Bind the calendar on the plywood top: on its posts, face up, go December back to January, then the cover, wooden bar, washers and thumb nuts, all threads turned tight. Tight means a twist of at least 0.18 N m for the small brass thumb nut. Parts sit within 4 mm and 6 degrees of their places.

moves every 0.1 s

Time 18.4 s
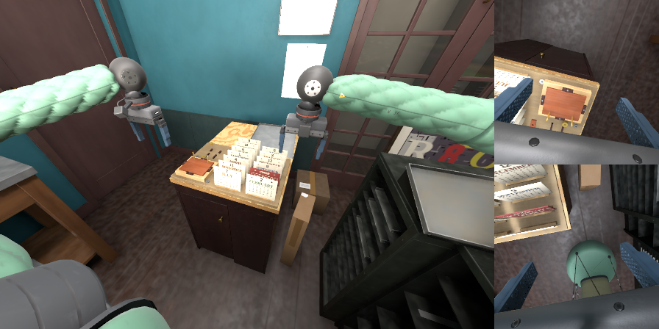C539 R543584366500600500595500470110e654546308 L415581380500600500405500530110e321553300

R501499499 L501498498
B500502500
B502508499
L500499499 B503515497
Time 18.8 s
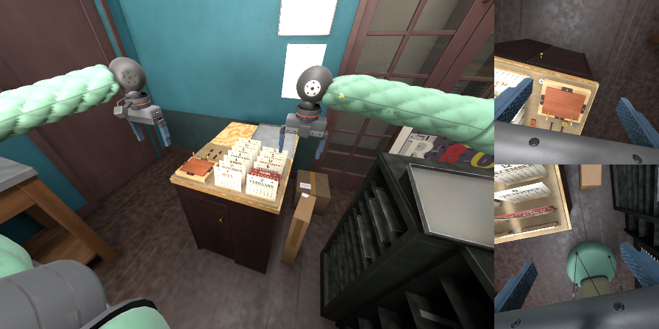C539 R543584366500600500595500470110e653546309 L414581380499600500405500530110e320553301

B505523496
R498499499 B506530495
B508536495
B509543493
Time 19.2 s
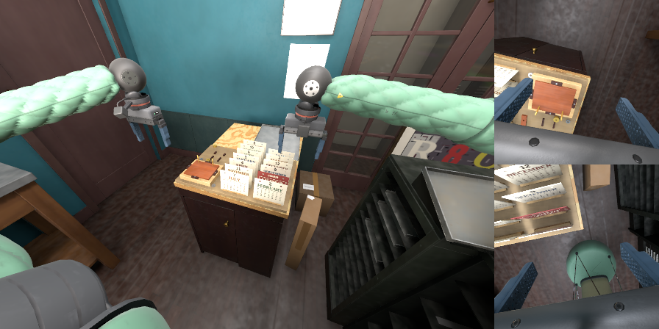C539 R543584366500600500595500470110e655546308 L414581380500600500405500530110e322554299

B510546493
B511549492
B512552492
B511553492
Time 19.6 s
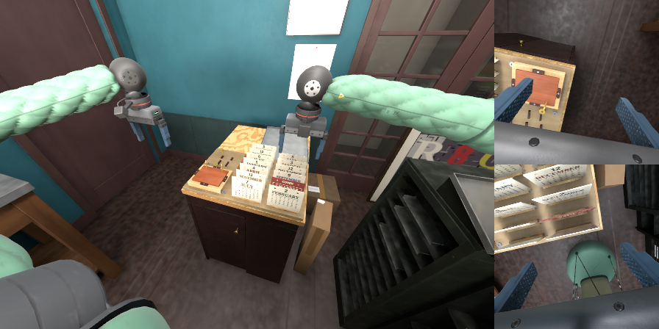C539 R543584366500600500595500470110e656546307 L415581380500600500405500530110e323553298

B511552492
R501498498 B511550492
B510547493
B509544494
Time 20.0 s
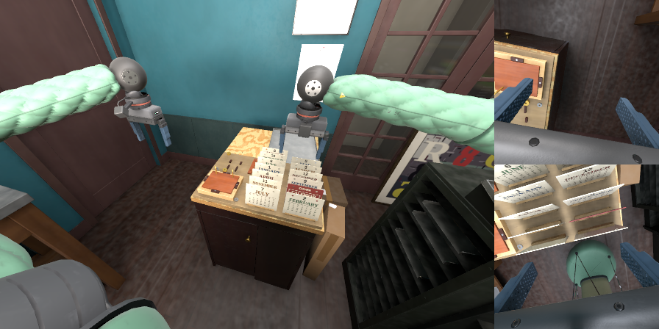C539 R544584366500600500595500470110e657546307 L415581380500600500405500530110e323553299

B508538494
B507533495
B506526496
B504518497
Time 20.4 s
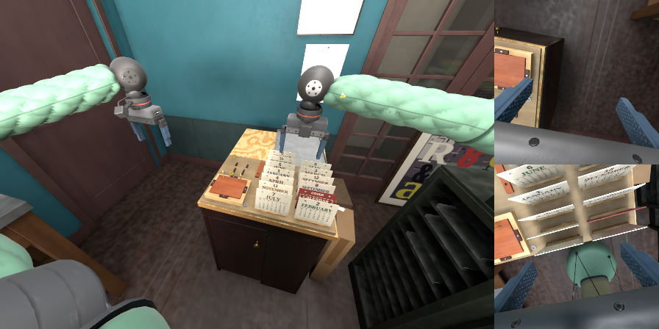C539 R544584366500600500595500470110e655546307 L415581379500600500405500530110e322553300

B502511498
hold
hold
hold
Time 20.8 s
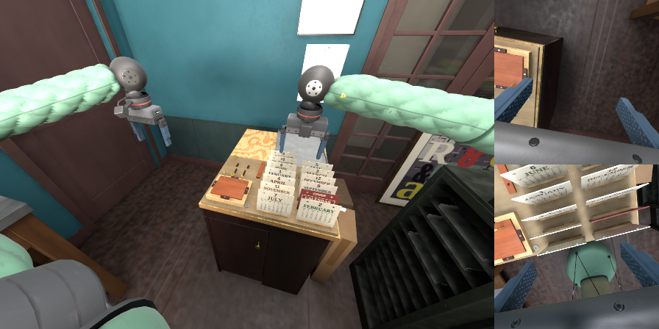C539 R544584366500600500595500470110e655546307 L415581379500600500405500530110e321553301

hold
hold
hold
hold
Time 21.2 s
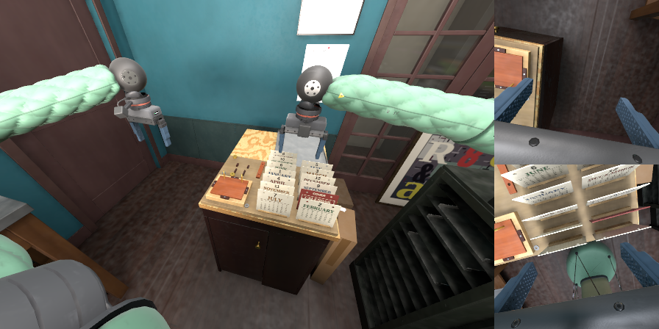C539 R543584366500600500595500470110e654546308 L415581380500600500405500530110e321553300

hold
R503498497 L505500504503501500460
R506498497 L510501511507503501460
R511497496 L516499515513507501460
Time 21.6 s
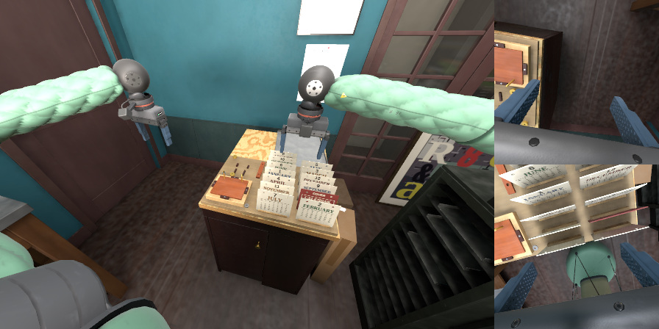C539 R545584366500600500595500470110e655546307 L417582383499600506406497533083e321552301

R516496495 L523496517519510500460
R521495492 L530493519523513499460
R525494491 L536491522527517499460
R530493490 L539490523528519499477
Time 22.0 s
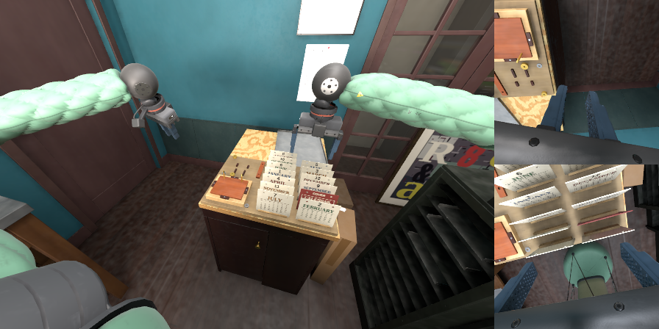C539 R552582364500600500595500470110e661546301 L428580391503594535413486547026e322550304

R533493489 L539489521527519500500
R537492488 L541488519526520501500
R541491487e522500471 L545487518526522501500e508490513
R543491486e522499468 L546487516525522502500e509487515
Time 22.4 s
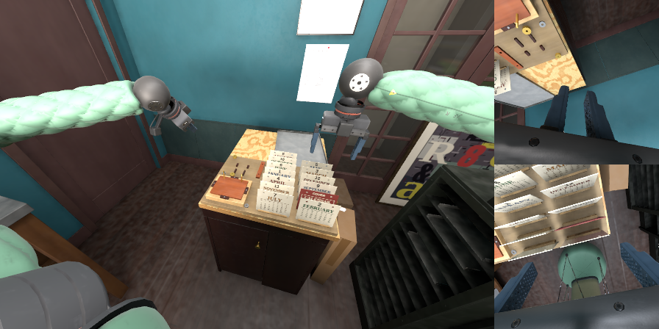C539 R570579359500600500595500470110e670546289 L447576401519572566432461562022e324548308

R544491486e522502467 L546487514525522503500
R545490486e520503467 L547488511524523503500
R546490485e519503466 L549489509524524504500
R545491485e517502466 L549490506523524504500
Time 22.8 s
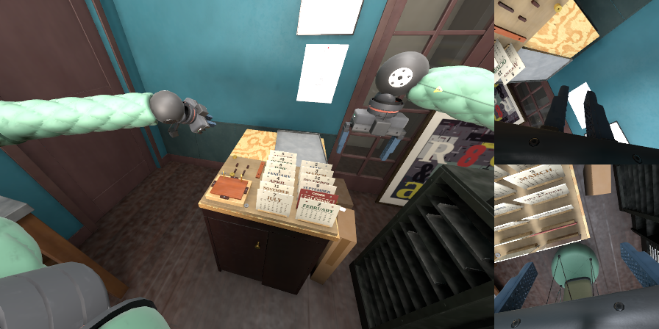C539 R586576354500600500595500470110e680547274 L464572406537552577453439563022e328544314

R545490486 L551490503523524504500
R545491486 L552493501523524505500
R542491487 L551493499523524506500e522490529
R539492488 L550496496523524506500e522492529
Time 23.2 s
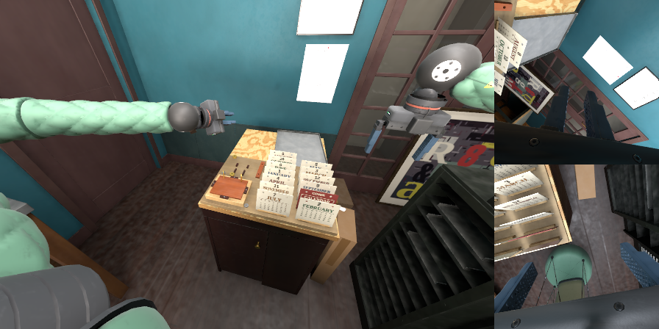C539 R606572349500600500595500470110e686547259 L488568408563528572482415549022e334540324

R536492488 L550498494523524506500
R531494489 L549500492522524507500
R527494491 L549502491523524507500
R522495493 L547504489523524507500
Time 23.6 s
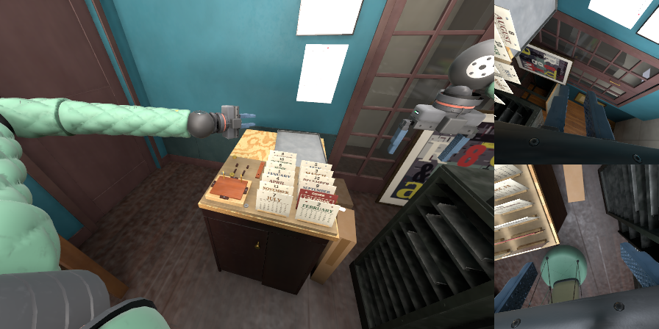C539 R618570345500600500595500470110e690548248 L508570405583515554504402521022e342541335

R517495494 L545506488522524507500
R512496495 L544507486523523507500
R507497496 L542509486523522507500
L541512486523522508500
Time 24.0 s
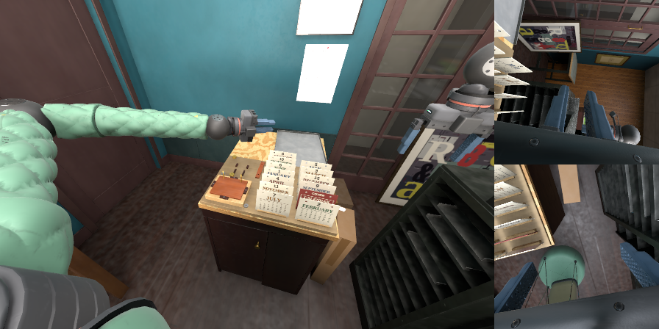C539 R623569344500600500595500470110e691549243 L527574400595512529517403485022e353547347

L540513485523523508500
L538516484523523508500
L536517485522522508500
L535518485523522508500
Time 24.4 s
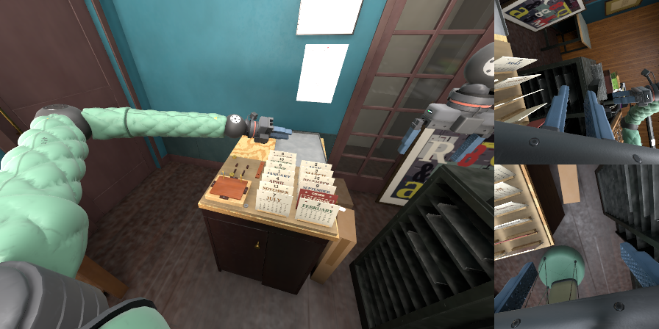C539 R623569344500600500595500470110e691549243 L543581394598519502517416449022e366554358

L534520485523522509500
L533522486523522509500
L532523487524522510500
L530525489524521510500
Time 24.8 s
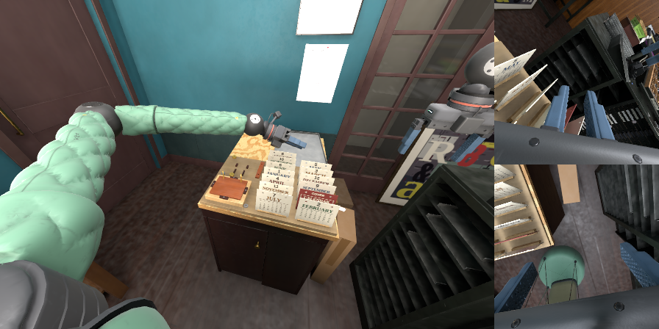C539 R623569344500600500595500470110e691549243 L557591389591536480506441420022e382555368

L528524490523520510500
L528527490523521510500
L527527492523520511500
L524525495520518510500
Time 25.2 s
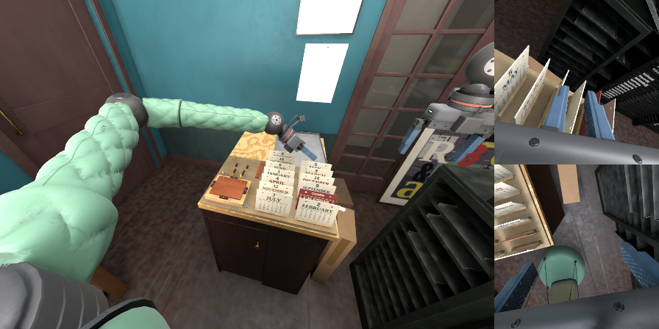C539 R623569343500600500595500470110e690549243 L567602386579555471489466407022e401551376

L520522496518516509500
L514517497514512507500
L509510498510507505500
L504504499505504503500
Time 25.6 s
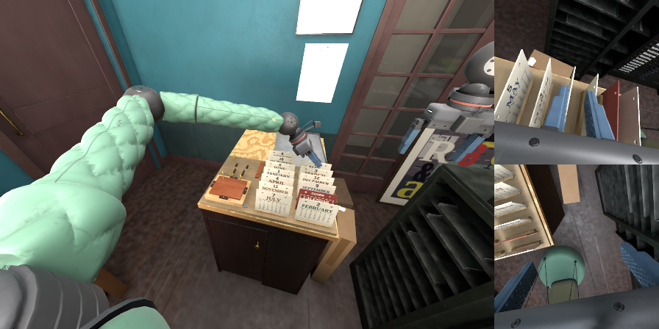C539 R622569343500600500595500470110e690549243 L575610385566570471474485405022e415546379

hold
hold
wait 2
R499498499
R498497499 L498497498
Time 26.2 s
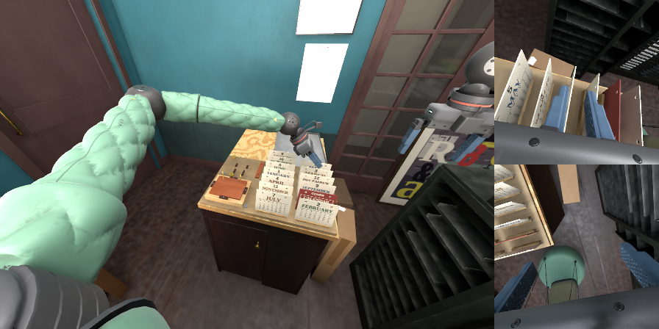C539 R623569343500600500595500470110e690549243 L575610385565570470473485405022e416546379

hold
R497497499
hold
hold
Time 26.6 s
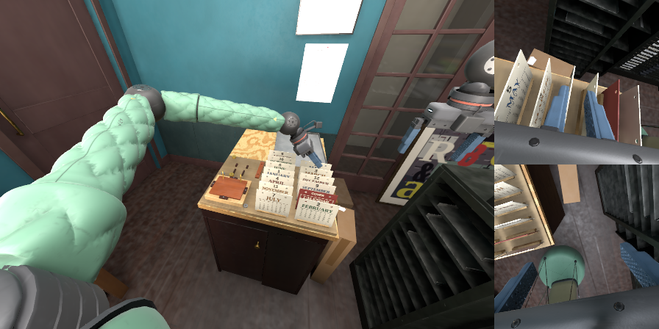C539 R622569343500600500595500470110e690548243 L575610385565570470473485405022e416546379

L499510498
L500522497500499500500
L500531497
L500532497e510519503
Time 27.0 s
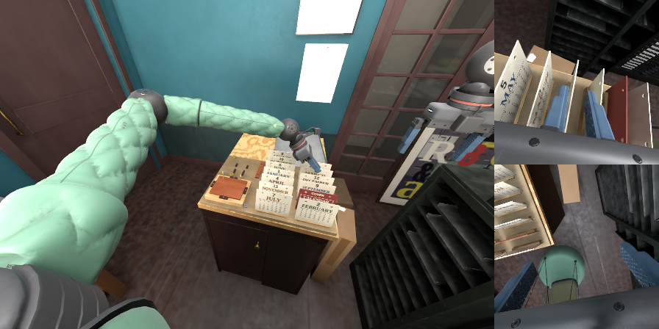C539 R622569343500600500595500470110e690548243 L575616384565570471474484405022e417550380

L499529496e510518503
L499521496e507516502
Re499500504 L498510497e505512501
L498505498e505510501
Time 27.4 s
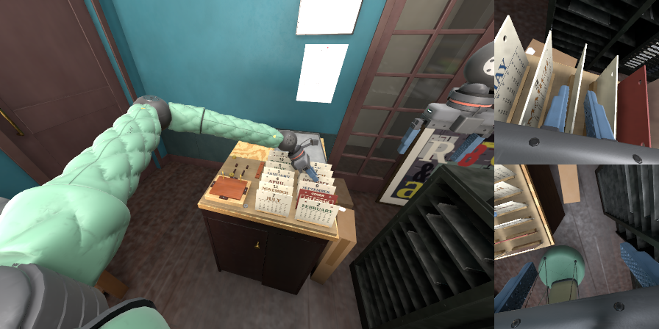C539 R622569343500600500595500470110e690548243 L575628383565570471474484405022e418554380

Le504506501
hold
R499499499
L499498499500499500478
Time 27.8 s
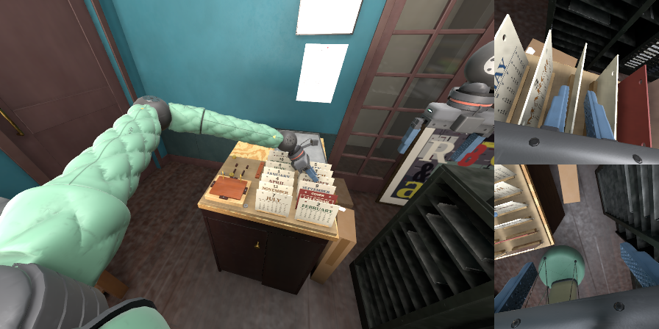C539 R622569343500600500595500470110e690548243 L575628383565570471474485405022e418554380

L499498499
hold
hold
L498497500
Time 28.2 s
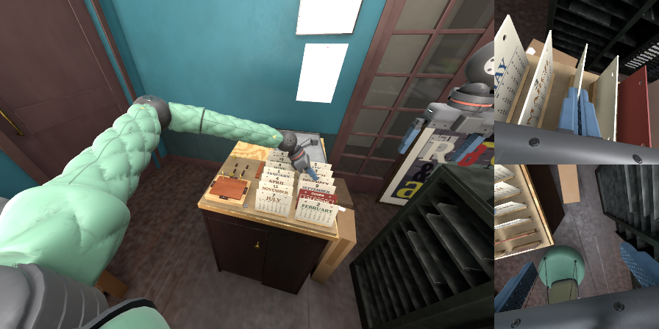C539 R622569343500600500595500470110e690548242 L575628383565570471475485405001e418554380

L499487501500500500500
L500473503
L501458505
L500449506
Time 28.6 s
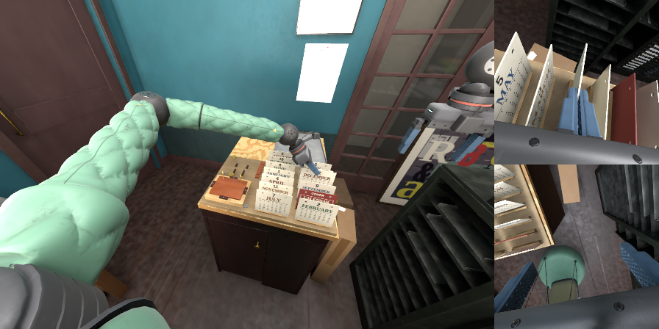C539 R622569343500600500595500470110e690548242 L575619384565570471475485405001e417549380

L497446507499500501500e500481498
L491447507496500501500e498486498
L475461507490500502500e486499497
L460476506485500504500e476510496
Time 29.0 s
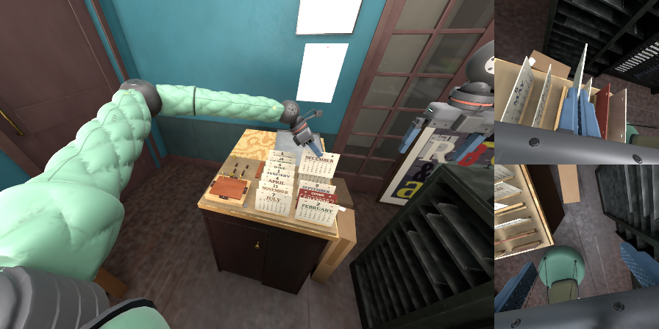C539 R622569343500600500595500470110e690548243 L571599388564569467475478406001e413542378

L451494505483500505500e474519496
L450504503482500505500e473522495
L449510502482500505500e473523494
L450510502482501505500e476524494
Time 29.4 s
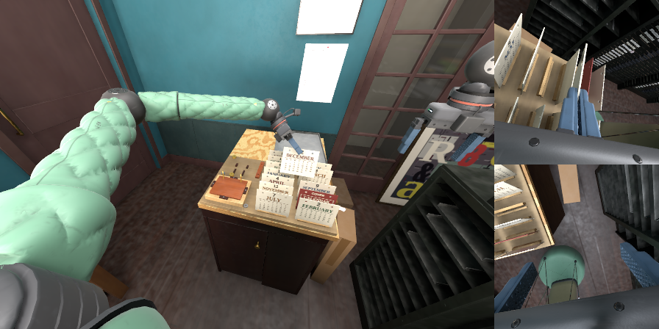C539 R622569343500600500595500470110e690548242 L551599389560563450478453414001e399548375

L450510501482501505500e476523493
L451510502482500505500e479521493
L450510502482500505500e479519492
L448510503481500505500e481518492
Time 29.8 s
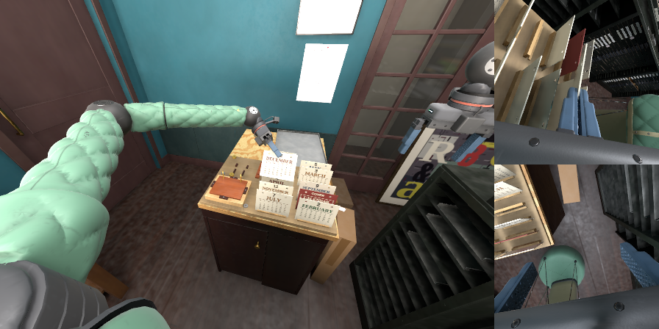C539 R623569343500600500595500470110e690548242 L530604390555552435482431430001e387556370

L450509503482500505500e482515492
L449510503482500505500e483515492
L451509502482501505500e485515492
R499498499 L451508503482501505500e486515492
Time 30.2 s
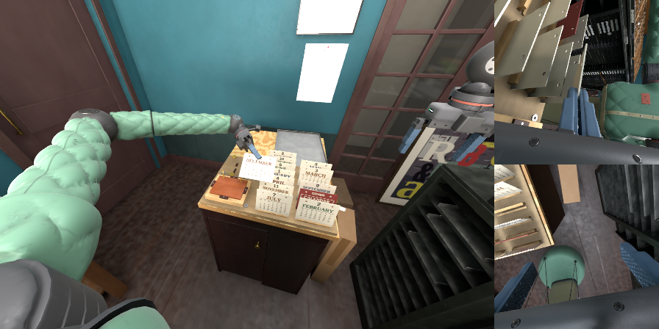C539 R623569343500600500595500470110e691548242 L512607391553539425487416448001e377561365

L451508503482500505500e488513493
L450510503482500505500e487512492
L453512503483500505500
L456516504484501505500
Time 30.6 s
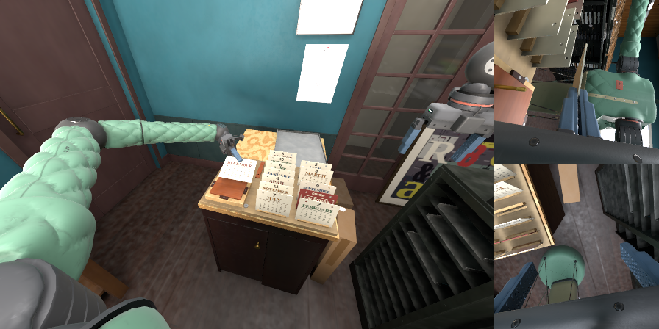C539 R623569343500600500595500470110e691548242 L490613393551519416494404474001e369565360

L468523502488501503500
L482530501493500502500
L493530500497500501500e511513506
L499523499
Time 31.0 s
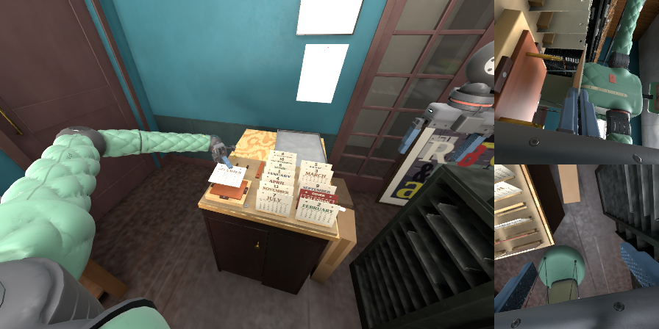C539 R623569343500600500595500470110e691548242 L480624394550510414497401486001e368571359

L501512498
L500503498
hold
hold
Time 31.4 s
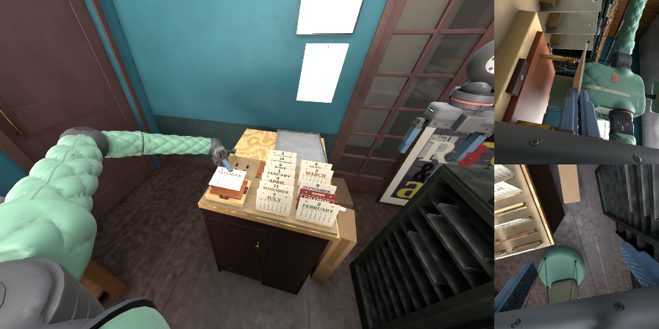C539 R623568343500600500595500470110e691548242 L480627393550510414497401486001e368572359

hold
hold
L501499500
hold
hold
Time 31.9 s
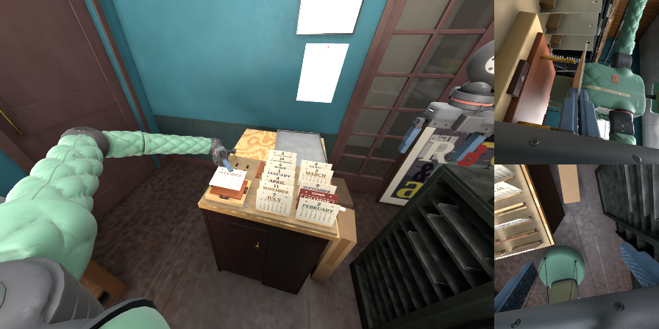C539 R623568343500600500595500470110e691548242 L481627394550510414497401486001e369572359

L500498499
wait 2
L500500499
L500502500
L500504500500501500500
L500505500
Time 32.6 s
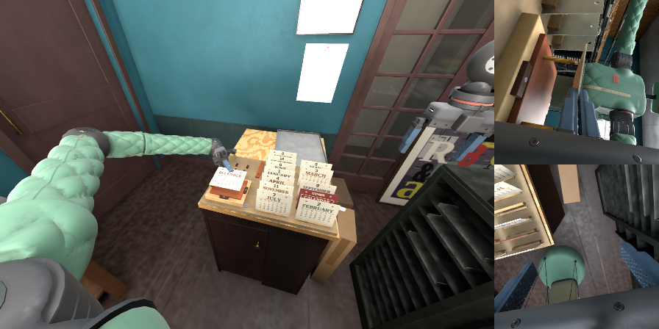C539 R623568343500600500595500470110e691548242 L481629394550510414497401486001e370572360

L500505499
L500504499501500499500
L500506499503500499500
L500506499504500498500
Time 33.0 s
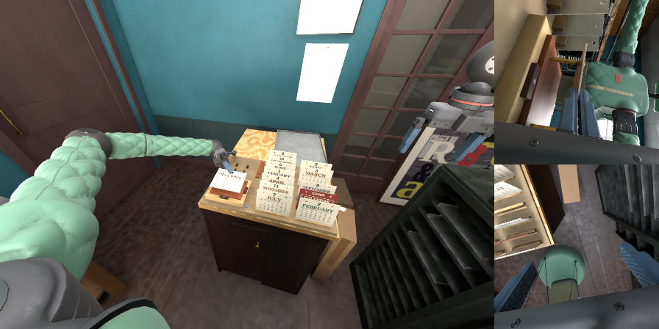C539 R623568343500600500595500470110e691548243 L481631394549511414496401485001e370574360

L500505499505500498500
L499505499507500498500
L499505499508500498500
L500505499507500498500
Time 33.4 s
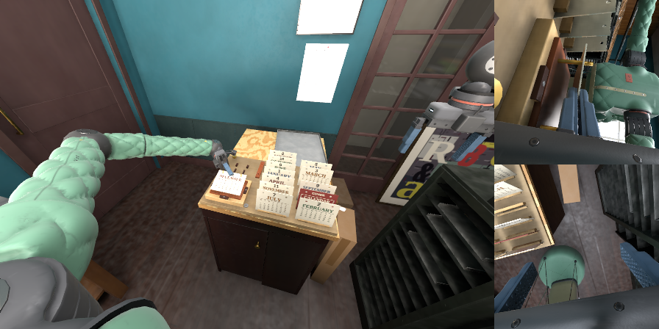C539 R623568343500600500595500470110e691548243 L481634394550518415493403476001e369574359

L500502499
hold
hold
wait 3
L500498498
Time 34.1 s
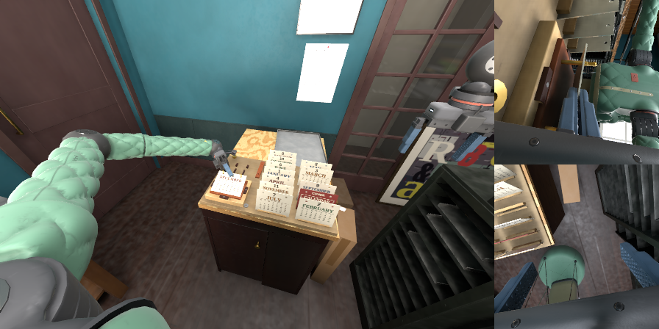C539 R623568343500600500595500470110e691548242 L481635394550520416492404473001e369574359

hold
hold
hold
L499498499500500500510
L499498499500500500507
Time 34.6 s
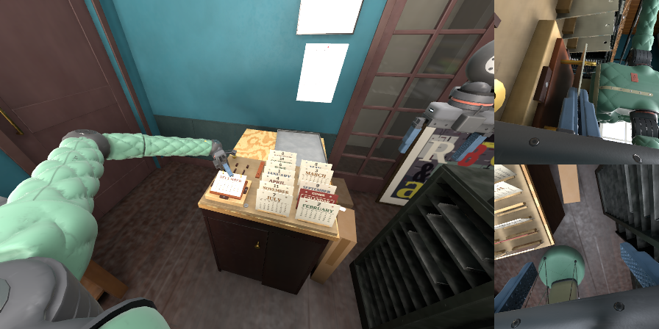C539 R623568343500600500595500470110e691548242 L481635394550520416492404473003e369574359

hold
hold
L497499505
L492498514
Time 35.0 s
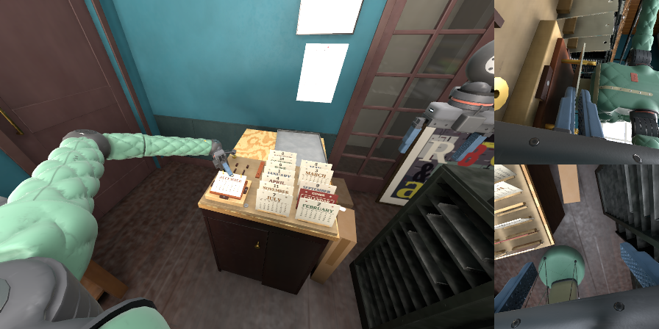C539 R623568343500600500595500470110e691548243 L480635396550520416492404473006e369574359

L487495522501500500516e513500508
L484491527502500500500e514497509
L490479521505500499500e508492506
L500463507508500498500e499486501
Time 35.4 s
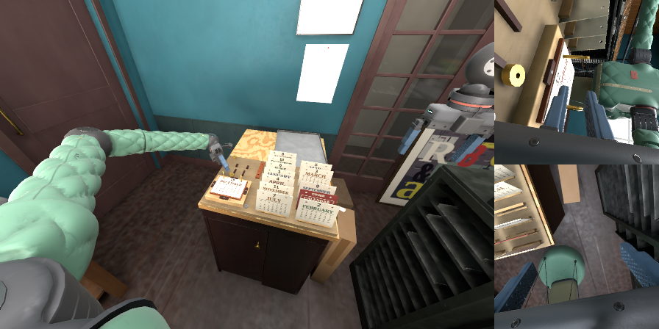C539 R623569343500600500595500470110e691547242 L475630405550523417491405468022e370572360

L510452494512500497500e492480497
L516451488515500496500e494478498
L522460485516500495500
L527470483517500495500
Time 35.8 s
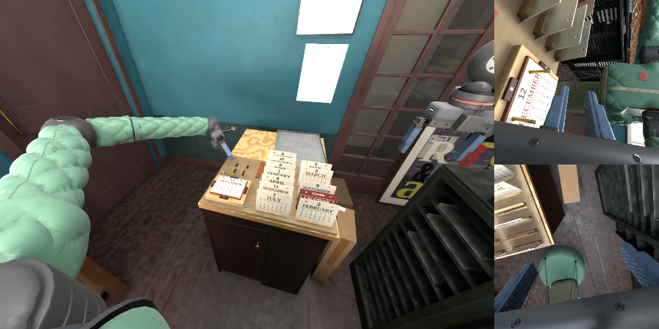C539 R623568343500600500595500470110e691548243 L483612401552537423486415449022e365562357

L531484480518500495500
L534491478518500494500
L534496478517500494500e504496503
L535498477518500495500e507495505
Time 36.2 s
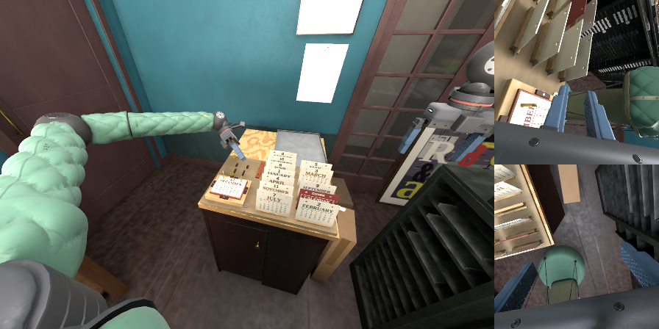C539 R623569343500600500595500470110e691548242 L497609392555552435480432429022e363560356

L535499478518499495500e507495505
L536500477518499494500e509495506
L536500477518500494500e510495507
L535500478518500495500
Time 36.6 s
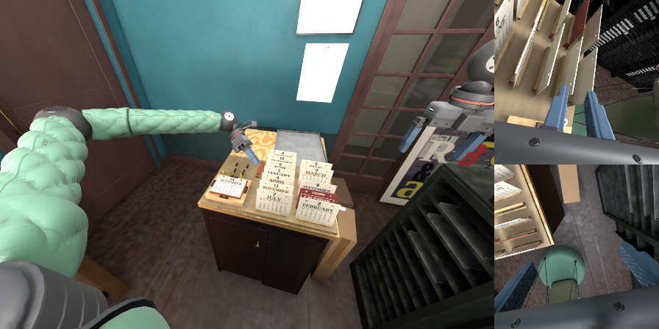C539 R623568343500600500595500470110e691548243 L512609383559563450476455414022e365556357

L536500478518499495500
L534502478517499495500
L532508477517500495500
L526517480514500496500
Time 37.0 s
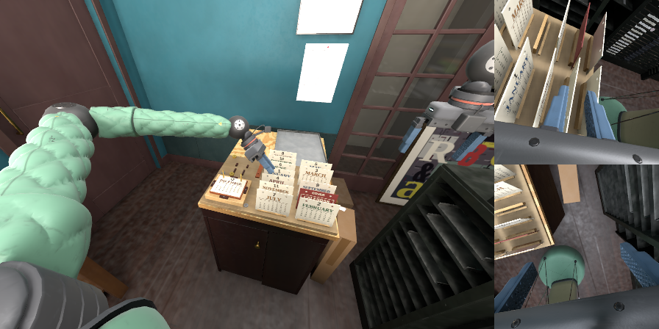C539 R623568344500600500595500470110e691547243 L525611375563569465474476406022e369554361

L517526484510500497500e514505509
L507532489e510509507
L500531493
L497525496
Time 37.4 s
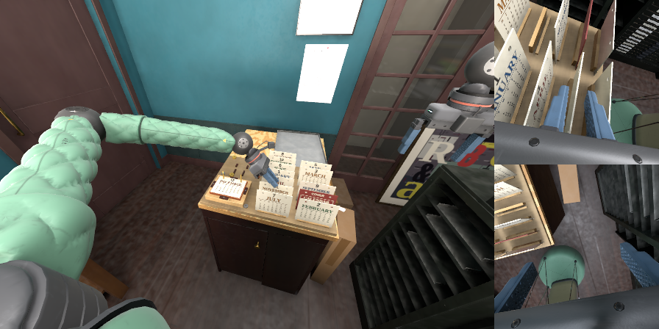C539 R623569344500600500595500470110e690548243 L529626370565570471474485405022e372557363

L497516497
L498506498
hold
hold
L499498499500500500478
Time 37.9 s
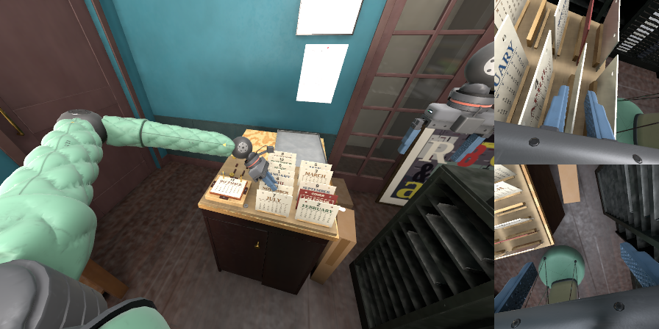C539 R623569343500600500595500470110e691548243 L529628370565570471474485405022e372559363

hold
hold
hold
L500497500
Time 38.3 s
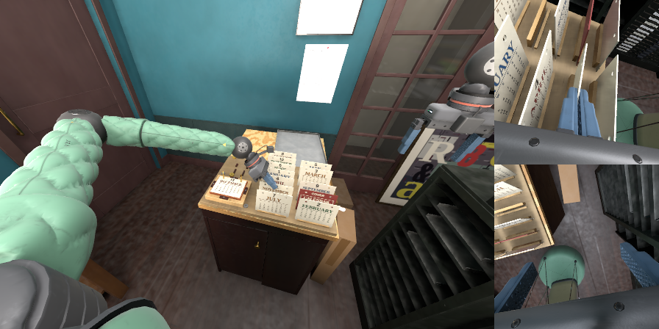C539 R623569343500600500595500470110e691548243 L529628370565570471474485405001e372559363

L500486501
L500472503
L501456505e503484501
L501448507e503480501
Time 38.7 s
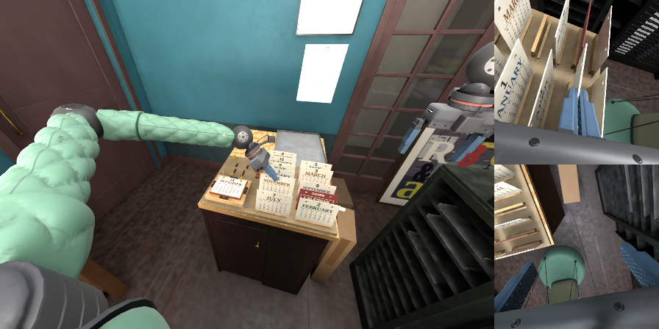C539 R623569343500600500595500470110e691547242 L530615372565570471474485405001e372555362

L497445509497500501500e502483500
L490451510492500502500e500491499
L482467512487500503500e497499498
L476485512483500504500
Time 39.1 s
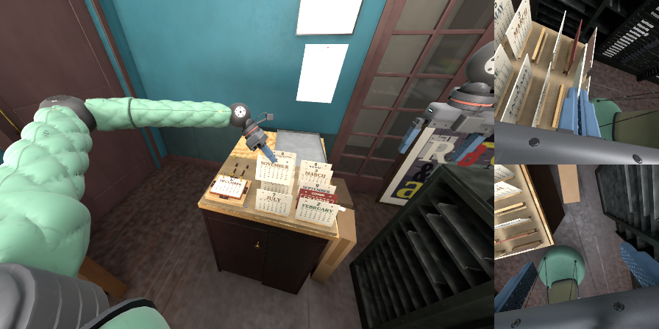C539 R623569344500600500595500470110e690548243 L526599376563569464475474407001e370549361

L473498511481500505500
L472505510481500505500
L472509509481500505500
L473510508481500505500
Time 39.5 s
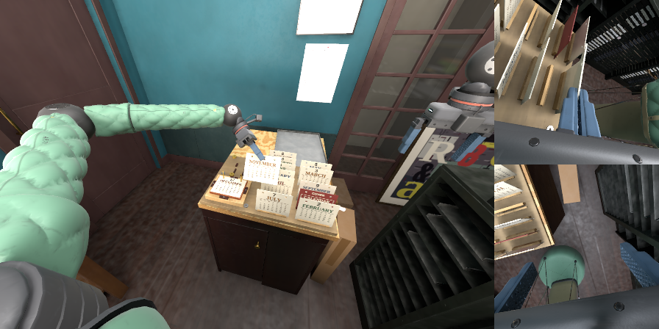C539 R623569343500600500595500470110e691548243 L513601381558559444478445419001e367554359

Re499501505 L473511508481500506500e503511502
L473510509481500506500e504511503
L473510509481501506500e504513503
L473510509482501505500e505512504
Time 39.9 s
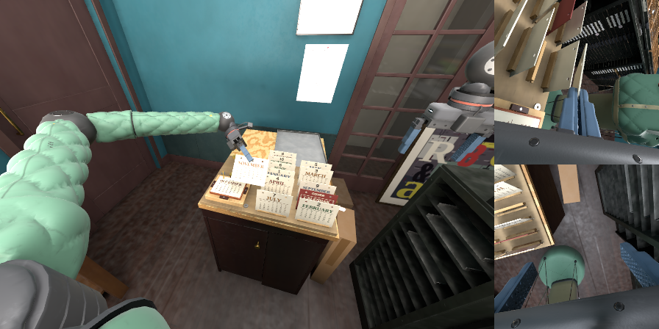C539 R623569343500600500595500470110e691547242 L504605384554547431483426435001e366558358

L473511510482500505500e506512504
L473510510481500505500e506513504
L473509510481500505500
L473510510481500506500
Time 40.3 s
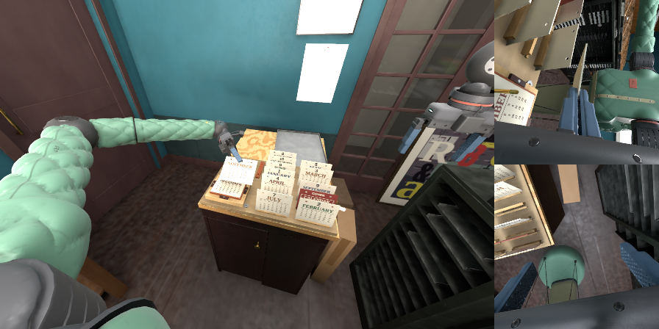C539 R623569343500600500595500470110e691547242 L491610390551528419489408461001e366563358

L474511510482500506500
L475516509482501505500
L480524508486501504500e511516506
L486532505490500503500e514517508
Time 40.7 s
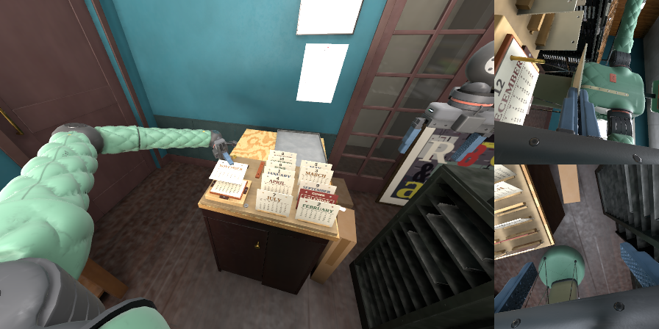C539 R623569343500600500595500470110e691547242 L482619394550512414496402483001e367568358

L494530502e513516507
L498525499498500500500e513515507
L500514499
hold
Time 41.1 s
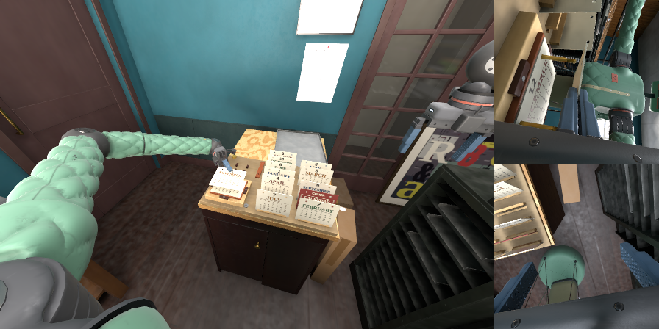C539 R623569343500600500595500470110e691547242 L480628394550509414496401487001e369573359

hold
hold
L500500499
L501502500501501501500
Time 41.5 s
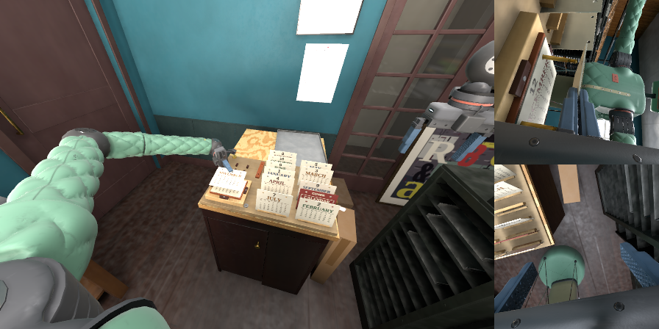C539 R623569343500600500595500470110e691547242 L480628394550510414496401487001e369573359

L501504500
L501504500
L500505499
L500504499502500499500
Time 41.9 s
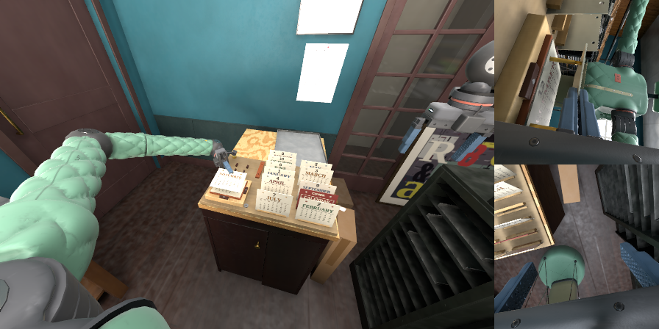C539 R623569343500600500595500470110e691547242 L481631394549511413497401486001e370574360

L500505498503500499500
L500505498504500499500
L500505499505500499500
L499505499506500498500
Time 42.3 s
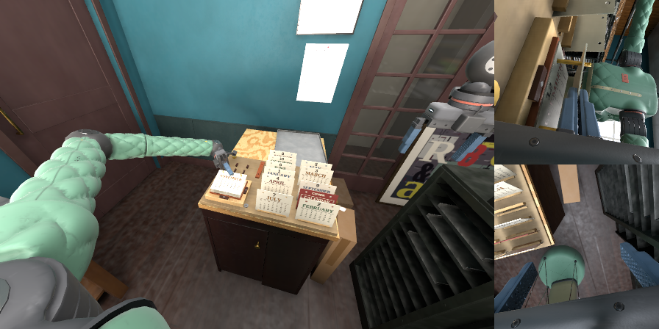C539 R623569343500600500595500470110e691547242 L481634394549516414495402479001e370574360

L499505499507500498500
L500503499
hold
hold
L500498499500500500510
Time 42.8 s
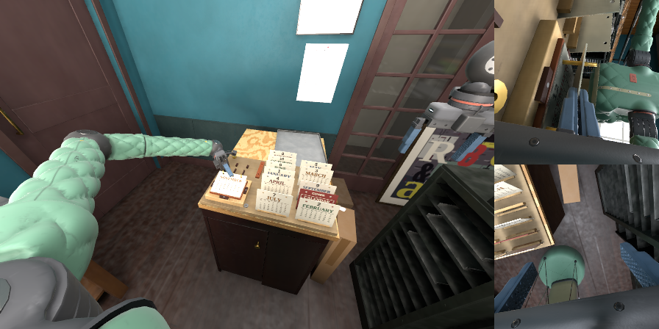C539 R623569343500600500595500470110e691547242 L481635394549519415493404474001e369574359

L500498499500500500507
hold
hold
hold
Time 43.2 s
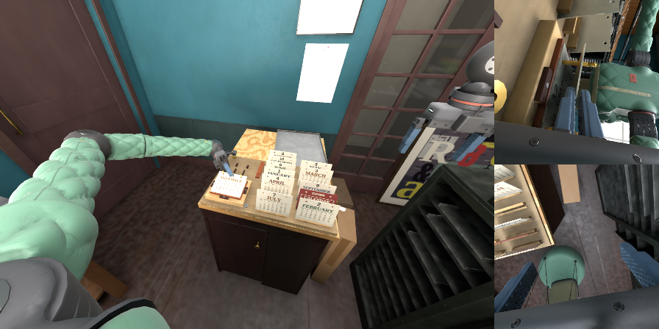C539 R623569343500600500595500470110e691547242 L481635394549519415493404475006e369574359

L496498505
L490498515500500500516
L486495524501500500500e514500509
L485490528502500499500e515497510
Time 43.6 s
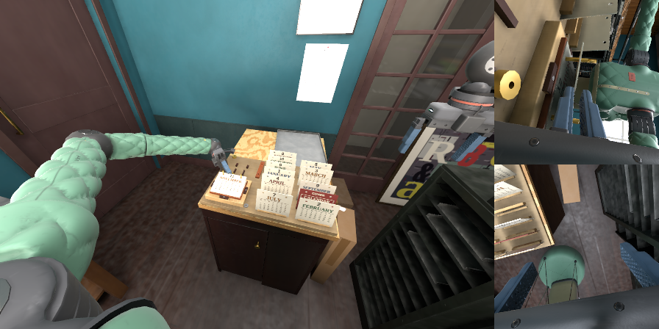C539 R623569343500600500595500470110e691547242 L477635400549519415493404474021e370574360

L493477523505500498500
L503461512509500498500
L514451504513500497500
L521451502515500496500e504479504
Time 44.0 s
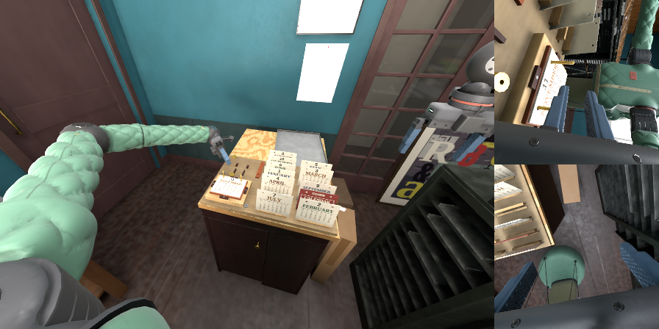C539 R623569343500600500595500470110e691547242 L478621407550528418490408463022e370568360

L528462504516500495500e510482507
L534473506517500495500e516486510
L539484506518500495500e521492512
L541491507518500494500e522494514
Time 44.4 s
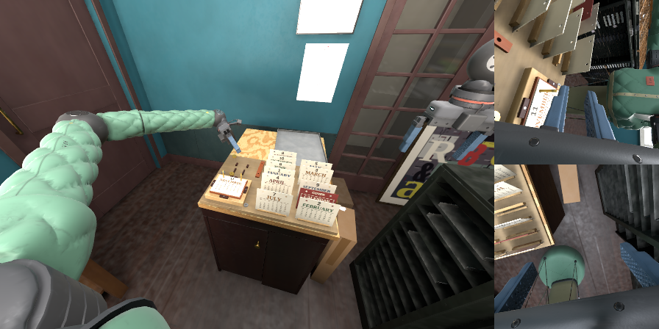C539 R623568343500600500595500470110e691547243 L489609409552541425485418445022e373559363

L543496507518500494500
L543499507518500494500
L543500507518499495500
L544499508519499495500
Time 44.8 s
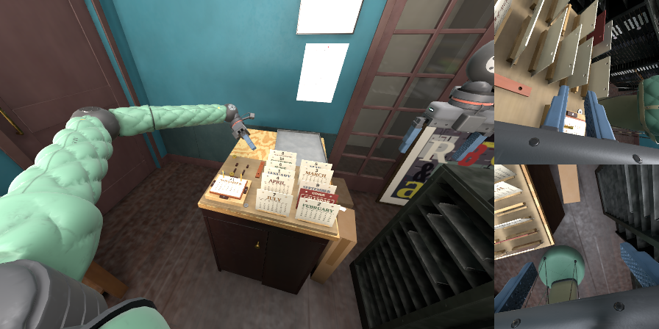C539 R623568343500600500595500470110e691547242 L507608413556555438479437425022e380558367

L544499509519499494500e527497513
L544499508518500494500e527497512
L543500508518499494500e529498513
L543502508518499495500
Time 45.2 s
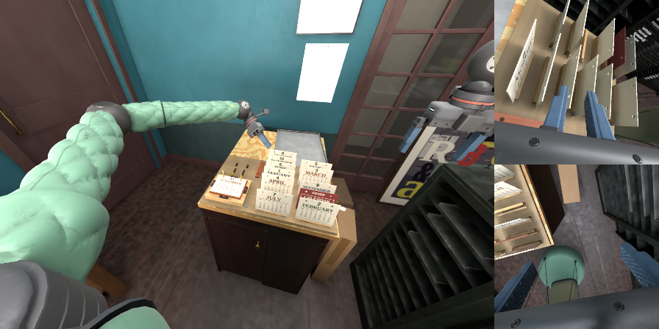C539 R623568343500600500595500470110e690547242 L526608417560565454475460412022e389556371

L539507507517499495500
L533519503515500495500
L521528500510500497500
L508533497
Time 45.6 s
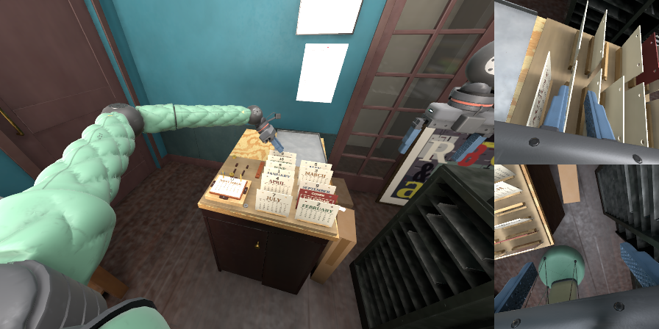C539 R623569343500600500595500470110e690547242 L542617419565570470473484405022e396559374

L499529496501499499500
L497525495e506513502
L497515496e506508502
Le506507502
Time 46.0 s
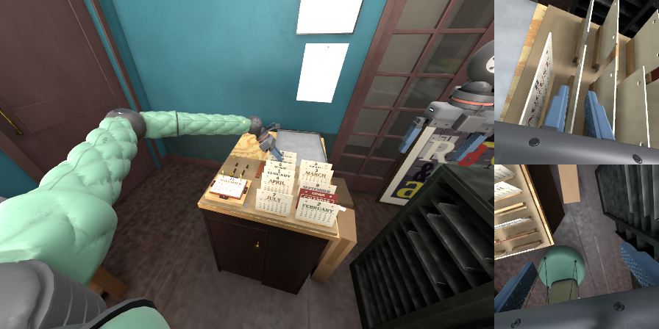C539 R623568343500600500595500470110e690547242 L542627418566570471474485405022e396563374

L499499499
hold
hold
hold
hold
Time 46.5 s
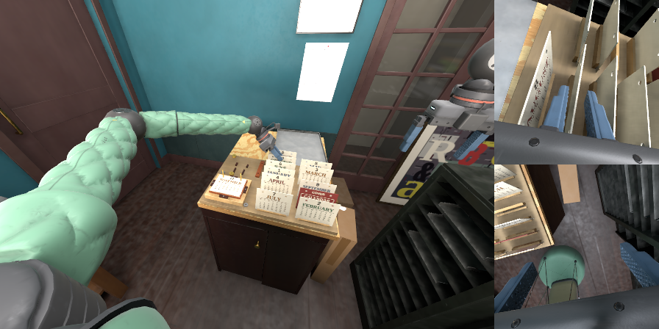C539 R623567343500600500595500470110e690547242 L542626418566570471474485405022e396562374

L498499500
hold
hold
L498498499500500500478
hold
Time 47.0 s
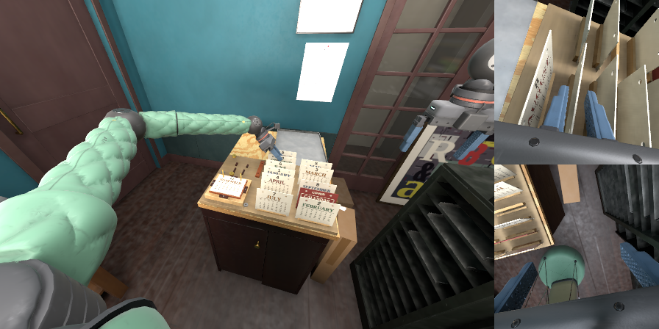C539 R623567343500600500595500470110e690547242 L542626418566570471474485405022e396562374

hold
L499499499
hold
L499491500
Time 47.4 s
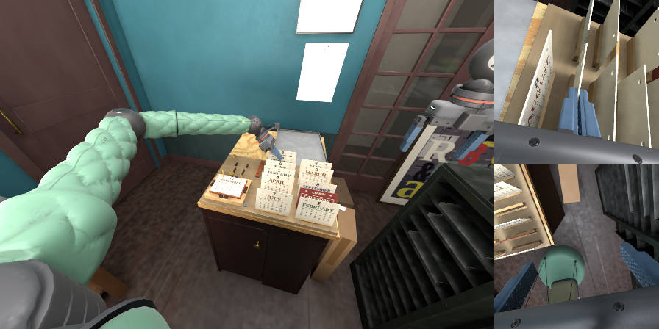C539 R623567343500600500595500470110e690547242 L542626418566570471474485405001e396562374

L500478502
L501461505
L501449507
L497444505498500501500e508477502
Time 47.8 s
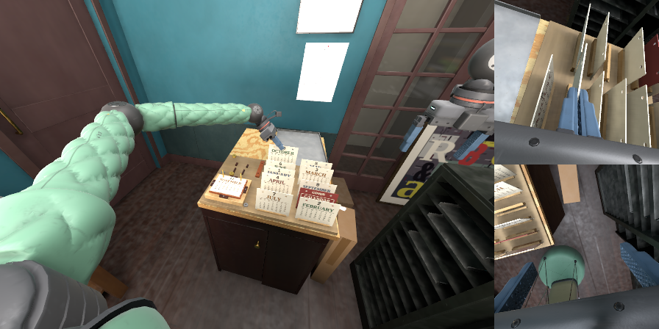C539 R623567343500600500595500470110e690547242 L542610420566570471474485405001e396557374

L491445502494500502500
L481458497489500503500
L471477491484500504500
L466495487482500505500
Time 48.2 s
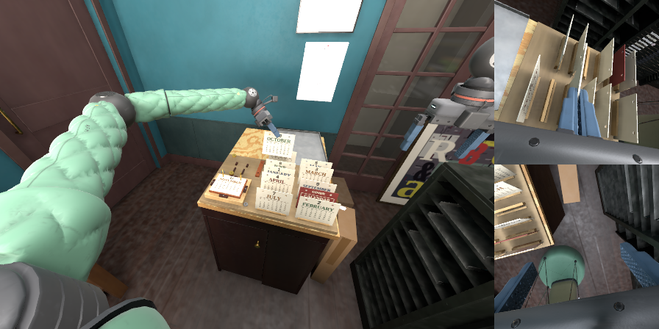C539 R622567343500600500595500470110e690546243 L534595419562567459476467409001e393549373

L465504485481500505500
L465509483481501505500e491511497
L465511483481501505500
L465510483481500505500
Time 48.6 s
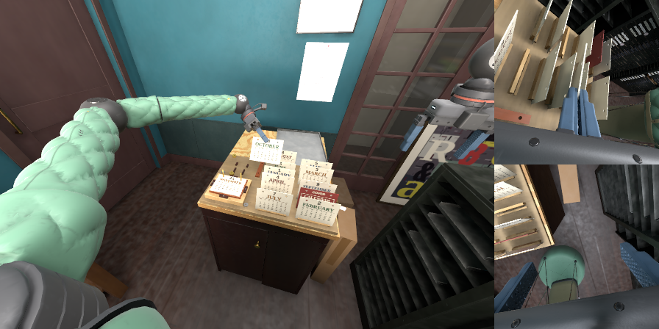C539 R623567343500600500595500470110e690547242 L520600412558557442479442422001e386553370

L464512483481500506500
L465511483481501506500
L465510484481501505500
L465510485481500505500e490511495
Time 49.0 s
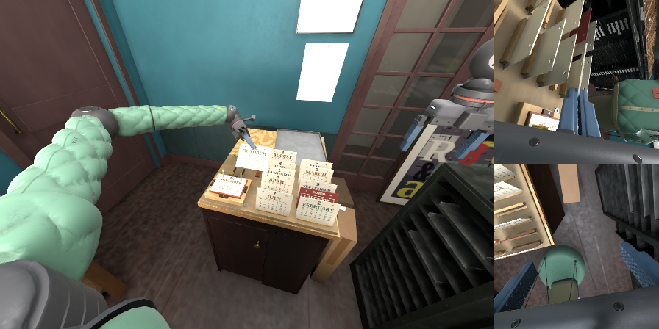C539 R623567343500600500595500470110e690547242 L505605405554543427484421441001e379558366

L465510484481500506500
L467509484481500505500
L465510485481500505500
L466511486481500505500
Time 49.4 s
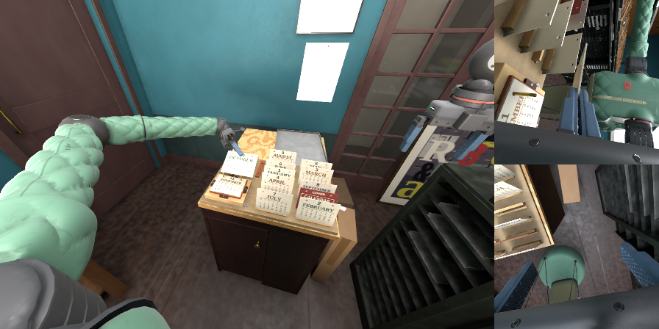C539 R623567343500600500595500470110e691547242 L491609399551526418491407465001e372563362

L466513486481501506500
L471521487484501505500e498515498
L479528491489500503500e503516501
L489532494493500502500e507518503
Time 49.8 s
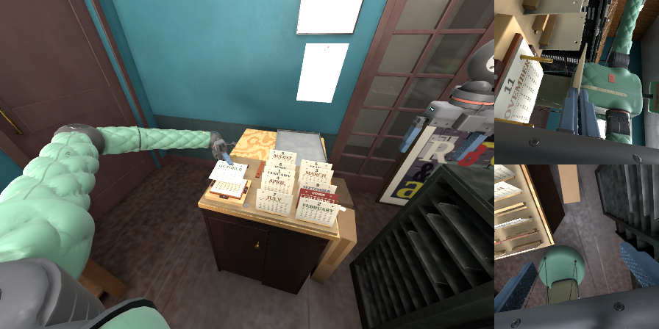C539 R623568343500600500595500470110e691547243 L481621395550511414496401485001e367569359

L496529497e510516505
L500519499e511511506
L500507499
hold
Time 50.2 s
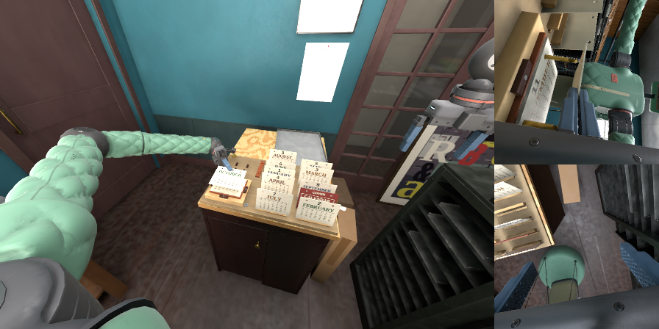C539 R623567343500600500595500470110e691547242 L480627394550510414497401487001e369572359

hold
hold
hold
hold
L502499499
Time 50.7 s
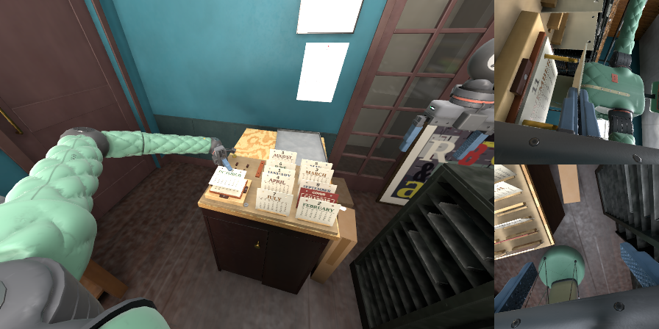C539 R623567343500600500595500470110e691547243 L480627394550510414497401486001e368572359

hold
hold
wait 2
L499501500
L499503500500500499500
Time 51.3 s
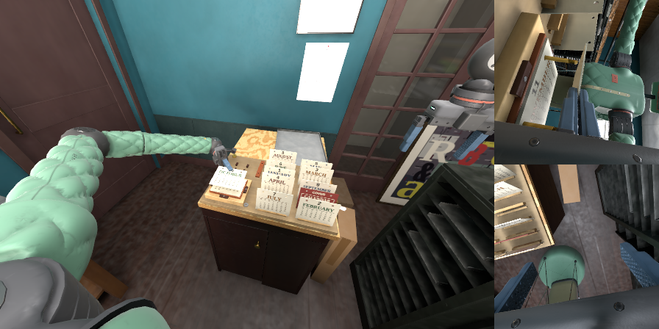C539 R623567343500600500595500470110e691547243 L481627394550510414497401486001e369572359

L499504500
L500504499
L500505499501500500500
L500505499503500499500
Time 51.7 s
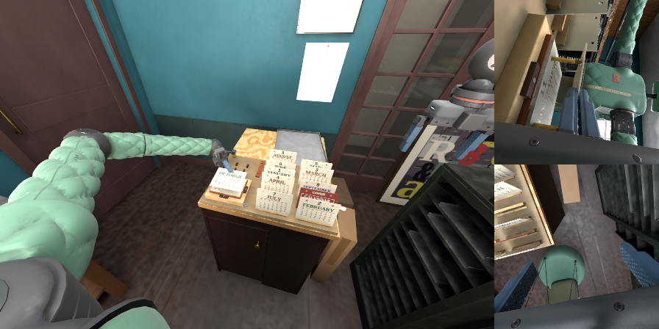C539 R623567343500600500595500470110e691547242 L480630394550510414496401486001e369574360

L500505499504500499500
L500505499504500499500
L499505499505500499500
L499505499506500498500
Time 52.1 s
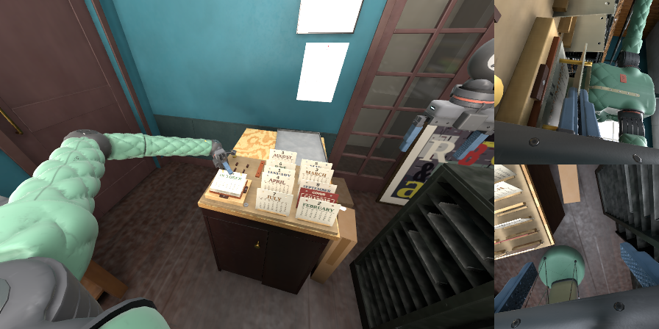C539 R623567343500600500595500470110e691547243 L480633394550514415494402480001e369574359

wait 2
L500499499
hold
L500499499500500500510
L500498499500500500507
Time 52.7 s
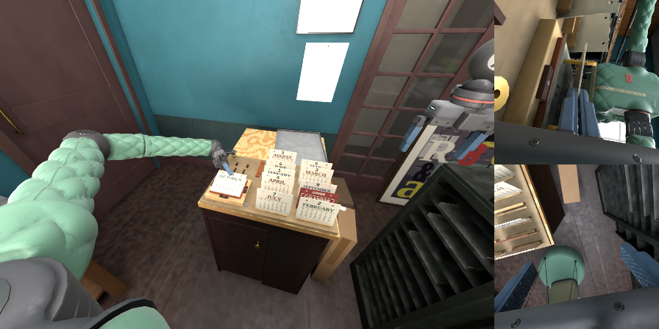C539 R623567343500600500595500470110e691547243 L480634394550517415493403477001e369574359

hold
hold
L499499500
L494498508
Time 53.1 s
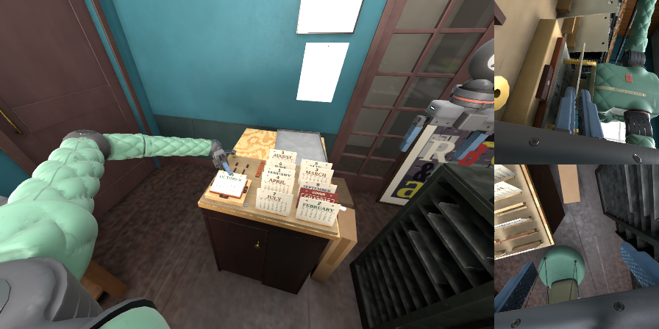C539 R623567343500600500595500470110e691547243 L480634395550517415493403477006e369574359

L489497518501500500516e511500507
L487491525502500500500e513498508
L489483525503500499500e512495508
L500468514507500498500e506488505
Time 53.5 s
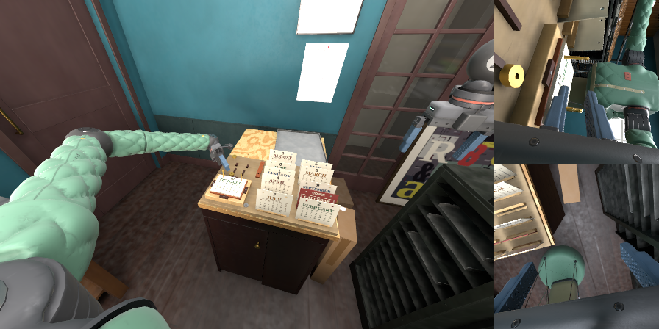C539 R623568343500600500595500470110e691547242 L475630405551519416492404474022e371573360

L513456500511500497500e500482502
L524450491514500496500e499479501
L531456487515500496500e503481503
L540467485516500496500e510486507
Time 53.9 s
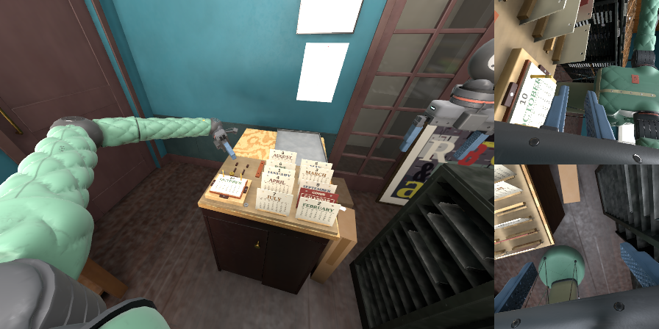C539 R623567343500600500595500470110e691547243 L486611402552533421488412455022e368563360

L548478483517500495500e515490510
L552489481516500495500e519493513
L553496481516499495500e521496513
L554499481516499495500e524496514
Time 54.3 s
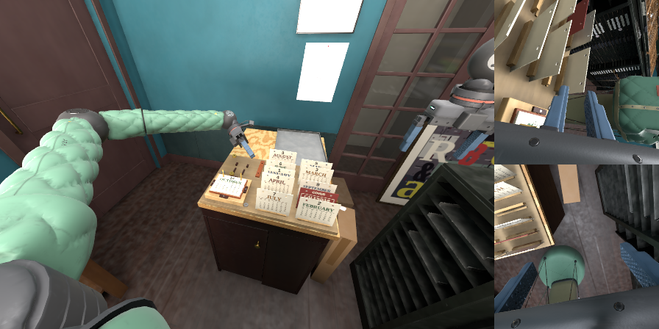C539 R623567343500600500595500470110e690547243 L505607396554546429483424438022e373559363

L554501480516500495500
L554501480516500496500
L555500480516499496500
L555500481516499495500e534492516
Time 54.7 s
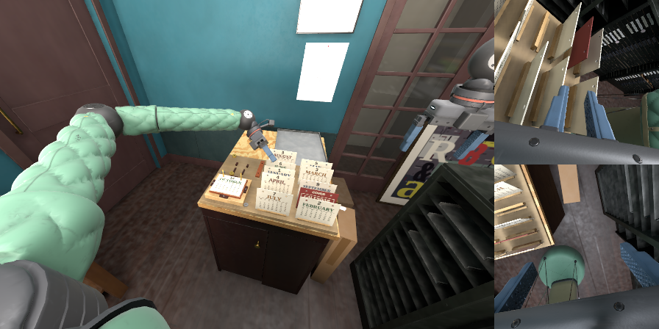C539 R623567343500600500595500470110e690547243 L528608388557557441479441422022e382557368

L554500481516500495500
L553499482516500495500
L553500481516500495500
L552500482516499495500e543488514
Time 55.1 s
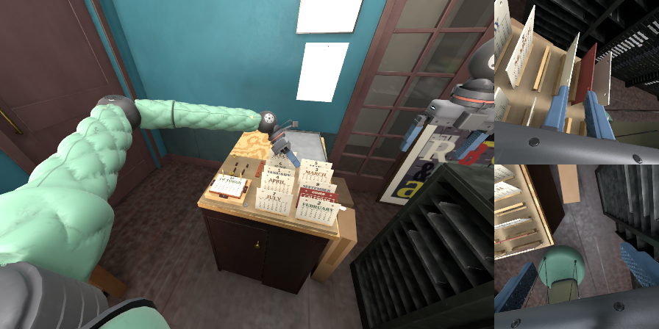C539 R623567343500600500595500470110e690547243 L551608381561565455475462411022e396552374

L552501482516499496500e545484513
L544508483514499496500e543490511
L535519483511500497500e537497509
L519529488507500498500e526508507
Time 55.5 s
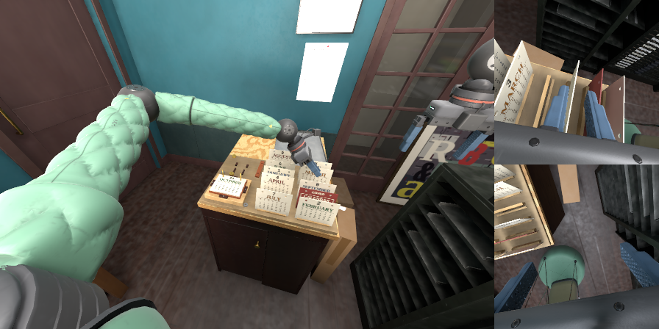C539 R622568343500600500595500470110e690547243 L572614373565570470474483405022e411546379

L505533492e516517505
L497531495e507519503
L497524496
L498513497
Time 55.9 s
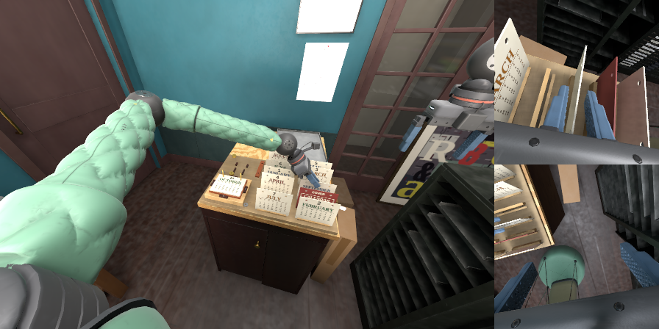C539 R622567343500600500595500470110e690547243 L572626371565570471474485405022e415550379

hold
hold
hold
hold
hold
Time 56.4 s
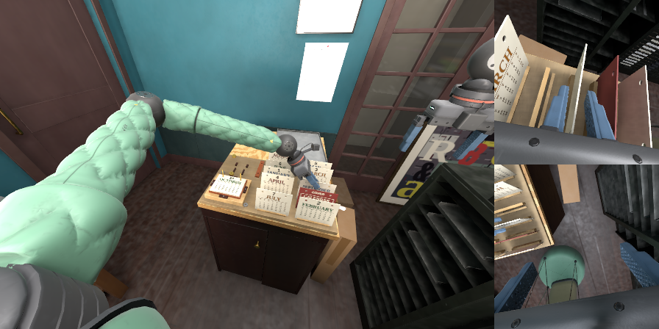C539 R622567343500600500595500470110e690547243 L572627371565570471474485405022e415551380

L498499500
hold
L498498499
L498498499
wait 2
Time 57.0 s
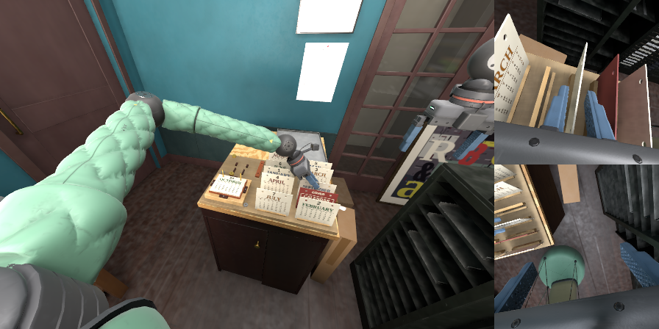C539 R622567343500600500595500470110e690547243 L571627371565570471474485405022e415551380

L499498499500500500478
hold
hold
hold
hold
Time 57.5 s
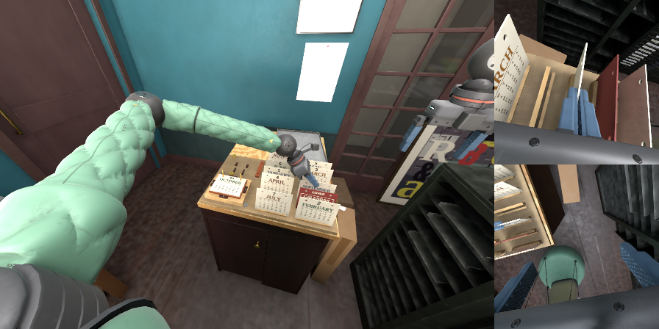C539 R622567343500600500595500470110e690547243 L571627371565570471474485405001e415551380

hold
L499493500
L499482502
L500468504
L501455506
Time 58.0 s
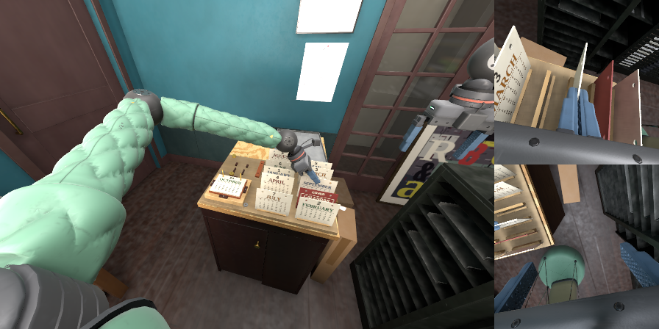C539 R622567343500600500595500470110e690547243 L572620372565570471474484405001e414548379

L499447507e499483498
L495445508498500500500e495483497
L485452509494500501500
L470467511488500503500
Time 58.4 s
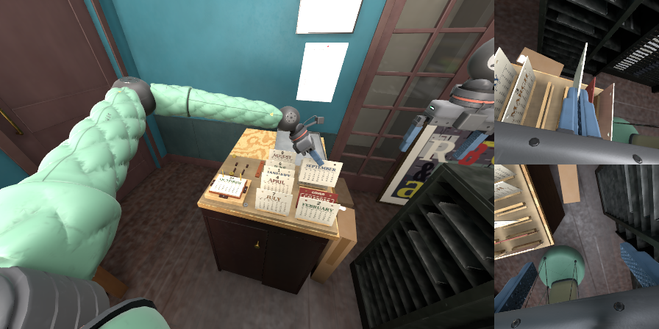C539 R622567343500600500595500470110e690547243 L570599376564570468474481405001e410540377

L457484512484500504500
L452498510482500505500
L452506508482500505500e474524494
L453509508482500505500e478522494
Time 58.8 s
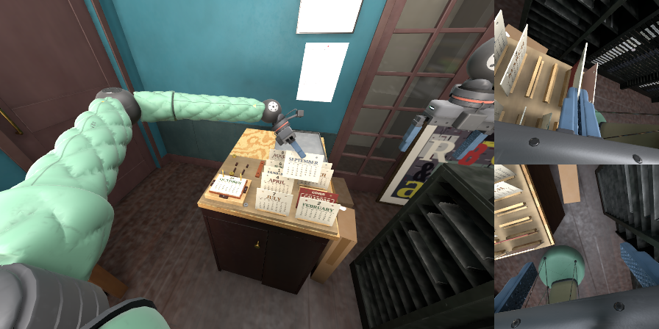C539 R622567343500600500595500470110e690547243 L552597380560564452477457413001e396547374

L451511508482501505500e477523493
L451511507482501505500e480520493
L451511508482500505500
L451511509481500506500
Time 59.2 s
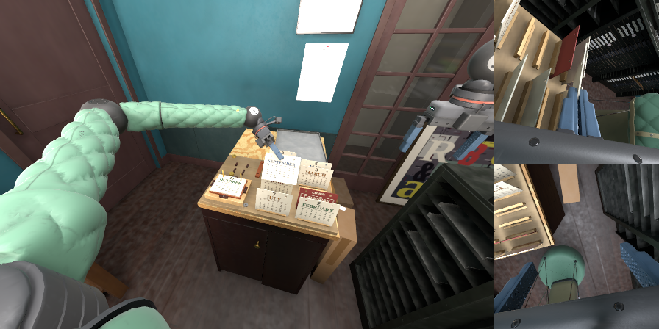C539 R623568343500600500595500470110e690547242 L531602383556553437480434427001e384555369

L451509509482500505500
L452509509482501505500e485514493
L452510509482501505500e487512493
L453509509482501505500
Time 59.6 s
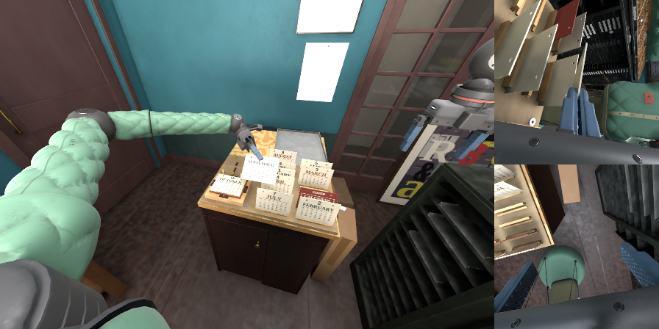C539 R623567343500600500595500470110e691547243 L512606387553538424485416447001e376560364

L452509509482500506500
L453509509483500506500
L453510509483500505500e494511496
L455513509483501505500
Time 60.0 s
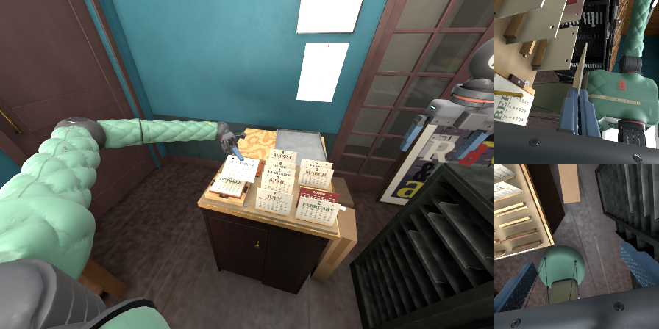C539 R623567343500600500595500470110e691547243 L491611391551521416492405471001e368565360

L463518508486501504500
L474528505490500503500
L488530502495500501500
L496528499e512514507
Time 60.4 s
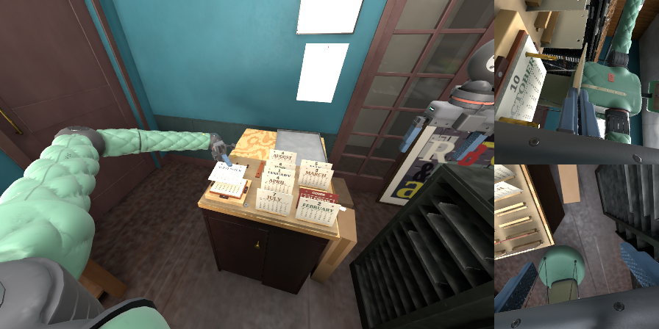C539 R623568343500600500595500470110e691547242 L480622394550510414496401486001e367572358

L500519498e513508508
L500509499e510506506
hold
hold
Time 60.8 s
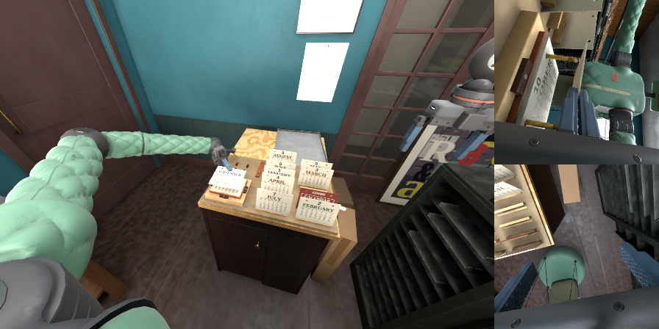C539 R623567343500600500595500470110e691547242 L480627394549510414496401486001e368573359

hold
hold
hold
L502499498
hold
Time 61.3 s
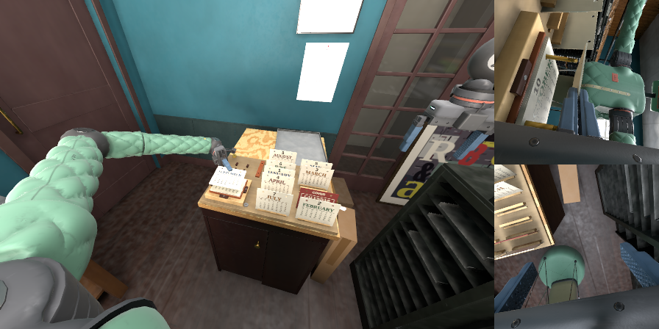C539 R623567343500600500595500470110e691547243 L480627394549510414496401486001e369573359

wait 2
L500499499
L500501500
L500503500499500500500
L500504499
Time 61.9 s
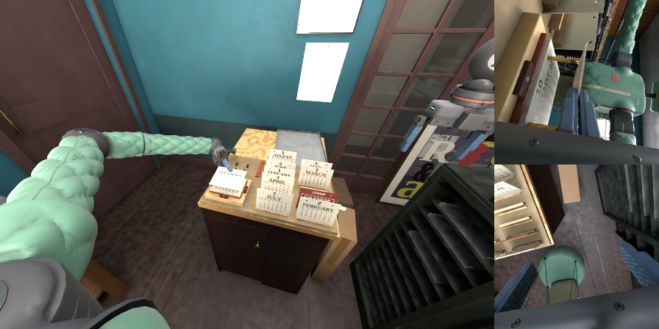C539 R623567343500600500595500470110e691547243 L480628394550510414496401487001e369573359

L500505499500500500500
L500505499502500500500
L500505499503500500500
L499505499503500499500
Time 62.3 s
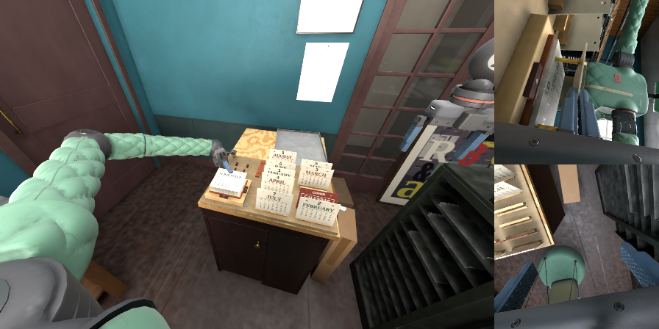C539 R623567343500600500595500470110e691547242 L481630394549511414496401485001e369574359

L499505499503500499500
L500505499504500499500
L500505499504500499500
L500503499503500499500
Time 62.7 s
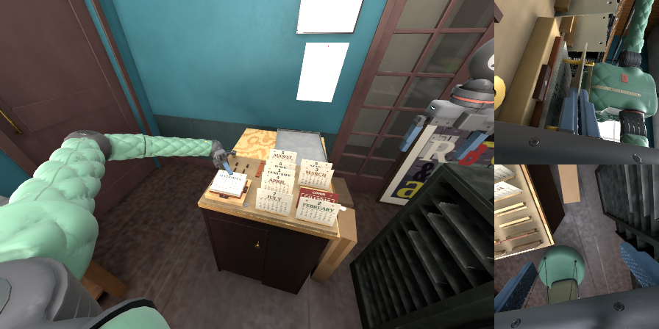C539 R623567343500600500595500470110e691547243 L481633394550514414495402480001e369575359

hold
hold
L499498498500500500510
L499498498500500500507
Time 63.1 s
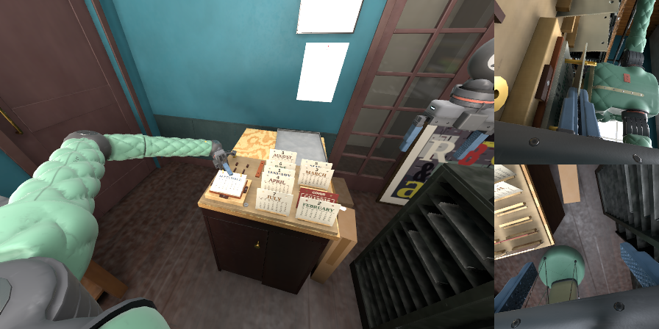C539 R623567343500600500595500470110e691547243 L480634394550515415494402479001e369575359

L500499499
hold
L499499500
L494498508
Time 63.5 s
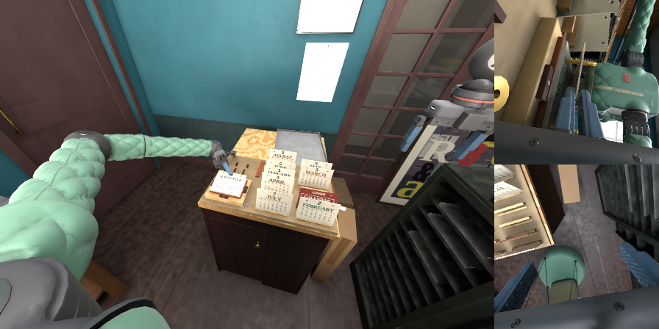C539 R623567343500600500595500470110e691547243 L480634394550515415494402479006e369575359

L489497518500500500516
L486492527501500500500e514498509
L487486529503500499500e515495510
L497470521507500498500e509488507
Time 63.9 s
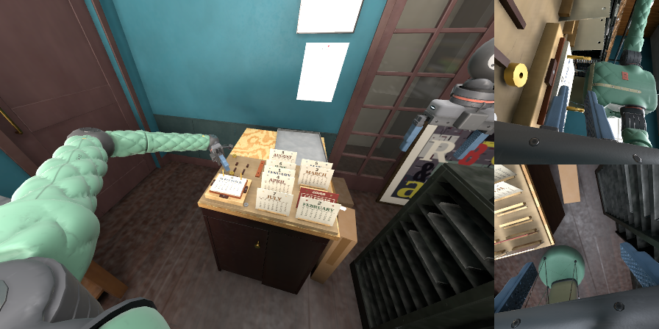C539 R623567343500600500595500470110e691547242 L475631404550517415494403477022e371573361

L508456510511500497500e504482504
L518450505514500496500e505480505
L524454506516500496500e509480507
L532466510518500495500
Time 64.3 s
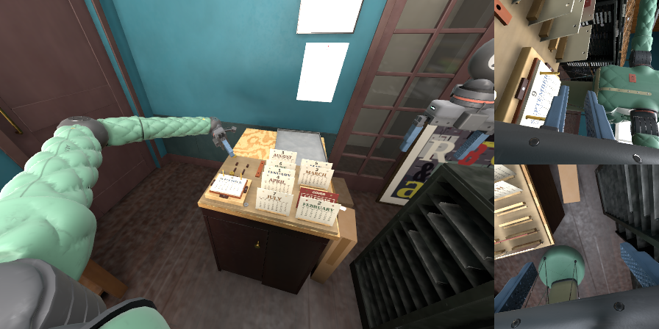C539 R623567343500600500595500470110e691547243 L481613409551530419489409459022e371564361

L538477513518500495500
L543487514518500495500
L543494514519500494500
L545498514519500494500e531495517
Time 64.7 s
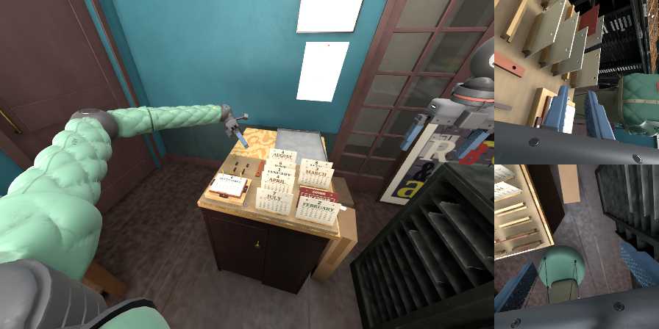C539 R623567343500600500595500470110e690546242 L500606416554548431482427435022e378560366

L545499514519499494500
L547500515519499495500
L546501515519499495500
L546500516519500494500
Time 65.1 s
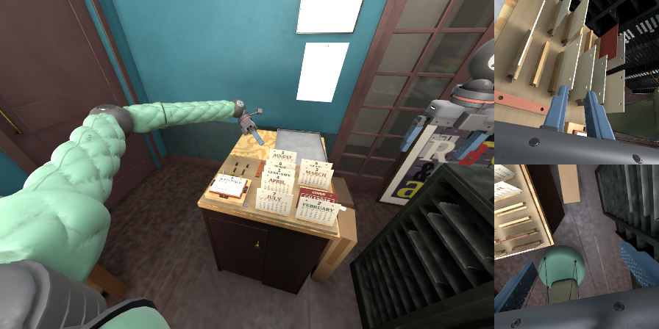C539 R623567343500600500595500470110e690547242 L520608423558561446477448417022e389558371

L545499516519500494500e532498512
L545500515519499495500e533497512
L544501515518499495500e533499511
L540510513517499495500
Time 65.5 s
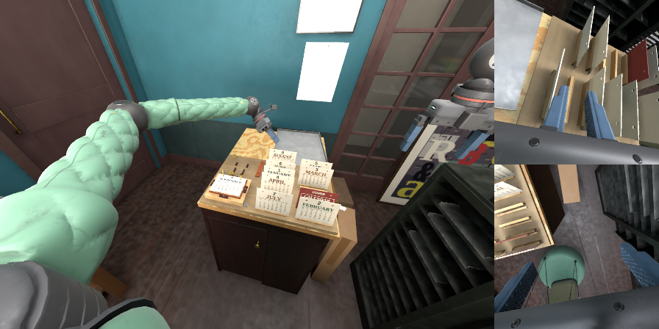C539 R623567343500600500595500470110e690547242 L539608430563568463474473407022e400556375

L532520509514499495500
L519531503509500497500
L504534498
L498530495
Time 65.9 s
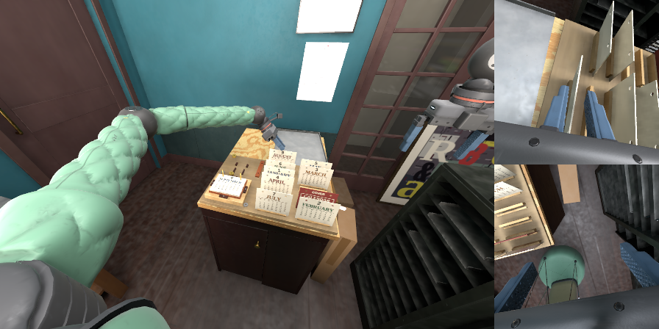C539 R622567343500600500595500470110e690547242 L546621431565570470474484405022e405561377

L497524495
L498512496
hold
L499498499
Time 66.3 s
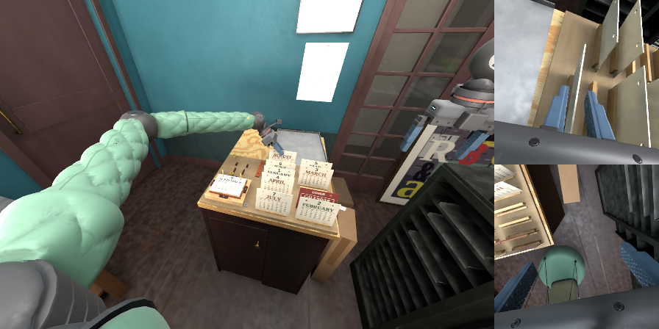C539 R623567343500600500595500470110e690547242 L546626430565570470474484405022e405565377

hold
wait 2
L498499500
L497498500
L497498499
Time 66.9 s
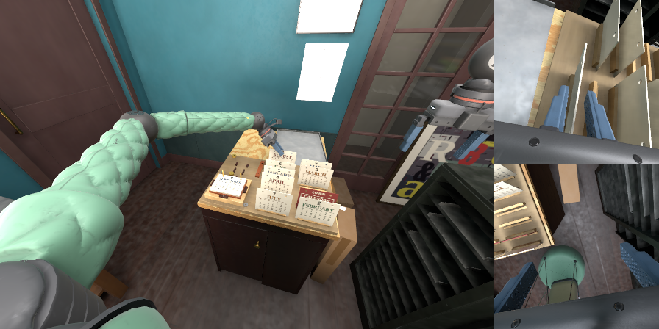C539 R622567343500600500595500470110e690547242 L545626430565570470474484405022e404565377

L498498499
hold
hold
L499499499501500500478
hold
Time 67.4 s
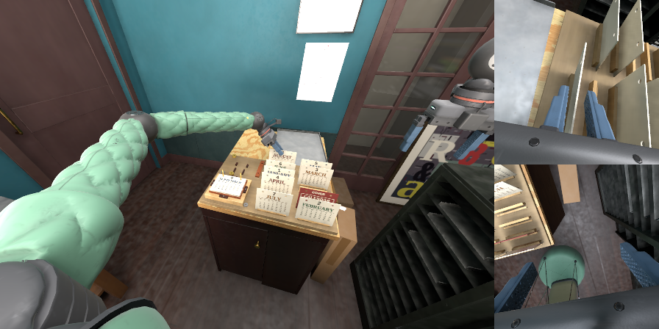C539 R623567343500600500595500470110e690547242 L545626430565570471474485405022e404565377

hold
hold
hold
hold
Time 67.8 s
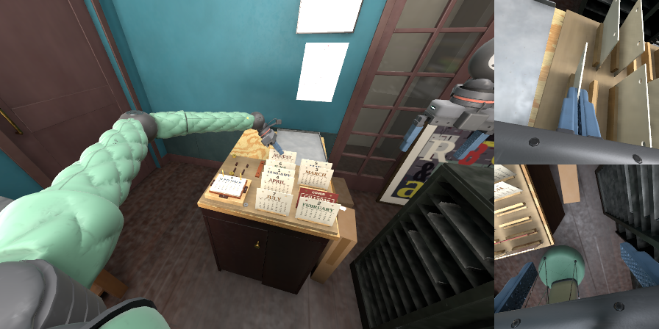C539 R623567343500600500595500470110e690547242 L545626430565570471474485405001e404565377

L499492500
L499479502e509495503
L500464504e509485503
L501451506e510482503
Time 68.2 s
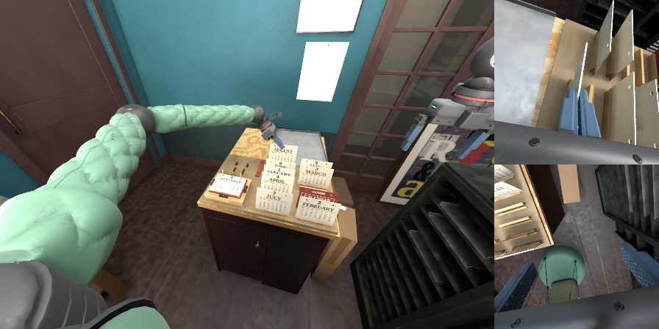C539 R623567343500600500595500470110e690546242 L545618431565570471474485405001e404560377

L498445505498500500500e509480502
L492444502495500501500
L482456495490500503500
L472472487485500504500
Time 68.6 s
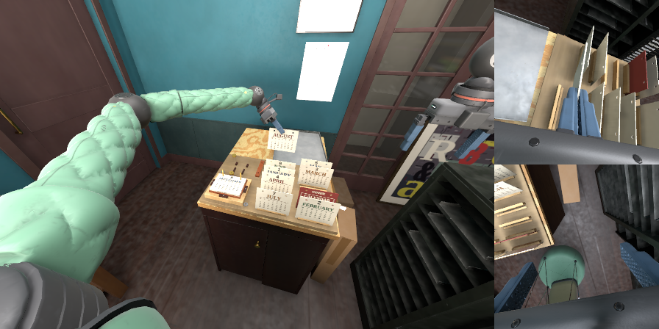C539 R622567343500600500595500470110e690546242 L541596431563569464475475407001e403551376

L464491481482500505500
L462503478481500505500
L462509477480500505500e488511497
L462512476480500505500
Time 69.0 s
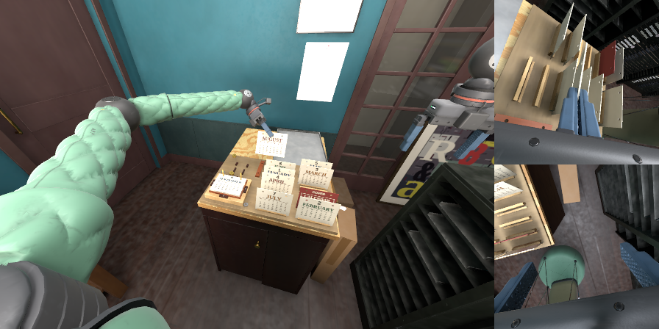C539 R623567343500600500595500470110e690547242 L526598422559561447478449417001e395553373

L462511476480501505500
L462512476481501506500
L462510478481500506500
L462511477481500506500
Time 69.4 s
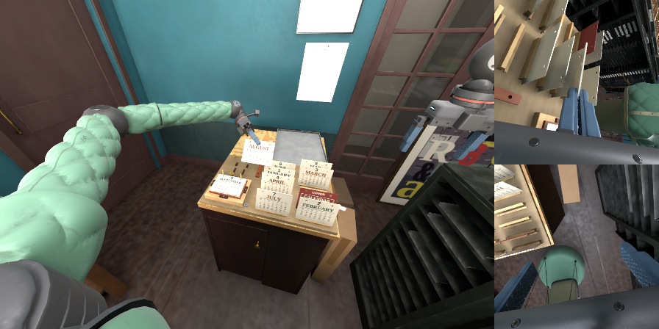C539 R623567343500600500595500470110e690547242 L513603414555550433482429432001e385558369

L462511477480501505500e486513493
L464509478481501505500
L464510478481500505500
L463510478481500506500
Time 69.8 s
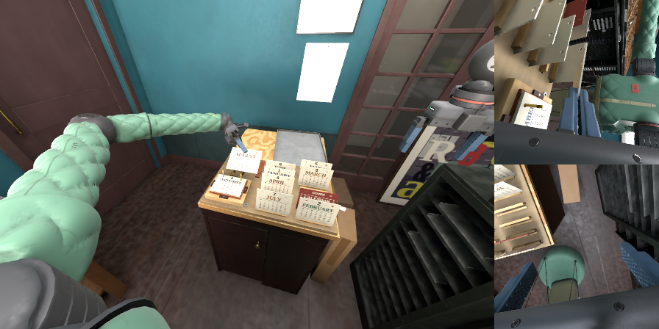C539 R623568343500600500595500470110e691547242 L498608405552533421488412455001e376563364

L463511479481500506500
L464513479481501505500e488514492
L468519482483501504500e492513494
L476527486487500503500
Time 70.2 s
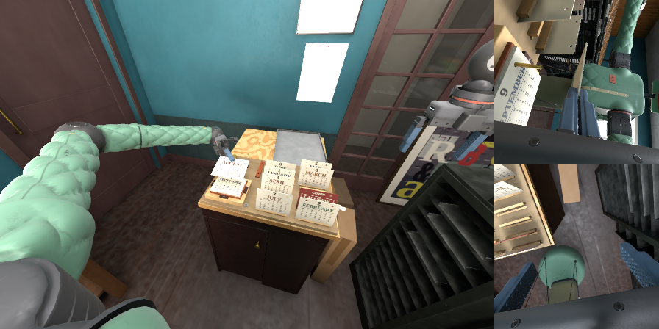C539 R623568343500600500595500470110e691547242 L483614396550515415494402480001e368568359

L486531491493500502500
L495530495497501501500
L500521499
L500511499
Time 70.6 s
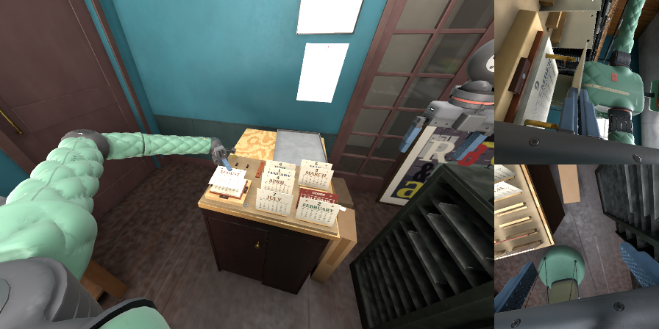C539 R623568343500600500595500470110e691547242 L480627394549510413496401487001e368574359

hold
hold
hold
hold
hold
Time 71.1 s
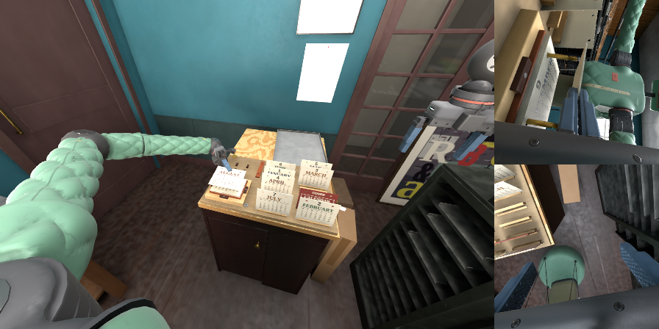C539 R623568343500600500595500470110e691547243 L480627394549510414496401486001e368574359

L502499499
hold
L501498499
hold
L500498499500499500500
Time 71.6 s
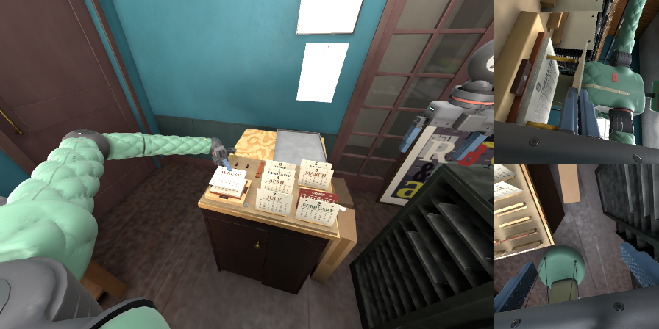C539 R623568343500600500595500470110e691547242 L480627394549510413496401486001e369574359

L500499499
L500501499
L500503499
L500504498
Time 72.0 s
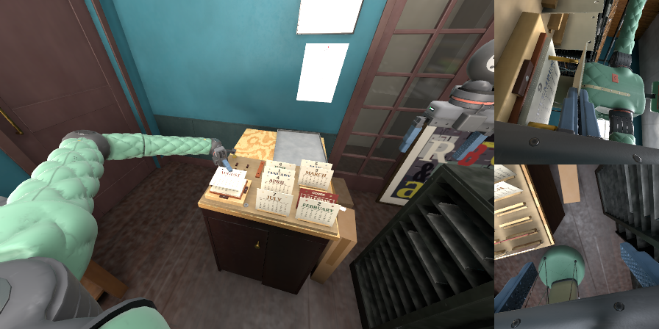C539 R623568343500600500595500470110e691547242 L480628394550510414496401487001e369575359

L500505498
L500505499e507502504
L500505499501500500500
L500504499502500500500
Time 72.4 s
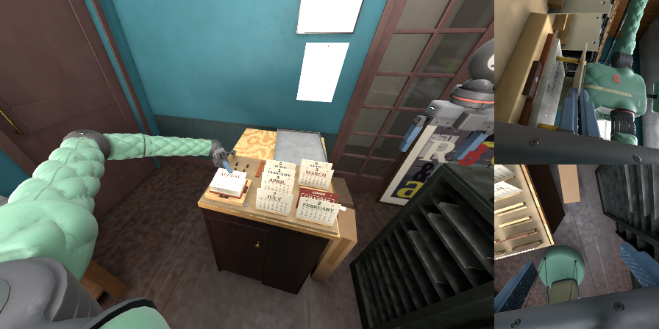C539 R623567343500600500595500470110e691547243 L480630394550510414496401486001e369574359

L500504499503500499500
L499505499503500499500
L499505499503500499500
L500504499503500499500
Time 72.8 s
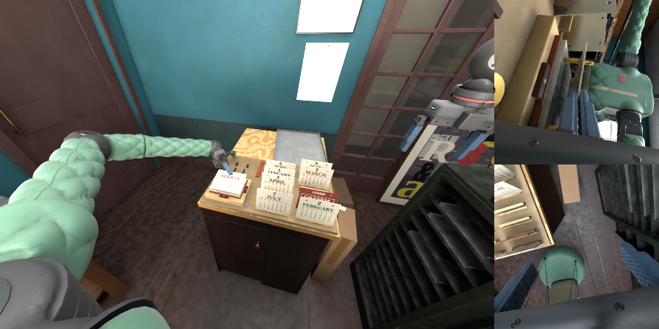C539 R623567343500600500595500470110e691547243 L480632394550513414495402483001e369575359

L500502499
hold
hold
L500499499500500500510
L500499499500500500507
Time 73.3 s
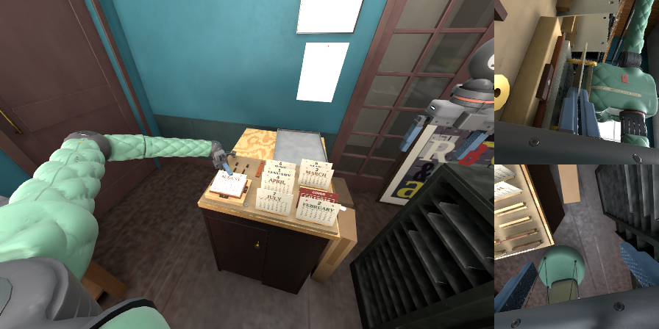C539 R623567343500600500595500470110e691547243 L480634394550514415494402481001e369575359

hold
hold
hold
L496498505
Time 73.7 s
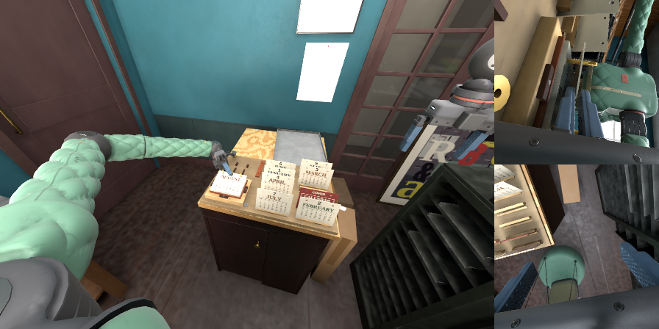C539 R623567343500600500595500470110e691547243 L480634394550514415494402481006e369575359

L490498515500500500516
L486494523501500500500
L485487526503500500500e512496508
L492473517506500499500e505488504
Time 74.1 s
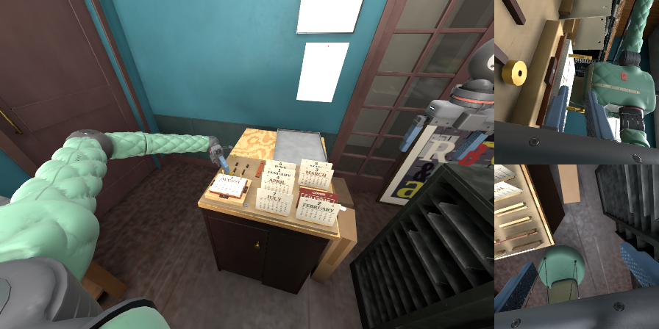C539 R623568343500600500595500470110e691547242 L475631404550516415495403478022e370575360

L502458502510500497500e497481500
L511451489514500496500e489479495
L517453483516500495500e490479495
L522464479517500495500
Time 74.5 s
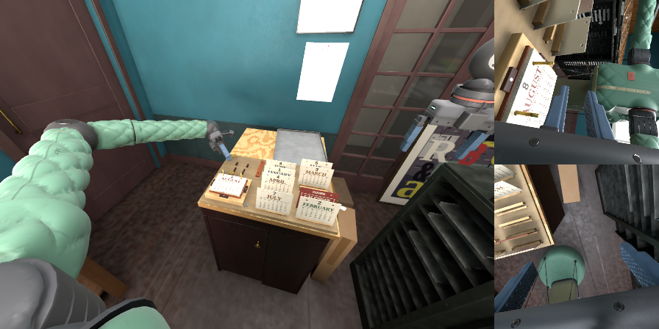C539 R623567343500600500595500470110e691547243 L480612400552530420489410459022e365565357

L526474477518500495500
L529487473519500495500
L532493472519500494500
L532497471519500494500e501495501
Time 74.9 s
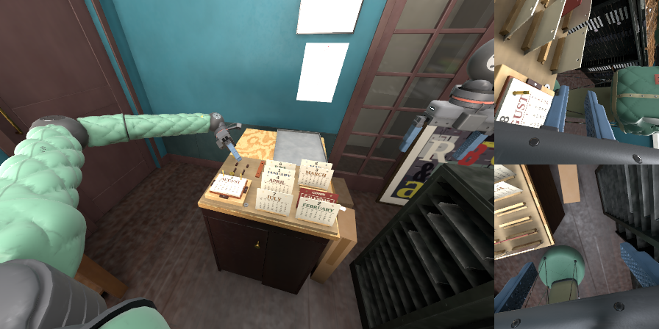C539 R623568343500600500595500470110e691547243 L492608389554547430483425436022e361561354

L533499470519500494500e502495502
L533500470519500495500e504494503
L534500470519499495500e505497504
L533500471518499494500e507496505
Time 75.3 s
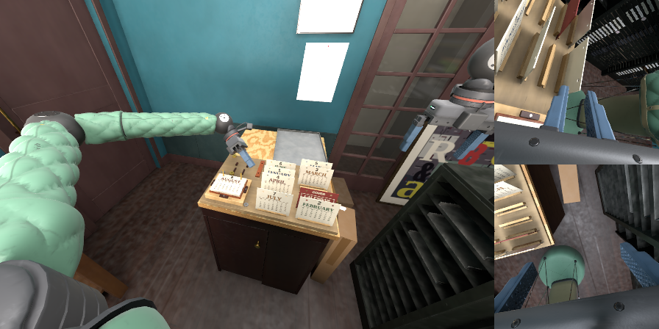C539 R623567344500600500595500470110e691547243 L507608378558560445478447418022e360558354

L533499471518500494500
L532501470519500495500
L533500471519500495500
L530507471518500495500
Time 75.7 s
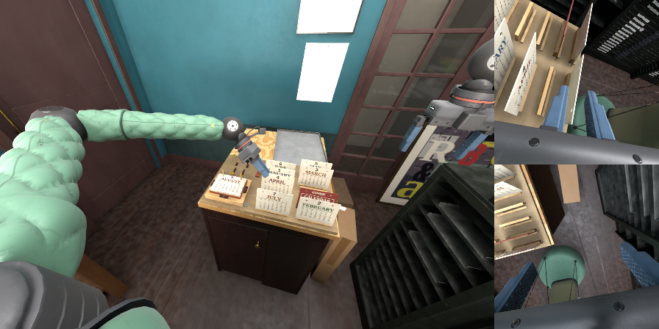C539 R623567344500600500595500470110e691547243 L519609367562567460475469408022e363555356

L526517474515500495500e515499511
L517527479510500496500e515502510
L506533488505500498500e510510507
L499532493
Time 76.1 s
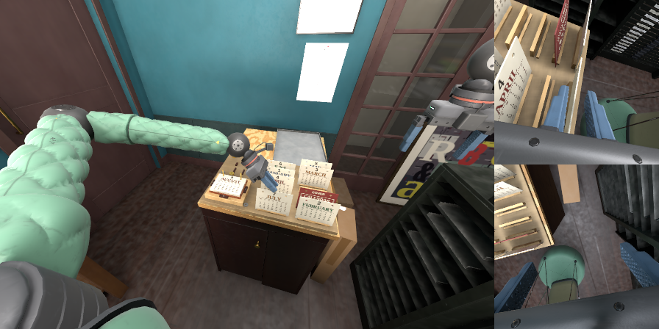C539 R623567344500600500595500470110e690547243 L526621359565570471474485405022e367555360

L497527495
L497516496
L498506498
hold
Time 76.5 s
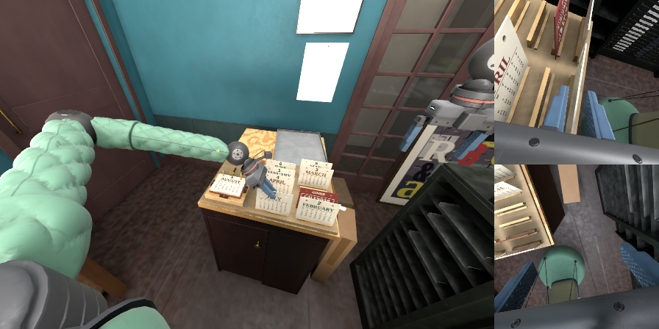C539 R623567344500600500595500470110e691547243 L526627358566570471474485405022e368559360

hold
L500499499500500500478
hold
hold
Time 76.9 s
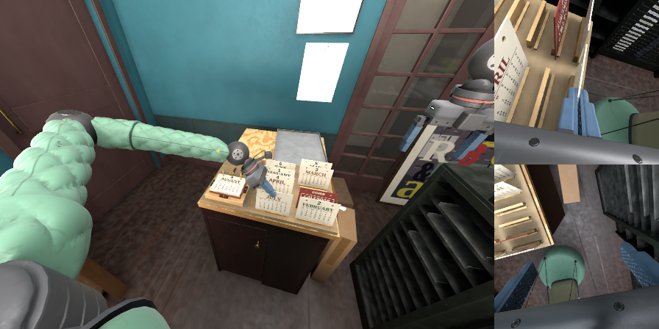C539 R623567344500600500595500470110e690547243 L526627358566570471474485405001e368559360

hold
hold
L499491501
L500478503
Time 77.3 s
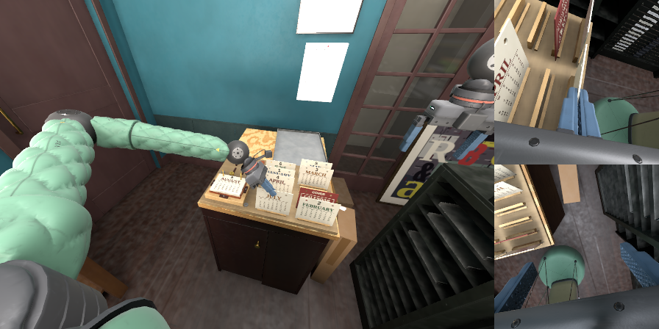C539 R623567344500600500595500470110e690547243 L526625358566570471474485405001e368558360

L501462505
L502449506e501481500
L499445509498500501500e501481500
L494447512494500502500e500485499
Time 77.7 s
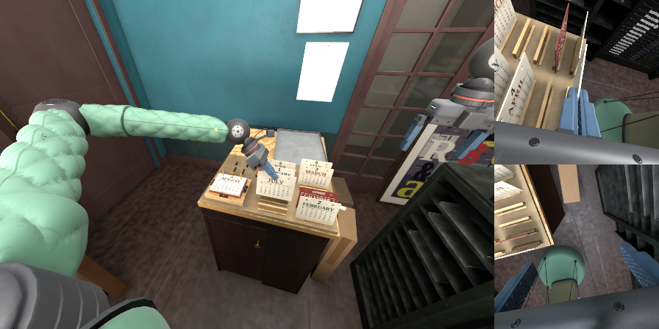C539 R623567344500600500595500470110e690547243 L526605362565570470474483405001e367551359

L486458516489500503500
L479479516484500504500
L475493518481500505500
L474503517481500505500
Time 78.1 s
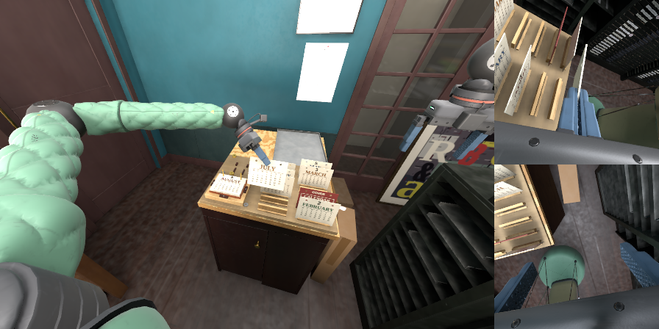C539 R623567344500600500595500470110e690547243 L518597369561565454476460412001e364551357

L475508515481500505500
L475510514482500505500e500513501
L474511514481500505500e502512502
Re499499504 L474510515481500505500e504511503
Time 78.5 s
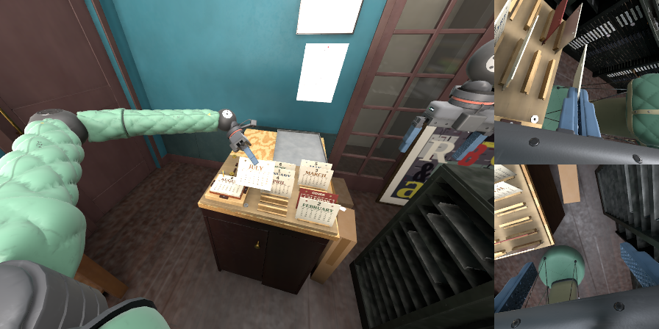C539 R623568343500600500595500470110e691547243 L507602376557554437480435426001e362557356

L474511516481500506500
L475510516482500506500
L475510516481500506500
L475510516481500505500
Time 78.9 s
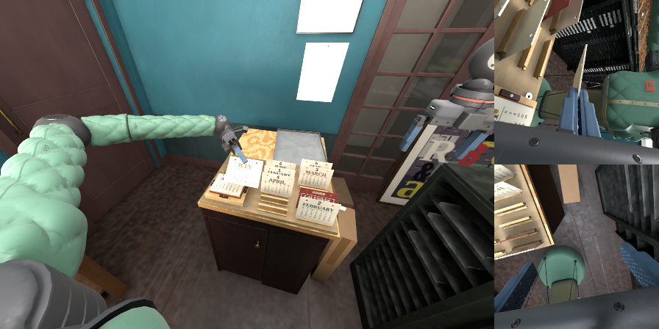C539 R623567343500600500595500470110e691546242 L497606383553539425486416447001e362560356

L474510516481500505500
L475509516481500505500e510509507
L475511516481500506500e512511508
Re499504507 L476513516482500506500e513514509
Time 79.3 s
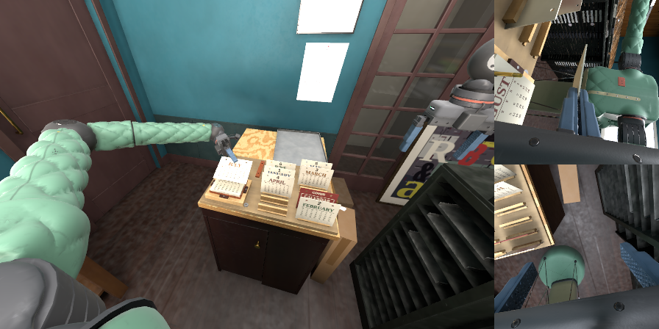C539 R623568343500600500595500470110e691546242 L486611390551521417493404472001e364565356

L480521513484500505500e513516508
L485530510488500503500
L491532506493500501500
L496529502
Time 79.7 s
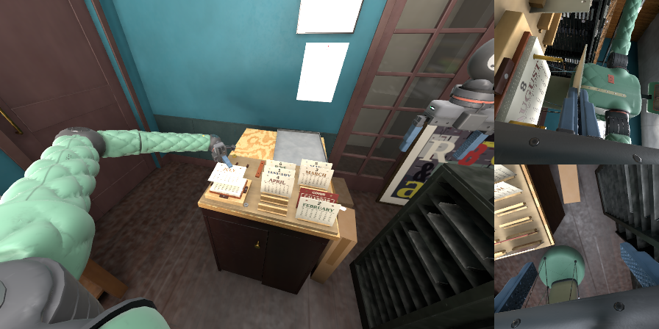C539 R623567343500600500595500470110e691547242 L480623394551509415496401487001e367571358

L499518499
L500508498
hold
hold
hold
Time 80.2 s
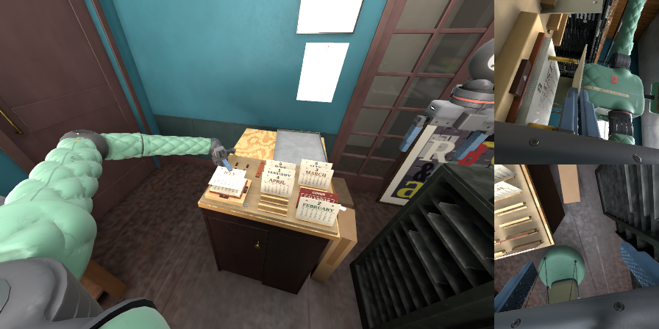C539 R623567343500600500595500470110e691547243 L480627394551510414496401487001e368574358

L501500499500501501500
L501502499
L502503499
L501504499501500500500
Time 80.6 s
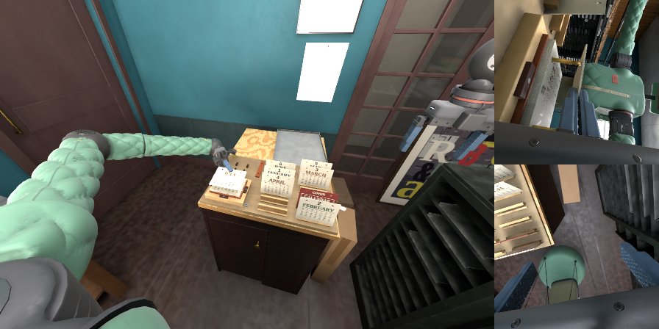C539 R623567343500600500595500470110e691547242 L481628394550510414497401487001e369574359

L500504499
L499505498
L499505498501500499500
L500505499e509503505
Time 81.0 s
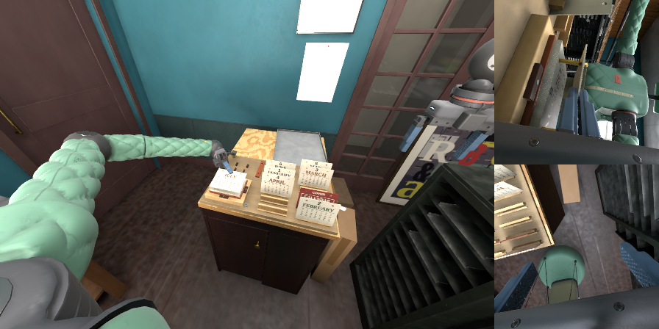C539 R623567343500600500595500470110e691547243 L481631394550511414496401486001e369575359

L500504499502500500500
L500504499502500500500
L499505499502500499500
L500503499502500499500
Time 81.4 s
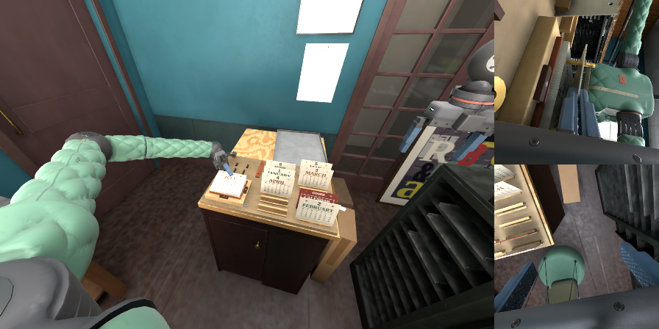C539 R623568343500600500595500470110e691547242 L481634394550513414495402483001e369576359

hold
L500499499
hold
L500499499500500500510
L500498499500500500507
hold
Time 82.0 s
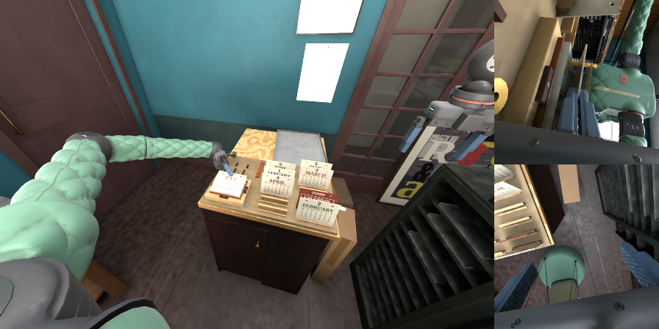C539 R623568343500600500595500470110e691547242 L481634394550513414495402482007e369576359

hold
hold
hold
hold
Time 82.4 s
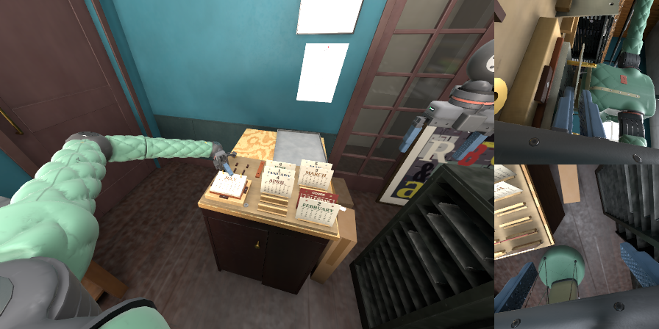C539 R623568343500600500595500470110e691547242 L481634394550513414495402482010e369576359

hold
L499499499
L495499506
L490498517500500500516
L486493525501500500500
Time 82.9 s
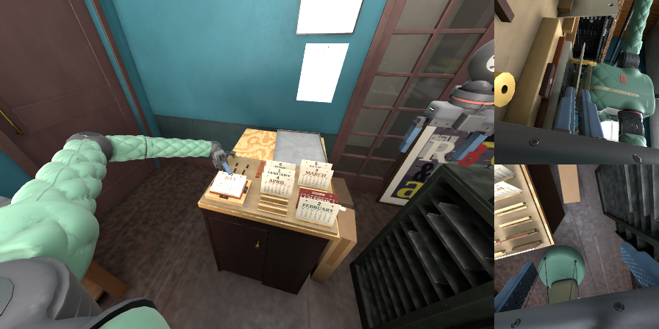C539 R623568343500600500595500470110e691547243 L479634397550513415495402482006e370576360

L486487528503500499500
L494472521507500498500e508487507
L505457508510500497500
L515449501514500496500
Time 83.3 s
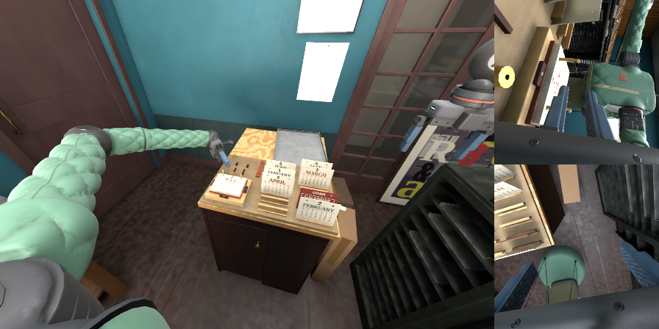C539 R623567343500600500595500470110e691547242 L477623405551519416493404474022e370570360

L522454498516500496500
L529465499518500495500
L534476500519500495500e512486508
L536487500519500495500e516488510
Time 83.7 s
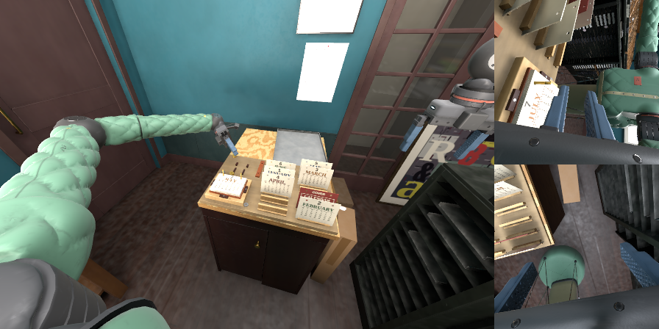C539 R623567343500600500595500470110e691547243 L488608406552537423487414450022e370562361

L538493500519500495500e517493510
L539497500518500494500e520496512
L540500500519500494500
L540500501519500495500
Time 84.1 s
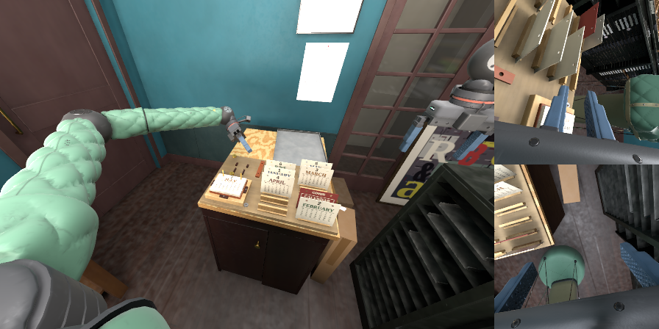C539 R623567343500600500595500470110e691547242 L504608407555552435481432429022e375559364

L540499500519500495500
L540499501519500494500
L540499501519500494500e520497510
L541501501519499494500e524495512
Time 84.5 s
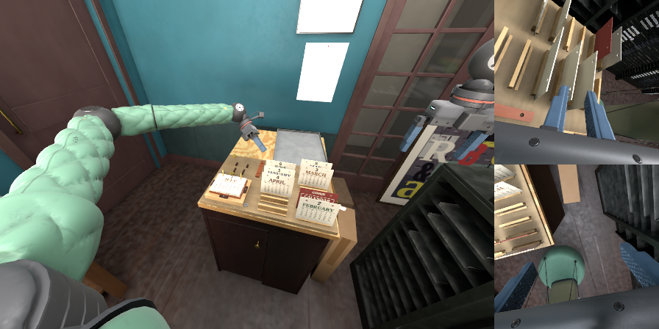C539 R623567343500600500595500470110e690547242 L519608407559562448476452415022e381558368

L540502500519499495500
L537509499518500495500
L533518498516500495500
L522527497511500496500
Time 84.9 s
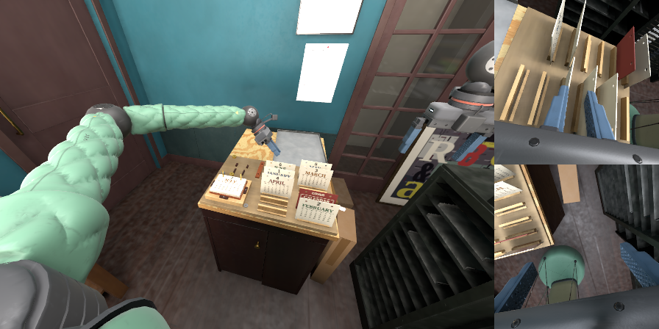C539 R623569343500600500595500470110e690547242 L537613408564570467474480406022e388558371

L507533496
L499531495
L497524495e505511502
L498514496e505506502
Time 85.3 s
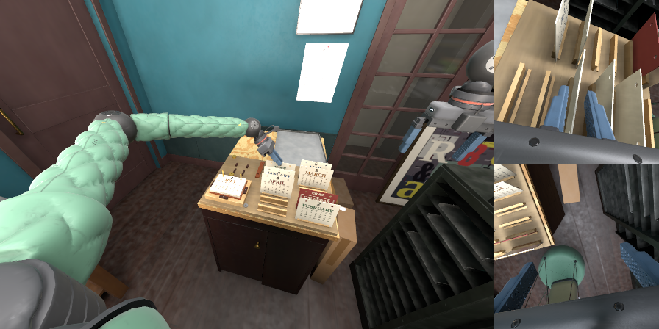C539 R623568343500600500595500470110e690547242 L539625406565570470474484405022e389563371

Le505505502
hold
hold
L499499500
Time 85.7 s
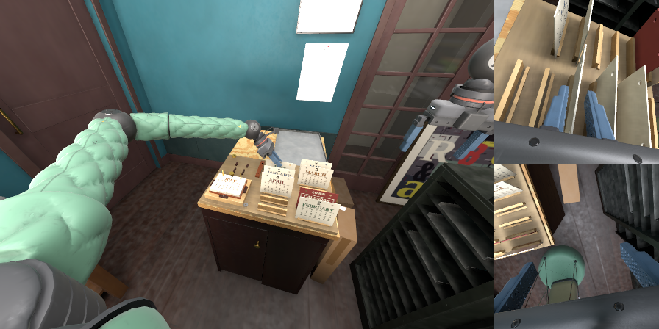C539 R623567343500600500595500470110e690547242 L539626406565570471474484405022e389562371

hold
hold
L498499499
hold
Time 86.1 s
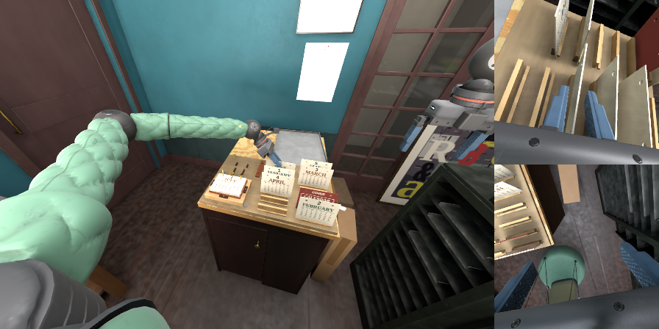C539 R623567343500600500595500470110e690547242 L539627406565570470474484405022e389562371

hold
hold
L498498500501500500478
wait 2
L499499499
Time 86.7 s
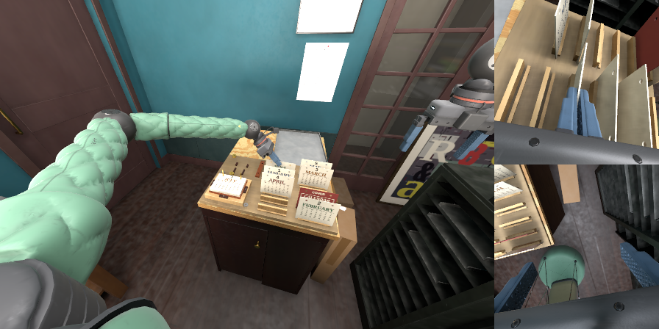C539 R623567343500600500595500470110e690547242 L539626406565570471474485405001e389562371

L500495500
L500483501
L500469504
L501454506
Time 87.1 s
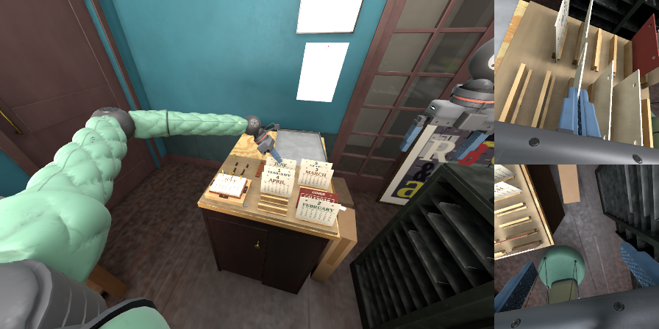C539 R623567343500600500595500470110e690547242 L539620407565570471474485405001e389560371

L500447506499500500500
L494445504495500501500e504480501
L486451502491500503500
L476469498486500504500
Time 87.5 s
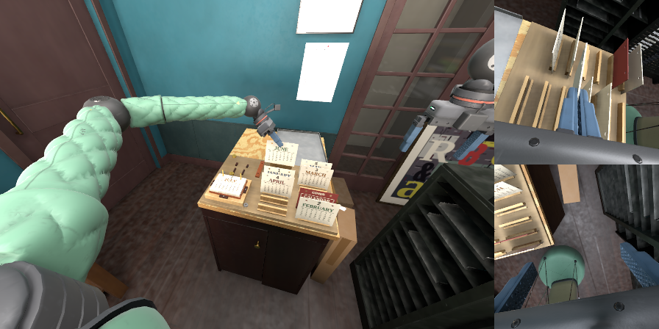C539 R623568343500600500595500470110e690547242 L537599409564569466474478406001e388551371

L470489494483500505500
L466501492481500505500
L466506490481500505500
L467509489481500505500
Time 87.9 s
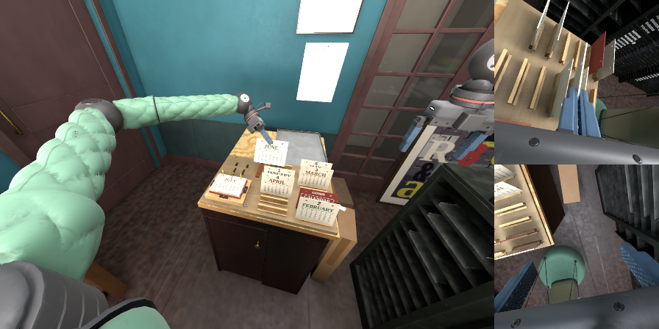C539 R623568343500600500595500470110e690547242 L524598406559563449477453415001e383554368

Re499503506 L467510489481500505500e494512497
L467511489481500505500
L466511490481500506500
L466510490481501506500
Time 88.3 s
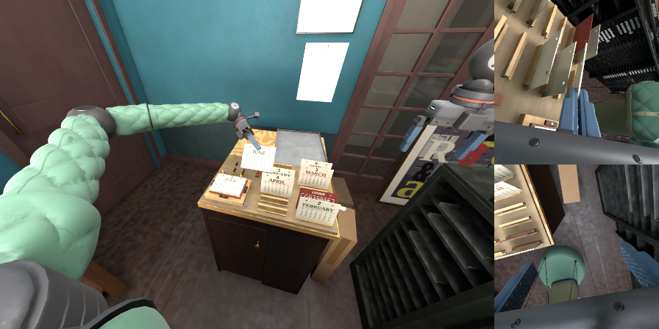C539 R623567343500600500595500470110e690547242 L511603402555551434482430431001e377558365

L467510490481501505500
L468510491481500505500
L467510491481500506500e495511497
L466510491481500506500e494510496
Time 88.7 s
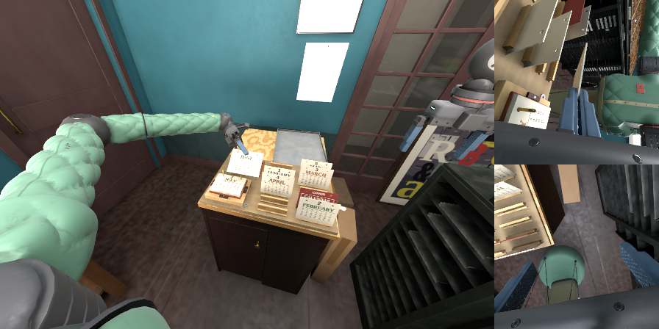C539 R623567343500600500595500470110e691547242 L499607399552536423487414450001e372563362

L468509491482500505500e494512496
L469513491481501505500e497516497
L470518492482501505500e497516497
L477526493487500504500e503516501
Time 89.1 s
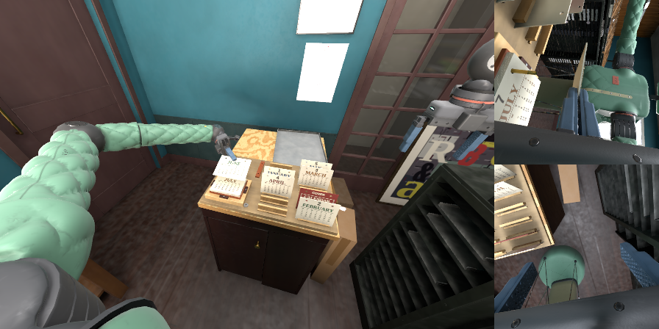C539 R623567343500600500595500470110e691547243 L484614395550516415494403479001e367567359

L486532495492500503500e508519504
L494528498496500501500e510516505
L498524498e511513506
L500512499e509508505
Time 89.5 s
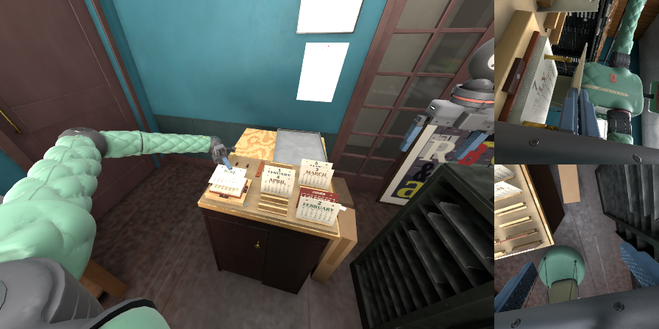C539 R623567343500600500595500470110e691547243 L480625394550510414497401486001e368572359

hold
hold
hold
hold
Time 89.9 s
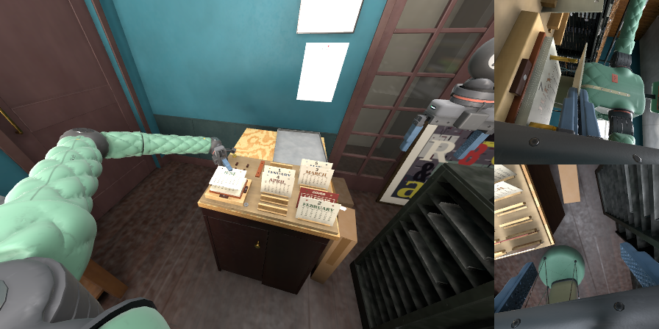C539 R623567343500600500595500470110e691547243 L480627394550511414497401486001e368573359

hold
L501498499
L501498498
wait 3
L500499500
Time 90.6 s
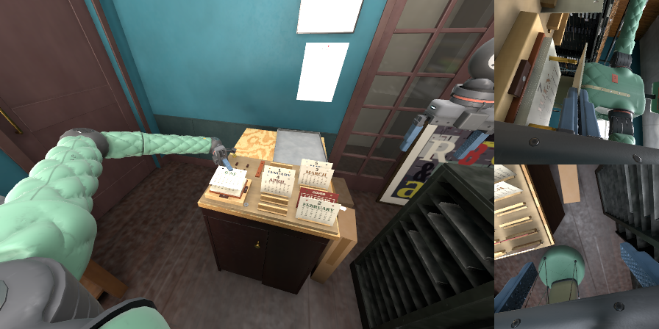C539 R623567343500600500595500470110e691547243 L481626394550511414497401486001e368573359

L500501500500501500500
L499503501
L499504501
L500504500
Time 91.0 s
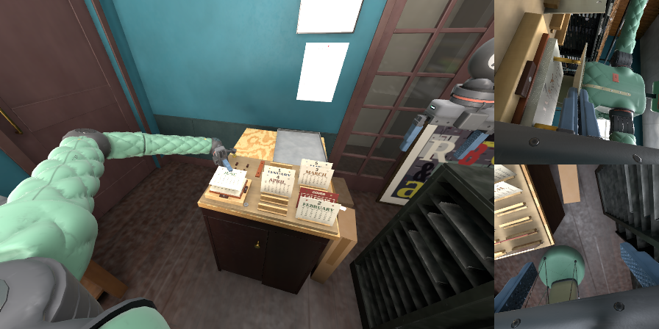C539 R623567343500600500595500470110e691547243 L480628394549510414497401486001e369573359

L500504499
L500507499
L500507499500500499500
L500505499
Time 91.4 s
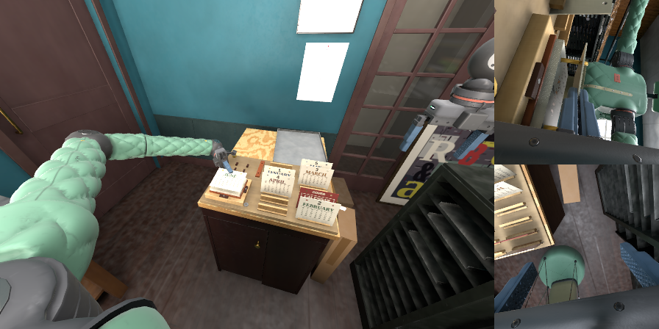C539 R623567344500600500595500470110e691547243 L481631394549510414496401486001e370575360

L499504498501500500500
L500504498502500500500
L500507498
L500499499500500500500
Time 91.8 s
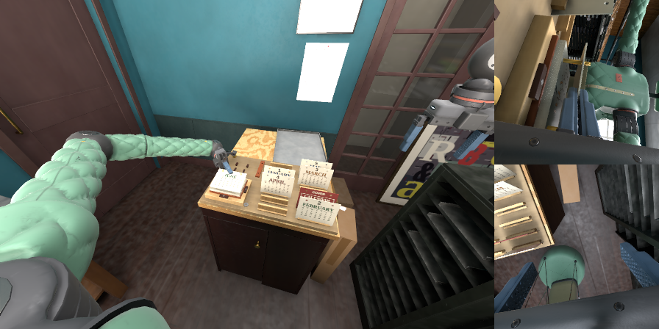C539 R623567344500600500595500470110e691547243 L481631395549511414496401485001e370575360

hold
hold
hold
L499499499
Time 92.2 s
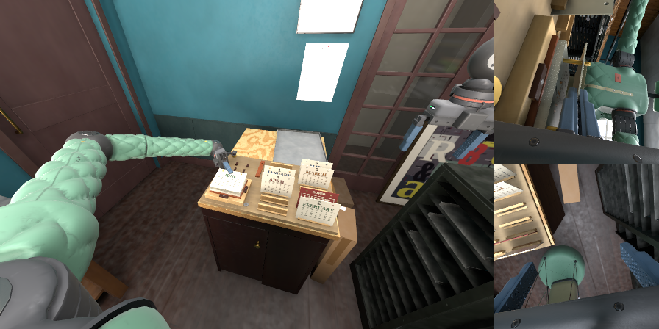C539 R623567344500600500595500470110e691547243 L481631394549510414496401486001e370575360

hold
hold
L499498498
L499497496
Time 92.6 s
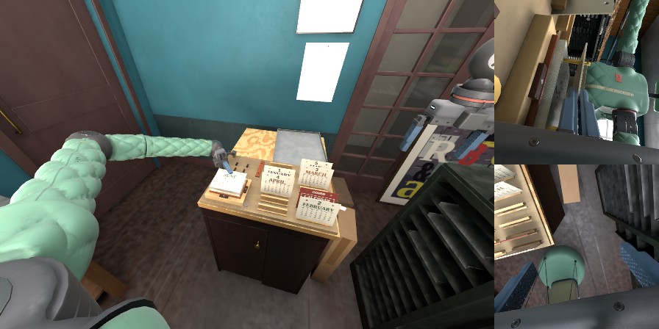C539 R623567343500600500595500470110e691547243 L480631394549511414496401486001e370575359

L500498497
L500501498
L500504499
L500505499501500500500
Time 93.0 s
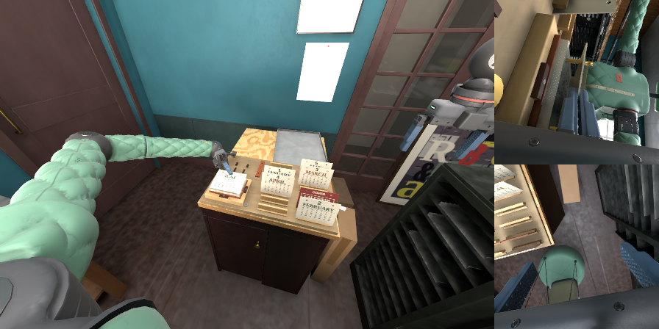C539 R623567343500600500595500470110e691547243 L480632394549511414496401485001e369576359

L500504499
hold
hold
hold
L500499499500500500510
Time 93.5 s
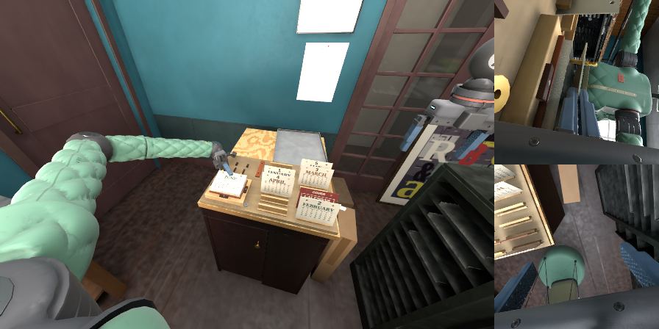C539 R623567343500600500595500470110e691547243 L480633394549511414496401485001e370576359

L500499499500500500507
hold
hold
L498498502
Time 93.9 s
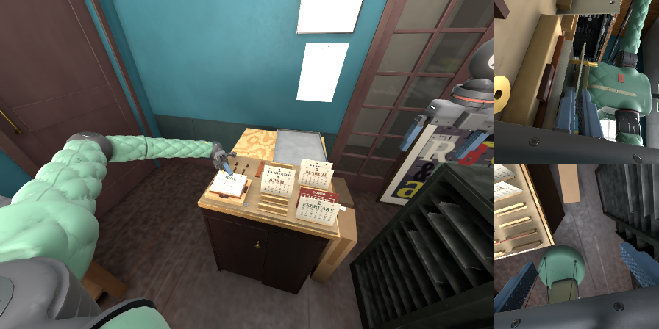C539 R623567343500600500595500470110e691547243 L480634394549511414496401485006e370576359

L493498511
L488496520501500500516
L486492527502500499500
L491484526504500499500e515495510
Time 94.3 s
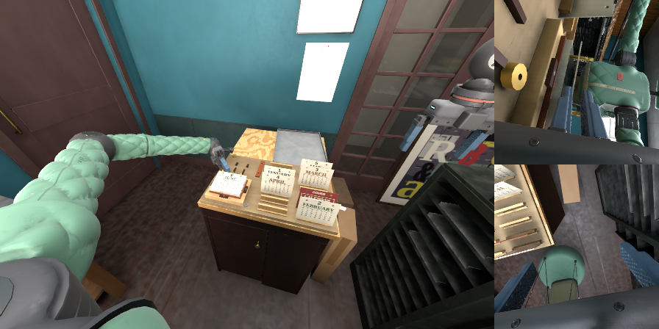C539 R623567343500600500595500470110e691547243 L476632403549513414495402483022e371576360

L503468515507500498500e510486508
L515455504511500497500e504480505
L524452498514500496500e506480506
L531455499515500496500
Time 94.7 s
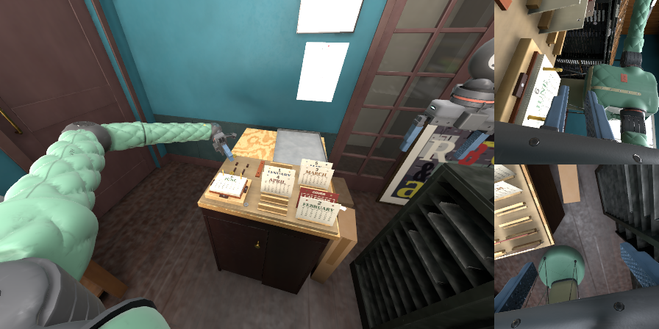C539 R623567343500600500595500470110e691548242 L483615406550524417491406467022e371569361

L539464500516500495500
L546478500516500495500
Re499502505 L552488500516500495500e529493516
L556494500517500495500e532493517
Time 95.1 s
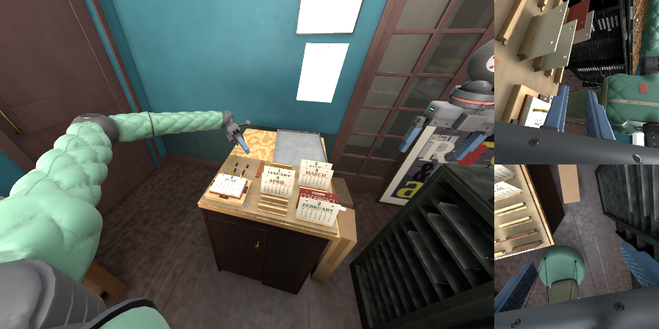C539 R623568343500600500595500470110e691547242 L503607407552540424485417446022e378563365

L554498500516499496500e532496516
L554499499516499496500e534498516
L556500499516500495500e538497517
L554500500516500495500
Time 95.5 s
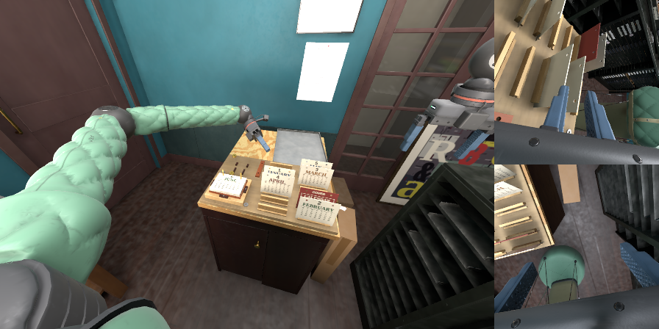C539 R623567343500600500595500470110e690546242 L526607407555553435480433429022e389559371

L554500501516499495500
L554499501516499495500
L555499501516499495500e541496513
L553500501515500495500
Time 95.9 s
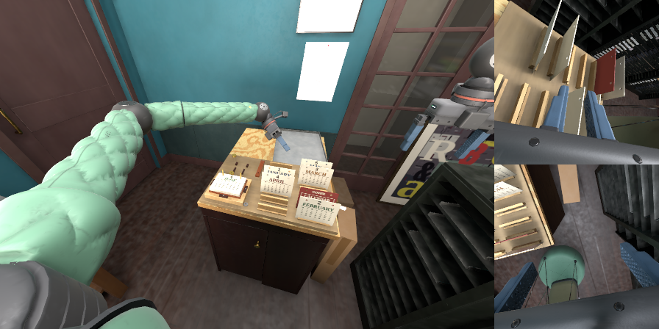C539 R623566343500600500595500470110e690546242 L549607408559562449477452415022e403557376

L555499501516500495500
L553499501516499496500
L554500500516499495500e545497509
L550505500515499495500e542498507
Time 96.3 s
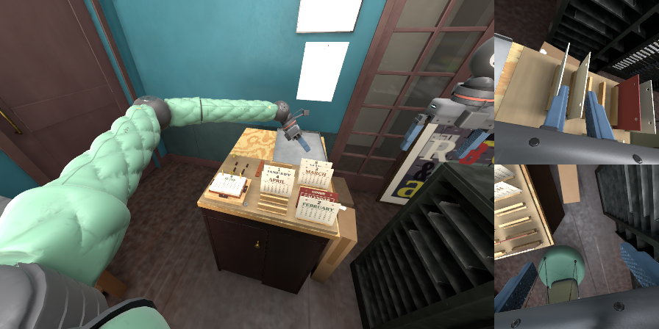C539 R622567343500600500595500470110e690546242 L569607409562568461474471408022e418554380

L541514499512499496500
L529524497509500497500
L512532496505500499500
L501533495
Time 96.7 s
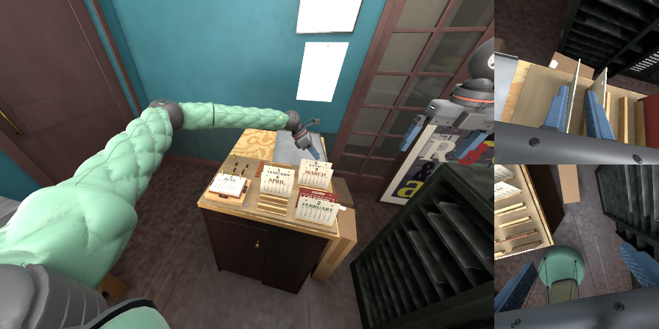C539 R622567343500600500595500470110e689546243 L582619408565570471473485405022e428557382

L496528495
L497519496
L498509497
hold
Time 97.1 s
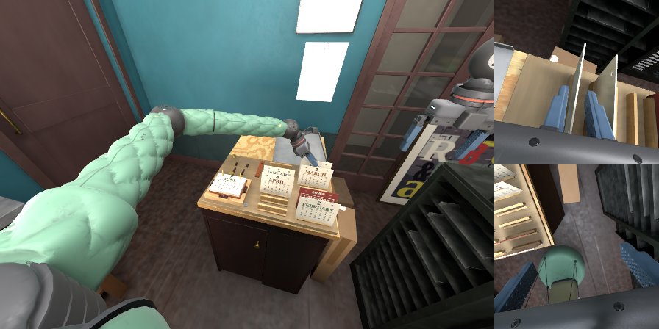C539 R622567343500600500595500470110e690546242 L582626407565570471474485405022e428562382

hold
L499499500
L499499500500500500478
hold
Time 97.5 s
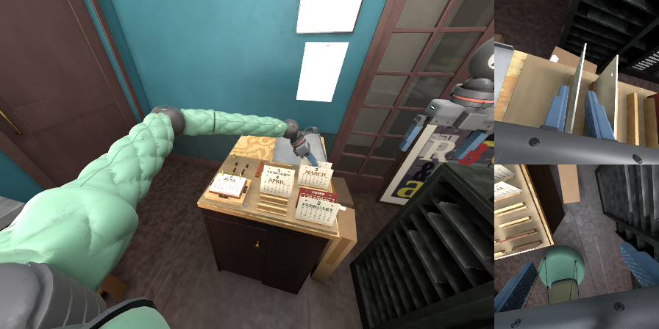C539 R622567343500600500595500470110e690546243 L582626407565570471474485405022e428562382

hold
hold
L498494499
L499483501
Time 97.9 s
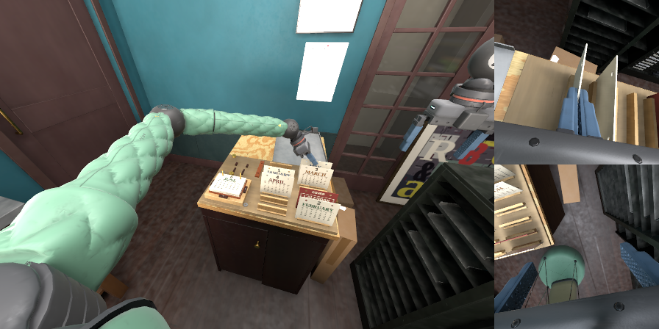C539 R622567343500600500595500470110e690546242 L582625407565570471474485405001e428561382

L500470503e506491501
Re499502505 L500457505e507484501
L500447506e507479500
L496444506498500500500e506482500
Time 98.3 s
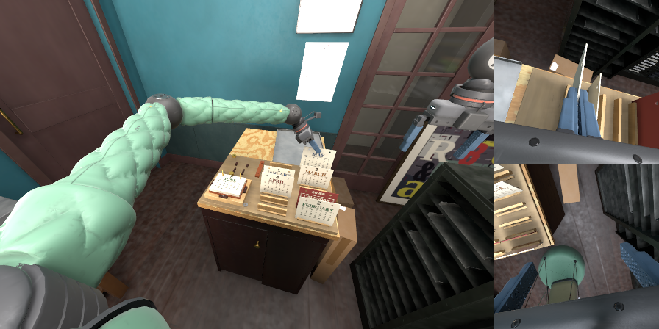C539 R622567343500600500595500470110e690546242 L582610409565570471474485405001e428553382

L487450505495500501500e499487499
L469465501489500503500e487496498
L455481495485500504500e477504497
L448497492483500505500e472512496
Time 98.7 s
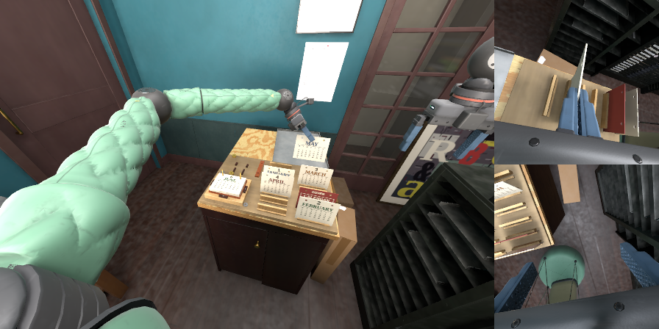C539 R622567343500600500595500470110e690546243 L569595409562567460475468408001e420548380

L445506491481500505500e472517496
L446511489481501505500
L445512489481501505500
L447511489482500505500
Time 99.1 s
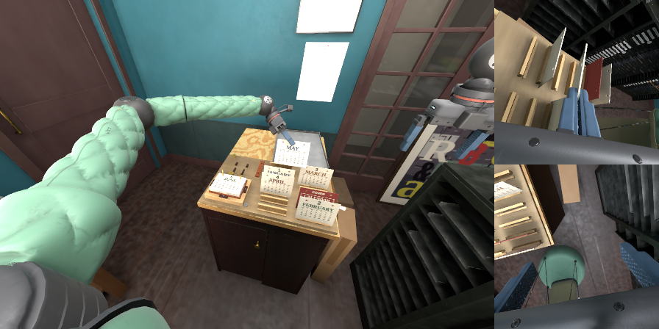C539 R622567343500600500595500470110e690546242 L547599405558558443478443420001e405554377

L445512490481500506500
L446510490482501505500e475516492
L445511490482501505500e475513491
L445511490481500505500
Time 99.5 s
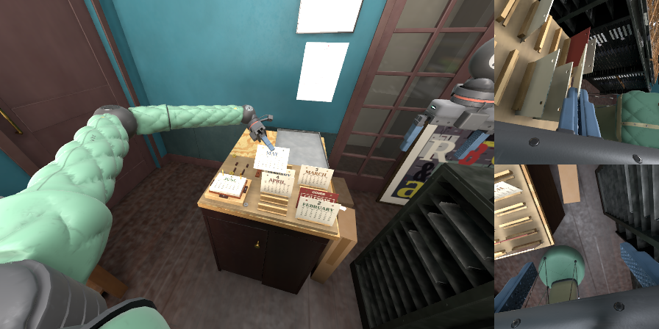C539 R623567343500600500595500470110e690546242 L525604401554546429483423438001e391559372

L446511490481500506500
L445510491481501506500
L446510491482501505500e479513489
L446510491482500505500e480512489
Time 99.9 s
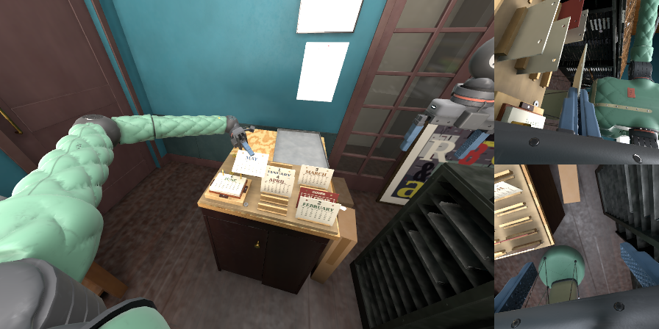C539 R623567343500600500595500470110e690547242 L502609397551529419489409461001e378565366

L448510491482500505500e480512488
L450513492483500505500e483515489
L457518493485501504500e489515492
L469525495489501503500e496515496
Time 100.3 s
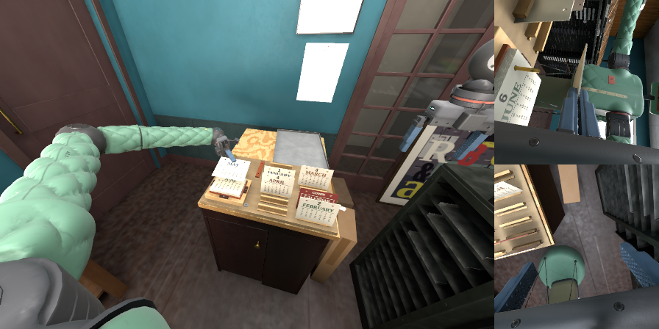C539 R623567343500600500595500470110e691547242 L483616394550512414495402483001e368569359

L483531497494500502500e505517502
L495528498e511515506
L499521499
L500511499
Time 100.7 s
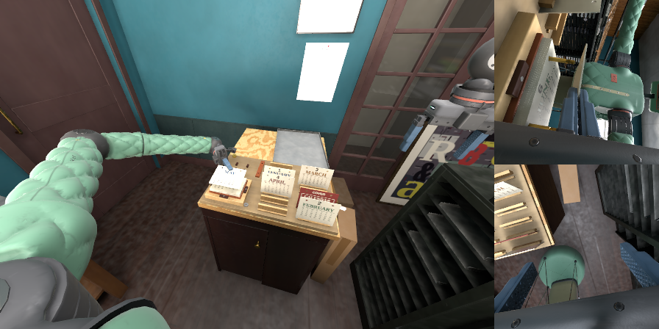C539 R623567343500600500595500470110e691546242 L481627394550510414496401486001e368574359

hold
L500499498
hold
hold
hold
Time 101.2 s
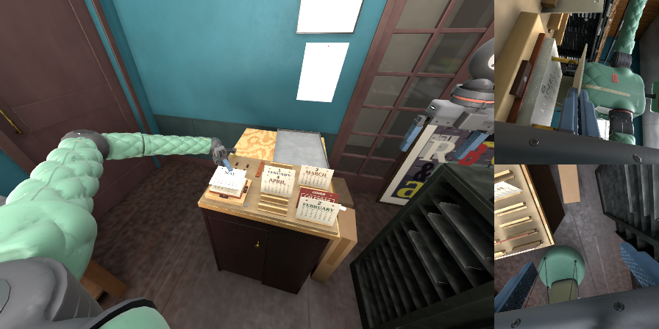C539 R623567343500600500595500470110e691546243 L481627394550510414496401486001e368574359

L500500499
L501502499
L501504499499501500500
L500504499
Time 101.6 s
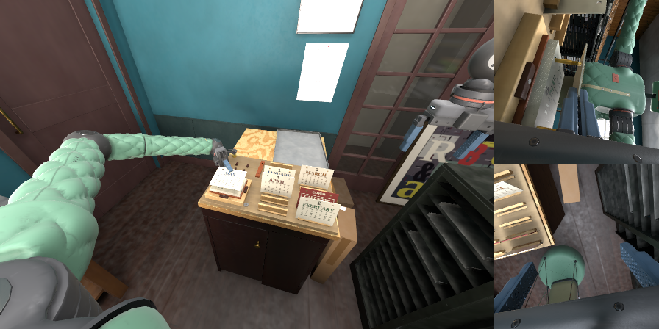C539 R623567343500600500595500470110e691546243 L481628394549510413496401487001e369575359

L500504499500500500500
L500505499
L500505498
L499504498501500500500
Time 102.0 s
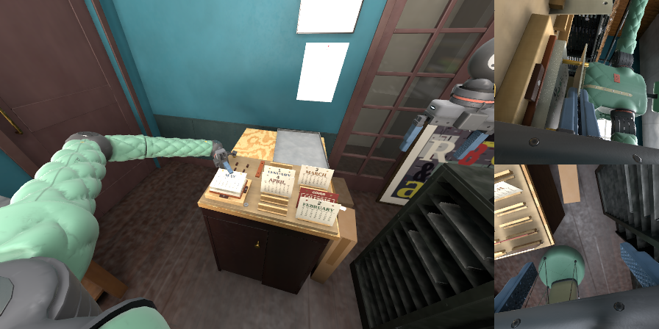C539 R623567343500600500595500470110e691546242 L481631394549510414496401487001e369576359

L499504499
L500504499
L500504499501500500500
hold
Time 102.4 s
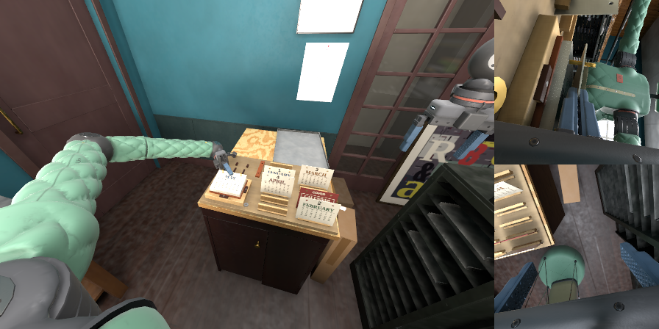C539 R623567343500600500595500470110e691546242 L481633394549511414496401485001e370577359

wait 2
L500498499500500500510
L500498499500500500507
hold
L500499499
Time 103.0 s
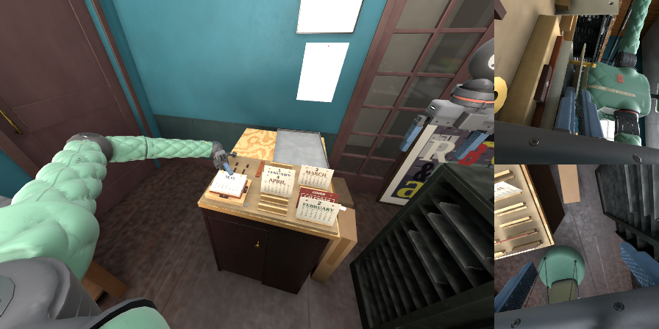C539 R623567343500600500595500470110e691546242 L481633394549511414496401485006e370577359

L498499503
L492498513
L487495522501500499516
L486489526502500499500e513496509
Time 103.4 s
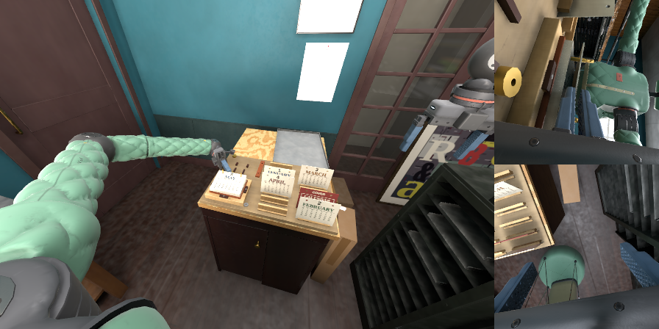C539 R623567343500600500595500470110e691546242 L477632400549511414495401484014e371577360

L490478522505500499500
L500461510510500497500
L510451498514500496500
L519452491516500495500
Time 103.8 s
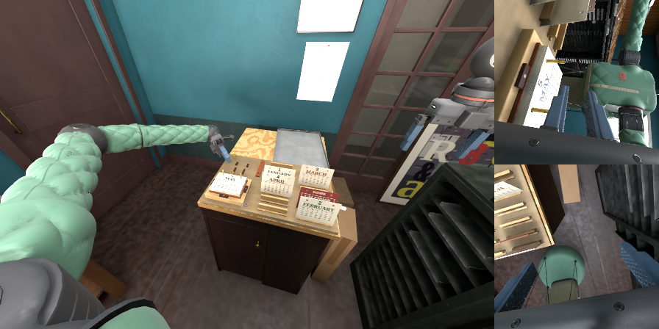C539 R623566343500600500595500470110e691546242 L478616404550522416492405470022e369569359

L523462489517500495500e501481502
L528474488519500495500
L531484488519500495500
L534492487519500494500
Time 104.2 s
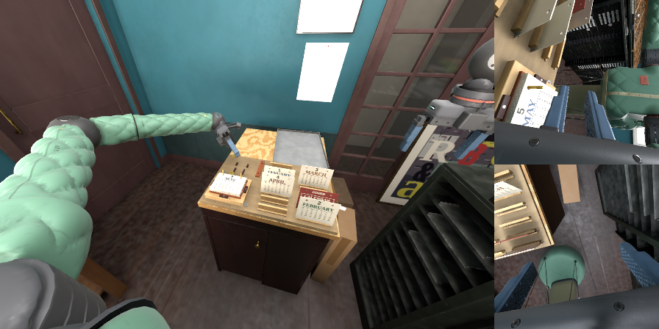C539 R623567343500600500595500470110e691546243 L489608400552538423486416448022e367563359

L535495486519500494500
L535498485519499494500e509496506
L535499485519499494500e509494506
L536500486519500494500e510494507
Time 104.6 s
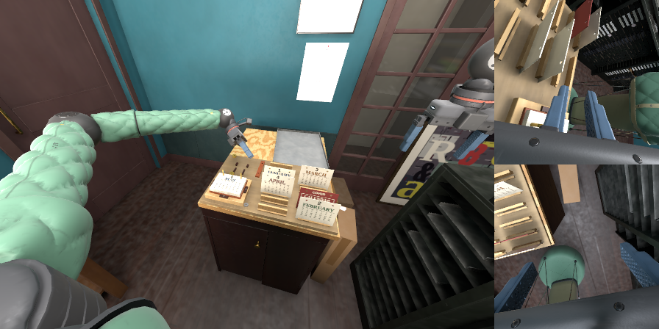C539 R623567343500600500595500470110e691546242 L504607395556553436480434427022e368560360

L535501486519500495500
L536500487519499495500
L536500487519499494500
L536500486519500494500
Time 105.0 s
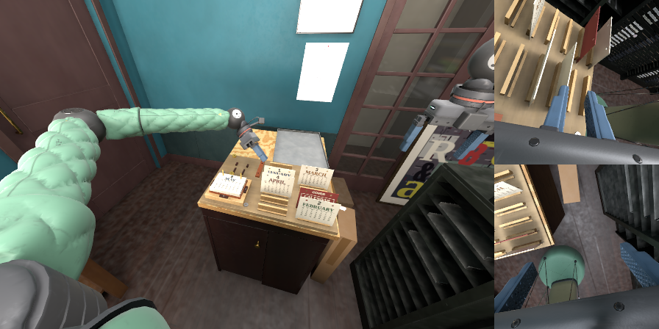C539 R623567343500600500595500470110e690546243 L521608389561565455475462411022e371558362

L534505485519500494500e515497509
L530513486517499495500e516497509
L524523487514499496500
L512530490508500498500
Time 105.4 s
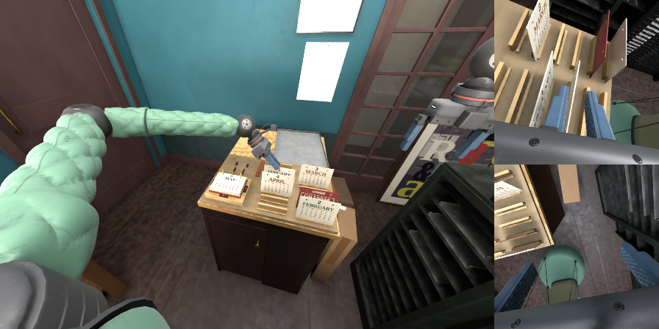C539 R623566343500600500595500470110e690546243 L533614384565570470474484405022e376556365

L502532493
L497528495
L497521496
L498509497
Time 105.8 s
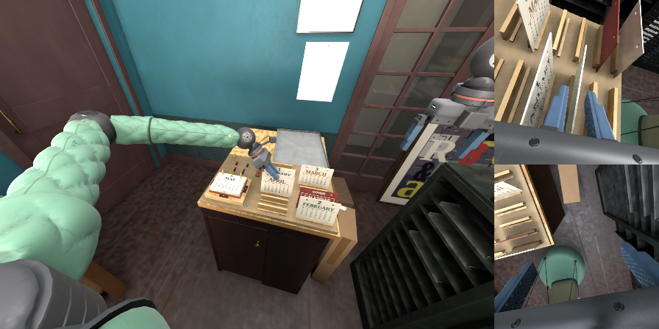C539 R623566343500600500595500470110e690546243 L533625382565570471474485405022e377561365

hold
L499499499
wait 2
L499498500
L498498500
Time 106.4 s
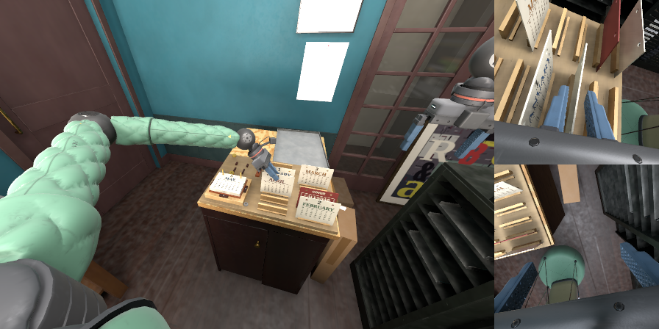C539 R623566343500600500595500470110e690546243 L532626382565570471474485405022e377561365

hold
hold
hold
L499499499500500500478
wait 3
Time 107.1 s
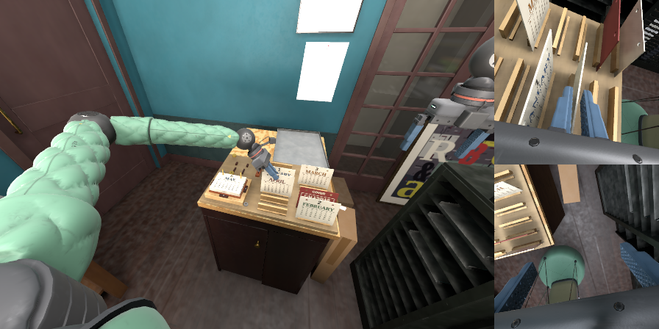C539 R623566343500600500595500470110e690546243 L532626382565570471474484405002e376561365

hold
hold
L499494500
L500482502
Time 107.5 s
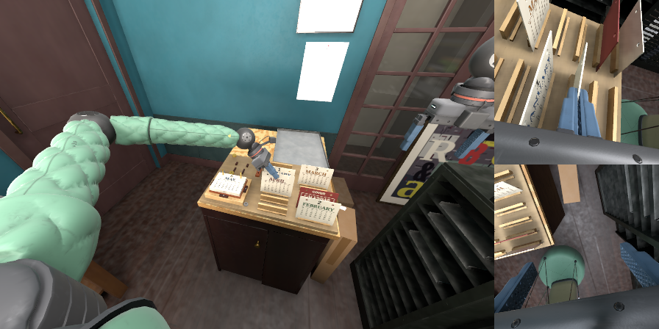C539 R623566343500600500595500470110e690546243 L532624382565570471474485405001e376561365

L501467504e504489503
L501454505e504481502
L499446507499500500500e505481502
L494447508495500501500e503486501
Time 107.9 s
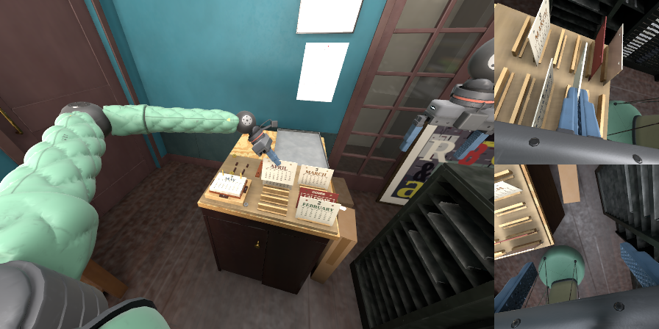C539 R623567343500600500595500470110e690547243 L532606385565570470474483405001e376554365

L487454508490500502500e501490500
L479473507486500504500
L473490505483500505500
L471500504481500505500
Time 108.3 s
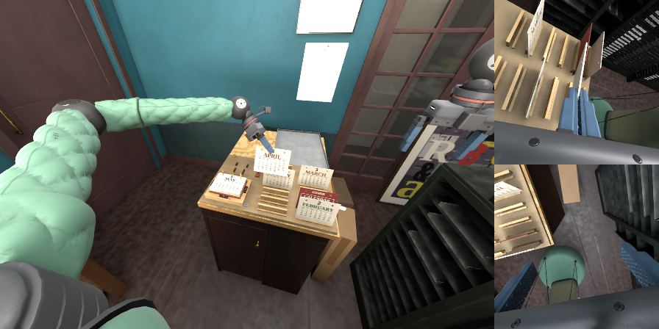C539 R623567344500600500595500470110e690547243 L523597388561566456476462411001e373552363

L471506503481500505500
L470509503481500505500
L470511502481501505500e500511500
L471511502481501506500
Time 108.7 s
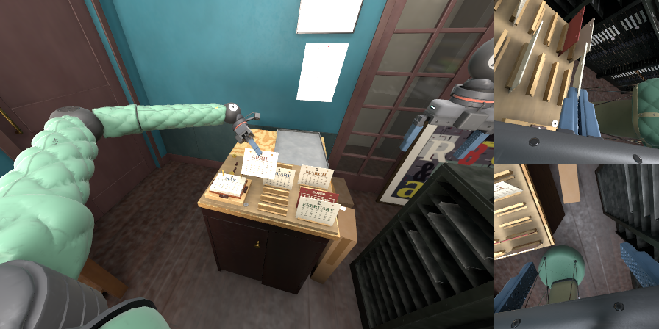C539 R623567343500600500595500470110e691546243 L513600389557556441479440423001e370557361

L471510503481500506500
L471510503481500506500
L470510503481500505500
L471509503481501505500
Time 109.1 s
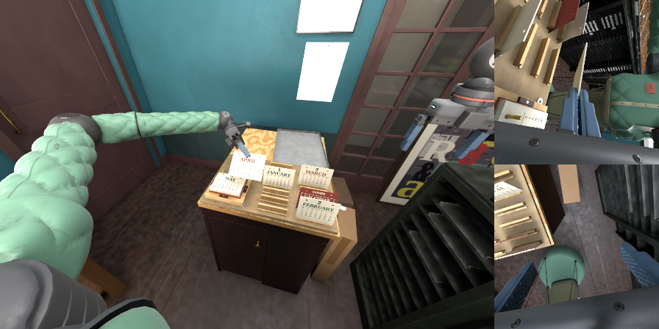C539 R623567343500600500595500470110e690546243 L499605391553540425485418445001e368561360

L471510503481501505500
L472510503482500506500e502510501
L471512504481500506500e504510502
L472512504482500505500
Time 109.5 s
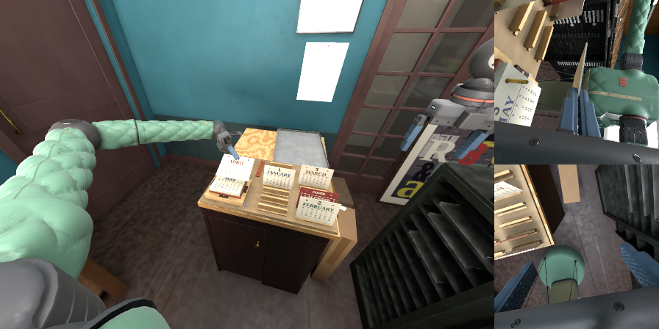C539 R623567343500600500595500470110e691547243 L487611393550522416492405470001e366566358

L474518503483500505500
L480528502487501504500
L488531502492501502500
L495529500496500501500
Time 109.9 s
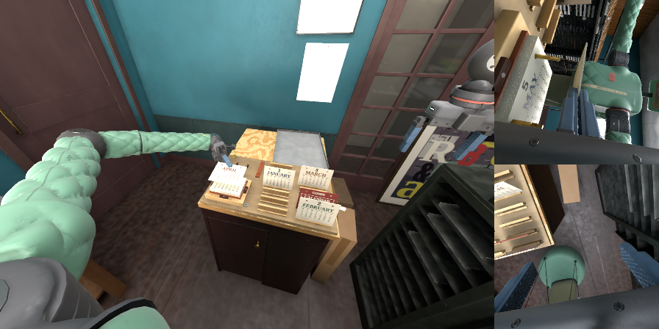C539 R623568343500600500595500470110e691547242 L480621394549511414496401486001e367573358

L499522499e512510507
L500511498
hold
hold
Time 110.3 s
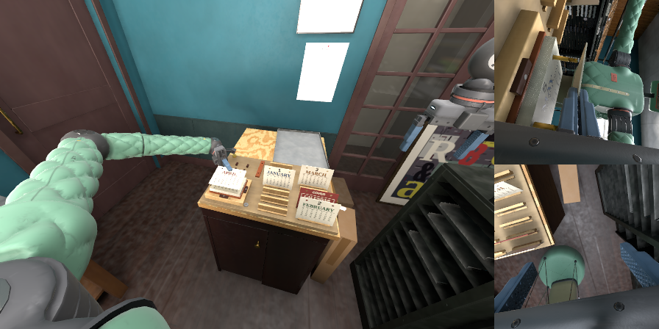C539 R623567343500600500595500470110e691546242 L480627394550509414496401487001e368574358

hold
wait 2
L501499499
hold
L501498499
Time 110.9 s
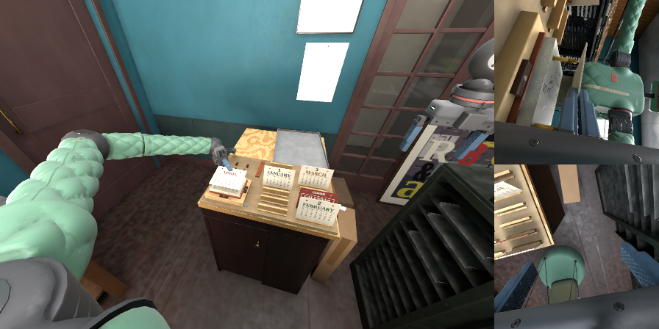C539 R623567343500600500595500470110e691546242 L480627394549510414496401487001e368574359

hold
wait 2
L499501499
L499503499
L500504499
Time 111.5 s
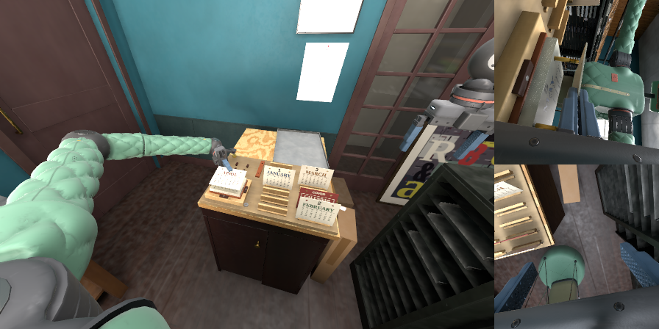C539 R623567343500600500595500470110e691546243 L480628394550510414496401487001e368574359

L500504499
L500505499
L499505499501500500500
L499505499
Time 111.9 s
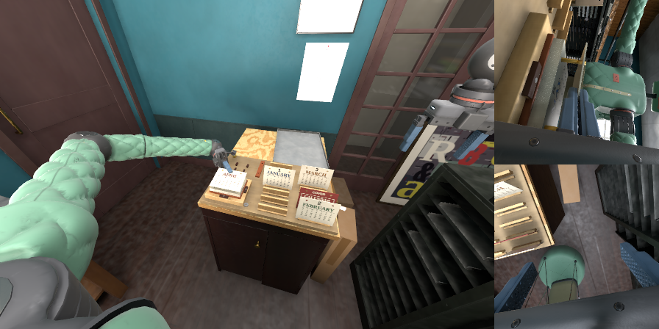C539 R623567343500600500595500470110e691546242 L480630394549510414496401487001e369576359

L500504499
L500504499
L500503499501500500500
L500502499
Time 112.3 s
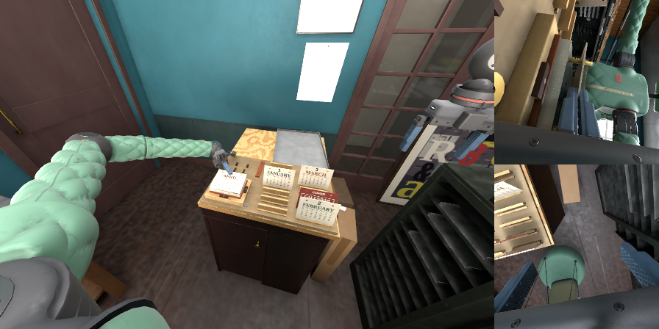C539 R623567343500600500595500470110e691546242 L480632394549511414496401486001e369576359

hold
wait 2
L500498499500500499510
L500498499500500499507
hold
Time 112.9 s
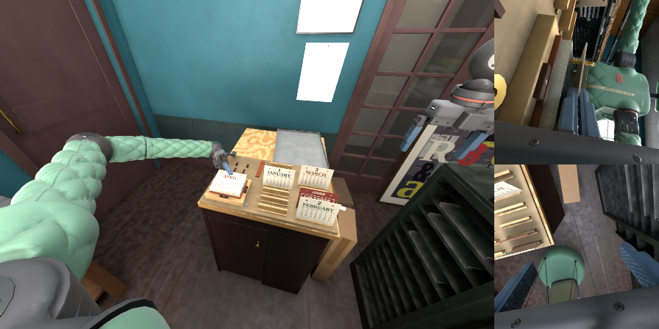C539 R623567343500600500595500470110e691546242 L480633394550511414496401485001e369577359

hold
L497499504
L491499514
L487495523501500500516
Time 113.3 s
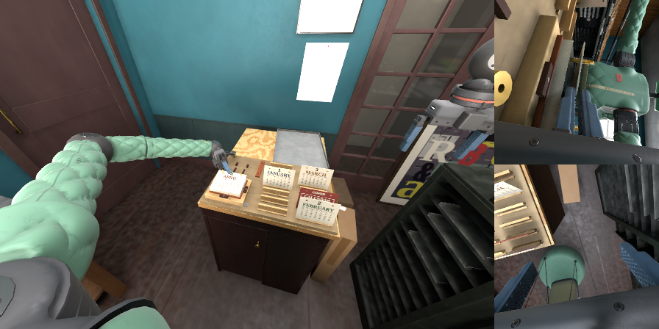C539 R623567343500600500595500470110e691546243 L479633397550511414495401485006e370577360

L488487527503500500500
L495475522506500499500e511489508
L507460510510500497500e506481506
L519451500513500496500e503479504
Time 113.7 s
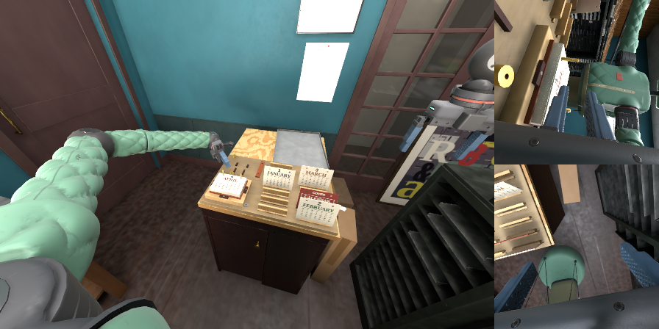C539 R623568343500600500595500470110e691547242 L477624405550516415494403477022e371572360

L528450495515500496500e506480506
L536459494516500496500e512483509
L546471495517500495500e519488512
Re499504507 L553483495518500494500e524492516
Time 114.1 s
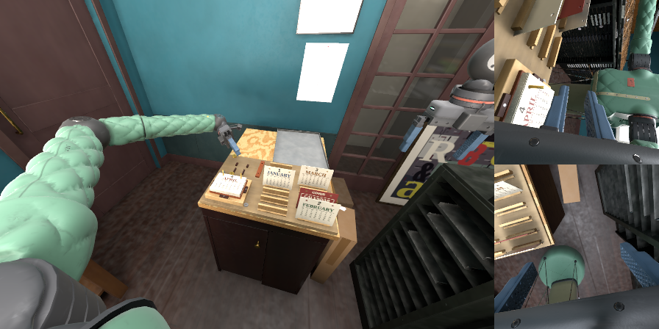C539 R623568343500600500595500470110e691547243 L492607404551533421488411456022e373564363

L556492494518500495500e527494515
L559498493518499495500e531496517
Re499503506 L558499493517499495500e533496517
L557501493517500495500e536499517
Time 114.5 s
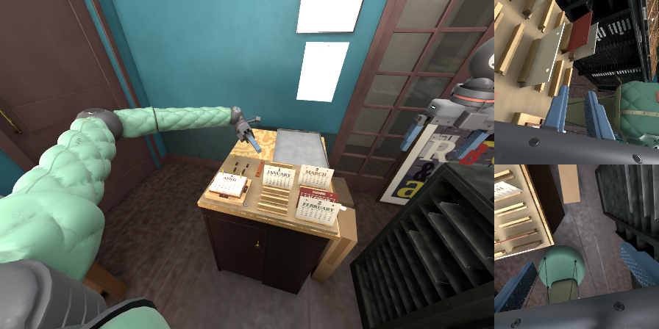C539 R623567343500600500595500470110e690547243 L516605402554548431482426435022e382560368

L558499494517500495500e537497517
L558501494517499495500e538498516
L558500495517499494500e537496514
L559500494518499494500
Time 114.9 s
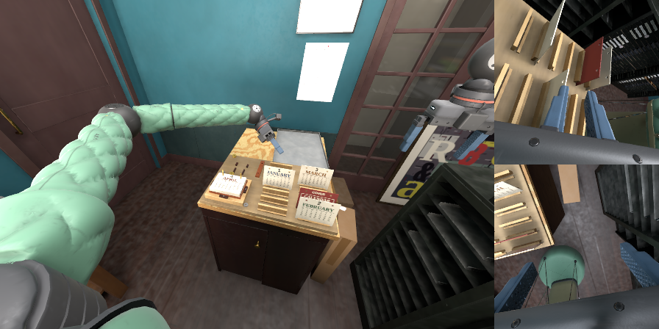C539 R623567343500600500595500470110e690547243 L537606401557558442478443421022e396558374

L557500495517499495500
L557500495517500495500
L557501495517500495500e545492511
L553505495516499495500e543492509
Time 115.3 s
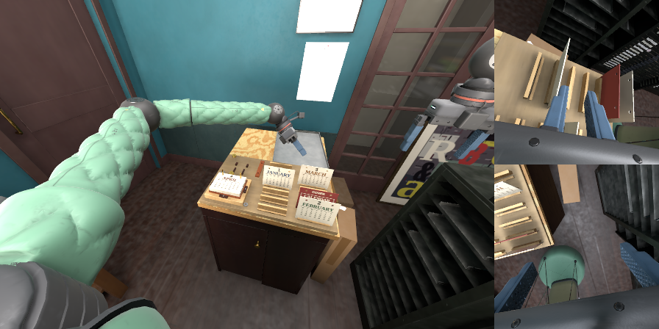C539 R623567343500600500595500470110e690547243 L565606399562567459474469409022e411554379

Re499499505 L546513494515499496500e539500507
L530525493511499497500e530512506
L514532493e520516504
L501535494e510520502
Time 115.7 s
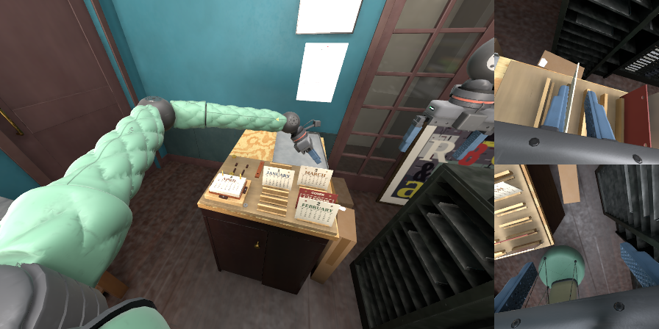C539 R622568343500600500595500470110e690547243 L579616397565570471474485405022e421555381

L497530495e506522502
L498518497
L498508498
hold
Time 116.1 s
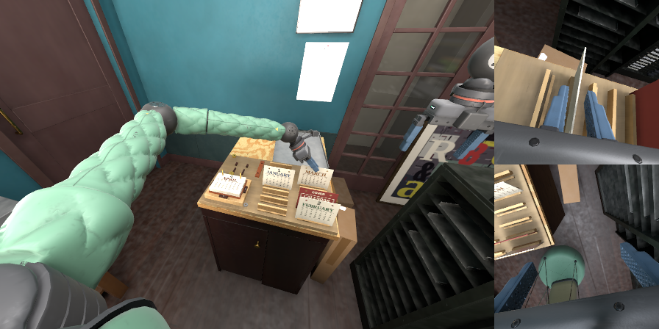C539 R622567343500600500595500470110e690547242 L579625395566570471474484405022e422559381

hold
hold
hold
hold
L497498500
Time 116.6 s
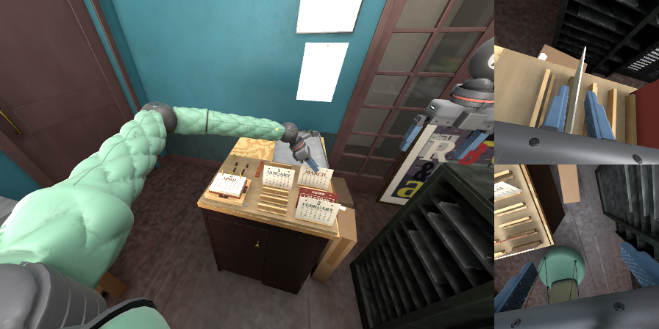C539 R622567343500600500595500470110e690547243 L578625395566570471474484405022e422559381

hold
L498498499
hold
hold
L499499499500500500478
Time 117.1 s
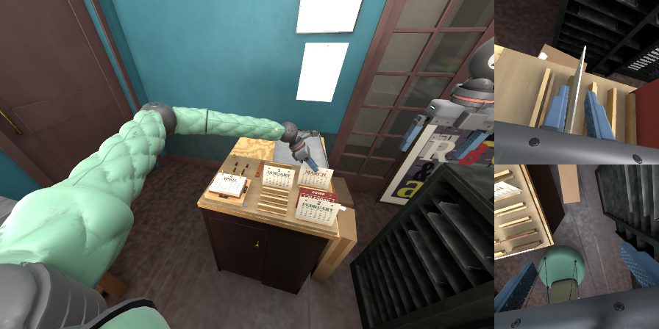C539 R622567343500600500595500470110e690547243 L578625395566570471474484405022e421559381

hold
hold
hold
L499497500
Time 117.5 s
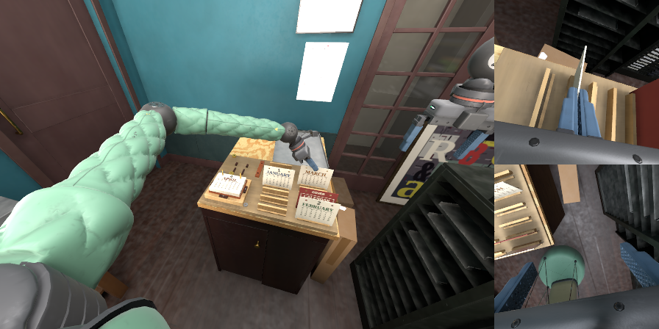C539 R622567343500600500595500470110e690547243 L578625395566570471474484405001e421559381

L499487501
L500474503
L500460505
L500451506
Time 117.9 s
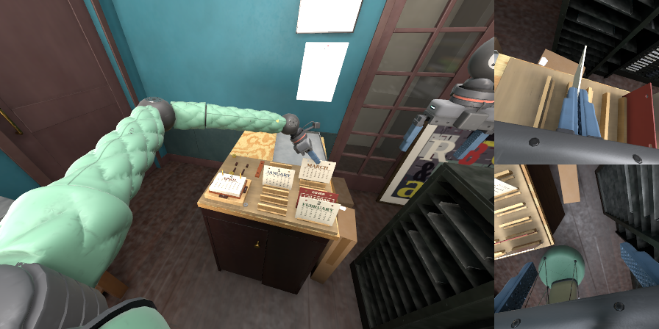C539 R622567343500600500595500470110e690547242 L578613397565570471474484405001e421555381

L497445507499500500500e505480500
L491447506497500501500e502480499
L476460505492500502500
L460476502486500504500
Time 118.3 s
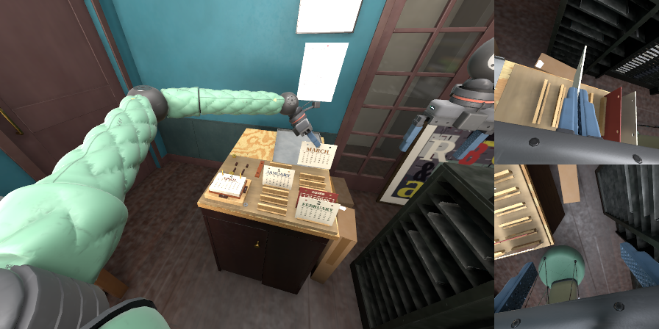C539 R622567343500600500595500470110e689547243 L572595400564569465475476406001e417546380

L450493501482500505500
L446504498481500505500
L447511496482500505500e475520495
L448512496482501505500e476517494
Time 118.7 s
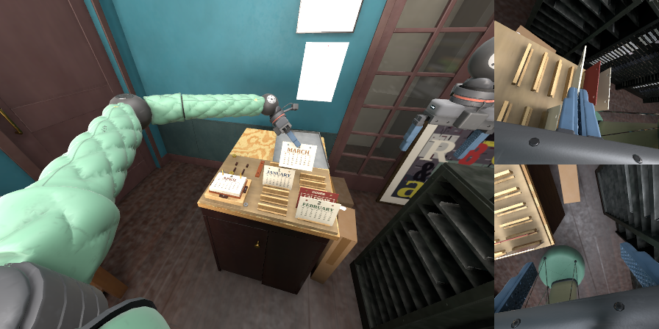C539 R622567343500600500595500470110e690546243 L551596399559562448478451416001e404551376

L449511496482501505500
L448511497482500505500
L447512497481500505500
L446511498481500505500e477516491
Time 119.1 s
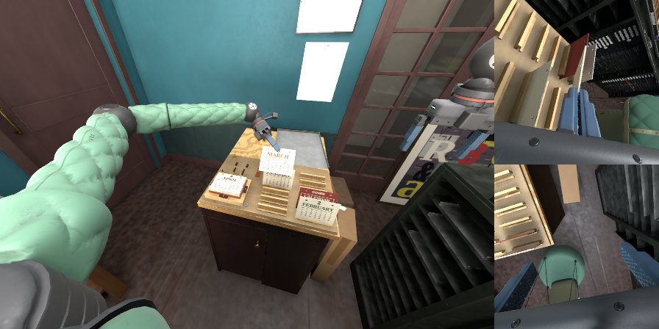C539 R623567343500600500595500470110e690547243 L533601398556551435481432430001e391558372

L447511497482501505500
L447510497482501505500
L449511497482501505500
L449510498482500505500e483512491
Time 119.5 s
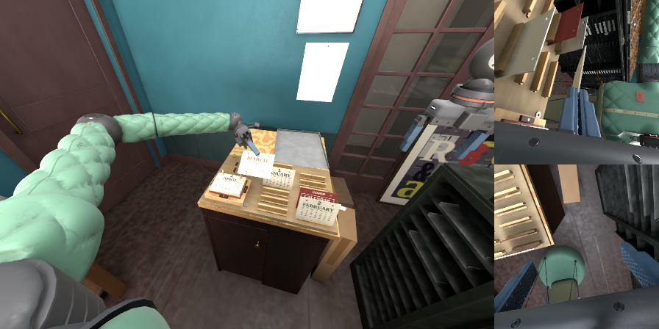C539 R623567343500600500595500470110e690547242 L511606396553536423486414450001e379564366

L449510498482500506500
L449510498482501506500
L450513498482501505500
L454516498483500504500e489514492
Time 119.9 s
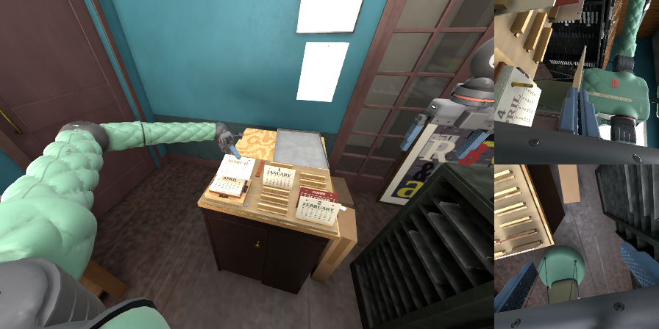C539 R623567343500600500595500470110e691547243 L488611396550517415494403477001e370568361

L466524499488500503500
L480530499493500502500
L492530498497501501500
L498525499
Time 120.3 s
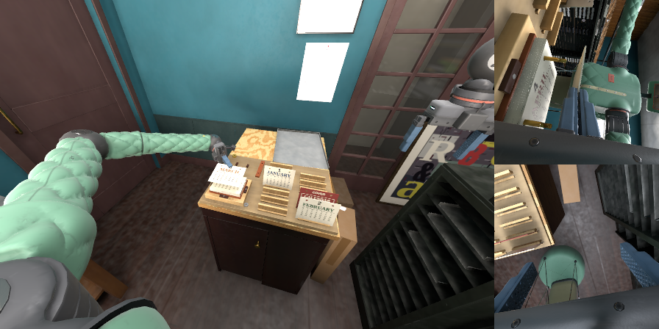C539 R623567343500600500595500470110e691547243 L480624396550510414496401487001e368574358

L501513499
L500505498
hold
hold
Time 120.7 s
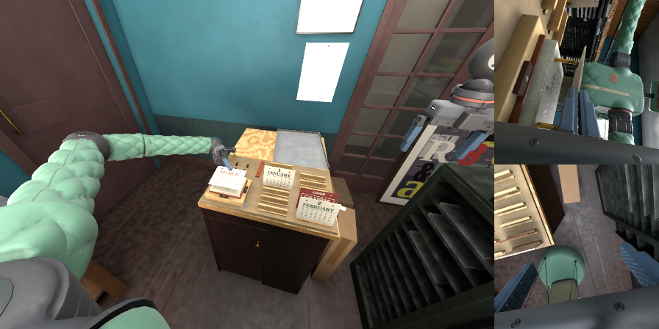C539 R623567343500600500595500470110e691547243 L480627395550510414496401486001e368575359

hold
hold
hold
L502499499
hold
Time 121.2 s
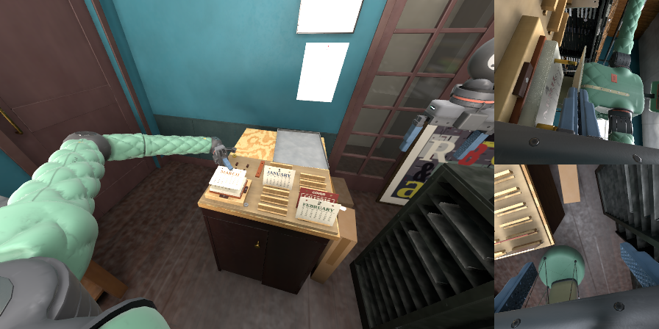C539 R623567343500600500595500470110e691547243 L481627396550510414496401486001e369575359

hold
L499498499
hold
L500499499
L500502499
L500504499
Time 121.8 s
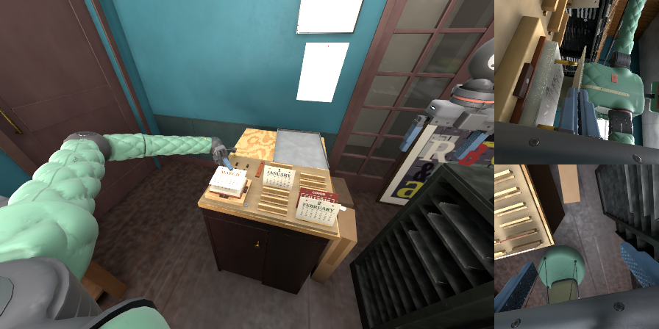C539 R623567343500600500595500470110e691547243 L481627396550510414496401486001e369576359

L499504499e508501505
L499504499
L500504499
L500505498
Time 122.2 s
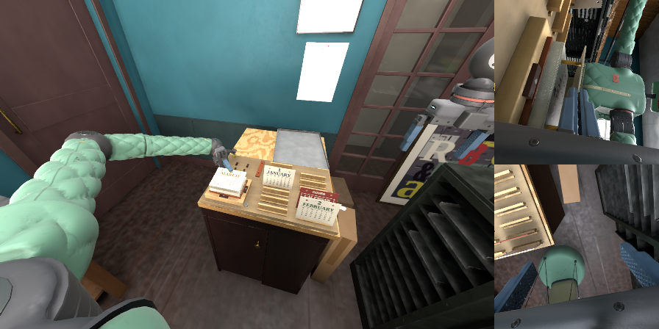C539 R623567343500600500595500470110e691547243 L481629396550510414496401486001e370575359

L500505498
L500504498
L500504499499500501500
L500504499497500501500
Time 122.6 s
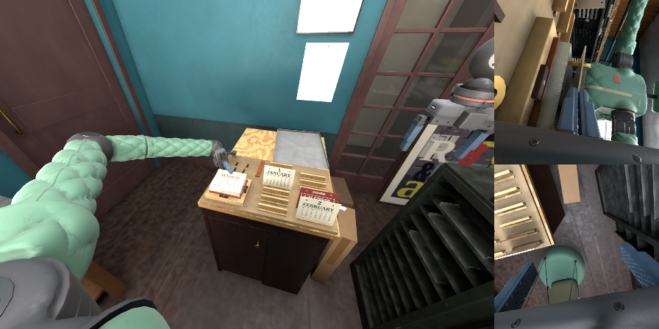C539 R623567343500600500595500470110e691547243 L481631395550510414496401486001e370577360

L500503499496500501500
L500501499
hold
hold
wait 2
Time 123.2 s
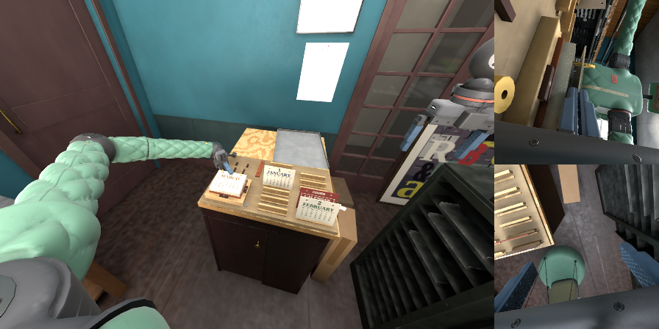C539 R623567343500600500595500470110e691547243 L481633395550507414497401490001e371578360

L500499499500500500510
L500499499500500500507
hold
hold
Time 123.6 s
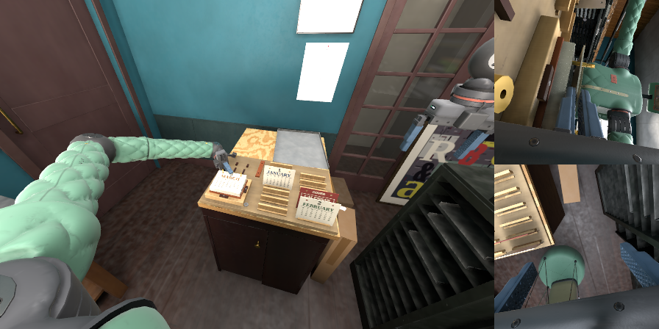C539 R623567343500600500595500470110e691547243 L481633395550507413497400491006e371578360

L498499503
L492499513
L487496522501499500516
L485490527503499500500
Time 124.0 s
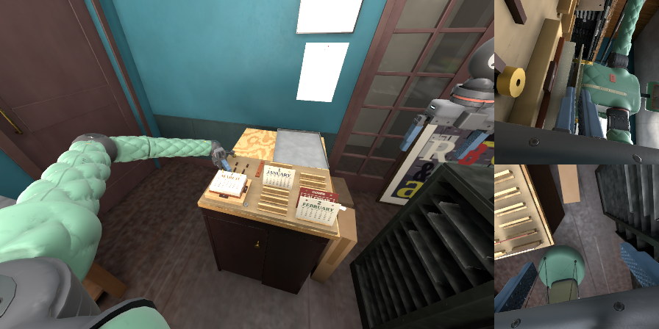C539 R623567344500600500595500470110e690547243 L477632402550507414497401490010e372578361

L490480522505500499500
L502464506509501498500e502483503
L513453492512500497500e496477500
L520449484515500496500e493476498
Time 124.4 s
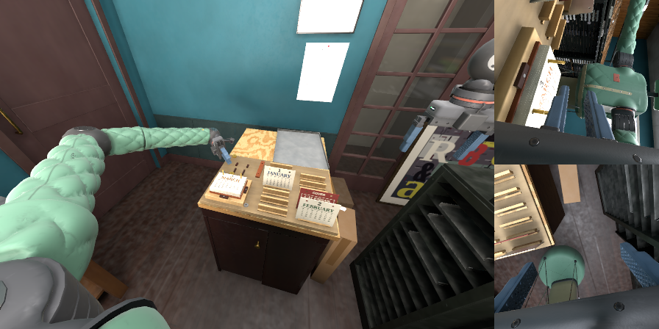C539 R623568343500600500595500470110e691547242 L479618404551517416494403477022e370572360

L526457481515500495500e498481500
Re498504508 L534466478516500495500
L540477475517500495500e505488504
L544489470518500495500e510493507
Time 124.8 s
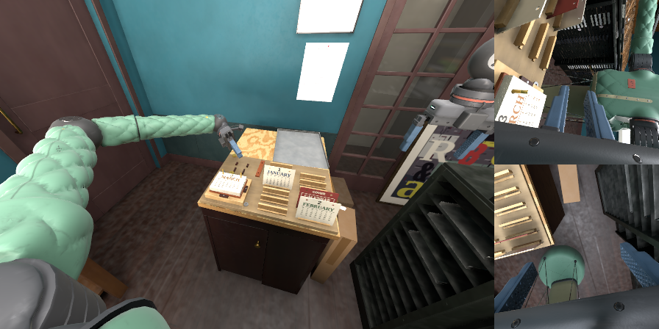C539 R623566343500600500595500470110e691546243 L494605395552534422487412454022e368563359

L545494470517500495500e512493508
L547499468516500495500e516497510
L546501469516500495500e516498510
L546500469516500495500e519495512
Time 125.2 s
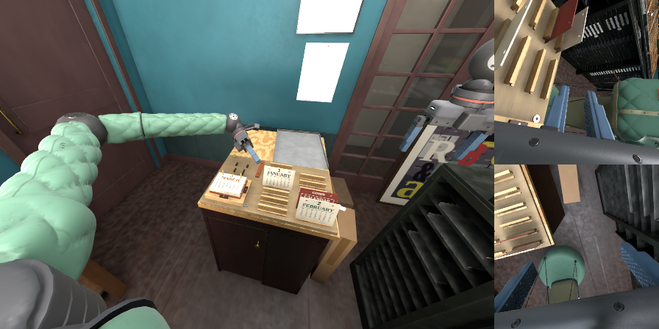C539 R623568343500600500595500470110e691547243 L513606382554548431482427434022e371562362

L546501469517499495500
L546501470517499496500
L546498471516500495500
L547499469516500495500e532490516
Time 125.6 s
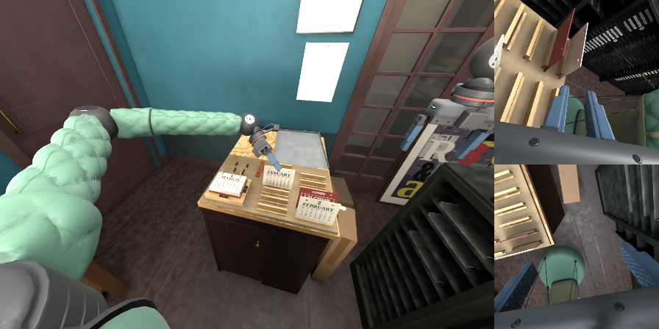C539 R623567343500600500595500470110e690547243 L533606370558559444477445419022e379557366

L546500470516500495500
L546499470517500495500
L546500470517499495500
L544500471516499495500e542476514
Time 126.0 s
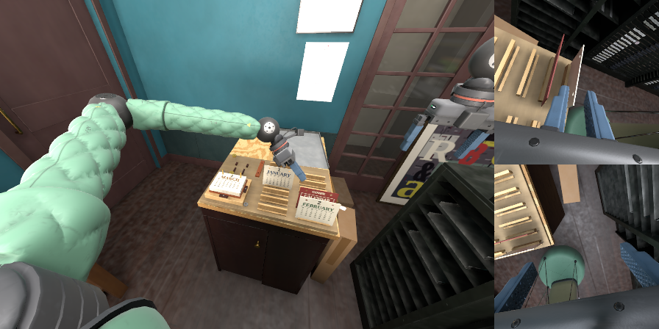C539 R623567343500600500595500470110e690547243 L553606358562567459475468409022e392550372

L541505472515500496500e544477514
L533514475513500496500e543482511
L522524480509500497500e532494509
L509532488e522506506
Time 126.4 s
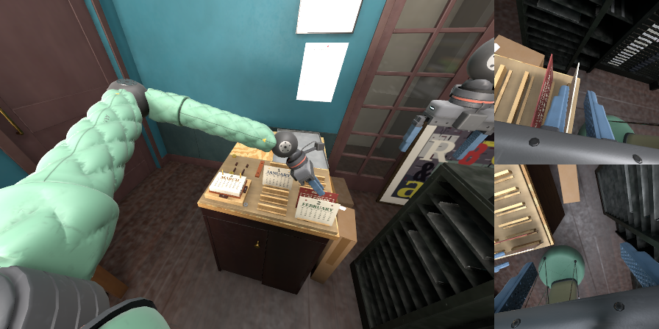C539 R622567344500600500595500470110e690547243 L566614349565570470473484405022e407542377

L500532493e513515505
L496527495e506518504
L497518496e506515503
L498510497e506511502
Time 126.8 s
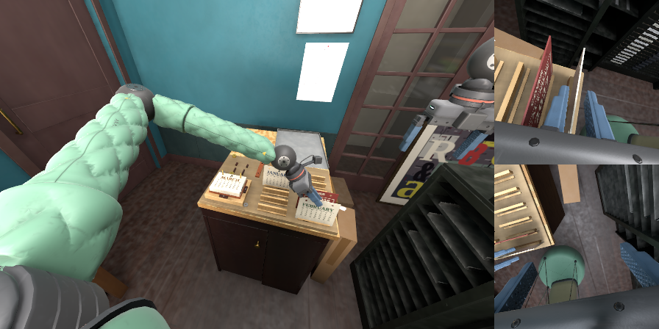C539 R622567343500600500595500470110e690547243 L565624347565570470473484405022e411545378

Le504508501
hold
hold
hold
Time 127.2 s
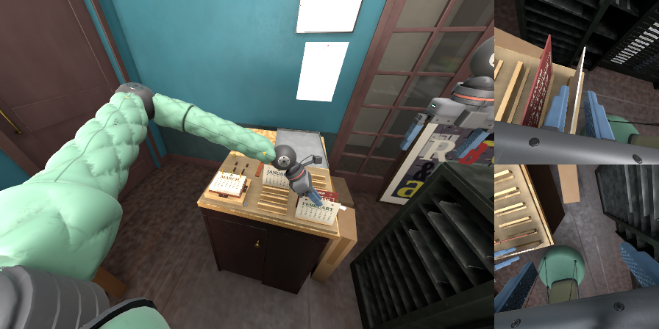C539 R622566343500600500595500470110e690546243 L565624347565570470474484405022e411544378

hold
L497499499
hold
hold
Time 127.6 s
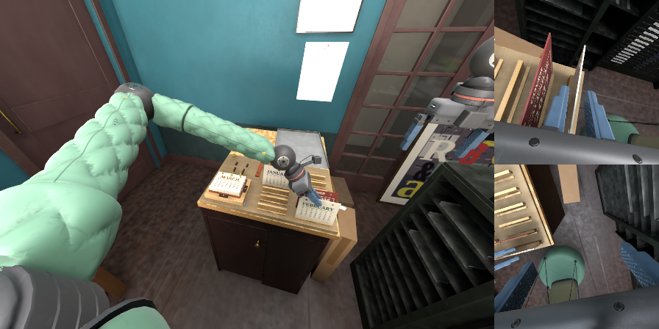C539 R622566343500600500595500470110e690546243 L565624347565570470474484405022e410544378

hold
L499499499501500500478
hold
hold
hold
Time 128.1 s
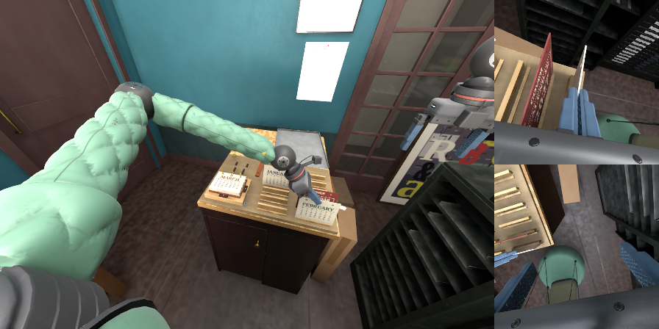C539 R622566343500600500595500470110e690546243 L565624347565570471474485405001e411544378

L499494499
L499482501
L500469503
L501455506
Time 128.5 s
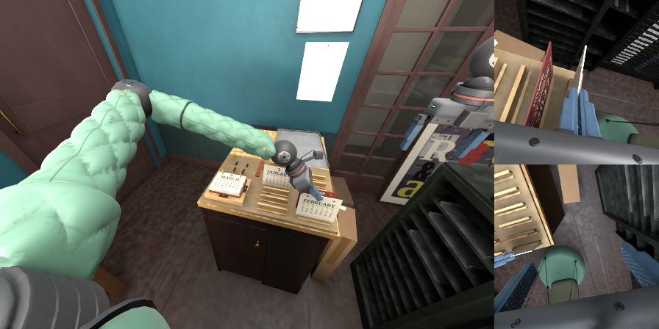C539 R622566343500600500595500470110e690546243 L565618348565570471474485405001e409541377

L500448507499500500500
L496445510497500500500e491490496
L488453513494500501500e484499496
L474466518489500503500
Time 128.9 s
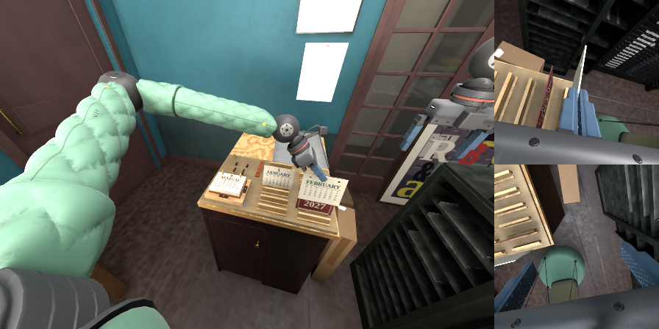C539 R622567344500600500595500470110e690547243 L563598353565569468474481405001e403536375

L462484521485500504500
L456498523483500505500
L454507522482500505500
L456511520482500505500e475530492
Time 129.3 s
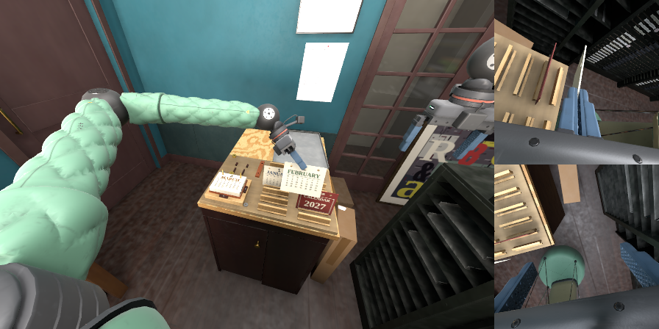C539 R622567344500600500595500470110e690547243 L547595362560564452476458413001e389548371

L456511520482500505500e477524491
L456511521482500505500e479523491
Re499501505 L454512522481500505500e481523491
L454510522482500505500e484519492
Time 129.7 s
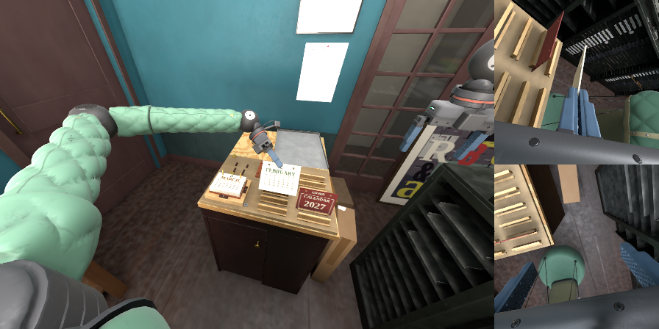C539 R623567343500600500595500470110e690547243 L531600369557555439480437425001e377557366

L455512521482501505500e487517493
L454510522482501506500
L455510522482500506500
L455510522482500505500
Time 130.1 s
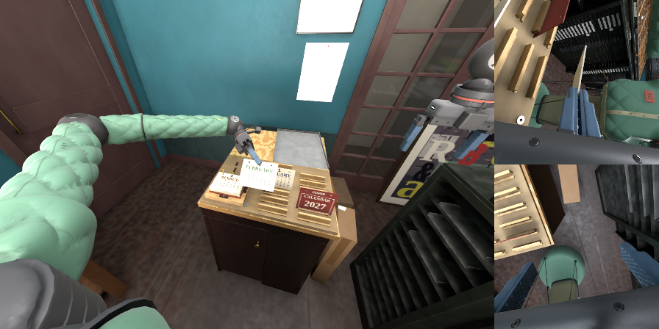C539 R623567343500600500595500470110e690546243 L510605380553539425486416447001e370563361

L456510522482500505500e496513497
L456510522482500505500e499510499
L457510522482501505500
L458514521483501505500
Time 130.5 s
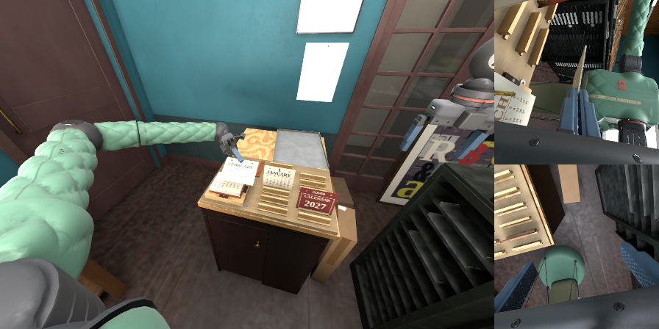C539 R623567343500600500595500470110e691546243 L494609388551524417491406468001e367567358

L464519518485500505500
L476526511490500503500e508514504
L487531506495500502500
L496528502
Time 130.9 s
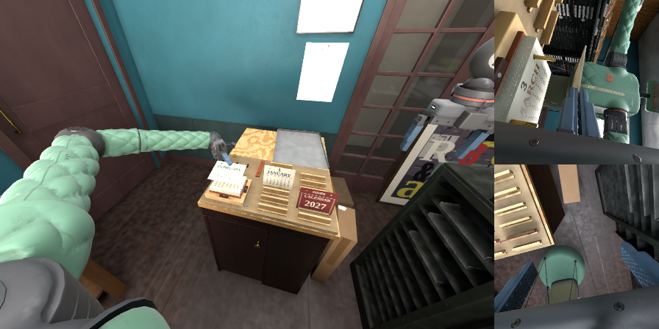C539 R623567343500600500595500470110e691546243 L481618395550510414496401486001e367572358

L500521499
L501510498
L500502498
hold
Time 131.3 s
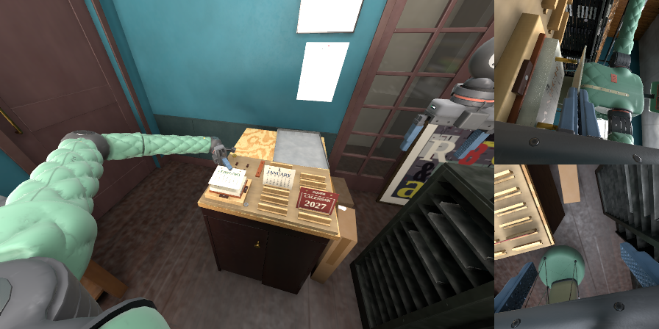C539 R623567343500600500595500470110e691546242 L480626395550510414497401486001e368575358

hold
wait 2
L501499499
L502499499
hold
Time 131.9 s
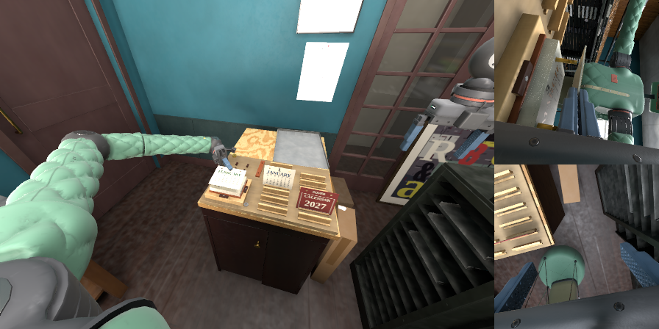C539 R623567343500600500595500470110e691546243 L481626395550510414497401486001e368575359

L500498499
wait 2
L500500499
L500503500499500499500
L500505500
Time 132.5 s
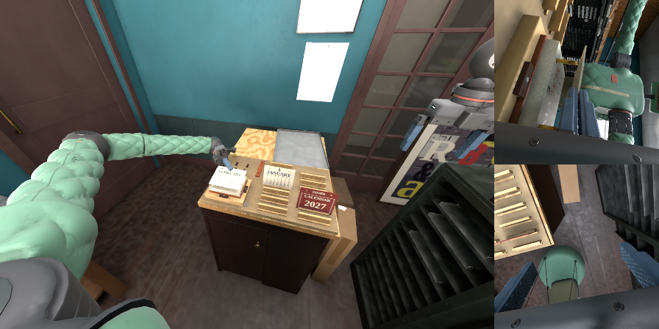C539 R623567343500600500595500470110e691546243 L481626395550510414497401486001e369575359

L500505500500500500500
L500504499
L499504499
L499504498
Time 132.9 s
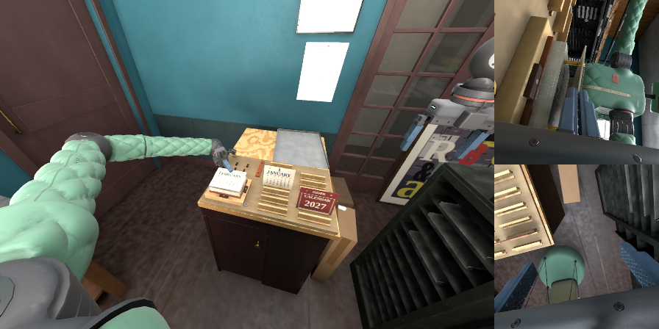C539 R623567343500600500595500470110e691546243 L481629395550510414496401487001e369576359

L500504498
L500505499
L500504499498500500500
L500503499496500501500
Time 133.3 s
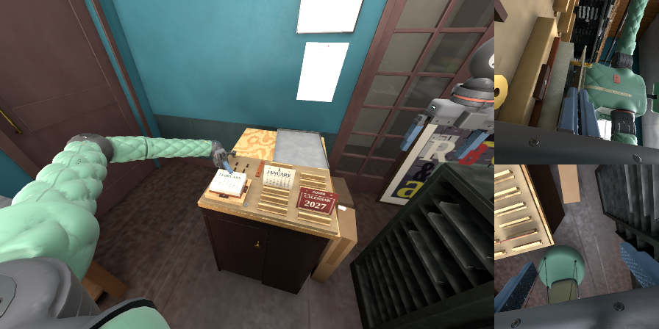C539 R623567343500600500595500470110e691546243 L481632395550509414496401488001e370578359

L500502499
hold
hold
L500498499500500500510
L500498499500500500507
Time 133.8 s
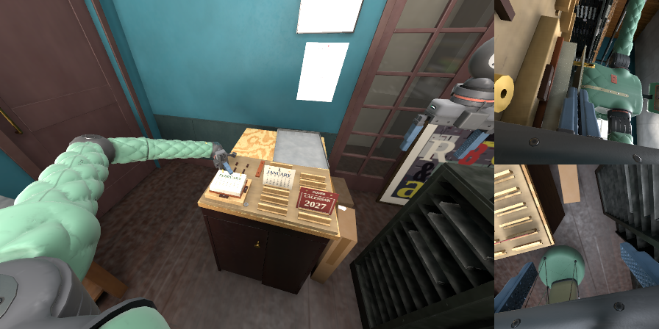C539 R623567343500600500595500470110e691546243 L481633395550507414497401490001e370579360

hold
hold
L499502500
L495500508e510500506
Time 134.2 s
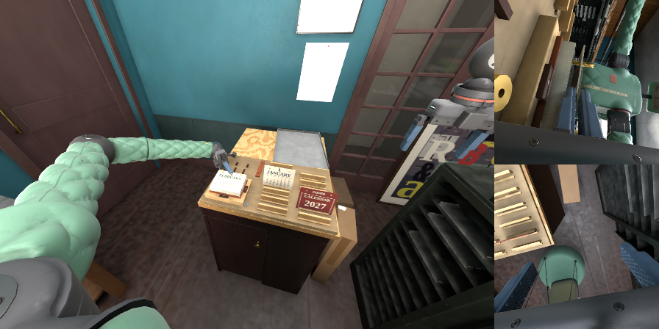C539 R623567344500600500595500470110e691546243 L480632396550506413497400491005e371579360

L489499519501500500516
L484495528502500500500
L485489529503500499500
L492476519507500498500
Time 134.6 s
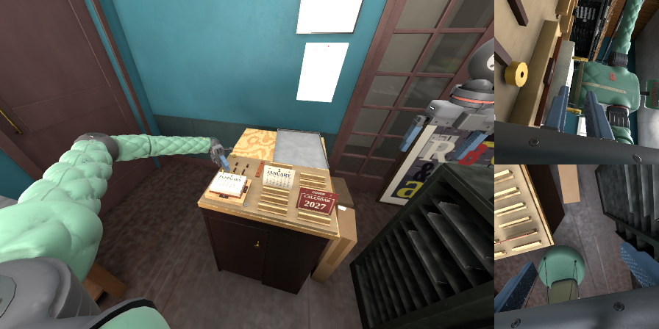C539 R623567344500600500595500470110e691546243 L475630406550508414496401488022e373578361

L504456506512500497500e498479502
L513448496515500497500e495474500
L518452493516500496500e499478501
Re499503507 L524463493517500495500e503484503
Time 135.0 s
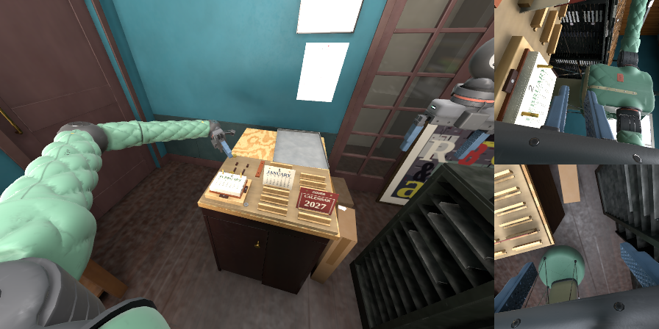C539 R623567343500600500595500470110e691547242 L481611406551524417491406467022e369569360

L528475494518500495500e508487506
L531487494518500495500e509492506
L533490494518500494500
L533495492519500494500
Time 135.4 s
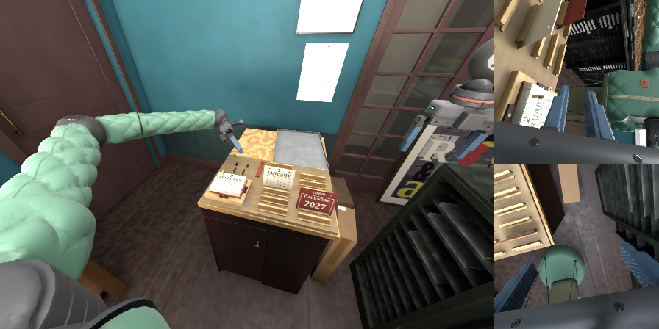C539 R623567343500600500595500470110e691547243 L494606403553541426484419444022e370563361

L534497492519499495500
L535499492518499495500
L536500493518500495500e515497509
L535500493518500495500e515494509
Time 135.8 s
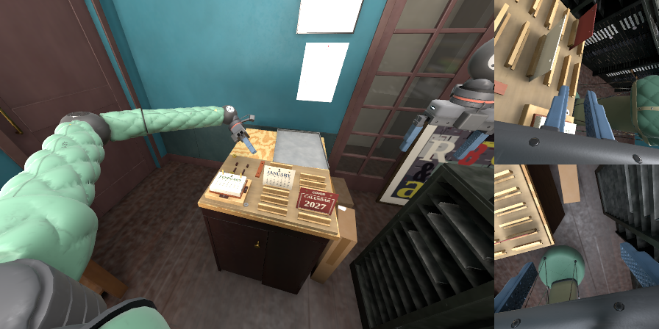C539 R623567343500600500595500470110e691547243 L509606401556555439479438425022e373561363

L535500493518500495500e514495509
L534500493518499495500e514497508
L534499494519500494500e514499508
L534500494518500494500e517497509
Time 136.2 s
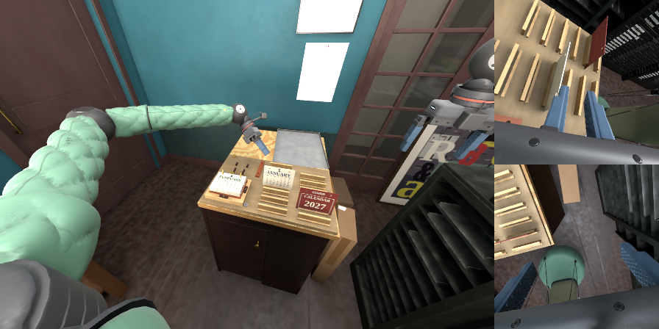C539 R623567343500600500595500470110e690547243 L523606399561565455475462411022e377558365

Re499505507 L534503493518500495500e518498509
Re499500505 L531512492517499495500e517502509
L526520492515499496500
L514529492508500497500
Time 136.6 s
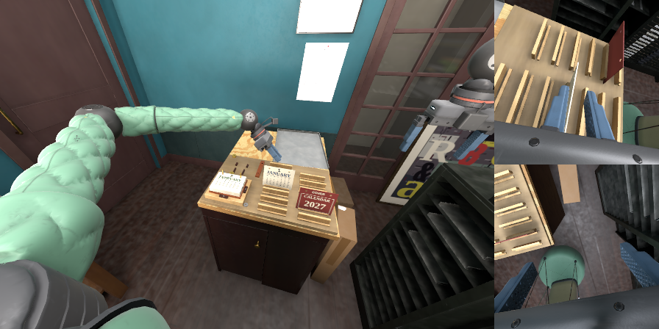C539 R623567343500600500595500470110e690547243 L536613396565570470474484405022e381557368

L504532493503500499500
L497530495
L497522496
L498512497
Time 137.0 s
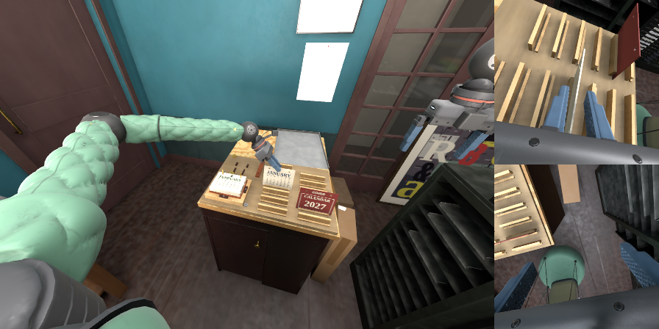C539 R623567343500600500595500470110e690547243 L536624394565570471474485405022e382563368

hold
hold
hold
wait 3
L498499499
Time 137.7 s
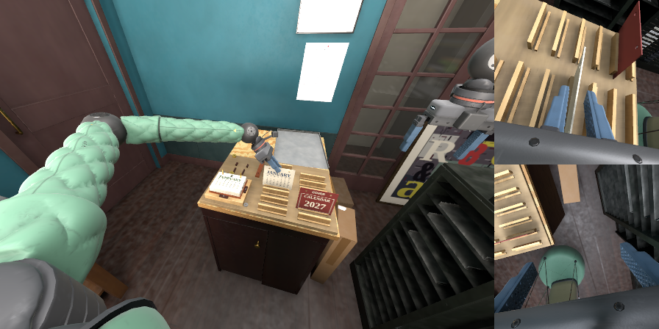C539 R623567343500600500595500470110e690547243 L536625394565570471474485405022e382563368

hold
L498498499
hold
hold
L499499500500500500478
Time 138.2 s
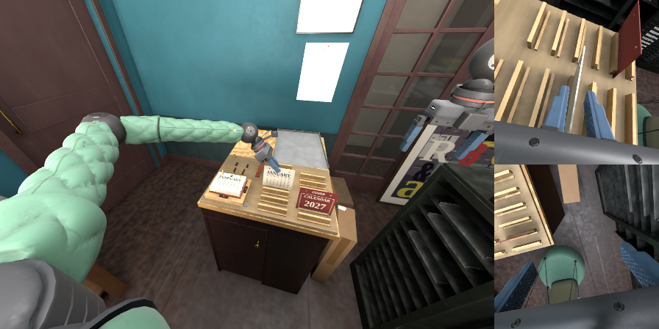C539 R623567343500600500595500470110e690547243 L536625394565570471474485405022e382563368

hold
hold
hold
hold
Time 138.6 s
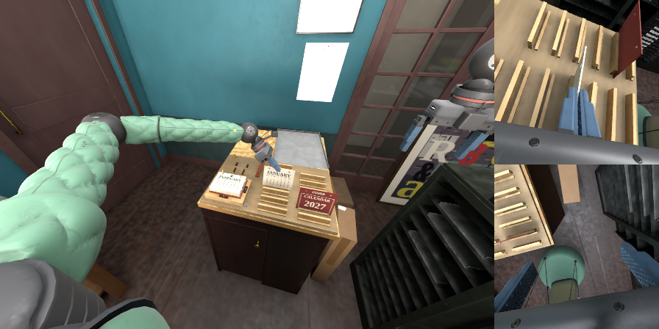C539 R623567343500600500595500470110e690547243 L536625394565570471474485405001e382563368

hold
L499493500
L500480501e506494503
L501465504e505487503
L501452506e506483503
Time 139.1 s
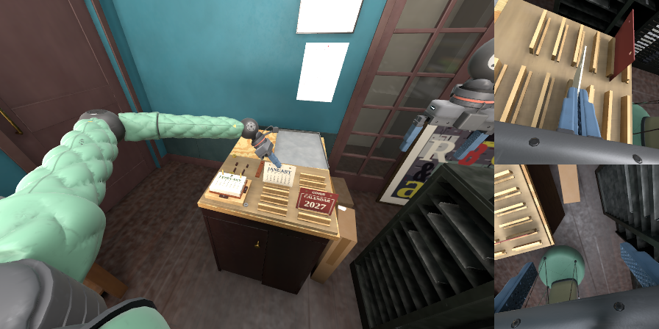C539 R623567343500600500595500470110e690547242 L536618395565570471474485405001e382560368

L498446507499500500500e505482502
L493445507495500501500e503484501
L485458505490500503500e501490500
L477475502485500504500e498498499
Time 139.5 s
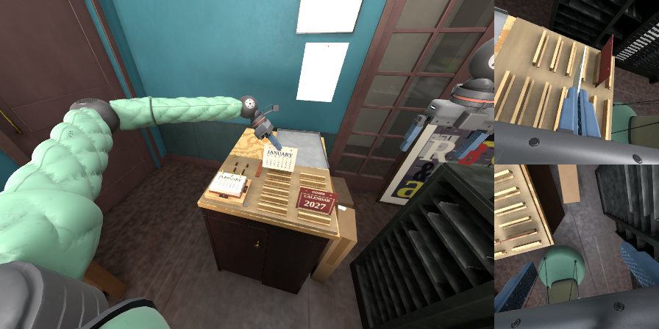C539 R623567343500600500595500470110e690547243 L534599398564569468475480405001e381552367

L470491500482500505500e495507498
L468503498481501505500e495511498
L468507498481500505500
L469511497481500505500
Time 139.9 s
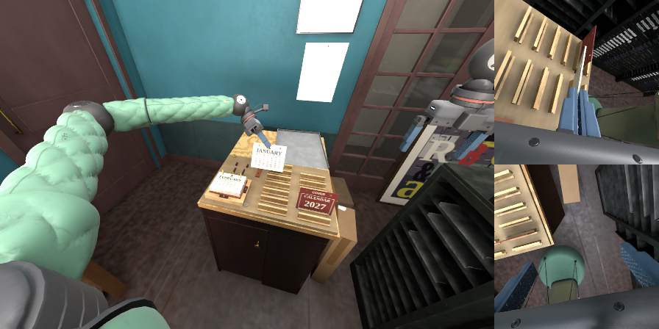C539 R623567343500600500595500470110e690547243 L521597398559562449477451416001e377554365

L470511497481500505500
L469511496481501505500
L468511497481500506500
L469511497481500506500
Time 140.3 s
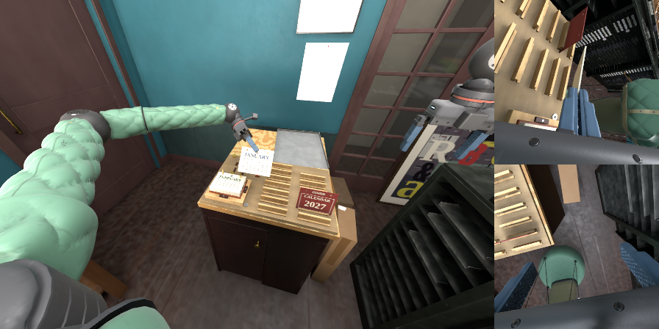C539 R623567343500600500595500470110e690547243 L508602397555550433482429432001e373560363

L469511497481500505500e500511500
L470511497481501505500
L469510498481500505500
L470510498482500505500
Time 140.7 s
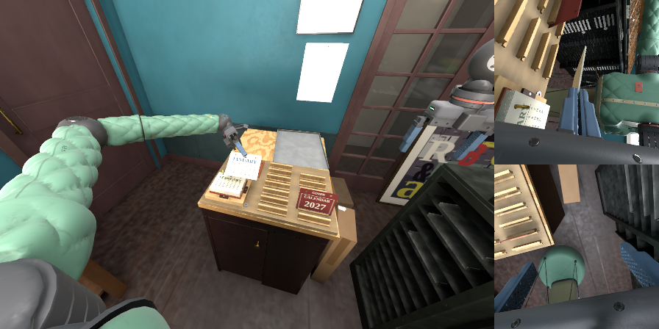C539 R623568343500600500595500470110e691547242 L496607396552533421488412455001e370565361

L469511499481500506500
L470514498481501505500
L473520499483501505500
L481528499488500504500e508516504
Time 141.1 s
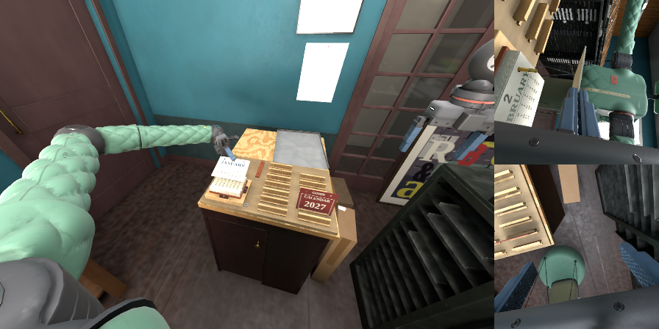C539 R623567343500600500595500470110e691547243 L484614396550515415494402480001e367570358

L488531499492500502500e510515505
L495529498e512516506
L499521499e511511506
L500509498e509506505
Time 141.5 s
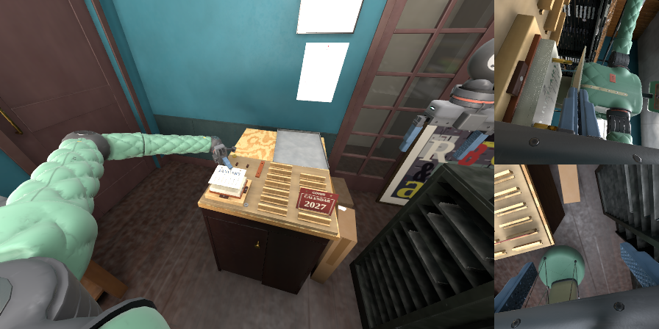C539 R623567343500600500595500470110e691547243 L481626395550509414496401487001e369575359

hold
hold
hold
hold
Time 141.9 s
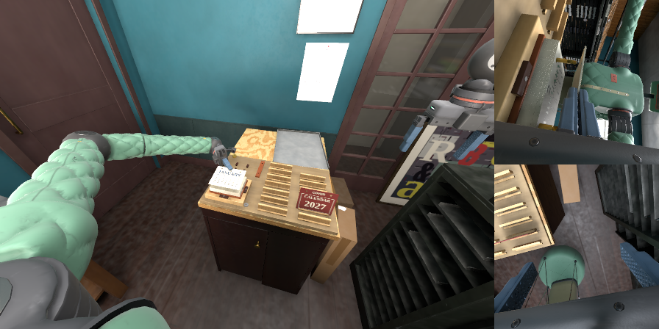C539 R623567343500600500595500470110e691547243 L480627395550510414496401487001e369575359

L501499500
hold
L501498499
hold
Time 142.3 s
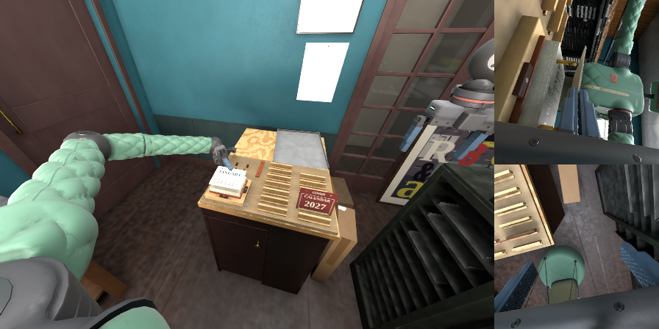C539 R623567343500600500595500470110e691547243 L481627396550510414496401487001e369575359

hold
hold
L500500499
L500502499
L500504500
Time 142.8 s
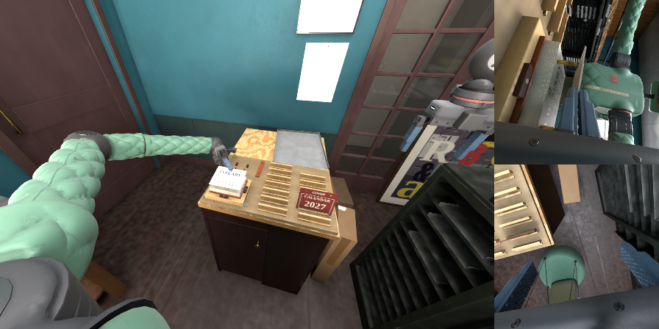C539 R623567343500600500595500470110e691547243 L481627396550510414496401487001e369575359

L500504500
L500504499
L500504498
L500505498
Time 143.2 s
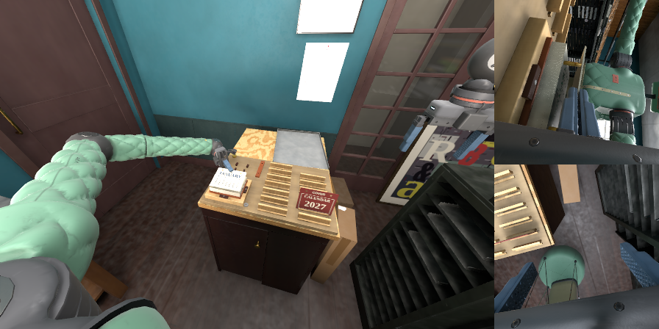C539 R623567343500600500595500470110e691547243 L481629396550510414496401487001e370576359

L500505498
L500505499
L500504499499499501500
L500502499497499501500
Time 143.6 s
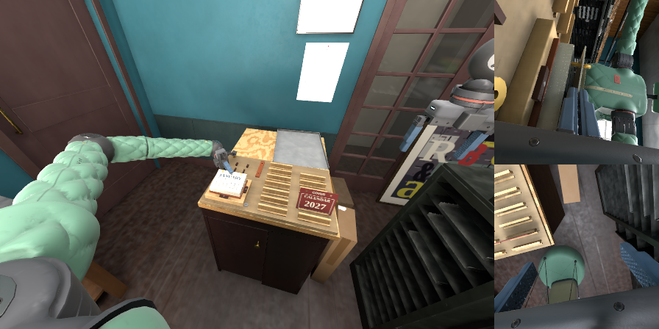C539 R623567343500600500595500470110e691547243 L481632396550510414496401487001e370578359

L499501499497500501500
hold
hold
L500498499500500500510
L500498499500500500507
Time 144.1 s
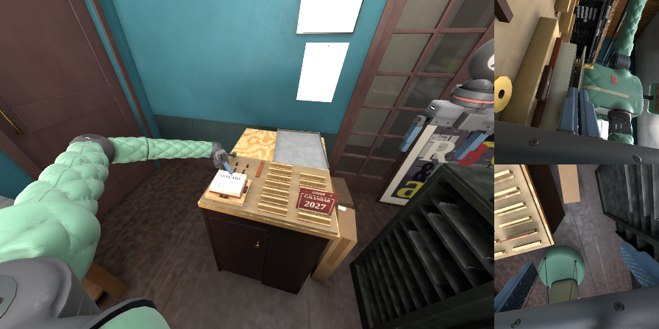C539 R623567343500600500595500470110e691547243 L481633396550507414497401490001e371578360

hold
hold
hold
L495500507
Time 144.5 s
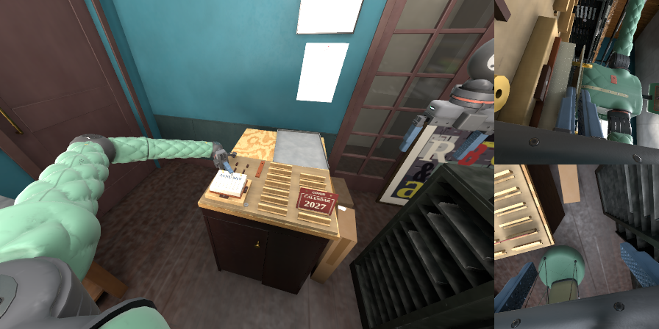C539 R623567344500600500595500470110e691547243 L481632396550507414497401490006e371578360

L490499517500500500516
L485495527502499500500
L485489529504500500500
L492479520507500499500e507489506
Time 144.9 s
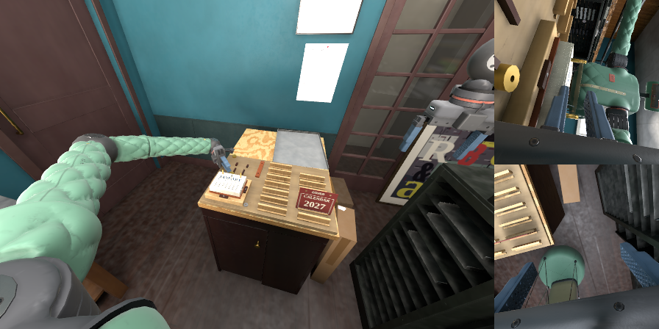C539 R623567344500600500595500470110e690547243 L476630405550508414497401489022e372578362

L508461504511500497500e500479503
L518450491514500496500e495477500
L522451485515500496500e497479500
L530461482516500496500e502484502
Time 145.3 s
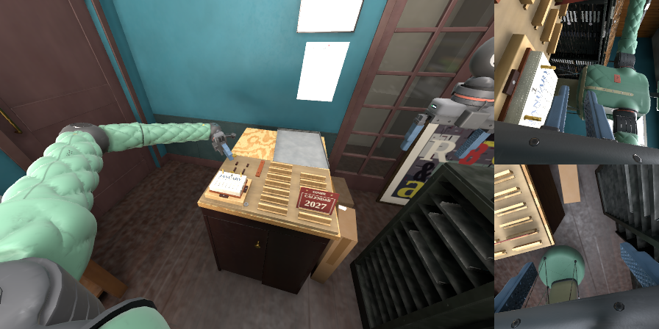C539 R623566343500600500595500470110e691547242 L482613403551521416492404472022e369568360

L538470480518500495500e505485504
L544483478518500495500e511491507
L546493477516500495500e514495509
L548497475516500495500e516494510
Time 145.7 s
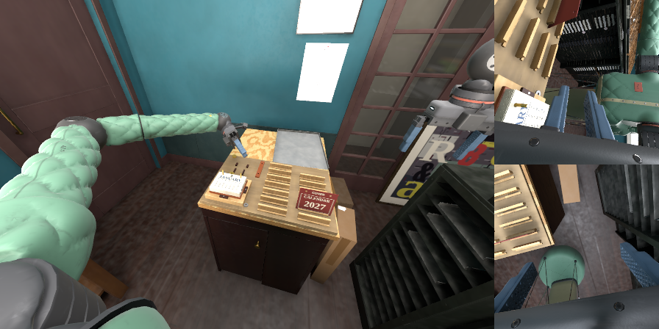C539 R623568344500600500595500470110e691547243 L499606395553538424486415449022e370563361

L549501473517500495500e520498512
L549497475517500495500e521497512
L548499475517500495500e523496513
L549501475517499495500e525496514
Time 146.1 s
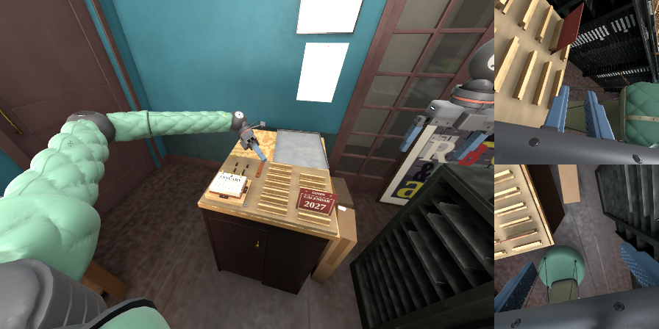C539 R623567343500600500595500470110e691547243 L520606385555551434481431430022e377561365

L548501476516499495500e527496514
L548500476516500495500e528494514
L548499476517500495500e533491515
L548499475517500495500e535490515
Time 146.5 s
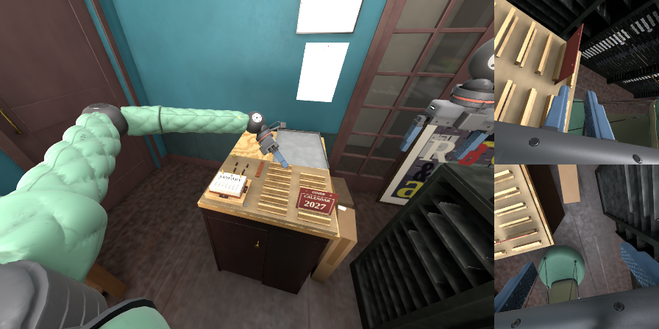C539 R623567343500600500595500470110e690547243 L541606375559562448477451416022e387556370

Re499501506 L547499476517500495500e535487513
L548500476517499495500e541486514
L545503477516499495500e540483512
L538509479513500496500
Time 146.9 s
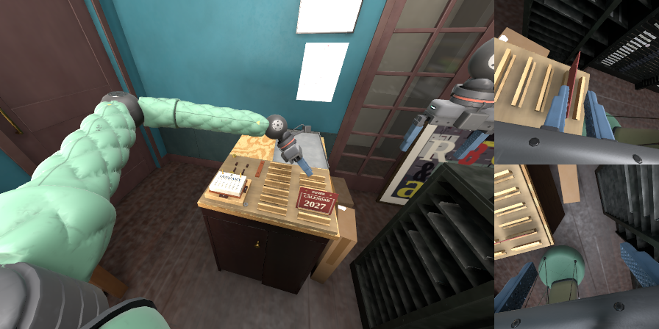C539 R623567343500600500595500470110e690546243 L561607366563568464475474407022e401548376

L529520481511500497500
L515528487506500498500
L504532491
L497529495
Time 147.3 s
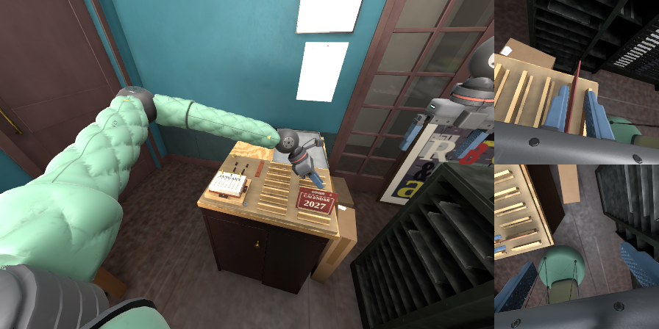C539 R622567344500600500595500470110e690546243 L569617360565570470473485405022e410547379

L496524496
L498512497
L499504498
hold
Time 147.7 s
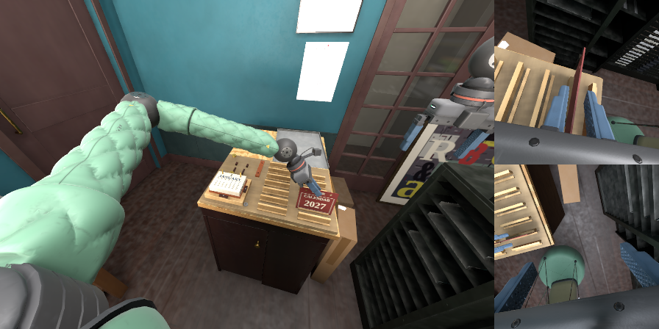C539 R622567343500600500595500470110e690546243 L569624359565570470474484405022e411551379

hold
hold
hold
L498499499
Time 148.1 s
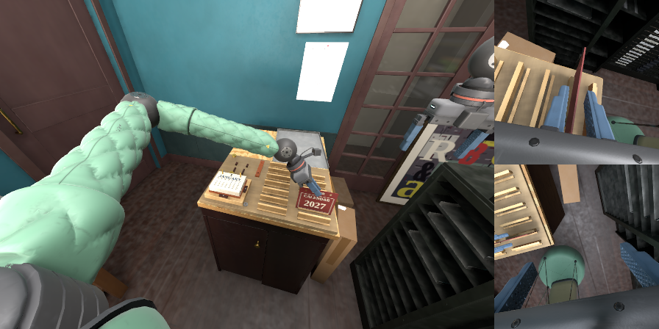C539 R622567343500600500595500470110e690546243 L569624359565570470474484405022e411551379

L497499499
hold
hold
hold
L499499499501500500478
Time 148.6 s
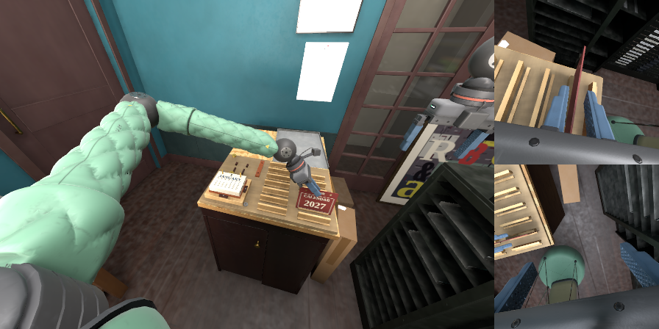C539 R622567343500600500595500470110e690546243 L568624359565570470474484405022e411551379

hold
L499498499
hold
hold
hold
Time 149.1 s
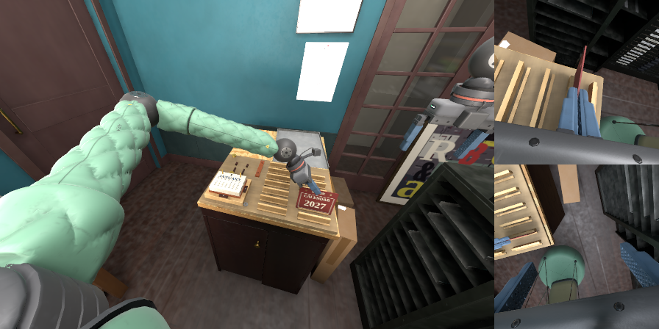C539 R622567343500600500595500470110e690546243 L568624359565570471474485405001e411550379

L499494500
L499483501e501496500
L500469503e500490499
L501456505e499488499
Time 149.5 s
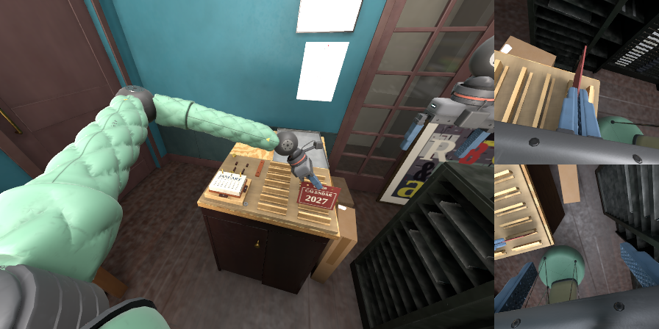C539 R622566343500600500595500470110e690546243 L569615360565570471474485405001e410546378

L500448507499500500500e497486498
L496445510497500500500
L487454511494500501500
L473465515489500503500
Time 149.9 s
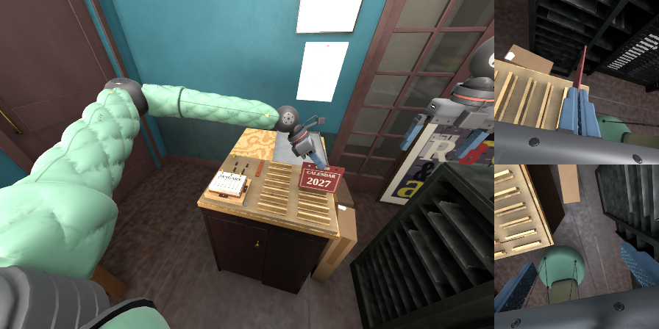C539 R622567343500600500595500470110e690546243 L566596365564569467474479406001e406540376

L460483517485500504500
L453498517482500505500e469525493
L452507515482500505500
L453510515482500505500
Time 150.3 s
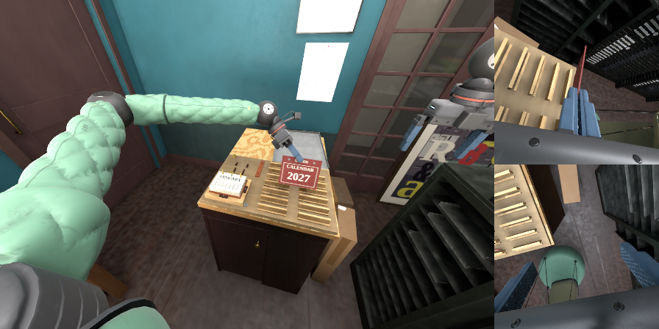C539 R622567343500600500595500470110e690546243 L547596372560563451477455414001e392549372

L455512514482500505500
L453512515481500505500e480524492
L453511515482500505500e481519492
L453510516482500505500e483516492
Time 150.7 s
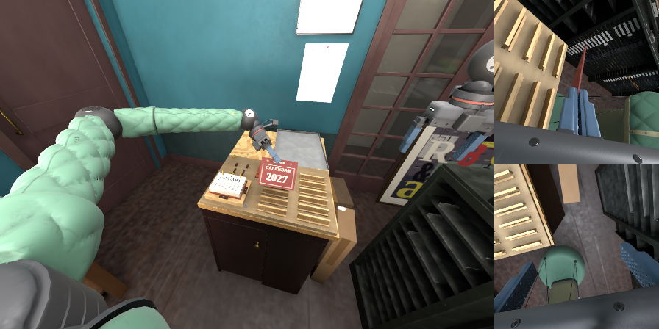C539 R623568343500600500595500470110e690547242 L528602378556552436481432429001e381558367

L453512515482500505500e485517492
L453510516482500505500e486516492
L453510516482501505500e490514494
L454510516482501505500e492513495
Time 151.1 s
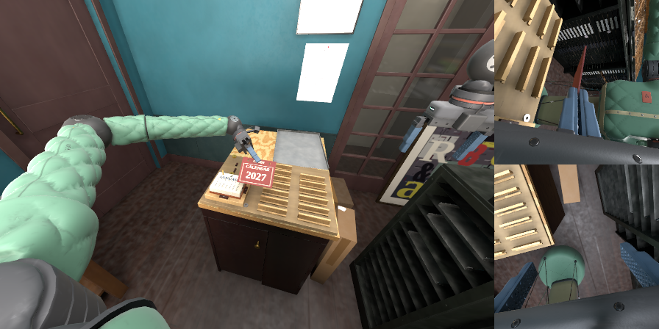C539 R623567343500600500595500470110e691546243 L509606385553537423486415449001e373563363

L454511516482500506500e494514496
L455509516482500506500e495514496
L454511516482500505500e495514496
L457514515483500505500e497513497
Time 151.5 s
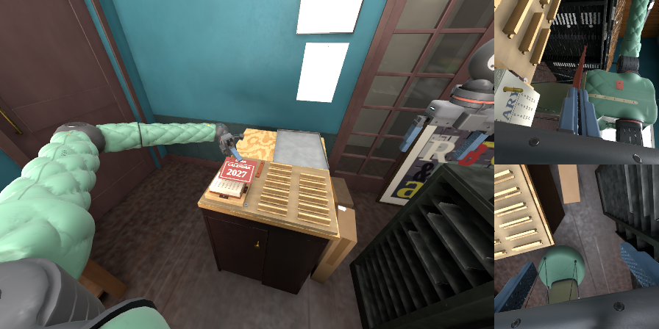C539 R623567343500600500595500470110e691547242 L492610391551522417492405470001e368568359

L462519514485500504500e503515501
L475525509490501503500
L486532504494501502500
L496529500
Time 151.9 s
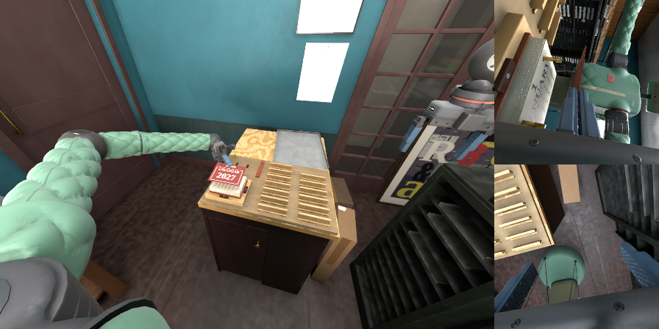C539 R623567343500600500595500470110e691547242 L480623396550510414497401487001e367573358

L500520499
L501509498
hold
hold
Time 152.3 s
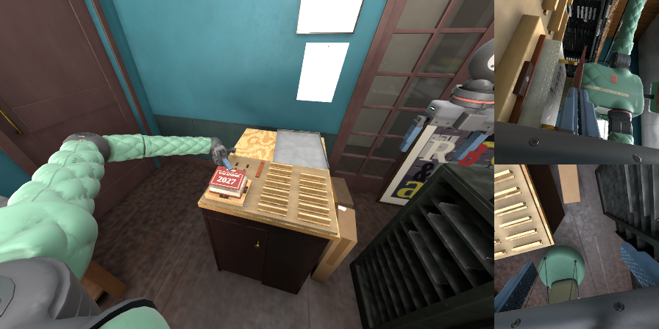C539 R623567343500600500595500470110e691547242 L480627395550510414496401487001e368576358

hold
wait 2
L501498499
hold
hold
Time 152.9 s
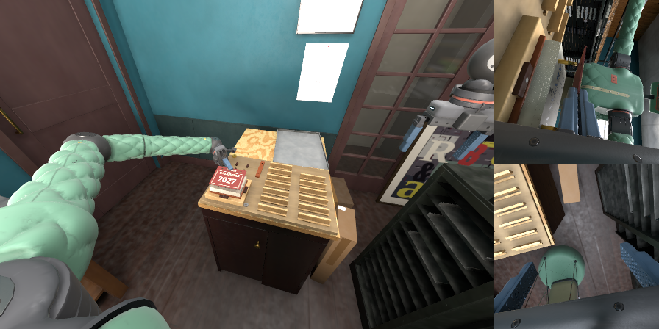C539 R623567343500600500595500470110e691547242 L481627395550510414497401487001e369576359

hold
L500500499
L500502499
L500504499
L499504499
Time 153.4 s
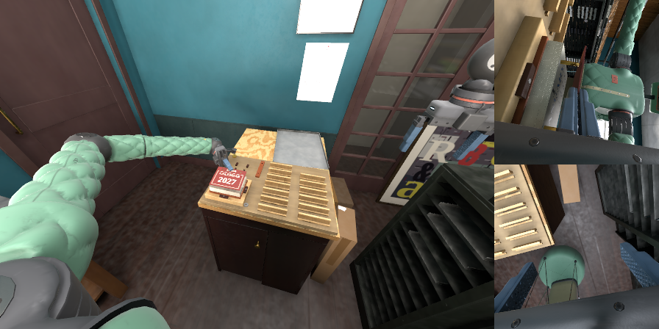C539 R623567343500600500595500470110e691547242 L481628396550510414497401487001e369577359

L499504499
L500504499e508502505
L500505498
L500504498
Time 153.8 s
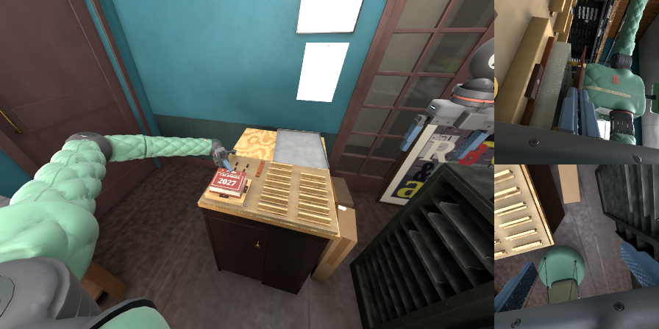C539 R623567343500600500595500470110e691547243 L481630396550510414497401487001e369576359

L500504499
L500503499498500500500
L500502499497500501500
L500500499498500501500
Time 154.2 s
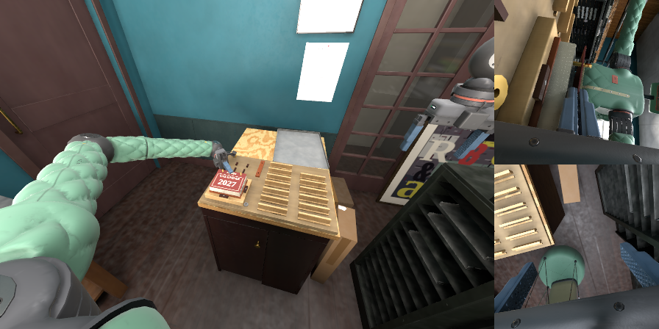C539 R623567343500600500595500470110e691546243 L481632395550508414497401489001e370578360

hold
hold
L500499498500500500510
L500499498500500500507
hold
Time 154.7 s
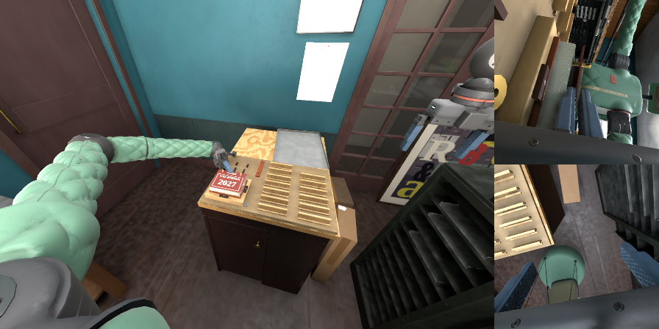C539 R623567343500600500595500470110e691546243 L481631395550507414497401490006e370577359

hold
hold
hold
hold
hold
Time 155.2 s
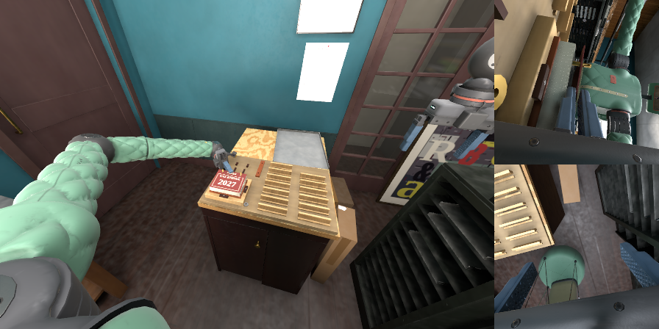C539 R623567344500600500595500470110e691547243 L481631395550507414497401490006e370578360

L497500504
L492500513
L486498523501499500527
L482495530501499501500
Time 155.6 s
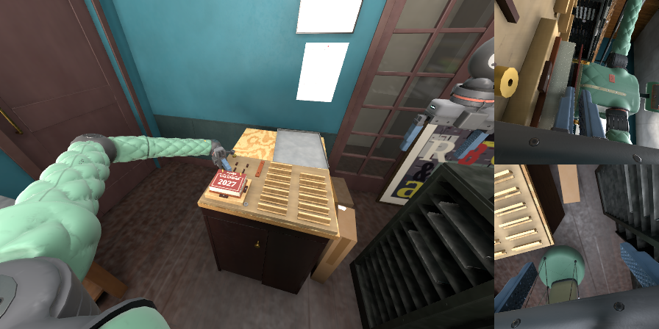C539 R623567344500600500595500470110e690547243 L478630402551507414497401491018e371578361

L484485527503498503500e509491507
L491470517506496507500e498477502
L504458507510493513500
L517466504515490519500
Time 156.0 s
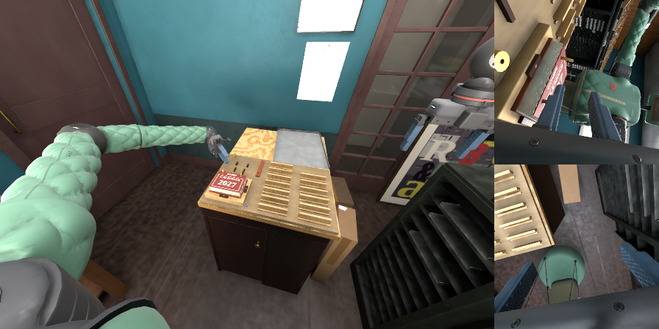C539 R623566343500600500595500470110e691546242 L476619408555523419512403481032e369569359

L528480507518488524500
L534496511519486526500
L537506513519485526500
L537511514519486526500e525467514
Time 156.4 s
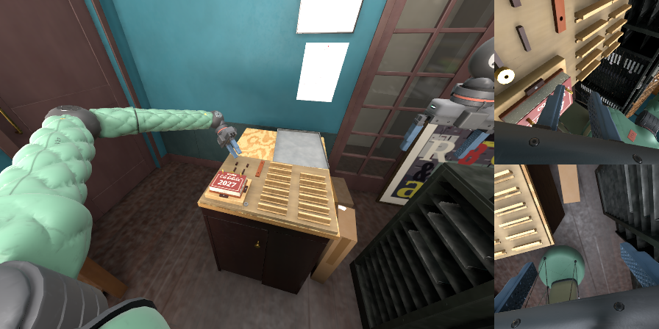C539 R623567344500600500595500470110e691546243 L490618413553561441551422464032e369556360

L535513513520486526500e531464516
L534514513520486526500e539461518
L533517513520485526500e548463520
L532518513519486526500
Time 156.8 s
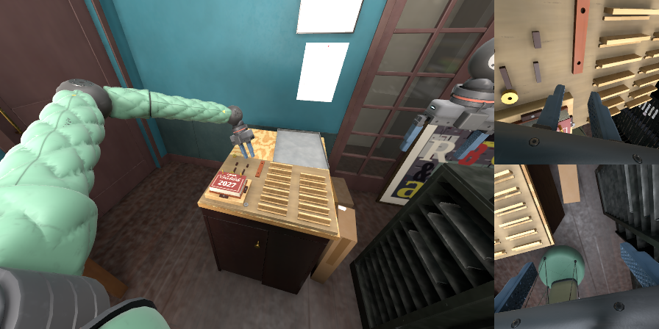C539 R623567343500600500595500470110e691547243 L502625419536587467579453460032e382540366

L533520513520486526500
L531522513520486526500e575471521
L525522510516488522500e565490518
L515522506510492514500e546506514
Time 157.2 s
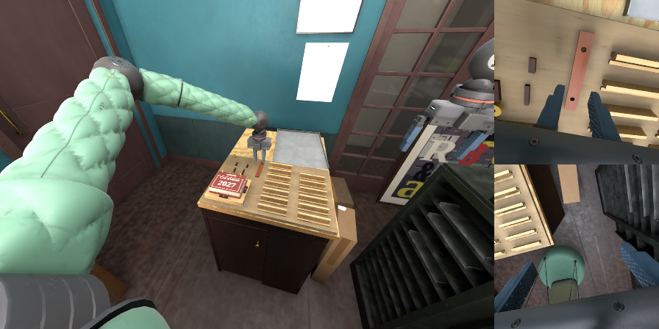C539 R623567343500600500595500470110e690547243 L515635425503600498596497471032e407527374

L504518502504497506500e526512509
L499509500
L498502498501500500500
hold
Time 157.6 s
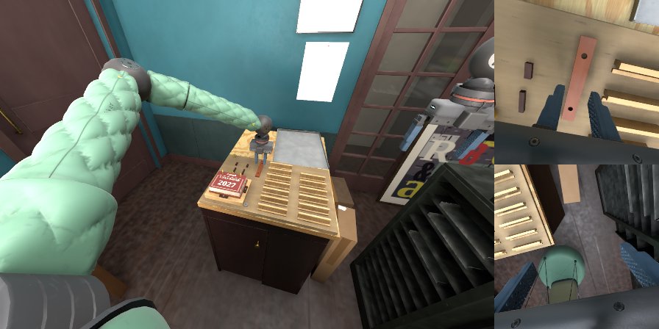C539 R622567343500600500595500470110e690546242 L516639425500600500596500473032e412528375

hold
L500509500
L499520500500501500500
L498523500e506527507
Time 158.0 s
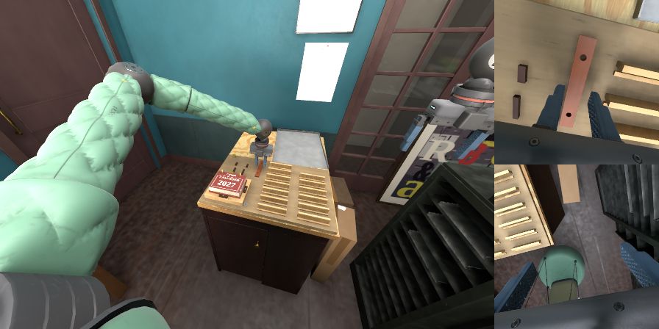C539 R622567343500600500595500470110e690546243 L516645425500600500596500472032e413531376

L498518500500500500468e500531506
L498511499
hold
hold
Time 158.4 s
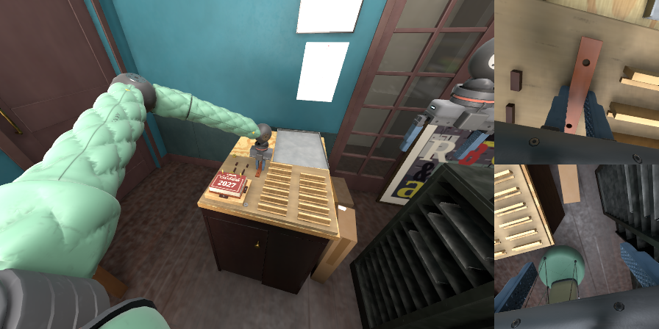C539 R622567343500600500595500470110e690546242 L516649425500600500596500472021e412538377

hold
hold
hold
hold
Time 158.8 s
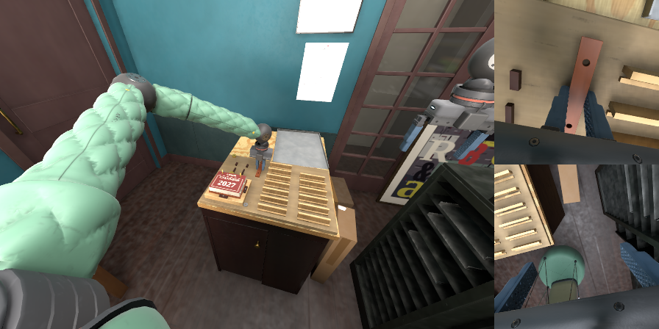C539 R622567343500600500595500470110e690547242 L516649425500600500596500472021e412538377

L498496499500501499500
L495486496500505499500
L491475493500510500500
L483467486500521500500
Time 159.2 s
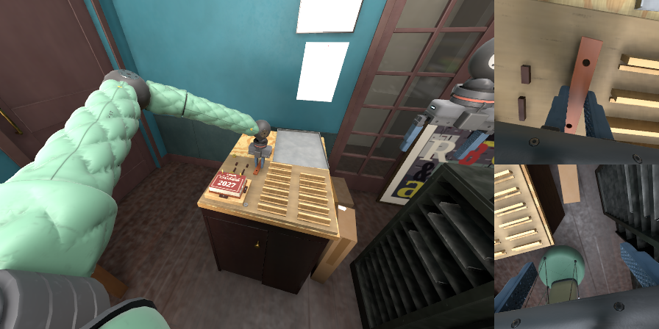C539 R622567343500600500595500470110e690547242 L514642423500600500592500462021e408535376

L475466480500532500500
L471467477500537500500e469491488
L469469476499538500500e469492487
L469472476499539500500e468494486
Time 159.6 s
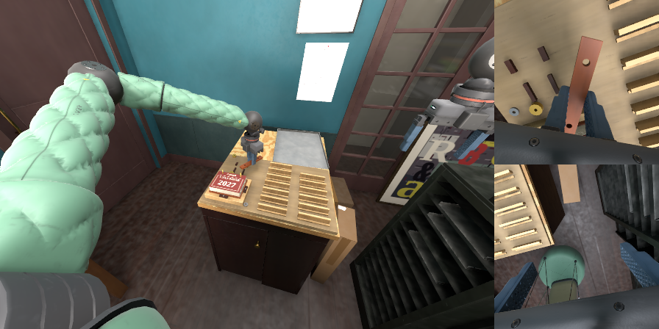C539 R622567343500600500595500470110e690547243 L504630415500600501566500425021e394530370

L469477475499539500500
L469482474500538500500
L466485472500538500500
L464489472500538500500e467503482
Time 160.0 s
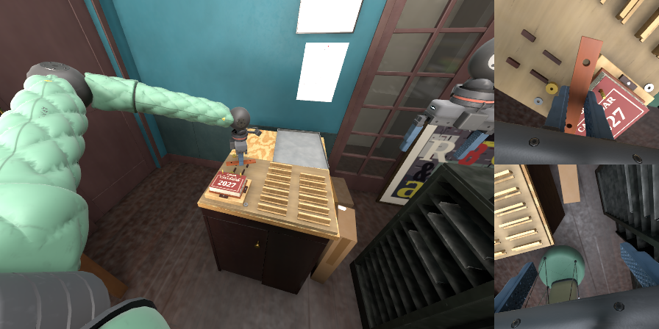C539 R623567343500600500595500470110e690547243 L491623404501600500516500401021e377529361

L466495473500536501500
L476505480500527501500
L486512489499516500500
L495510495
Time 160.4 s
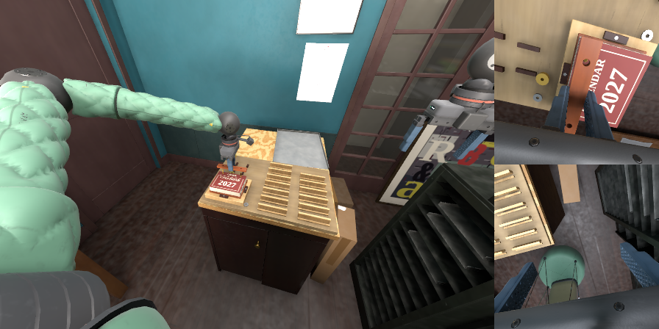C539 R623567344500600500595500470110e691547243 L481625396500600500475500403021e367532356

L498504498
hold
hold
hold
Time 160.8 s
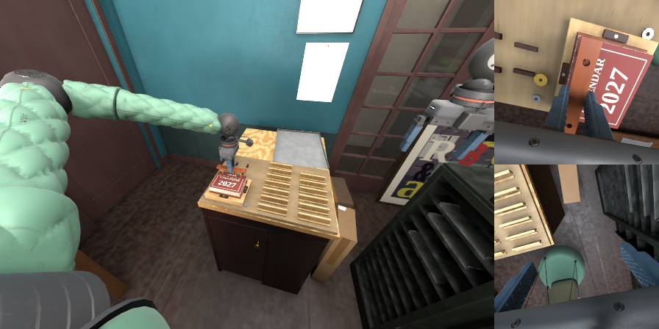C539 R623567343500600500595500470110e691547243 L481625396500600500475500403021e366533355

hold
L500500500502501500500
L500502500504501500500
L499504500505500499500
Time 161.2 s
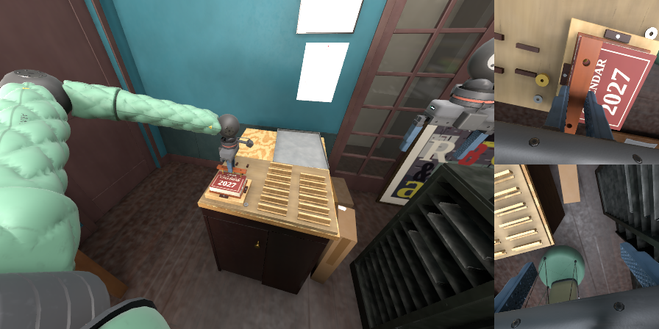C539 R623567344500600500595500470110e691547243 L481626396500600502474502403021e366533355

L499505500
L499505499502500499500
L500505499501500500500
L500504498501500502500
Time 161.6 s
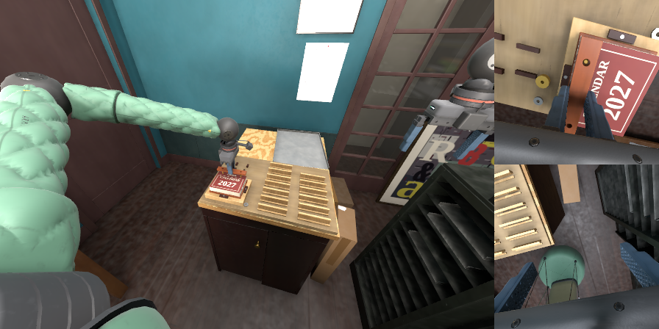C539 R623567344500600500595500470110e691547243 L481629396501600506475506403021e366534355

L500504498501500503500
L500504498501500503500e513497508
L499505499
L499504499
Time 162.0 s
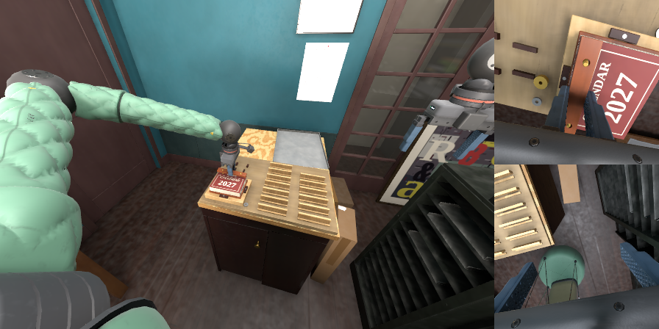C539 R623567344500600500595500470110e690547243 L481631396498600507475506403021e368533357

L499505499498500499500
L499504500496500498500
L499504500495500498500
L500502500496500498500
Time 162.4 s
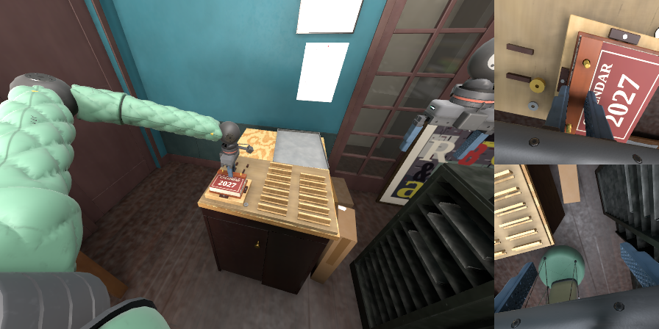C539 R623567344500600500595500470110e691547243 L481633396500600501475501403021e368535357

L500501500
hold
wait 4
L498499499
hold
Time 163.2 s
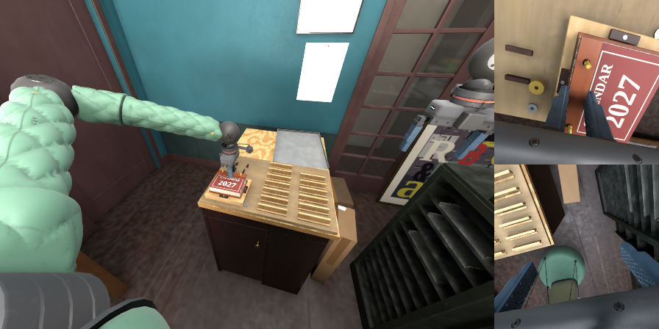C539 R623567344500600500595500470110e691547243 L481634396500600500475500403021e367536357

hold
L500499499500500501500
hold
L500499499500500500511
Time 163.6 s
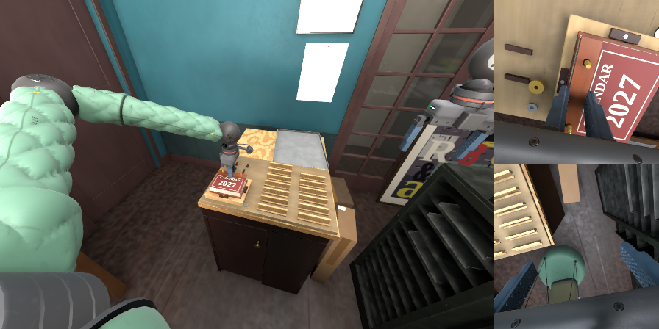C539 R623567344500600500595500470110e691547243 L481634396500600500475500403021e368535357

hold
hold
hold
L499496499
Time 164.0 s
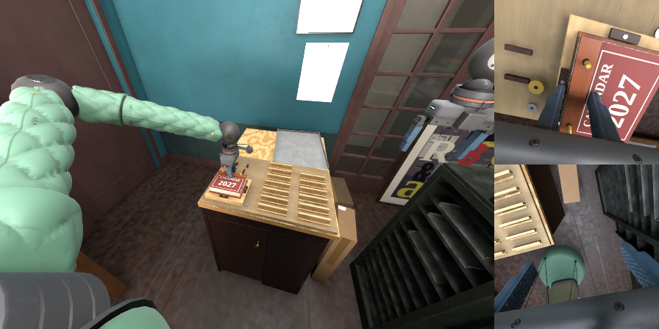C539 R623567344500600500595500470110e691547243 L481634396500600500475500403032e368536357

L499486499
L500475497
L505467489e504486499
L511467477
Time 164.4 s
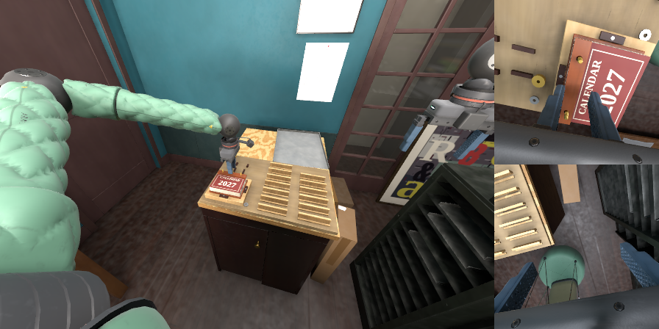C539 R623567343500600500595500470110e691547243 L482624393500600500475500403032e367532355

L519482465
L524500456
L525515455499501500500e526501517
L523523456e528503518
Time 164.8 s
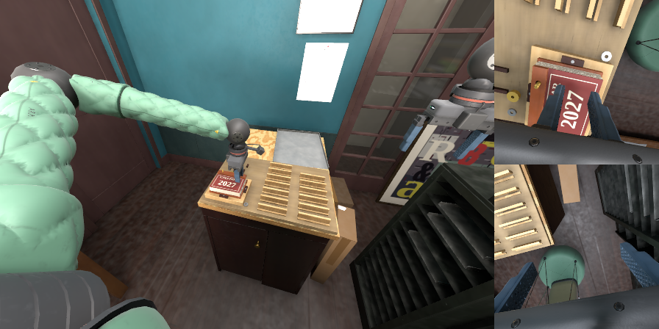C539 R623567344500600500595500470110e690547243 L492625377500600500474500403032e372529358

L521528459
L518529463
L511526476
L505523487
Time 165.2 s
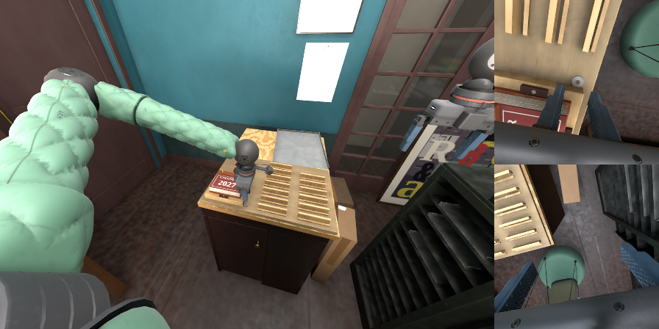C539 R623567344500600500595500470110e690547243 L498637364500600500474500403032e381533365

L501514496
hold
hold
hold
hold
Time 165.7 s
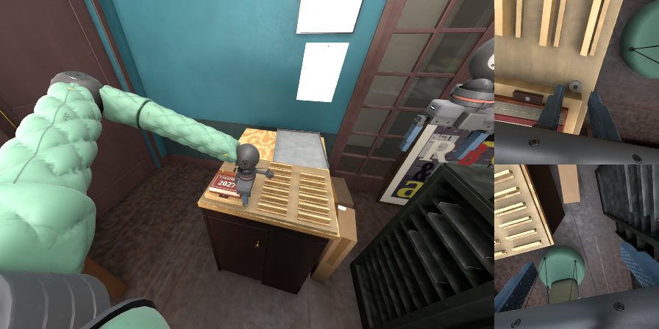C539 R623567344500600500595500470110e690547243 L499639363500600500474500403032e383535366

L498509500e508504504
L498519500501501500500
L498523500
L499519500500500500468
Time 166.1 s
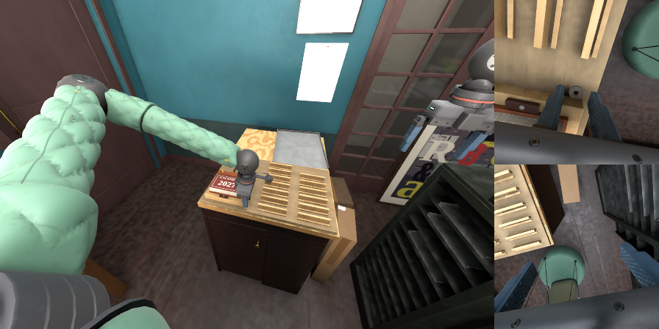C539 R623567344500600500595500470110e690547243 L499645364500600500473500404032e384538367

L499511499
hold
hold
hold
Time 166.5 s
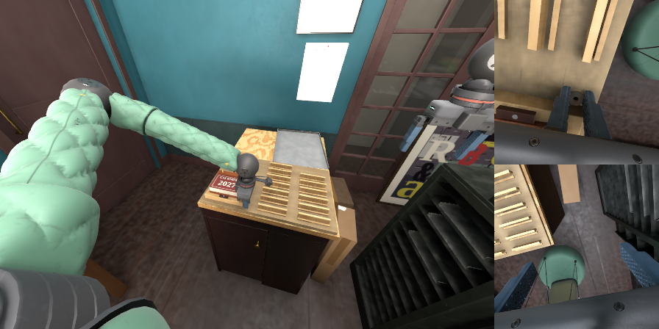C539 R623567343500600500595500470110e690547243 L499649364500600500473500404018e385539368

hold
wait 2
L499497500
L499489499
L498478500500499500500
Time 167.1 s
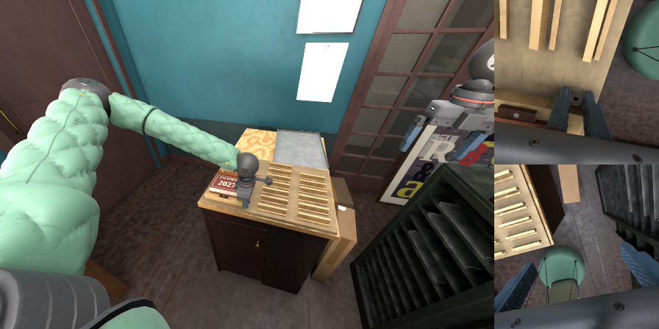C539 R623567344500600500595500470110e690547243 L499648364500600500473500404018e384539367

L497465506500494500500e494484494
L496458515500488500500e492480492
L494458524500480500500e490483491
L492462530500474500500e492488492
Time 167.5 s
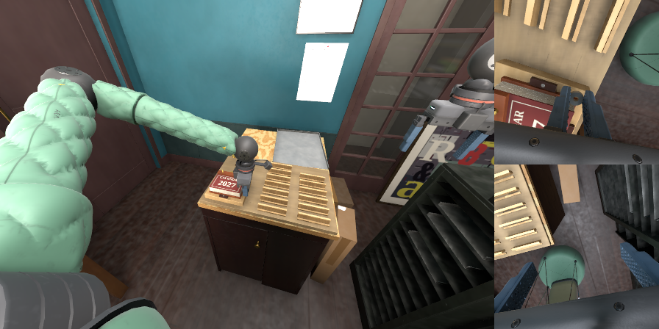C539 R623567344500600500595500470110e690547243 L497632369500600500490500401018e380531364

L491466537500470500500e493490493
L492473540500470500500e496492496
L491482543500469500500e500496499
L491490541501470500500
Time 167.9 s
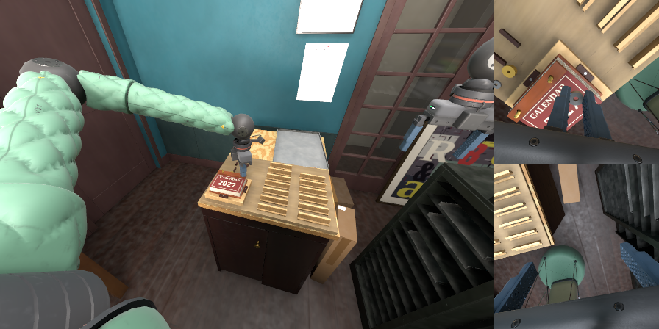C539 R623567344500600500595500470110e690547243 L494621386500600499533499406018e376527360

L493503527501480500500
L496512512501491500500
L498510503
hold
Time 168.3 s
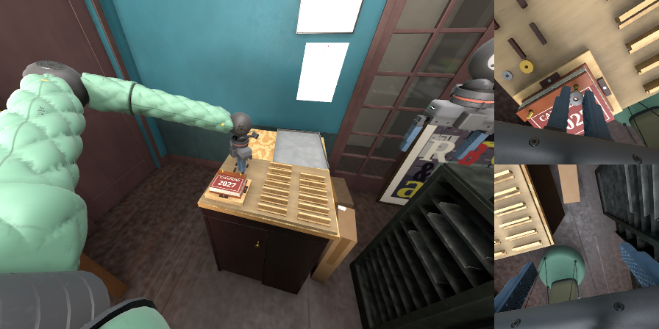C539 R623567343500600500595500470110e690547243 L492624394500600500551500414018e376529361

L500499499500500500500
hold
L499499499
L499501499
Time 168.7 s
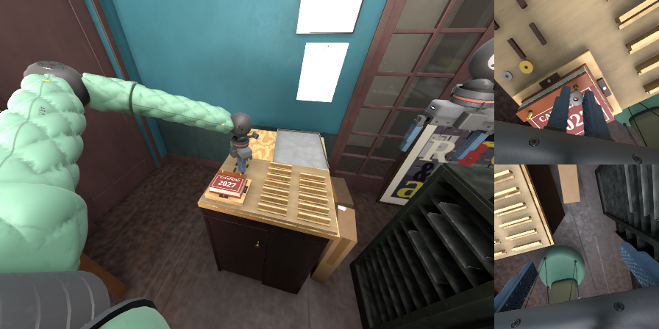C539 R623567343500600500595500470110e690547243 L492624394500600500551500414018e376529361

L499504499
L499505499
L499505499
L500504498
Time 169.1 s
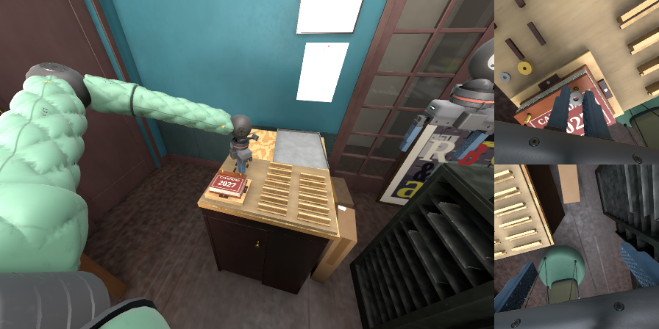C539 R623567343500600500595500470110e690547243 L492626394500600500551500414018e377530361

L500504499
L499504499
L499505499
L499505499
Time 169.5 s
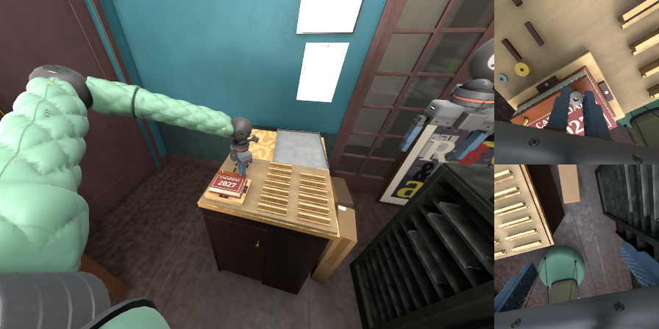C539 R623567343500600500595500470110e690547243 L492629393500600500551500414018e377531362

L499505500
L499505500e507500504
L499505499e507501504
L499503499
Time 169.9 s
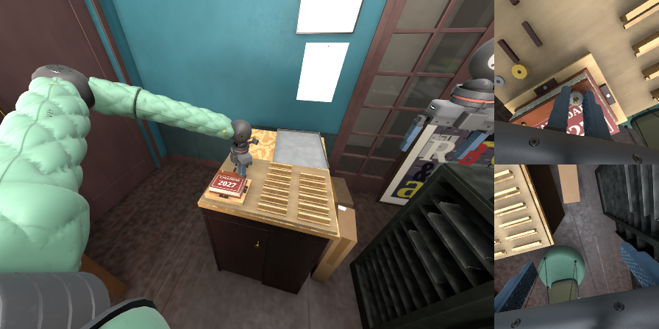C539 R623567343500600500595500470110e690547243 L492631393500600500551500414018e378531362

hold
hold
L499499499500500500513
hold
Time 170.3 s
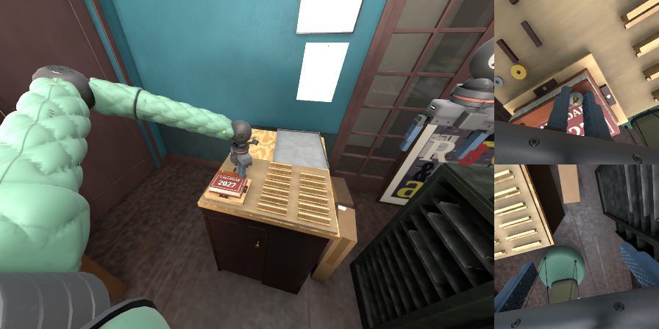C539 R623567343500600500595500470110e690547243 L492632393500600500551500414023e378531362

hold
hold
L499498499
L499491499
L499479499
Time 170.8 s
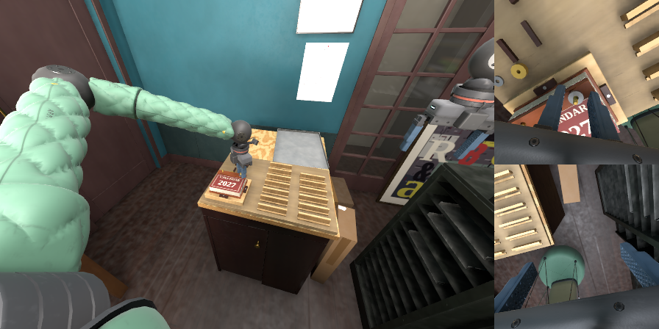C539 R623567343500600500595500470110e690547243 L492631393500600500551500414031e378531362

L494469504
L485465512
L475476522e486497491
L467495530e486505493
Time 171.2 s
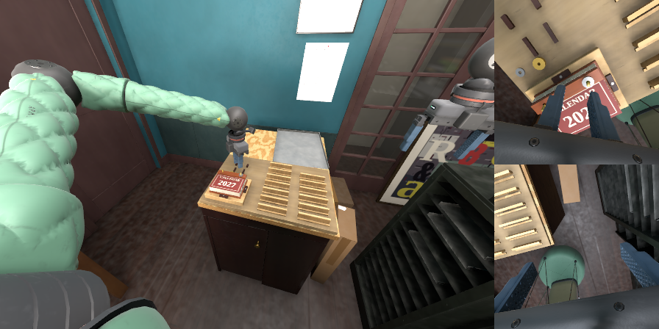C539 R623567343500600500595500470110e690547243 L487619398500600500550500414031e372528358

L462513535e487513495
L464524533e491516498
L467529530
L470531527
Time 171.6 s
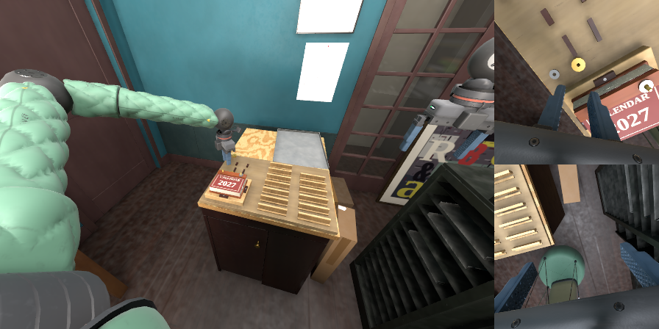C539 R623567344500600500595500470110e691547243 L474626411500600500550500414031e366533355

L477530519
L488526510501501500500
L495517503
L499507500
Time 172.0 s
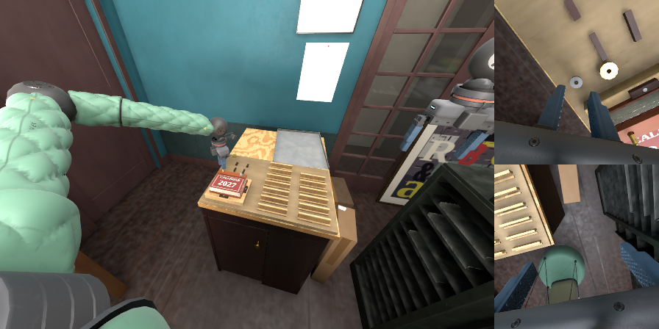C539 R623567343500600500595500470110e691547243 L466639418500600500550500413031e365539355

hold
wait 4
L500498499
hold
hold
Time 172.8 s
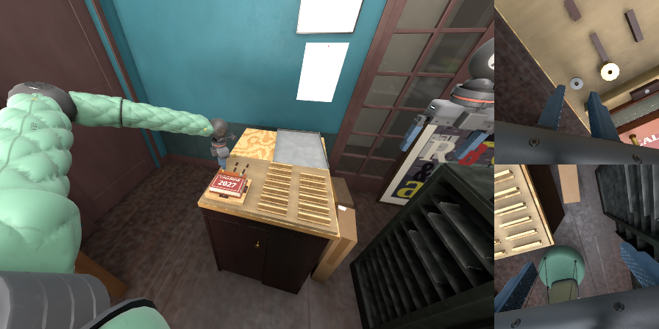C539 R623567343500600500595500470110e691547243 L466639418500600500550500413031e364539355

Re499497504 L500500499e508498507
L500509499e511501509
L500518499
L499523499
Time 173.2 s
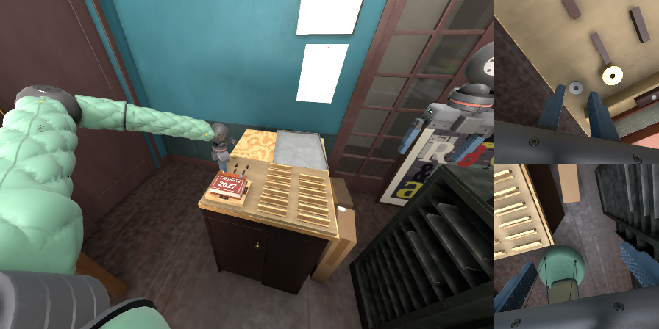C539 R623569343500600500595500470110e691547243 L466647418500600500550500413031e366541357

L500519500500500500500
L499510500
hold
hold
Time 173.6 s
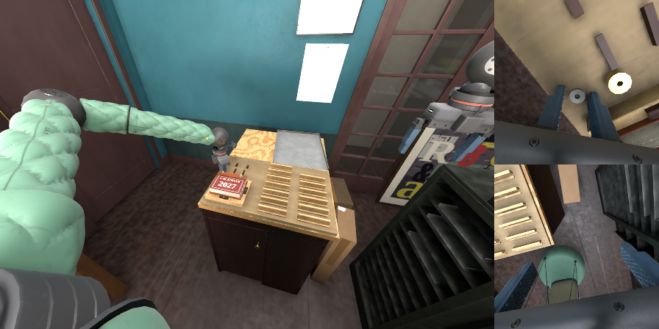C539 R623569343500600500595500470110e691547242 L466651418500600500550500413031e367544357

L500498498500500500470
hold
hold
hold
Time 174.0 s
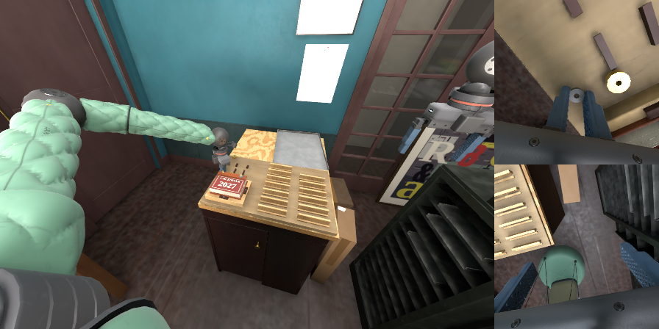C539 R623569343500600500595500470110e691547242 L466651418500600500550500413019e367544358

L500497499
L500488498
L500477496
L501465489e497488496
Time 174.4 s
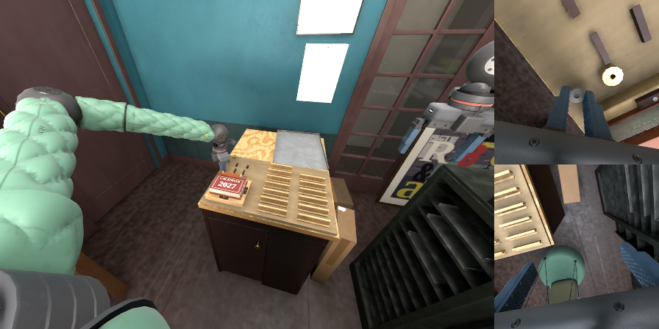C539 R623569343500600500595500470110e691547242 L466645417500600500550500413019e365542356

L503457483e495485494
L504452478e495483493
L504456475e495485493
L506463468e496488494
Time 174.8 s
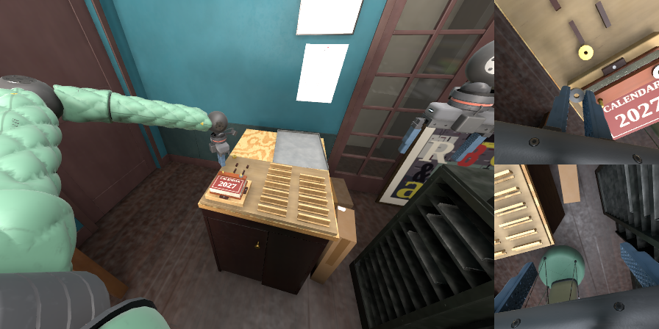C539 R623569343500600500595500470110e691547243 L468626408500600500550500413019e361535352

L506475465e498492496
L505492473
L502508486
L500510496
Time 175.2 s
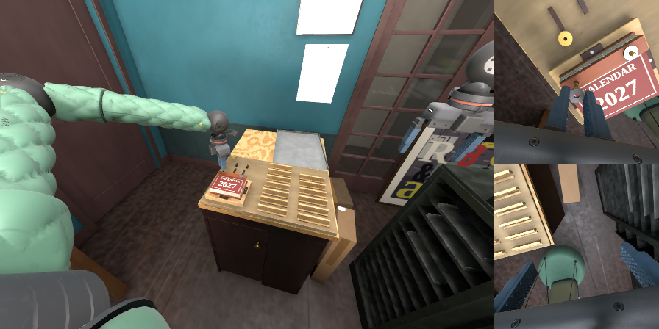C539 R623569344500600500595500470110e691547243 L470625399500600500550500413019e359534350

hold
L500499499
hold
hold
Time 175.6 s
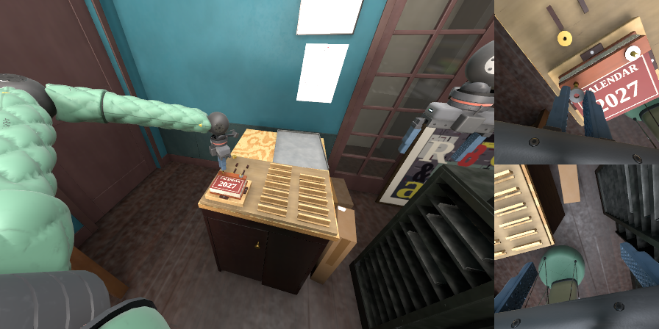C539 R623569344500600500595500470110e691547243 L470625399500600500550500413019e359534350

hold
L499500499
L499503499
L499504499
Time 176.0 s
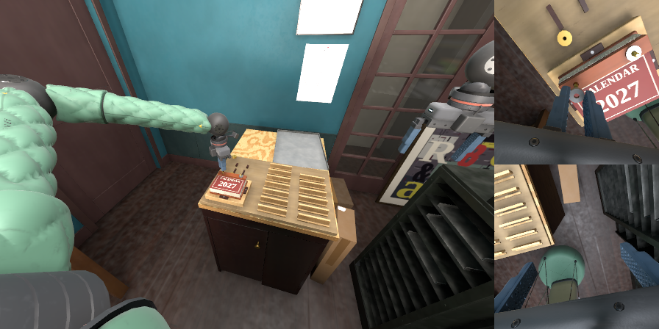C539 R623569344500600500595500470110e691547243 L470627399500600500550500413019e359534350

L499504499
L499504499
L499505499
L500505499
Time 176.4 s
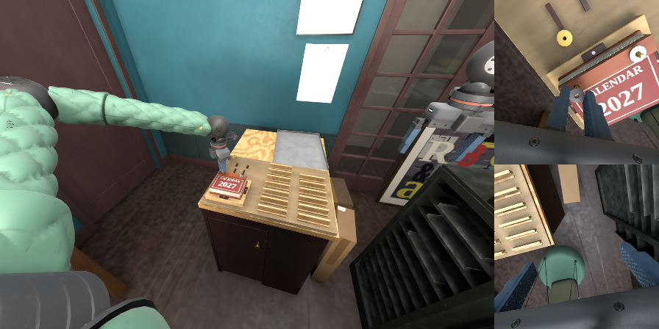C539 R623569344500600500595500470110e691547243 L470629399500600500550500413019e359535350

L500505499
L500504499
L499504499
L499504499
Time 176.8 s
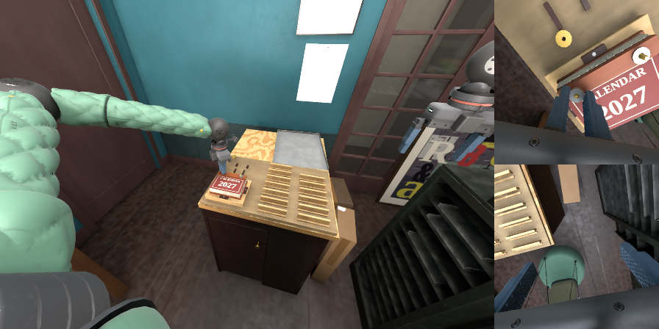C539 R623569344500600500595500470110e691547243 L470631399500600500550500413019e359536351

L499505499
L500505500
hold
L500499499
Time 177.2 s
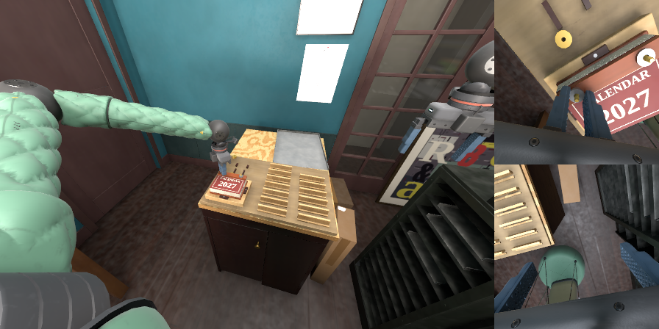C539 R623569344500600500595500470110e691547243 L470633399500600500550500413019e360537351

hold
L499497499
hold
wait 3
L501499499
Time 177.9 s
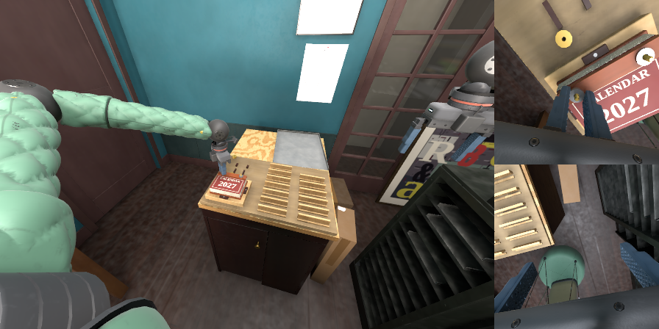C539 R623569344500600500595500470110e691547243 L470633399500600500550500413019e359537351

L502500499501499500500
hold
L500499500
L499499500
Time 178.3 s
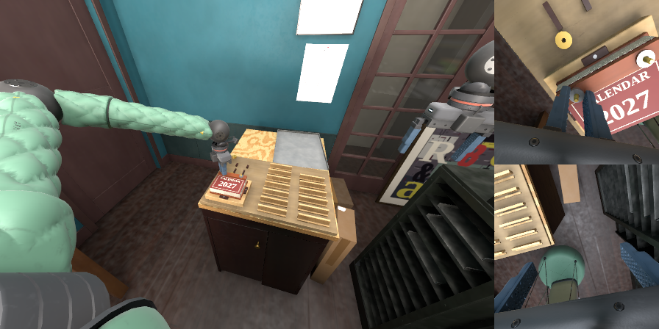C539 R623569344500600500595500470110e691547243 L470633399500600501551501414019e360537351

L498499500
L498499499
hold
L499499498
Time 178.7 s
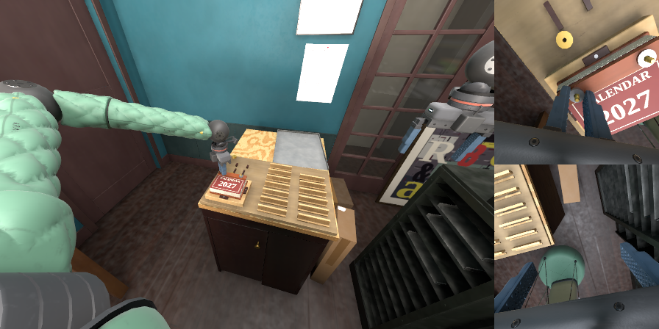C539 R623569344500600500595500470110e691547243 L470633399500600501551501414019e359538351

L499499497
L500498497
L501498498
hold
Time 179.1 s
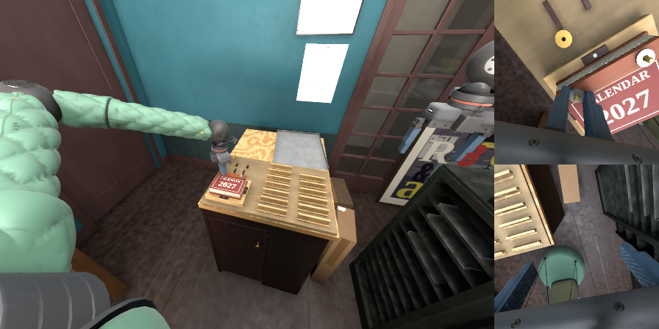C539 R623569344500600500595500470110e691547243 L470633398500600501551501414019e359538351

L500499500
hold
hold
hold
L499499499500500500511
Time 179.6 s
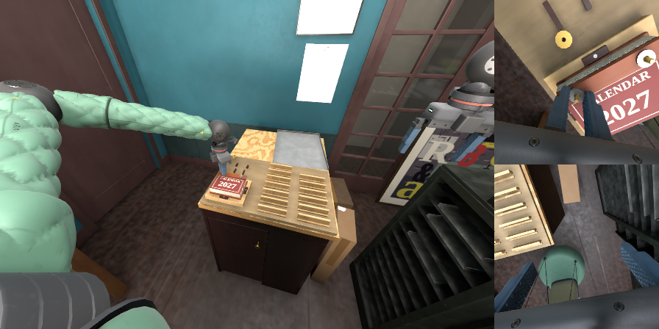C539 R623569344500600500595500470110e691547243 L470633399500600501551501414019e359538351

hold
hold
hold
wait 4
L500491499
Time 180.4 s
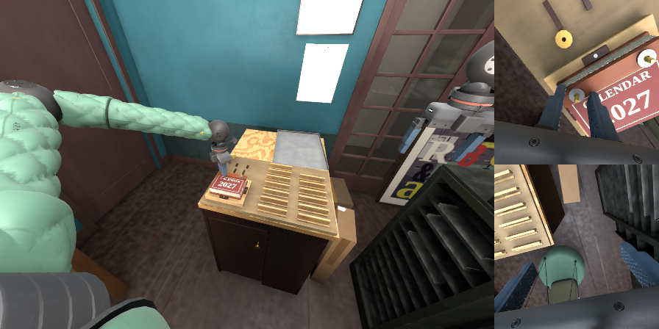C539 R623569344500600500595500470110e691547243 L470633399500600500551501414030e359538351

L500479500500499500500
L502475503500491500506
L505482508500477500500e511492507
L508494512500466500500e517494512
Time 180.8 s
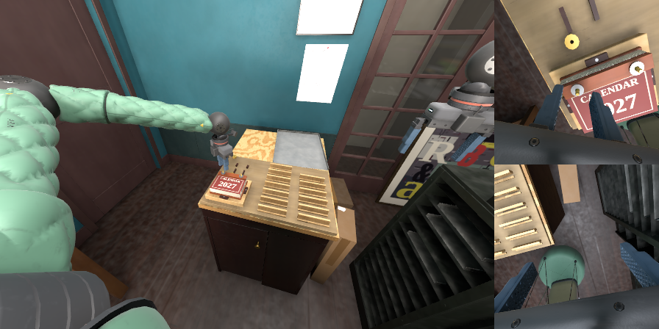C539 R623569344500600500595500470110e691547243 L472626401500600500568500427036e360535351

L509501514500462500500e518496513
L509506515500461500500e519500514
L509510515500462500500e520502515
L509515515500462500500e521504516
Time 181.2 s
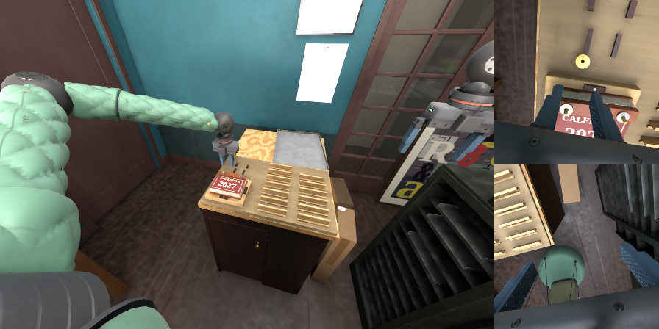C539 R623569344500600500595500470110e691547243 L475629408500600500596500474036e366534355

L509519516500462500500e523506517
L508522514501468500500e522508516
L505524508501480500500e517511513
L502519503501490499500e512510509
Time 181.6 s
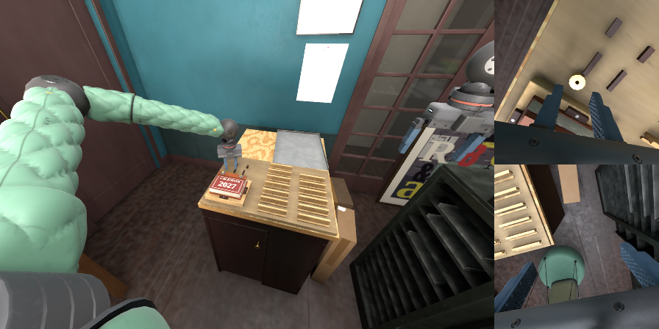C539 R623569343500600500595500470110e691547242 L478638413500600500599500511036e372536360

L500510501
L499501500500500500500
L499498499
hold
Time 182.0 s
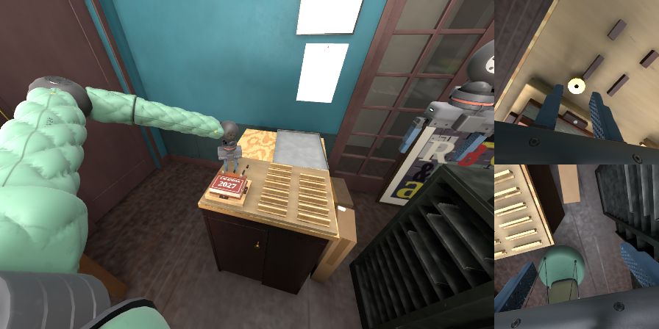C539 R623568343500600500595500470110e691547242 L478640413500600500599500514036e373537361

L500504499
L499514499
L499520499
L499521499
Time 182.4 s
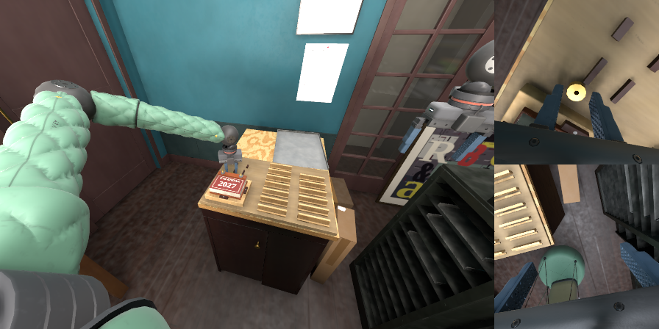C539 R623568343500600500595500470110e691547243 L478646413500600500599500514036e374539362

L499514499500500500464
L499506499
hold
hold
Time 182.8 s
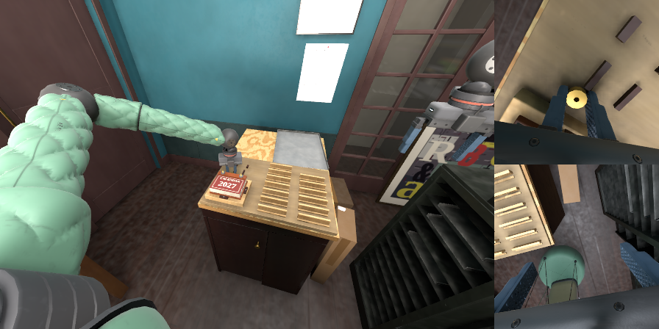C539 R623568343500600500595500470110e691547242 L478650413500600500599500514024e374541362

hold
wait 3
L500493498500498500500
L501481496500495500500e504491501
L505468492501487500500
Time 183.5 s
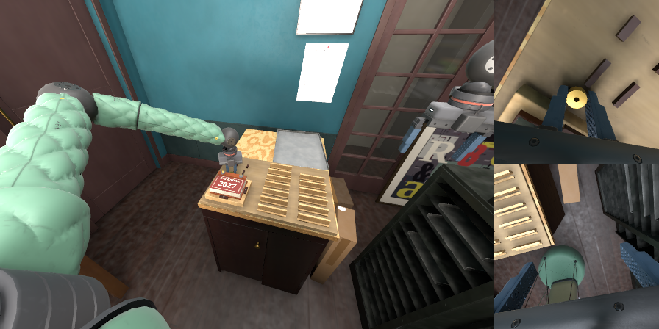C539 R623568343500600500595500470110e691547242 L478648413500600500599500516024e374540362

L509458486501475500500
L512457480500467500500
L513460479499464500500e507482500
L514466478499463500500e508482501
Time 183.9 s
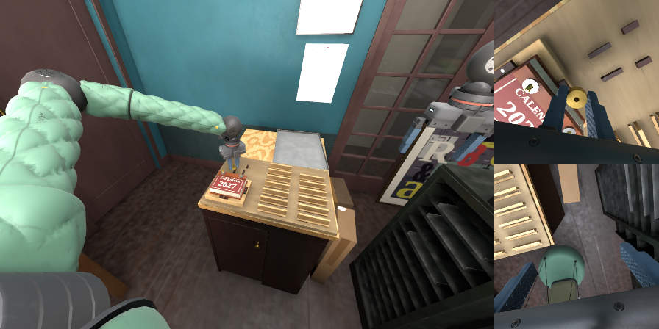C539 R623568343500600500595500470110e691547243 L483630406500600500583500556024e373532359

L514473478500463500500e509485502
L514480477500463500500e511488503
L515486476500464500500e513491505
L512496479499470500500e512495506
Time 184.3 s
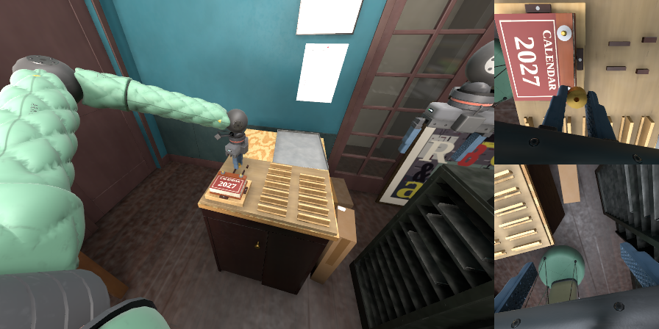C539 R623569343500600500595500470110e691547243 L489622397500600500543500590024e375525359

L508507486500480500500
L503512493500490500500
L500507497
L499501499500499499500
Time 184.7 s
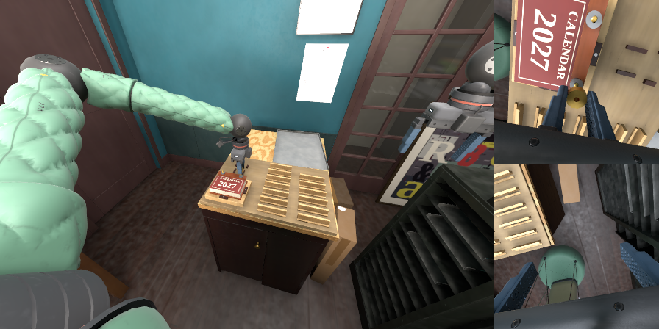C539 R623569344500600500595500470110e690547242 L492625393499600500525500597024e377526361

hold
hold
L499499499
L499502499
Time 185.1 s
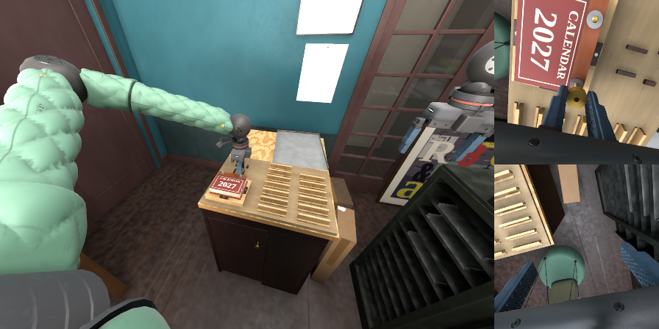C539 R623569343500600500595500470110e691547243 L492625393500600500524500597024e377526360

L499504499
L499505499
L498505499
L498505499
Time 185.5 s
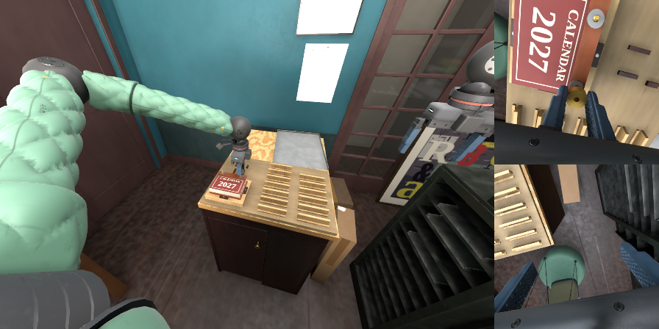C539 R623569343500600500595500470110e691547242 L492627393500600500524500597024e377527361

L499504499
L499504499
L499505499
L499505499
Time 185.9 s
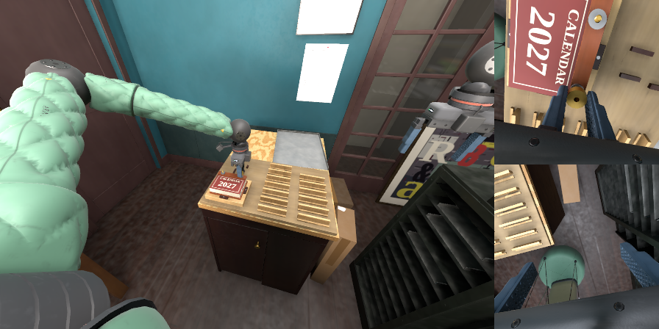C539 R623569343500600500595500470110e691547243 L491630393500600500524500597024e377528361

hold
hold
L499500499500523500500e506502504
L499500499500545500500
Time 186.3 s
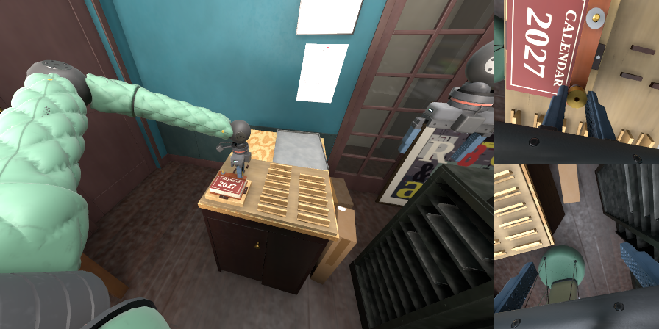C539 R623569344500600500595500470110e691547243 L491631393500600500535500594024e378529362

L499500499500555500500e505506504
L499500499500556500500
L499500499500556500500e505507504
L499500499500555500500
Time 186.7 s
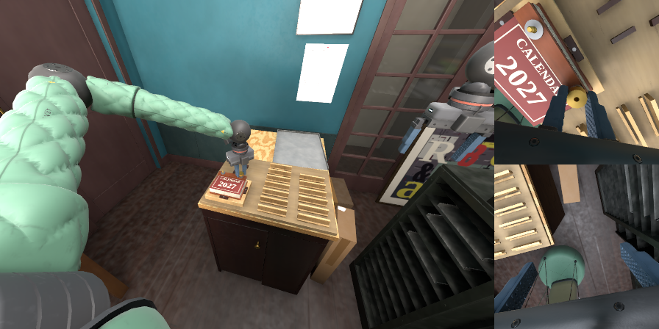C539 R623569344500600500595500470110e691547243 L492631393500600500591500542024e377530362

L499500499500556500500e505506504
L499500499500555500500
L499500499500556500500e506504504
L499500499500557500500
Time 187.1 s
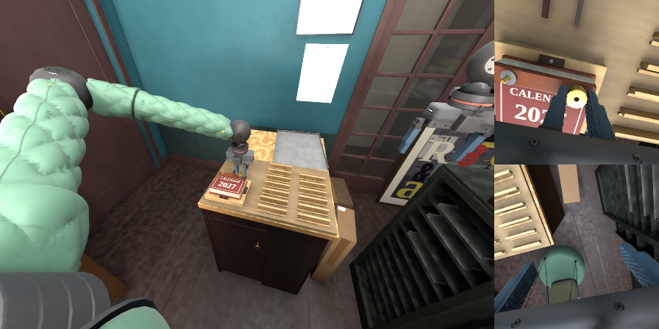C539 R623569344500600500595500470110e691547243 L492631393500600500593500464024e377532362

L499500499500556500500e505506504
L499500499500555500500
L499500499500556500500e503504503
L499500499500556500500
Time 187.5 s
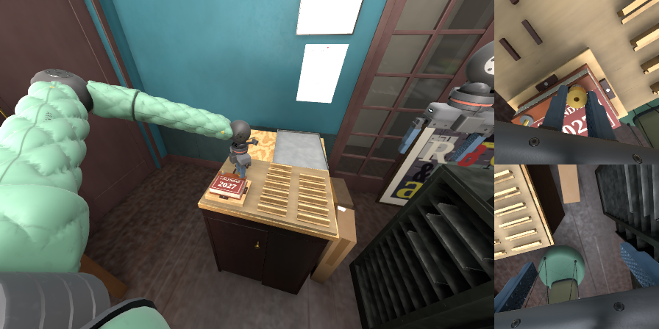C539 R623569344500600500595500470110e691547243 L492631393500600500539500408024e376533362

L499500499500555500500e506505504
L499500499500557500500
L499500499500557500500e506505504
L499500499500556500500
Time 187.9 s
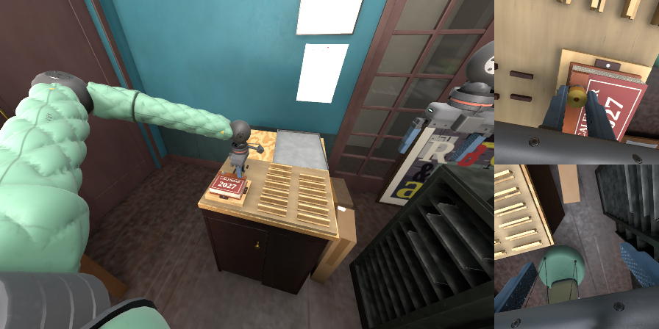C539 R623569344500600500595500470110e691547243 L492631393500600500461500408024e376534362

L499500499500556500500e504503503
L499500499500555500500
L499500499500555500500e506504504
L499500499500555500500
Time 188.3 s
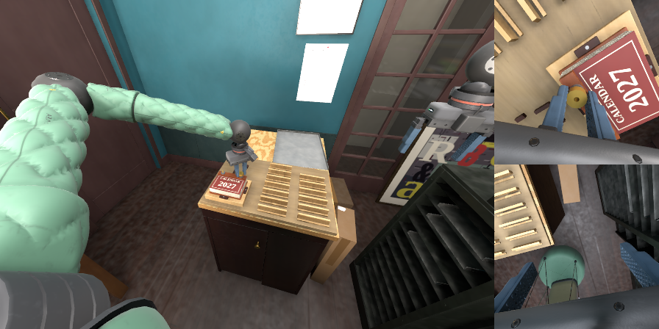C539 R623569344500600500595500470110e691547243 L491631393500600500407500463024e375535362

L499500499500556500500e506504504
L499500499500554500500
L499500499500555500500e506505504
L499500499500555500500
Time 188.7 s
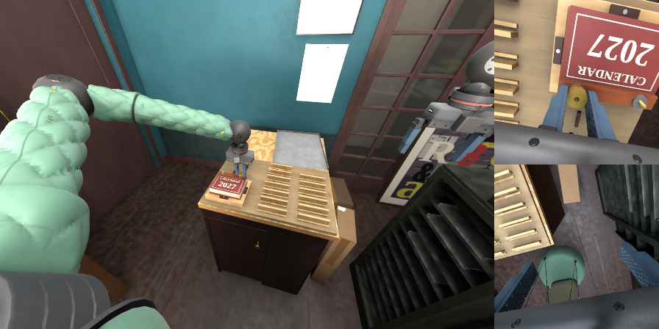C539 R623569344500600500595500470110e691547243 L492631393500600500409500541024e375536362

L499500499500555500500e504503503
L499500499500553500500
L499500499500534500500
hold
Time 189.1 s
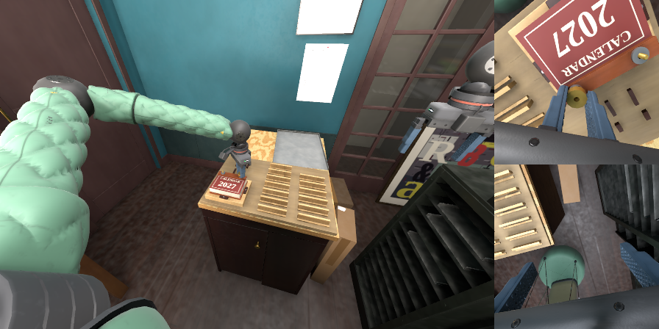C539 R623569344500600500595500470110e691547243 L492631393500600500454500589024e375537362

L499500499500502500500
hold
L499499499
hold
hold
hold
L499499499500500500500
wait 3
L499499499500500500512
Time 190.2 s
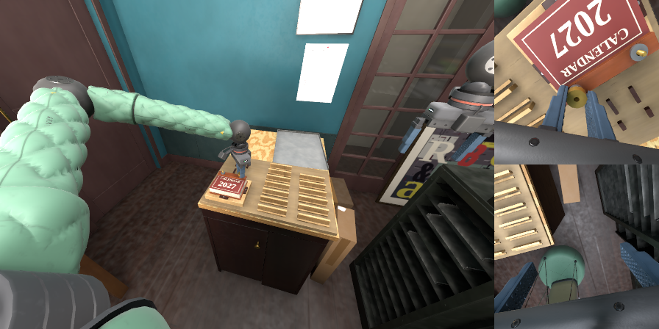C539 R623569343500600500595500470110e691547243 L491631393500600500456500590024e374537362

hold
hold
hold
hold
L499499499500486500500
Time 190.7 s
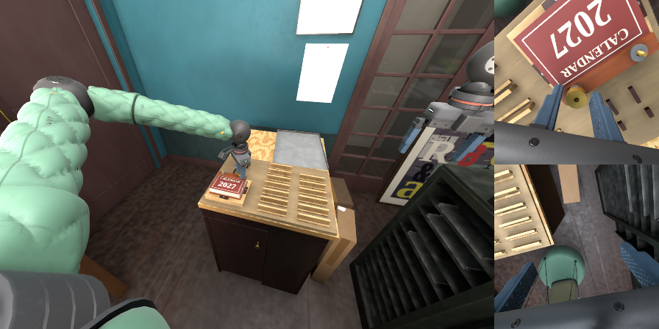C539 R623569343500600500595500470110e691547243 L491631393500600500456500590036e374537362

L500499499500466500500
L500499500500452500500e507501504
L499499500500446500500
L499499499500443500500e506498503
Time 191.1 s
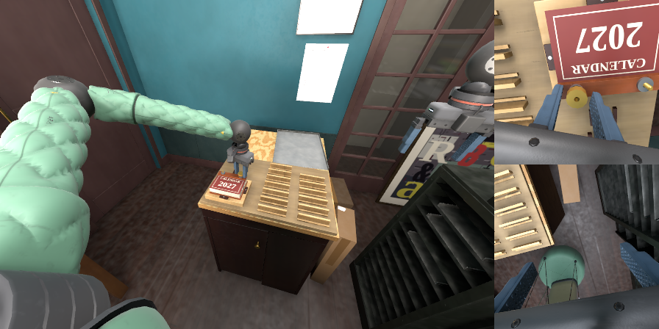C539 R623569343500600500595500470110e691547243 L492631393500600500413500549036e375537362

L499499499500441500500
L499498499500441500500e506498503
L499499499500442500500
L499499499500442500500e505499503
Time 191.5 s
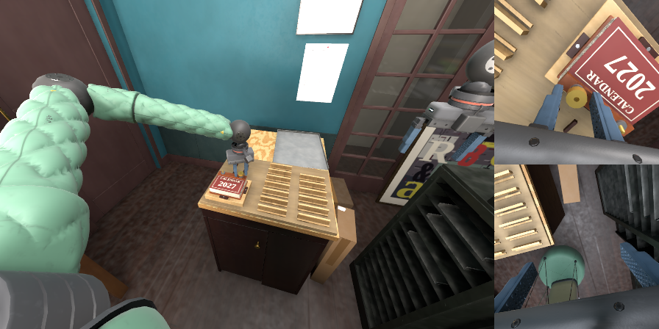C539 R623568343500600500595500470110e691547243 L492631393500600500405500468036e375536362

L499500499500442500500
L499499499500442500500e506498503
L500499499500443500500
L500498499501442500500
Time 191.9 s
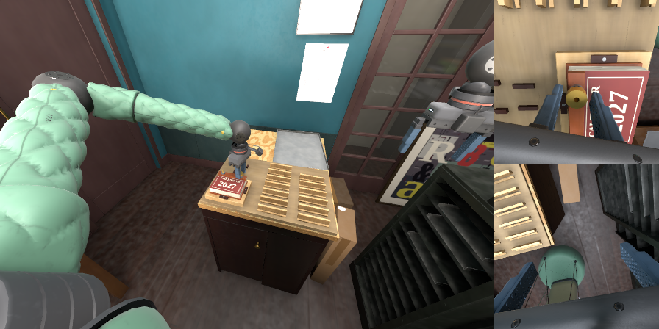C539 R623569343500600500595500470110e691547243 L492631393500600500461500408036e376535362

L499498499500443500500e506499503
L499499499500442500500
L499499500500442500500e506497503
L499499499500443500500
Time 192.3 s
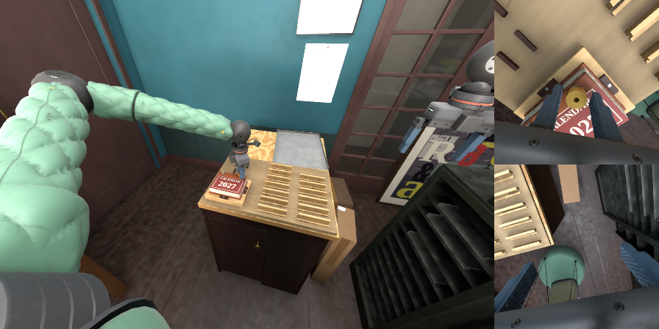C539 R623568343500600500595500470110e691547243 L492631393500600500532500405036e376533362

L499498499500443500500
L499499499500443500500e508500504
L499499499500443500500
L500498499500442500500e509497504
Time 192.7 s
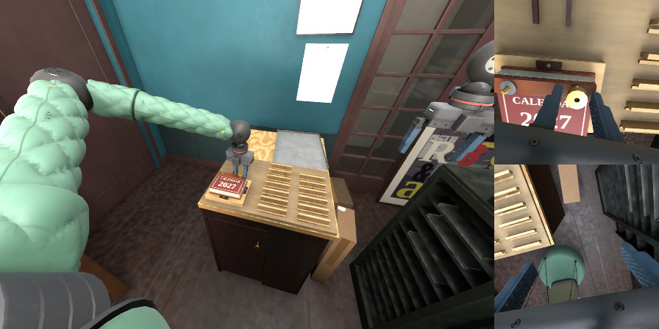C539 R623569343500600500595500470110e691547243 L492631393500600500595500469036e376533362

L499499499500442500500
L499498500500443500500e507497503
L499499499500443500500
L500498499500442500500
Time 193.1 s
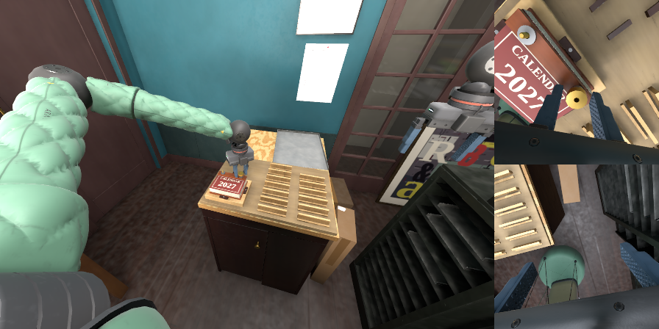C539 R623569343500600500595500470110e691547243 L492631393500600500587500550036e377531362

L499499499500442500500e509499504
L499499500500443500500
L499498499500447500500
L499499499500468500500e508500504
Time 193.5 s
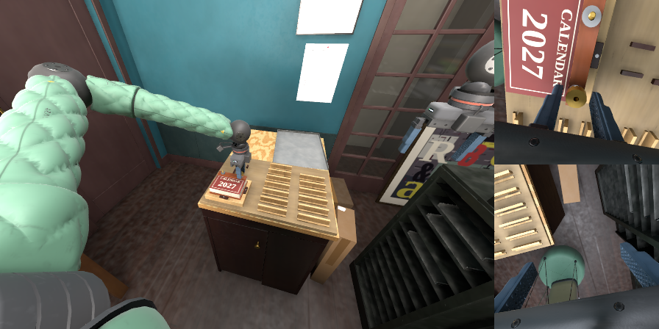C539 R623569343500600500595500470110e691547243 L492631393500600500531500595036e377530362

hold
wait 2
L499499499500500500500
L499499499500500500464
hold
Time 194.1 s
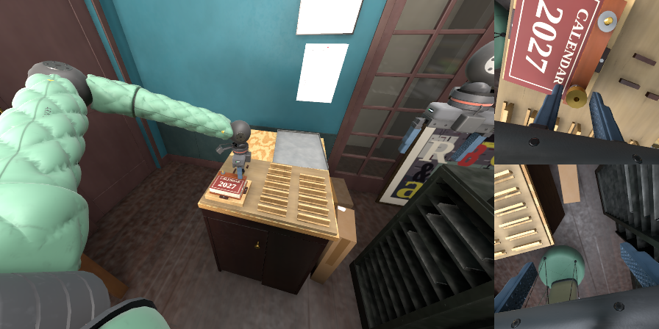C539 R623569343500600500595500470110e691547243 L492631393500600500513500599036e378529362

hold
hold
hold
L499499499500514500500
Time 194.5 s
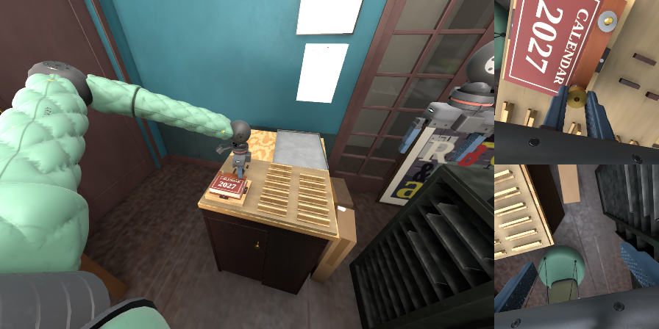C539 R623569343500600500595500470110e691547243 L492631393500600500513500599023e378529362

L499499499500536500500
L499498499500551500500e503504503
L499498499500555500500
L499498499500556500500e503504503
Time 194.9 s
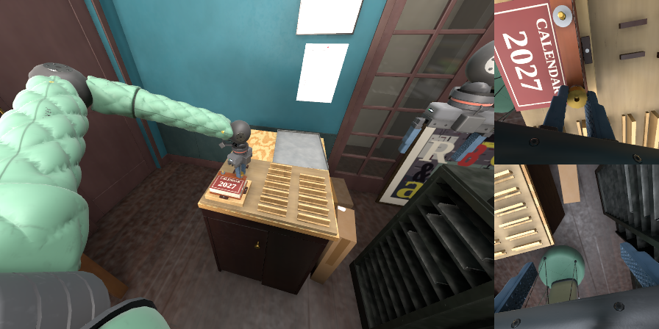C539 R623569343500600500595500470110e691547242 L492631393500600500569500572023e377530362

L499498499500556500500
L499498499500556500500e503504503
L499498500500557500500
L499498500500557500500e503504503
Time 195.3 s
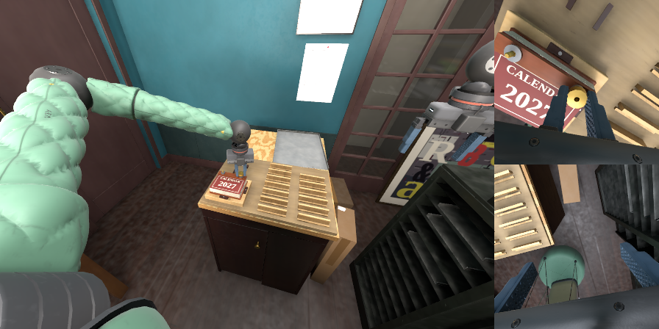C539 R623568343500600500595500470110e691547242 L492631393500600500600500500023e377532362

L499498499500557500500
L499498499500556500500e503503503
L499498499500556500500
L499498499500556500500
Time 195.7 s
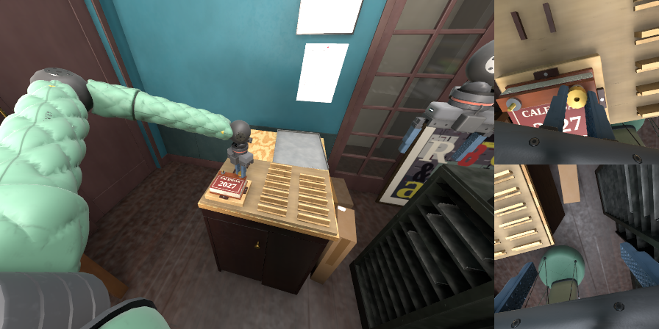C539 R623569343500600500595500470110e691547242 L491631393500600500568500427023e376533362

L499498499500557500500e503505503
L499498499500556500500
L500498499500557500500e506503504
L500498499500557500500
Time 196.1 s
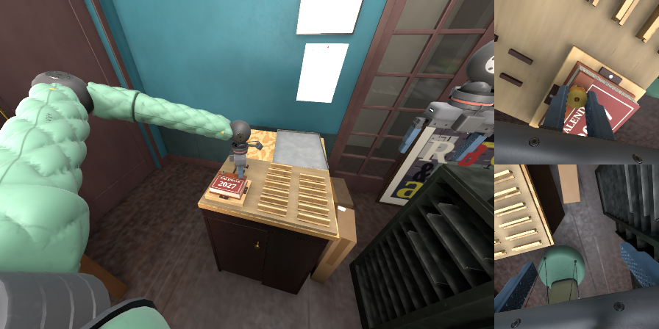C539 R623568343500600500595500470110e691547242 L491631393500600500504500400023e376534362

L499498499500557500500e504503503
L499498499500557500500
L499498499500556500500e504504503
L499498499500557500500
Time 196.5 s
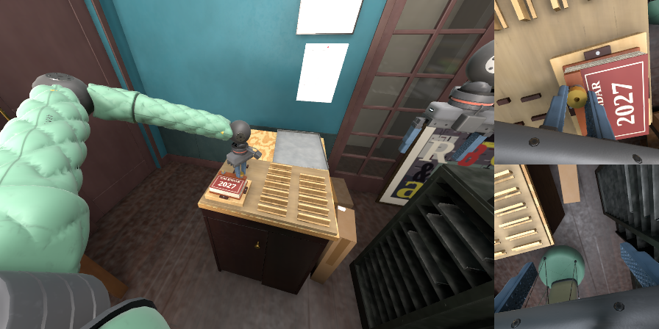C539 R623568343500600500595500470110e691547242 L492631392500600500423500436023e375535362

L499498499500557500500e504502503
L499498499500555500500
L499498500500556500500
L499498499500556500500e506505504
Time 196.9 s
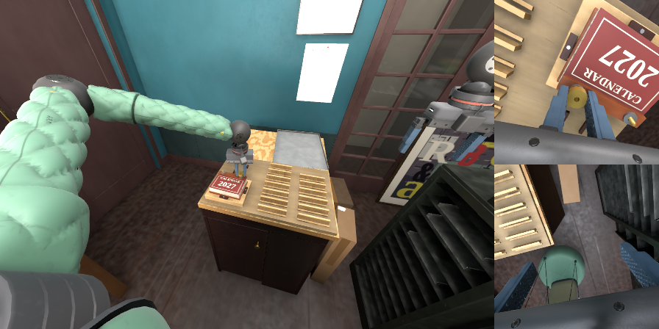C539 R623568343500600500595500470110e691547242 L492631392500600500400500502023e375537362

L499498499500556500500
L499498499500556500500e504502503
L499498499500557500500
L499498499500542500500
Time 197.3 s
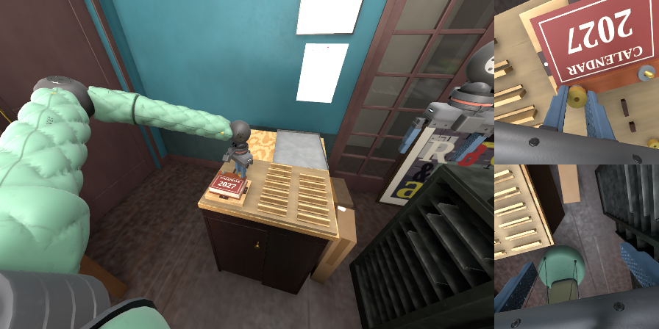C539 R623569343500600500595500470110e690547242 L492631392500600500441500580023e374538362

L499498499500520500500
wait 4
L498498499
hold
hold
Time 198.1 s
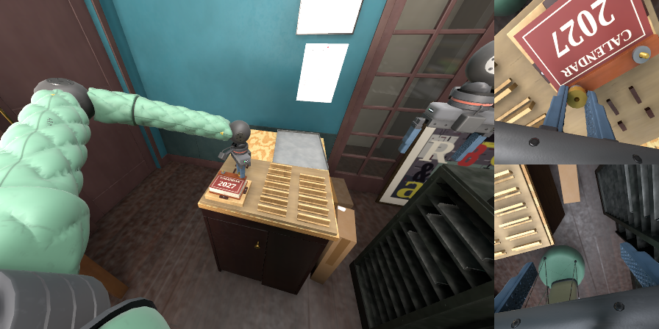C539 R623569343500600500595500470110e690547242 L492631392501600500456500590023e374538362

L498498499500500501513
hold
hold
hold
hold
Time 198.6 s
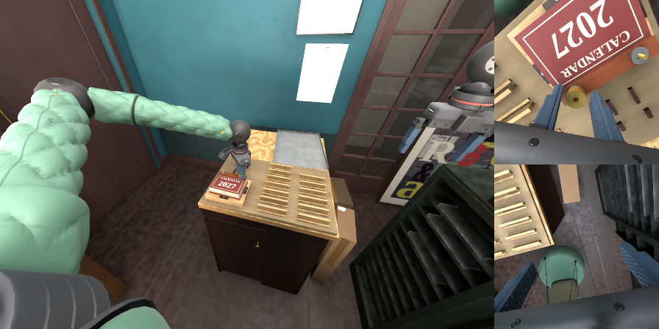C539 R623569343500600500595500470110e691547242 L491631393500600500456500590036e374538362

L499499499500486500500e506498503
L499499499500464500500
L499498499500448500500e506499503
L499498500500443500500
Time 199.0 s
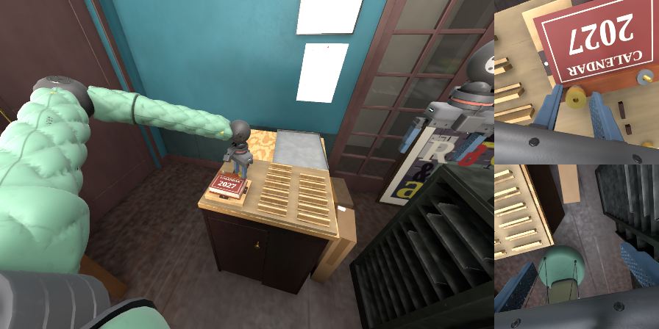C539 R623568343500600500595500470110e690547243 L491631392500600500429500571036e374537362

L499499500501442500500e505498503
L499499499501443500500
L500498499500442500500e505498503
L499499499500443500500
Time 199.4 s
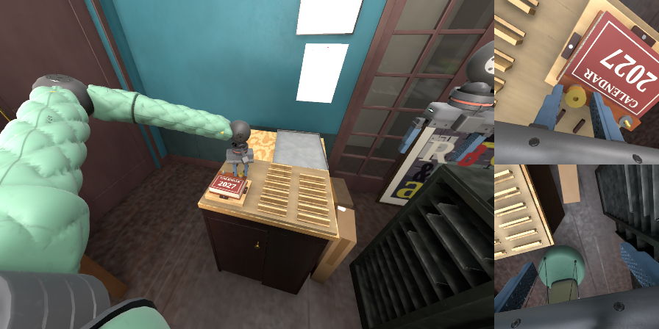C539 R623569343500600500595500470110e691547243 L491631392500600500401500483036e375536362

L499499499500443500500e505500503
L499499499500442500500
L499499499500442500500e505499503
L499499499500442500500
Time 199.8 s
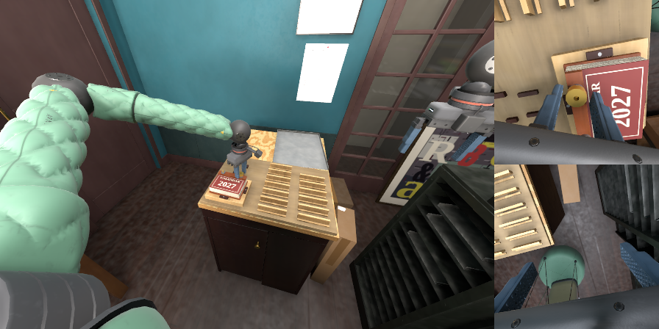C539 R623568343500600500595500470110e691547243 L491631393500600500445500416036e375535362

L500499499500442500500e505497503
L500499499501443500500
L500498499501442500500e505499503
L499499499500442500500
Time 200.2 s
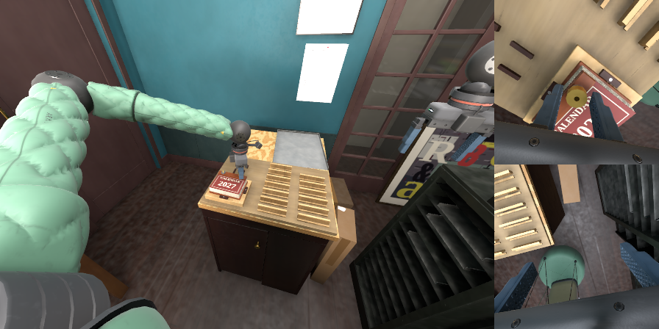C539 R623569343500600500595500470110e691547243 L491631392500600500526500403036e376534362

L499499500500442500500e505499503
L499499500500443500500
L499498499500443500500e506497503
L499499499500443500500
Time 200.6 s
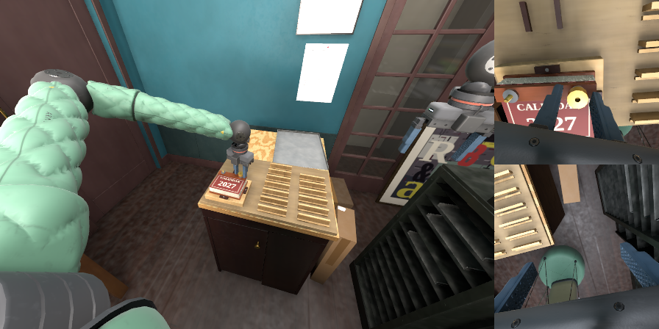C539 R623569343500600500595500470110e691547242 L491631393500600500589500454036e376533362

L500499499501442500500e506496503
L499500499500442500500
L499498499500443500500e507498503
L499499499500442500500
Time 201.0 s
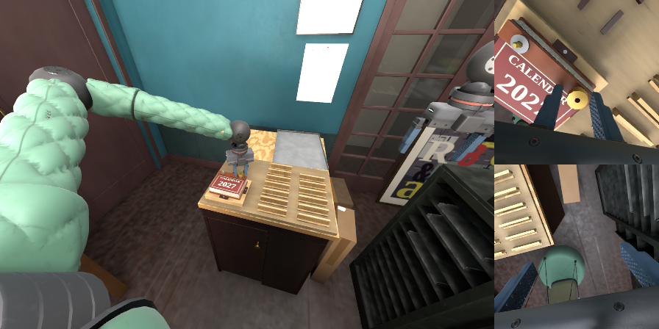C539 R623569343500600500595500470110e691547243 L491631393500600500594500534036e376531362

L500499499500442500500e508498504
L499499499500441500500
L499498500500442500500e507497503
L499499499500451500500
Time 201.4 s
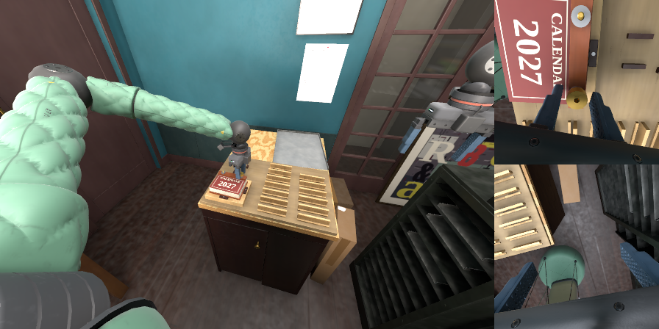C539 R623569343500600500595500470110e691547243 L491631393500600500537500593036e377530362

L499498499500473500500
L499499499500491500500
hold
hold
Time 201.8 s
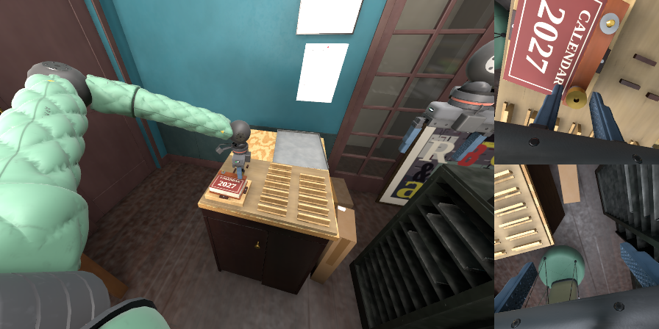C539 R623568343500600500595500470110e691547243 L491631393500600500513500599036e377529362

L499499499500501500464
hold
hold
hold
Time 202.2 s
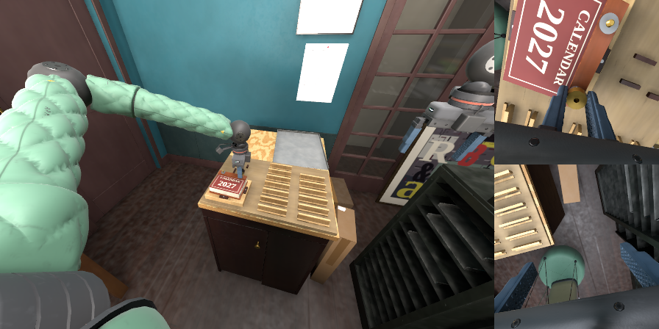C539 R623568343500600500595500470110e691547243 L491631393500600500514500599024e377529362

hold
hold
L499498499500508500500
L499498499500529500500e503503503
L499498499500547500500
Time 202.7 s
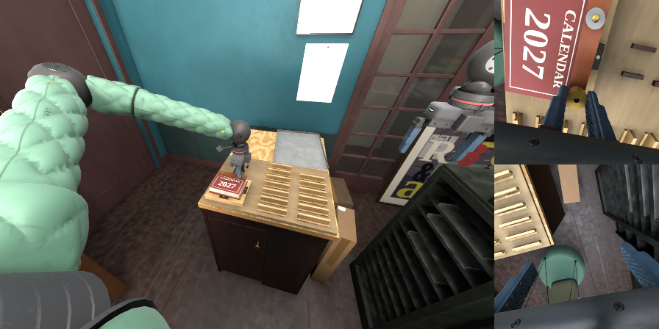C539 R623568343500600500595500470110e691547242 L491631392500600500539500592024e377530362

L499498499500556500500e505505504
L499498499500556500500
L499498499500556500500e503504503
L499498499500557500500
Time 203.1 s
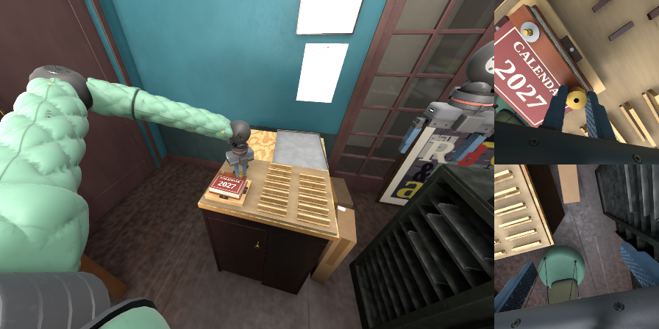C539 R623569343500600500595500470110e690547242 L491631392500600500594500535024e377531362

L498498499500556500500e504504503
L498498499500557500500
L498499499500556500500e503503503
L498499499500556500500
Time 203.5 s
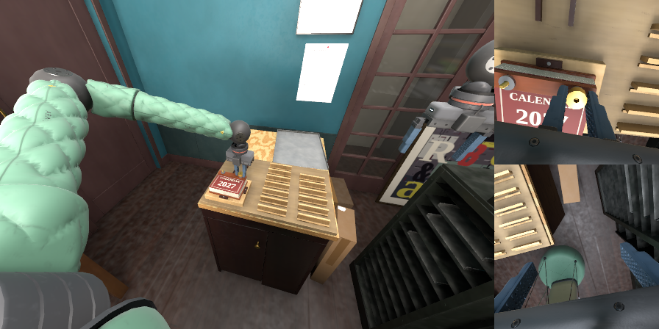C539 R623568343500600500595500470110e690547242 L491631392500600500594500465024e376532362

L498499499500556500500
L498499499500556500500e506505504
L498499499500556500500
L498499499500556500500e504503503
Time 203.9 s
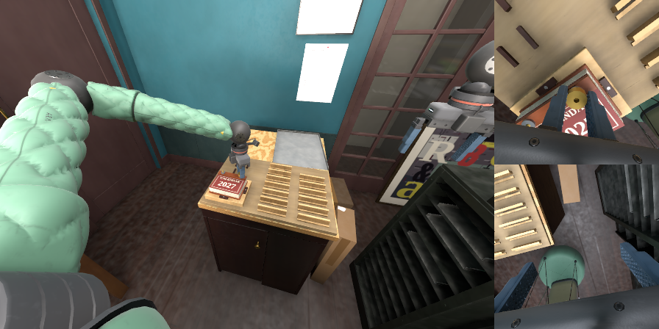C539 R623569343500600500595500470110e690547242 L492631392500600500539500408024e375534362

L498499499500557500500
L498499500500557500500e503504503
L498498500500557500500
L498498499500556501500e506503504
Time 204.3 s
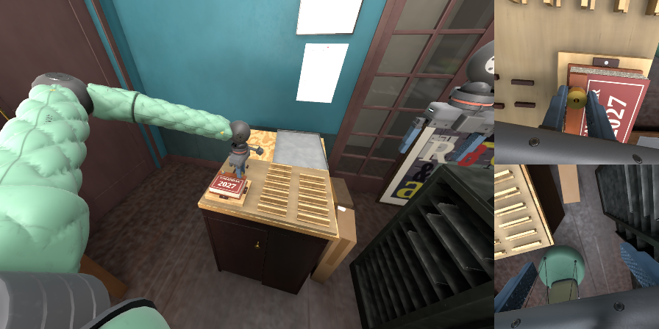C539 R623569343500600500595500470110e690547242 L492631393501600500450500413024e375535362

L498499499500556501500
L498499499500555500500e504503503
L498498499500557500500
L498498499500556500500e504503503
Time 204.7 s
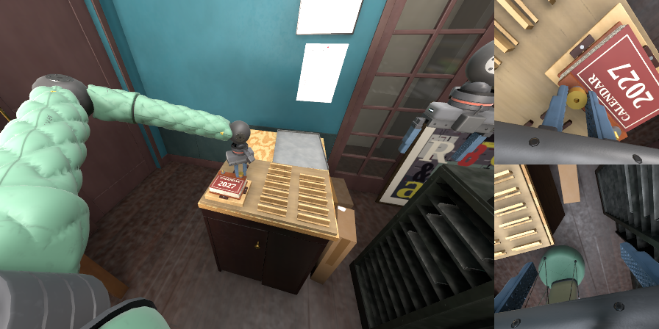C539 R623569343500600500595500470110e690547242 L491632392500600500403500476024e375536362

L498498499500556500500
L498498500500557500500e504503503
L499498500500557501500
L499498499500555501500e506502504
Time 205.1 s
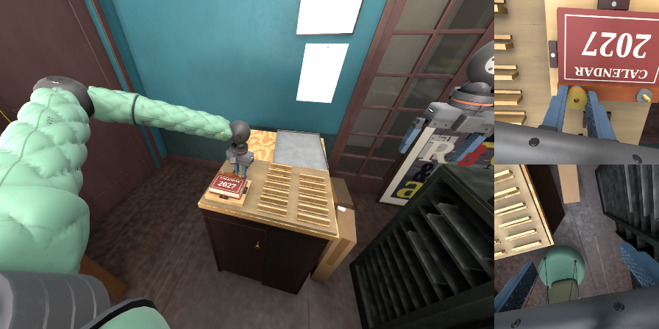C539 R623569343500600500595500470110e691547242 L491632393500600500416500554024e374537362

L499498499500556500500
L499498499500548500500e504502503
L499498499500528500500
L499498499500509500500
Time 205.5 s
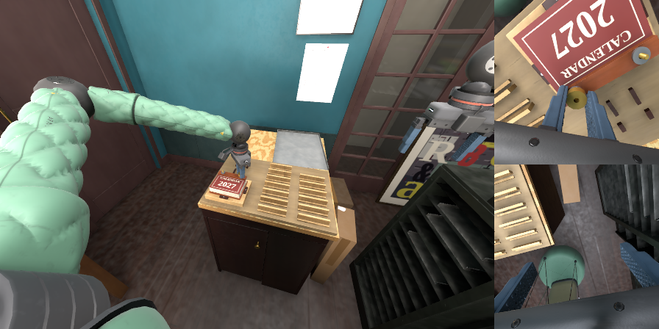C539 R623569343500600500595500470110e691547242 L491632392500600500456500590024e375537362

hold
hold
L499498499500500500512
hold
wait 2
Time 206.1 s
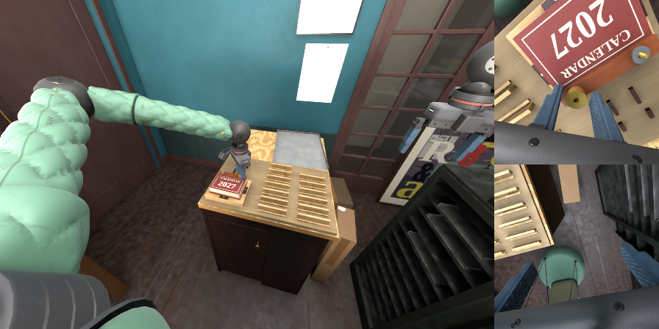C539 R623569343500600500595500470110e691547242 L491631392500600500457500590036e374537362

L499499500500491500500
L499499500500470500500
L499499499500452500500e505500503
L499499499500444500500
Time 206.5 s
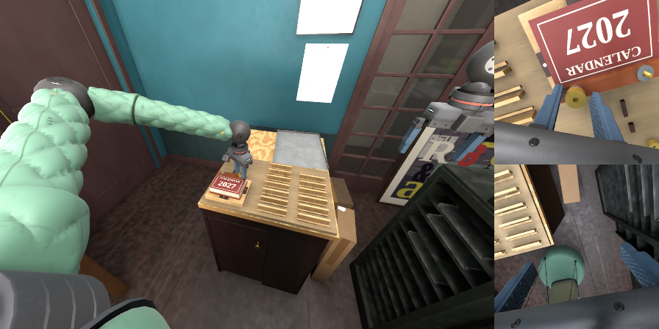C539 R623569343500600500595500470110e691547242 L491632393500600500426500567036e374537362

L500498499500443500500e505499503
L500499499500442500500
L499499499500441500500e506498503
L499499499500442500500
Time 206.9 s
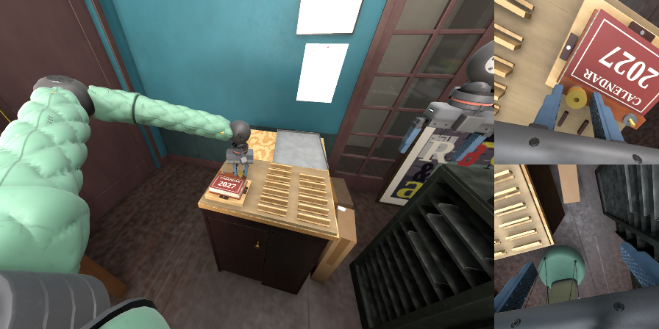C539 R623569343500600500595500470110e691547243 L491632392500600500401500490036e375536362

L499498500501443500500e505500503
L499499499500442500500e505499503
L499499499500443500500
L500499499500442500500e507500504
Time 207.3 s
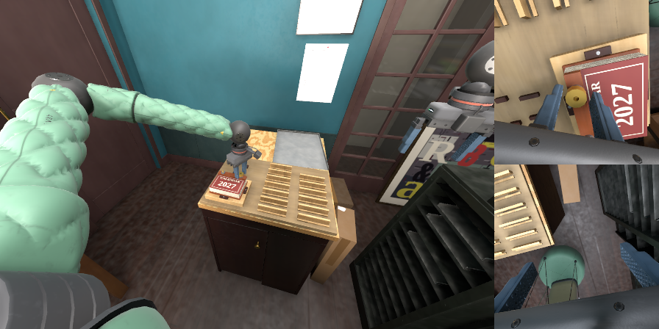C539 R623569343500600500595500470110e691547243 L491632393500600500432500427036e375535362

L500499499500442500500
L499499499500443500500e506499503
L499499499500442500500
L499498499501443500500e506498503
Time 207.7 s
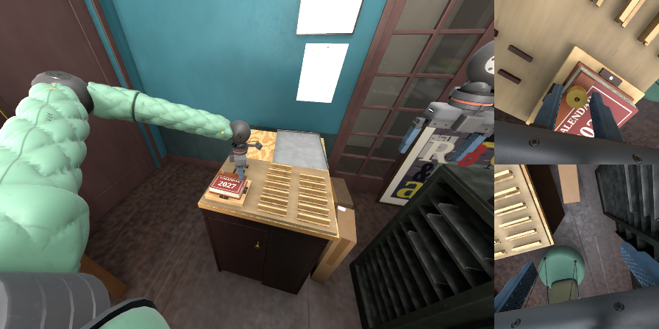C539 R623569343500600500595500470110e691547243 L491632393500600500509500400036e376534362

L499499499500442500500
L499499499500443500500e506497503
L499499500500443500500
L500498500500443500500
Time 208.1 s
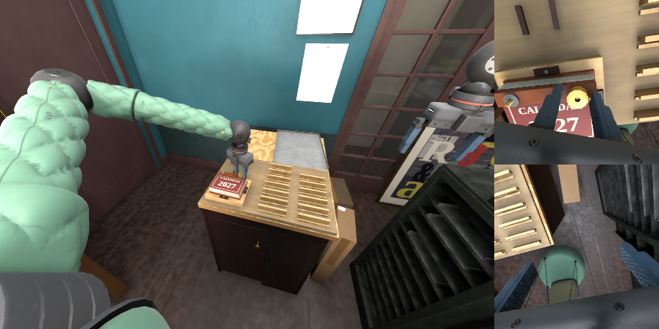C539 R623569343500600500595500470110e691547243 L491631393500600500586500449036e376533362

L500499499500442500500e507499504
L499499499500443500500
L499498499500442500500e507497503
L499500499500442500500
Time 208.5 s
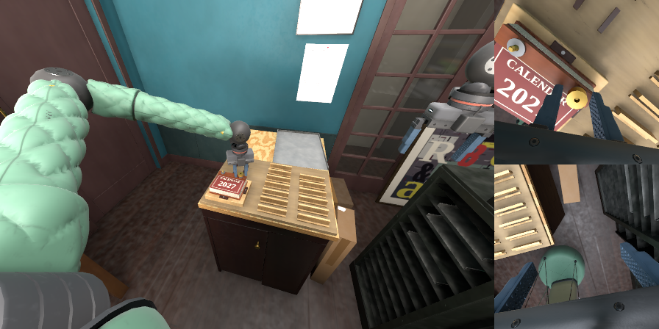C539 R623569343500600500595500470110e691547242 L491632393500600500596500529036e376532362

L499499499500443500500e506498503
L499498499500442500500
L499498499500442500500e507496503
L499499499500445500500
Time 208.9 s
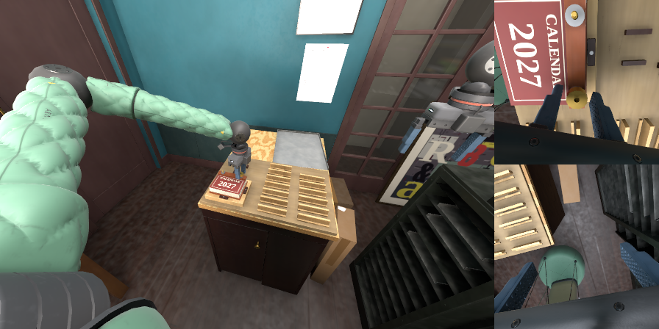C539 R623569343500600500595500470110e691547243 L491632392500600500542500591036e377530362

L499499500500466500500
L499499499500487500500
hold
L499499499
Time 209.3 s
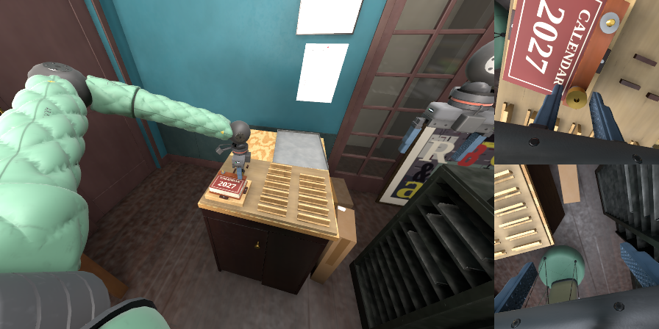C539 R623569343500600500595500470110e691547243 L491632393500600500513500599036e377530362

hold
hold
hold
L499500500
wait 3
L499498499500500500464
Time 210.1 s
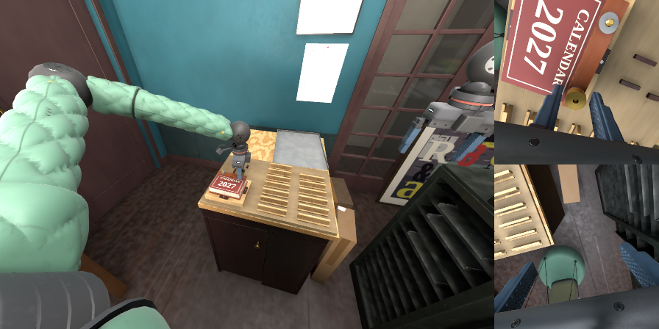C539 R623569343500600500595500470110e691547242 L491632393500600500513500599036e377530362

hold
hold
hold
L499499499500512500500
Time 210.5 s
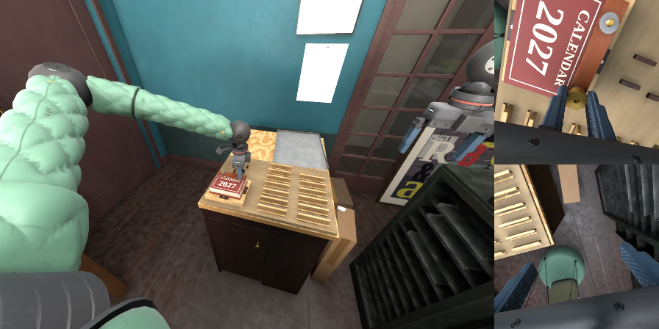C539 R623569343500600500595500470110e691547243 L491632393500600500513500599025e377530362

L499499499500533500500e506504504
L499499499500549500500
L499499499500556500500e505506504
L499499499500556500500
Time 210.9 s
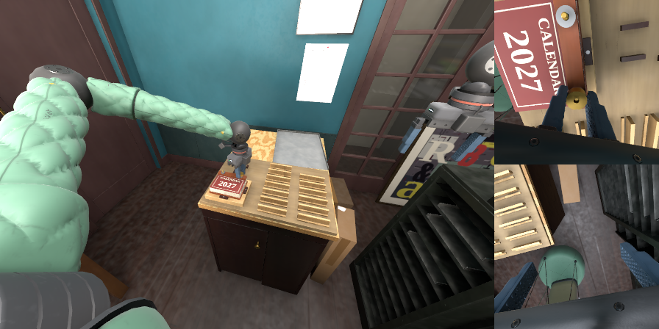C539 R623569343500600500595500470110e691547242 L491632393500600500567500574025e377531362

L499499499500557500500e505505504
L499499499500556500500
L499499499500556500500e506504504
L499499499500556500500
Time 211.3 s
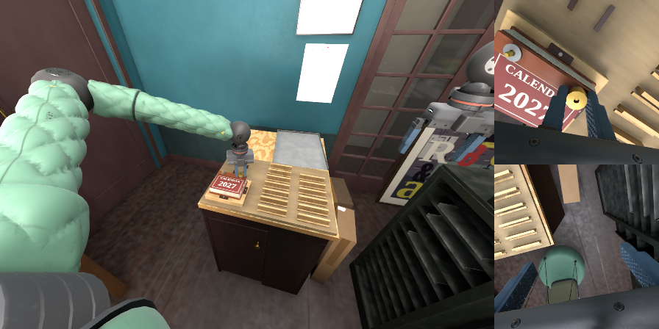C539 R623569343500600500595500470110e691547242 L491632393500600500599500512025e376533362

L499499499500557500500e504504503
L499499499500556500500
L499499499500557500500e503503503
L499499499500556500500
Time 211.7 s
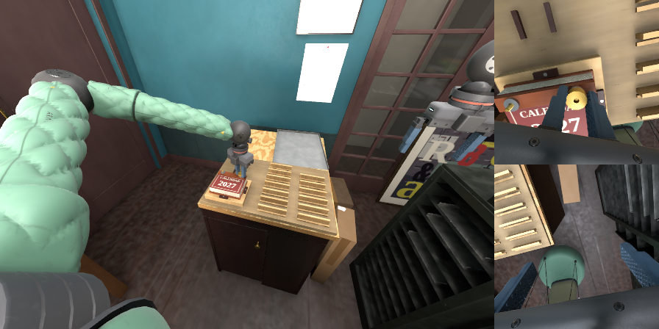C539 R623568343500600500595500470110e690547243 L491632393500600500570500428025e376533362

L498499499500556500500
L498499499500556500500e503505503
L498499499500556500500
L498499499500556500500e504503503
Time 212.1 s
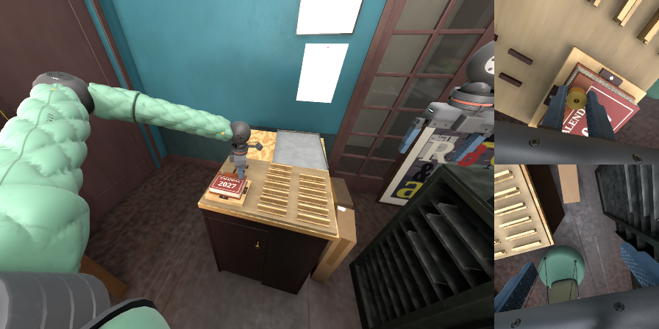C539 R623569343500600500595500470110e690547242 L491632393500600500495500400025e375535362

L498499499500556500500
L498498499500556500500e505503503
L498498499500556500500
L499498500500556500500e504502503
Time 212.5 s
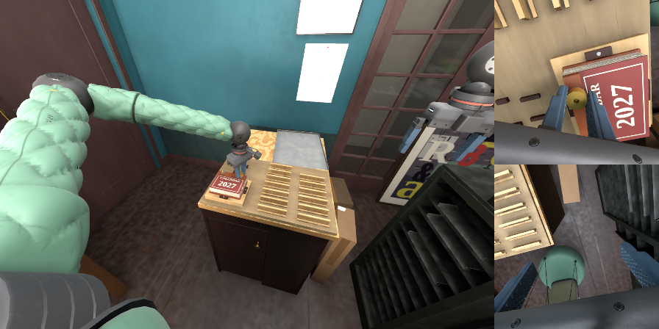C539 R623569343500600500595500470110e690547242 L491632393500600500431500427025e375536362

L499499500500556500500
L499498499500556500500
L499498499500556500500e504504503
L499498499500557500500
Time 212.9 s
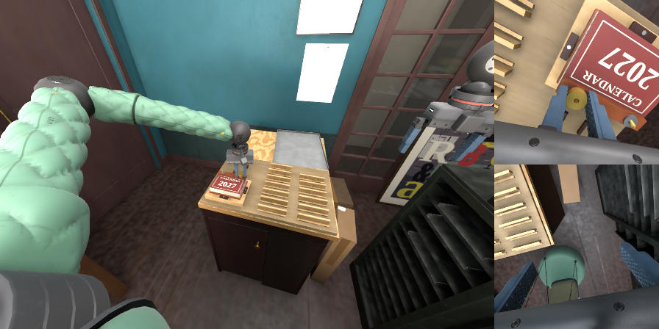C539 R623568343500600500595500470110e691547242 L492632393500600500400500500025e375537362

L499498500500556500500e504502503
L499498499500557500500
L499498499500557500500e504502503
L499498499500545500500
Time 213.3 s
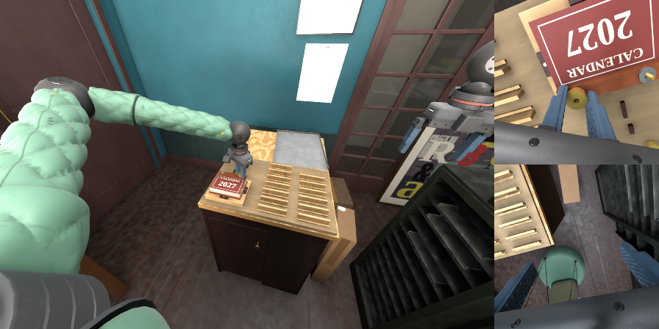C539 R623569343500600500595500470110e691547242 L491632393500600500439500579025e375537362

L499498499500522500500
hold
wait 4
L499497499
hold
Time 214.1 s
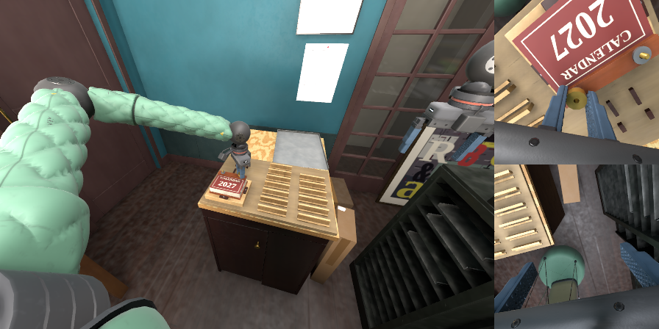C539 R623569343500600500595500470110e691547242 L491632392500600500456500590025e374538362

hold
hold
L500498499500500500511
hold
hold
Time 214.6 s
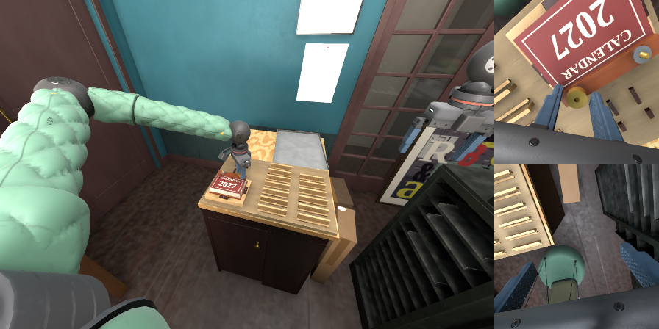C539 R623568343500600500595500470110e691547242 L492632393501600500456500590036e374538362

hold
L499499499500488501500
L499499499500465500500e505499503
L499498499500448500500
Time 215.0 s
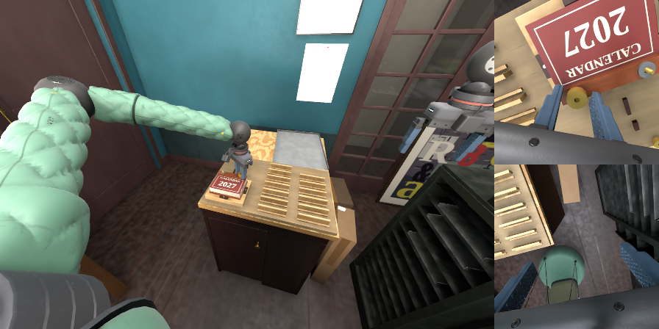C539 R623569343500600500595500470110e691547242 L491632392500600500430500571036e375537362

L499498499500444500500e505499503
L499499499500443500500
L499499500500443500500e505499503
L499499500500442500500
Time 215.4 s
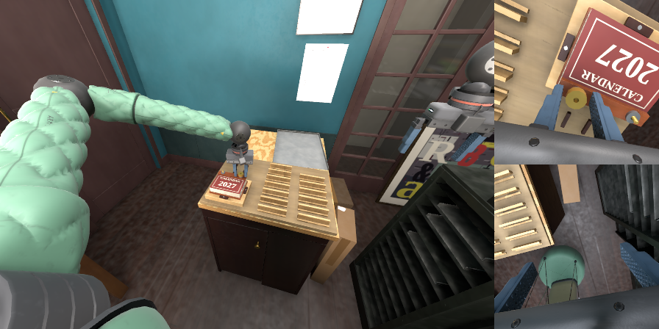C539 R623569343500600500595500470110e691547243 L491632393500600500400500497036e375536362

L499498500500441500500e506499503
L499499499500442500500
L499499499500442500500e505499503
L499499499500442500500
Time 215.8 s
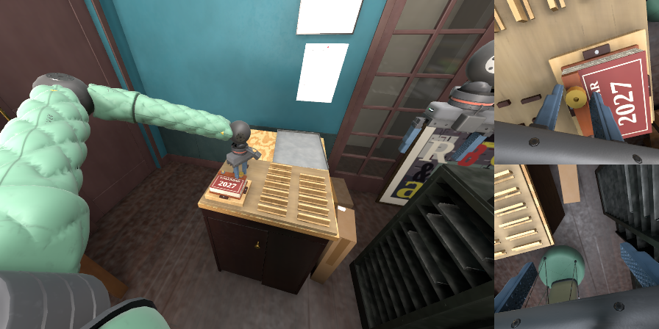C539 R623568343500600500595500470110e691547243 L491632393500600500435500424036e375536362

L500498499501442500500e505498503
L500499499501442500500
L500498499500443500500e505499503
L499499499500441500500
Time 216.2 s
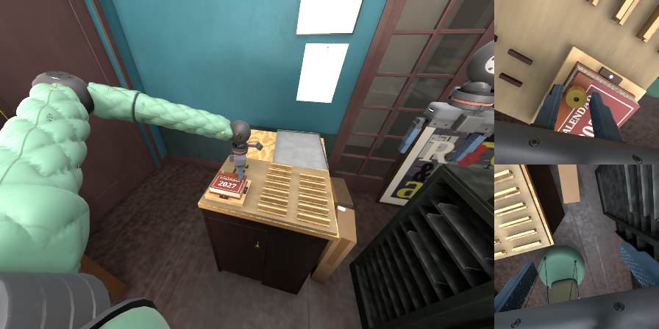C539 R623569343500600500595500470110e691547243 L491631393500600500515500401036e376534362

L499499499500443500500e506498503
L499499499500444500500
L499498499500443500500e506498503
L499498499500441500500
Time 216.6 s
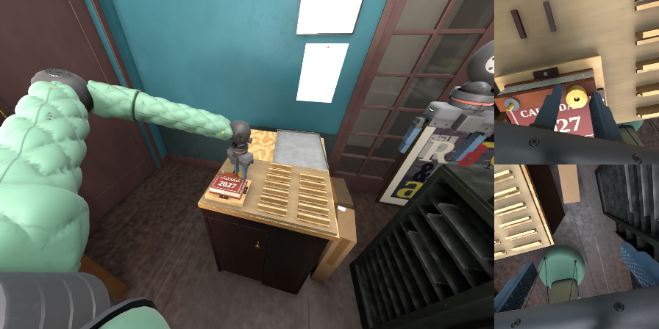C539 R623568343500600500595500470110e691547243 L491632393500600500583500444036e376533362

L499499499501442500500e506498503
L499499499500443500500
L500498499500443500500e508498504
L499499499500441500500
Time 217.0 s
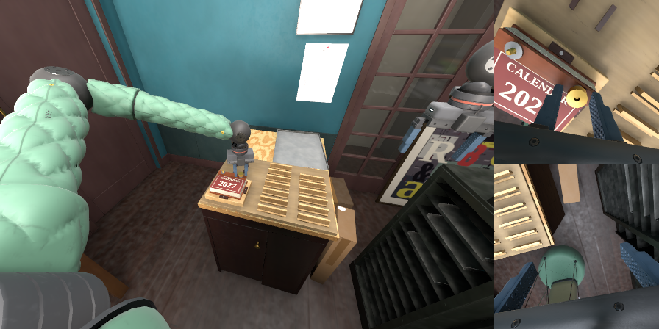C539 R623568343500600500595500470110e691547243 L491631393500600500599500514036e376532362

L499499499500443500500e506497503
L499499499500442500500
L499498500500443500500
L499499500500441500500e506498503
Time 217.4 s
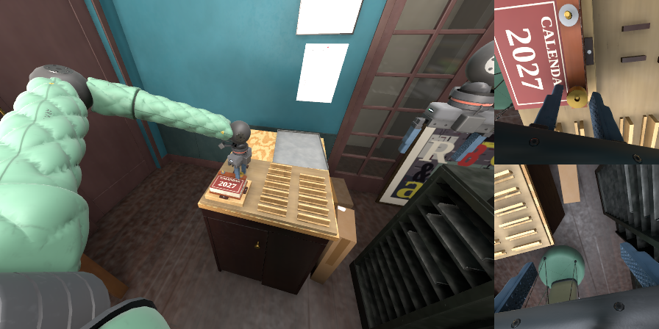C539 R623569343500600500595500470110e691547243 L491632393500600500548500588036e377531362

L499499500500449500500
L499498499500470500500
L499499499500490500500
L499499499
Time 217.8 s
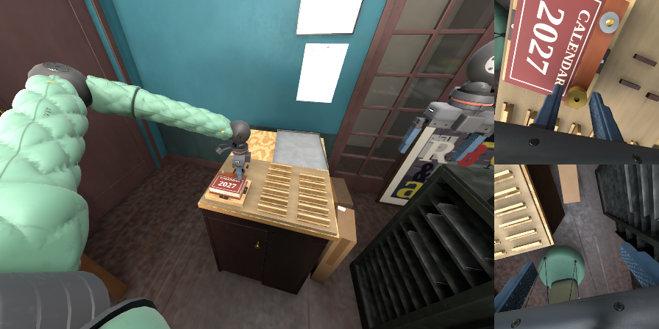C539 R623569343500600500595500470110e691547243 L491632393500600500513500599036e377530362

hold
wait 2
L499500499
hold
hold
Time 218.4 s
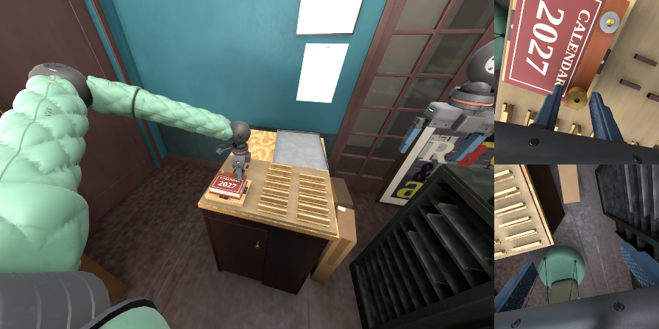C539 R623569343500600500595500470110e691547243 L491632393500600500513500599036e377530362

hold
L499498499500500500464
hold
hold
hold
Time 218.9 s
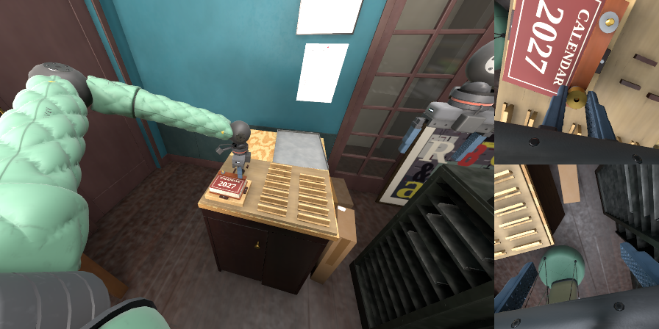C539 R623569343500600500595500470110e691547243 L491632393500600500513500599024e377530362

L499499499500507500500
L499499499500527500500e506504504
L499499499500546500500
L499499499500555500500e505506504
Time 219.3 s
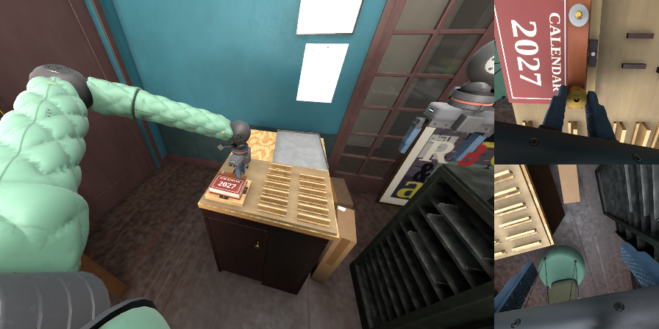C539 R623569343500600500595500470110e690547243 L491632393500600500556500583024e377531362

L499499499500556500500
L499499499500556500500e503503503
L499499499500557500500
L499499499500556500500e503503503
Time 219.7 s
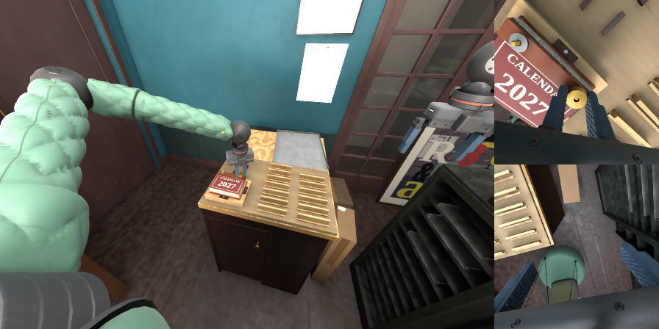C539 R623569343500600500595500470110e690547242 L491632393500600500599500516024e377532362

L499499499500558500500
L499499499500556500500e503504503
L499499499500557500500
L499499499500557500500e503504503
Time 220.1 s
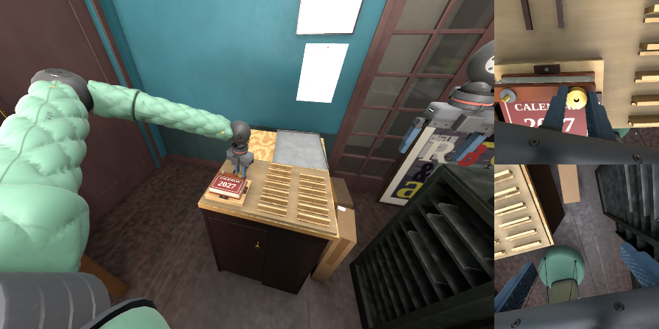C539 R623569343500600500595500470110e690547243 L491632393500600500585500448024e376533362

L499499499500554500500
L499499499500544500500
L499499499500535500500e503504503
L499499500500532500500
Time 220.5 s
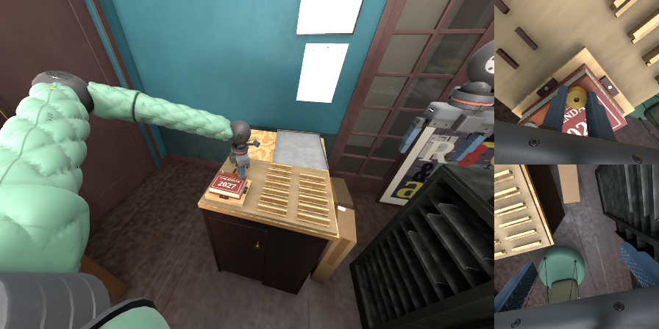C539 R623568343500600500595500470110e691547242 L491632392500600500531500405024e376534362

L499499500500528500500
L499499500500520500500
L499499499500514500500e505500503
L499499499500511500500
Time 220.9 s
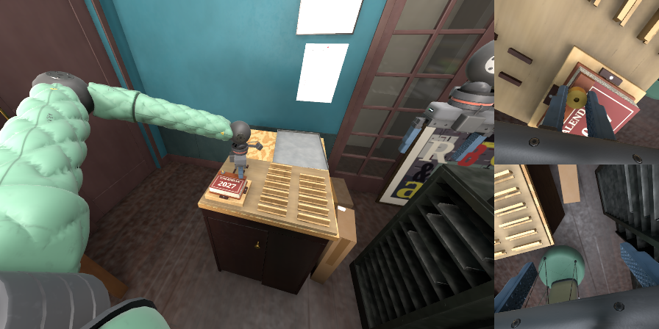C539 R623568344500600500595500470110e691547243 L492632393500600500504500400024e376534362

L499499499500510500500
L499499500500510500500
L499499500500511500500
L499499500500511500500
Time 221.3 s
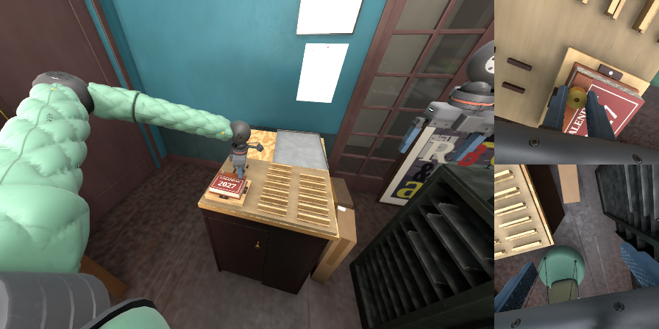C539 R623568344500600500595500470110e691547243 L492632393500600500490500401024e376535362

L499499499500510500500
L499499499500510500500
L499499499500511500500
L499499499500511500500
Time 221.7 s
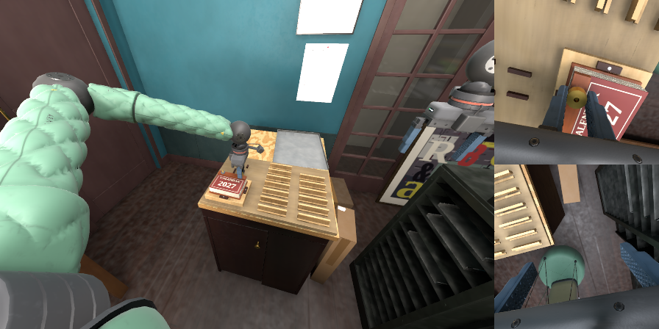C539 R623568344500600500595500470110e690547243 L491632393500600500476500403024e375535362

L499499499500500500500
hold
hold
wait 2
L499499499500502500500
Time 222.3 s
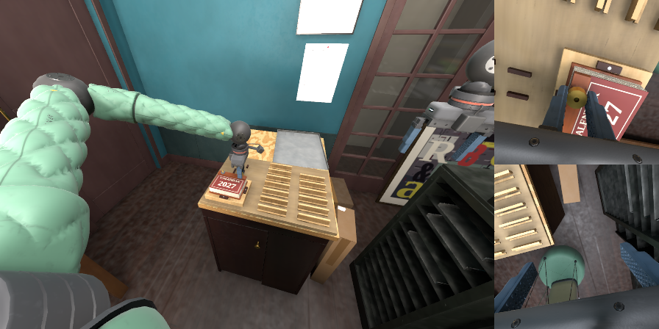C539 R623568343500600500595500470110e691547243 L491632393500600500477500403024e375535362

L499499499500511500500
L499499499500522500500
L499499499500528500500e505501503
L499499499500529500500
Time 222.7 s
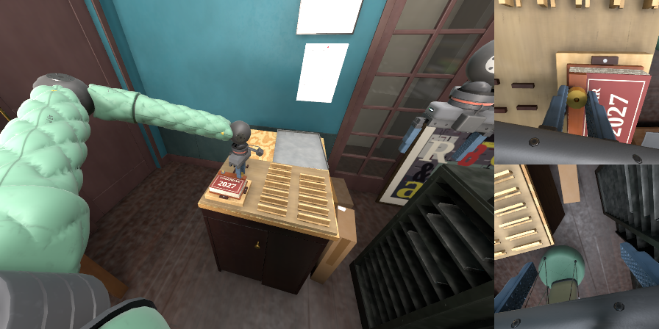C539 R623568343500600500595500470110e691547243 L492632392500600500449500414024e375536362

L499499500500518500500
hold
L499499500500502500500
hold
hold
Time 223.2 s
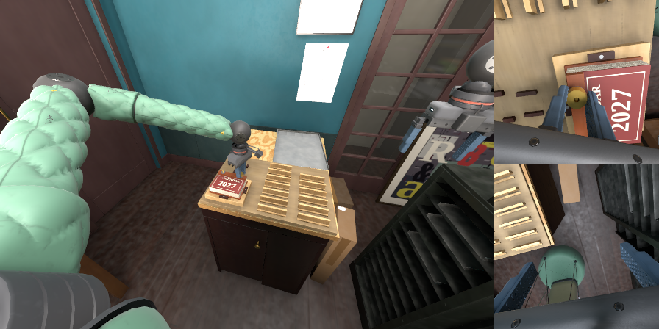C539 R623568344500600500595500470110e691547243 L492632393500600500440500420024e375536362

L499499500500501500512
hold
hold
hold
hold
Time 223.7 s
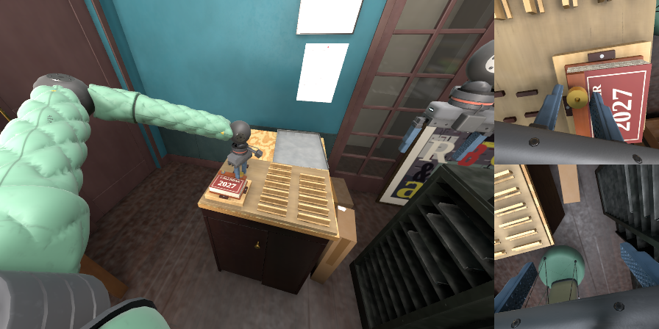C539 R623568344500600500595500470110e690547243 L492632393500600500439500420036e375536362

hold
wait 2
L499496499
L499487499
L498478501500497500500
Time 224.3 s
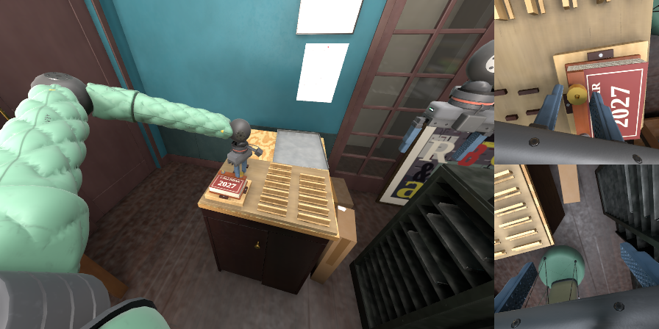C539 R623568343500600500595500470110e690547242 L492628393500600500440500420036e375535361

L496478513500486500500
L494485527500475500500e504495502
L492494536500468500500e507497504
L492499538500465500500e510500506
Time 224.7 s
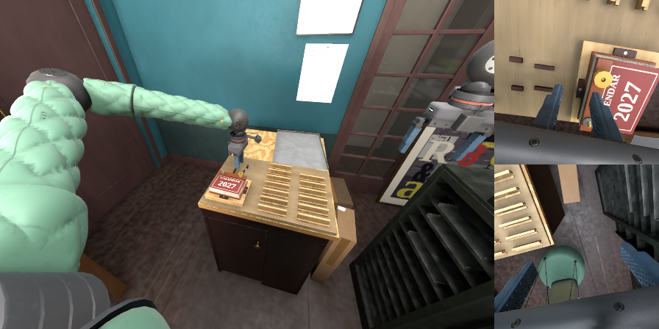C539 R623568344500600500595500470110e691547243 L489624405500600500473500404036e375533361

L491502538500465500500e511503507
L492502538501466500500e512504508
L491503539501466500500e514505509
L491505540501466500500e516506510
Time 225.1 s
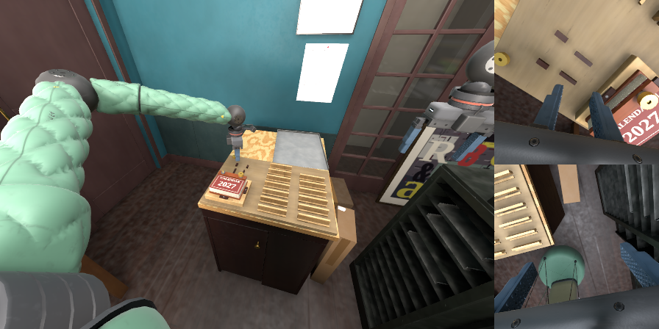C539 R623568343500600500595500470110e691547242 L486626419500600500517500401036e378533363

L491507541500465500500e518507511
L491509542500465500500e520508512
L491511543501466500500e522509513
L490513544501467500500e523511513
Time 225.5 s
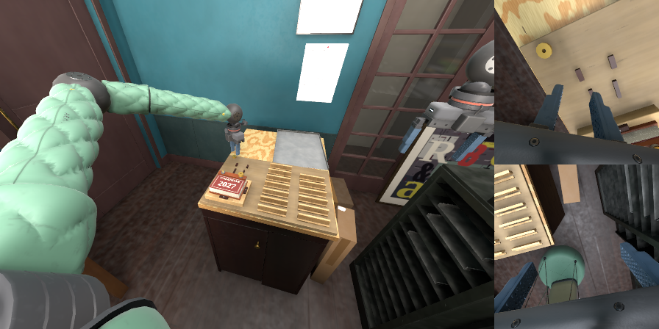C539 R623569343500600500595500470110e691547242 L482630437500600499562499422036e383535366

L490515544501467500500e526512514
L491517541501469500500
L494517526501479500500
L496518513500489500500
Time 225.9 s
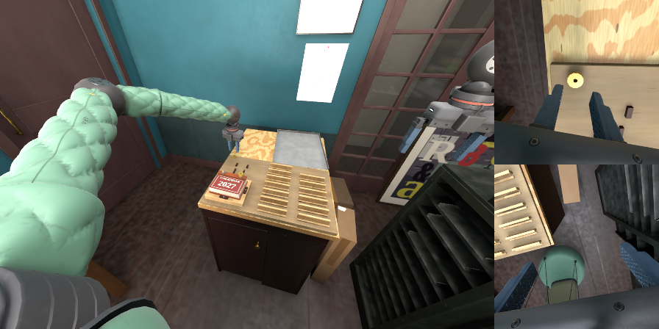C539 R623568343500600500595500470110e690547242 L478638453500600500590500456036e390539370

L498511503
hold
hold
hold
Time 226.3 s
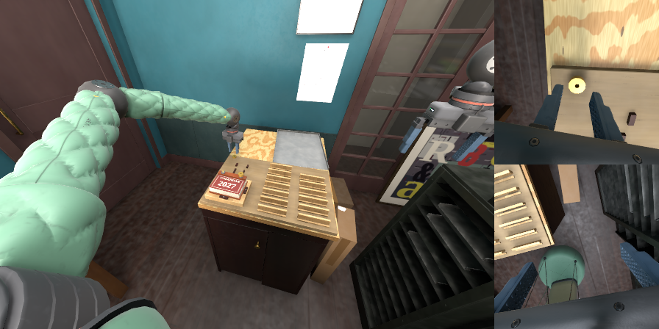C539 R623568343500600500595500470110e691547242 L478640454500600500590500457036e391541371

hold
L500510499
L500520499501500500500
L499524499
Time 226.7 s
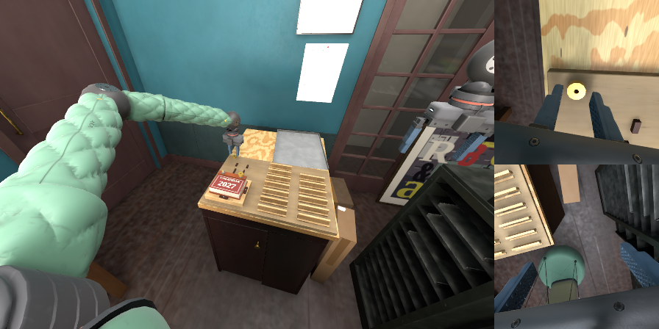C539 R623568343500600500595500470110e690547242 L479646454500600500590500457036e392543371

L499519499500500500464
L499511499
L500502499
hold
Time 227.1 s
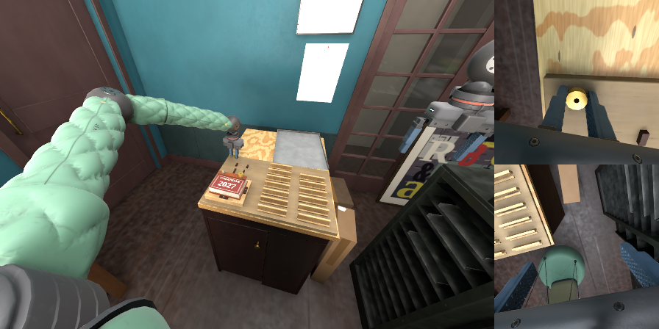C539 R623568343500600500595500470110e691547242 L479650454500600500590500456025e393546372

hold
hold
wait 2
L499496498
L498486495500496500500
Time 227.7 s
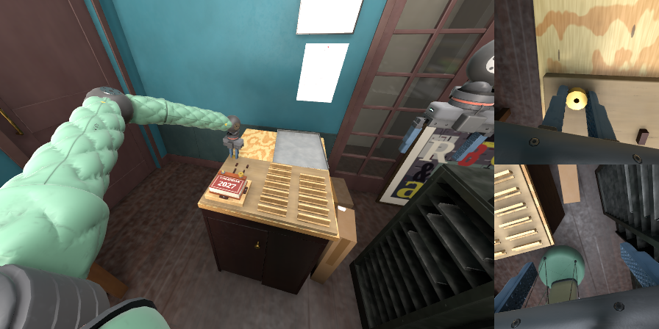C539 R623568343500600500595500470110e690547242 L478650453500600500590500457025e393546372

L497476490500491500500e499489498
L496469478500480500500e492482494
L494467468500469500500e486480491
L493468462500463500500e483481489
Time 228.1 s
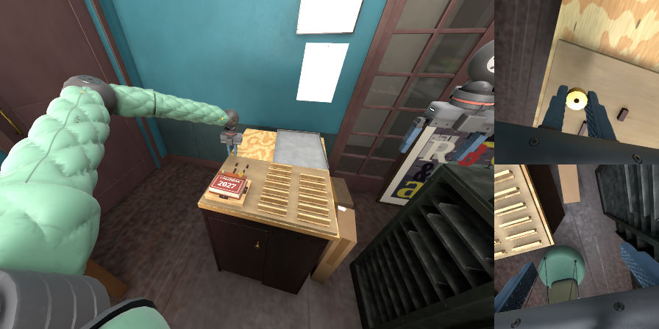C539 R623568343500600500595500470110e690547242 L477639446500600500598500482025e386538368

L493470461499462500500e483482488
L492473460499462500500e478493487
L492476461499463500500e477503488
L492479459499462500500
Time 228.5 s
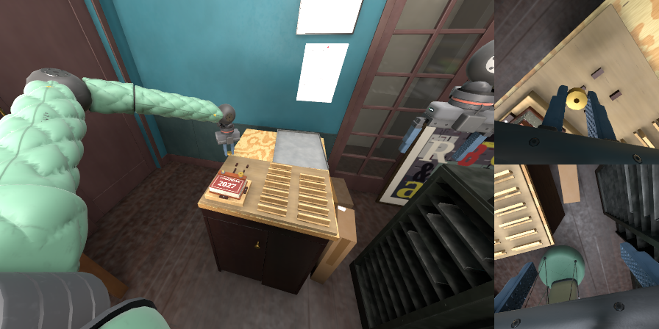C539 R623568343500600500595500470110e691547242 L474627428500600501591500542025e375533361

L492482459499463500500
L493485456499463500500
L492489455499463500500
L492492455500463500500e485495488
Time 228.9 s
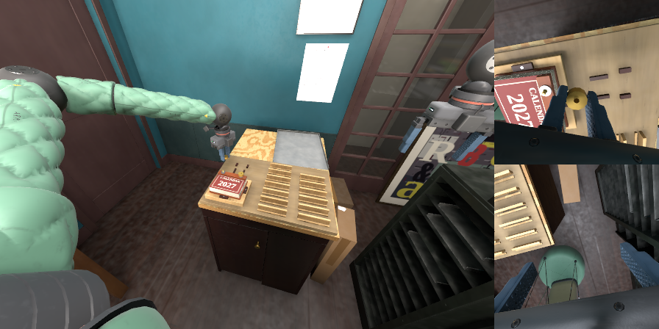C539 R623568343500600500595500470110e691547242 L472622412500600500562500579025e365531353

L492496457500465500500
L495505468499474500500e492508496
L497513481499485500500e496520502
L498511494499494500500e501516505
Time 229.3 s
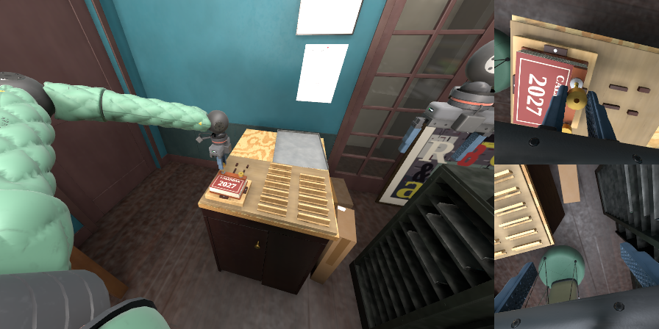C539 R623568344500600500595500470110e691547243 L470625399500600500527500596025e359533350

L499504498e504508505
hold
hold
hold
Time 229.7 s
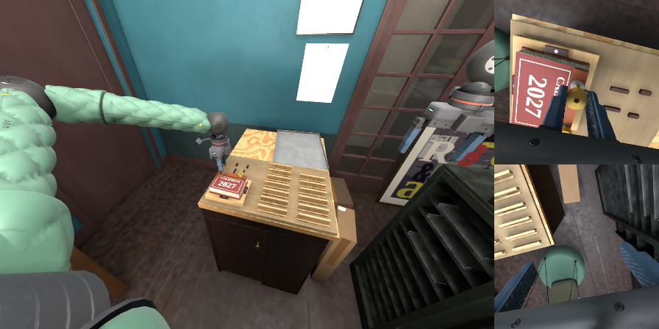C539 R623568343500600500595500470110e691547243 L470625399500600500527500596025e358535349

hold
hold
L500498499
L500498499
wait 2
L500500499
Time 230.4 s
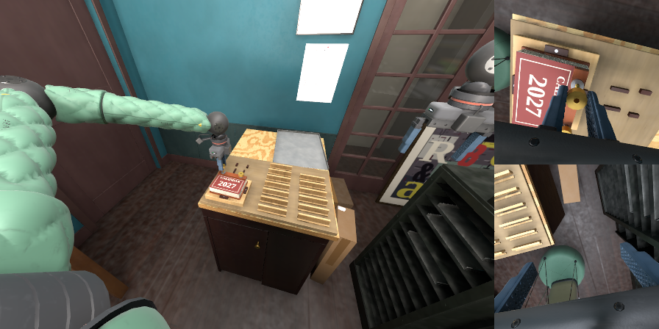C539 R623568344500600500595500470110e691547243 L470625399500600500527500596025e358535349

L500502499
L499504500
L499504500
L499504499501500500500
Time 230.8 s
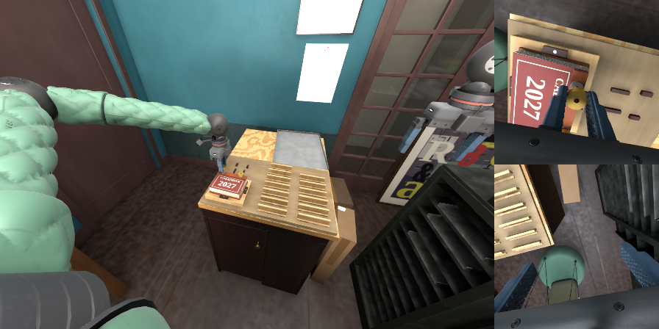C539 R623568344500600500595500470110e691547243 L470627399500600500527500596025e358536350

L500505499
L500505499
L500505499
L499504499
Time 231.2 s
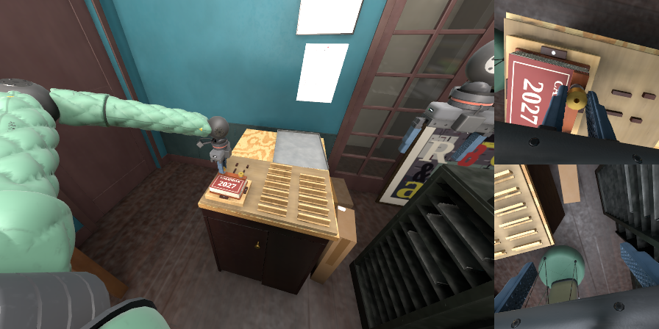C539 R623568344500600500595500470110e691547243 L470630399500600500527500596025e359537350

L499504499
L499502499
L500500499
L500499499
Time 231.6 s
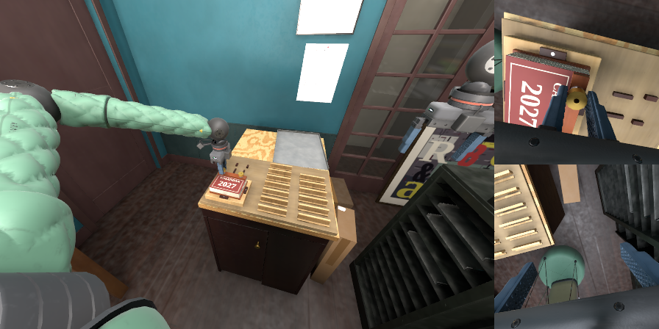C539 R623568344500600500595500470110e691547243 L470631399500600500527500596025e359537350

hold
L500498499500501500500
L500498499500517501500e506499505
L500498499500539500500
L500498499500553500500e505500504
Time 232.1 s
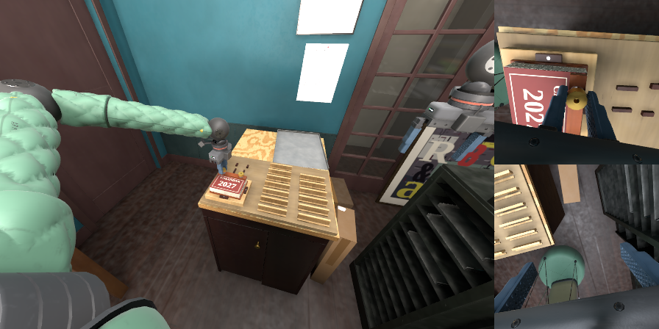C539 R623568344500600500595500470110e691547243 L470631399500600500551500586025e359538351

L499498499500557500500
L499498499500557500500e505500504
L499498499500557500500
L500498499500558501500
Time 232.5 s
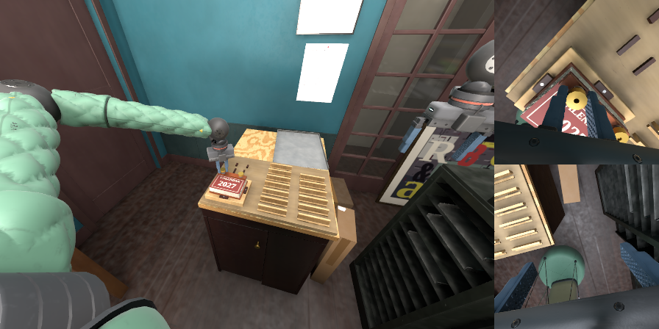C539 R623568344500600500595500470110e691547243 L470631399500600500598500520025e359538351

L500498499500557500500e506502505
L500498499500558500500
L500498499500558500500e504502504
L499498499500557500500
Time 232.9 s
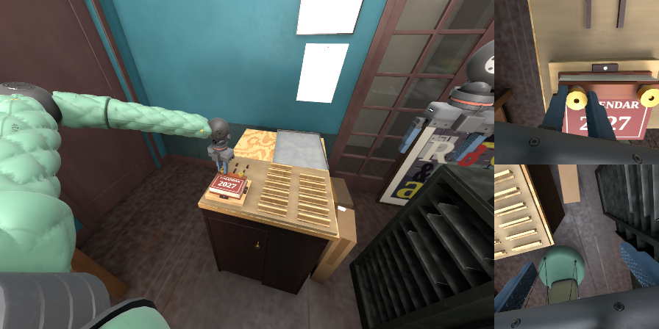C539 R623568344500600500595500470110e691547243 L470631399500600500581500441025e359539351

L499498499500557500500e505500504
L499498499500557500500
L500498499501558501500e506500505
L500498499500558500500
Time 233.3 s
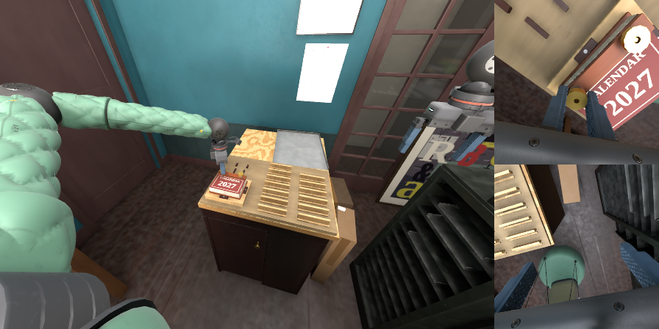C539 R623568344500600500595500470110e691547243 L470631399500600500511500401025e358539351

L499498499500557500500e505501504
L499498499500557500500
L499498499500558500500e505501504
L500498499500558500500
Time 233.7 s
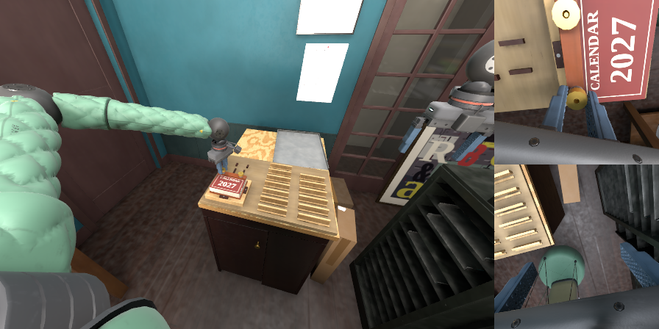C539 R623568344500600500595500470110e691547243 L470631399500600500434500425025e358539350

L500498499500557500500e504501504
L500498499500558500500
L499498499500557500500e505500504
L499498499500558500500
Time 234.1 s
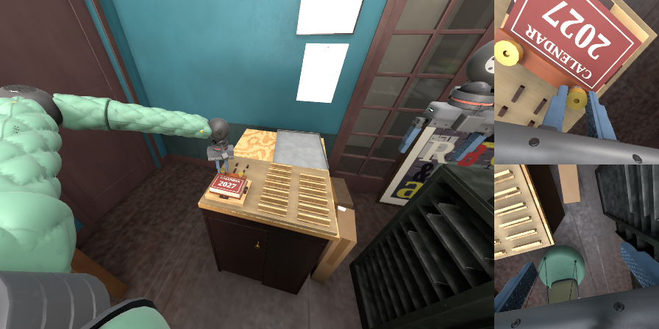C539 R623568344500600500595500470110e691547243 L470631399500600500400500496025e358540350

L500498499500559501500
L500497499500558500500e507500505
L500498499500557500500
L500498499500541500500
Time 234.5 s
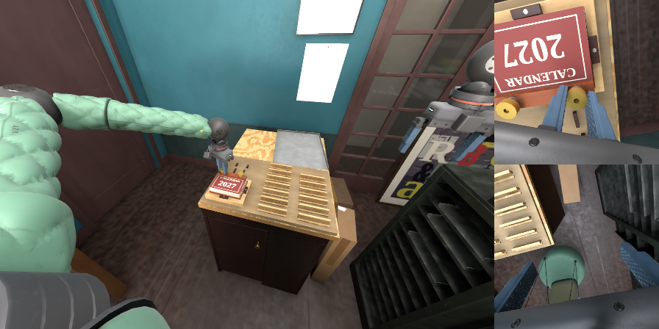C539 R623568344500600500595500470110e691547243 L470631399500600500430500572025e358540350

L500498499500519500500
hold
hold
L500498499500500500511
hold
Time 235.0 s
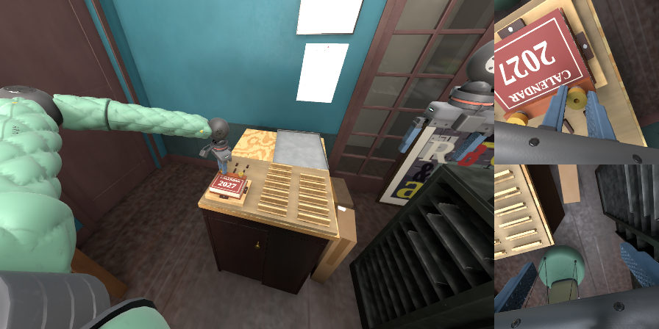C539 R623568344500600500595500470110e691547243 L470631399500600500443500582025e358541351

hold
hold
L499498499
L499498499500484500500
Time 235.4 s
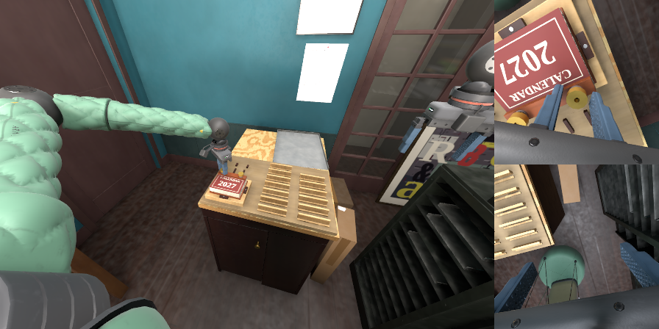C539 R623568344500600500595500470110e691547243 L470631399500600500443500582036e358541351

L499499499500461500500e505498504
L500499499500446500500
L500498499501443500500e507499505
L500499499501443500500
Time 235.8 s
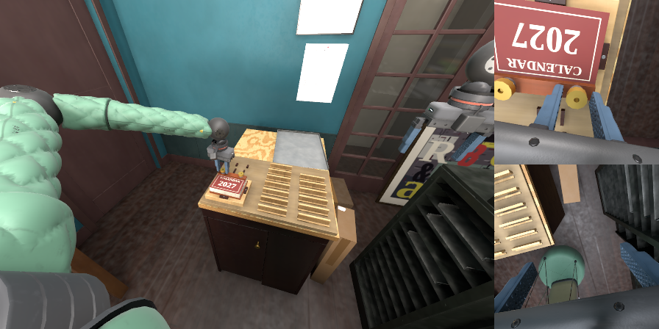C539 R623568344500600500595500470110e691547243 L470631399500600500408500538036e358540351

L500499499500443500500e506500505
L500499499500443499500
L500498499500443500500e505498504
L499499499500441500500
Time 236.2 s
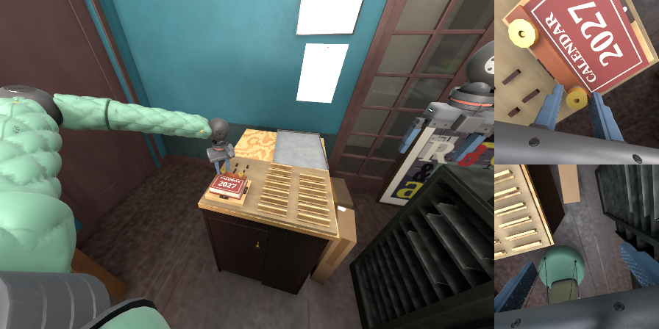C539 R623569344500600500595500470110e691547243 L470631399500600500409500458036e358540351

L500498499500443500500e505498504
L500498499501443500500
L500498499501442500500e505498504
L499499499500443500500
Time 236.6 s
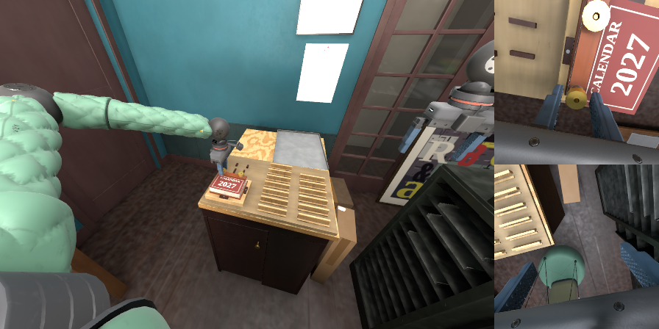C539 R623568344500600500595500470110e691547243 L470631399499600500480500402036e359539351

L500499499500442499500e505499504
L500499499500443500500
L500498499501442500500e505499504
L500498499501442500500
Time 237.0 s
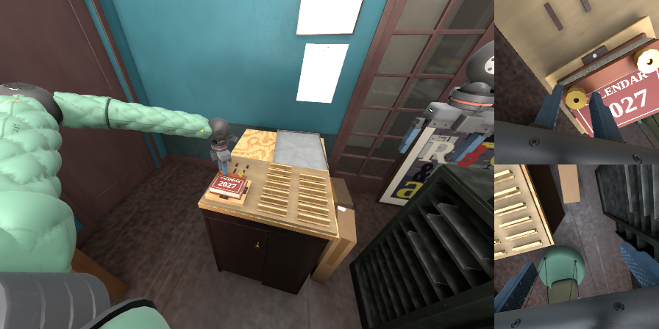C539 R623569344500600500595500470110e691547243 L470631399500600500559500420036e359539351

L500498499500442500500e505498504
L499499499500443500500
L500499499500442500500e505497504
L500499499501443500500
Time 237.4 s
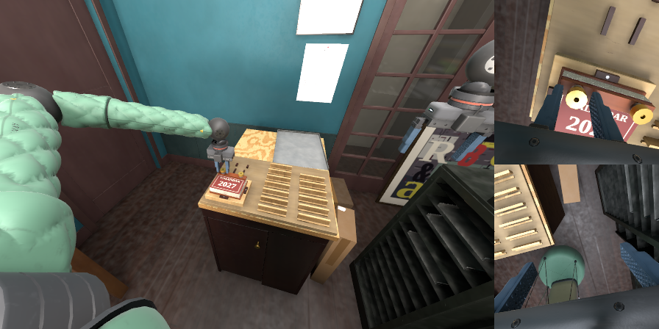C539 R623568344500600500595500470110e691547243 L470631399500600500600500490036e359538351

L500498499501443500500e505499504
L499499499500442500500
L499499499500442499500e506499504
L500499499500441500500
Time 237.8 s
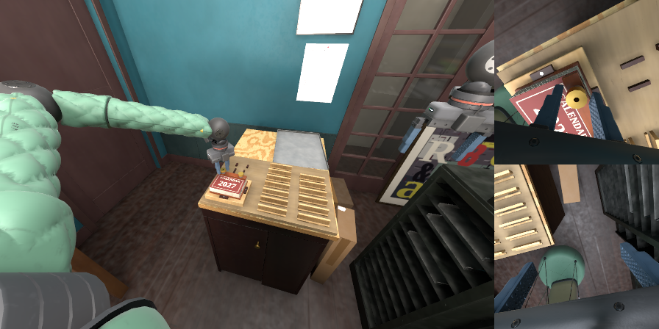C539 R623568344500600500595500470110e691547243 L470631399500600500574500567036e359537351

L500498499500442500500e507498505
L500498499500443500500
L499498499500453500500
L499499499500475500500
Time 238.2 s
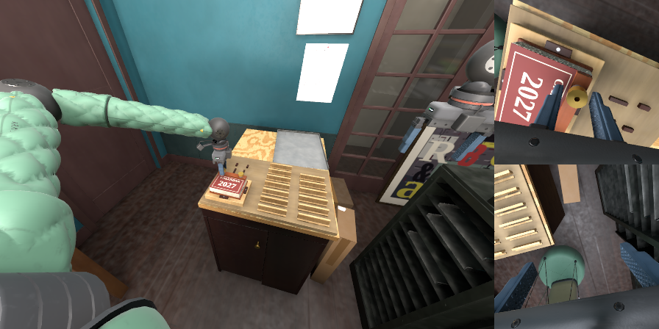C539 R623568344500600500595500470110e691547243 L470631399500600500505500600036e359537351

Le505498504
hold
L500498499
L500498499500500500464
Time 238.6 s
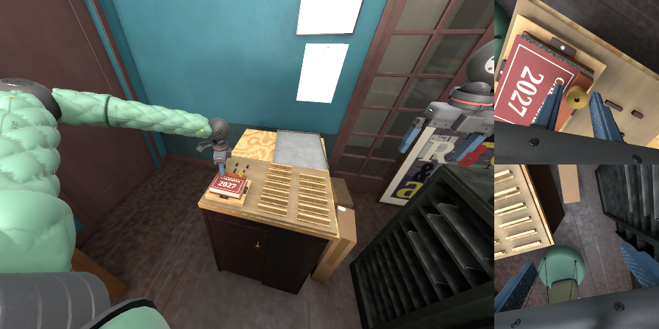C539 R623568344500600500595500470110e691547243 L470631399500600500498500600036e360537351

hold
hold
hold
L500499499501510500500
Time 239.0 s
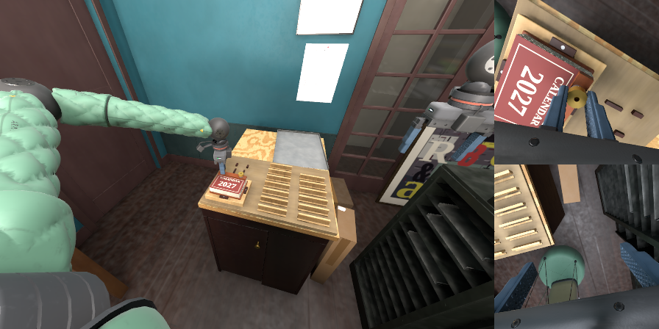C539 R623568344500600500595500470110e691547243 L470631399500600500498500600023e360536351

L500499499500532500500
L499499499500549500500e505502504
L499499499500555500500
L500499499500556500500e504502504
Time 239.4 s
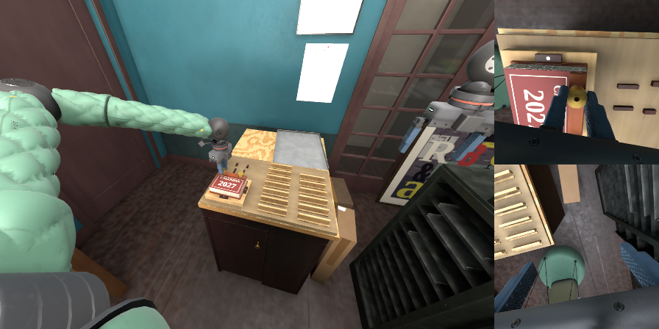C539 R623568344500600500595500470110e691547243 L470631399500600500545500589023e359537351

L500499499500557500500
L500499499500557500500e506501505
L500499499500556500500
L500499499500557500500e507500505
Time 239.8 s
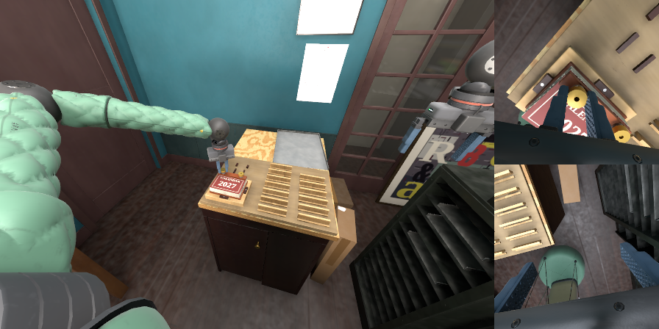C539 R623568344500600500595500470110e691547243 L470631399500600500598500518023e359538351

L500499499500556500500
L500499499500557501500
L500499499500557501500e505503505
L500499499500556500500
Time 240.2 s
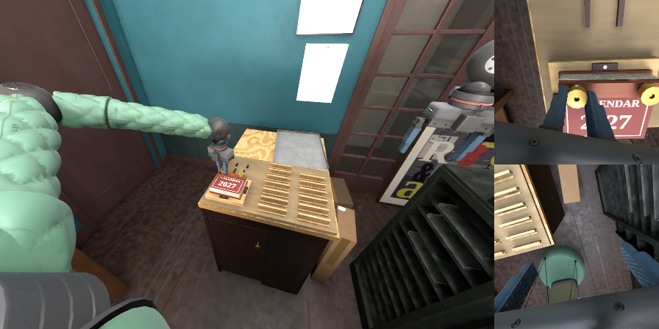C539 R623568344500600500595500470110e691547243 L470631399500600500580500441023e359539351

L501499499500556500500e506500505
L501499499500556500500
L501498499500556500500e507500505
L500498499500555500500
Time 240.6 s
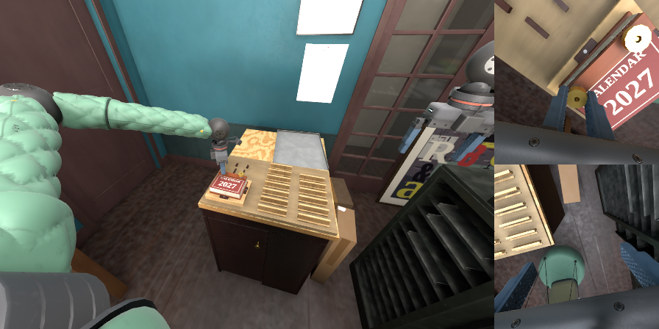C539 R623568344500600500595500470110e691547243 L470631399500600500512500401023e359539351

L500498499500556500500
L500498499500557500500e506503505
L500498498500556500500
L500498498500557500500e507499505
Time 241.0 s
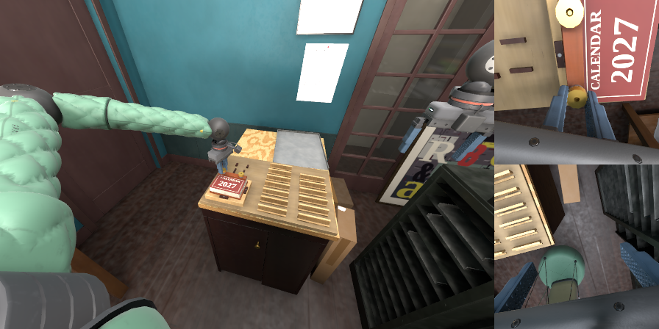C539 R623568344500600500595500470110e691547243 L470631399500600500436500423023e358540351

L500498498500557500500
L500498499500556500500
L500498499500557500500e506503505
L500498499500555500500
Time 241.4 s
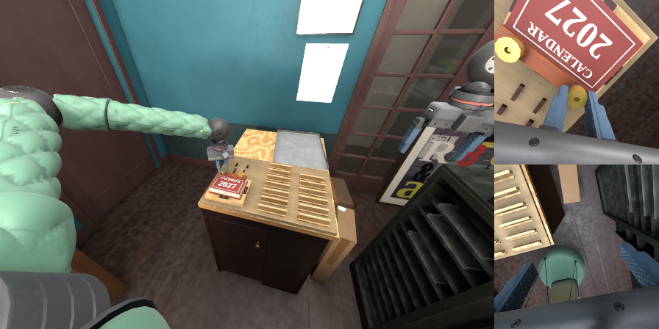C539 R623568344500600500595500470110e691547243 L470631399500600500401500483023e358540351

L500498499500556500500e507499505
L500498499500556500500
L500498499500557501500
L499498499500546500500e505500504
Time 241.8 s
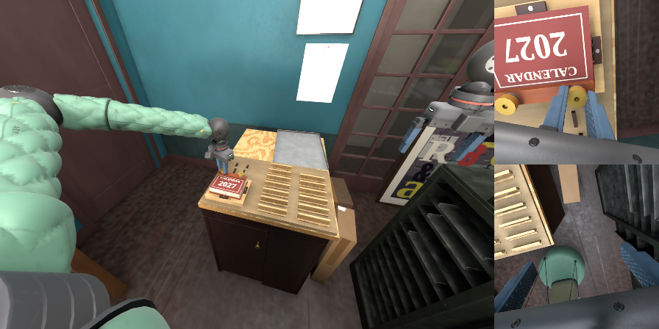C539 R623568344500600500595500470110e691547243 L470631399500600500426500568023e358541351

L499498499500525500500
hold
hold
L500498499500500500513
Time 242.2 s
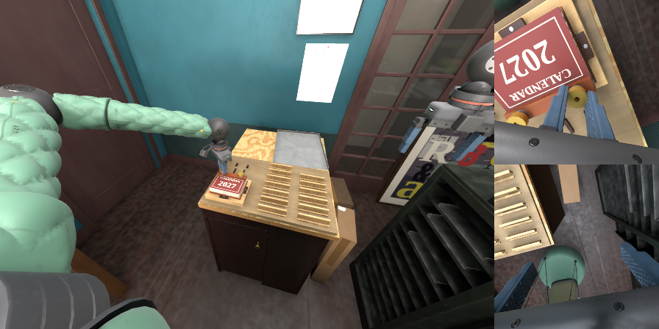C539 R623568344500600500595500470110e691547243 L470631399500600500443500582023e358540351

hold
hold
hold
L500499499500498500500
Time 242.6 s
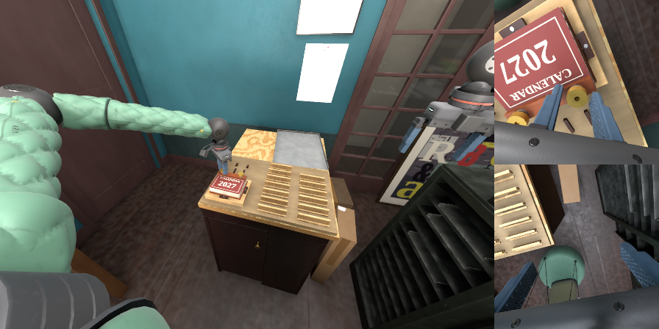C539 R623568344500600500595500470110e691547243 L470631399500600500443500582036e358540351

L500499499500480500500
L499499499501457500500
L499499499501445500500e505500504
L499499499500442500500
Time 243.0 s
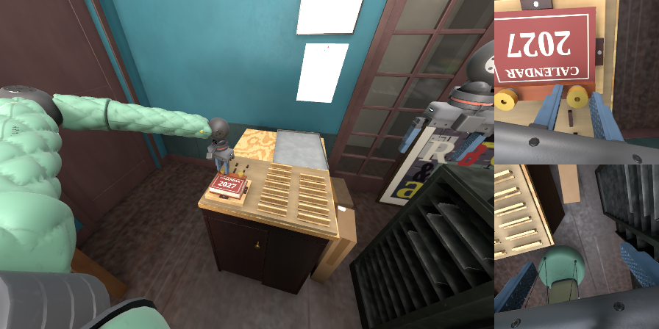C539 R623568344500600500595500470110e691547243 L470631399500600501410500544036e358540351

L500498499500443500500e507497505
L500499499500442500500
L500498499500442500500
L499499499500443499500e505501504
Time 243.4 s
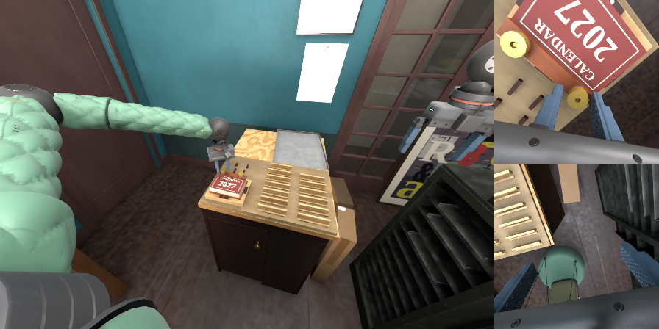C539 R623568344500600500595500470110e691547243 L470631399499600500407500464036e359540351

L499499499500443499500
L500499499500442500500e507497505
L500499499500441500500
L500498499501442500500
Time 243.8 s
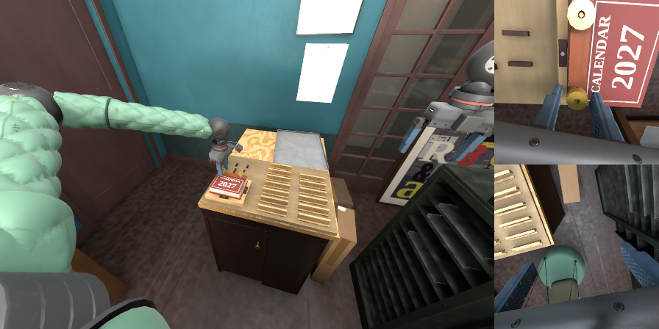C539 R623568344500600500595500470110e691547243 L470631399500600500465500406036e359539351

L499499499501443500500e505500504
L499499499500443500500
L500498499500442500500e507497505
L500499499500442500500
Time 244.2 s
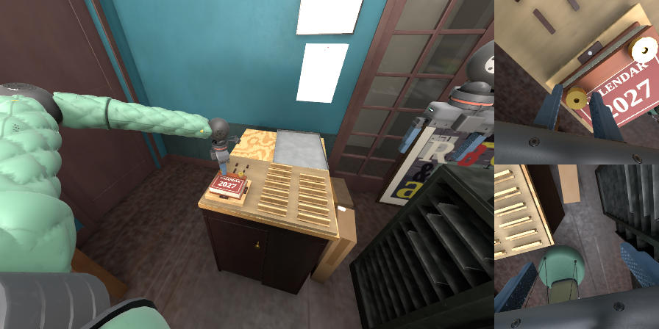C539 R623568344500600500595500470110e691547243 L470631399500600500546500411036e359539351

L500498499501443500500e505499504
L500499499501443500500
L500498499500442499500e505500504
L500499499500441499500
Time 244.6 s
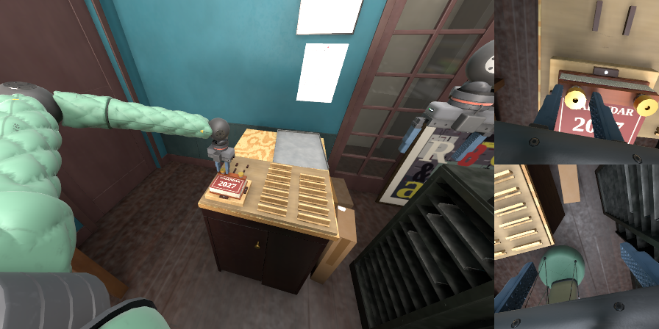C539 R623568344500600500595500470110e691547243 L470631399500600500597500474036e359538351

L499499499500442500500e505498504
L499499499500443500500
L500498499500443500500e507498505
L500499499500442500500
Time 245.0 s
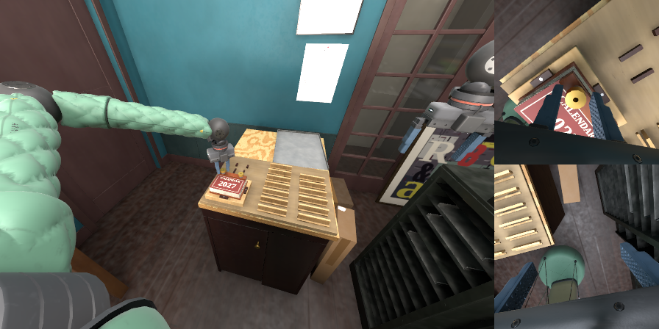C539 R623569344500600500595500470110e691547243 L470632399500600500584500554036e359538351

L500499499500442500500e507498505
L499499499500442500500
L499498499500443500500e506498504
L499499499500456500500
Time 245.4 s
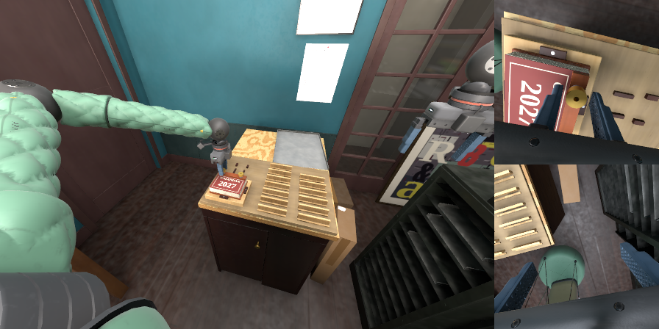C539 R623568344500600500595500470110e691547243 L470631399500600500527500596036e359537351

L500499499500479500500
hold
hold
L499498499500500500464
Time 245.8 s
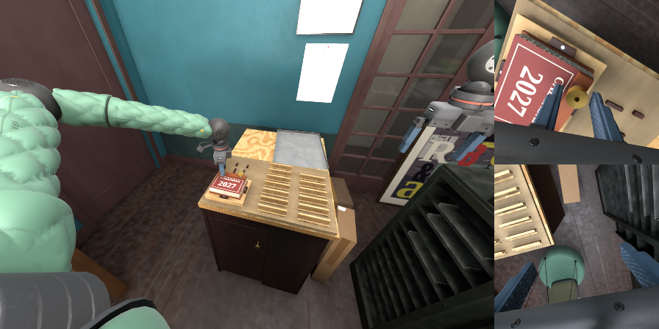C539 R623568344500600500595500470110e691547243 L470631399500600500498500600036e360537351

hold
hold
hold
hold
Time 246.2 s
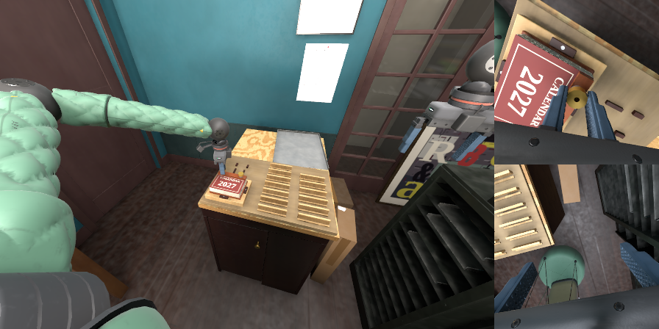C539 R623568344500600500595500470110e691547243 L470631399500600500498500600024e359537351

L500498499501514500500
L500498499501536500500e505500504
L500499499500551500500
L500498499500555500500
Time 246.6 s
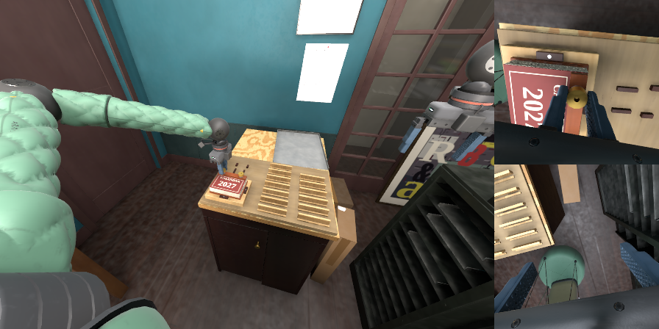C539 R623568344500600500595500470110e691547243 L470631399500600500549500587024e359537351

L499498499500557500500e505501504
L499498499500557500500
L500498499500557500500
L500498499500555500500e506502505
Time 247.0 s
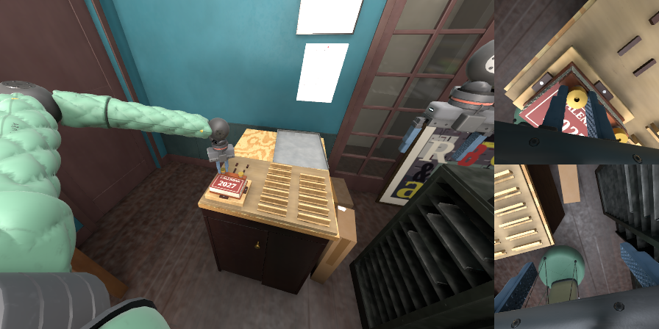C539 R623568344500600500595500470110e691547243 L470631399500600500594500533024e359538351

L500498499500556500500
L500498499500556500500e506501505
L500498499500556500500
L500498499500557500500e507500505
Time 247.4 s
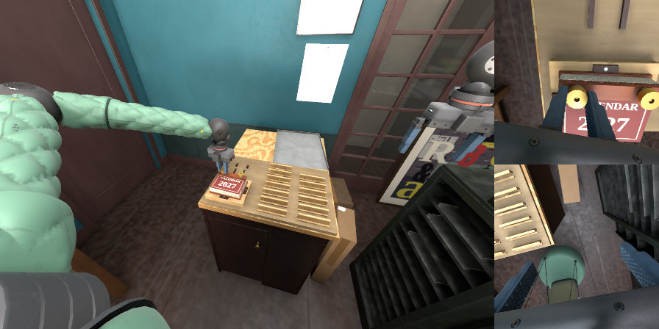C539 R623569344500600500595500470110e691547243 L470632399500600500584500445024e359539351

L500498499500556500500
L500498499500555500500
L500498499500556500500e504503504
L500498499500557500500
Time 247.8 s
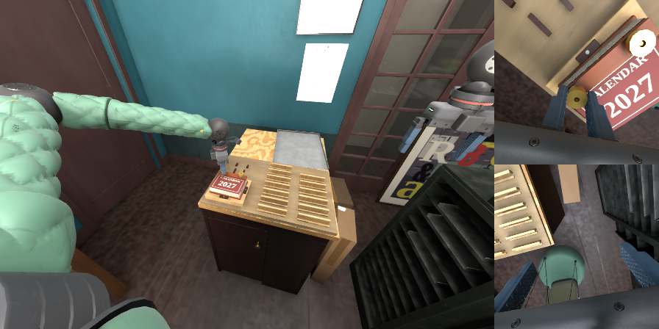C539 R623568344500600500595500470110e691547243 L470632399500600500518500402024e359539351

L500498499500556500500e507499505
L500498499500556500500
L500498499500557500500
L500498498500557500500e504503504
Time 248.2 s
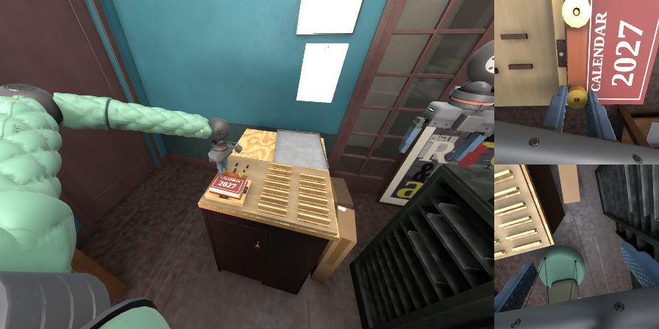C539 R623568344500600500595500470110e691547243 L470632399500600500441500419024e359540351

L500498498500557500500
L500498499500556500500e507499505
L500498499500556500500
L500498499500556500500
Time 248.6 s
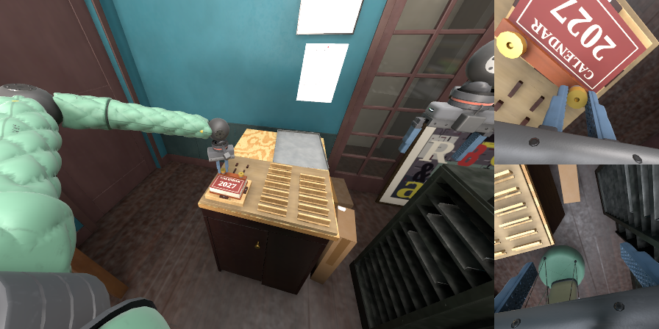C539 R623568344500600500595500470110e691547243 L470632399500600500401500487024e359540351

L500498499500557500500e504503504
L500498499500557500500
L500498499500556500500e507499505
L499498499500556501500
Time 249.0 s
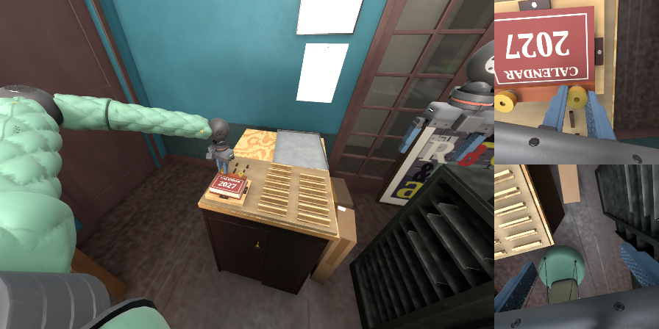C539 R623568343500600500595500470110e691547243 L470632399500600500423500564024e358540351

L499498499500542501500
L499498499500520500500
hold
hold
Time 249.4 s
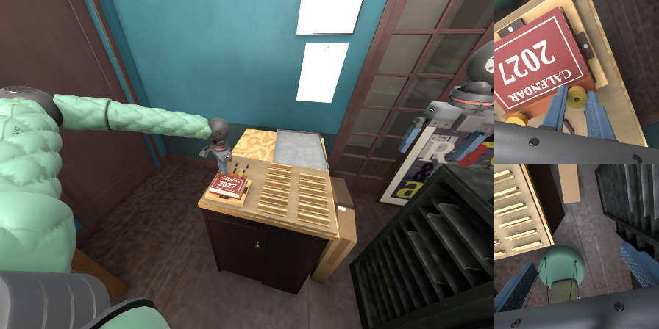C539 R623568344500600500595500470110e691547243 L470632399500600500443500582024e358541351

L500498499500500500512
hold
hold
hold
hold
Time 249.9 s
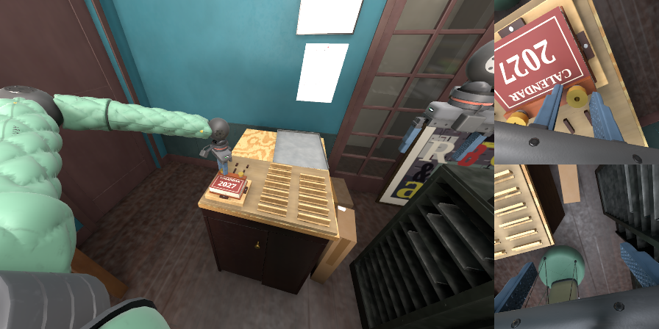C539 R623568344500600500595500470110e691547243 L470631399500600500443500582036e358541351

L499499499500486500500
L499498499500463500500e507499505
L500498499500447500500
L500498499501443500500e507499505
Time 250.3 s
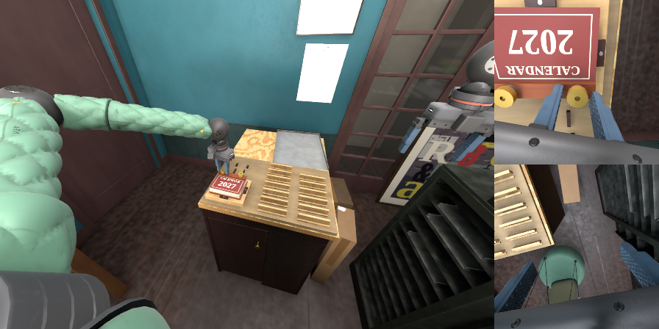C539 R623569344500600500595500470110e691547243 L470632399500600500408500540036e358541351

L499499499500443500500
L500498499500443500500e505498504
L500499499500442500500
L500499499501443500500e505498504
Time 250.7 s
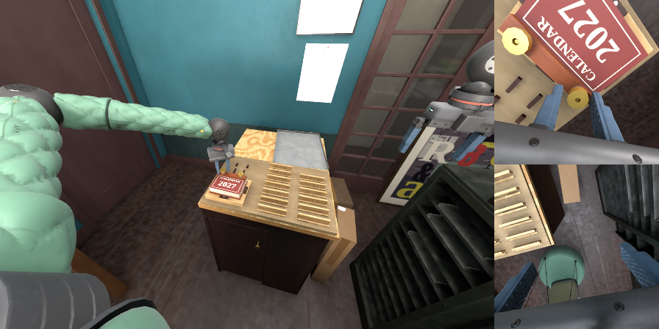C539 R623568344500600500595500470110e691547243 L470632399500600500409500459036e359540351

L499499499500442500500
L500498499500443500500e504500504
L500498499500443500500e505498504
L500498499501443500500
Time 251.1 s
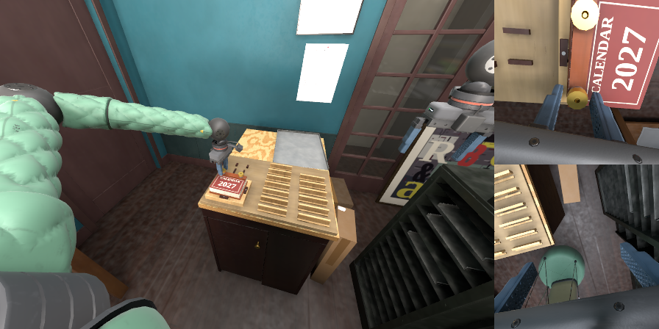C539 R623568344500600500595500470110e691547243 L470631399500600500468500405036e359539351

L500499499501442500500e505499504
L500499499500442500500
L499499499500441499500e506498504
L499499499501441499500
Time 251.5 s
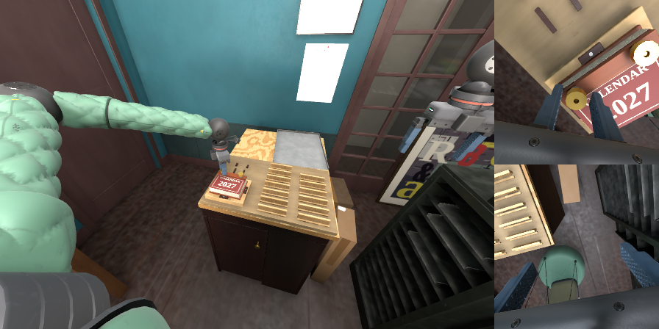C539 R623568344500600500595500470110e691547243 L470632399500600500549500413036e359539351

L500498499501442500500
L500498499500442500500e506500505
L500498499500442500500
L500498499500441500500e505497504
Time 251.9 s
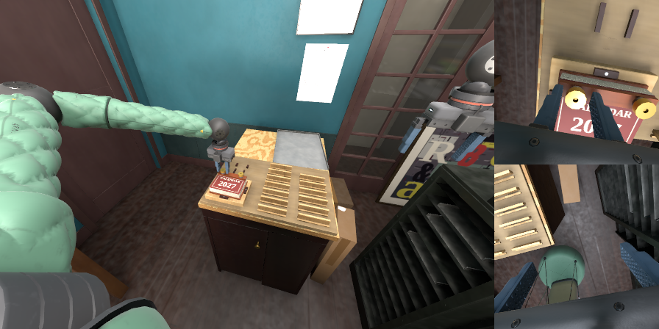C539 R623568344500600500595500470110e691547243 L470631399500600500598500478036e359538351

L499499499500443500500
L500499499500443500500e505498504
L499499499500441500500
L500499499501441500500e507498505
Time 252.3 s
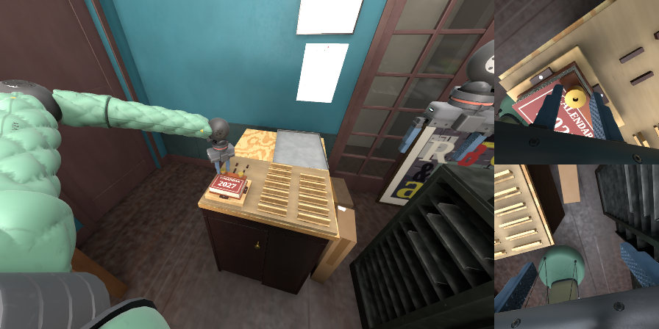C539 R623568344500600500595500470110e691547243 L470631399500600500587500549036e359537351

L499499499501442500500
L500498499500443500500e506500505
L499498499500442500500
L500499499500451500500e505497504
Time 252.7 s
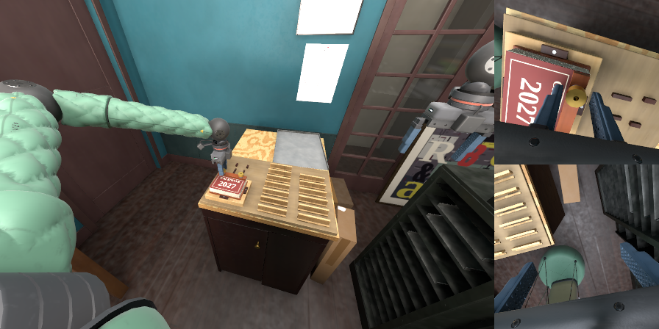C539 R623569344500600500595500470110e691547243 L470632399499600500514500599036e359537351

L499499499500472500500
L500498499
hold
hold
L499499499500500500464
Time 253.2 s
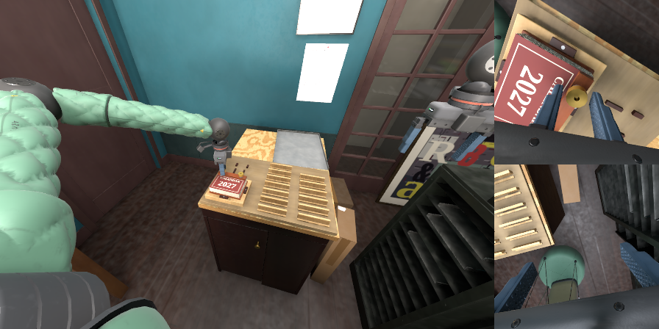C539 R623568344500600500595500470110e691547243 L470631399499600500498500600036e360536351

hold
hold
hold
L500498499500509500500
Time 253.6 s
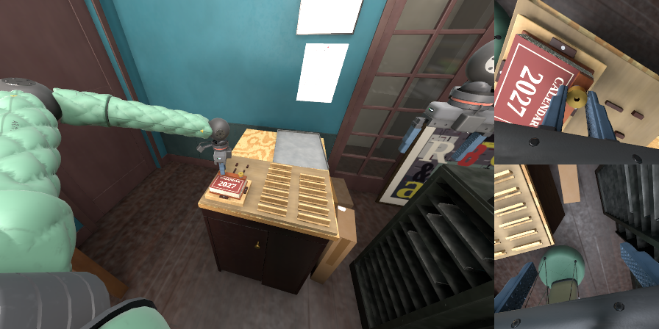C539 R623568344500600500595500470110e691547243 L470632399499600500498500600025e360536351

L500498499500530500500
L500498499500548500500e504502504
L499498499500556500500
L499498499500556500500e505501504
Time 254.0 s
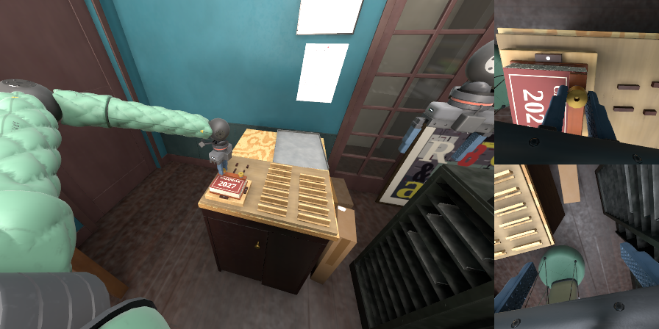C539 R623568344500600500595500470110e691547243 L470632399499600500554500584025e359538351

L500498499500555500500
L500498499500556500500e505501504
L500498499500556500500
L500498499500556500500e505501504
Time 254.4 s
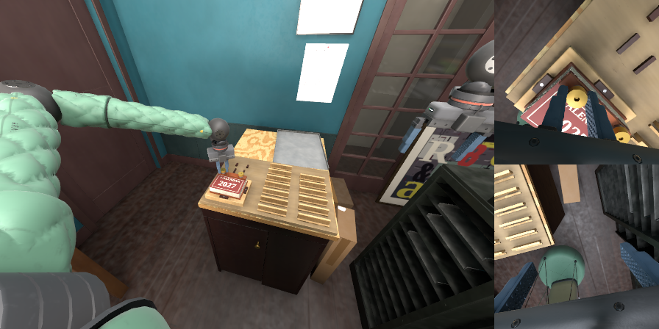C539 R623568344500600500595500470110e691547243 L470631399500600501598500519025e359538351

L500498500500555500500
L500498500500557501500
L500498499500556500500e506503505
L500498499500557500500
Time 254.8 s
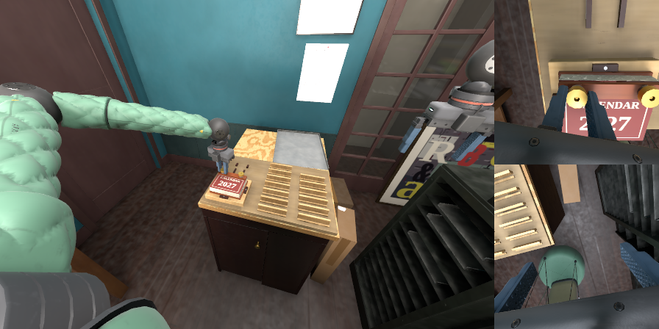C539 R623568344500600500595500470110e691547243 L470631399500600500587500451025e359539351

L500498499500556501500e506500505
L500498499500556500500
L501498499500556500500e507499505
L500498499500556500500
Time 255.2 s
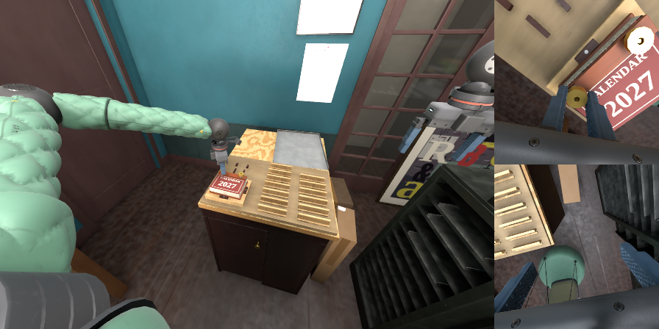C539 R623568344500600500595500470110e691547243 L470632399500600500515500401025e359539351

L500498499500557501500
L500498499500556500500e506503505
L500498499500556500500
L500498498500556500500e507500505
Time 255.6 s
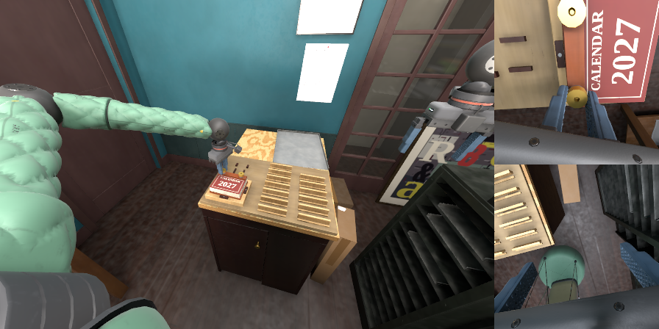C539 R623568344500600500595500470110e691547243 L470632399500600500446500416025e359540351

L500498498500557500500
L500498499500556500500e506502505
L500498499500557500500
L500498499500556500500e506502505
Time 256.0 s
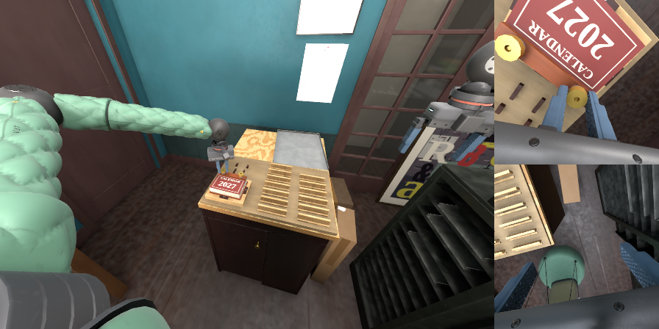C539 R623569343500600500595500470110e691547242 L470632399500600500400500491025e358540351

L500498499500557500500
L500498499500557500500e505499504
L499498499500556500500
L499498499500547500500
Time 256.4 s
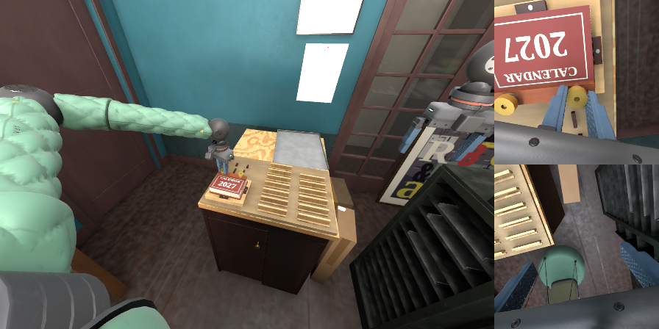C539 R623568343500600500595500470110e691547243 L470632399500600500426500567025e358540351

L500498499500527500500
hold
hold
L499497499500500500511
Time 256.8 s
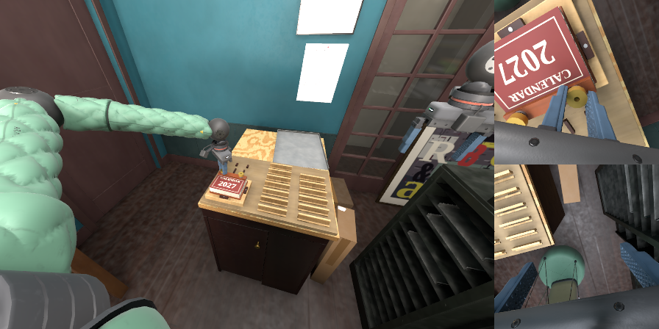C539 R623568344500600500595500470110e691547243 L470632399500600500444500583025e358541351

hold
hold
hold
L500499499500498500500
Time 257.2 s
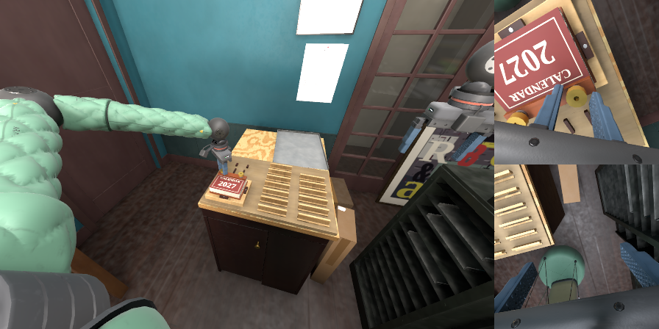C539 R623568344500600500595500470110e691547243 L470631399500600500444500583036e358541351

L500500499500481500500e507497505
L500499499500459500500
L500498499501446500500
L500499499501443500500e505499504
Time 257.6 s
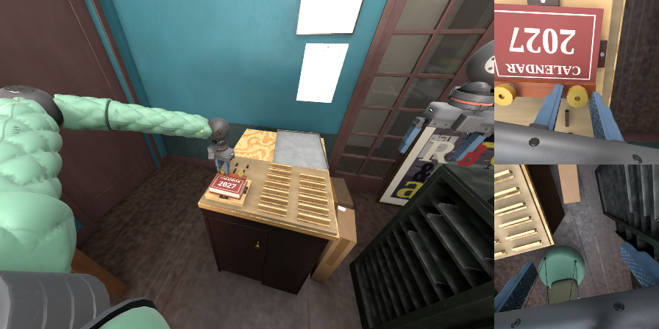C539 R623568344500600500595500470110e691547243 L470631399500600501407500537036e358541351

L499499499500443500500
L499498499500442500500e507498505
L500499499500441500500
L500499499500442499500e505499504
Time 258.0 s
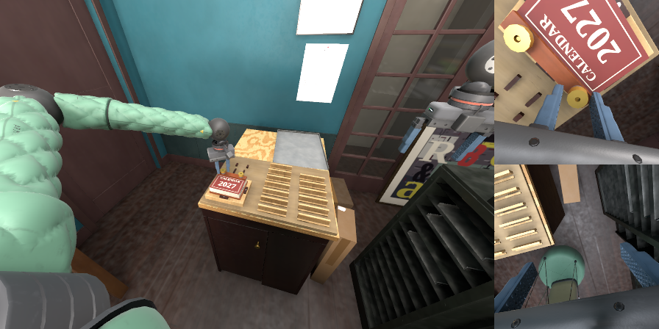C539 R623568344500600500595500470110e691547243 L470632399499600500410500456036e359540351

L500499499500442499500
L499498499500443500500
L499499499500443500500e507501505
L500499499501442500500
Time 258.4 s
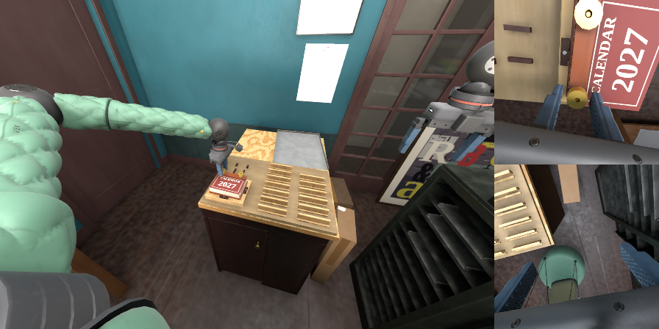C539 R623568344500600500595500470110e691547243 L470632399500600500472500404036e359540351

L500498499501441500500e505499504
L500499499500442500500e505497504
L500499499500443500500
L500499499500441500500e505498504
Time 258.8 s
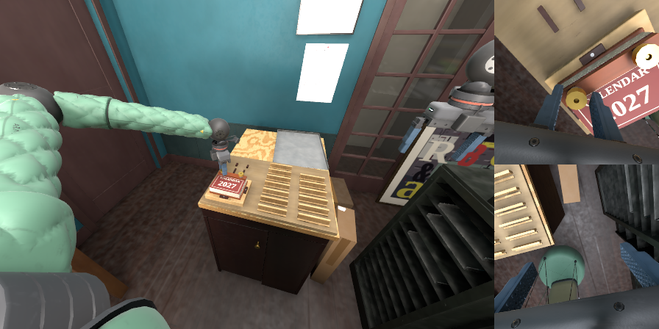C539 R623568344500600500595500470110e691547243 L470632399499600500552500415036e359539351

L500498499501442500500
L499498499501442500500
L499499499500442500500e504501504
L499499499500442499500
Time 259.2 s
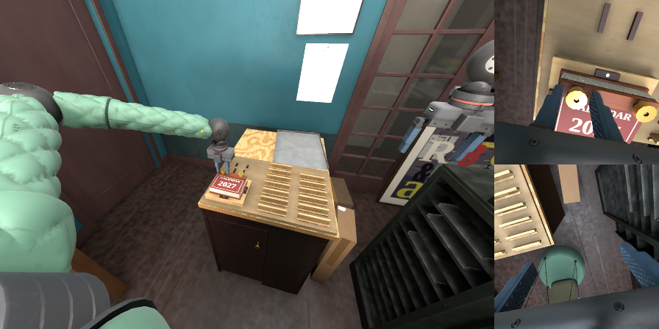C539 R623568344500600500595500470110e691547243 L470632399500600500596501472036e359539351

L500498499500443500500e507497505
L500499499500443500500
L501498499501443500500e507498505
L499500499500442500500
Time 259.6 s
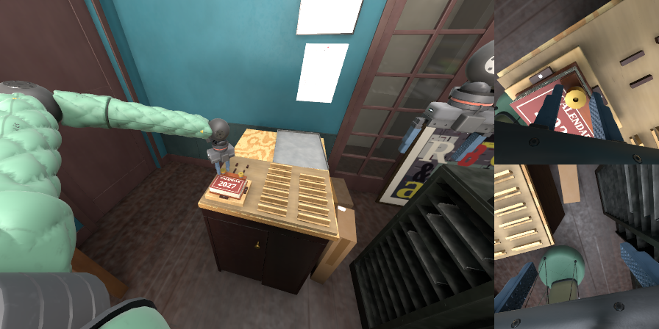C539 R623568344500600500595500470110e691547243 L470632399500600501579500561036e359538351

L499499499500443500500e505499504
L499499499500443500500
L500498499500442500500e507497505
L500499499500455500500
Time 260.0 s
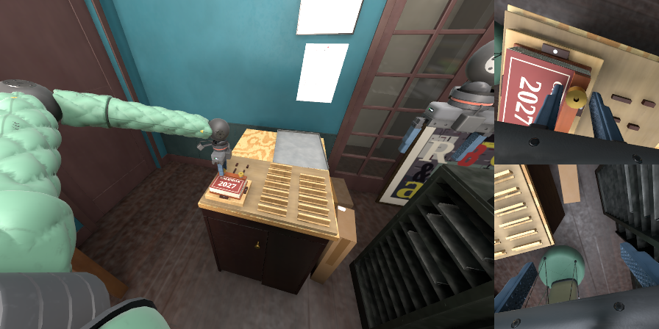C539 R623568344500600500595500470110e691547243 L470632399500600500519500598036e360537351

L500498499500476500500
hold
L499498499
hold
hold
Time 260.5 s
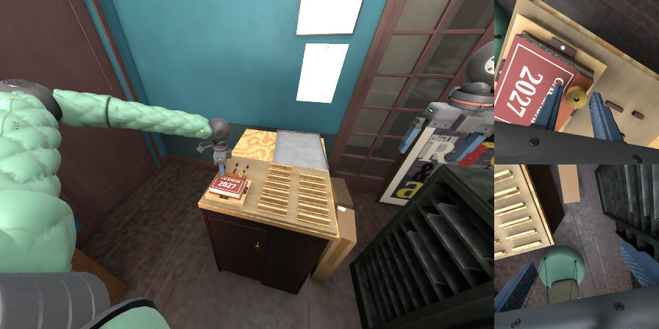C539 R623569344500600500595500470110e691547243 L470632399500600500498500600036e360537351

L500499499501500500464
hold
L500499499500500500500
hold
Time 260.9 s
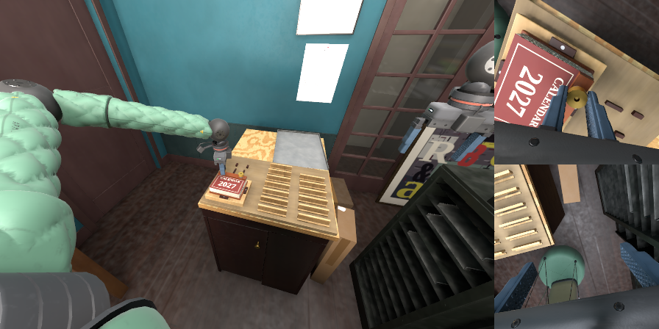C539 R623569344500600500595500470110e691547243 L470632399500600500498500600024e360537351

L499498499500504500500
L499498499500521500500
L499498499500540500500e505502504
L500498499500549500500
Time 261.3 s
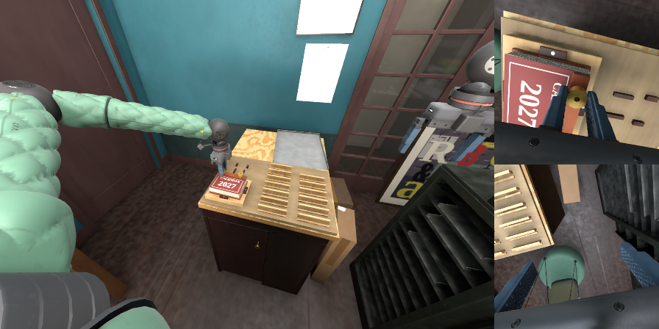C539 R623569344500600500595500470110e691547243 L470632399500600501535499594024e359538351

L500498499500552500500e505500504
L500498499500552501500
L499498499500551501500
L499499499500552500500e505501504
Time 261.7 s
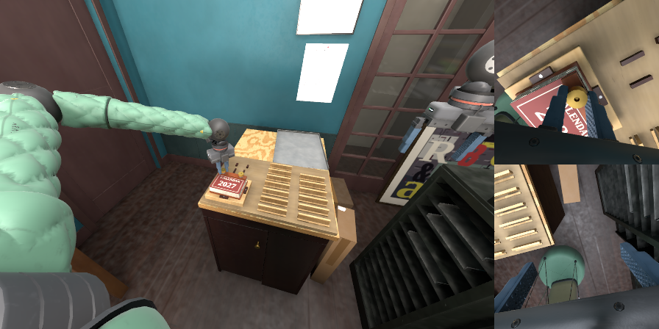C539 R623568344500600500595500470110e691547243 L470632399500600501585500553024e359538351

L499499499500552500500
L500498499500552501500
L500498499500553501500e505503505
L500498499500552501500
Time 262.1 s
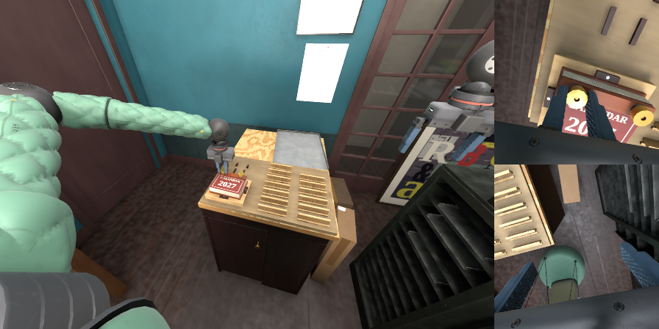C539 R623568344500600500595500470110e691547243 L470632399500600500596500471024e359539351

L500498499500552500500e507500505
L500498499500551500500
L500498499500550500500e507499505
L500498499500544500500
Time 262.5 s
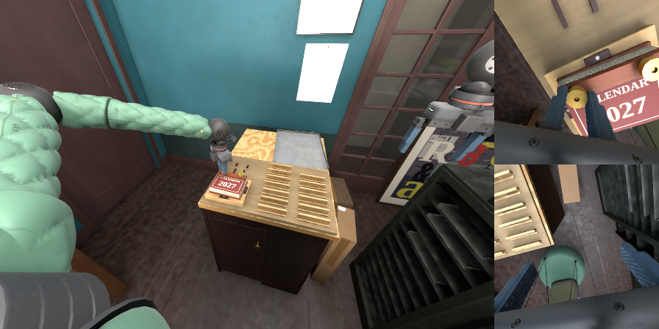C539 R623568344500600500595500470110e691547243 L470632399500600500553500415024e359539351

L500498499501536500500
L500498499500532500500
L500498499500531500500
L500498499500531500500e507499505
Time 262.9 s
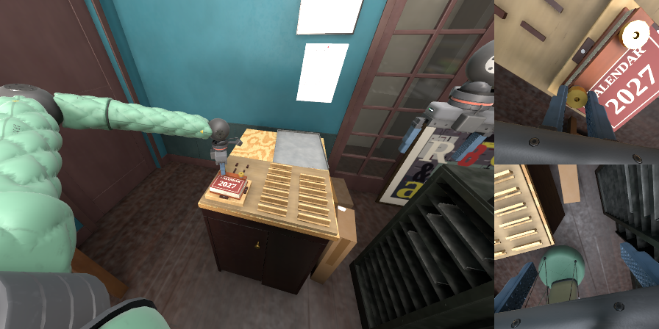C539 R623568343500600500595500470110e691547243 L470632399500600500509500400024e359540351

L500498499500529500500
L500498499501523500500
L500498499501515500500
L500498498500511500500
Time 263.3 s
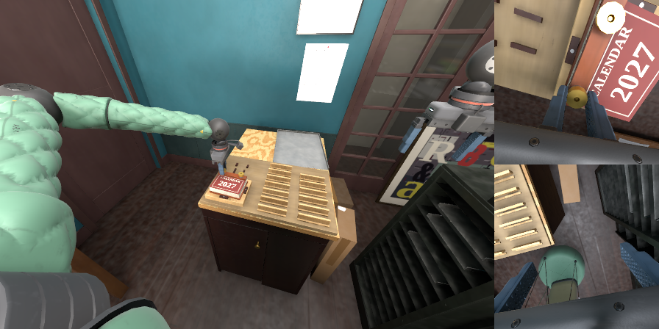C539 R623568343500600500595500470110e691547243 L470632399500600500480500402024e359539351

L500498498500511500500
L500498498500511500500
L500498498500511500500
L500498498500510500500
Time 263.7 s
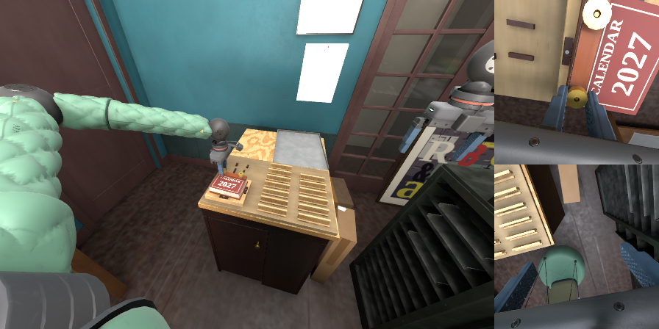C539 R623568343500600500595500470110e691547242 L470632399500600500466500406024e359540351

L500498498500510500500
L500498499500498500500
hold
hold
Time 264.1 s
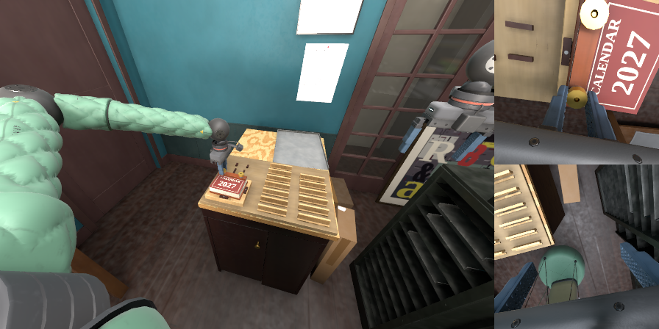C539 R623568343500600500595500470110e691547243 L470632399500600500466500406024e359540351

hold
hold
L500498499500512500500
L500498499500523500500
L499498499500529500500e505499504
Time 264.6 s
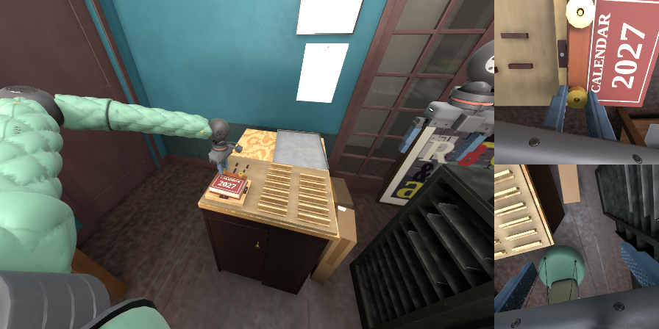C539 R623568344500600500595500470110e691547243 L470632399500600500452500412024e359541351

L499498498500528500500
L499498498500518500500
hold
hold
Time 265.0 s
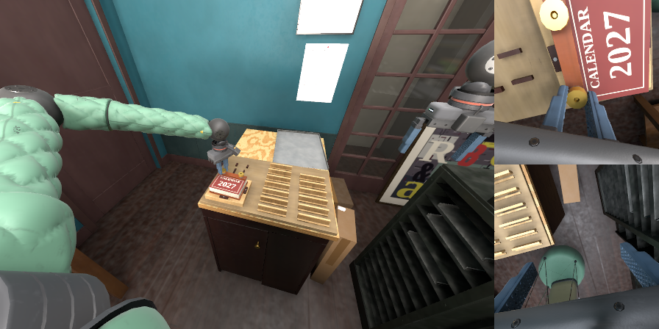C539 R623568343500600500595500470110e691547242 L470632399500600500431500428024e358540351

hold
L500499499500500500500
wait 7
L500499499500500500512
hold
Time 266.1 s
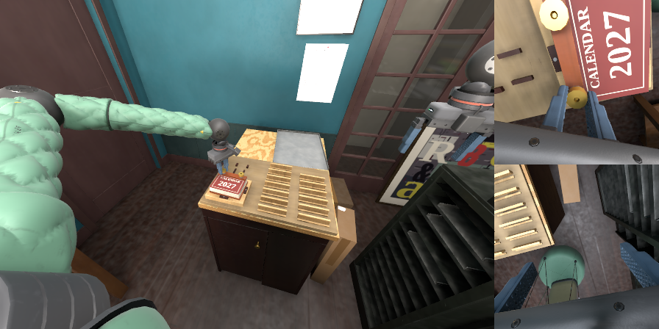C539 R623568344500600500595500470110e691547243 L470632399500600500431500428024e359540351

hold
hold
L499496499500500500514
L499485499
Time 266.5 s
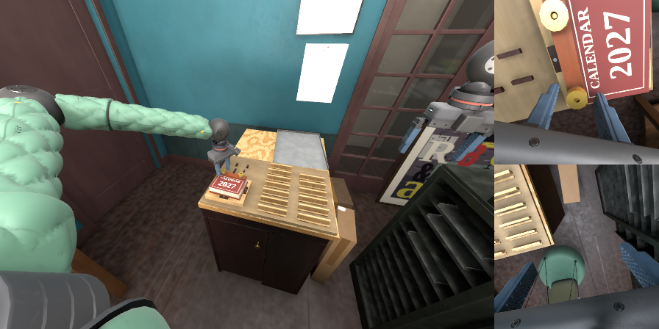C539 R623568344500600500595500470110e691547243 L470632399500600500431500428050e359540351

L499473499500501500500
L499459500
L498452503e500484497
L494452512e502484498
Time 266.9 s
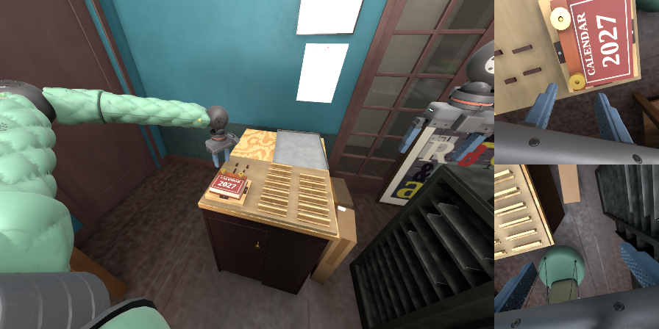C539 R623568344500600500595500470110e691547243 L470617400500600500430500428050e357536348

L490456523e504487500
L487462532e505491502
L485466536e506491503
L484468538e509491505
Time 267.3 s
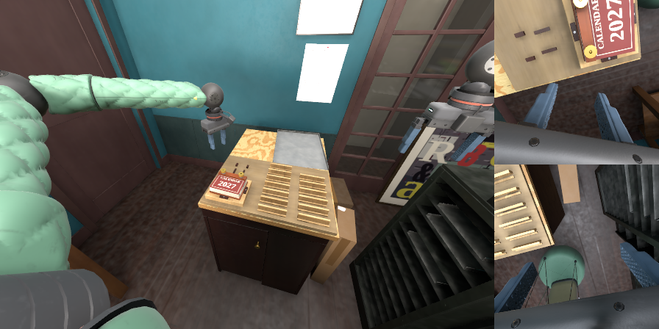C539 R623569344500600500595500470110e691547243 L465601412500600500430500428050e357531347

L484471536
L488477528
L492482519
L496490509501500500500
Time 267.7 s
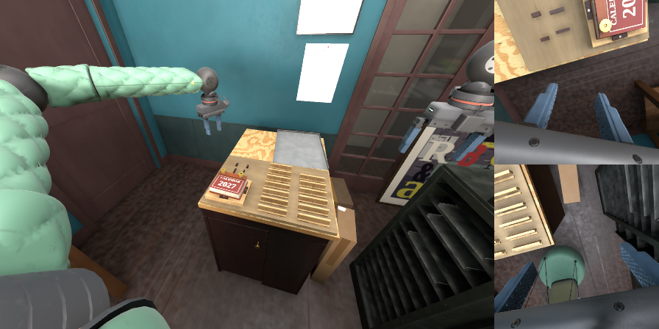C539 R623568344500600500595500470110e691547242 L460592424500600500430500428050e358529348

hold
hold
hold
hold
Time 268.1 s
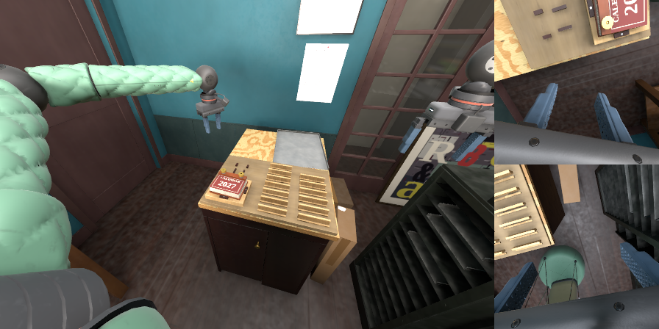C539 R623568343500600500595500470110e691547243 L459591425500600500430500428050e358529348

hold
hold
hold
hold
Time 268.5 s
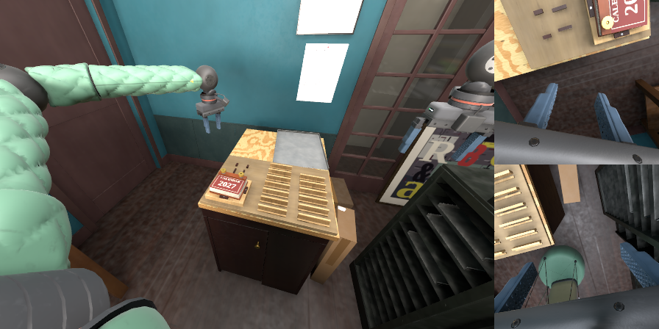C539 R623568343500600500595500470110e691547243 L459591425500600500430500428050e358529348

done
